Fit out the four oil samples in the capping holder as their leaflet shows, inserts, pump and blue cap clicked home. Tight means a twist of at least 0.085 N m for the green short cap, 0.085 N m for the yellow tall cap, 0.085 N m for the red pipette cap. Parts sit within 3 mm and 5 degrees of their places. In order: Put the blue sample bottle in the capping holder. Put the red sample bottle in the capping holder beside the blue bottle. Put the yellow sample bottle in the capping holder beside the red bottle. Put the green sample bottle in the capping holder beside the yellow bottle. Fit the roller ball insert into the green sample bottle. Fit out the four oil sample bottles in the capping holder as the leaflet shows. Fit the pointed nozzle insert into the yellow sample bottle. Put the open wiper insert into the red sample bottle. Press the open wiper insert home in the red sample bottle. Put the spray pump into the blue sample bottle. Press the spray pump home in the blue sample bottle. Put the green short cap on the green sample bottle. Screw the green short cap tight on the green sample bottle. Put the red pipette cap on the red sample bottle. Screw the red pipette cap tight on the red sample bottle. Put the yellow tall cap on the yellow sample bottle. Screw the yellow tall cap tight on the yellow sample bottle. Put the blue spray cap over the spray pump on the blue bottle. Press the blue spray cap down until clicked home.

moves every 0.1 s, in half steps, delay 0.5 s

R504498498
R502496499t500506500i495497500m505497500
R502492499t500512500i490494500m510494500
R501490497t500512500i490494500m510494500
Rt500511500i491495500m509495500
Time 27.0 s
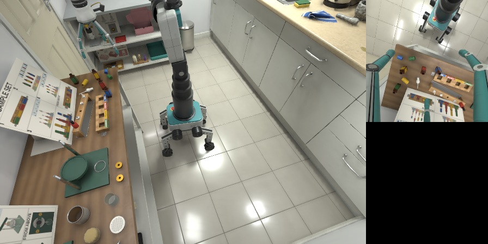C554 R387621460500600500514500401175t500404700i583548700m417548700e408522543

Rt500511500i490495500m510495500
R504498498t500511500i491495500m509495500
Rt500511500i491495500m509495500
Rt500511500i491494500m509494500
Rt500511500i491494500m509494500
Rt500511500i490494500m510494500
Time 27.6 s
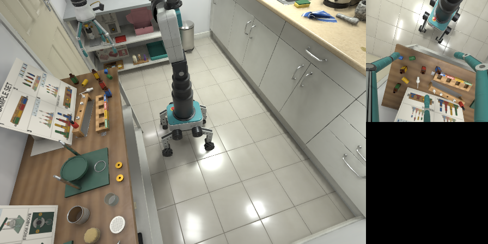C554 R387620460500600500514500401151t500419700i571541700m429541700e408522543

R505498497t500511500i490495500m510495500
Rt500511500i490495500m510495500
Rt500512500i490494500m510494500
Rt500512500i490494500m510494500
Rt500512500i490494500m510494500
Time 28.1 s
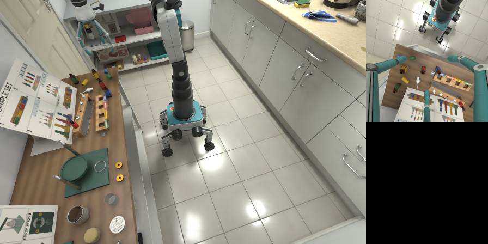C554 R387620460500600500514500401114t500438700i556532700m444532700e408522543

Rt500512500i489494500m511494500
Rt500512500i489494500m511494500
Rt500512500i489494500m511494500
R501496497t500506500i491494500m509494500
R504492498t500504500i495497500m505497500
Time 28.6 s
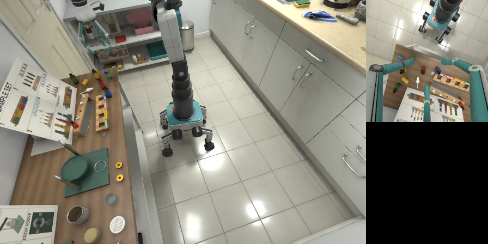C554 R387620459500600500514500401077t500457700i540523700m460523700e408522543

R504482498t500504499i497498499m503498499e497492504
R504472498t500501500i499500500m501500500e498482505
R504460498i499500500m501500500e498472505
R505452497501500502500e498466505
R504442498e501460506
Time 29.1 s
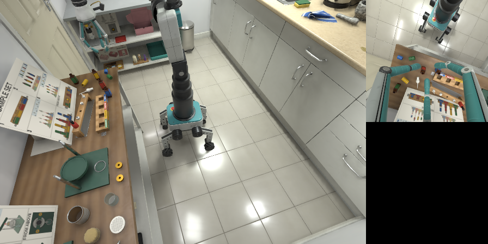C554 R387620459500600500514500401039t500475700i523513700m477513700e408522543

R504436498e503458505
R502440499e501458506
R502444499e500458504
R501448497e500456504
R503446496e502456504
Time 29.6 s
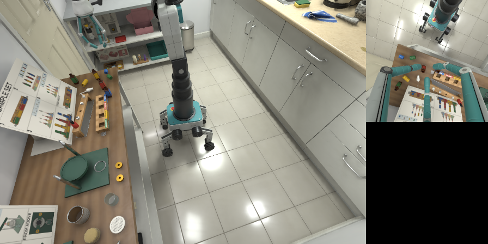C554 R387615459500600500514500401034t500477700i520512700m480512700e409517543

R503450496e500458504
R504452498e499458503
R502450499e497458504
R502446499e498456505
R504446498e497456504
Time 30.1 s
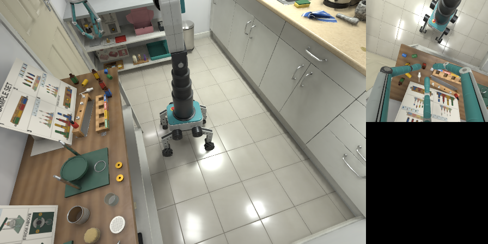C554 R387601460500600500514500401034t500477700i520512700m480512700e409507544

R503450496e497456504
R501448497e497456504
R501450497500500500500e497456504
R502448499e496456505
R502448499e496456505
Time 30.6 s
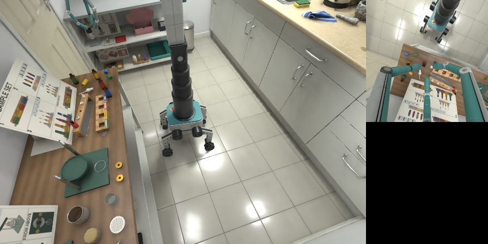C554 R387590460500600500514500401034t500477700i520512700m480512700e410497544

R503448496e496456505
R503450496e496456505
R503450496e493458504
R504448498e494456506
R504448498e494456506
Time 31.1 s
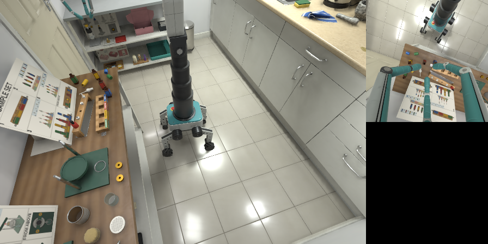C554 R387579459500600500514500401034t500477700i520512700m480512700e409487544

R504446498e494456506
R504448498e492458506
R502448499e492458506
R502452499e489460506
R504458498e488462504
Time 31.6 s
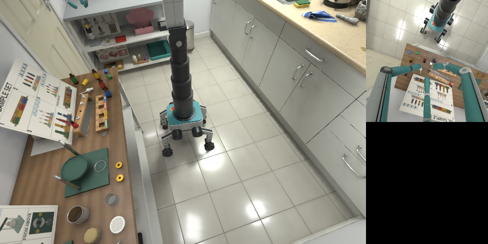C554 R387568459500600500514500401034t500477700i520512700m480512700e409477544

R504468495e488474504
R503480496e489488506
hold
hold
R504498498
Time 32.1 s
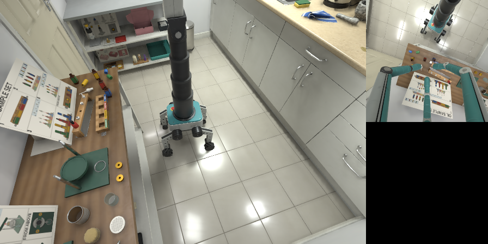C554 R387557460500600500514500401034t500477700i520512700m480512700e407467545

hold
hold
B500501502
B499503509
B498506520
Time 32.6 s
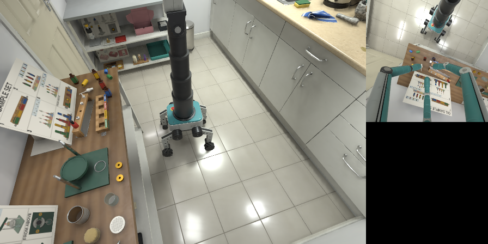C554 R387553460500600500514500401034t500477700i520512700m480512700e406464545

B496509533
B495512544
B494515554
B493518563
B491520570
B490521575
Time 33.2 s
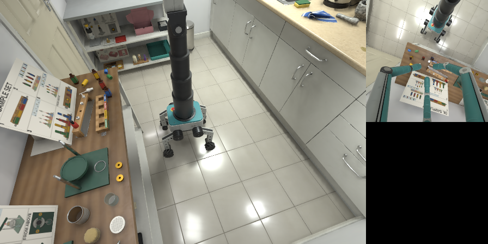C554 R389553455500600500517500402034t500477700i520512700m480512700e404464542

R504496500500500500500 B490522579
B490522582
B490522582
B490522580
B491522576
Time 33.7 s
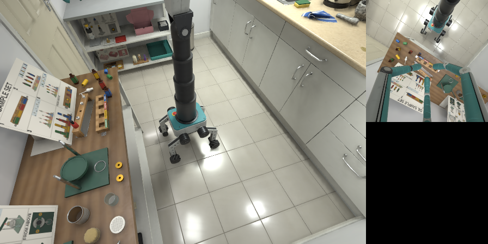C554 R402553426500600500538500408034t500477700i520512700m480512700e399464516

R505498502 B491520571
B492518565
B493515557
B495513546
B496510535
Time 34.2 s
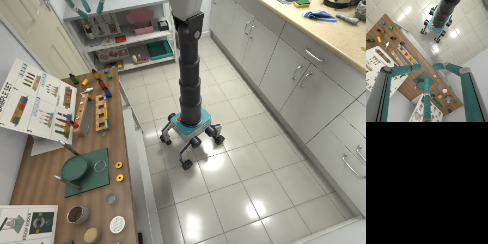C554 R429553394500600500563500423034t500477700i520512700m480512700e400464480

B498507524
B499503512
hold
hold
hold
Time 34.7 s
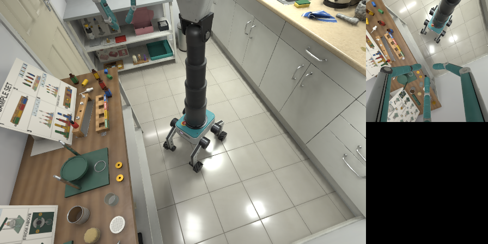C554 R454553376500600500578500437034t500477700i520512700m480512700e408464454

hold
hold
hold
hold
R509500500499498498500
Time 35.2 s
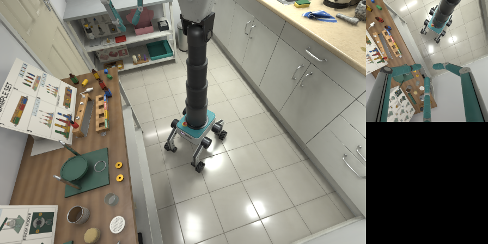C554 R458553375500600500580500440034t500477700i520512700m480512700e410464448

R515502499499496494500
R525506496498494488500
R535510493499492480500e478524496
R546512489496488472500e472530495
R558512485493486465500e465540494
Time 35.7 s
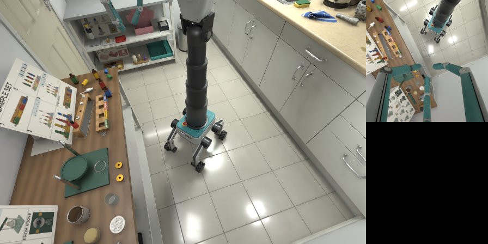C554 R458553374500600500580500440034t500477700i520512700m480512700e410464448

R567508482490484460500e456550494
R575504478489484454500e452560494
R577498474485484447500e448568496
R578490467480486442500e444578498
R575480462476490438500e440588503
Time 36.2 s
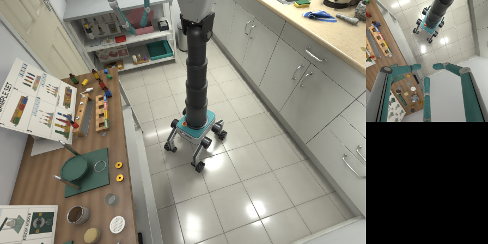C554 R465555373513599499583488445034t500477700i520512700m480512700e407467447

R566470453472496436500e438600504
R551462443469502435500e438608508
R533456435466510437500e441612513
R509456425464518438500e443620521
R482460416463528440500e446622531
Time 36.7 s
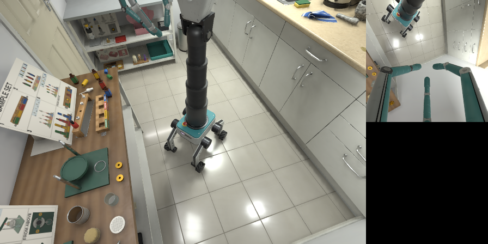C554 R483554367549587492577453458034t500477700i520512700m480512700e398479445

R454470411468538445500e450630538
R431478410474550448500e455632547
R418484419484560449500e462636552
R412488434498566449500e470626559
R411494453510568447500e479622561
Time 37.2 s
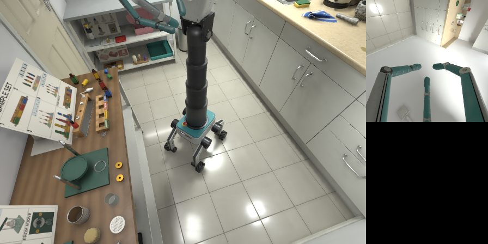C554 R493543351581551472544415472034t500477700i520512700m480512700e386501446

R407508471522568447500
R399524489530568450500
R392550506538568452500e495602575
R383578524544568456500e501602581
R372614541552566458500e506596588
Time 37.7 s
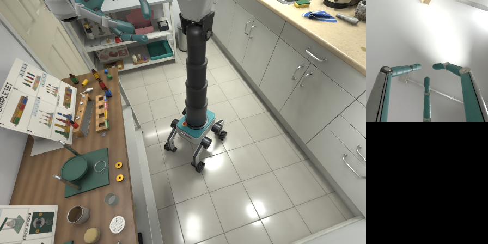C554 R478537332577517438502403477034t500477700i520512700m480512700e378527455

R357648559561566461500e509582597
R347678575566566462500e510568603
R350696597570562465500e515554603
R358700615572558470500e516542601
R368690635571550480500e516528598
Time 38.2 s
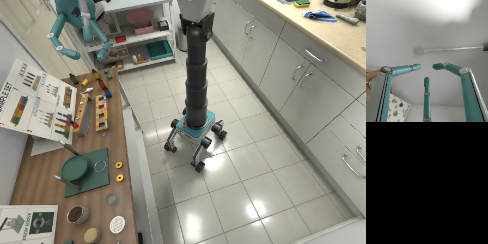C554 R449546329538515409449421466034t500477700i520512700m480512700e376548470

R376672649570540492500e517520591
R383648658570528503500e517512582
R395624663567516507500e517504573
R409600665564506509500e515498567
R426582662560498506500e514494560
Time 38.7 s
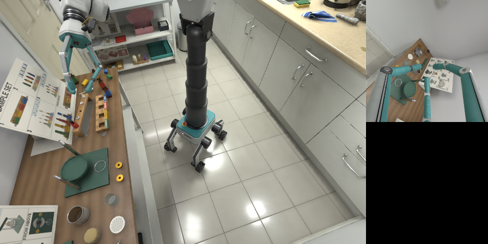C554 R414589349505555416416458467034t500477700i520512700m480512700e378563491

R441562657556494504500e513492554
R455548645552492499500e511490546
R466534632546490498500e510488540
R477522617541490496500e508488532
R484514602536490494500e506488528
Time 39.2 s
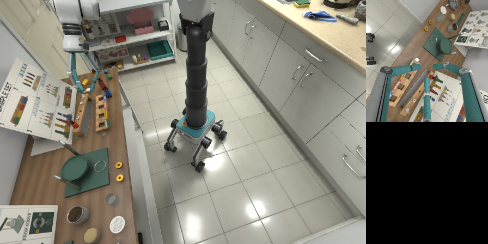C554 R389622387493588452411473464034t500477700i520512700m480512700e382566510

R491508584528492494500e505488522
R494504565522492495500e505492518
R498500547516494496500e503492514
R502498529511496499500
R503498514506498499500
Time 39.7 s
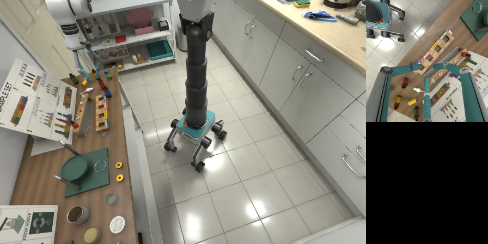C554 R380632419496599486413490451034t500477700i520512700m480512700e385564520

hold
hold
hold
R503514501
R503534501
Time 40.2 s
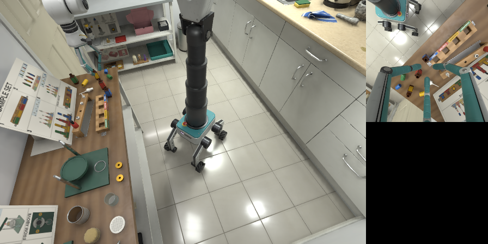C554 R379633432500600499416500446034t500477700i520512700m480512700e386562524

R503572501
R502600499
R504608498
R504590498499500503500
R503554501
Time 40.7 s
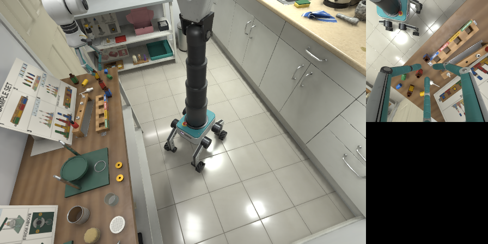C554 R379635433500600500416500446034t500477700i520512700m480512700e386562524

R503524501
R503504501
hold
hold
hold
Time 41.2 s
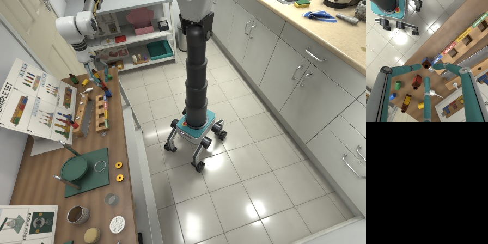C554 R379654433500600500416501446034t500477700i520512700m480512700e389571523

hold
R507516501t500506500i496497500m504497500
R508532502
R508540502t500506500i496497500m504497500
R504530500500500500500t500506500i495497500m505497500
R504516500t500506500
Rt500506500i495498500m505498500
Rt500506500i495498500m505497500
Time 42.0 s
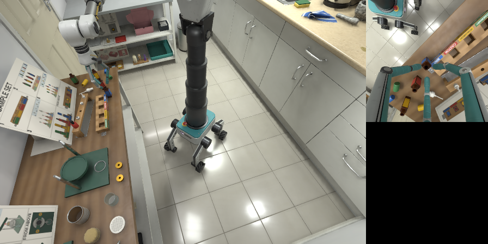C554 R379657433500600500416500446032t500478700i519511700m481511700e390572523

R503498501t500502499i499499499m501499499
Rt500505497i494496497m507496497
Rt500508497i491494496m510494496
hold
Rt500507498
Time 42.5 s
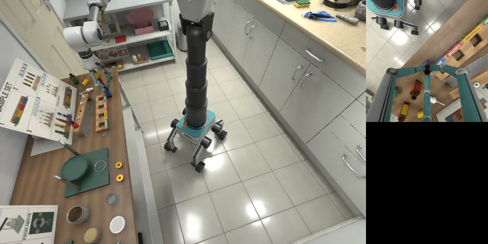C554 R380663433500600500416500446014t500488700i512507700m487508700e391575522

hold
Ri491495497
hold
R502494499
R502474499
R497450495500498500500
R481422474500494500500
R465416453500490500500t500505498i492496497m508495497
R458454443500488500500t500506498i491496497m509494496
R464504449i491495497m510494496
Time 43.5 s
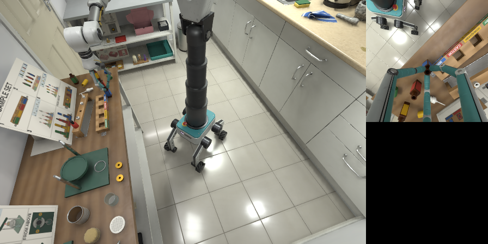C554 R380663433500600500416500446012t500490699i511507699m488507700e391575522

R479526470500494500500
hold
R501502497
hold
hold
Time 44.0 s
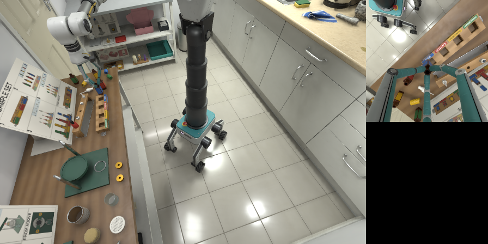C554 R374651425500600500419500442012t500490699i511507699m488507699e388573517

R503498501
R503500501501502502500
R503504501
R503506501499504503500
R503508501
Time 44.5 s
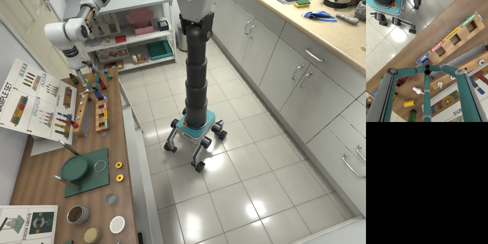C554 R372654423500600500420500440012t500490699i511507699m488507699e388577513

R504508503
R504510503
R503512501
R503512501
R503510501
R504510500
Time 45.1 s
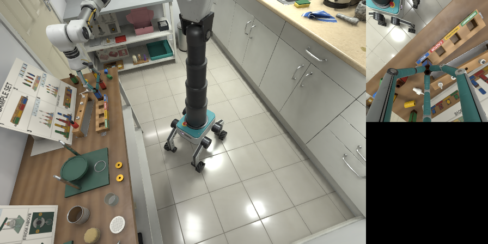C554 R372656423499600500419499442012t500490699i511507699m488507699e389577513

R504510500
R504512500
R503512501
R503510501
R503506501
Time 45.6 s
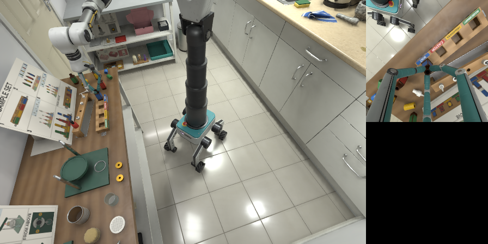C554 R372658423499600499419499442012t500490699i511507699m488507699e389578513

hold
hold
R503498501t500505499i493497498m507496498
R503496501t500502499i498499499m502499499
Rt500499500i501500500m499500500
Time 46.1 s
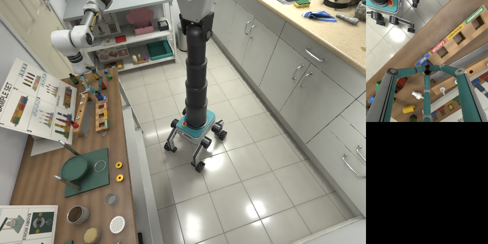C554 R372662423499600500419499442012t500490699i511507699m488507699e390580513

Rt500499500i501500500m499500500
R502496499t500498500i501501500m499501500
Rt500497500i502501500m498501500
Rt500493500i505503500m495502500
Ri503502500m497501500
Ri502501500
R502486508t500496500i503501500m498501500
R499464523t500496500m497502500
R492452561
R483458611i501501500
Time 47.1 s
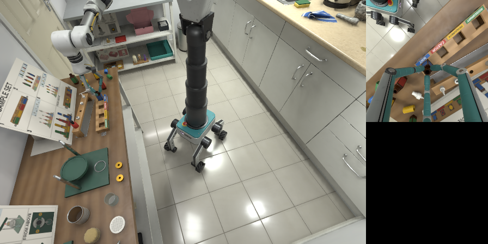C554 R372662423499600499419499442021t500485700i515509700m485509700e390580513

R478478637501500497500
R478496632
R484506593
R492506548
hold
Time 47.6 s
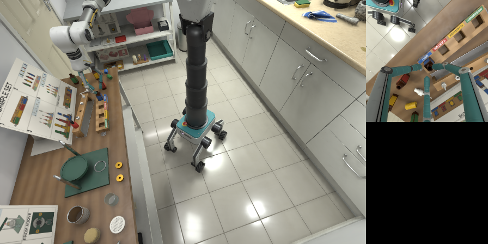C554 R371657426499600499419499442032t500477700i519511700m480511700e389576517

hold
hold
R505518502t500505500i495497500m505497500
R505534502503500501500
R505542502t500505500i495497500m505497500
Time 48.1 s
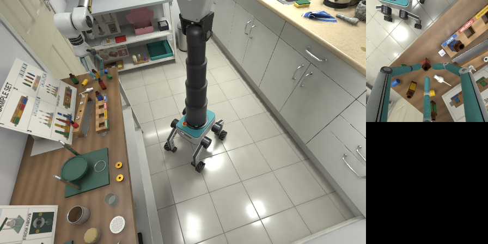C554 R367656450500600499419500442033t500477700i520512700m480512700e388554535

R503530501t500505500i495497500m505497500
R503516501t500505500i495497500m505497500
Rt500505500i495497500m505497500
Rt500505500i499500500m501499500
Rt500503499i496498498m504498498
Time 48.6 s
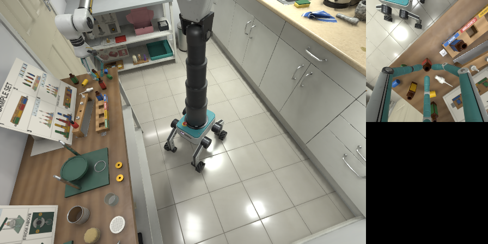C554 R367659451500600500419500442025t500481700i516509700m484509700e389556534

Rt500506498i490494496m510494496
Ri490493496m511493496
Rt500506497m510494496
R503498501
Ri491495497
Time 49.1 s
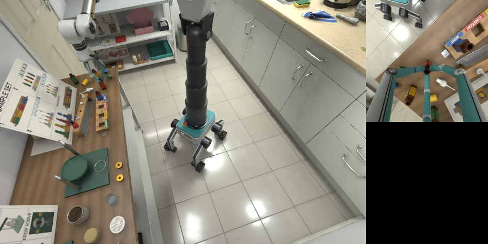C554 R367663451500600501419500442014t500487700i511507700m488507700e390559534

Rm509495497
hold
R503494501
R503478501
R504454498
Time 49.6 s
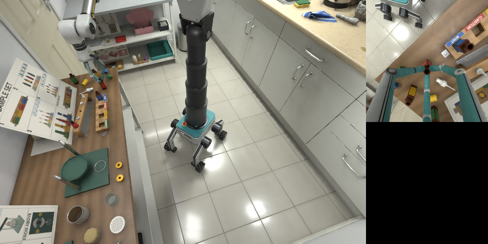C554 R367663451500600501419500442012t500488699i511506699m489506699e390559534

R504418491
R508392482
R511378458500502500500
R519384431
R526412395
R531446372501502497500i490496496e487604391
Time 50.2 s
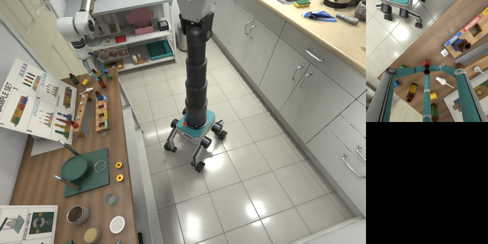C554 R367659451500600501419500442012t500488699i511506700m489506700e389557534

R532482358e492610366
R534510357e498596360
R532548374501502502500
R527580399
R519592438
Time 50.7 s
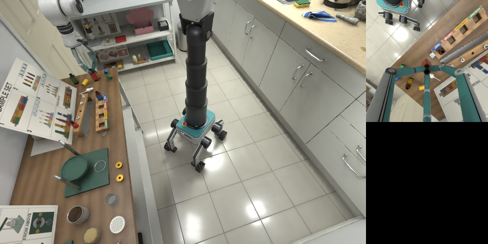C554 R370636437500600500418500442012t500488699i511506700m489506700e386557529

R511584469
R504554491
R503526501
hold
R503498501
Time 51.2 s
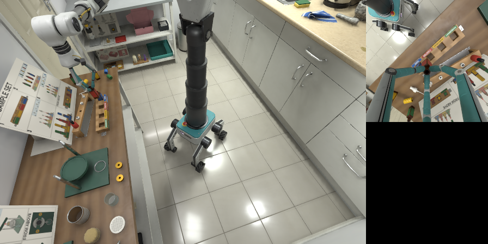C554 R376645410501600502417502444012t500488699i510507699m489506700e387579501

Rt500505499i491494497m510495496
hold
R504500500499500503500
R504502500498500505500
R505506502497500506500
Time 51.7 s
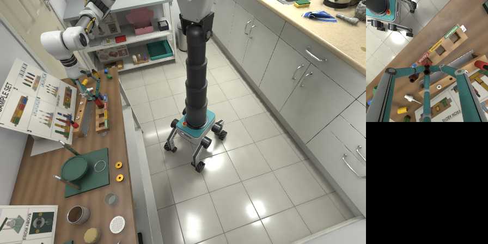C554 R376654407500600501417501444012t500488699i510507699m489506700e389584497

R504506500497500506500
R504508503
R503510501499500503500
R503510501
R504512500
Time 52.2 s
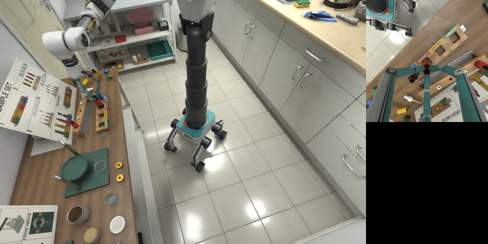C554 R376655407498600500417499444012t500487699i511506699m489506699e390584497

R504510500
R503512501
R503510501
R503512501
R503510501
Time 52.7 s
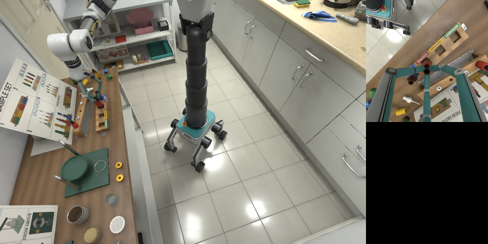C554 R376657407496600499417496444012t500487699i511506699m489506699e391585499

R502510499
R502506499
hold
hold
hold
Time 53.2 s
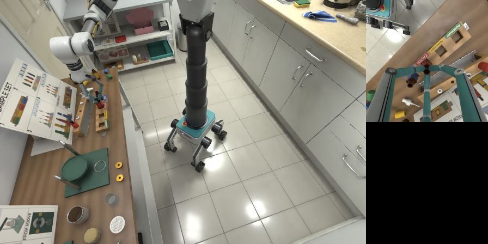C554 R376660407496600499417496444012t500487699i511506699m489506699e391586499

R504496500t500503499i495498498m505498498
Rt500499500i500500501m500500501
R503494501i501500500m499500500
Rt500498500i501501500m499501500
R503496501t500498500i502501499m499501499
Rt500497500i502501500m498501500
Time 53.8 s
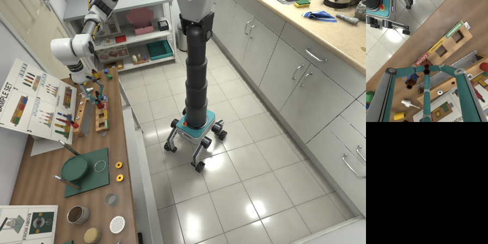C554 R376662407496600499417496444012t500487699i511506699m489506699e392587498

Rt500497500i504503500m496502500
Rt500497500
R502494504
R497474515t500496500i504502500m496502500
R488456533t500496500
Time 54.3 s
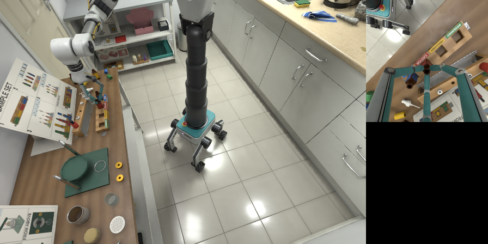C554 R376661407496600499417496444018t500484699i513507699m487508700e392587498

R471452577
R454464618502500499500
R441478648501500497500
R438486658
R436490659500500496500
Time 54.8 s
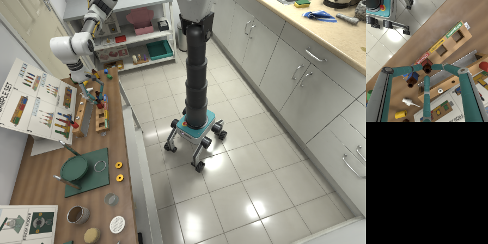C554 R376659408496600499417496444029t500479699i518510700m482510700e391586499

R436492659503500496500
R438492658503500496500
R439496653503500496500
R448506632
R458516604
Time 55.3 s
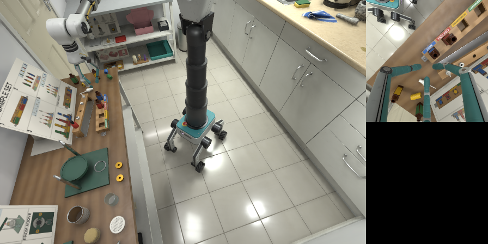C554 R364654436497600499417497444033t500477699i520511700m480511700e388570522

R477516562
R491508530500500500500
hold
hold
hold
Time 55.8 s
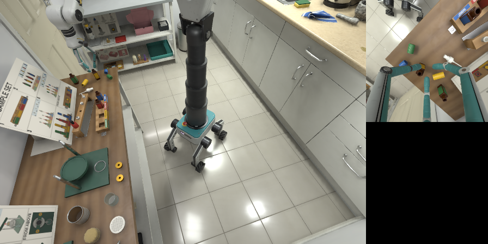C554 R351654468500600500417500444033t500477699i520511700m480511700e388538539

R504518500t500502500i497498500m503499500
R504536500t500505500i495497500m505497500
R505542502m505497500
R503532501t500505500i495497500m505497500
Rt500505500i495497500m505497500
Rt500505500i495497500m505497500
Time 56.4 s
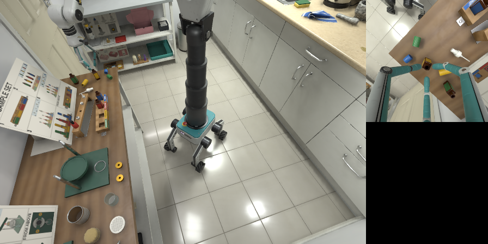C554 R349656474500600500417500444033t500477699i520511700m480511700e388532540

R504498500t500505500i495497500m505497500
R504498500t500501500i498499499m502499499
Rt500504499i493496497m508496497
Rt500506497i490494495m511494495
Ri490495496
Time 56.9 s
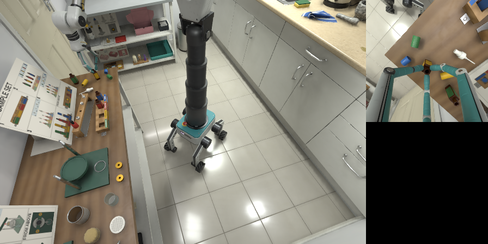C554 R349663474500600500417500444017t500484699i513507700m487507700e388539540

hold
Rt500506498m509495497
hold
hold
hold
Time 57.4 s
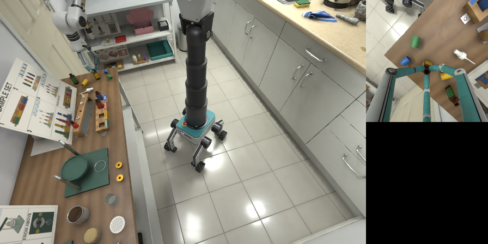C554 R349663474500600500417500444013t500487699i511506700m489506700e388539540

hold
R503496501
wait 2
R504474498
R504446498
R506408490500502500500
R511384478500504500500
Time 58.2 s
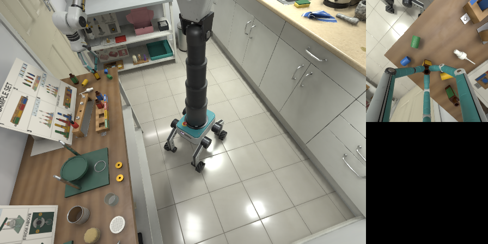C554 R349663474500600500417500444012t500487699i511506699m489506700e388539540

R522374452500508500500
R533384423500512500500
R545418398499516498500
R550452382499518498500e488632474
R551480375501518497500
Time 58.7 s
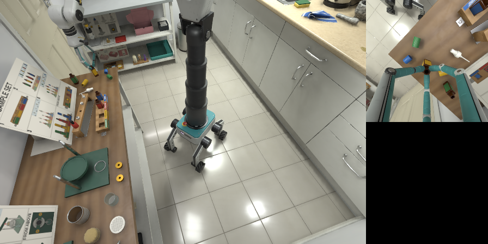C554 R349654473500600500417500444012t500487699i511506699m489506700e388532540

R552490368500518500500
R555496361500518500500
R559496357501520502500
R561496351501520502500
R563498350501520502500
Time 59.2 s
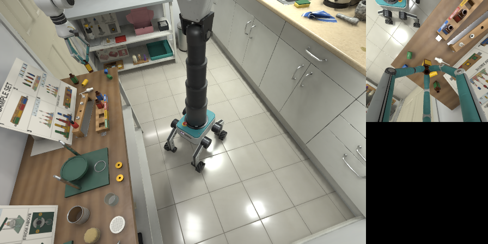C554 R357635454500600500412500453012t500487699i511506699m489506700e388534539

R563504350500520500500e502568356
R561516356500520500500e500540366
R553546371498516501500e509534386
R544576397498512501500
R530594434498508501500
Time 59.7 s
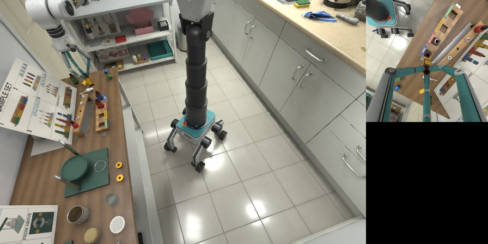C554 R367634427500600500406500465012t500487699i511506699m489506700e386570516

R518590465
R508560489
R504528498
hold
hold
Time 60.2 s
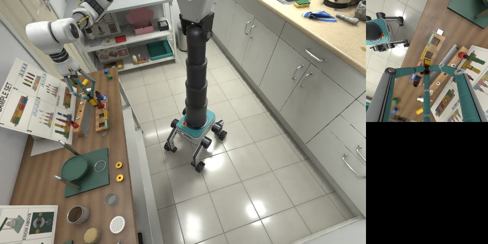C554 R379641396501600501402501478012t500487699i511506699m489506700e388582486

hold
hold
R503500501501504502500
R503504501500508504500i491496497m510494496
R503508501501512506500
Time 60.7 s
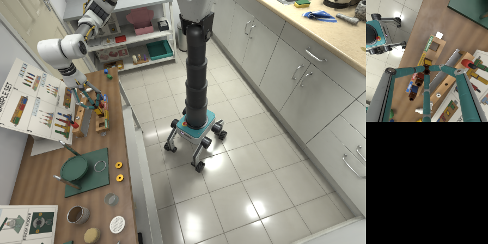C554 R381654392500600500402500480012t500487699i511506699m489506700e391587483

R503510501501510506500
R503510501502508504500
R503510501
R503510501
R503510501
R504512500
R504512500
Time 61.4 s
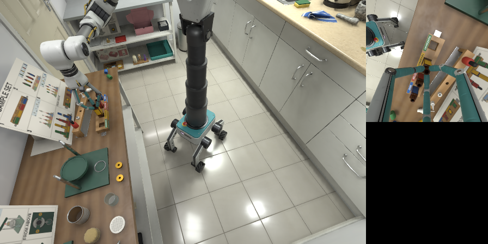C554 R381655392498600501401498485012t500487699i511506699m489506700e392588483

R503512501
R503510501
R503510501
R503510501
hold
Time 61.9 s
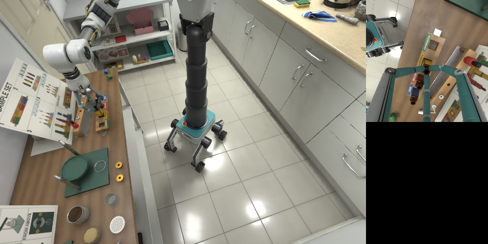C554 R380658392497600501401497487012t500487699i511506699m489506700e393589482

hold
hold
Rt500504499i493497498m507496497
R503494501t500501499i498499499m502498499
Rt500499500i501500500m499500500
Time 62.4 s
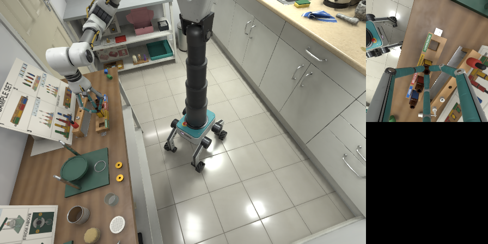C554 R381662392497600501401497487012t500487699i511506699m489506700e394590482

Rt500499500i501501500m499501500
Rt500498500i501501500m499501500
Rt500498500i502501500m498501500
Rt500496500i503502500m497502500
Rt500498500i504503500m496503500
R501494502
R494476510t500496501i505503500m496503500
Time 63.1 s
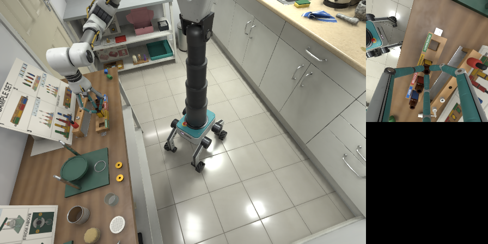C554 R381662392497600501401497487016t500485699i512506700m487506700e394590482

R481456524
R453452557
R424464591499500498500e469452585
R401480617t500499500e469444603
R394488623e473438606
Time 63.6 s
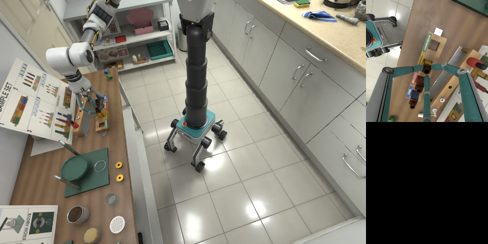C554 R381661392497600501401497487025t500482699i516509700m483509700e394590482

R395494625499500498500
R392494624
R392494624499500498500
R395494625
R395492625
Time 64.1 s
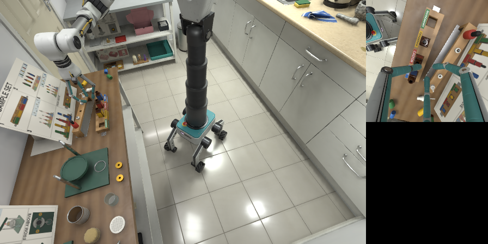C554 R366654408497600501401498487033t500477700i520511700m480511700e389583495

R394492623499500498500
R392496624
R394500620
R411510605
R433518582
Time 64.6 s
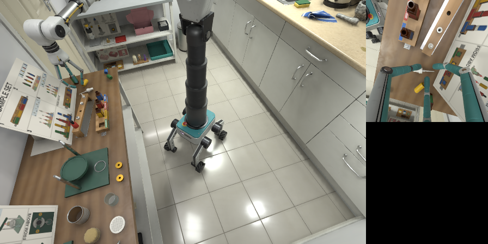C554 R342654436499600500401499487033t500477700i520511700m480511700e386570515

R463516549
R485508522
hold
hold
hold
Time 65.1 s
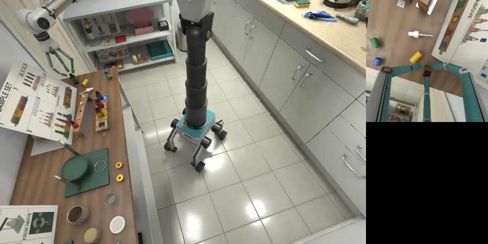C554 R321654459500600499401500487033t500477700i520511700m480511700e385561524

R504514500503500501500t500506500i495497500m505497500
R505530502
R507538501t500506500i495497500m505497500
R504528500t500506500i495497500m505497500
R504514500t500506500i495497500m505497500
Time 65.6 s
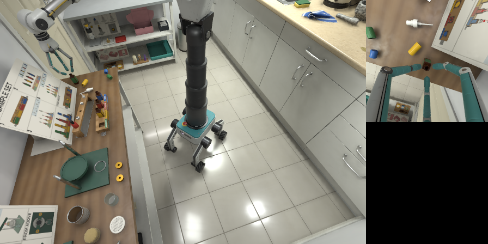C554 R316657465500600499401500487033t500477700i520511700m480511700e385561524

R503504501t500506500i495497500m505497500
Rt500502499i498499499m502499499
Rt500505498i493496497m508496497
Rt500507497i490495496m511494496
Rm510494496
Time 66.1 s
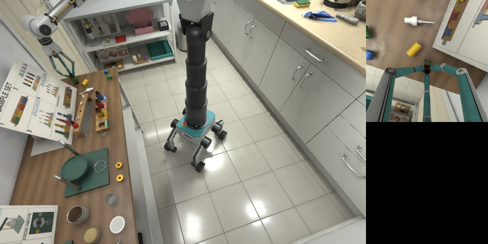C554 R316663465500600501401500487016t500486700i513507700m487507700e386564522

Ri491495497
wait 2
R504472500
R505444497
R510402490e489452517
R523376479
R542370452
R564386425
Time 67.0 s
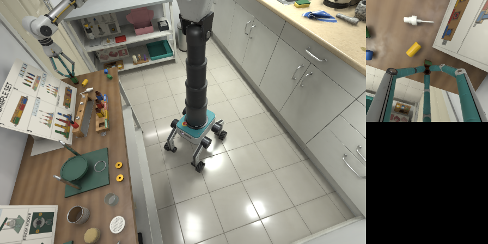C554 R316663466500600501401500487012t500488699i511507699m489506700e386565522

R586424397
R597458380
R604482372
R605492371
R607496370
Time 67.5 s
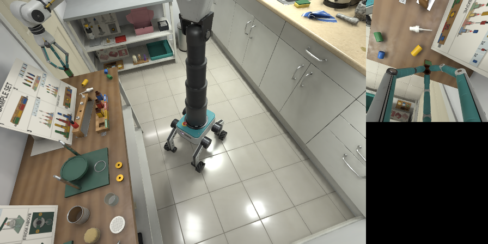C554 R319644462499600501401499487012t500488699i511507700m489506700e384555526

R607498370
R606498368
R607498370
R607496370
R605496371e514540386
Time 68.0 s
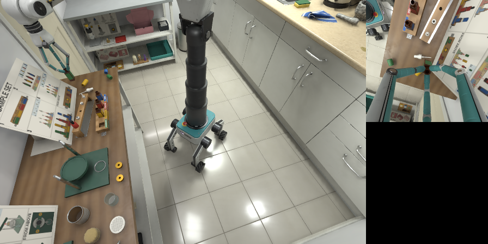C554 R339634437499600501401500487012t500488699i511507700m489506700e383561517

R605502371e519534383
R604512372e515514388
R595544385e519516401
R578574404e527524420
R553596438
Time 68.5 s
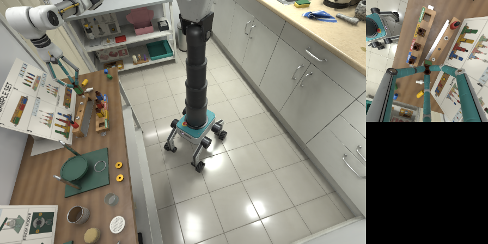C554 R361635408500600501401500487012t500488699i511507700m489506700e384575495

R532594467
R513564491
R506530499
hold
hold
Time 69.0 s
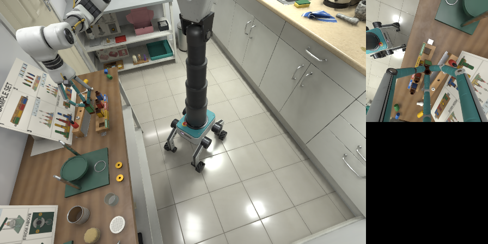C554 R382641381500600501401500487012t500488699i511506700m489506700e388580471

hold
R503498501
R503500501498502501500
R503502501498504501500
R503504501498506501500
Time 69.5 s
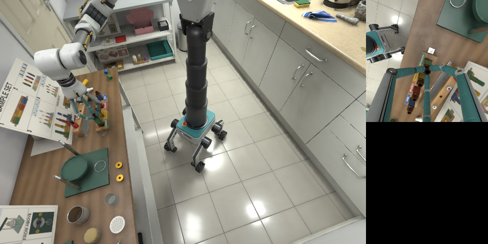C554 R386654377500600501401500487012t500488699i511506700m489506700e392585468

R501506502
R503508501498504501500
R503508501
R503510501
R503510501
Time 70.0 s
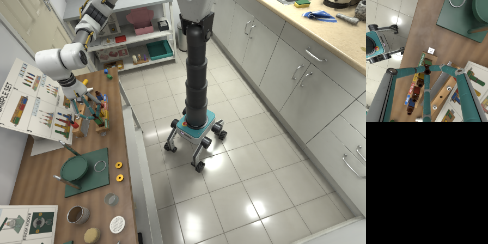C554 R386655377500600500401500487012t500488699i511506700m489506700e392586468

R503512501
R503512501
R503512501
R503510501
R503510501
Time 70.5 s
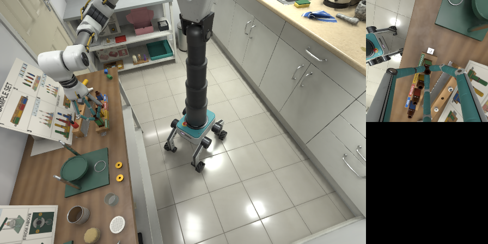C554 R386657377499600499400499490012t500488699i511506700m489506700e393587469

R503510501
hold
hold
hold
Rt500505498i493496497m507496497
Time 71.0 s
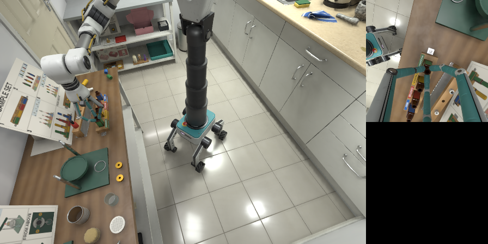C554 R385660377499600499400499490012t500488699i511506700m489506700e394588469

R504496500t500502499i498499499m502499499
Rt500499500i501500500m499500500
Rt500499500i501501500m499500500
R502496499t500498500i501501500m499501500
Rt500498500i502501500m498501500
Rt500494500i504502500m496502500
R503496501
hold
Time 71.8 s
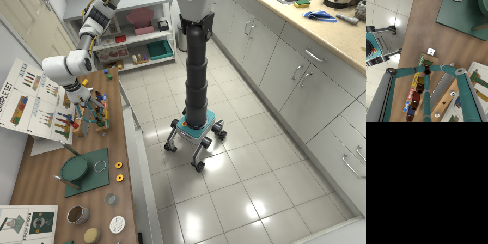C554 R386662377499600499400499490015t500487699i513507700m488507700e394588469

R503492501t500498500i502501500m498501500
R501472502
R490446503
R455426509502504499500
R415428516502508499500e467454502
R380458521502512499500e469454501
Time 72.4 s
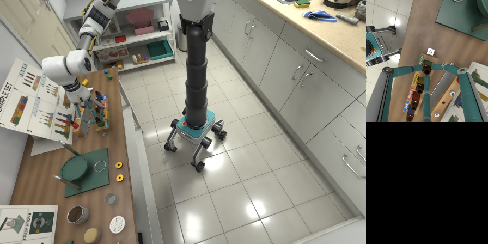C554 R385661377499600499400499490026t500481699i517509700m484509700e394588469

R367494524502512499500
R391532520502510499500
R430550513
R470542507501504502500
R491522505
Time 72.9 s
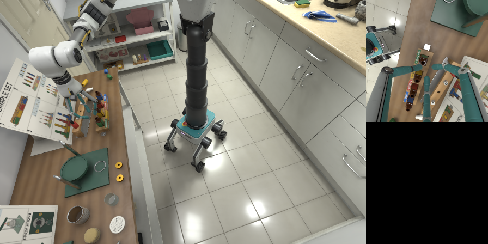C554 R379651378499600500400499492028t500480699i518510700m482510700e391584469

hold
R503498501
hold
R502500499t500502500i497499500m503498500
R503516501498500501500t500504500i495497500m505497500
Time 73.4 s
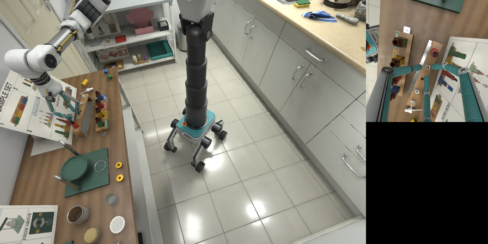C554 R358656382501600501400501499028t500480699i518510700m482510700e389580468

R503532501t500504500m505497500
R503538501t500504500i495497500m505497500
R502530499t500504500i495497500m505497500
Rt500504500i495497500m505497500
R504506500498500501500t500504500i495497500m505497500
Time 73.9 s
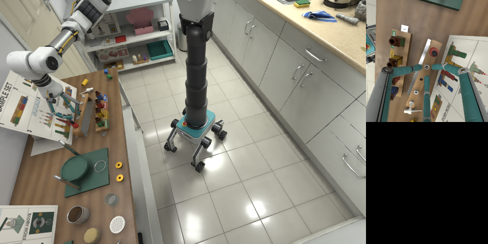C554 R357657382500600501400500499025t500481699i517510700m484509700e389580468

Rt500502499i496498498m505497498
Rt500506498i491495496m511494495
hold
Rt500506498m510494496
hold
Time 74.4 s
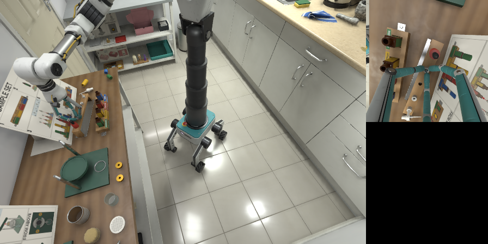C554 R357664382500600500400500499012t500486700i510506700m490506700e390583467

hold
R504480500
R511460499
R540438494
R576430489t500503499i495497498m505497498e491492512
R613438482
R627456479t500497502i501502502m499502502
R596478485t500500502i499501502m501501502
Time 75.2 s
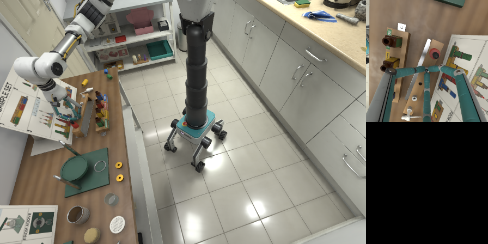C554 R357662382500600500400500499004t500490698i506504698m494504698e390583468

R551490493i498500501m502500501
Rt500504500i496498500m504498500
Rt500505500
R501498502500500500500t500501500i501501499m498501499
R486494503t500494500i506504499m494504499
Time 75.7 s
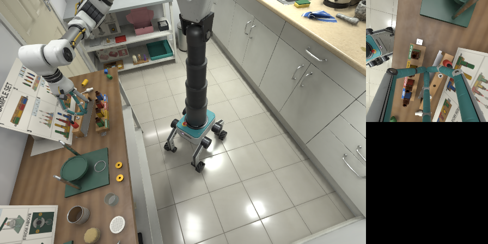C554 R376651378499600499400499499002t500490699i506503699m494502699e390583470

R464488508t500488499i511506499m489507499
R430496513t500488500i511507500m489507500
R399512520i507504500
R399532518
R417544515500500500500
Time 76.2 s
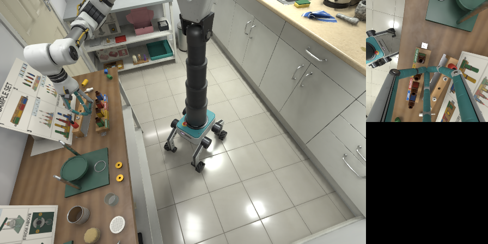C554 R379650378499600500400499499001t500493700i506503700m494503700e391584469

R453538509500500500500
R480520506
R496504502
hold
hold
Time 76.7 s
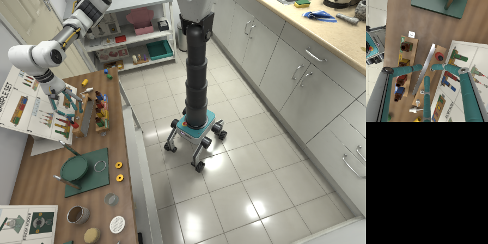C554 R362653381500600500400500500028t500480700i518510699m482511699e389581470

R504516500t500504500i497498500m503498500
R504534500t500505500i496498500m504497500
R506540499t500505500i496498500
R504530500t500505500i496498500m504498500
R504516500t500505500i496498500m504498500
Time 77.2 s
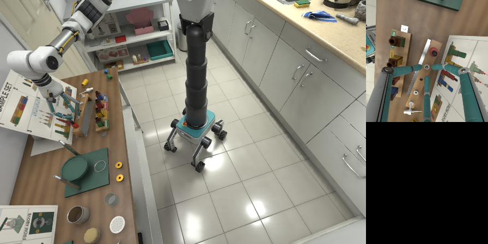C554 R357657382500600500400500500029t500480700i518510699m482511699e389581468

Rt500505500i496498500m504498500
Rt500501500i496498500m504498500
R503498501t500503498i496498498m505497498
Rt500507497i492495496m509495496
hold
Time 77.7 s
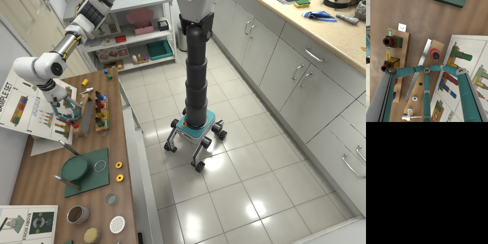C554 R357663382500600500400500500017t500486700i513508699m486508699e391583467

hold
R503478501
R511456499
R539436493e487484509
R577432488
R615442481
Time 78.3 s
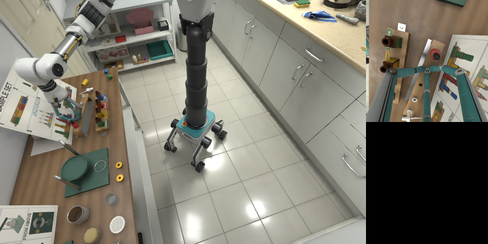C554 R357664382500600500400500500011t500489699i511506699m489506699e391584467

R632460479
R619486481
R590506486
R553512492
R525508496
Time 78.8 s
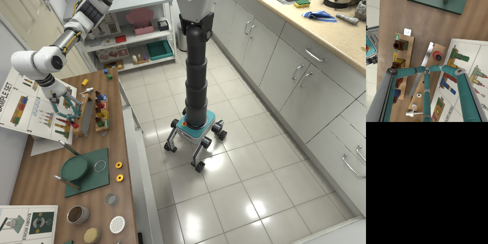C554 R363656381500600500400500500011t500489699i511506699m489506699e389582469

hold
hold
hold
Rt500508497i490495496m510494496
R503500501t500513495i483492493m516490493
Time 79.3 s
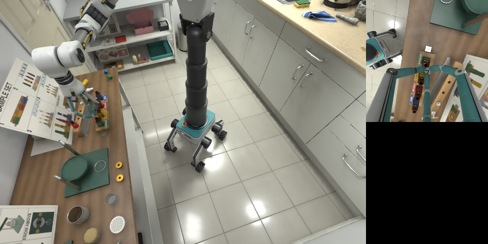C554 R385653377499600500400499499011t500489699i511506699m489506699e393587468

R503506501t500514495i481490492m518489492
R504510500503500501500
R504510500m519489492
R504510500
R503510501
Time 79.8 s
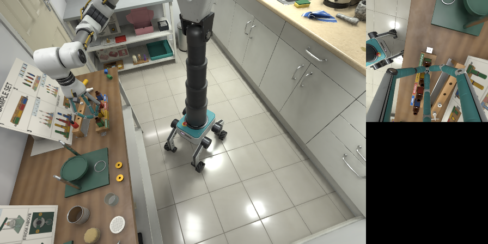C554 R385653377500600500400500500011t500490699i511506699m489506699e393587468

R504512503
R503510501
R503510501
R503510501
R503512501
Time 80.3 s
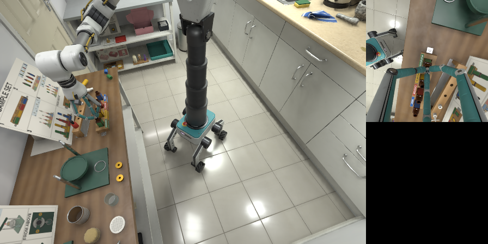C554 R386656377500600501400500500010t500490698i510506699m489506699e394587467

R503512501
R503516501
R504518503
R504518503
hold
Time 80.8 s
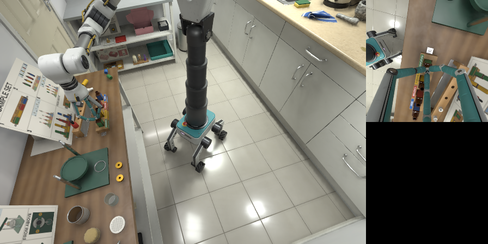C554 R386658377500600501400500500010t500490698i510506699m489506699e394588467

hold
R504508503t500506498i491495497m510495496
R504502503t500500501i500500501m500500501
R502494504t500499500i501500500m499500500e492492506
R502488504t500498500i501501500m499500500
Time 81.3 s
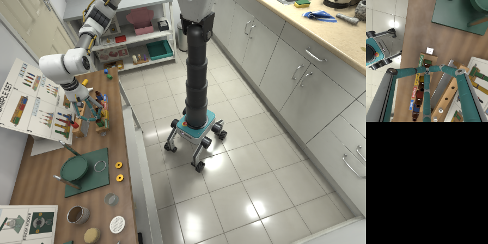C554 R386659377499600501400499500010t500490698i510506698m489506699e395589467

Rt500498499i501501499m499501499
R504488500t500498500i502501500m498501500
Rt500497500i502501500m497502500
Rt500498500m498501500
Rt500497500m499501500
R501494502t500496501i503501501m498502501
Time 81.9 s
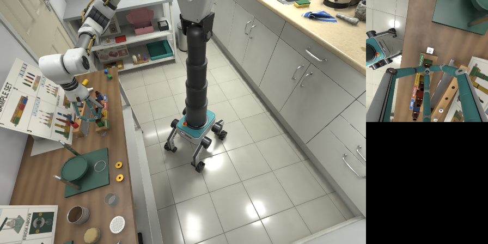C554 R386659377500600501400500500014t500489699i512507699m487507699e394588468

R497480506t500495501i504502501
R486464517
R458462541498498501500m499501500
R431474566500494500500
R409490588500492500500
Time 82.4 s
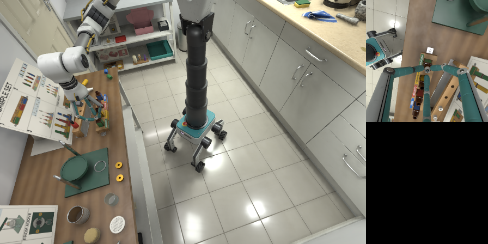C554 R386657377500600501400500500021t500484699i514509699m485508699e394588467

R402500596500490500500
R402506596499490498500e473466585
R406512591497492499500e477466576
R421520577498494501500
R442524556
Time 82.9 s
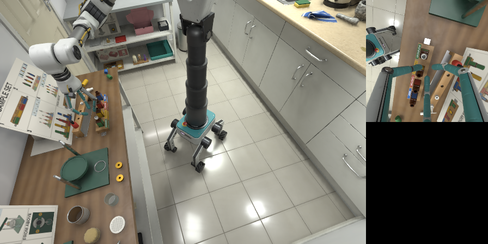C554 R377652384499600501400499498028t500480699i518510700m482510700e390585473

R469518530
R489508513
hold
R503498501
hold
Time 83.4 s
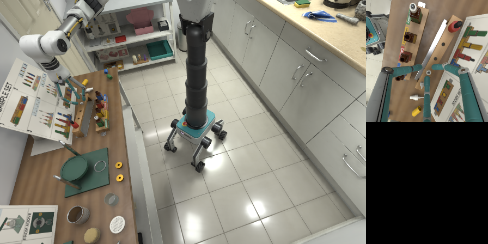C554 R357655404500600499400500491028t500480699i518510700m482511700e385578491

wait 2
R504516500502500499500t500505500i496497500m505497500
R504534500
R504540500t500505500i495497500
R502530499t500505500i495498500m505497500
R502514499t500505500i495498500
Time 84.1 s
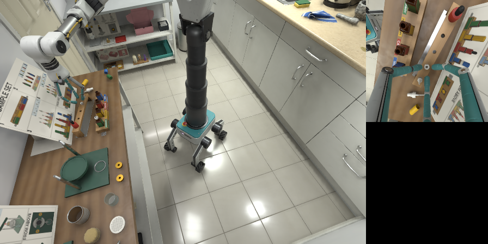C554 R353657407499600500400499491028t500480699i518510700m482511700e385578493

R503504501t500505500i495497500m505497500
Rt500502499i497498499m503498499
Rt500506497i492495496m509495496
Rt500507497i491495496m510494495
Rt500505498i493496497m508495496
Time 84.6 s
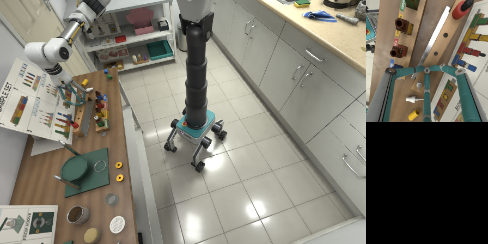C554 R354664406500600500400500491013t500487700i511507700m489507700e386580492

Rt500504499i494498498m506496498
hold
Rm507496498
hold
hold
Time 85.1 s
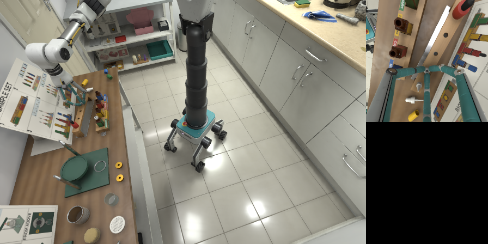C554 R354664406500600500400500491010t500489699i510505699m490506699e386580492

R503482501
R507462501
R528440501
R556432502
R589440504
R609456505
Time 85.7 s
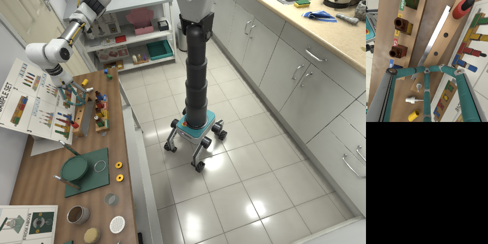C554 R354664406500600500400500491011t500489699i510506699m489506700e386580492

R602482504501500497500
R579502503i493497498m509495497
R545512503t500503499i494498498m507496497
hold
R506500499
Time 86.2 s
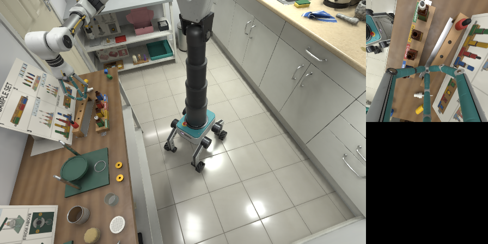C554 R361654407499600500400499491011t500489699i510506699m489506700e385578496

hold
hold
R503500501t500507498i489495496m511493496
R503504501t500509497i487494495m514492495e496494502
R503508501502500499500m514492494
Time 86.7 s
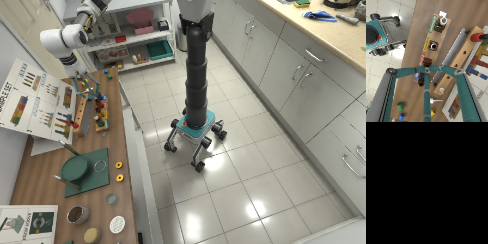C554 R376653407500600500400500491011t500488699i510506699m490506699e387580498

R502508499t500507498i490494496m510495496
R504510498t500509497i489493495m512494495
R502508499t500500502i500500502m500501502
Rt500500502
Rt500501502i499499502m502500502
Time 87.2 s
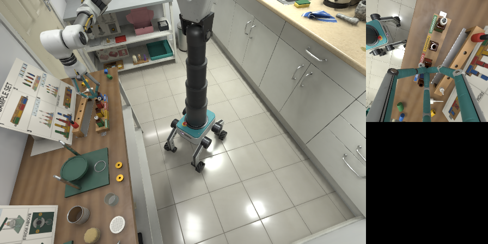C554 R376654407501600500400501491000t500493697i504503697m495502697e387580498

Rt500504500i497498500m504498500
Rt500506498i492495497m508496497
Rt500510496i488493495m512493495
R503494501t500506498i493496497m507496497
R503486501
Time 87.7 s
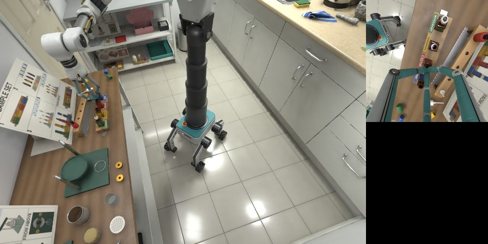C554 R376656407501600501400501491001t500493700i505504700m494503700e387580497

R503480501
R503482501
hold
hold
hold
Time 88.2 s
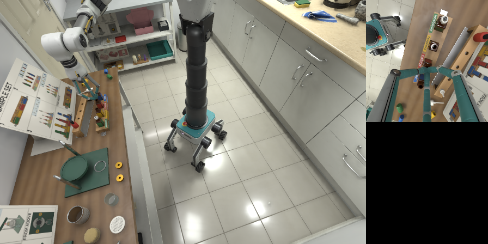C554 R376656407501600501400501491000t500495700i505503700m495503700e387580497

hold
Rt500505498
hold
Ri494496497m506497497
hold
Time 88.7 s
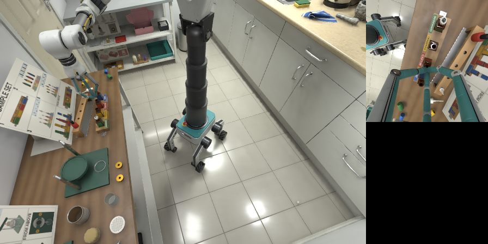C554 R376653407501600501400501491000t500495700i505503700m495503700e386579498

hold
hold
hold
hold
R481488510t500504498i495496498m506497498
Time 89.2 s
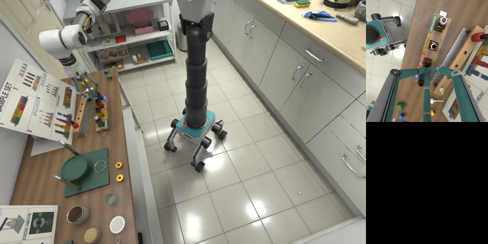C554 R376653407501600501400501491000t500495700i505503700m495503700e386579498

R455482522t500498499i501499499m500500499
R415484541t500489500i509504500m491505500
R392496553498500501500t500485500i513507500m487508500
R392510553
R413518545499500503500m495503500
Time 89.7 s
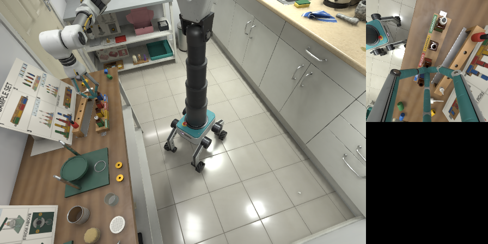C554 R376653407501600501400501491000t500495700i505503700m495503700e386579498

R451516527499500503500
R479506511
hold
hold
hold
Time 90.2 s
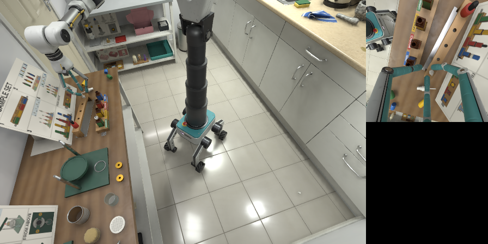C554 R357653416501600500400501491028t500479699i517510700m483510700e384574503

R504524500t500502500i497499500m502498500
R505548502t500504500i495498500m504497500
R505556502t500504500i495497500m504497500
R501542502t500504500i495497500m505498500
R503522501t500504500i495497500m505498500
Rt500504500i495497500m504498500
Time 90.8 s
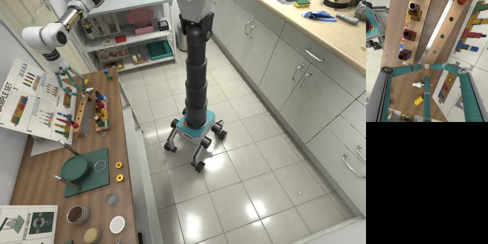C554 R352655419500600500400500491029t500479699i518510700m482511700e384574504

Rt500504501i499500500m500499500
Rt500504500
Rt500502499i495497498m505497498
Rt500505497i489493496m511494496
Ri488493496m512494496
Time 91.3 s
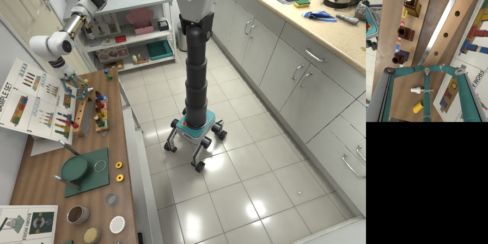C554 R352664419500600500400500491015t500485699i511506700m488507700e386577503

R503498501i489494496m510494496
Ri490494496
hold
hold
R504478500
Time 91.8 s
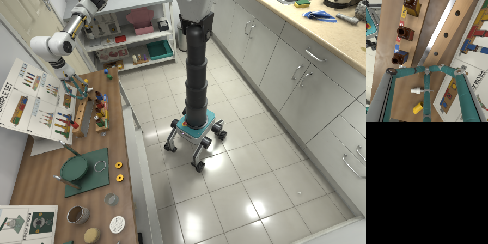C554 R352664419500600500400500491011t500488699i510506700m489506700e386577503

R509458495
R527434479
R551428456t500506498i490495496m510496497e491488482
R578436431e494502460
R598456411e501518438
R608474401
R608488401
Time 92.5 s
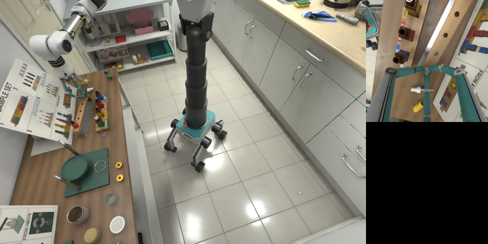C554 R352662419500600500400500491011t500488699i510505700m489506699e386576504

R591506419
R567520443
R537518471
R517510489
hold
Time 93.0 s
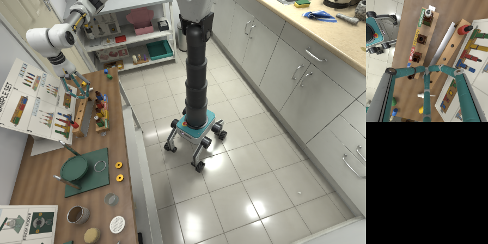C554 R368650404500600500400500491011t500488699i510505700m489506700e385578494

Ri490496496
hold
hold
R504500500498500501500
R504506500
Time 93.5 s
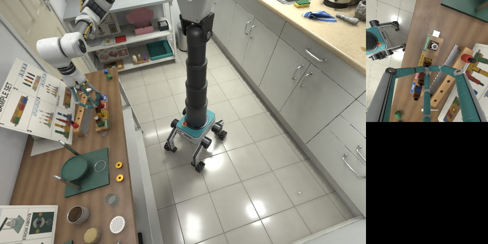C554 R381653392500600501400500491011t500488699i510505700m489506700e389584483

R503508501499500503500
R503510501
R502510499
R504510500
R503510501
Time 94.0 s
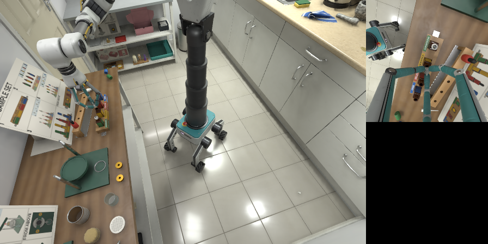C554 R381653392500600500400500491011t500488699i510505699m489506700e389584483

R503508501
hold
hold
hold
R503500501t500507498i488495496m513494495
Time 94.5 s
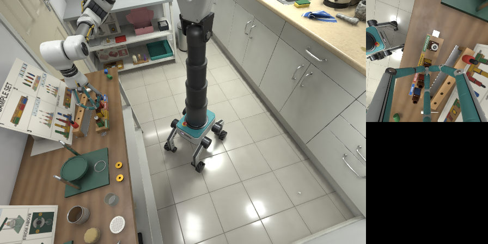C554 R381656392499600500400499491011t500488699i510505699m489506700e389585483

R503502501t500512496i482491493m519490492
R503506501t500514495i480490492m521489491
R504508498
R504508500
R504510500
R503514501i480490492
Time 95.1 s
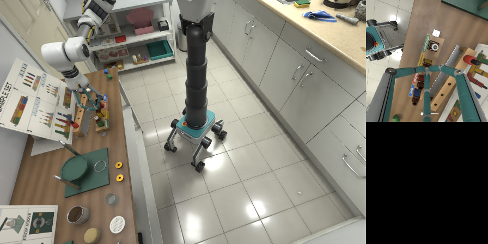C554 R381657392499600500400499491011t500488699i510506699m489506700e390586483

R503518501
R503520501
R504520503
Ri481488492m520488492
hold
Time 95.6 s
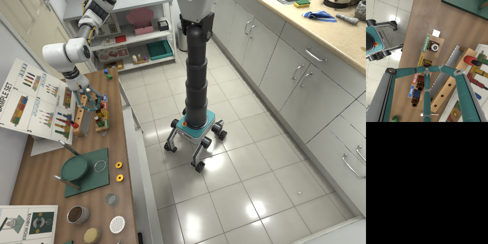C554 R381658392499600499400499491010t500489698i509506699m490506699e390586483

hold
R504510503t500507498i490494496m510494496
R504502503t500501500i500501500m500501500
R504494503t500499500i501501500m499501500
R504488503t500498500i501501500
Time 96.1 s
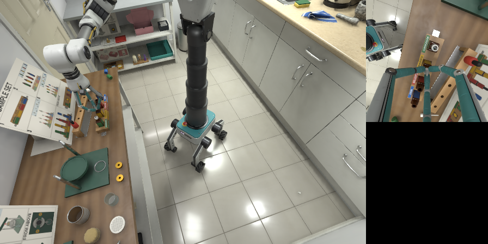C554 R381659392499600499400498491010t500489698i509505699m489506699e390586483

Rt500498500i502501500m499500500
R503490501t500498500i502501500m498501500
Rt500498500i502501500m497501500
Rt500498500i504502500m497502500
Rt500498501i504502500
R504492500t500498501
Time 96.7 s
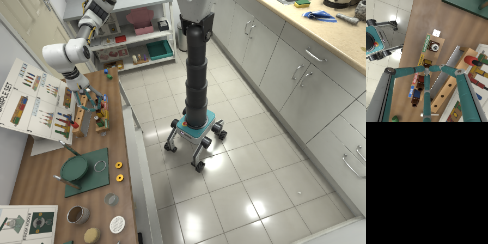C554 R381659392499600500400499491014t500487698i510506699m487508699e390586483

R510468501t500498501
R522442504500498500500
R567440510500492500500e492488511
R618458516500486500500e502502512
R658482524502476499500
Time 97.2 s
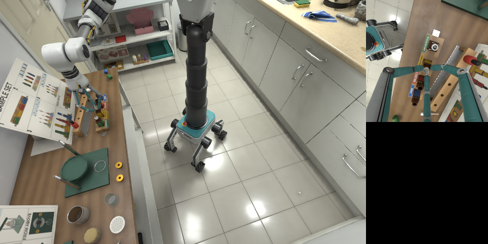C554 R381658392499600500400499491023t500483699i515509699m484509699e390586483

R671496526502470499500
R674502524502464499500
R674506524502464499500
R674506524502466499500e521524471
R670510524502468499500e519518463
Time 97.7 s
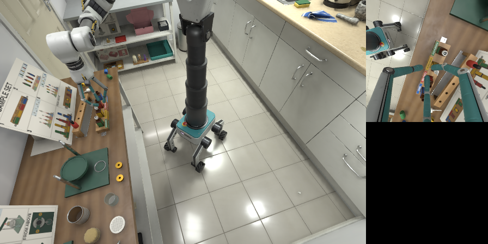C554 R393649393499600499401499486024t500482700i516510699m484510699e389585485

R643520521502476499500e520520466
R611528517501486497500
R567522511
R533512507
R510502501
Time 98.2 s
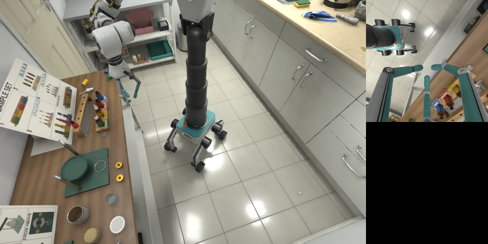C554 R431650399499600500408499461024t500482700i516509699m484510699e395592482

hold
hold
hold
hold
hold
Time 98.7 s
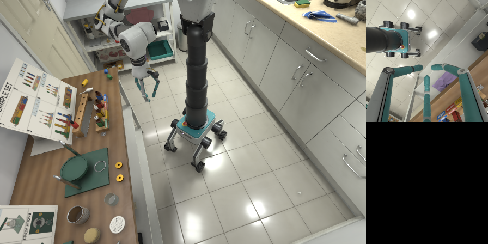C554 R450654402500600500412500453024t500482700i516509699m484510699e400597476

R502500499
hold
R503500501
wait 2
R505470493497484499500
R509446484495464498500e466458475
R516432466486430496500e449434464
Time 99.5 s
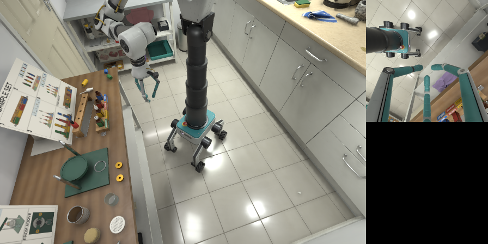C554 R449654401500600500411500453024t500482700i516509699m484510699e400597476

R522440456480400497500e448428467
R524454448476380497500e458440477
R528468446473374501500e472456486
R529480444469372505500e480470493
R529486444466374509500
R528490442464374513500
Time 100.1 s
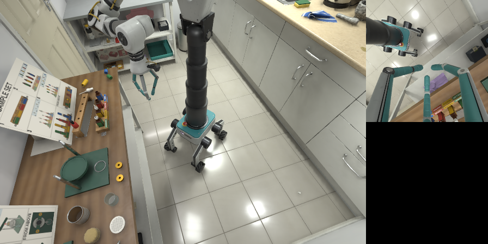C554 R451647399501600497422499437024t500482700i516509699m484510699e396592472

R528492442462376518500
R528494442458376523500
R527496440455378526500
R529496436453380530500
R532500433454386532500
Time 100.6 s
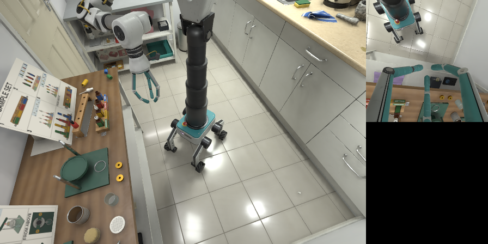C554 R457640384511597479513478403024t500482700i516509699m484510699e390583467

R535508429459406529500e499476464
R534516432469432523500
R525516453483462514500
hold
R504502495496496502500
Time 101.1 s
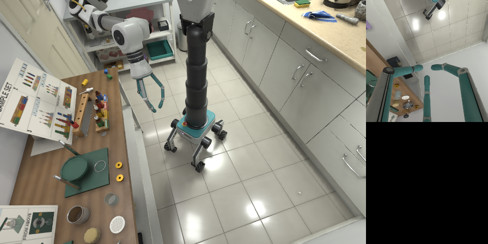C554 R463639370520591463586466463024t500482700i516509699m484510699e387576464

hold
hold
hold
B500500502
B500500506
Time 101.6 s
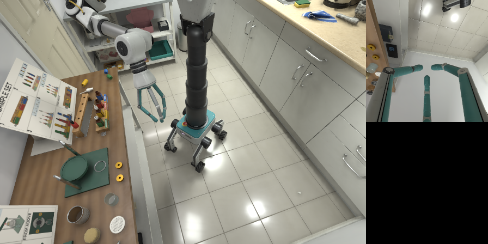C554 R468642358525587457597475505024t500482700i516509699m484510699e388573455

B501501511
B502501516
B502501520
B502502525
B503502529
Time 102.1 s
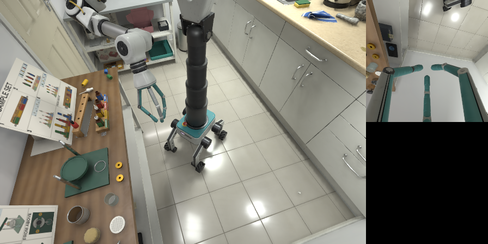C554 R469642358525587457597475506024t500482700i516509699m484510699e388574456

B503502533
B503502538
B504503542
B504503546
B504503550
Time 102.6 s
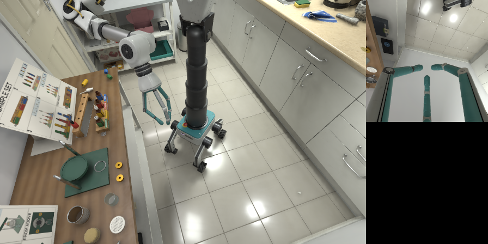C554 R476642354528587459596475513024t500482700i516509699m484510699e389574447

B505504555
B506504558
B505504561
B505504565
B506504568
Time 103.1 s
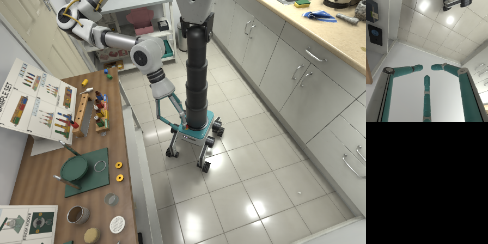C554 R492642348534587463593475527024t500482700i516509699m484510699e392574428

B507505571
R503498501 B506505574
B506505577
B507505579
B508506581
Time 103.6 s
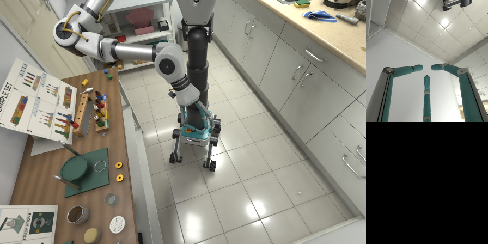C554 R517642343541587471585475546024t500482700i516509699m484510699e402574400

B507506583
B507506585
B507506587
B508506588
B508506589
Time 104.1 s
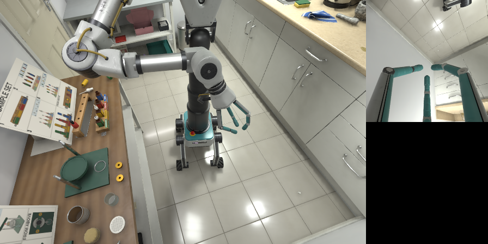C554 R550641345547587484569475568024t500482700i516509699m484510699e423574368

B508506590
B507506591
B507506591
B508506591
B508506591
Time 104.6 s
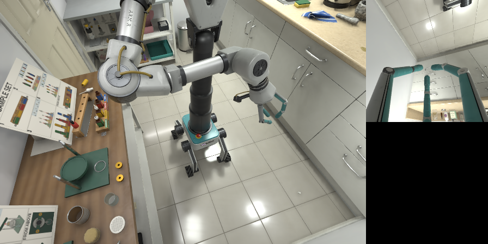C554 R581642355550587497548475584024t500482700i516509699m484510699e456574340

B508506591
B508506591
B508506590
B507506589
B507506587
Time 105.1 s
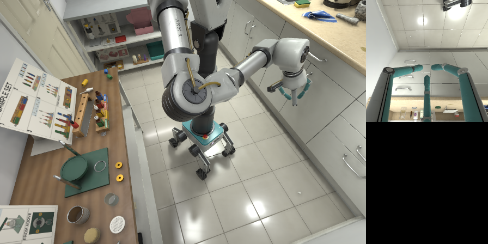C554 R614642381547587515515475596024t500482700i516509699m484510699e498574324

B507506586
B508506584
B507505582
B507505580
B507505578
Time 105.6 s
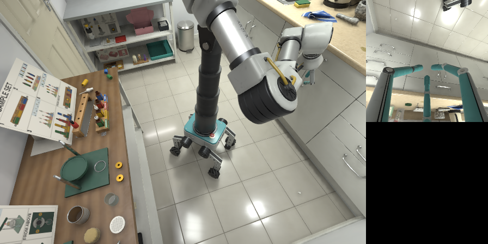C554 R635642413540587530483475595024t500482700i516509699m484510699e544574321

B507505576
B506505573
B506505569
B506505566
B505504563
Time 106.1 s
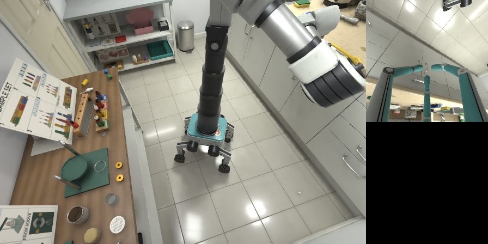C554 R644642444530587539458475587024t500482700i516509699m484510699e584574333

B505504560
B505503556
B505503552
B504503548
B504503545
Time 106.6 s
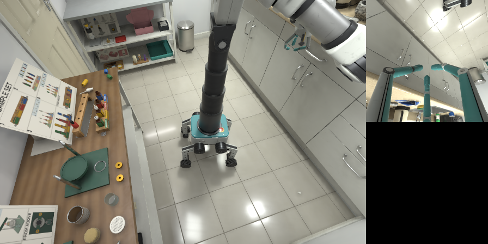C554 R644642477518587546435475572024t500482700i516509699m484510699e615574352

B503503541
B503502536
B503502531
B503502527
B502502523
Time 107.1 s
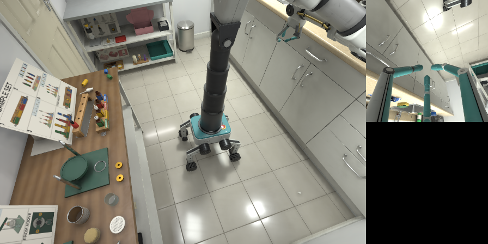C554 R638642499509587549423475558024t500482700i516509699m484510699e635574371

B501501518
B501500513
B501500508
B501500504
hold
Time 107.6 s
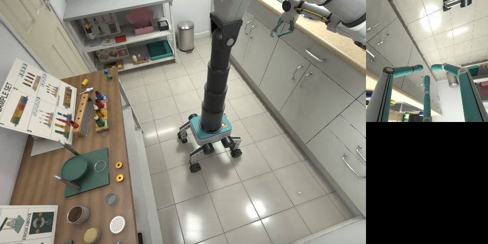C554 R633642512503587550416475549024t500482700i516509699m484510699e645574385

hold
hold
R496502502
R498510501e497516495
R496520502e494532494
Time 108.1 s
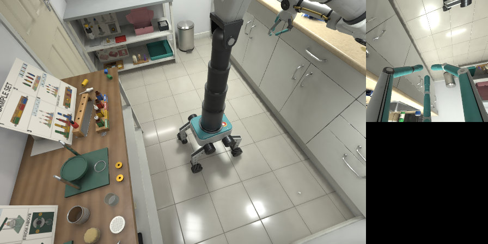C554 R631642515501587550414475546024t500482700i516509699m484510699e648574390

R496532502e494546494
R496542502e494554494
R498552501e494560494
R498562501e492566493
R498562501e492566493
R496556500e494562494
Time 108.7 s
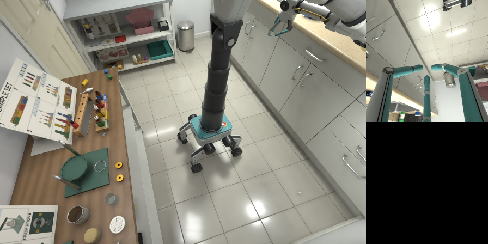C554 R631643515501587550415475546024t500482700i516509699m484510699e648576390

R496554502e495560496
R496550502e497556495
R498548501e497554495
R498544501e499552494
R497548499e499554494
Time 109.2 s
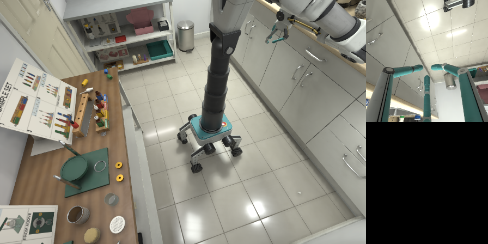C554 R631655515501587550415475546024t500482700i516509699m484510699e646589390

R496548500e500556496
R496552502e500558496
R496552502e498560496
R498552501e498558496
R498548501e500556496
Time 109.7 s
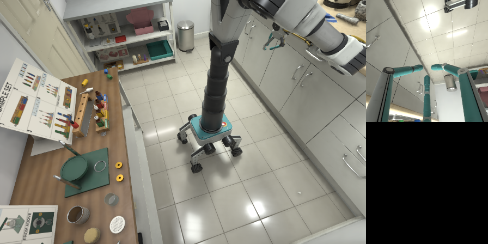C554 R631667515501587550415475546024t500482700i516509699m484510699e646602390

R498548501e501556497
R498546501e503556496
R498550501e501560497
R498548501e503560496
R496552502e501562497
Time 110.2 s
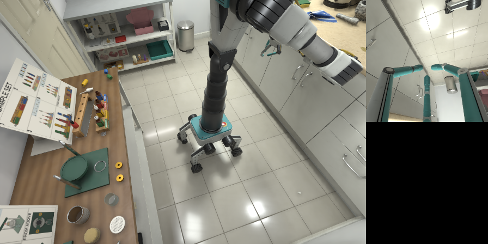C554 R631677515501587550415475546024t500482700i516509699m484510699e646615390

R496550502e501560497
R496546500e503558496
R497546499e504560498
R498546501e504562498
R499544503e504562498
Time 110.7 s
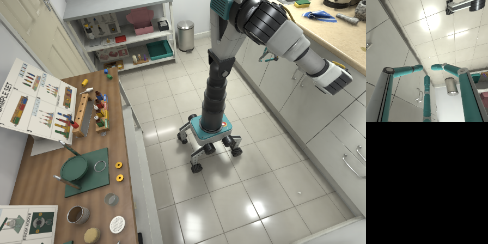C554 R631689515501587550415475546024t500482700i516509699m484510699e646628390

R499534503e506558499
R498524501e504544498
Re501528497
R498502501
hold
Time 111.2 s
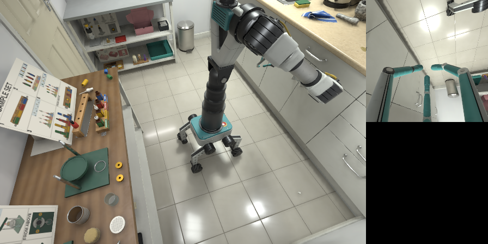C554 R630699515501587550415475546024t500482700i516509699m484510699e646641390

hold
hold
hold
R498506501e500508496
R498516501e498522496
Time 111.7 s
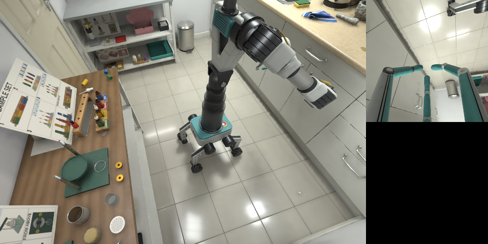C554 R631705515502587550414475546024t500482700i516509699m484510699e647650390

R497530499e501538497
R496540500e501552497
R496550500e502562499
R496560502498500501500e501568497
R498562501e501570497
R498558501e504568498
R497552499500500500500e505566497
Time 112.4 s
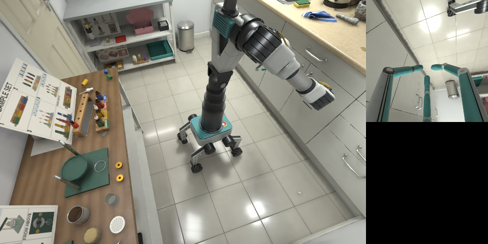C554 R631707515502587550415475546024t500482700i516509699m484510699e647654391

R498550501e506566499
R498550501e506566499
R498552501e506566499
R496550500e507566501
R498548501500500500500e507566501
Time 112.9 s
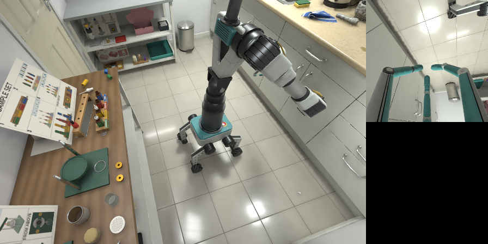C554 R630719515501587549415475546024t500482700i516509699m484510699e647668391

R496550502e507568501
R498550501e507568501
R497552499e505570502
R498548501e508568502
R498550501e506568503
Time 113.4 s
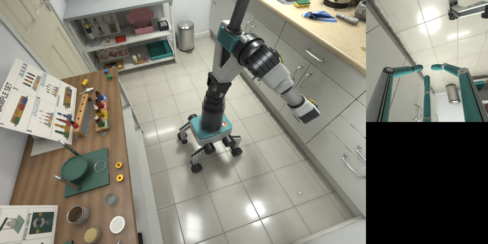C554 R630732515501587549415475546024t500482700i516509699m484510699e648683392

R498546501500500500500e506568503
R497548499e506570503
R498550501e506572503
R498550501e505572504
R498550501e505572504
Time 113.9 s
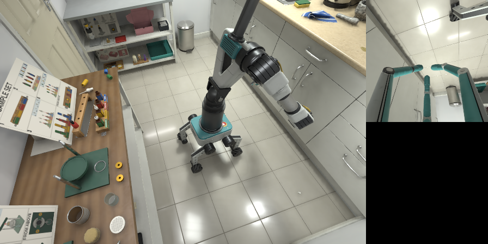C554 R630743515500587549415474546024t500482700i516509699m484510699e650698393

R498550501e503572505
R498548501e503572505
R499546503e503572505
R501542502e504570507
R501536502501500497500e503570510
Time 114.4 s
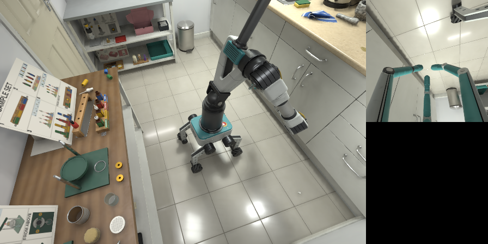C554 R630755515500587549415474546024t500482700i516509699m484510699e651714394

R500526500e503560510
R498516501e501542506
Re498518501
R498500501
R498500501
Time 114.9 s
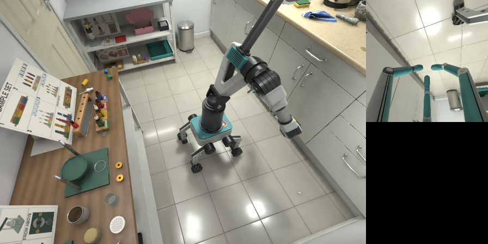C554 R630765515500587549415474546024t500482700i516509699m484510699e651730396

hold
hold
hold
R513524482495508503500t500496500i504502500m497502500
R532550462490518507500t500495500m496502500
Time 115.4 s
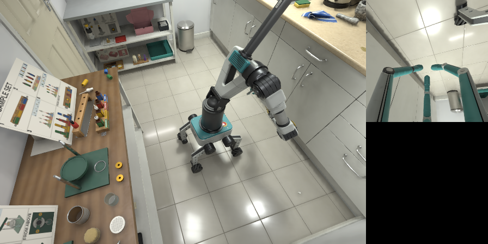C554 R631769515501587550415475545024t500482700i516509699m484510699e652739398

R554582435484530513500
R562598417482536517500
R565610401478540519500
R563610393478542519500
R559608386477542517500
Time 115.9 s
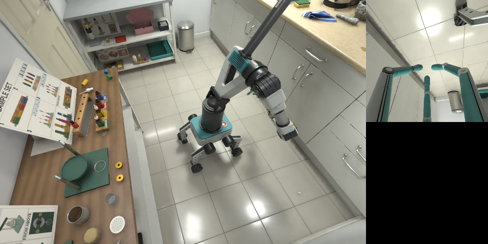C554 R632771514501588548416475548029t500479700i518511699m482511699e651738397

R554606380479540516500
R546602375479540516500
R542598371481540515500
R536594369480542513500
R532592365480542513500
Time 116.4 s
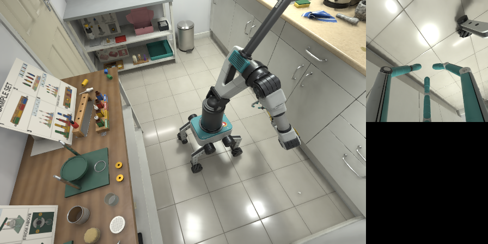C554 R645794494501594535436474572034t500477700i520512699m480512699e647734380

R525588361480542513500e483462448
R523586356482542512500
R514582354482544512500
R509580352483544511500
R501576350483544511500
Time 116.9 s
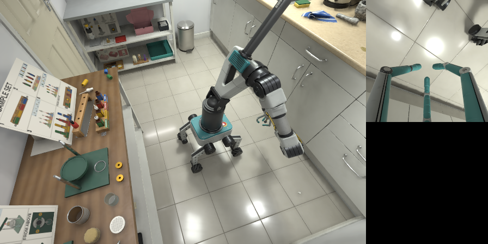C554 R655816465498598520465480591034t500477700i520511699m480512699e641727363

R495572348482546509500
R486570347482546509500
R478566346484546509500
R468564347484548509500
R461558351484548509500
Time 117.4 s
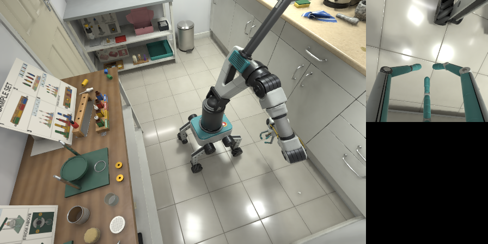C554 R658835432492599508498492600034t500477700i520511699m480512699e636719352

R457550369486542508500
R459538390489534506500
R472522431493522504500
hold
hold
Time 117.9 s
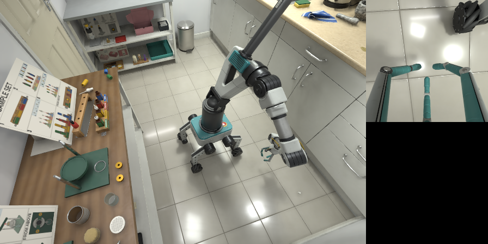C554 R654851398486599500533505594034t500477700i520511699m480512699e631712345

hold
hold
hold
hold
hold
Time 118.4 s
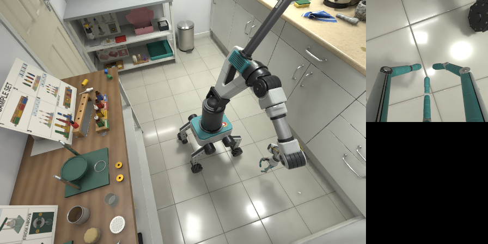C554 R647858380482598497551512585034t500477700i520511699m480512699e627710342

R501496502
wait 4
B503496501
B509488501
B517478501
B524469502
B529462502
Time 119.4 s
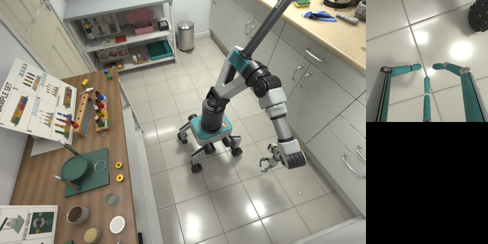C554 R647857380482598497551512585034t500477700i520511699m480512699e627710342

B534457502
B538452503
B541449503
B542446503
B543445503
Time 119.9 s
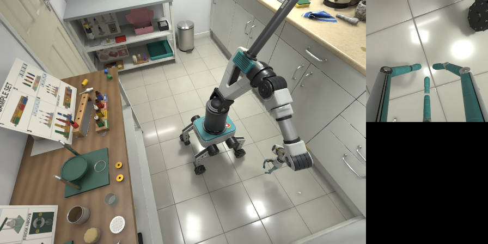C554 R656857375482598497550512586034t500477700i520511699m480512699e636710337

B543446504
B541449503
R498496501499500498500 B537452503
B533457502
B529464502
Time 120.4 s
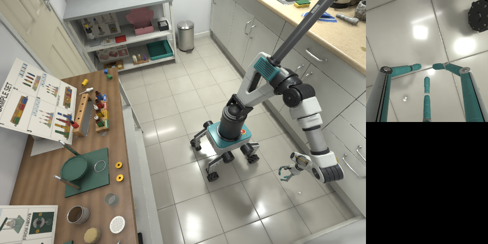C554 R685858360482598497550512586034t500477700i520511699m480512699e664710322

B523472502
B516480501
B509488501
hold
hold
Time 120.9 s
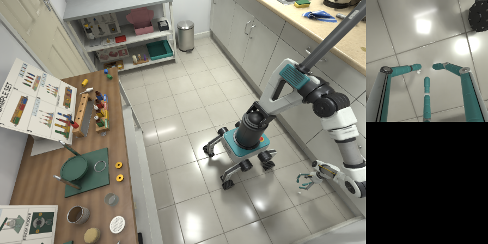C554 R714858345482598496549512587034t500477700i520511699m480512699e694710307

hold
hold
hold
hold
R493520499
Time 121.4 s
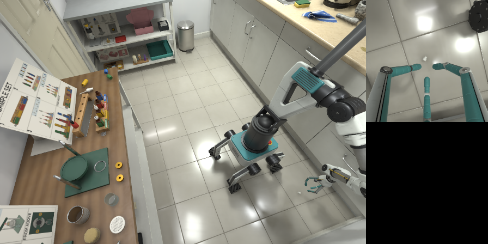C554 R725858340482598496548512587034t500477700i520511699m480512699e705710301

R488542499
R484560500
R485562497
R485562497499498498500
R485558497
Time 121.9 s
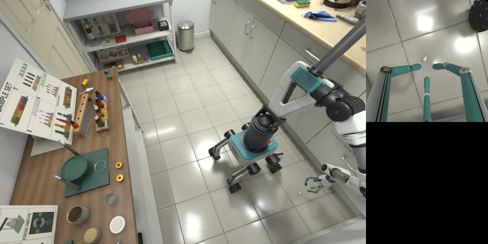C554 R725857340483598496548512587034t500477700i520511699m480512699e705710301

R490540499
hold
hold
R498498501
hold
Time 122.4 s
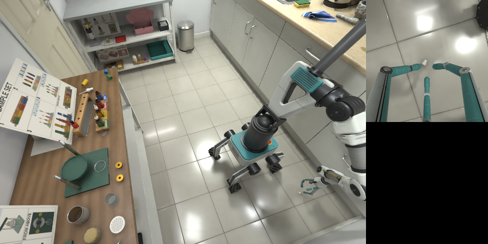C554 R722868340482598496548512587034t500477700i520511699m480512699e702719307

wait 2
Rt500496500i498499501m502499501
hold
Rt500496500i498499501
Rt500496500i498499501m502499501
Rt500496500i498499501m502499501
Ri497498501m503498501
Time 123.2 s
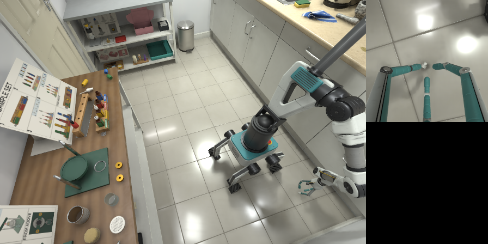C554 R721875340483598496548512587034t500477700i520511699m480512699e701723310

Ri496498500m504498500
Ri495497499m504497499
Ri495497499m505497499
Ri495497499m504497499
Ri496497499m504498499
Ri496497499m504498499
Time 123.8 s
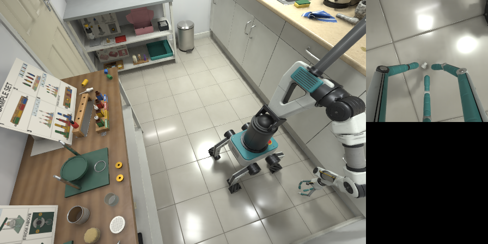C554 R721875340483598496548512587033t500469700i516509701m484510701e701723310

Rm504498500
R500498500i498499500m503498500
R500506500
R500516500i499500500
R499524503
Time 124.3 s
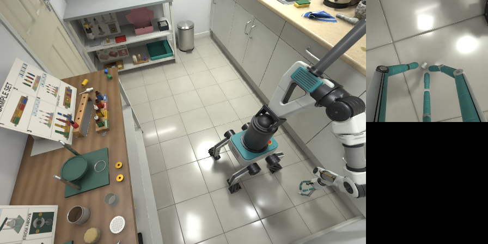C554 R721875340483598496548512587023t500469700i509505700m490505700e701723310

R500524500
R499524503
R500522500
R498516501
hold
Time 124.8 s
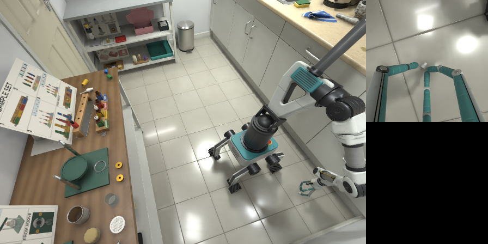C554 R721876340483598496548512587017t500469700i506503700m494503700e700724311

R500500500
hold
hold
hold
R500498500500502500500
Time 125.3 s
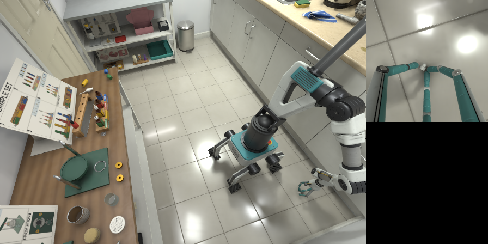C554 R721882340483598496548512587017t500469700i506503700m494503700e700729315

R500500500
hold
R500502500
hold
R500502500
R500502500
hold
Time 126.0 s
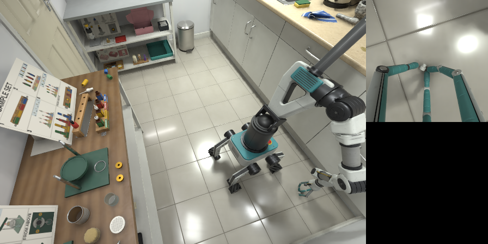C554 R721882340483598496548512587017t500469700i506503700m494503700e700729315

hold
R500498500
R498498501
Rm500501500
hold
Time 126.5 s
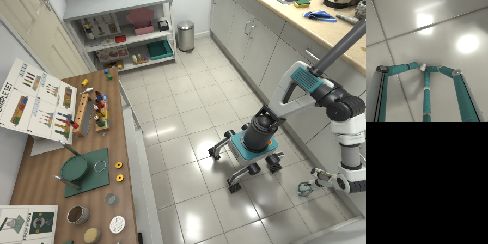C554 R721883340483598496548512587017t500469700i506503700m495503699e700730316

hold
hold
R498496501
R498494501
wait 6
R499496498
hold
hold
hold
Rt500503501
Rt500502501
Rt500502501
Rt500502501
hold
Rt500503501
Rt500504500
Rt500504500
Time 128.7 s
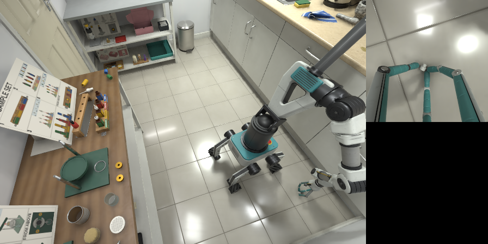C554 R721883339483598496548512587016t500471701i506503700m494503699e700729316

Rt500505500
Rt500505500
Rt500505499
Rt500506499
hold
Ri499498499
R501490502i499497499
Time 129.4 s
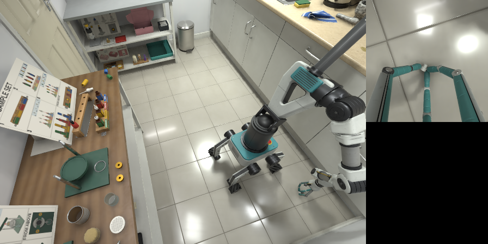C554 R721883339483598496548512587012t500477702i506503700m494503699e700729316

R500480500i498495499
R500466500i498494498
R497456499i497494498
R497440499
R497424499i499500500
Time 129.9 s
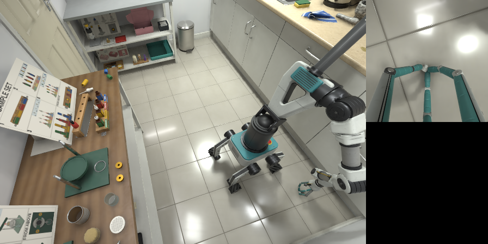C554 R721883339483598496548512587011t500480702i506505700m494505699e700729316

R500410500
R498404501
R498404501i498498499
R498412501i498496499m501499500
R500440500i498495499
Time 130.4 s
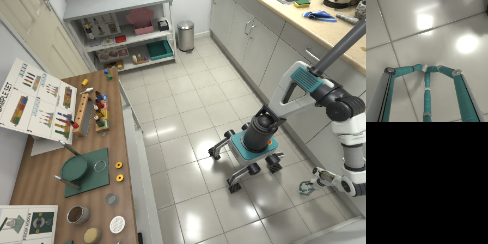C554 R721876339483598496548512587010t500480702i506503699m494505699e700724311

R498470501
hold
Ri499499499
hold
Ri499498499
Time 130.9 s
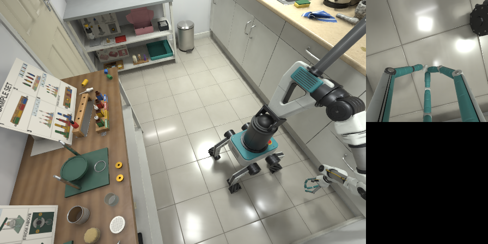C554 R721856340483598496548512587010t500481702i506505700m494505700e703709300

Ri499497499 B497504500
Ri498496499m500499500 B491512500
Ri498495498 B484522500
B478531500
B472539500
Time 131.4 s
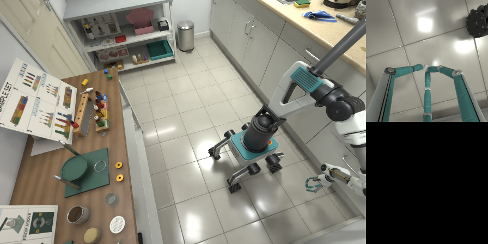C554 R721853340483598496548512587010t500481702i506504700m494505700e704706298

R498494501 B467544500
B463549501
B461553501
B459556500
B458556500
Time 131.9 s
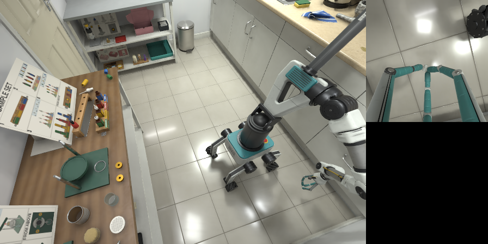C554 R713853344483598496548512587010t500481702i506503699m494505700e695706303

B458556500
B460554500
B463550500
B467545501
B471539501
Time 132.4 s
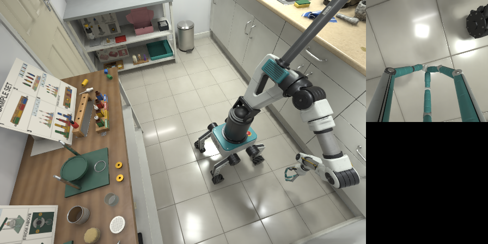C554 R685853361483598496548512587010t500481702i506503699m494505700e668706320

B476532500
B483523500
B490514500
hold
hold
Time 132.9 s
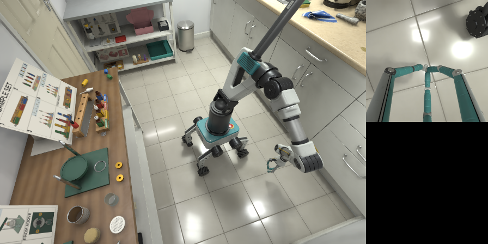C554 R656853378483598496548512587010t500481702i506503699m494505700e639706337

hold
hold
hold
hold
hold
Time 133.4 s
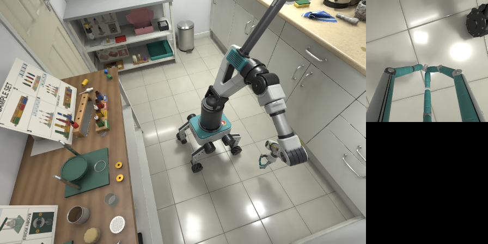C554 R644853385483598496548512587010t500481702i506503699m494505700e627706344

hold
R500496500
R501490502
R504482503e494494501
R506470503501500497500e487484500
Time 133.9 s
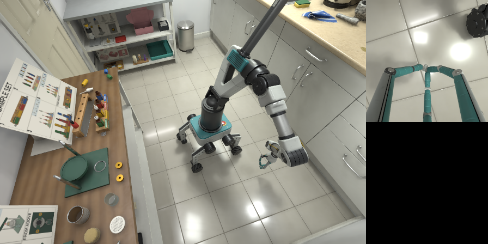C554 R645853385483598496548512587010t500481702i506503699m494505700e627706343

R506458503e480474501
R503448501e480466501
R501440502e481458499
R501434502e485454497
R498438501500500500500e485456497
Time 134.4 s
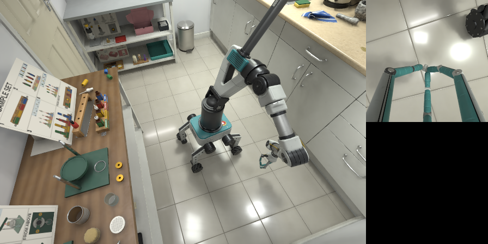C554 R645851385483598496548512587010t500481702i506503699m494505700e627705343

R501444502e486458499
R500446500e485462501
R500446500e485460501
R498448501e483462502
R498446501e485462501
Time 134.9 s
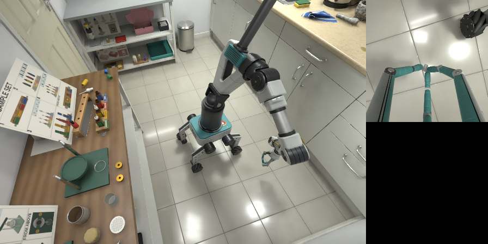C554 R646839385484599496548511587010t500481702i506503699m494505700e623697342

R498448501e485462501
R500448500e485462501
R497450499e486462503
R497450499e486462503
R496452500e487462505
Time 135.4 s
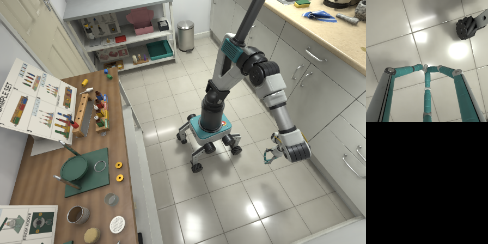C554 R647828386484599497548511587010t500481702i506503699m494505700e620687342

R497450499e487462505
R497446499e486460503
R497444499e486458503
R496446502e487458505
R496446500e487458505
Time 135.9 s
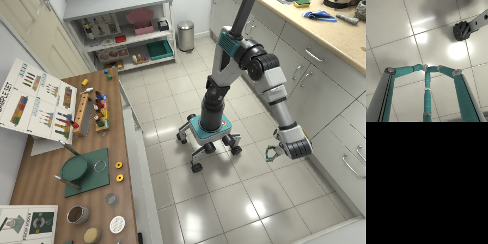C554 R647817385484599497548511587010t500481702i506503699m494505700e616678342

R496446500e487458505
R497446499498500501500e487458505
R497446499e487458505
R495448498e487458505
R495448498e487458505
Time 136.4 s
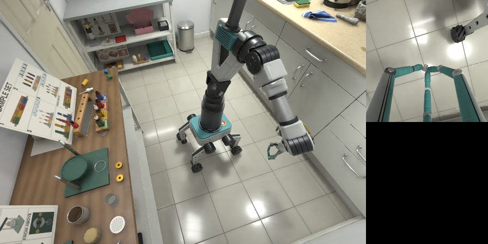C554 R646806385484599497548511587010t500481702i506503699m494505700e613668342

R496454500e487462509
R496464500e488470511
R495476498e490482507
R495486498499500503500e493494504
R497492499
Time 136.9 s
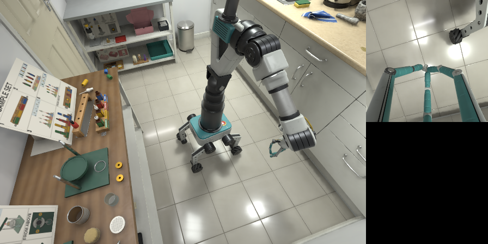C554 R645795385484599496548511587010t500481702i506503699m494505700e610659343

Ri499500501
hold
Ri498499500
Ri497497499m501500500
Ri496496498m500501500
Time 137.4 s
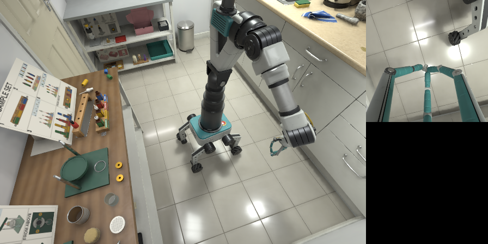C554 R644789385483598496548512587010t500481702i506503699m494505700e608653344

R500492500i497495498
R501484502501500497500e496490500
R501472502e492480502
R501460502e491470505
R498452501e491462505
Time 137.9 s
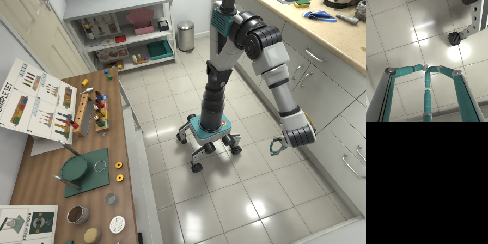C554 R644789385482598496548512587010t500482702i506505700m494506700e608653344

R498442501e492456502
R498434501e492448498
R498436501e493450499
R500440500e494450501
R498444501e495454503
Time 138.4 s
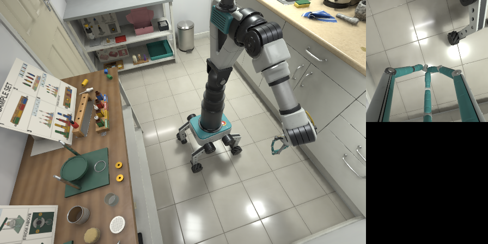C554 R645785385483599496548511587010t500481702i506504700m494506700e606650344

R498448501e496454505
R496448502e496454505
R497446499e495452503
R497446499e495452503
R497446499e495452503
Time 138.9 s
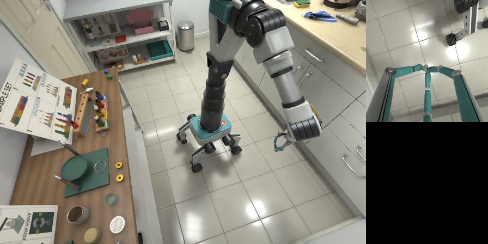C554 R645771385483599496548511587010t500481702i506504700m494506700e605639344

R497444499e496452502
R498446501e496452502
R498448501e497454504
R498448501e497454504
R497446499e497452504
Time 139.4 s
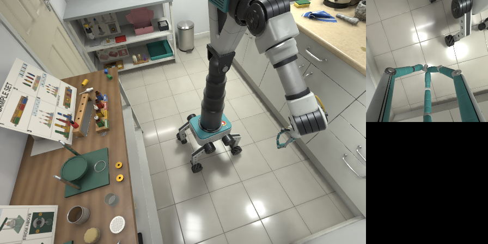C554 R645760385483599496548511587010t500481702i506504700m494506700e603628344

R496444502e497450504
R496442502e499448503
R498442501e499448503
R497444499e499450503
R497444499e499450503
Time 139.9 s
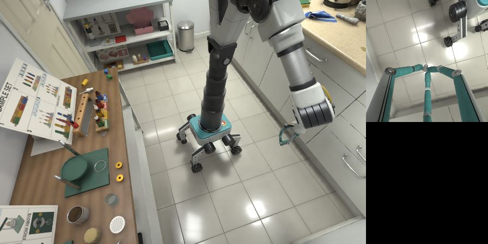C554 R645750385483599496548512587010t500481702i506504700m494506700e602618344

R498444501e497450504
R498444501e497450504
R498448501e497454506
R496458500e498460508
R498468501e498472508
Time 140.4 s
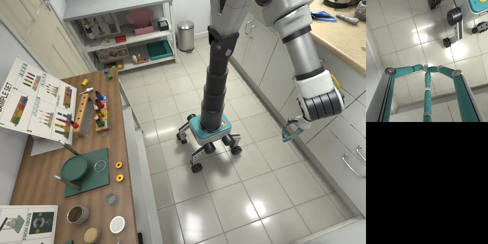C554 R645737385483599496548512587010t500481702i506504700m494506700e602606345

R498480501e498484505
hold
hold
hold
R522490504491490487500
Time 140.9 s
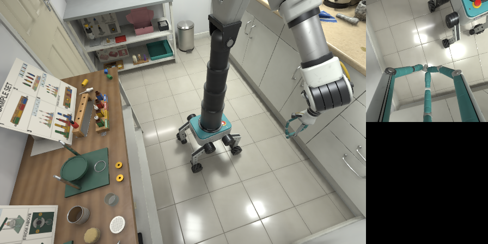C554 R645727385483599496548512587010t500481702i506504700m494506700e601596345

R548482508481478469500
R573466522474470452500
R584450534472468444500
R591430551476468438500
R589416564478470434500
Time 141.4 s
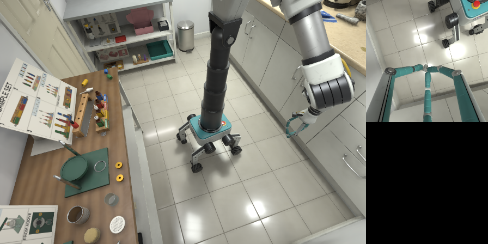C554 R645725385483599496548512587010t500481702i506504700m494506700e600594346

R581402575484472432500
R570392580488476431500
R559382584492478434500
R546378586495480437500
R535374586498482437500
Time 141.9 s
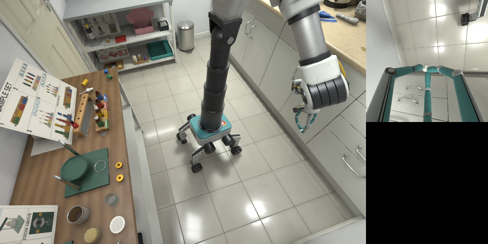C554 R665716390522595478533514594010t500481702i506504700m494506700e599596348

R522370583500484441500
R511366583503484442500e494508506
R500364580504486444500e498506505
R491364575505486443500e498506505
R483366573506486444500e497506506
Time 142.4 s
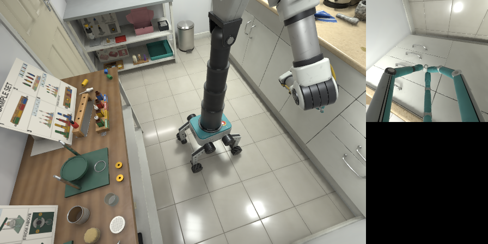C554 R682690407567571479521508597010t500481702i506504700m494506700e596600350

R477380562507488451500e497506506
R476400552506490460500e500504504
R481436533505494475500
hold
hold
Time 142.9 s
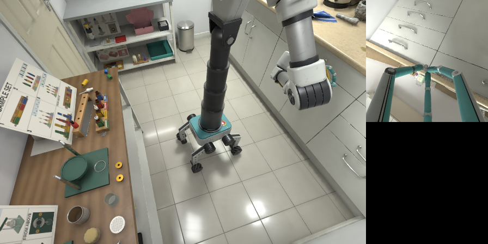C554 R685659425592537490512498599010t500481702i506504700m494506700e594602352

hold
R497498499499500498500
hold
hold
R498498501
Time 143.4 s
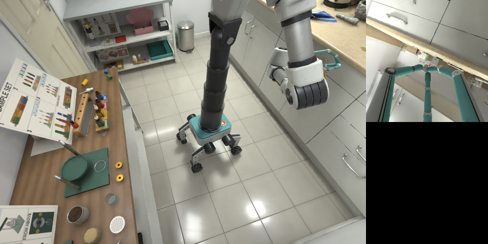C554 R682642434599517496505492600010t500481702i506504700m494506700e594604354

hold
hold
R497498504
hold
hold
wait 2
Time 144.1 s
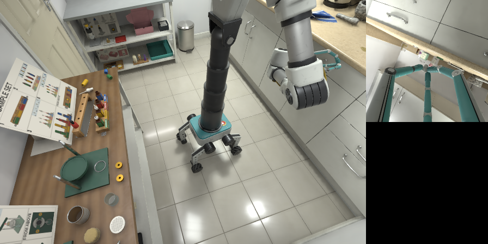C554 R683642434599516496505493600010t500481702i506504700m494506700e594604354

B500500498
B499500494
B499499489
B499499485
B499499480
B498499475
B497498471
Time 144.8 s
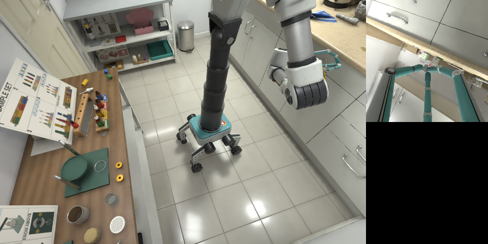C554 R682642434599516495506493600010t500481702i506504700m494506700e594604354

B497498467
B497498463
B496498458
B496497454
B496497450
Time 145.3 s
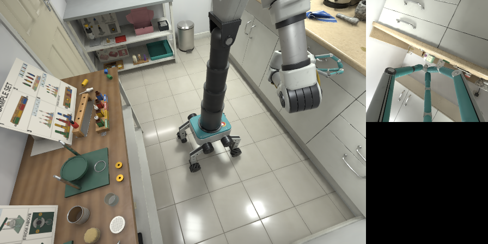C554 R680642423598516489513493599010t500481702i506504700m494506700e587604350

B496497446
B495497443
B494496439
B494496436
B494496433
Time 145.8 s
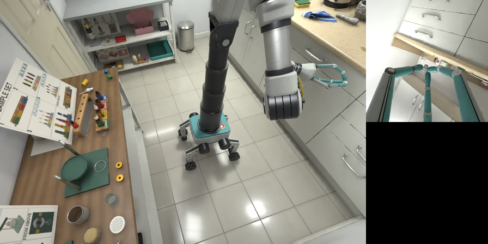C554 R673642401595516474527493596010t500481702i506504700m494506700e571604343

B494496429
B494496426
B494496424
B493496422
B492496419
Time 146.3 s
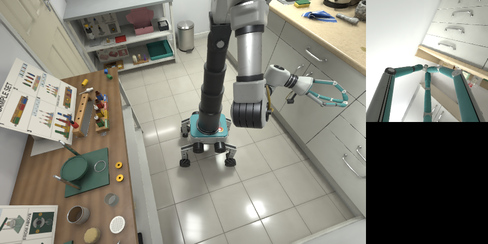C554 R657642370588516454547493588010t500481702i506504700m494506700e545604336

B492495417
B493495415
B493495414
R499498503 B492496412
B492495411
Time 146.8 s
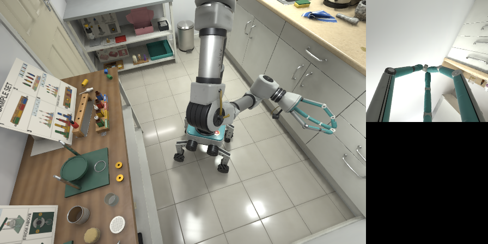C554 R628642338572516432569493572010t500481702i506504700m494506700e512604335

B492495410
B492495410
B492496409
B492495409
B492495409
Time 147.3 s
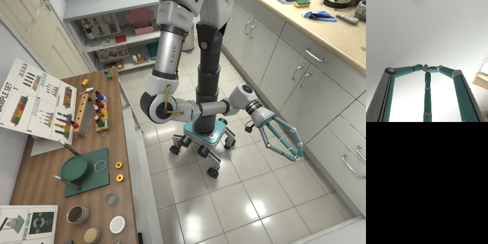C554 R585642313548516414588493547010t500481702i506504700m494506700e474604346

B492495409
B492495409
B492495410
B492495411
B492496412
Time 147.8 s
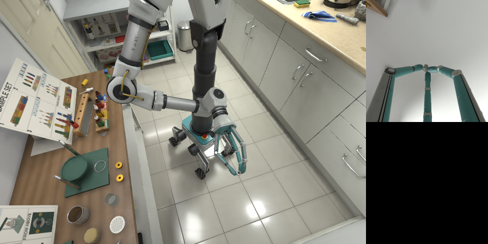C554 R534642302517516403598493516010t500481702i506504700m494506700e440604369

B492496413
B493496415
B493495417
B493495419
B493495421
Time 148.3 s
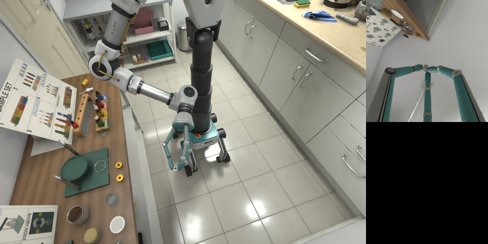C554 R483642308485516402598493484010t500481702i506504700m494506700e415604401

B493496424
B493496427
B494496429
B494496432
B494497435
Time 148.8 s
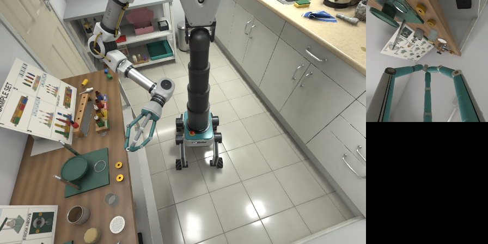C554 R440642328456516411589493455010t500481702i506504700m494506700e403604438

B495497439
B496497442
B495497446
B495497450
B496497454
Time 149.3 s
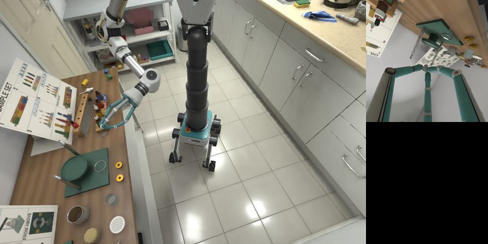C554 R408642355435516426574493434010t500481702i506504700m494506700e401604471

B497498458
B497498462
B497498466
B497498470
B498499475
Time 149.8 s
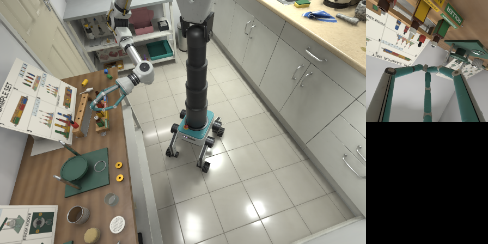C554 R390642380422516440560493420010t500481702i506504700m494506700e406604496

B499499479
B499499484
B499499489
B499499493
hold
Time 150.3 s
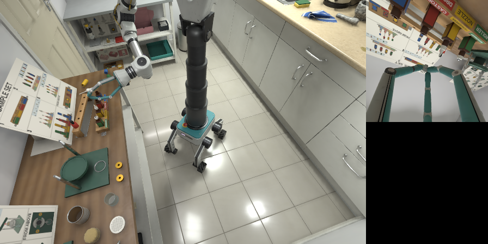C554 R381642398415516450549493413010t500481702i506504700m494506700e412604512

hold
hold
R505518504
R505538509498500501500
R506554511
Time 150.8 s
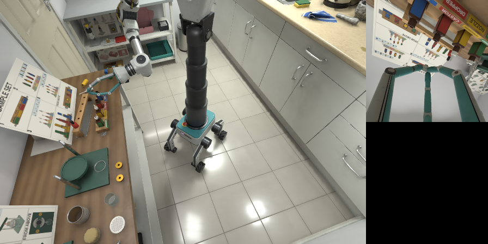C554 R378642405412516455545493411010t500481702i506504700m494506700e415604518

R505556509
R504546507
R503536505
R504522503
R503514501
hold
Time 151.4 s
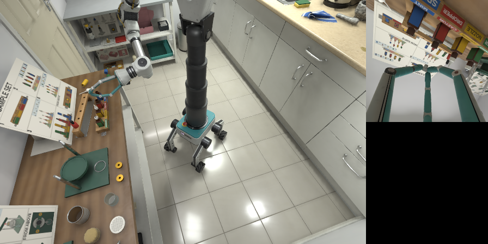C554 R378647406412515454545492411010t500481702i506504700m494506700e417605518

R502502499
hold
hold
hold
R503496501
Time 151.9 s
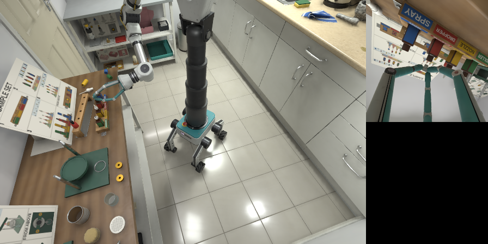C554 R379655407412515454545492411010t500481702i506504700m494506700e419607517

hold
R503500501498500501500
R503506501
R503510501496500502500
R503508501
R503504501
R503502501
R503504501
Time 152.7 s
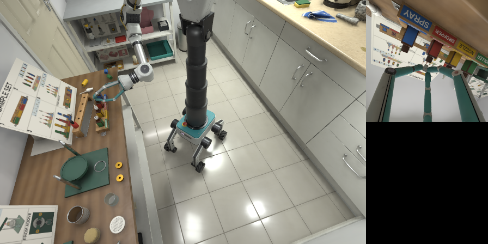C554 R379656407412515454545492411010t500481702i506504700m494506700e419607517

R503504501
R503504501
R503502501
R503502501
hold
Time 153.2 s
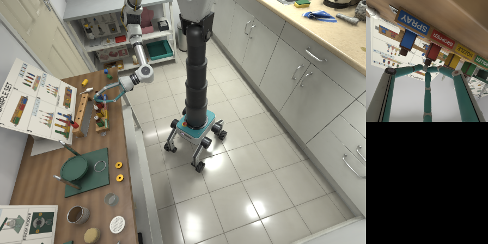C554 R379658407412514454545491411010t500481702i506504700m494506700e420608516

hold
hold
hold
Ri501499500
Ri501498500
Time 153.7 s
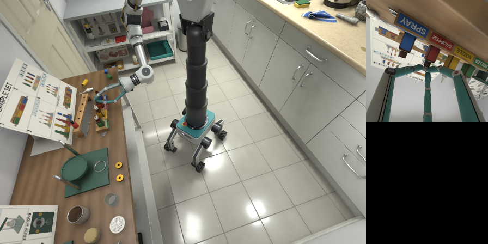C554 R379659407412514454545491411010t500481702i505504700m493506700e420608516

Ri502497500
R503498501i502496500
Ri502496499
Ri501496499
hold
Ri500496500
Rt500497500i504499500m496499500
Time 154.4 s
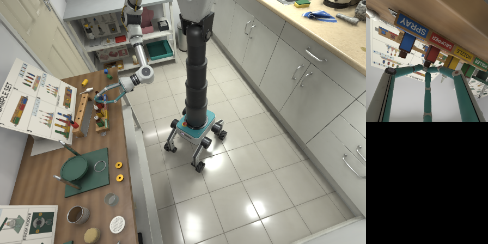C554 R379659407412514454545491411010t500482702i505504700m493507700e420608516

Rt500498499i504499499m496499499
Rt500498499
Rt500498499i503501500m498501500
Rt500496500i503504501
Rt500495500i501503501m499501500
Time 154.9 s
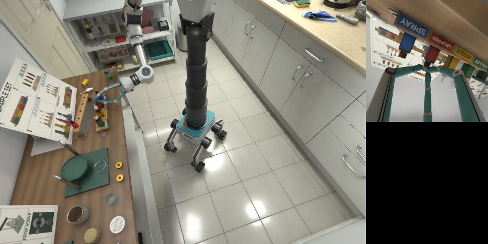C554 R379659407412514454545491411010t500482702i505504699m493507700e420608516

Rt500495501
Rt500496500
R503498501t500498499
Rt500498499i501500500
Rt500498499
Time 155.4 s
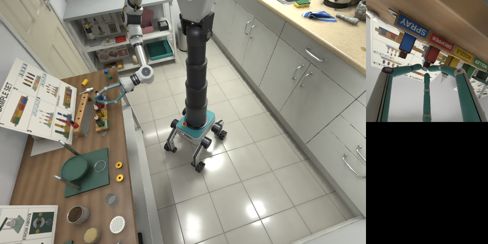C554 R379659407412514454545491411017t500478700i509504698m489506700e420608516

Rt500497499
hold
Rt500499500
Ri507504500m493504500
R515490508t500506500
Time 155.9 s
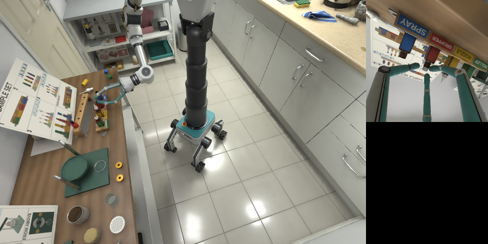C554 R379659407412514454545491411023t500471700i510506699m489507699e420608516

R535482518502500499500i505503500m495503500
R538470520509500486500t500503499i496497498m504497498e489480531
R525462514519500467500t500502500i501500500m499500500
R505458504525500453500t500504501m499501501
R496464497530500445500t500503501i503502501m497502501
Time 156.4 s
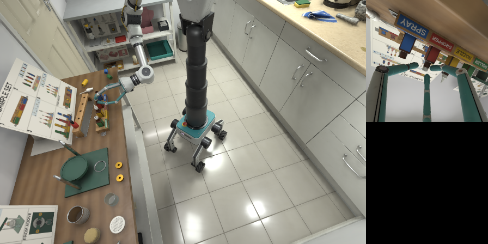C554 R379659407412514454545491411031t500469699i515509699m485509699e420608516

R494470494530500445500t500501500i500500501m501500500
R492472493528500446500t500502500i500500501m499500500
R489474492525500450500e448464487
R487478493526500452500t500502500m499500500
R487480493525500453500
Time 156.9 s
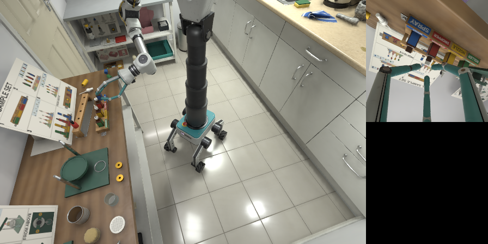C554 R383654410417536457543492410030t500477700i518510699m482510700e418604522

R486484491525500453500
R485484492525500453500
R482486492526500452500i500500499
R482488492527500449500
R479490491529500448500
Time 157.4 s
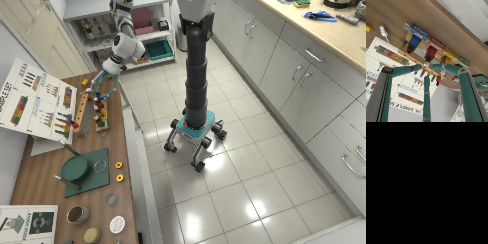C554 R382652409439572468541494409029t500479700i518510700m482510700e408597521

R475494488530500445500
R469498485530500445500
R476500485522500456500
hold
R502498499504500491500
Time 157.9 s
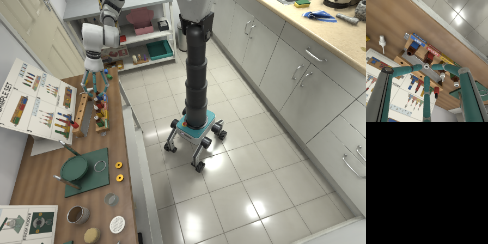C554 R379651409469594484539497408029t500479700i518510699m482510700e398591512

R504496503
hold
hold
R502504499
R503514501
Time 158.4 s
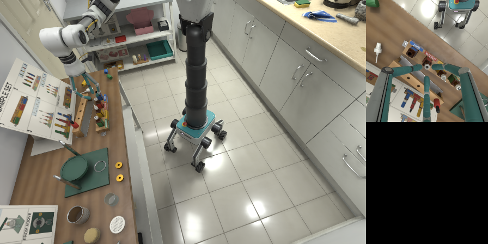C554 R376651407499600500539500408029t500479700i518510699m482510700e392588497

R503522501
R502526499
R502518499
hold
R503502501
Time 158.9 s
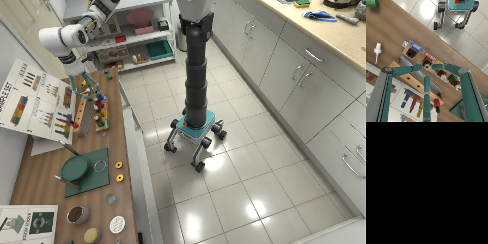C554 R376652407500600500538500408029t500479700i518510699m482510700e392588497

hold
hold
Rt500501500m501500500
Rt500505500i496498500m505498500
Rt500505500
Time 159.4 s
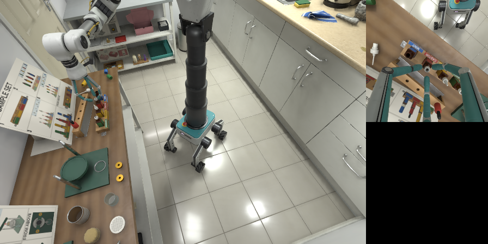C554 R376656407500600500538500408029t500479700i518510699m482510700e393590497

Rt500505500m505498500
Rt500505500i496498500m504497500
Rt500505500m504497500
Rt500505500i496498500m504497500
Rt500505500i496498500m505498500
Rt500505500m505498500
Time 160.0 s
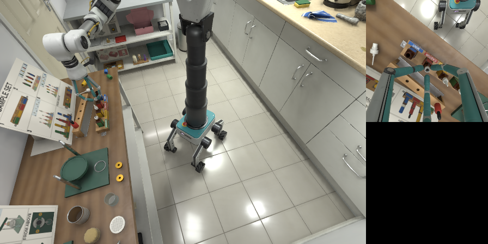C554 R376656407500600500538500408020t500484700i515508699m486508700e393590497

Rt500505500i497498500m505497500
Rt500505500i496498500m505497500
Rt500502499i499499500m502499499
Rt500507497i493496497m508495496
Rt500512494i486492493m515491492
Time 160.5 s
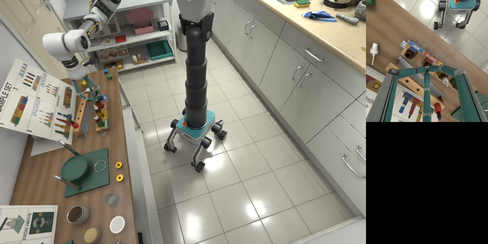C554 R376656407500600500538500408005t500492700i509505699m493504700e393590497

R504498500t500515494i482490492m518489491
hold
hold
hold
hold
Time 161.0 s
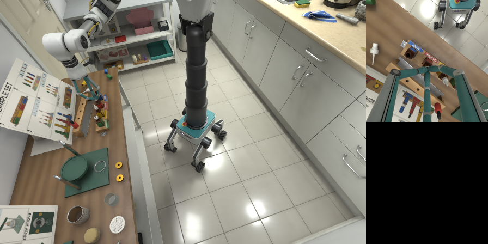C554 R376656407500600500538500408002t500494700i509505700m494504700e393590497

hold
hold
Rt500511495i488493494m514490493
Rt500505498i495497498m507494497
R503502501m506494497
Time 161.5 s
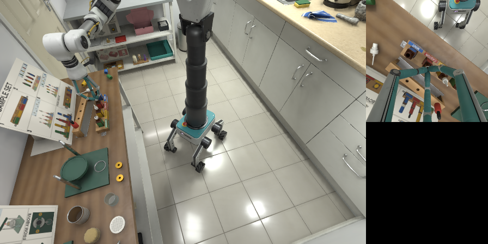C554 R376656407500600500538500408002t500495699i509505700m495505700e393590497

R503506501
R503508501
R504512500t500507498i493496497m508494497
R504514500t500508497i491495496m510493496
R504516500t500510496i490495495m512492495
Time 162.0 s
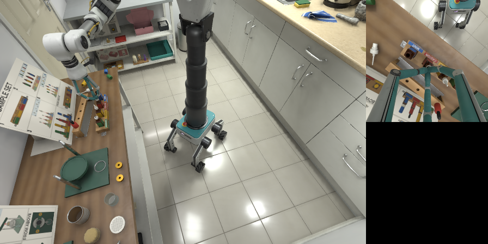C554 R376656407500600500538500408000t500496699i506503699m496504699e393590497

Rt500511496i488494495m513491494
Rt500513495i486493494m515490493
Rt500514495i485492494m516490493
hold
hold
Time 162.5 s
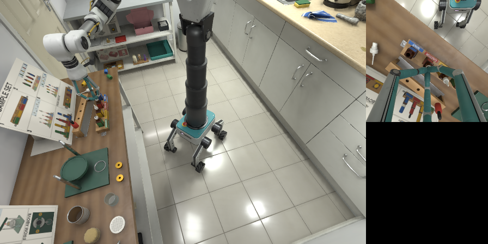C554 R375657407499600500538500408000t500495699i506503698m496503699e393590497

R510508501t500513495i486493494m515490493
R510502501t500505498i493497497m507495497
R508496502t500493500i504503500m495502500
R505492502t500486501i510507501m488506501
R504490500m487507501
Ri509506502m491505501
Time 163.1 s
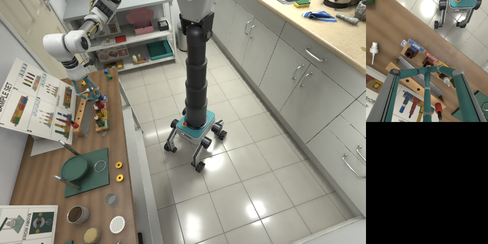C554 R375657407499600500538500408000t500495699i506502698m496503698e393590497

hold
R503496501i501501501m500500501
hold
R500494504t500497500i502501500m498501500
R492480515t500495500i503502500m496502500
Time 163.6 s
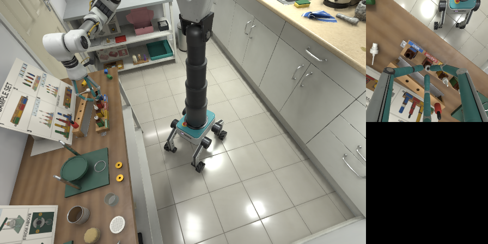C554 R376656407500600500538500408022t500482700i514508699m485509699e393590497

R477464533497498504500
R449468570490494515500
R424484604483488527500
R412502624480484535500
R413512622478482539500
R422528608480482538500
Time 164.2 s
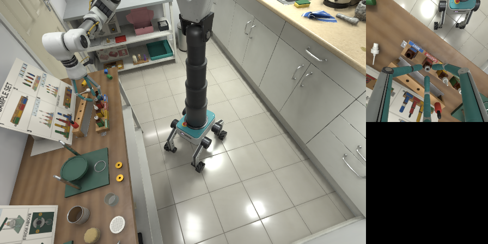C554 R375655408500600500538500408030t500479700i519511700m481511700e393589498

R432544593483482536500
R453564569487486527500
R470572546492492518500
R489556522496496509500
R496528509
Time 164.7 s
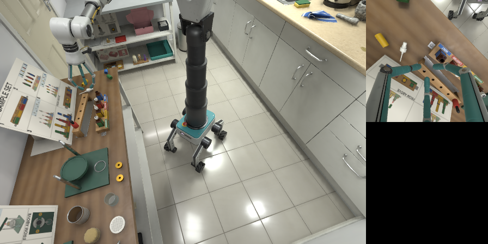C554 R358653428481598488546498411034t500477700i520512700m480512700e392574525

hold
hold
R504498500
Rt500496500i497498501m503498501
Rt500495500i498498501
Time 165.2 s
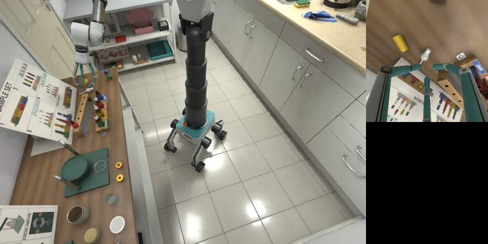C554 R347665441465591477554500416034t500477700i520512700m479512700e395564539

Rt500495500i498498501
Rt500495500i497498500m504498500
Rt500495500i496498500m504498500
Rt500495500i496498500m504498500
Rt500495500i496497500m504498500
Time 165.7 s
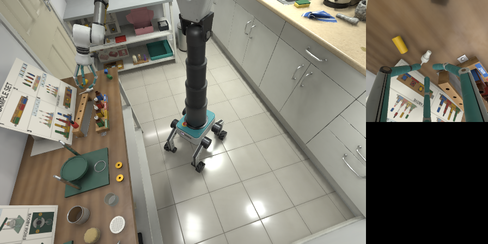C554 R346666442465591477554500416034t500474700i518511701m481511701e396565539

Rt500495500i495497499m504497499
Rt500495500i495497499m505497499
Ri495497499m505497499
Ri496498499m504498499
Rm503499500
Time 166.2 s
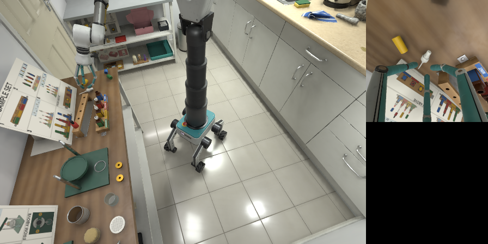C554 R346666442465591477554500416031t500466700i514508701m486508701e395565539

Rm502499500
hold
R503500501
R503516501
R503534501
R502544499
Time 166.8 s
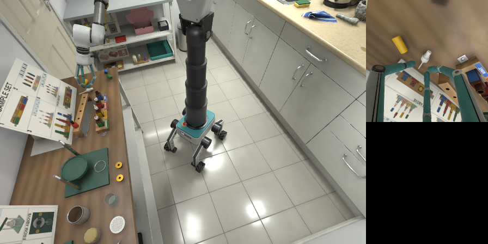C554 R346666442465591477554500416023t500460700i506504699m494504700e395565539

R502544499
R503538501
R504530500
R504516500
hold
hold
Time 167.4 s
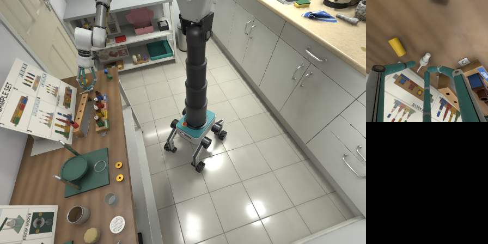C554 R346671442465591477554500416023t500460700i506504699m494503700e397569538

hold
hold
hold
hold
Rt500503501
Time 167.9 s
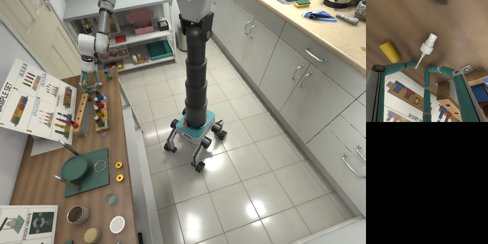C554 R346677442465591477554500416023t500460700i506504699m494503700e399574537

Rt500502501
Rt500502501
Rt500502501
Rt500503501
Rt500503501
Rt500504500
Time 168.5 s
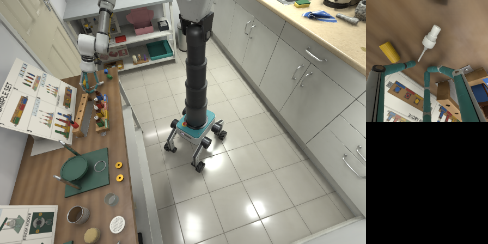C554 R347677442465591477554500416023t500460700i506504699m494503700e399574537

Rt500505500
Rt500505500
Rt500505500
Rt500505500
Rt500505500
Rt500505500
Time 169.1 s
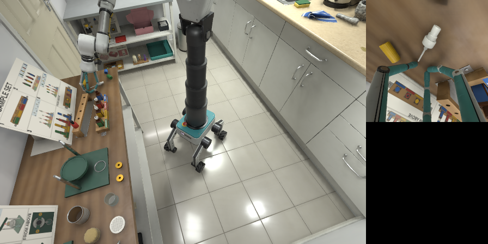C554 R346677442465591477554500416019t500466702i506504699m494503700e399574537

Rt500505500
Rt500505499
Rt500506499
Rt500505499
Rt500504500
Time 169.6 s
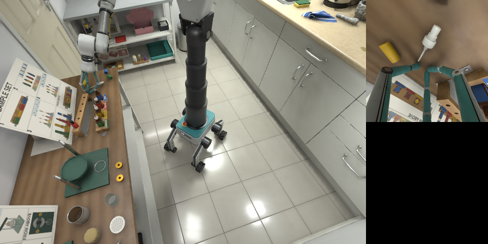C554 R346677442465591477554500416013t500475702i506504699m494503700e399574537

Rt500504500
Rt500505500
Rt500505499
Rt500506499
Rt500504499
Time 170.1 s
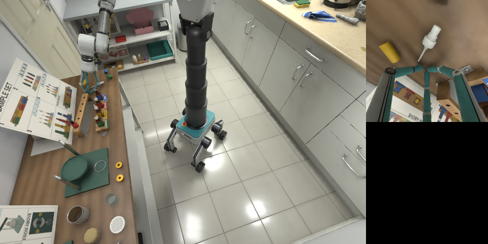C554 R346677442465591477554500416007t500484701i506504699m494503700e399574537

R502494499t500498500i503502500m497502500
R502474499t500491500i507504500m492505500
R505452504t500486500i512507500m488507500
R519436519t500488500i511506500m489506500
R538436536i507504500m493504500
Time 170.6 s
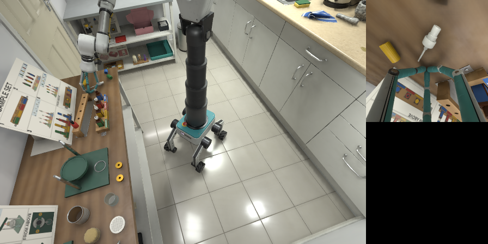C554 R346677442465591477554500416002t500491700i506504699m494503700e399574537

R553450551e484398538
R557468556498498501500e484394529
R557490551
R550504541
R534506525
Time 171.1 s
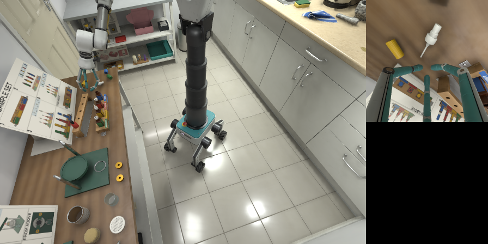C554 R347671443465591477554500416028t500479700i517510699m483510700e397568539

R516504512
hold
R503500501
hold
Rt500496500i497499501m503498501
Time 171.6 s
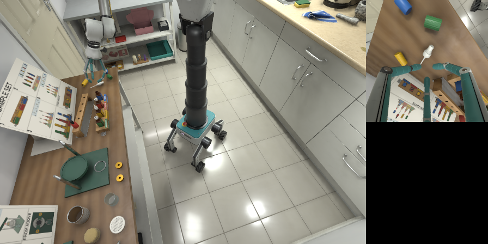C554 R358665453464590476555500416034t500477700i520512699m480512700e394549545

hold
Rt500496500i497498501
Rt500496500i497498501m503498501
Rt500496500i497498500m504498500
Rt500496500i496498500m504498500
Rt500495500i496497500m505497499
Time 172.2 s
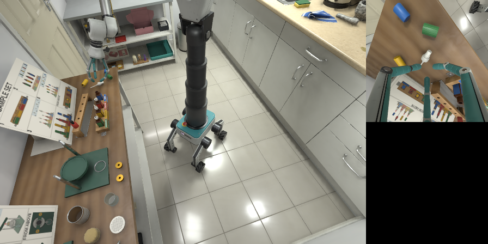C554 R360666455464590476555500416034t500476700i520511700m480511700e394547545

Rt500495500i496497500m505497500
Rt500496500i495497499m505497499
Rt500496500i495497499m505497499
Rt500496500i495497499
hold
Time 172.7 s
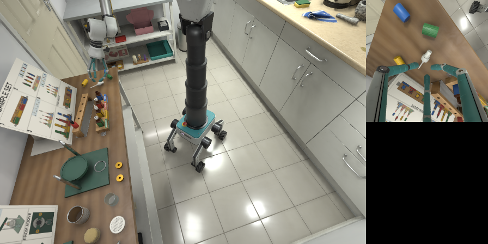C554 R360666455464590476555500416030t500469700i514509701m486508701e394547545

hold
R502516499
R502534499
R503548501
R502546499
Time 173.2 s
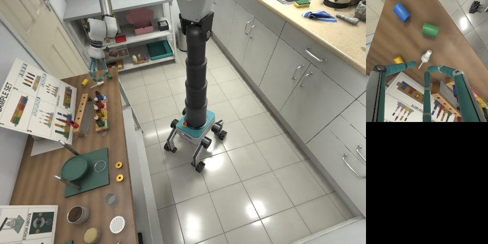C554 R360666455464590476555500416024t500461700i507504700m493504700e394547545

R502538499
R504528498
R504516498
R504506500
hold
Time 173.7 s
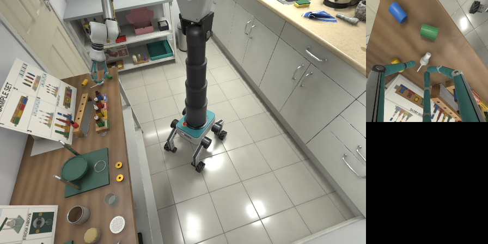C554 R359671455465590476555499416023t500460700i506503700m494504700e397554547

hold
Rt500503501
Rt500502501
Rt500502501
Rt500503501
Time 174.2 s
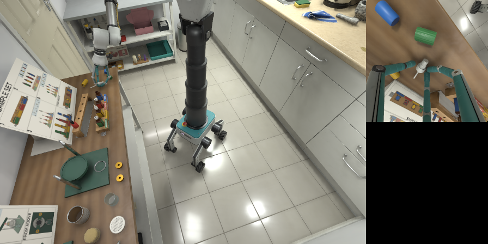C554 R360677455465590476555500416023t500460700i506503700m494504700e400562547

hold
Rt500504501
Rt500505500
Rt500505500
Rt500506500
Rt500505500
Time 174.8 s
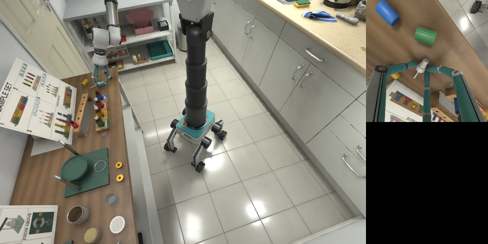C554 R360677455464590476555500416021t500463701i506503700m494504700e400562547

Rt500505499i499500499m501499499
Ri499499499m502498499
Ri499498499m503497499
R502494499i499496499m503496499
R503478501i498495499m503495499
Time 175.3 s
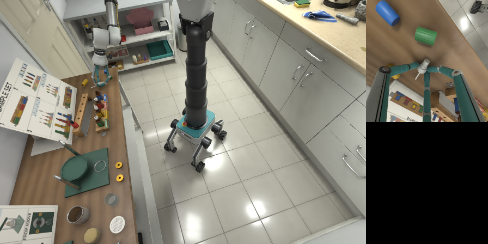C554 R360677455464590476555500416017t500470702i506503700m494504700e400562547

R502454499503496501500
R506426494508480511500
R511408487518458525500
R516414483530432538500
R518430479543414550500
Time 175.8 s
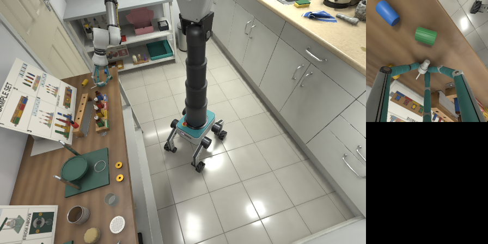C554 R360677455464590476555500416016t500471702i506504700m494504700e400562547

R518448479550404555500
R519456476556404558500
R518462474559406559500
R521464471564410559500
R520468469569414561500
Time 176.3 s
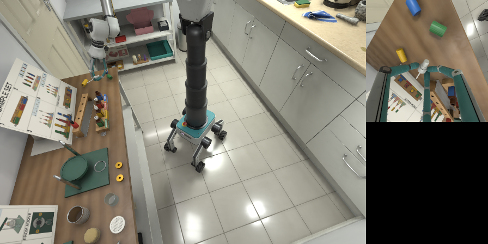C554 R360662453459588476570514431015t500470702i506503700m495503700e393546544

R521470468572416561500
R524472464576420561500
R523474463581424561500
R524478460583428562500
R523482458587432560500
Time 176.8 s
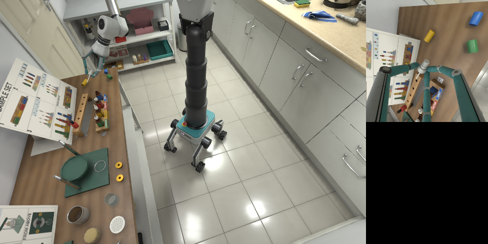C554 R362653449442578475581559497015t500470702i506503700m495503700e395553544

R526484452590436561500
R530486445589444559500
R531498440571458548500
R530506441549472533500
R520510457525486516500
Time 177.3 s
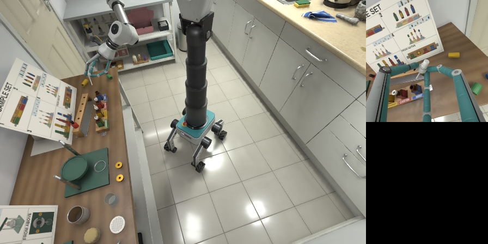C554 R366645441424560474522560577015t500470702i506503700m495503700e399570540

R511504478
hold
hold
hold
R503504501494500494500
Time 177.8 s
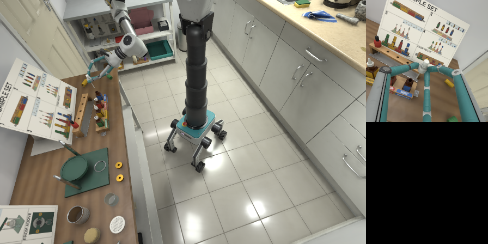C554 R370643429414544474473505596015t500470702i506503700m495503700e402587528

R502512504492500489500
R500522504
R502528504
R503532501
R504534500
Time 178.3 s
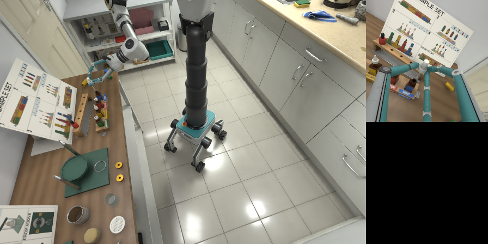C554 R371644426413542473471500596015t500470702i506503700m495503700e403589525

R503534501
R503536501
R503534501
R504532500
R503520501
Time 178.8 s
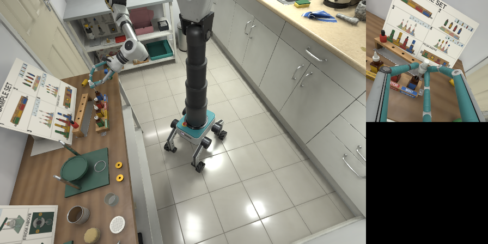C554 R371648426416546472471505596015t500470702i506503700m495503700e403589526

hold
R502500499
hold
hold
hold
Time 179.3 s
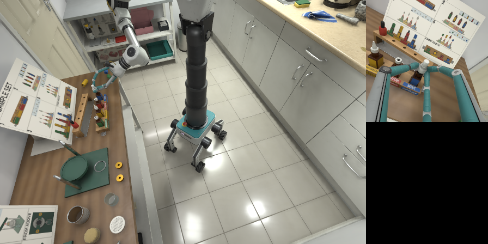C554 R371657426416546472471505596015t500470702i506503700m495503700e405592525

hold
R503500501
R503504501
R503508501
R504510500
R504510500
R503510501
R503508501
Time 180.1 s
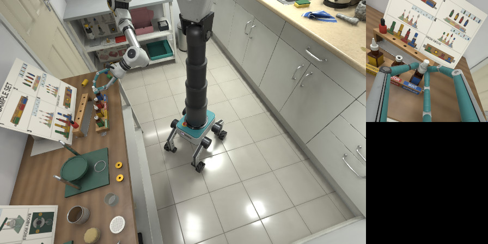C554 R371659426416546472471505596015t500470702i506503700m495503700e405592525

hold
hold
hold
Rt500495500i503502500m497502499
Ri503502499
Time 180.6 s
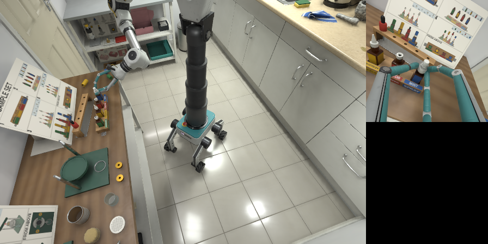C554 R371661426416546472471505596015t500470702i506503700m495503700e406593524

Rt500495500
Rt500496499i503502500m495502500
Rt500496500i502501501m496502501
Rt500495500
Rt500495500
Rt500497499
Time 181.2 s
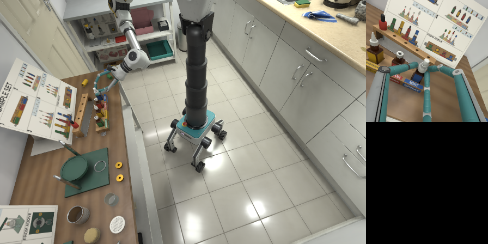C554 R372662426416546472471505596021t500467702i508504699m494504699e406593524

Ri500501500
Rt500500499
Rt500501499
hold
hold
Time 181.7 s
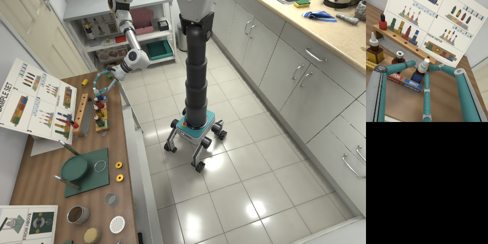C554 R371662426416546472471505596031t500459701i511505700m489506699e406593524

R520480507496500497500t500506500i509505500m491505500
R536462512493504490500t500511500
R535450511475522466500t500512500
R518448504459542440500i501501500m498501500
R503452496448558424500t500502499i494497498m505497498
R496458493448564421500t500502500i500500499m499500500
R494464492456570426500t500502500i500500499m501499500
R490468490464572429500t500506499i496498499m505497499e486490496
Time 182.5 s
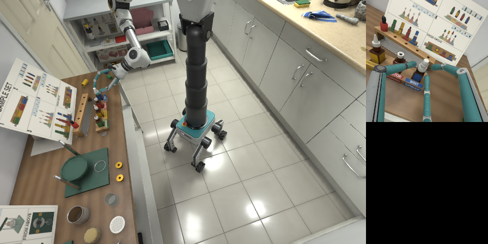C554 R374660427417547471471508596038t500465700i518510700m482510700e406592526

R486470487472576431500t500510497i489494496m512494496e491504482
R485474485477580433500t500501500i502501501m498501500e495516469
R481476485485588433500t500498501i507504502m492504502e497530447
R477482483491596432500m491505503
R473490478497596436500e489536413
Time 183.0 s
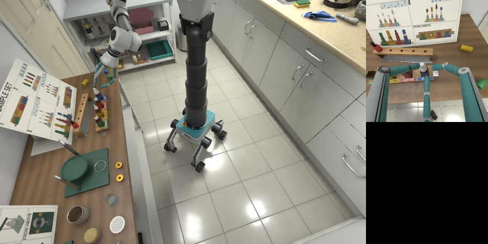C554 R376652428439576479523542588033t500474700i518510699m481510699e403586530

R471498475504588444500e470504419
R481500481507560462500e466486446
R491498491
hold
hold
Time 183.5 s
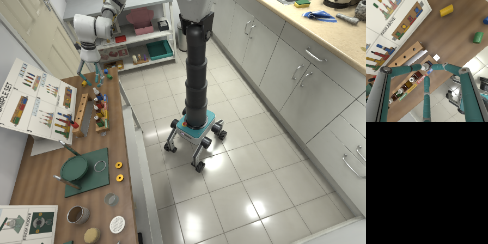C554 R374649426475596492586526543031t500477699i519511699m481511699e402591521

hold
R502520499t500501501i498499501m503499500
R502542499t500504501i496498501m505498500
R503548501i496498500m505497500
R503536501t500506500i495497500m504497500
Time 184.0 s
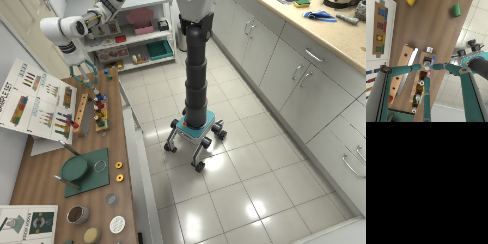C554 R371649423500600500600500504032t500477699i519511699m480511700e397591510

R503520501t500506500i495497500m504497500
Rt500506500i495497500m504497500
Rt500506500i495497500m505497500
Rt500502499i498498499m502499499
Rt500506497i492495496m507496497
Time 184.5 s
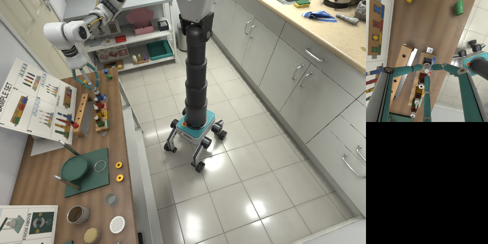C554 R371655423500600500600500504025t500481700i516510700m485509700e398592510

Rt500509496i488493494m511494495
hold
Ri489494496
hold
hold
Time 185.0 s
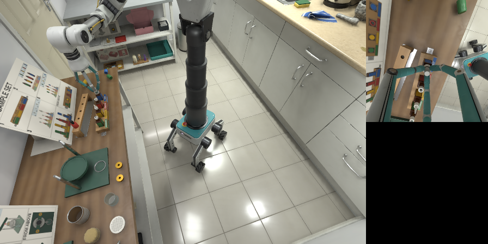C554 R371657423500600500600500504014t500487700i512507701m488507700e399593510

R502498499t500512496i485491494m515491494
R502502499t500513496i483490493m517490493
R502506499m518490493
R503510501i482490493
R503514501m517490493
R503518501
R503520501
hold
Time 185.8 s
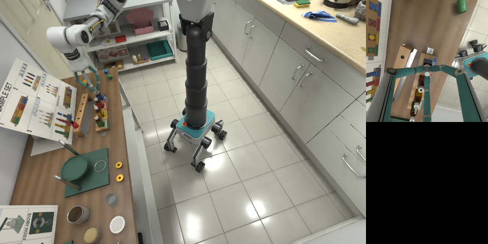C554 R371658423500600500600500504012t500488699i511507699m489506699e399593510

hold
R500500500
hold
R502500499t500513495
hold
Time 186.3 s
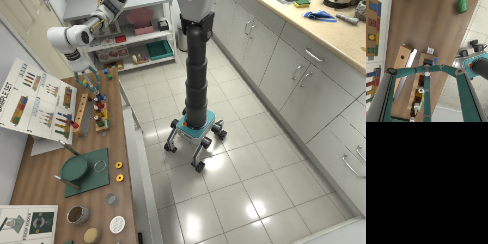C554 R371658423499600500600501504012t500488699i511507699m489506699e399593510

hold
hold
R504498503t500508497i489493496m510494496
Rt500501500i498499500m502499500
R504496503t500499500i501500500m499500500
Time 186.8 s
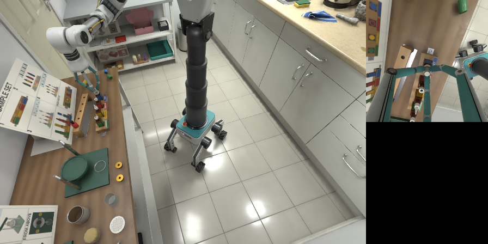C554 R371658423500600500600500504012t500488699i511507699m489506699e399593510

Rt500499500i502501500m499501500
Rt500498500i502501500m498501500
Rt500498500i502501500m498501500
Rt500496500i503502500m497502500
hold
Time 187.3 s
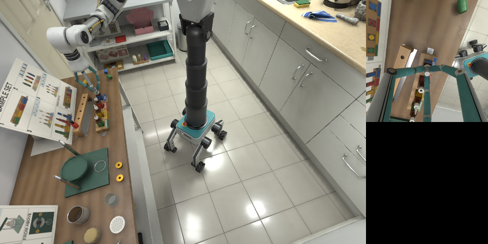C554 R371658423500600500600500504013t500488699i511507699m489507699e399593510

Rt500497500i502501500m498501500
R503484501t500495500i504502500m496502500
R504458503t500495500i504502500m496502500
R504444528502494504500
R508448573508482507500m498501500
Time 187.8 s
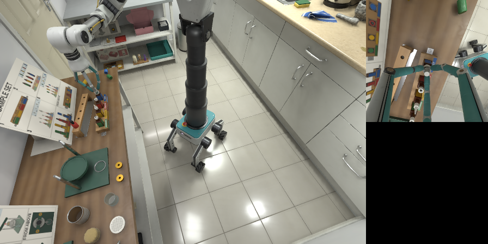C554 R371658423500600500600500504022t500483699i515509699m485509699e399593510

R512470619516466512500i501500500e491432602
R516488644526448518500
R518504652534434520500
R517512650538426520500
R518528643542428518500
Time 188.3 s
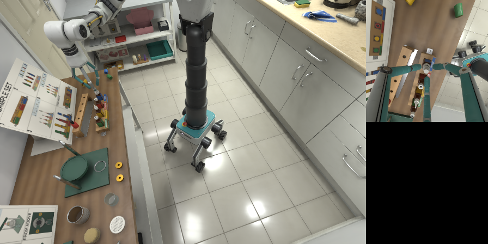C554 R371652425499600500600501506033t500477699i520512699m481511700e397591511

R517550634542432514500
R515572608537448510500
R508580570525466505500e519516515
R506568536514484504500e522536507
R505540513505492502500
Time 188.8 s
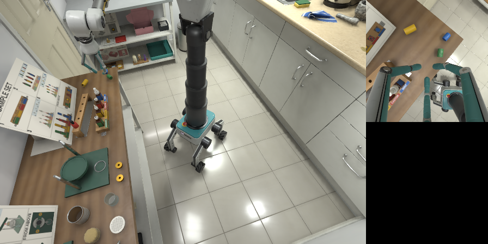C554 R373651457481597517587509549034t500477699i520512700m480512700e395572533

hold
hold
hold
hold
hold
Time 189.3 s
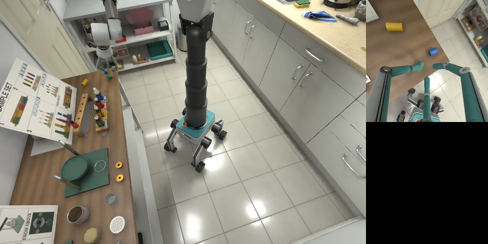C554 R374665476468590529567500574034t500477699i520512700m480512700e397566540

R504498498
R503496496
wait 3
Rt500495500i497499501m503498501
hold
Rt500494501
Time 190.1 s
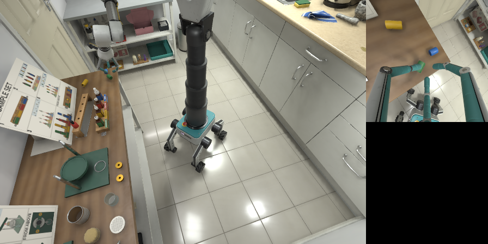C554 R374666476468590529567500575034t500477699i520512700m480512700e398568540

Rt500494501i497498501m503498501
Rt500495500m503498500
Rt500496500i496498500m504498500
Rt500496499i495497499m505498499
Rt500495500i495497499m504498500
Rt500495500i496497500m504497500
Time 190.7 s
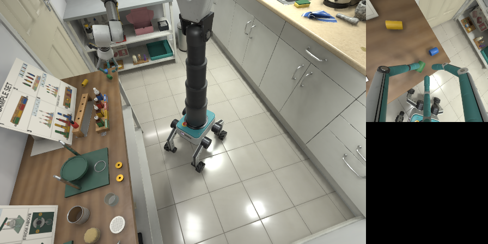C554 R374666476468590529567500574034t500471700i518510700m483510701e398568540

Ri496497499m504497499
Rt500498500i495497499m505497499
hold
hold
R503516501
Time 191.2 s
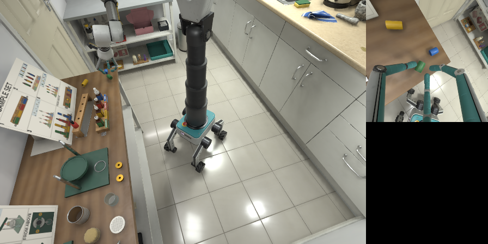C554 R374666476468590529567500574030t500463700i511507700m489507701e398568540

R501536502
R503548501500502500500
R501548502
R503540501
R503530501
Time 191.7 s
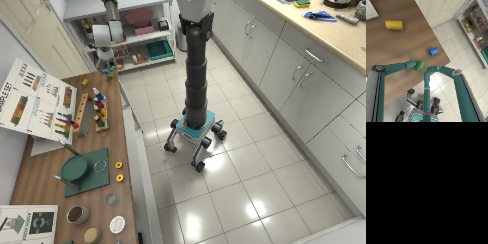C554 R374666476468590529567500574023t500460700i506503699m494503700e398568540

R503516501
hold
hold
hold
Rt500505500
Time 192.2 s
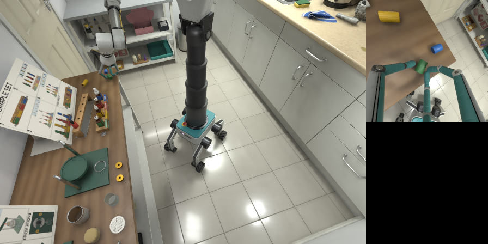C554 R374676476468590529568500574023t500460700i506503699m494503700e400574539

Rt500502501
Rt500502501
Rt500502501
Rt500502501
Rt500503501
Rt500503501
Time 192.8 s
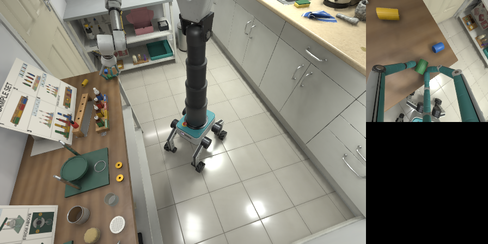C554 R374677477468590529567500574021t500463700i506503699m494503700e401575539

Rt500504500
Rt500505500
Rt500505500
Rt500505500
Rt500506500m501499500
Ri499498500m502497499
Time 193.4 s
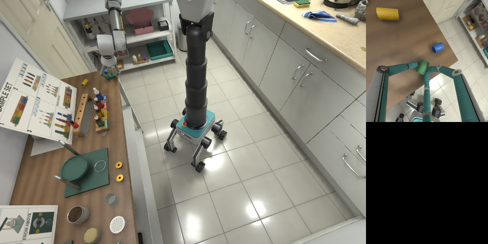C554 R374677477468590529567500574019t500466702i506503699m494503700e401575539

R504494498i499497499
R504474498i498495499m503495498
R504446498i498495499m502494498
R505404488499502503500
R508378473494506506500e473444505
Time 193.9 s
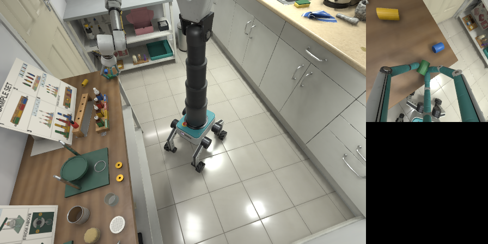C554 R374677477468590529567500574017t500471702i506505700m494505700e401575539

R514372438483522516500e487486493
R522388406468540529500e509546475
R528424376448560542500e539610454
R531458363432574550500
R532484358419582553500
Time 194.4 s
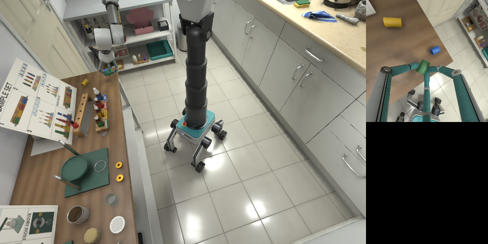C554 R374667475468590529568501574016t500470703i506503700m494503699e399571539

R531492356411586550500
R533496355402582546500
R533498355397578542500
R532500358393572537500
R531500359387566531500
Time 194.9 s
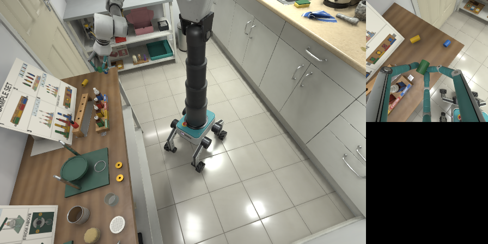C554 R377648452453587514584540537016t500470703i506503700m494503699e402582533

R531500354384560526500
R531500351384552521500
R530502345400540517500
R528506344421528513500
R525518364449514507500
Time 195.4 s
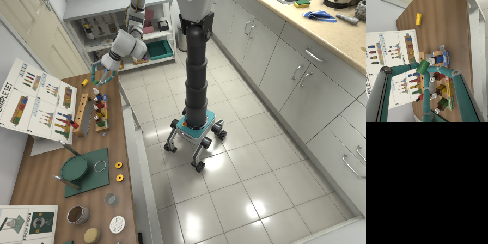C554 R381646419428569491562558448016t500470703i506503700m494503699e425612514

R518528395472506504500
R511524440
R505512475
hold
hold
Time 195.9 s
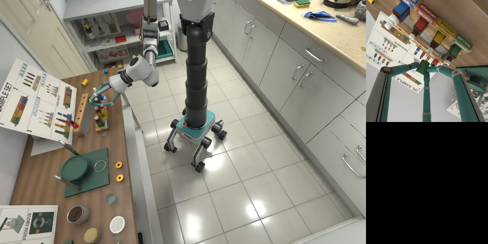C554 R386646384414544476530507405016t500470703i506503700m494503699e447624493

hold
R503498501500498500500
hold
R503500501
R502504499502500499500
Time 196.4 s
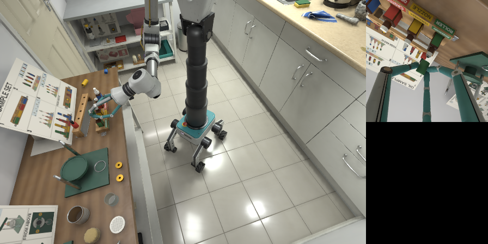C554 R388649374413542474529500404016t500470703i506503700m494503699e450625482

R502508499504500500500
R501508497504500500500
R502508499
R502508499502500499500
R503510501
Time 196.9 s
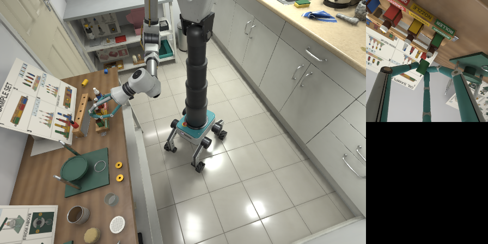C554 R388649374413542473530500404016t500470703i506503700m494503699e450625482

R503510501
R503510501e493498499
R503510501
R503510501
R503510501
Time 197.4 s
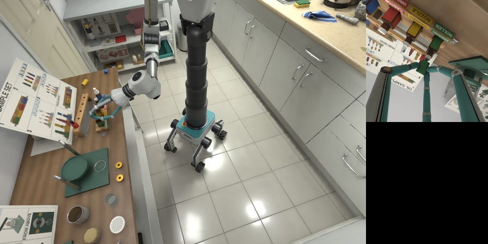C554 R387652373413543474529502404016t500470703i506503700m494503699e450625481

R503510501
R503510501
R503512501
R503510501
R503508501
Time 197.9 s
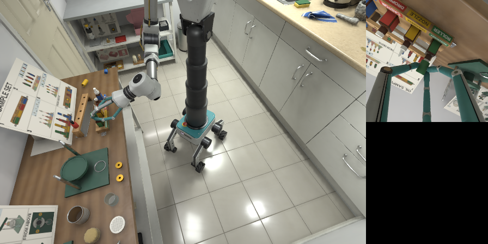C554 R387655373414543474529502404016t500470703i506503700m494503699e449625481

hold
hold
hold
R502500499
Rt500495500i503502500m497502500
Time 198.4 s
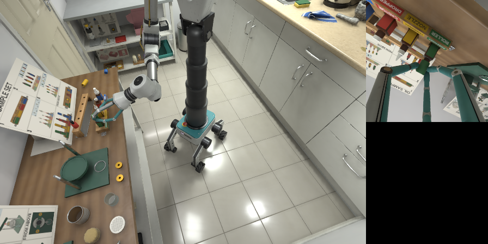C554 R387658374414543474529502404016t500470703i506503700m494503699e450625482

hold
Ri503501499m498502499
Rt500497499i503502500m497502500
Ri504502500
Rt500498499
Rt500498498m499501500
Ri500501500
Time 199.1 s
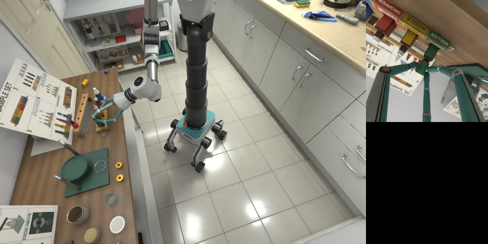C554 R387658373414543474529502404021t500466703i507504700m492504699e450625481

Rt500498498
Rt500498499
hold
hold
hold
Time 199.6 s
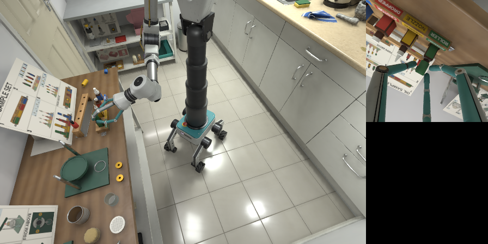C554 R387658373414543474529502404029t500463701i512506699m489506699e450625481

R523478506t500514500i512506500m488507500
R540458510504498500500
R538442511525488496500t500510500i509505500
R520438507553474492500
R502448504577458488500e453490480
R496462500592444485500
R493472499599430481500
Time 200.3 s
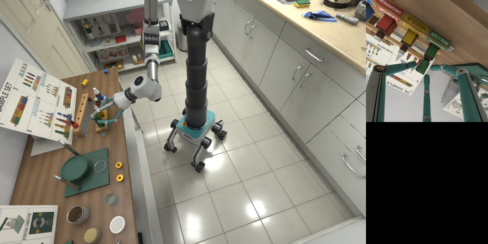C554 R389657374414543474530502405035t500468700i517510700m483510699e450625482

R493474499599420476500
R490474499595412474500
R488474499590404472500
R486476499581398470500
R484478500573392467500
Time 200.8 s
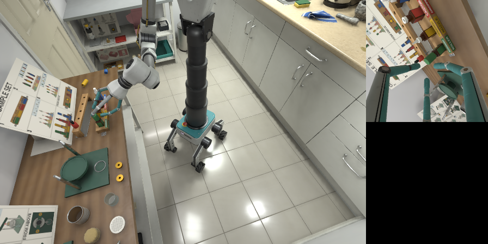C554 R392647375424561477555539426040t500474699i523513700m477513699e445624480

R484480500564388463500
R482484501556384461500
R478488498546380459500e388404490
R477498499536382458500e375378499
R473516501525404462500e388380508
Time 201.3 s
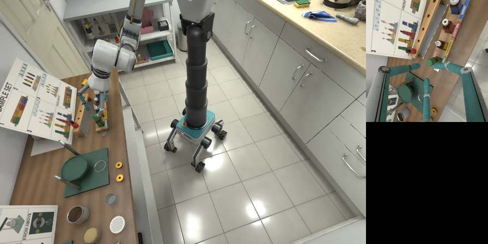C554 R391645376453587486587548513040t500474699i523513700m477513699e424615471

R473534505513432470500e421406509
R482532505506464481500e459448508
hold
R500502500499496498500
R504498500
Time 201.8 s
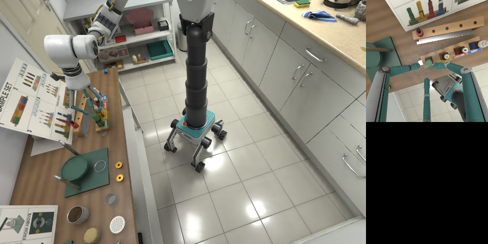C554 R389643376485599496553511584040t500474699i523513700m477513699e400596467

hold
hold
hold
hold
R504498503
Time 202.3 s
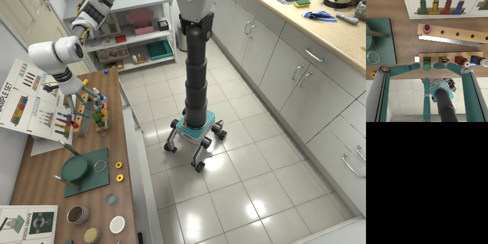C554 R385648377500600500525500597040t500474699i523513700m477513699e390584468

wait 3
R502516499t500503500i497499500m502499500
R499534498t500505500i496498500m504498500
R501540497t500505500i496498500
R502530499t500505500i496497500m504498500
R503514501500500500500t500505500i496497500m503498500
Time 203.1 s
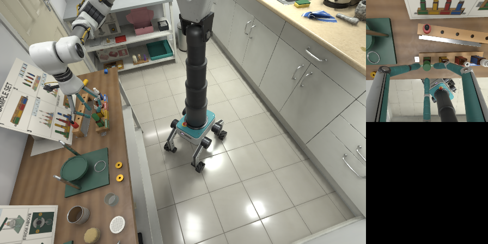C554 R386648377500600500525500597040t500474699i523513700m477513699e390584468

R503506501t500505500i496497500m503498500
Rt500505500i496498500m503498500
Rt500501500i495498500m503498500
Rt500499500i499500500m504498501
Rt500504499i496497498m503498499
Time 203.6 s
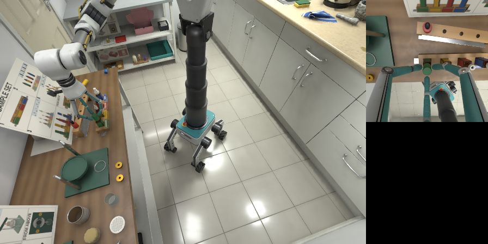C554 R385655376500600500525500597028t500481699i518510699m482511699e391585468

Rt500510497i491494496m508496497
Rt500513496i485492494m512493495
Rm513493495
R503496501i486491495m513492495
Rt500507498i491493497m509495497
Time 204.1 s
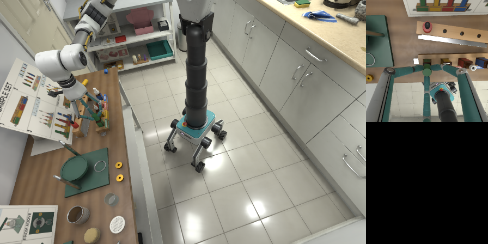C554 R385655376500600500525500597022t500483700i515508700m484509700e392586468

hold
hold
hold
R502496499
hold
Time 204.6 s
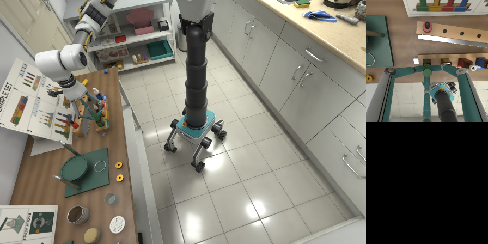C554 R385656377500600500525500597019t500486699i514508699m485509699e392586468

hold
R503496501
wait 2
R503498501500522500500
R503498501500558500500
R504498500500592500500
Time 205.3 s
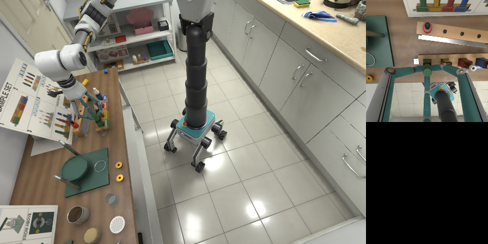C554 R385655376500600500525500597019t500486699i514508699m485509699e392585468

R504498500500608500500t500507498i489495496m508493496
R503500501500612500500
R503500501500614500500
R503500501501614502500
R504500500501614502500
R504500500501614502500
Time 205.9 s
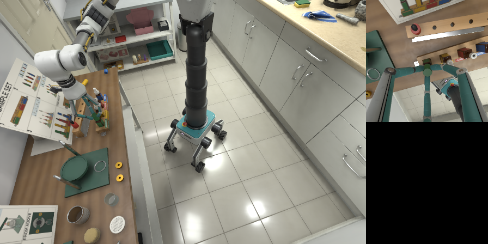C554 R385655376500600500558500582019t500485699i515508700m486509699e393587468

R504502500500614500500
R503502501500614500500t500508497i489493496m510493496
R503500501500614500500t500509497i488492496m511493496
R503498501501614502500t500510497i486492495m512492496
R503500501501614502500
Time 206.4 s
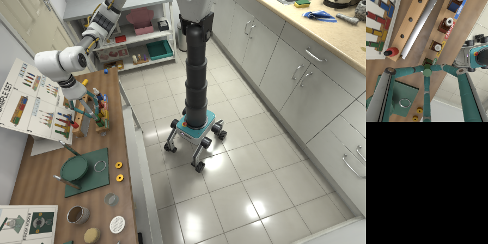C554 R385656376500600500600500510019t500485699i514508699m485508699e399594466

R502498499501614502500
R504500500500614500500m512492495
R502498499500614500500
R503498501500614500500
R503498501501614502500
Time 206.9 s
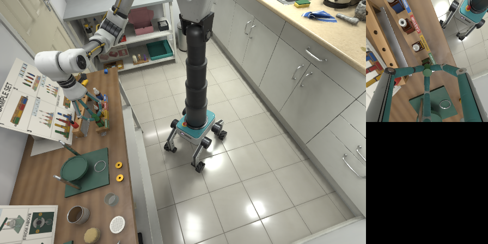C554 R385656377500600500572500430019t500485699i514508699m485508699e408601463

R503498501501614502500t500509498i488494496m510493497
R503498501501614502500t500507498i490495497m508494497
R502500499501614502500
R502500499501614502500
R504500498501614502500
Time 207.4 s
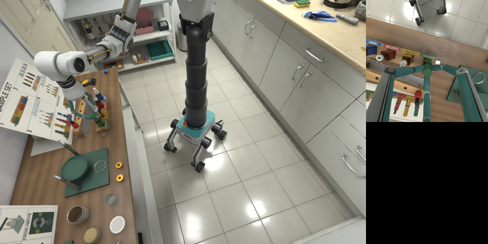C554 R385656376501600500494500400019t500485699i514508699m485508699e418608458

R504498500501614502500t500508497i489494496m510494496
R503498501501614502500t500509497i488493496m511493496
R503498501501614502500t500510497i486492495m513492495
R503498501499612503500t500507499i490494497m508494497
R503500501499612503500t500507498
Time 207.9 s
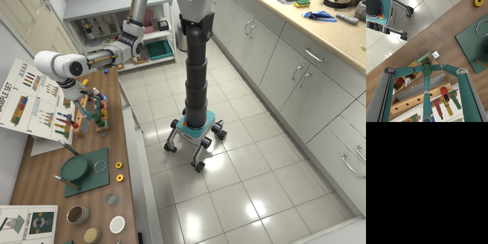C554 R385656376501600500420501440019t500485699i514508699m485508699e431611450

R503500501501614502500
R503500501500614500500
R502498499500614500500t500509497i488493495m510493496
R503498501501614502500t500508498i490494496m509494497
R503498501501614502500t500509497i488493495m510493496
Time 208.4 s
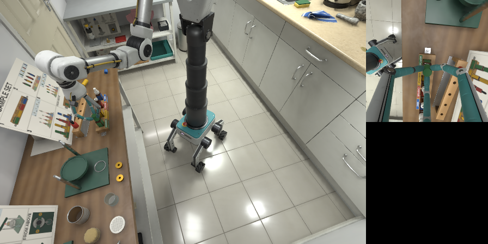C554 R385656376500600500402500522019t500485699i514508699m485508699e443611441

R504500500501614502500t500510497i487493495m512492495
R502500499501614502500t500509497i489494496m510493496
R503500501501612502500t500508498i490494497m509494497
R503498501500612500500i489493496m510493496
R503498501500604500500t500510497i487492495m512492495
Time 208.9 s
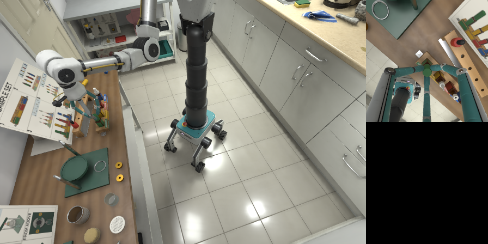C554 R385656376501600500454500589019t500485699i514507699m485508699e453608431

R503498501500572500500m513492495
R504498500503536501500t500507498i491495497m508495497
hold
Rm508494497
hold
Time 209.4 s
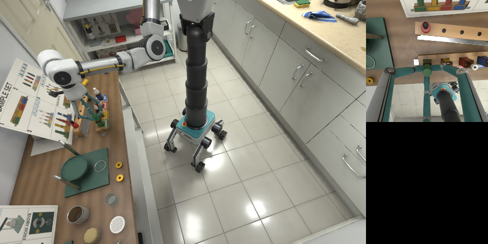C554 R385656377500600500537500593019t500485699i514507699m485508699e461602423

Rt500505499i493496498m506496498
R503498501500496500500t500501500i498499500m502499500
R503498501500492500500t500499500i501500500m499500500
R502498499500488500500t500499500i501501500m499501500
R502498499498484501500t500498500i502501500m498501500
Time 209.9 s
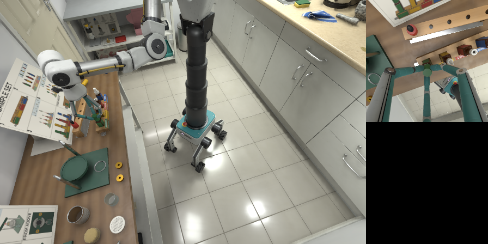C554 R385657377500600501558499582019t500485699i514508699m485508699e463600420

R503498501498474501500t500498500m498501500
R503498501500456500500t500496500i503502500m497502500e484514517
R503498501500424500500m499501500
R501498502500392500500t500497500
R503498501500372500500
R503498501500366500500e457530543
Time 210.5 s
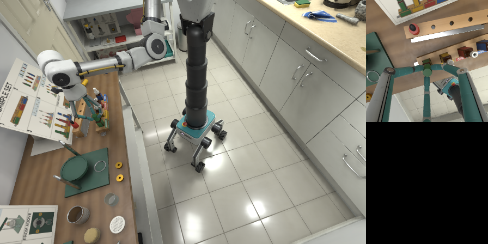C554 R385657376500600501552500585023t500483700i516509700m483509699e463600420

R503496501500366500500m499500501
R502498504500364500500
R503496501499364498500
R503498501499364498500
R503498501499366498500e441514550
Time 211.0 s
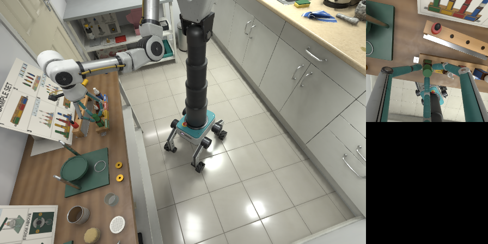C554 R385657376500600500495500600031t500478700i519511700m482511699e459604426

R503498501500366500500
R503498501500364500500
R503498501500364500500
R503498501501364497500
R503496501501366497500
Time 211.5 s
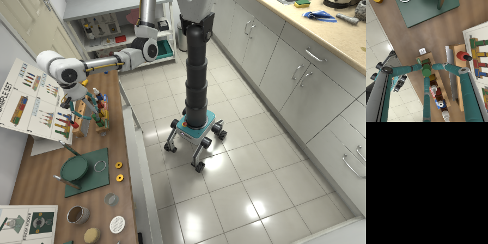C554 R385657376500600500412499547031t500478700i519511700m480511700e449610435

R503498501501366497500
R503498501499364498500
R503496501499364498500
R503496501499364498500
R503496501499366498500
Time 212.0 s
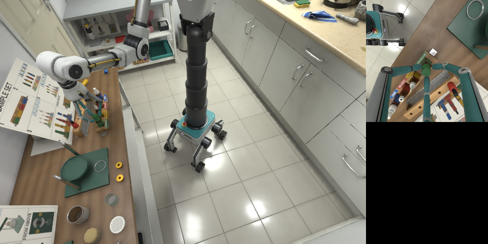C554 R385657376499600500414499449031t500478700i519511700m480511700e437612447

R503498501499366498500
R503498501500364500500
R503496501500364500500
R503498501499364498500
R503496501499366498500
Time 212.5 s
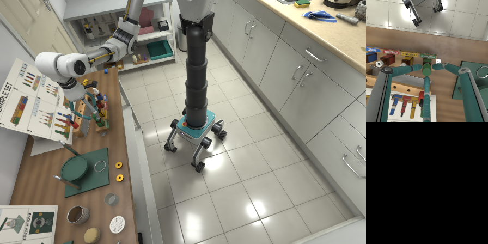C554 R385657376500600501500501400031t500478700i519511700m480511700e422609456

R503498501499366498500
R503496501500364500500
R503496501500364500500
R503498501500364500500
R503498501499366498500
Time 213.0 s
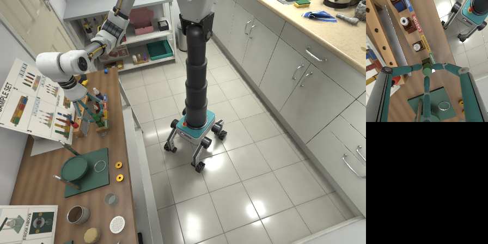C554 R385657376499600501585501448031t500478700i519511700m480511700e408601463

R503498501499364498500e467464506
R504496500500364500500
R503496501500374500500
R502496499500414500500
hold
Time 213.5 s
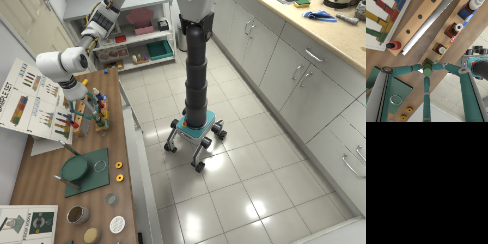C554 R385657376499600500589500546031t500478700i519511700m480511700e397592467

R504498500
hold
hold
hold
Rt500501500i499499500m502500500
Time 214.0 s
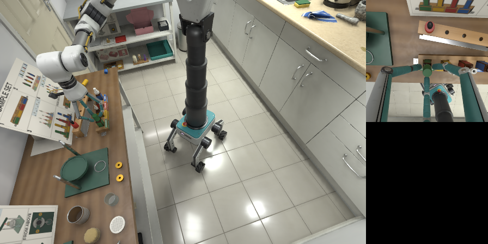C554 R385657376500600500515500599031t500478700i519511700m480511700e391585468

R503498501500502500500t500505500i495497500m505497500
R503498501500506500500t500505500m505497500
R503498501500508500500t500505500i495497500m505497500
R503498501500510500500t500505500i495497500m501500500
R503498501500510500500t500501500i497499499m503499499
R503498501500510500500t500505498i492496497m509495497
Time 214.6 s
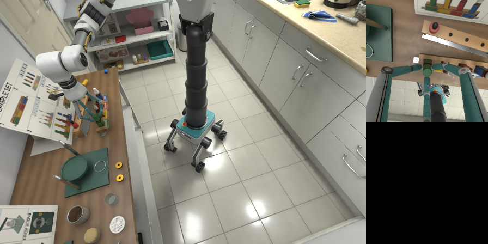C554 R385657376500600500510500600030t500479700i519510700m482511700e391584468

R503500501500532500500t500509496i487493494m514491494
R503500501500568500500i486493495
R503498501500600500500t500509497m513491495
R503498501501614502500
R502500499501618502500i486493495m514491495
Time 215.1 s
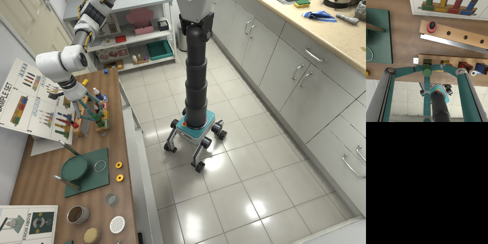C554 R385657376500600500516500599021t500484700i515508700m485509700e391585468

R504500498501618502500t500510497i485493495
R503500501500618500500
R503500501500618500500i485493494
R503500501501618502500
R504500498501618502500
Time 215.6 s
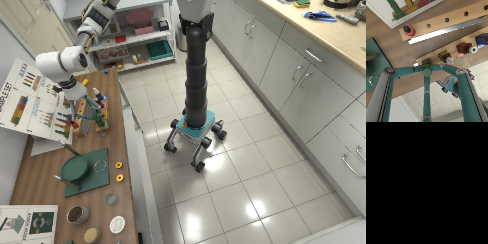C554 R385657377500600500568500573019t500485699i514507700m486508700e394588468

R504498498501618502500
R503498501500618500500
R503498501500618500500
R503500501500618500500
R504500498501618502500
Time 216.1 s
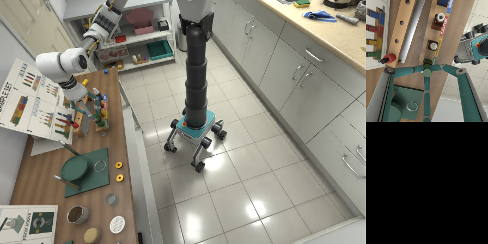C554 R385657377500600500600500492019t500485699i514507699m486508700e400595466

R503500501501618502500
R503498501501618502500
R503498501501618502500
R503498501500618500500
R502500499500620500500
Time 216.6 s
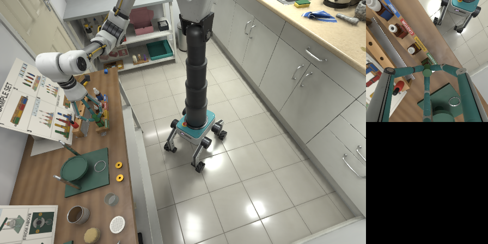C554 R385657376501600500556500417019t500485699i514507699m486508700e409603463

R503500501501620502500
R504500500501618502500
R504500498501618502500
R503498501501618502500
R503498501501618502500
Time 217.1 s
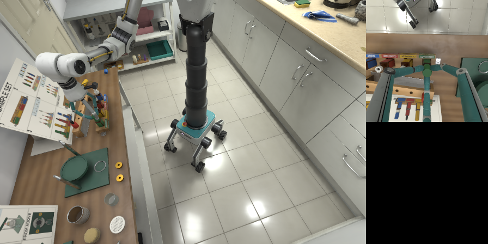C554 R385657376501600500471500404019t500485699i514507699m486508700e421609457

R503498501501618502500
R503498501501618502500
R502498499501618502500
R502498499501618502500
R503498501501618502500
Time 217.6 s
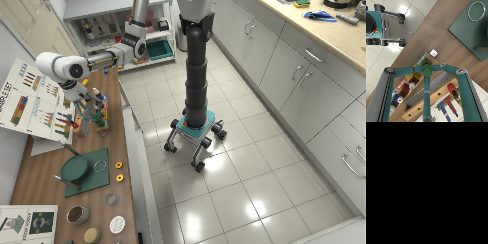C554 R385657376500600500407500464019t500485699i514507699m486508700e434612448

R503498501499618503500
R503498501499618503500
R502498499501618502500
R503498501500618500500
R502498499500618500500i484495495m514489494
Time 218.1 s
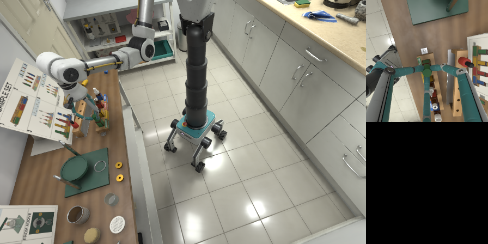C554 R385658376501600500414500550019t500485699i514508699m486508700e446611438

R503498501501618502500i483497495m512486494
R503500501501618502500i481500495m512484494
R504500500501606502500i481502495m510483494
R504500500501570502500
Ri481504495m509481494
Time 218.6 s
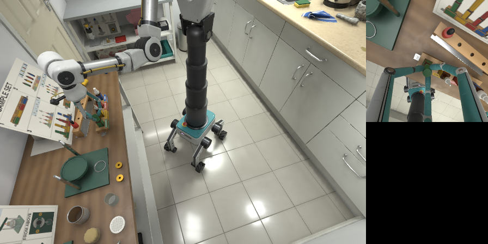C554 R385658376501600500485500599019t500485699i515504699m487511699e456606429

R504498498500510500500
R503498501500500500500
Ri484505496m509480494
hold
hold
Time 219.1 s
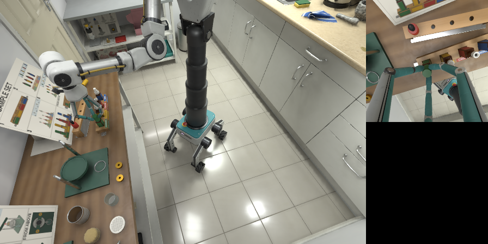C554 R385658377500600500556500583018t500485699i514503699m488513699e463601421

hold
R503496501i488499497m511488495
R502494499t500504499i493501499m504492498
Rt500499500i500501500m499500500
Ri500501500
Rt500498500i501501500m498500500
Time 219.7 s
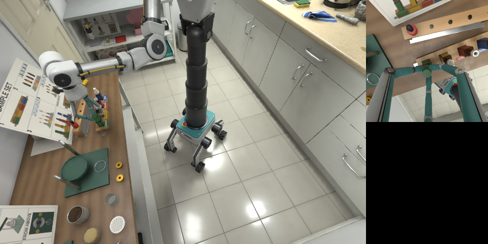C554 R385658377500600500557500582018t500485699i513504699m488513699e463601421

R504496500t500498500i502502500m498500500
Rt500496500i503502500m496501500
Rt500496500i504505500m495499500
Rt500496500i503505500m496498500
hold
R503496501500492500500t500497500i502503500m497499500
R503490501500456500500t500496500i503503500m496501500
R501482502500414500500
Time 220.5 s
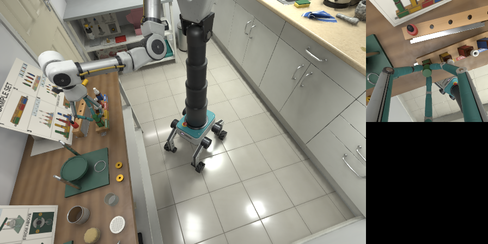C554 R385657376500600500557500582026t500481699i517506699m485515700e463600421

R501478502500384500500
R501474502500374500500m499500500e459524533
R487470498500376500500
R473466492500380500500
R460470490500380500500
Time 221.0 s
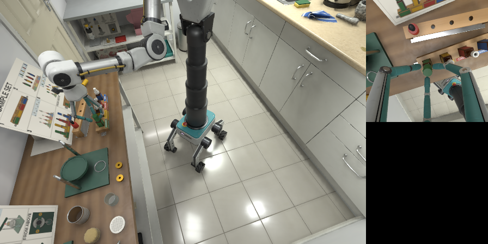C554 R385657376500600500551500586036t500475699i521512699m479513700e462601421

R460480490500376500500
R463486490500372500500
R466488491499372498500e419496535
R466490491499372498500e417492536
R466492491499370498500e418490537
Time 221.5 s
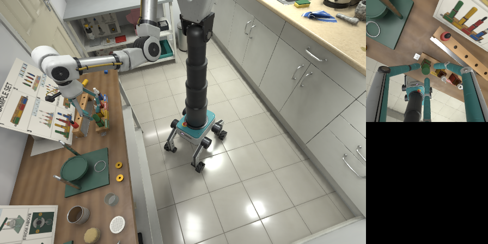C554 R383652376500600501464499593040t500474699i522513699m477513700e453605427

R466492491499370498500
R467492488498370501500
R465494489498372501500
R465496489500372500500
R458502489500384500500
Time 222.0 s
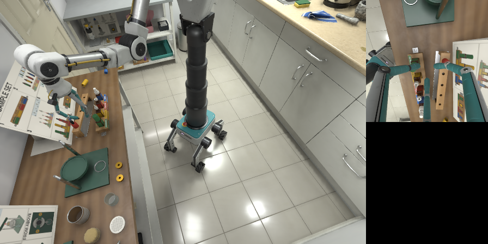C554 R374649374500600501403499524040t500473699i522513699m477513700e437604433

R455508488499400498500
R466508491499436498500
hold
hold
hold
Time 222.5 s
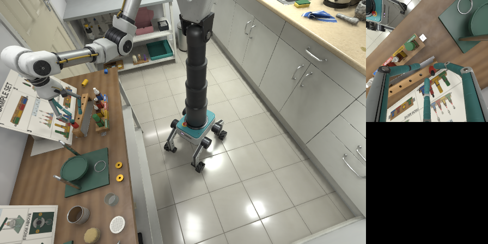C554 R366648371499600500426500433040t500473699i522513699m477513700e421600440

hold
R503514501498500501500t500502500i498499500m503498500
R503532501t500504500i496498500m505497500
R504546503
R501548502t500504500i496497500m505497500
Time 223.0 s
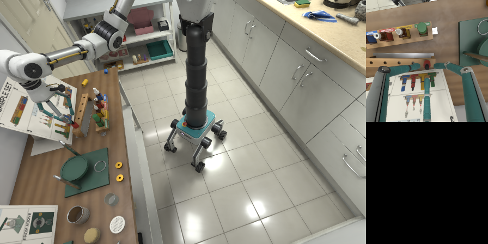C554 R359650369500600500464500407040t500473699i522513699m477513700e413595441

R503542501t500504500i496497500m505497500
R503532501t500504500i496498500m505497500
R503516501t500504500i496498500m505497500
R503506501t500504500i496498500m501499499
Rt500501500i497498499m504498499
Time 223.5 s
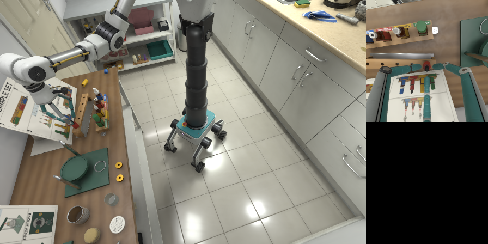C554 R359653369500600500464500407033t500476699i520512699m481511700e414596442

Rt500505498i492495497m509495497
Rt500509497i487492495m514492495
Rt500511497i487492495
Rt500510497m513492495
hold
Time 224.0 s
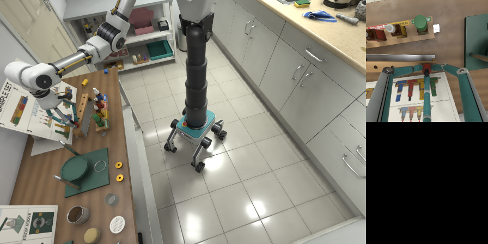C554 R359661370500600500464500407022t500482700i515509700m486508700e414597443

hold
R503474501
R503446501500498500500
R505406504500490500500
R508386511500474500500
R513394525500440500500
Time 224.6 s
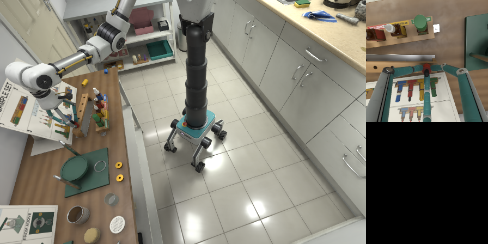C554 R359661370500600500464499407019t500483699i514508699m488507699e414597443

R519420535503406501500
R521450543503384501500
R520466541503376501500e433476582
R520476541502374499500i488491495m512492495e404448604
R521482543502374499500e385416616
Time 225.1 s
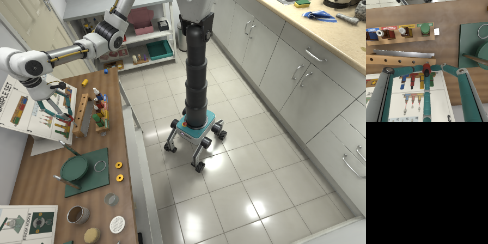C554 R359646370500600499473499404019t500483699i514508699m488507699e412596443

R523488547503374496500e397406608
R526492548503374496500e427424587
R525492546500374496500
R525492543500374496500
R523492542501374497500
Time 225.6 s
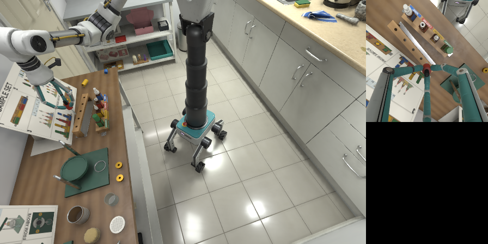C554 R363636379498600500557501418019t500483699i514508699m488507699e401592457

R523492542502374499500
R521494543500374500500
R522494545501374497500
R525496550501374497500
R527498554501376497500
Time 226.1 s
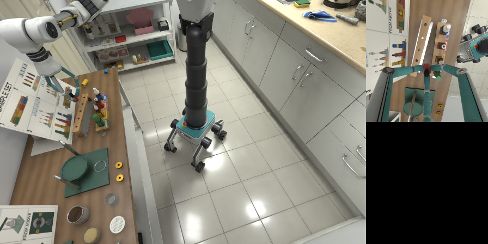C554 R368635389500600500600500499019t500482699i514508699m488507699e385578477

R530512556499398498500
R529522555499424498500
R522520541499458498500
R510510519502480499500
R505500504
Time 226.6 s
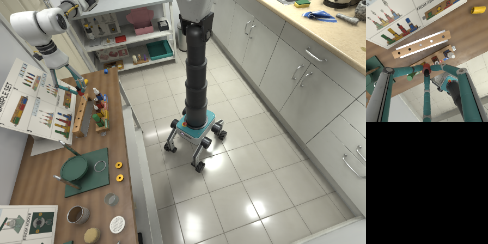C554 R372634399500600501559499581019t500482699i514508699m488507699e381571488

hold
hold
R503506501i488490495m511492496
R503516501499500498500
R503526501
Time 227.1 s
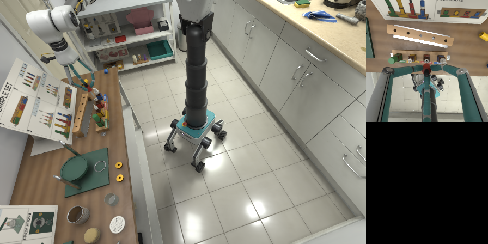C554 R376637408500600501518499598019t500482699i514508699m488507699e380568499

R503530501
R503532501
R503532501
R503532501
R503532501
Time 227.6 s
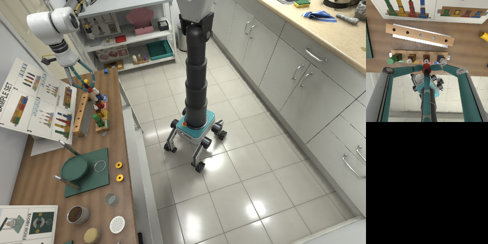C554 R376639408501600501518499598019t500482699i514508699m488507699e380568498

R503532501
R503532501
R504532498
R504530500
R504520500
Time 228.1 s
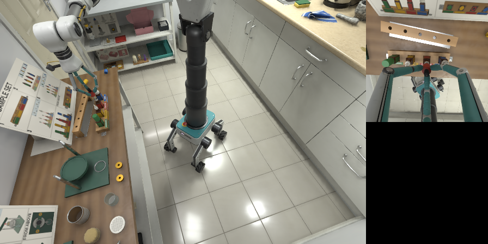C554 R376647408502600501518499598019t500482699i514507699m488507699e382571498

hold
R503500501
hold
hold
R503500501m510491496
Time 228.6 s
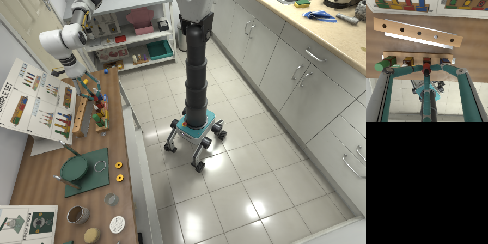C554 R376654407502600501518499598019t500482699i514507699m488507699e383573498

R502504499
R502506499
R503506501
R503506501
hold
hold
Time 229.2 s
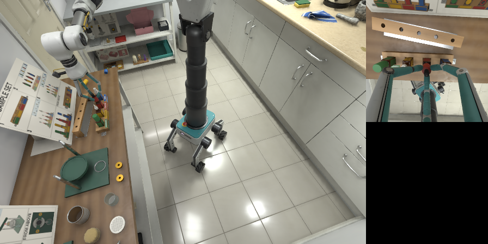C554 R376655408501600501518499598019t500482699i514507699m488506699e383574498

R503500501502508499500
R503498501503540501500
R503498501503576501500
R503498501501602502500
R503498501501612502500
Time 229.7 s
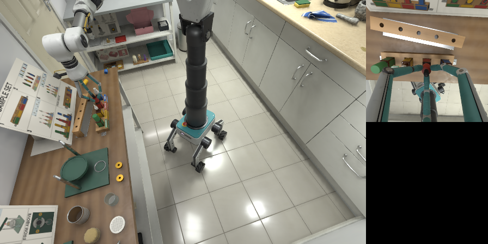C554 R376657408501600501518499598019t500482699i514507699m488506699e383574498

R503500501501614502500
R502498499503614501500
R503498501503614501500
R503500501504614503500
R503500501504614503500
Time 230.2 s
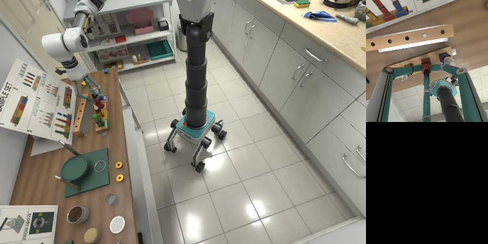C554 R376657408502600501559498581019t500482699i514507699m488506699e384576498

R503498501504614503500
R501498502503614501500
R503498501501614502500
R503498501501614502500
R503498501504614503500
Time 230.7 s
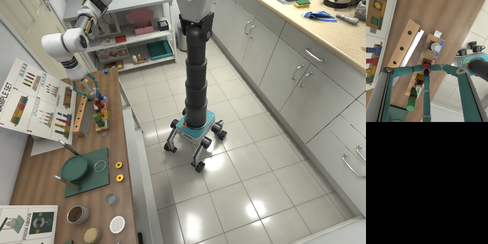C554 R376657407502600501600498508019t500482699i514507699m488506699e387581498

R503498501504614503500
R503500501504614503500t500511496i489491495m510493496
R504498500501614502500
R504498500501614502500
R503498501503614501500
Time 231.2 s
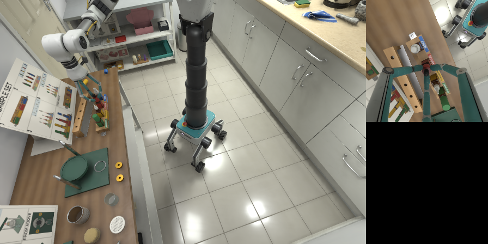C554 R376657408502600501577499436019t500482699i514507699m488506699e391587497

R503500501503614501500
R503500501503614501500m508492497
R503500501504614503500
R504500500504614503500
R504498500504614503500
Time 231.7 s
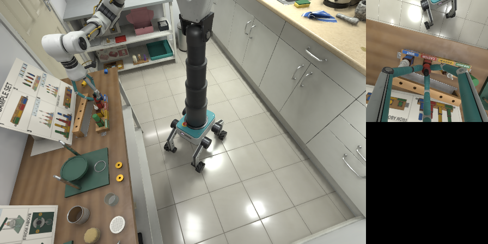C554 R376657407502600501492501400019t500482699i514507699m488507699e397595495

R504498500503614501500
R503498501501614502500
R503500501502614504500
R503500501504614503500
R504500500504614503500
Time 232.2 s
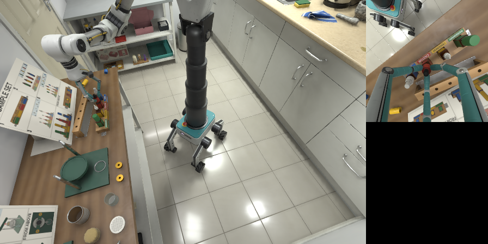C554 R376657407502600501419502441019t500482699i514507699m488507699e406604490

R504498500504614503500i488492496m508491497
R504498500504614503500
R503498501502614504500
R502498499502612504500
R503498501501596502500
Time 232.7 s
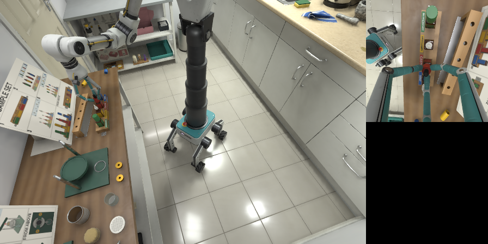C554 R376657408502600501403502524019t500482699i514507699m488507699e418612483

R502498499501560502500
R502498499500526500500
hold
hold
R503498501500496500500t500509498i491493497m508493497e470486528
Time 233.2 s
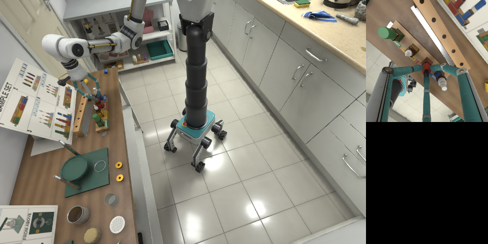C554 R376657408502600502454499589019t500482698i514507699m487506700e425616477

R503498501500492500500t500503499i497497499m503497499
R503498501500488500500t500499500i501500500m499500500
R504498498498484501500t500499500i501501500m499501500
R503498496498474501500t500499500i502501500m498501500
R502498499500460500500t500498500i502501500m498501500e471484522
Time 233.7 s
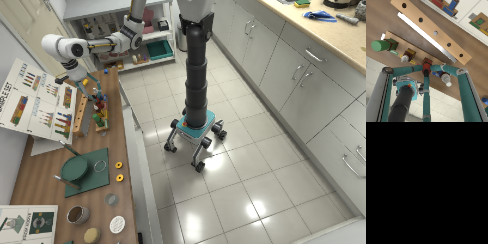C554 R376657408502600502471499596019t500482698i514507699m487506700e425616476

R499496498499428498500i502501500m498501500e424452552
R502496499499396498500i502501500m498502500e384416576
R501496502496376497500t500501500e385406573
R504498507498368496500
R506498503497368495500m499501500
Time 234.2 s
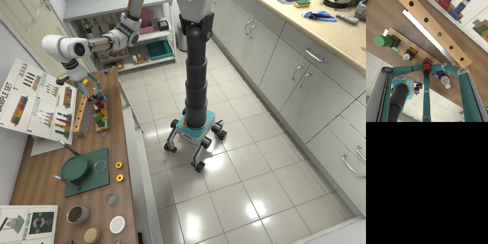C554 R376658407501600502459499591024t500480699i516509699m485507700e420614480

R504496500497366495500t500499500i501501500m498502500
R504496500498366496500
R503498501496366497500
R503498501496366497500
R503498501498366496500t500499501
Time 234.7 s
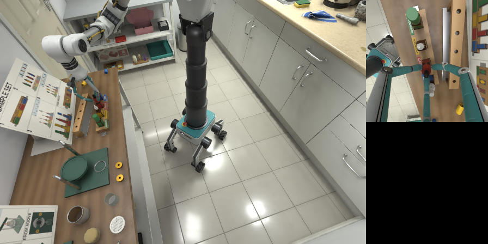C554 R376657407501600502406500533028t500479699i518510699m483509700e402599492

R503496501498366496500
R503496501498366496500
R503496501496368497500
R503496501496366497500
R503498501497366499500
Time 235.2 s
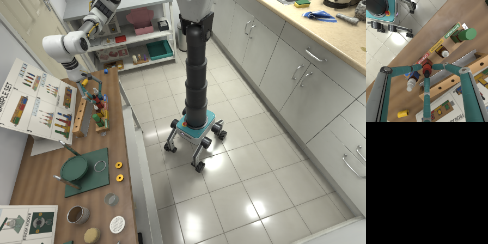C554 R376658407501600502422502437031t500478699i519511699m481511700e393590496

R503498501497366499500
R503498501497366499500
R503498501499366498500
R502496499499366498500
R502496499499366498500
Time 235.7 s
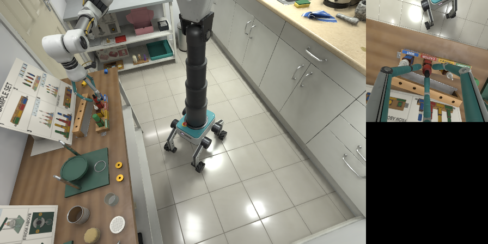C554 R376657407502600501512501401032t500477700i519511699m481511700e388582497

R502496499496366497500
R503498501496366497500
R504498503497366499500
R503496501497366499500
R504496500499366498500
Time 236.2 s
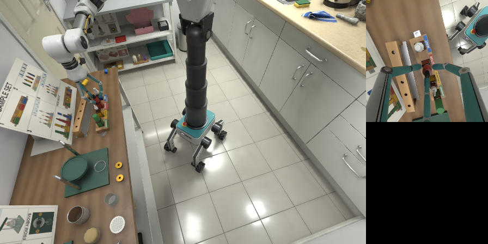C554 R376657407501600502591499458032t500477700i519511699m481511700e384576497

R504496500499366498500
R503498501499366498500
R503498501497374499500
R503498501497412499500
R503498501497454499500
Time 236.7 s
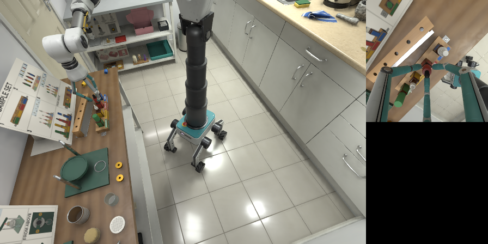C554 R376657407501600501584498555032t500477700i519511699m481511700e382571497

hold
hold
hold
Rt500504500i498499501m503498500
R503496501500504500500t500506500i496498501m505497500
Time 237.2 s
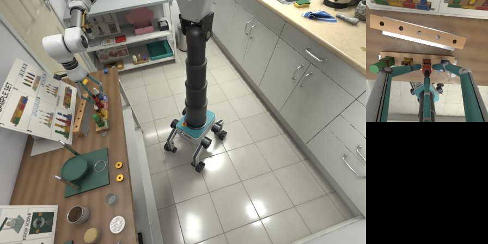C554 R376658407501600502512498599032t500477700i519511699m481511700e380568496

R503496501500508500500t500506500i496497500m505497500
R503496501500510500500t500506500i494497500m505497500
R504498500500510500500t500501499i494497499m501499499
R504498500501510502500t500503499i497498499m504498499
R504500500501516502500t500507497i493495496m509495496
R503500501503544501500t500510497i490494496m512493496
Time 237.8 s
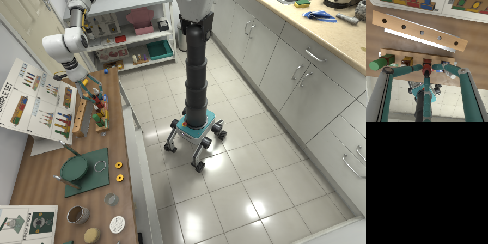C554 R376658407502600501509499600026t500481700i517510700m483510700e380567496

R503500501503578501500
R503500501501604502500m510493497
R503500501501612502500
R503498501501614502500i489495496
R503498501503614501500i488494496m510492496
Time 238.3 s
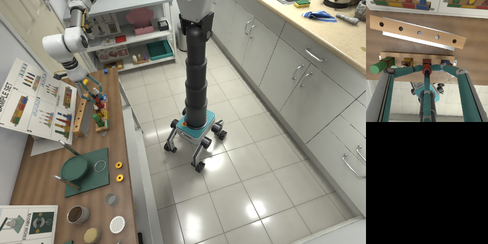C554 R376658407501600501518498598020t500484700i515508700m486509700e380568496

R503500501503614501500m511491496
R503500501503614501500i488494496
R503498501502614504500
R503498501502614504500t500511497i487494495m513492495
R504498500502614504500i486493495m514491495
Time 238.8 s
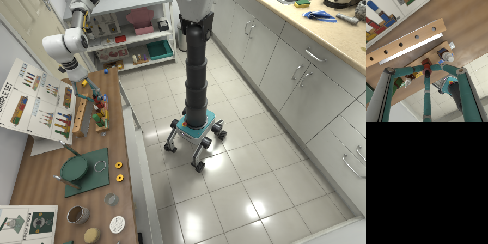C554 R376658407502600501577498563019t500484699i514508699m487509700e382571497

R503498501503614501500
R504498500503614501500i486492495
R503498501503614501500
R503498501501614502500
R503500501501614502500
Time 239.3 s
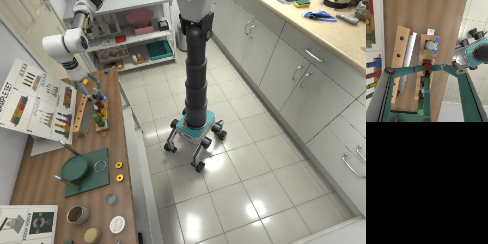C554 R376658407501600501598499482019t500484699i514508699m486508700e384575497

R504500500501614502500
R504500500503614501500
R503500501503614501500t500511496m514490494
R503498501503614501500
R503498501504614503500
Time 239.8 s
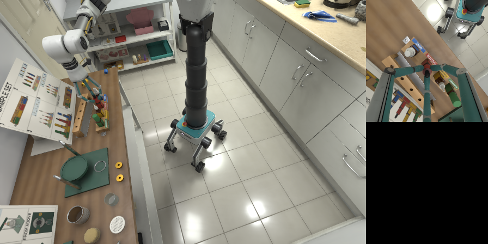C554 R376658407502600502558500418019t500484699i514508699m486508700e387580497

R504498500504614503500t500511497
R504498498504614503500
R503500501501614502500
R503500501501614502500
R503498501501614502500
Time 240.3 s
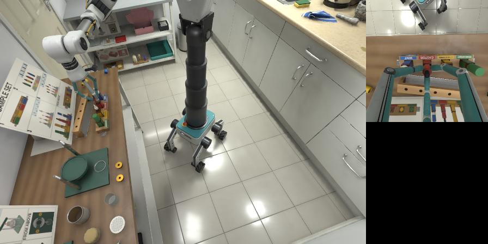C554 R376658407502600501467502406019t500484699i514508699m486508699e391586497

R504498500504614503500
R502498499504614503500
R502498499504614503500
R503498501501614502500
R503498501502614504500
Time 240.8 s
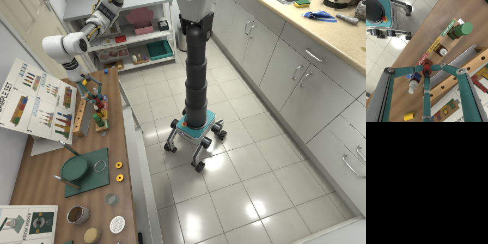C554 R376658407502600501407502464019t500484699i514508699m486508699e397594495

R503498501502614504500
R504498500504614503500
R504500500503598501500
R504498500501560502500
R503498501501526502500
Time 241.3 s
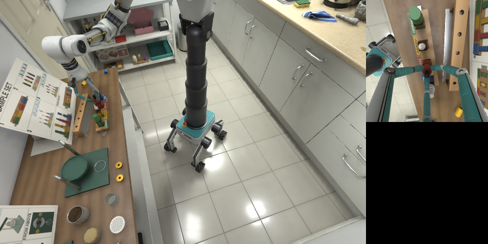C554 R376658407502600502408501540019t500484699i514508699m486508699e406603490

hold
hold
hold
R503498501500496500500t500506498i492496497m508495497
R503498501500492500500t500501500i499500500m501499500
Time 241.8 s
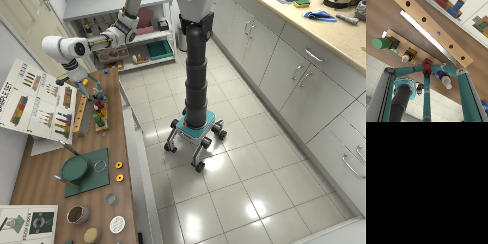C554 R376658407502600501469500595019t500484699i514508699m486508699e417612483

R503498501500488500500t500499500i501500500m499500500
R503498501500484500500t500498500i501500500m499501500
R503498501500474500500t500498500i502501500m499501500
R502498499500460500500t500498500i502501500m498501500e467480522
R501496497498432501500t500496500i504502500m496502500e425446547
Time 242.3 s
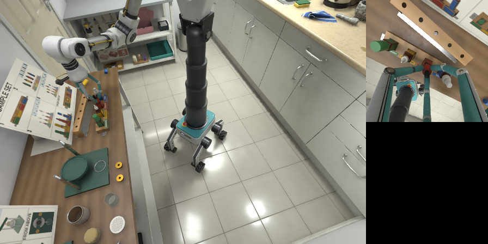C554 R376658407502600501471499596019t500484699i514508699m486508699e417612483

R502496499497406499500e408428556
R502496504498390496500i502501500
R505498504498384496500m499501500
R505498502498382496500
R504498500496380497500
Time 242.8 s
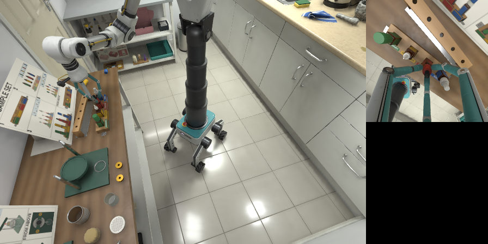C554 R376659407502600502452499588026t500481700i517510700m483509700e415610485

R503496501496380497500e459452517
R503496501498380496500
R503496501498382496500
R503498501498388496500
R503498501497422499500
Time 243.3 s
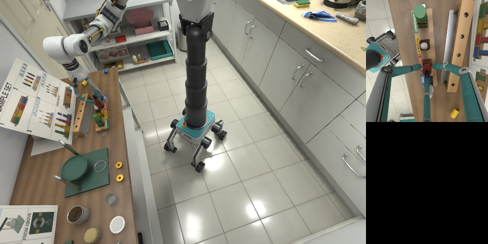C554 R376659407501600502403501524032t500478700i519511700m480511700e400598493

R503498501
R503498501500488500500
hold
hold
Rt500503500i497499500m503498500
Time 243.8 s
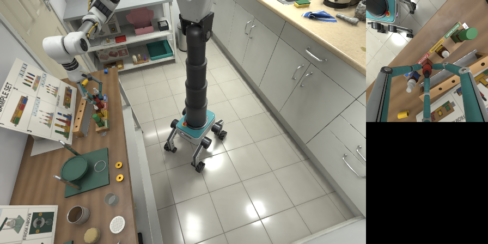C554 R376659407502600502420502440032t500478700i519511700m480511700e392589496

R503496501500504500500t500505500i495498500m505497500
R502496499500506500500t500505500i495497500m505497500
R502496499500510500500t500505500i495497500m505497500
R503498501500510500500t500505500i499499500m505497500
R503498501500510500500t500503499i495497498m505497498
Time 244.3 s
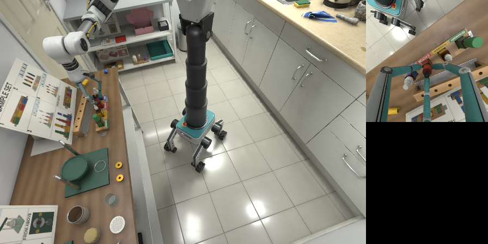C554 R376659407502600502427502432032t500478700i519511700m480511700e391587496

R504500500500516500500t500507497i489494496m510494496
R504500498501546502500t500509496i486493494m512492494
R504498500501580502500t500507497i489495496m510494496
R503498501501604502500t500507498
R503498501501614502500
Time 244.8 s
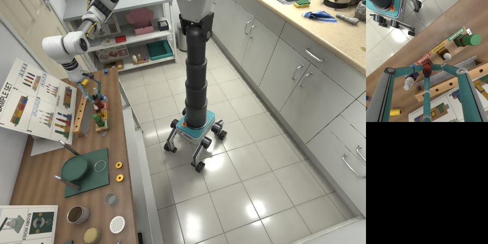C554 R376658407502600502423503436021t500484700i516509700m486509701e392588496

R503498501502616504500i489495496
R503498501504616503500t500508498i488495496m510493496
R503498501504616503500i487497496m509491496
R502500499503616501500i486498496m508489496
R503500501502616504500t500508498i484499496m508488496
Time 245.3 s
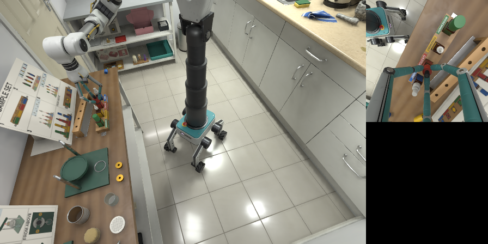C554 R376659407502600501402502479020t500484699i515508699m486508699e394591496

R503500501502616504500t500510497i483500495m509485495
R503500501504616503500i484502496m509483495
R505500502504610503500i484505496m507481494
R505500502503578501500i484506497m507480495
R507498501501540502500i488505498
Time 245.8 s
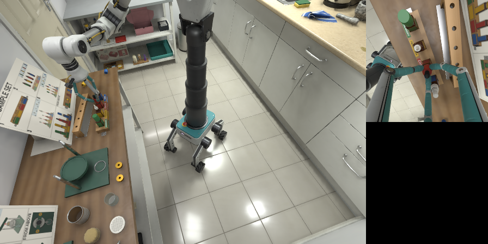C554 R376659407502600501422501562019t500484699i516504699m489511699e403600492

hold
R503498501500498500500i493498497m504480495
Ri495496498
hold
R502498499
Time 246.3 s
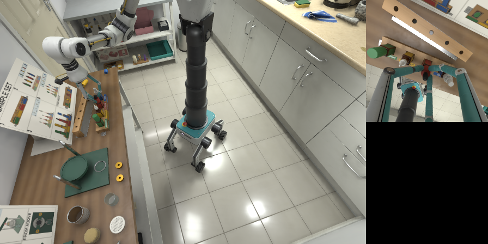C554 R376659407502600501486499599017t500484699i510505698m491514699e413609486

Rt500513496i496496498m502482496
Rt500510497i497497499m502487498
R503496501t500503499i499499499m501495499
R503494501t500499500i500501500m499500500
Rt500499500i501501500m499501500
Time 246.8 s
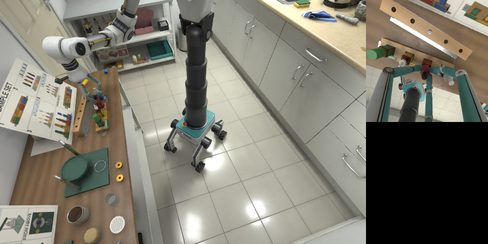C554 R376659408502600501486499599017t500482700i508509698m492512698e414610486

Rt500499500i501501500m498501500
Rt500498500i502502500m497501500
Rt500496500i506503500m493501500
Ri508502501m492499501
Rt500500499i507501501m493498501
R503494501500492500500t500501500i505500501m496498501
R503482501498458501500m497499500
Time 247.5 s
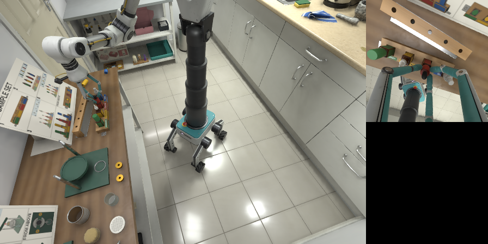C554 R376659408502600501486499599021t500479700i510509698m491514698e414610486

R502466499497418499500e446460527
R502454499497388499500m499500500e405418547
R500450504497382499500e380384560
R483450527497400499500i501500500e396384568
R463454554496426497500e429406575
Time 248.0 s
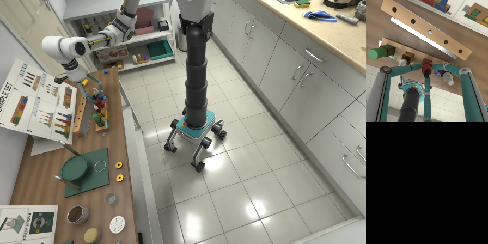C554 R376658408502600501484499599032t500477699i519512699m481512699e414610486

R437466582496452497500e458426591
R417482604493468499500
R407496618491474500500
R401502624490476503500
R401504624488474504500e503426607
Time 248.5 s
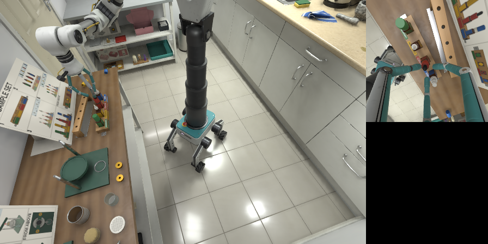C554 R374649409501600502420500560034t500477700i520511699m480512699e396593495

R402504621489474506500
R402508621489472506500
R404516617489472506500
R411542609491476505500
R425568593492480506500
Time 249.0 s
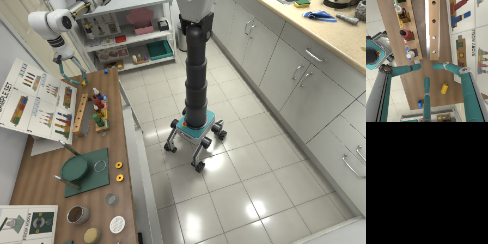C554 R355647432501600496408502538034t500477700i520511699m480512699e390577518

R449584566496486505500
R472582538497492504500
R492556515
hold
hold
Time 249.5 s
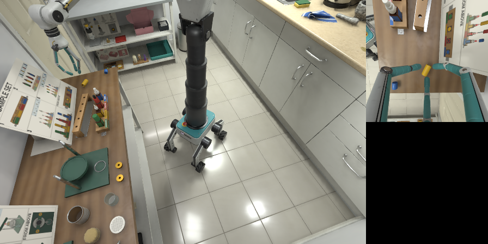C554 R333652457499599488402502519034t500477700i520511699m480512699e391560535

hold
hold
hold
Rt500496500i497499501m502498501
hold
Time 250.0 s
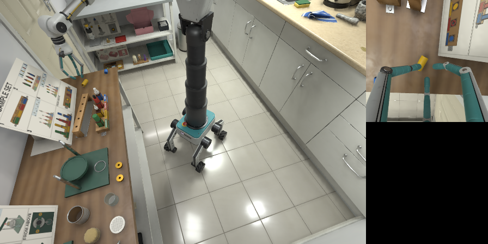C554 R328666464498599486401500514034t500477700i520511699m480512699e393566535

Rt500496500m503498501
Rt500495500i497498501m503499501
Rm503499501
Rt500495500i497498500m504498500
Rt500495500i496497500m505497500
Rt500495500i495497499m505497499
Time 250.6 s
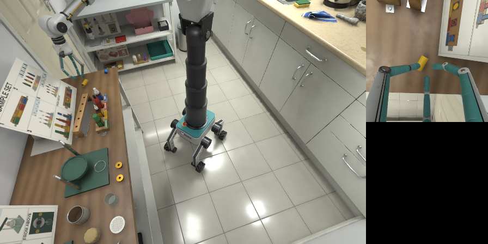C554 R328666464498599486401500514033t500473700i518511700m482510700e393566535

Rt500495500i495497499m505497499
Rt500495500i495497499m505497499
Ri496498499m505497499
Ri496498500
hold
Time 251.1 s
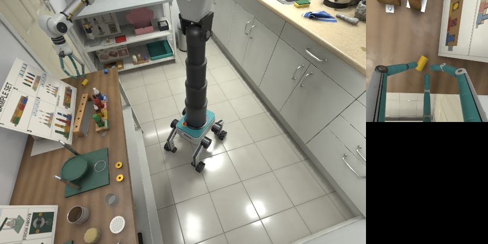C554 R328666464498599486401500514030t500465700i513507701m488507701e393566535

R503500501
R503514501
R505532502
R505544502
R505546502
R503538501
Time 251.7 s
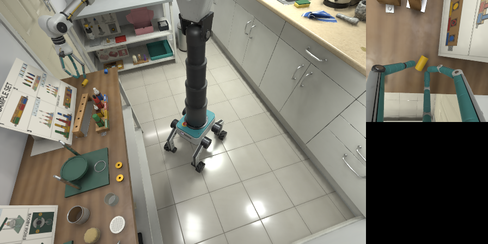C554 R328666464498599486401500514023t500460700i506504700m494503700e393566535

R504530500
hold
R503506501
R503498501
hold
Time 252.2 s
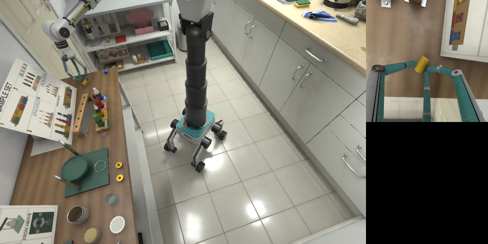C554 R328673464498599486401500514023t500460700i506503700m494503700e395571533

hold
Rt500506500
Rt500502501
Rt500502501
Rt500502501
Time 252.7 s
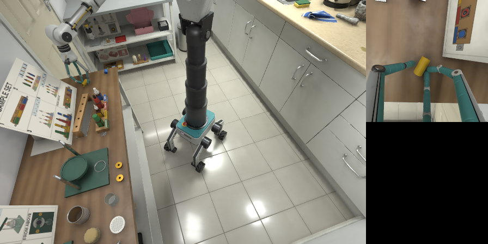C554 R328677464498599486401500514023t500460700i506503700m494503700e395574532

Rt500503501
Rt500503501
Rt500504501
Rt500505500
Rt500505500
Rt500506500
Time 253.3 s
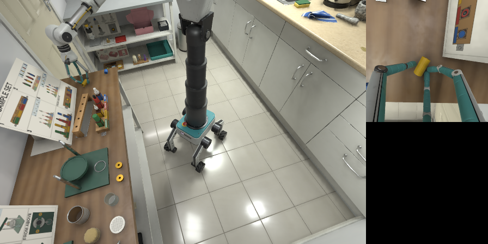C554 R328677464498599486401500514021t500463701i506503700m494503700e395574532

Ri499499499
Rt500505499
Ri500498499m501497499
R503492501i500497499m501496499
R503472501i500496499m502495499
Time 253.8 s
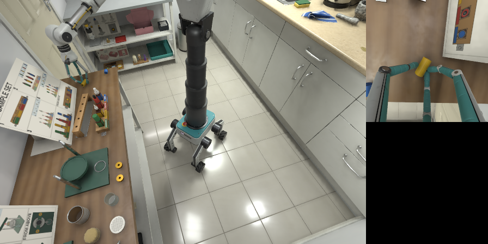C554 R328677464498599486401500514017t500469702i506504700m494504700e395574532

R504446500i499495499m502494499
R509406495499498503500
R515378490499494507500
R523370479499484514500
R535386468498474522500e492406540
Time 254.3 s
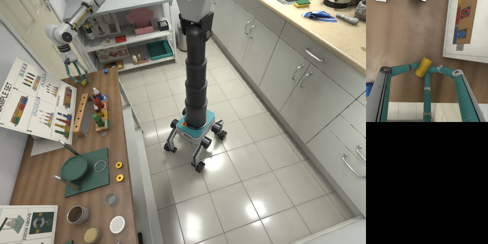C554 R328677464498599486401500514016t500471702i506505700m494504700e395574532

R542414459499466528500e510456535
R545438457499462532500
R549458451503456539500
R553470447506450545500
R555480441508450548500
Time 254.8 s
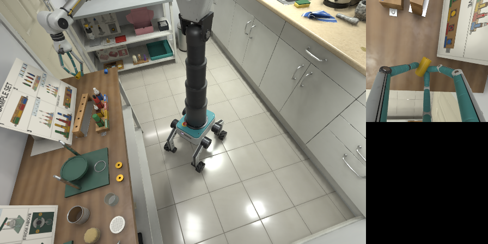C554 R329661463495599486401497512016t500470702i507503700m495503700e393559539

R554488444509454545500
R552496445511456546500
R554498444514454547500
R558500435519450553500
R564502429525448559500
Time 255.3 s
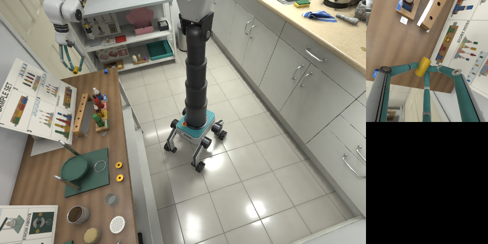C554 R337644452474595482406470481016t500470702i507503700m495502700e396553545

R569502422532448567500
R574502417539448572500
R577502411546450577500
R580502405554452584500
R586504395563456591500
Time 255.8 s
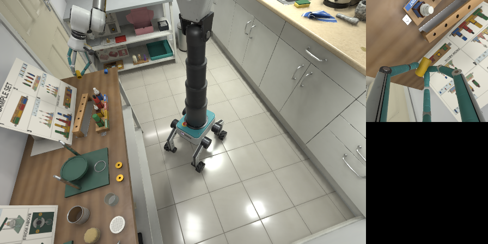C554 R346642440449583477435445447016t500470702i507503700m495502700e397561543

R593504386568462593500
R601504375563472584500e551596359
R601504375552482567500e552578356
R586514390533490544500e548558379
R565524418e544540413
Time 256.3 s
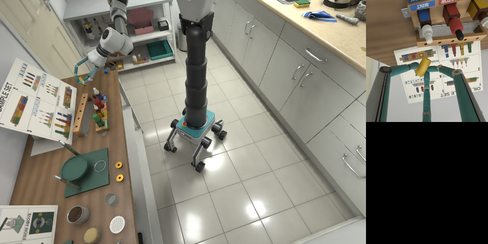C554 R359642422420555474493449414016t500470702i507502700m495502700e406590528

R539522454504498507500e527520454
hold
hold
hold
hold
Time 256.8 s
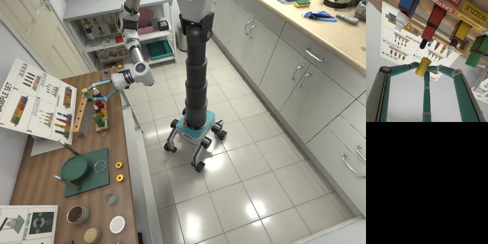C554 R379641395405516471528497404016t500470702i507503700m495502700e418612498

hold
hold
R501500502
hold
hold
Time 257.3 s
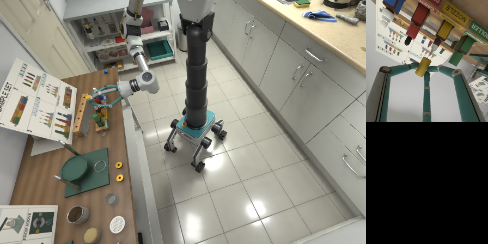C554 R383644389405513471529500404016t500470702i507502700m495502700e422614492

hold
R504504500
R506512499498500501500
R506522499
R504526500
R503528501
R503530501
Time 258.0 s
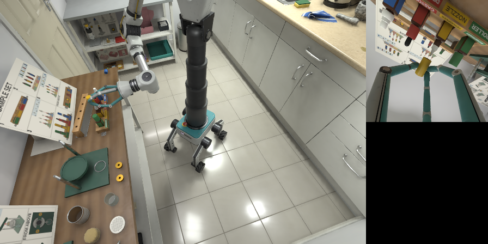C554 R383645390405513471529500404016t500470702i507502700m495502700e422614492

R503530501
R503528501
R503518501
hold
hold
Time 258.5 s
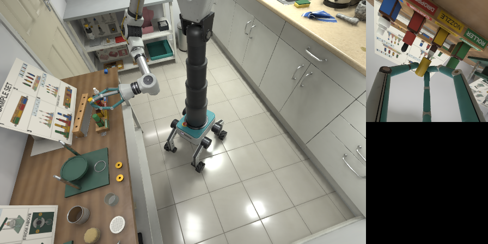C554 R383649390405513471529499404016t500470702i507502700m495502700e423615491

hold
hold
R503500501
R502502499
R502506499
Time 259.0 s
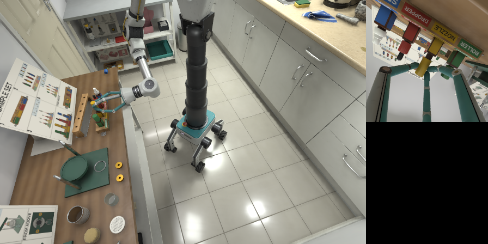C554 R383655390405513471529499404016t500470702i507503700m495502700e425616490

R502508499
R503506501
hold
hold
Rt500495500i503502500m497502499
Ri503501499
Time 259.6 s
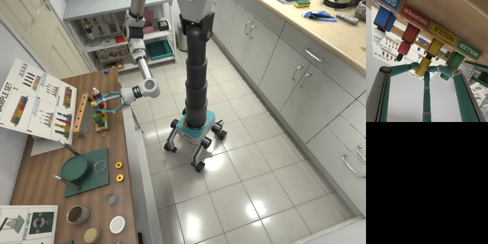C554 R383655389405513471529499404016t500470702i507503700m495502700e425616490

Rt500495500
Rt500496499i503502500m496503500
Rt500496500m497502501
Rt500495500i501501501
Rt500496500
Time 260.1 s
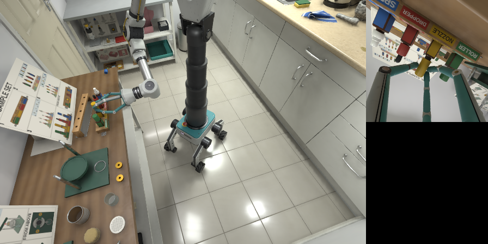C554 R383656389405513471529499404019t500467702i507503699m493503699e426616490

Rt500498499i500501500
Rt500498499i501501500
Rt500499499
Rt500501499
Rt500502499
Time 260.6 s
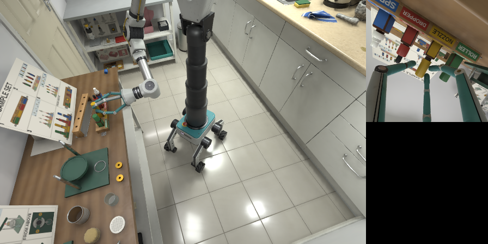C554 R383657390405513471529499404031t500460702i510505699m488506700e426616490

hold
R505496502t500514500i512507500m489507500
R524488507503500501500t500514500
R541478512511498499500
R541468512540494494500e487492518
R524462507570486487500e466482516
R508462502593478484500e448472512
R498466501603468481500e439466505
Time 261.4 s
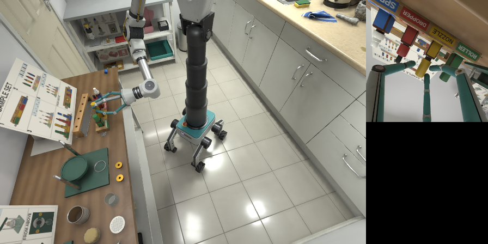C554 R383656390405513471529499404033t500463700i514508700m486508700e426616490

R496468502607458479500e432458500
R496468500606450477500e425450491
R493470499603440476500
R490472499599434474500
R486474499594428472500
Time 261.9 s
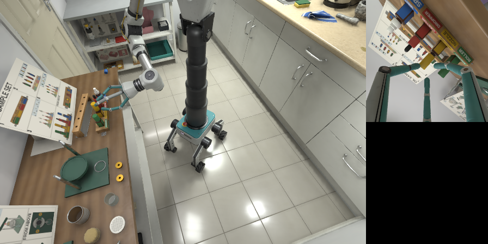C554 R389652391409529471537529412040t500473700i523513700m478513700e422614493

R486476499586424470500
R484478500576418468500
R482480501571414467500
R479482500564408463500
R478484498558404460500
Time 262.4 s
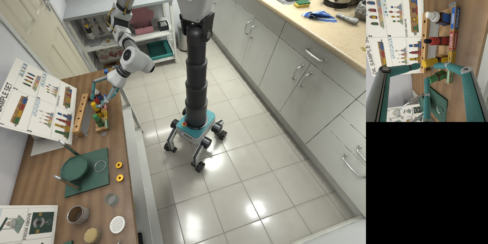C554 R388648392425561476566567466040t500473700i523513700m478513700e406603491

R477486499548402458500
R477488499540404456500
R474494498530408459500
R471500497522418461500
R480502497513444473500
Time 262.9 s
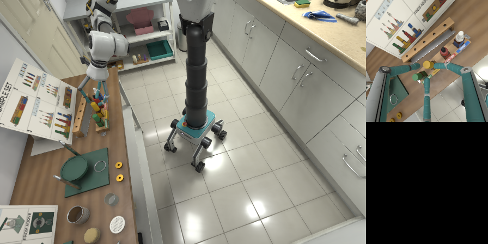C554 R386646392457590487571542556040t500473700i523513700m478513700e389586488

R491500500
hold
hold
hold
R502516499500500500500t500504500i497499500m503498500
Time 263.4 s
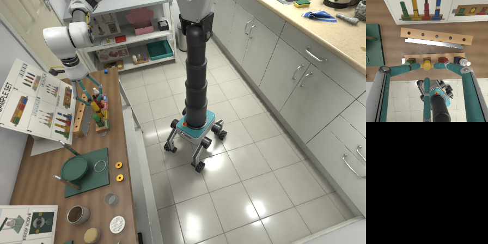C554 R382645392493600498520503598040t500473700i523513700m478513700e381571485

R501532497t500506500i496498500m505497500
R504540498t500506500i496498500m505497500
R502530499t500506500i496497500m505497500
R503516501t500506500i496497500m505497500
Rt500506500i496497500m505497500
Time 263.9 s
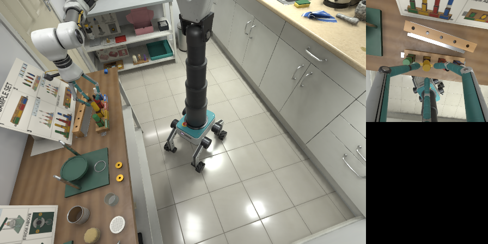C554 R381646392500600500508500600040t500473700i523513700m478513700e380570484

Rt500506500i496498500m505497500
Rt500502499i499500500m502498499
Rt500506498i493496498m508495497
Rt500510496i488493495m513492494
Rt500512496i485491494m516490494
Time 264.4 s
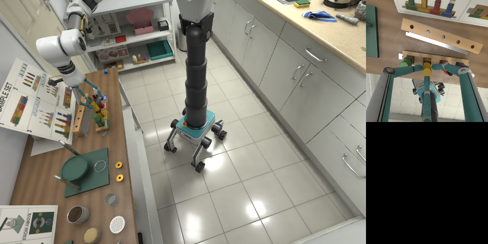C554 R381652392500600500508500600024t500483700i517510699m485509700e382572484

Rm515491494
Rt500508498i491494497m511493496
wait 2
R503498501500520500500t500508497m511494496
R503498501500556500500
R503498501500590500500
R504498500500608500500
R504500500500614500500i489496496m509492496
R504500500500614500500
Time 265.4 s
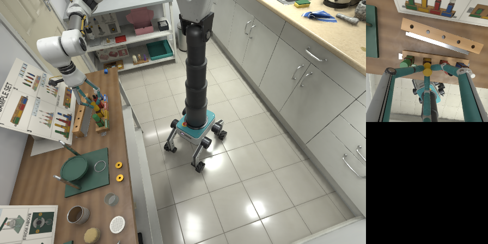C554 R381652392500600500509500600019t500485700i515508699m486508700e382572484

R503498501500614500500t500509498i487496496m510491496
R503500501500614500500t500508498i489496497m509492497
R503498501500614500500
R503498501500614500500
R503498501500614500500t500509497i488495496m511492495
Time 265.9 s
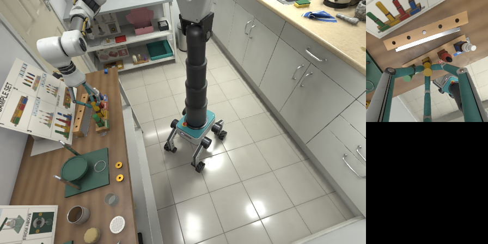C554 R381653392500600500570500571019t500485699i516508699m487509699e383576484

R503500501500616500500t500508498i490495497m510492496
R504500500500614500500
R503498501500614500500
R503498501500614500500t500509497i488495496m511492496
R502498499500614500500t500510496i487494495m513491495
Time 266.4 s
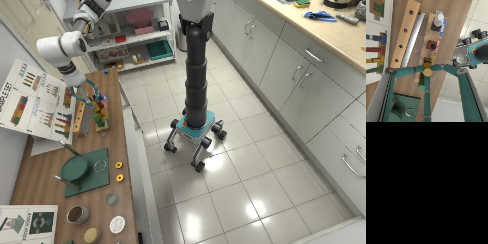C554 R381653392500600500600500502019t500486699i515508699m486508700e387581484

R503500501502614499500t500508497i489496496m510492496
R504500498500614500500
R504500500501614502500
R504500500501614502500t500509497i489494496m511492495
R503498501500614500500t500510497i487494496m513491495
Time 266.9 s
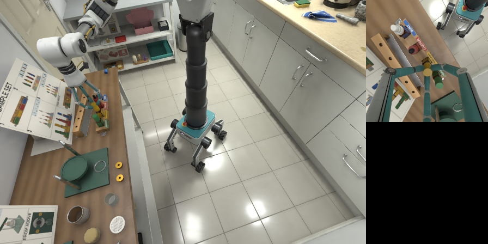C554 R381653392500600500559500419019t500486699i515508699m486508700e391588483

R503498501500614500500t500511496i486493495m515490494
R503500501500614500500t500509497i488494496m512492495
R504500500500614500500t500508498i489495497m511492496
R503500501500614500500i490496497m510493497
R503500501501614502500t500509498i488495496m511492496
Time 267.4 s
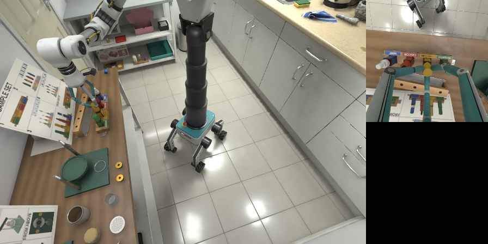C554 R381653392500600500477500403019t500485699i515508699m486508699e398596481

R503498501501614502500t500510497i487494495m513491495
R502498499501614502500t500511497i486493495m514490495
R502500499500614500500m514490494
R503500501500614500500t500510497i487494496m513491495
R504498500501614502500
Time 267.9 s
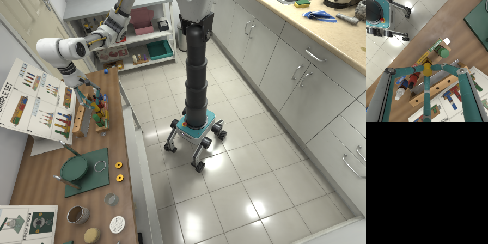C554 R381653392501600500411500454019t500485699i515508699m486508700e407604476

R504498500501614502500t500511496i486493495m514490494
R503498501501614502500
R501498502501610502500t500507498i490495497m510493497
R501498502501580502500
Ri490496497
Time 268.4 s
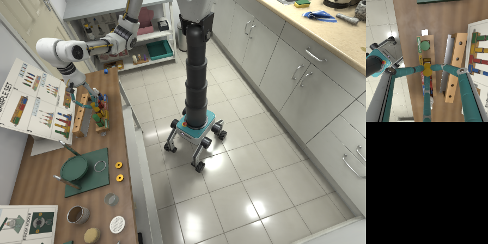C554 R381653392501600500408501538019t500486699i515508699m486508699e420612469

Rt500508498m510492496
R503498501500502500500
hold
hold
R502498499500496500500t500506498i492496497m508494497e470488521
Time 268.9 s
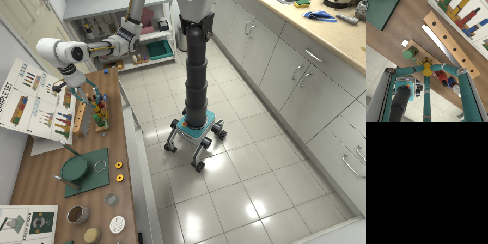C554 R381653392500600500459500591019t500485699i515508699m486508700e424613466

R503498501500492500500t500502499i497499499m503498499
R501498502500488500500t500499500i501500500m499500500
R503500501500484500500t500499500i501501500m499501500
R504498498500474500500t500498500i502501500m499501500
R504498498500460500500t500498500i502501500m498501500e470486521
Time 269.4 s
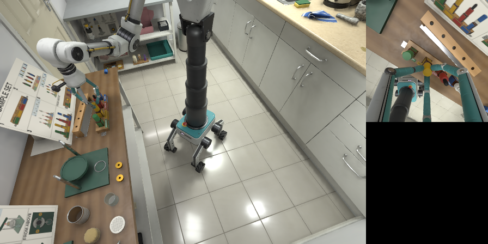C554 R381653392500600500462500592019t500485699i515508699m486508700e424613466

R502496499498428501500t500495500i504502500m496503500e424456548
R503496501498398501500i503502500e385422569
R502498504500376500500t500497500i501501500e385414564
R503500505501368497500
R505498502501366497500
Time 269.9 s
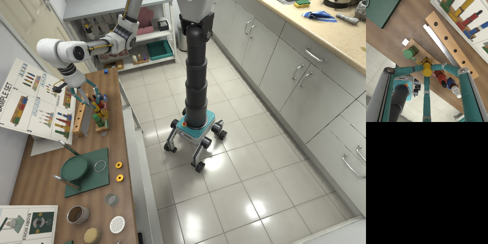C554 R381653392500600501450499587024t500483700i517510699m484509700e419611469

R504496500501366497500
R504496500499366498500
R503496501499366498500
R503498501499366498500
R503496501500366500500
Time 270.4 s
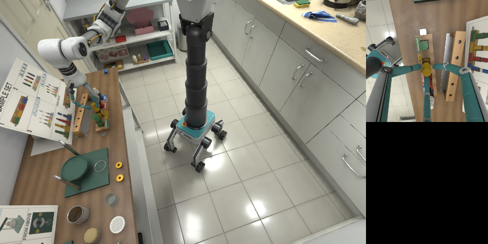C554 R380654392499600501403499523032t500478700i519511699m480512700e400598479

R503498501500366500500
R503496501500366500500e472458506
R503496501502366499500
R503496501500366500500
R503498501500366500500
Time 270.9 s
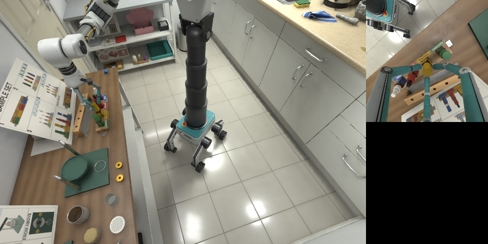C554 R381653392500600500429500430032t500478700i519511699m480512700e392589483

R503498501500366500500
R501498502500368500500
R503498501500366500500
R503496501500366500500
R503496501500366500500
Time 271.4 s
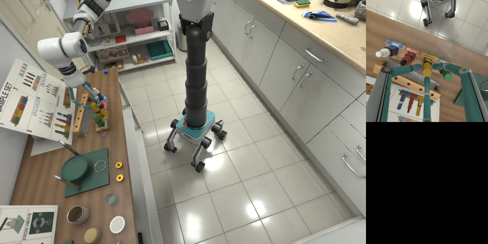C554 R381653392500600500522500403032t500478700i519511699m480512700e386581483

R503496501500366500500
R504498498500366500500
R503498501501366502500
R503498501501366502500
R503498501500366500500
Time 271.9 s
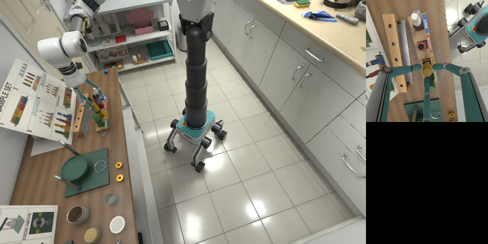C554 R381653392500600500594500467032t500478700i519511699m480512700e383575484

R503496501500366500500e488472499
R503496501500366500500
R503496501500374500500
R504498500500412500500
R503498501500454500500
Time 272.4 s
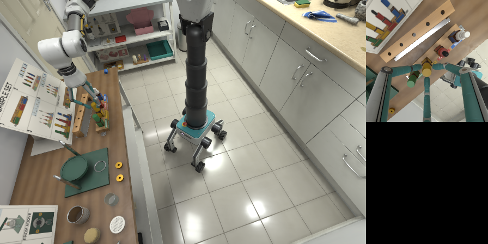C554 R381654392500600500578500563032t500478700i519511699m480512700e381570483

hold
hold
hold
Rt500503500i498499500m503498499
R504498500500504500500t500505500i496498500m505497499
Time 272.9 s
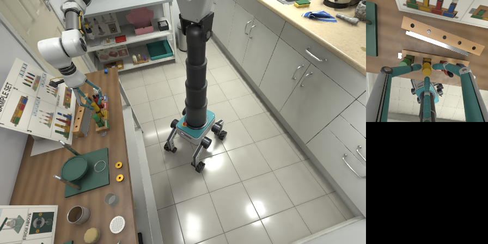C554 R381653392500600500502500600032t500478700i519511699m480512700e379565482

R504498500500508500500t500505500m505497500
R504498500500510500500t500505500i496498500m504498500
R503496501500510500500t500505500i496498500m504498500
R503498501500510500500t500501500i500499500m501499500
R503498501500516500500t500504498i495496498m506496498
R503500501500544500500t500508497i489494496m511493496
R503500501500578500500t500512496i485493495m514491495
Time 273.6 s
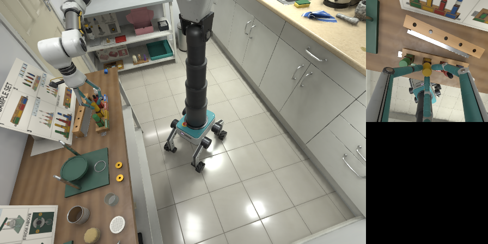C554 R381653392500600500500500600025t500482700i517510699m484510699e379565482

R503500501500602500500m513491495
R503500501500612500500m512491495
R503500501501614502500
R503500501501614502500t500510497
R504498500501614502500
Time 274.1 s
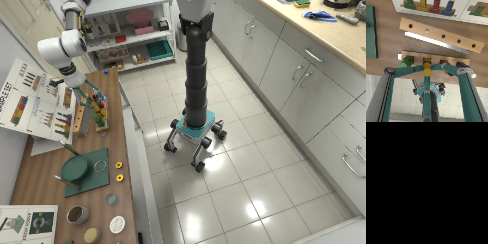C554 R381654392500600500514500599020t500484699i515508699m487509699e379566482

R503498501500614500500
R503500501500614500500
R503500501498614501500
R503498501500614500500
R504498500500614500500
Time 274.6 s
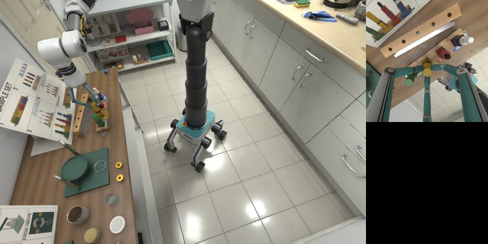C554 R381654392500600500581500558019t500485699i515508699m487508699e380570483

R504498500500614500500
R503498501501614502500
R503500501500614500500
R503500501500616500500
R503500501500616500500
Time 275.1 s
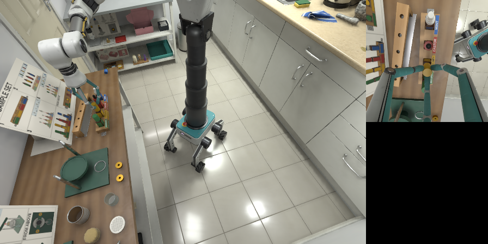C554 R381654392500600500597500476019t500485699i515508699m487508699e383575484

R503500501500614500500
R504500500500614500500i485494495m512491495
R504498498500614500500
R503498501501614502500
R502498499501614502500
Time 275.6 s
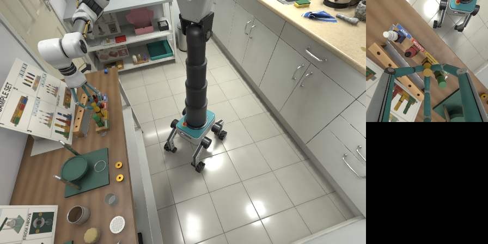C554 R381654392500600500544500410019t500485699i515508699m487508699e386580484

R503498501500614500500
R504498500500614500500
R503498501500614500500
R503498501501614502500
R503500501501614502500
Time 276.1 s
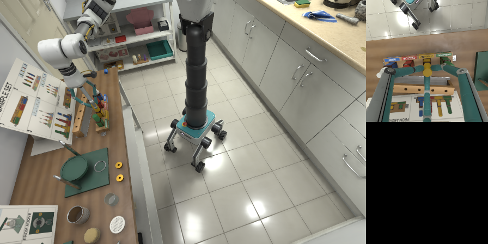C554 R381654392500600500460500408019t500485699i514509699m487508699e391587483

R504500500501614502500
R504500500500614500500
R502500499498614501500
R503500501498614501500
R503498501501614502500
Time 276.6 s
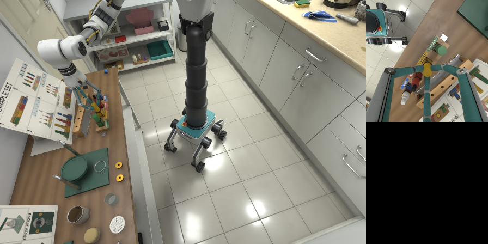C554 R381654392500600500404500470019t500485699i514509699m487508699e397595481

R503498501501614502500
R503500501501596502500
R503500501501560502500
hold
hold
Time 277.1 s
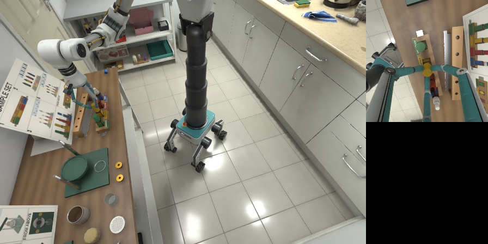C554 R381654392500600499416501554019t500485699i514509699m487508699e407604477

hold
R503498501500496500500t500508497i489495496m510493496
R503498501500494500500t500503499i496498499m504497499
R503498501500488500500t500499500i501500500m499500500
R503498501500484500500t500499500i501501500m499501500
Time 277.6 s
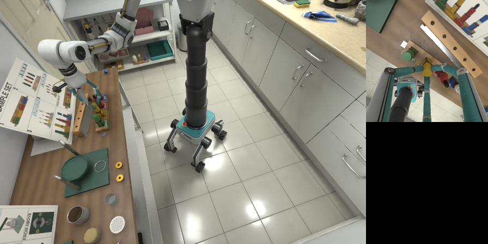C554 R381654392500600500461500592019t500485699i514509699m487508699e416610472

R503498501500474500500t500498500i501501500m499501500
R503498501500460500500t500498500i502501500m498501500e472484515
R502496499500432500500t500495500i504502500m496502500e435458535
R502496499500406500500e407432548
R501496502500388500500i502501500m498502500
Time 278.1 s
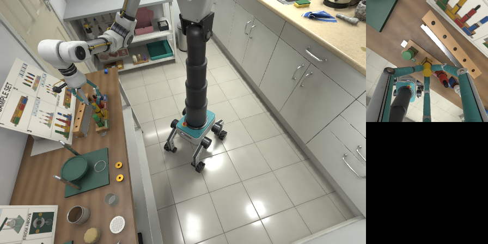C554 R381654392500600500458500591022t500483699i515509699m485508700e416609472

R504498503499382498500e434440533
R504498500499380498500
R504498500499380498500
R503498501500380500500
R503496501500380500500
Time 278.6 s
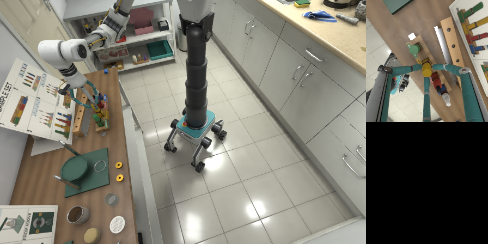C554 R381654392499600501422499562031t500478699i519512699m481511700e406603477

R503496501500380500500
R503496501501388497500
R503498501502422499500
R503498501500460500500
hold
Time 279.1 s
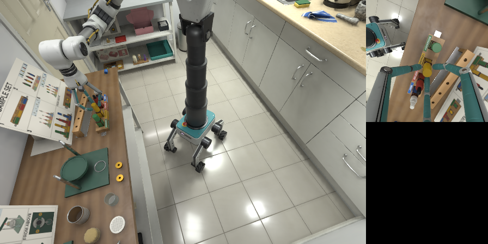C554 R381655392499600500401499486032t500478699i519512699m481511700e395593482

hold
hold
Rt500502500i498498500m503498500
R502498499500504500500t500504500i496497500m504497500
R502496499500506500500t500504500m504497500
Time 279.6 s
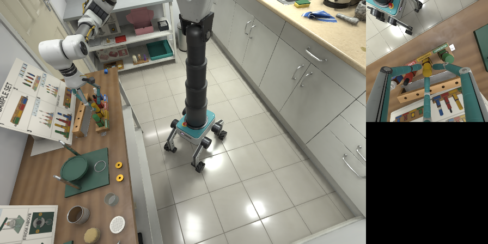C554 R381655392500600500434500425032t500478699i519512699m481511700e390587483

R503496501500508500500t500504500i496498500m505497500
R503496501500510500500t500504500i496498500m505497500
R503498501500510500500t500504500i496498500m501500500
R504498500500516500500t500502499i496498498m504497498
R504500500500546500500t500506498i491495497m510494496
R503500501500582500500t500508497i488493495m514491494
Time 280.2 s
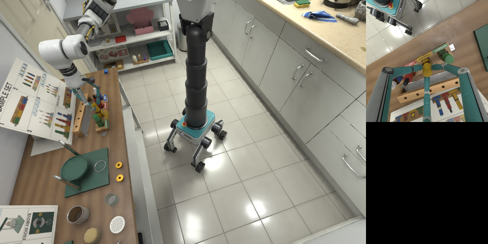C554 R381655392500600500433500425024t500481699i516509699m484509700e390587483

R503500501500608500500t500507498i490495497m510493496
R503498501500616500500
R503500501500618500500
R504500500501618502500i488495496m510493496
R504498500501620502500t500508497m510492496
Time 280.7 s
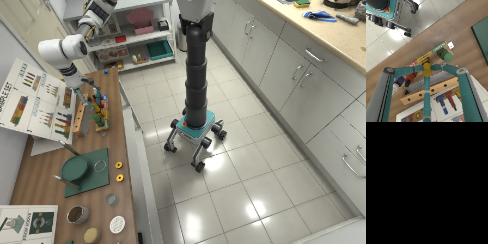C554 R381655392500600500424500435020t500484699i515508699m486508700e391588483

R504498500501620502500t500509497i485497495m510490496
R502498499500620500500t500510497i482497494m510487495
R503500501501618502500t500507498i484501496m508485496
R503500501501618502500t500508497i483501495m509484495
R503500501501612502500t500509497i482502495m509483495
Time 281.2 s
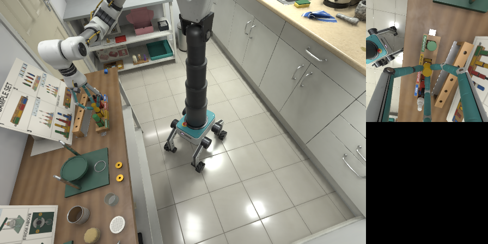C554 R381655392500600500401500514019t500484699i516506699m488509699e398596481

R503500501501580502500m508482494
R504500500501542502500t500510497i484505496m507480494
hold
R503498501500500500500i487503497
hold
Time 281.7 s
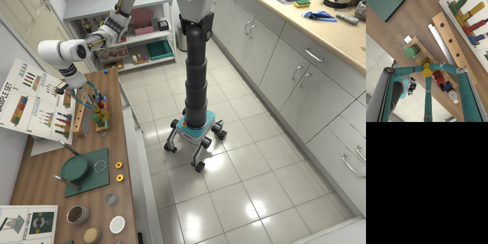C554 R381655392500600500449500586019t500484699i515504699m489511699e409605476

hold
hold
Ri490496497m504482496
Rt500511497i495493498m506490497
R502496499t500505499i498497499m501493499
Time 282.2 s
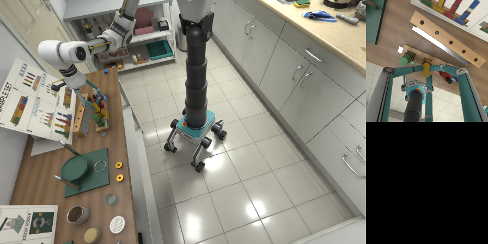C554 R381655392500600500482500598018t500483699i513507698m491512698e414609473

R502494499t500499500i500501500m499500500
Ri500501500
Rt500499500i501501500m498500500
Rt500498500i502501500m498500500
Rt500497500i503502500m496501500
hold
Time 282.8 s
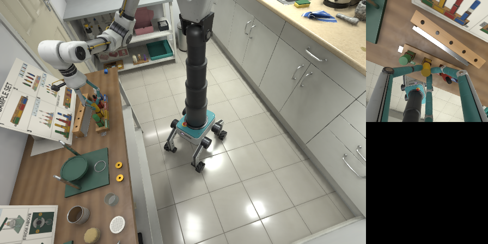C554 R381655392500600500481500598019t500481699i509512698m493512698e414609473

Rt500499500
Rt500502500
R503496501500498500500t500501500i503500500m497500500
R503490501500468500500i506499501m494499501
R503482501500428500500t500499500i506498501m494499501
R502476499500392500500t500499500i505498501m496499501e428448534
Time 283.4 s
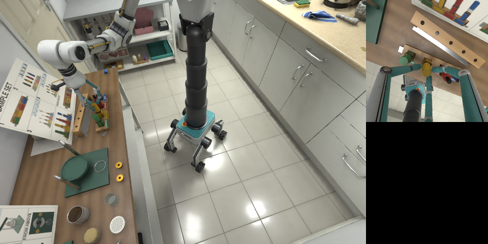C554 R380655392500600500481500598027t500477699i512514698m488514698e414609473

R503474501500378500500t500499500m498499500e397416549
R499470523500388500500e390402566
R494464553502410499500m499500500e408406582
R488466593505416497500e432420598
R483474620510408497500e451426611
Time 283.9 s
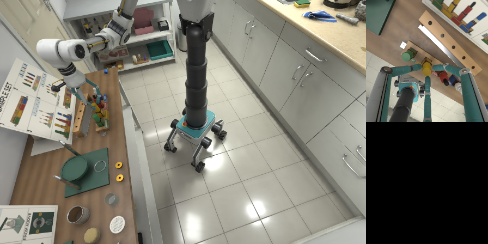C554 R381653392500600500457500590032t500478699i518513699m482512699e412607474

R482486628514394497500e462428607
R484494618518384495500
R485498603520378491500
R487498593521374489500
R487498589522374486500
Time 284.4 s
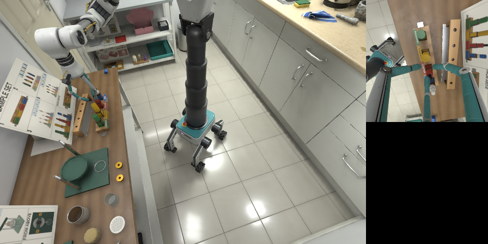C554 R379647402499600502406498534033t500477699i520512700m480512699e392589488

R487498589523374483500
R488498591523376479500
R488498591523376476500
R488498591524378473500
R489498590525378471500
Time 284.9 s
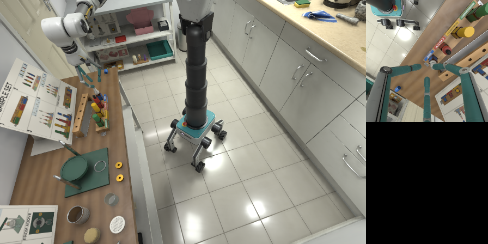C554 R374646427496599514415504448033t500477699i520512700m480512699e386575507

R487498589526380468500
R487498589527380465500
R488498591528380462500
R488500591528382460500
R488506593528384455500
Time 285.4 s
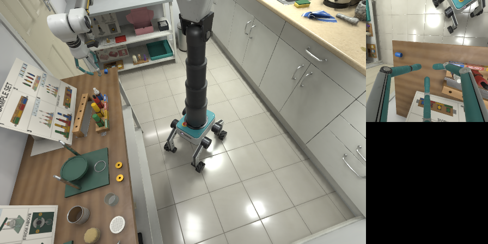C554 R371646448494596526493526404033t500477699i520512700m480512699e383563518

R486514592529386453500
R486540592529390453500
R487572589527398454500
R490594571521422464500
R495596546514450475500
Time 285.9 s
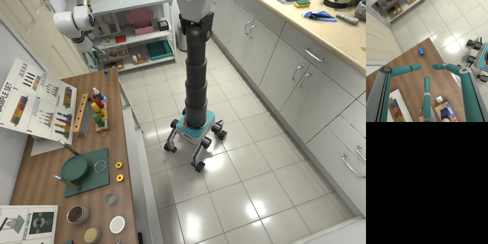C554 R367646468491592538577531444033t500477699i520512700m480512699e384553527

R500570521507474487500
R503538505
hold
hold
hold
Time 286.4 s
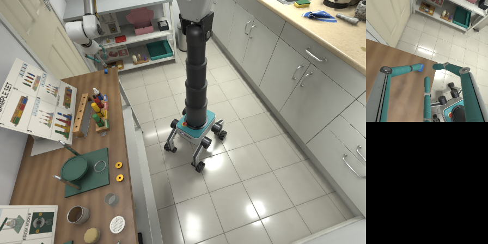C554 R364659487489587548599504516033t500477699i520512700m480512699e385550531

hold
hold
R504496500
hold
hold
hold
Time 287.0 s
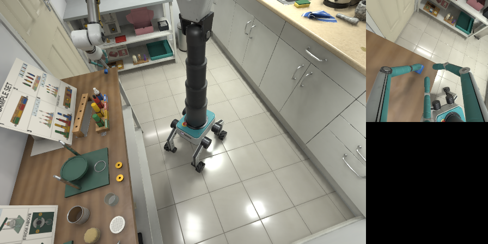C554 R364666489488586549597500523033t500477699i520512700m480512699e386555530

Rt500495500i498498501m502498501
hold
Rt500495500i498498501m502498501
Rt500495500i497498501m503499501
Rt500495500i497498500m503499500
Rt500495500i496498500m504498500
Rt500495500i495498499m504497499
Rt500496500i495498500m504498500
Rt500497500i496497499m504498499
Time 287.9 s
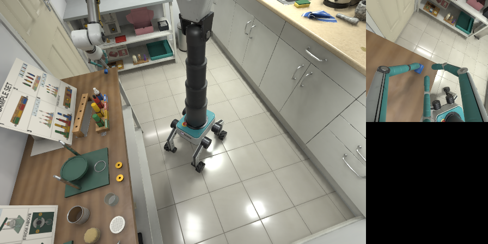C554 R364666489488586549597500523034t500472699i518510701m482510700e386555530

Ri496497499m504498500
Ri495497499m504497499
Rm504498499
Rm503498500
R502500499m502499500
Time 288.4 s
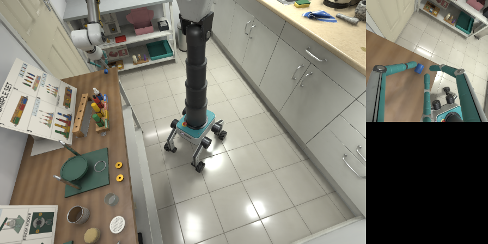C554 R364666489488586549597500523030t500463699i511507701m488507700e386555530

R503516501
R503534501499498503500
R504546500
R503546501
R502538499
R501528502500500500500
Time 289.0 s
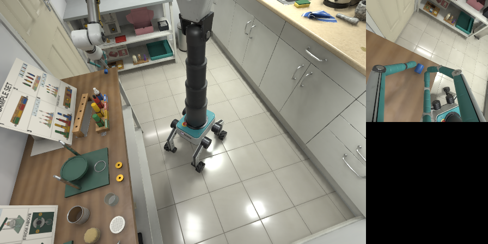C554 R364666489488586549597500523022t500462699i506503700m494504700e386555530

R503516501
hold
hold
hold
Rt500504500
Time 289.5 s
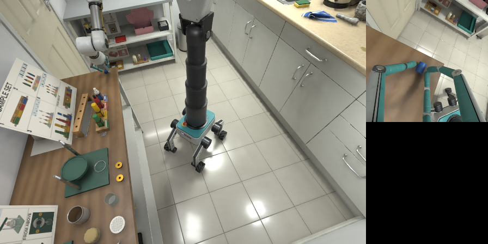C554 R364675489487586549597501524022t500462699i506503700m494504700e387560528

Rt500502501
Rt500502501
Rt500502501
Rt500502501
Rt500502501
Rt500503501
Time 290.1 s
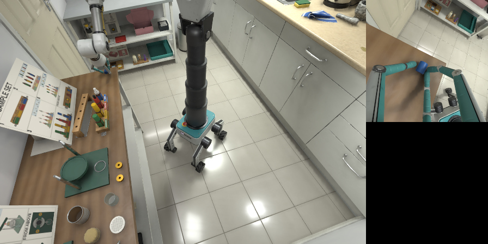C554 R364677489488586549597500524022t500462699i506503700m494504700e387562527

Rt500504501
Rt500504500
Rt500505500
Rt500506500
Rt500506500
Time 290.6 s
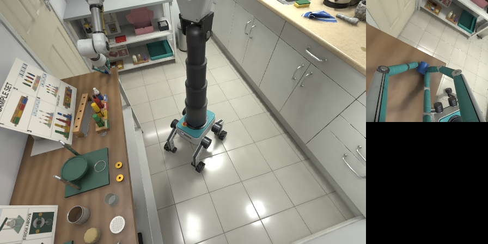C554 R364677489488586549597500524019t500467701i506503700m494504700e387562527

Rt500505499m501498499
R504494500i499497499m501496499
R504474500i499496499m502495499
R504448498i499494499m502494499
R502408492497504506500m503493499
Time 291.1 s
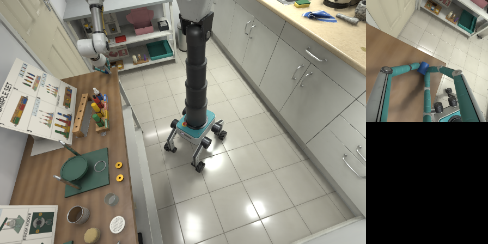C554 R364677489488586549597500524016t500472702i506504700m494505700e387562527

R507380480492512515500i498495499
R513370461480528535500
R521382441469546556500
R524412426456558571500
R526440413448566576500
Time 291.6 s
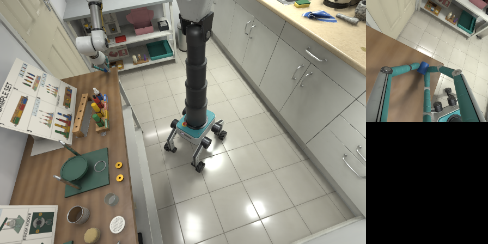C554 R364672489487586549597500524015t500472702i506503700m494503700e387560528

R528468403437568577500
R528484396427570576500
R528494392419568573500
R529496389413566570500
R529498389406562566500
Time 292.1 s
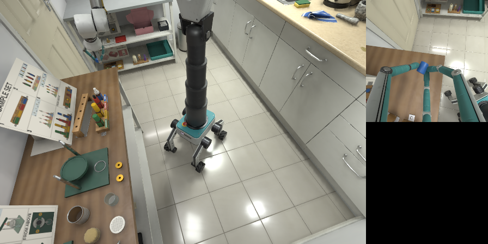C554 R365648477468587537593537493015t500471702i506502700m495502700e386548534

R530498386402558562500e551630447
R529500377402550555500e558626435
R529504368409538547500e561620419
R525516378436524532500e552596420
R519524404465512519500
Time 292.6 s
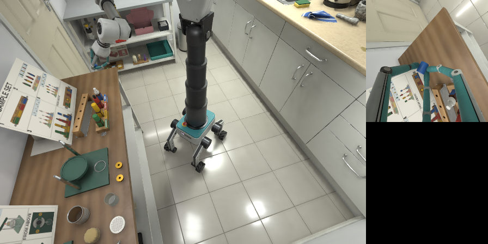C554 R368645452435575514544552427015t500471702i506502700m495502700e389567527

R511520444
hold
hold
hold
hold
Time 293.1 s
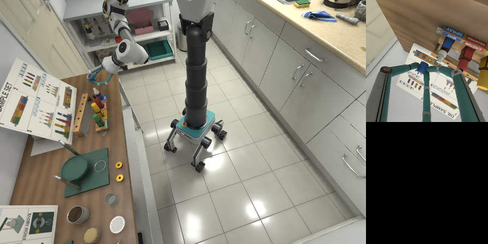C554 R372645425414552498504503400015t500471702i506502700m495502700e402596511

hold
R502500499
R504504498
R504506498501500502500
R504508498
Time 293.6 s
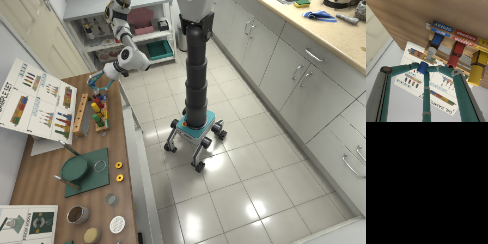C554 R373647420413550497503500400015t500471702i506502700m495502700e404600505

R502508499
R502508499501500502500
R502510499
R504510500
R503510501
R504510500
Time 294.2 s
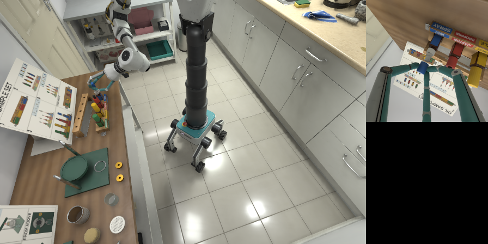C554 R373649419413550497503500400015t500471702i506502700m495502700e405600504

R502510499
R504510498
R503510501
R503510501
R503510501
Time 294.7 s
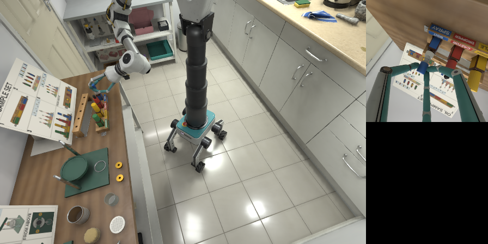C554 R373651419413549498503501400015t500471702i506502700m495502700e406601504

R502508499
R504506498
R503504501
R503500501
hold
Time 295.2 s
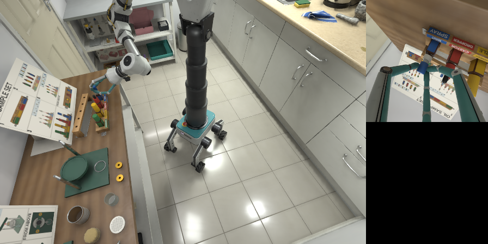C554 R373654419413549497503501400015t500471702i506502700m495502700e406602504

hold
Rt500495500i503502500m497502500
Rt500496499
Rt500496499i503501499
Rt500497499i503502499m497502499
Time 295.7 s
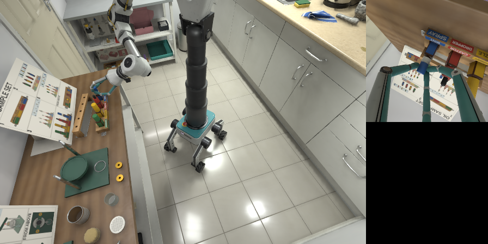C554 R373656419413549497503501400015t500471702i506502700m494502700e407602504

Rt500497499i503503500m497502499
Rm497502500
Rt500497499m499502500
hold
hold
hold
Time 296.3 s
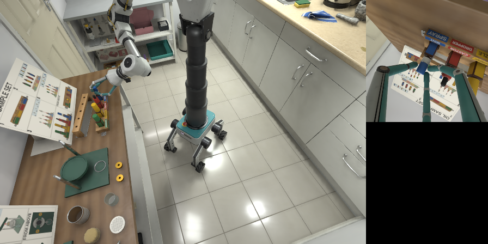C554 R373656419413549497503501400023t500466701i509503699m491504700e407602504

hold
R523478501501500497500t500506499i496498500m504498500
R538460502501500490500
R533444503501500468500t500505500i496498500m504498500
R514444504503500446500t500504500i496498500m504498500e462458527
R493448504502500433500t500504500i496498500m504498500e449442532
R487458505503500430500t500505500i496498500m504497500
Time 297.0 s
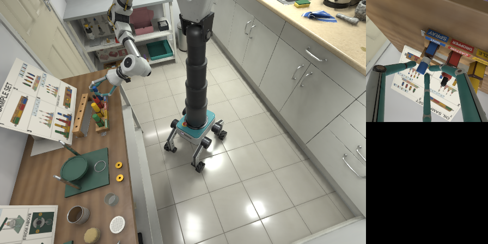C554 R373656419413549497503501400030t500462700i511506699m489506699e407602504

R482464505502500433500t500504500
R480470506502500436500t500504501
R474478507502500436500t500504500
R471486509502500436500t500505500
R465500510501500434500t500506500
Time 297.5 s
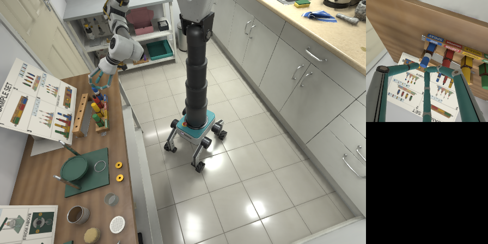C554 R377647420433574498504501400015t500471699i505503700m495503700e402597507

R466510509501500438500t500505500
R476512506501500456500t500505500
R492506502499500478500t500505500
Rt500505500
Rt500505500
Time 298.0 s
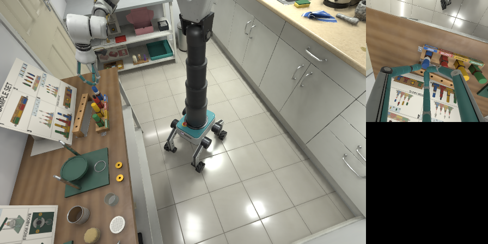C554 R374644422475597500504501400009t500478700i505502700m495502700e394586512

R505498502500500500500t500505500
Rt500505500
Rt500505500
R502502499t500506500
R500506500t500502499
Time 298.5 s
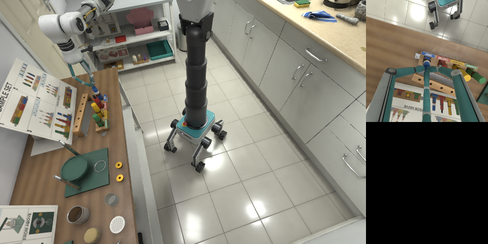C554 R371647423500600500504500400003t500487700i505502700m495502700e391582512

R500510500502500499500t500505498i492496497m508496497
R501512502t500505498m509495497
R503512501
R503512501i492496497
R504512500
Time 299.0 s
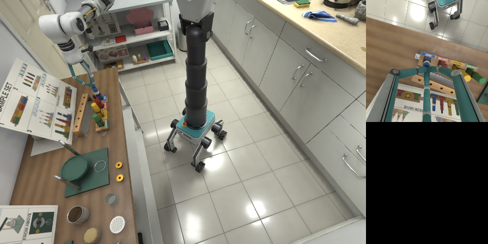C554 R371647423500600500504500400000t500493700i505503700m495503700e391582512

R503512501
R505514502t500505498
R504516503t500506498i491496497m509496497
R504516503t500511496i485493494m514492494
Rt500514495i481491492m518490492
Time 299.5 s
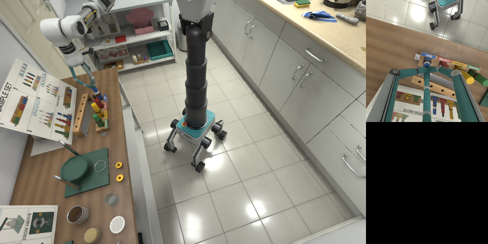C554 R371650423500600500504500400000t500494700i505502700m496502700e391583512

hold
Rt500513495i482491492
hold
R504504503t500510496i485493494m515493494
R504478503t500489501i505505500m494504500
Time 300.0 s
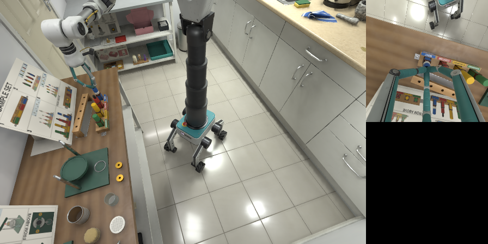C554 R371650422500600500504500400000t500494699i505501700m496501700e392583512

R506440503t500468502i534521502m466521502
R513390502t500448501i543526501m457526501e474454507
R529360507t500459499i539522499m461523499e460424515
R556356515i519511498e455400526
R578380522e465412528
R588422525
R578464522
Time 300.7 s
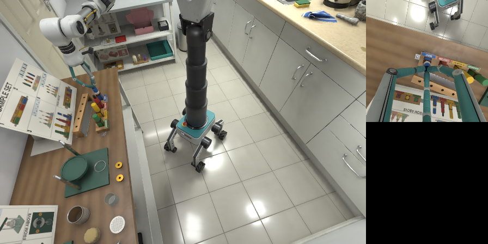C554 R371648423501600500504500400021t500480701i514508700m487507700e391582512

R550488512
hold
R507498501
hold
hold
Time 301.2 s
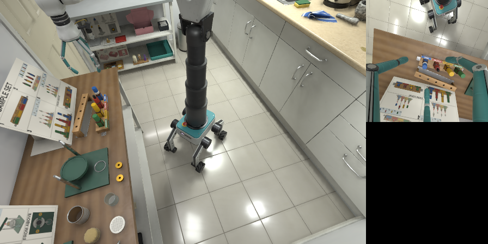C554 R382621426499600500504500400108t500439700i552530700m448530699e384566515

hold
hold
hold
hold
hold
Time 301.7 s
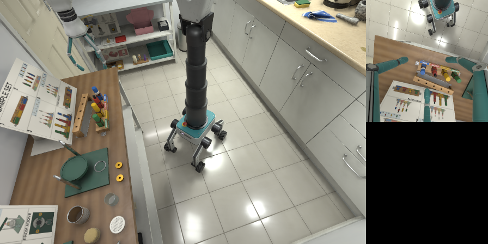C554 R388620427500600500504500400108t500439700i552530700m448530699e384565516

hold
hold
hold
hold
hold
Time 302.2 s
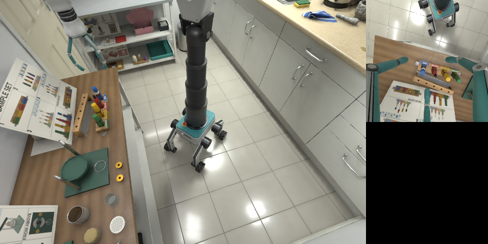C554 R388620427500600500504500400108t500439700i552530700m448530699e384565517

hold
hold
hold
hold
hold
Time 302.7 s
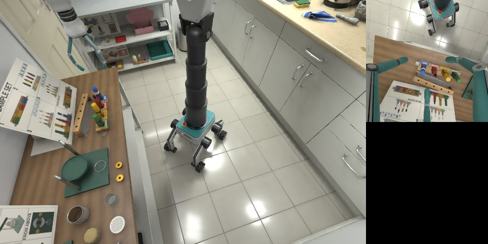C554 R388620427500600500504500400108t500439700i552530700m448530699e384565517

done
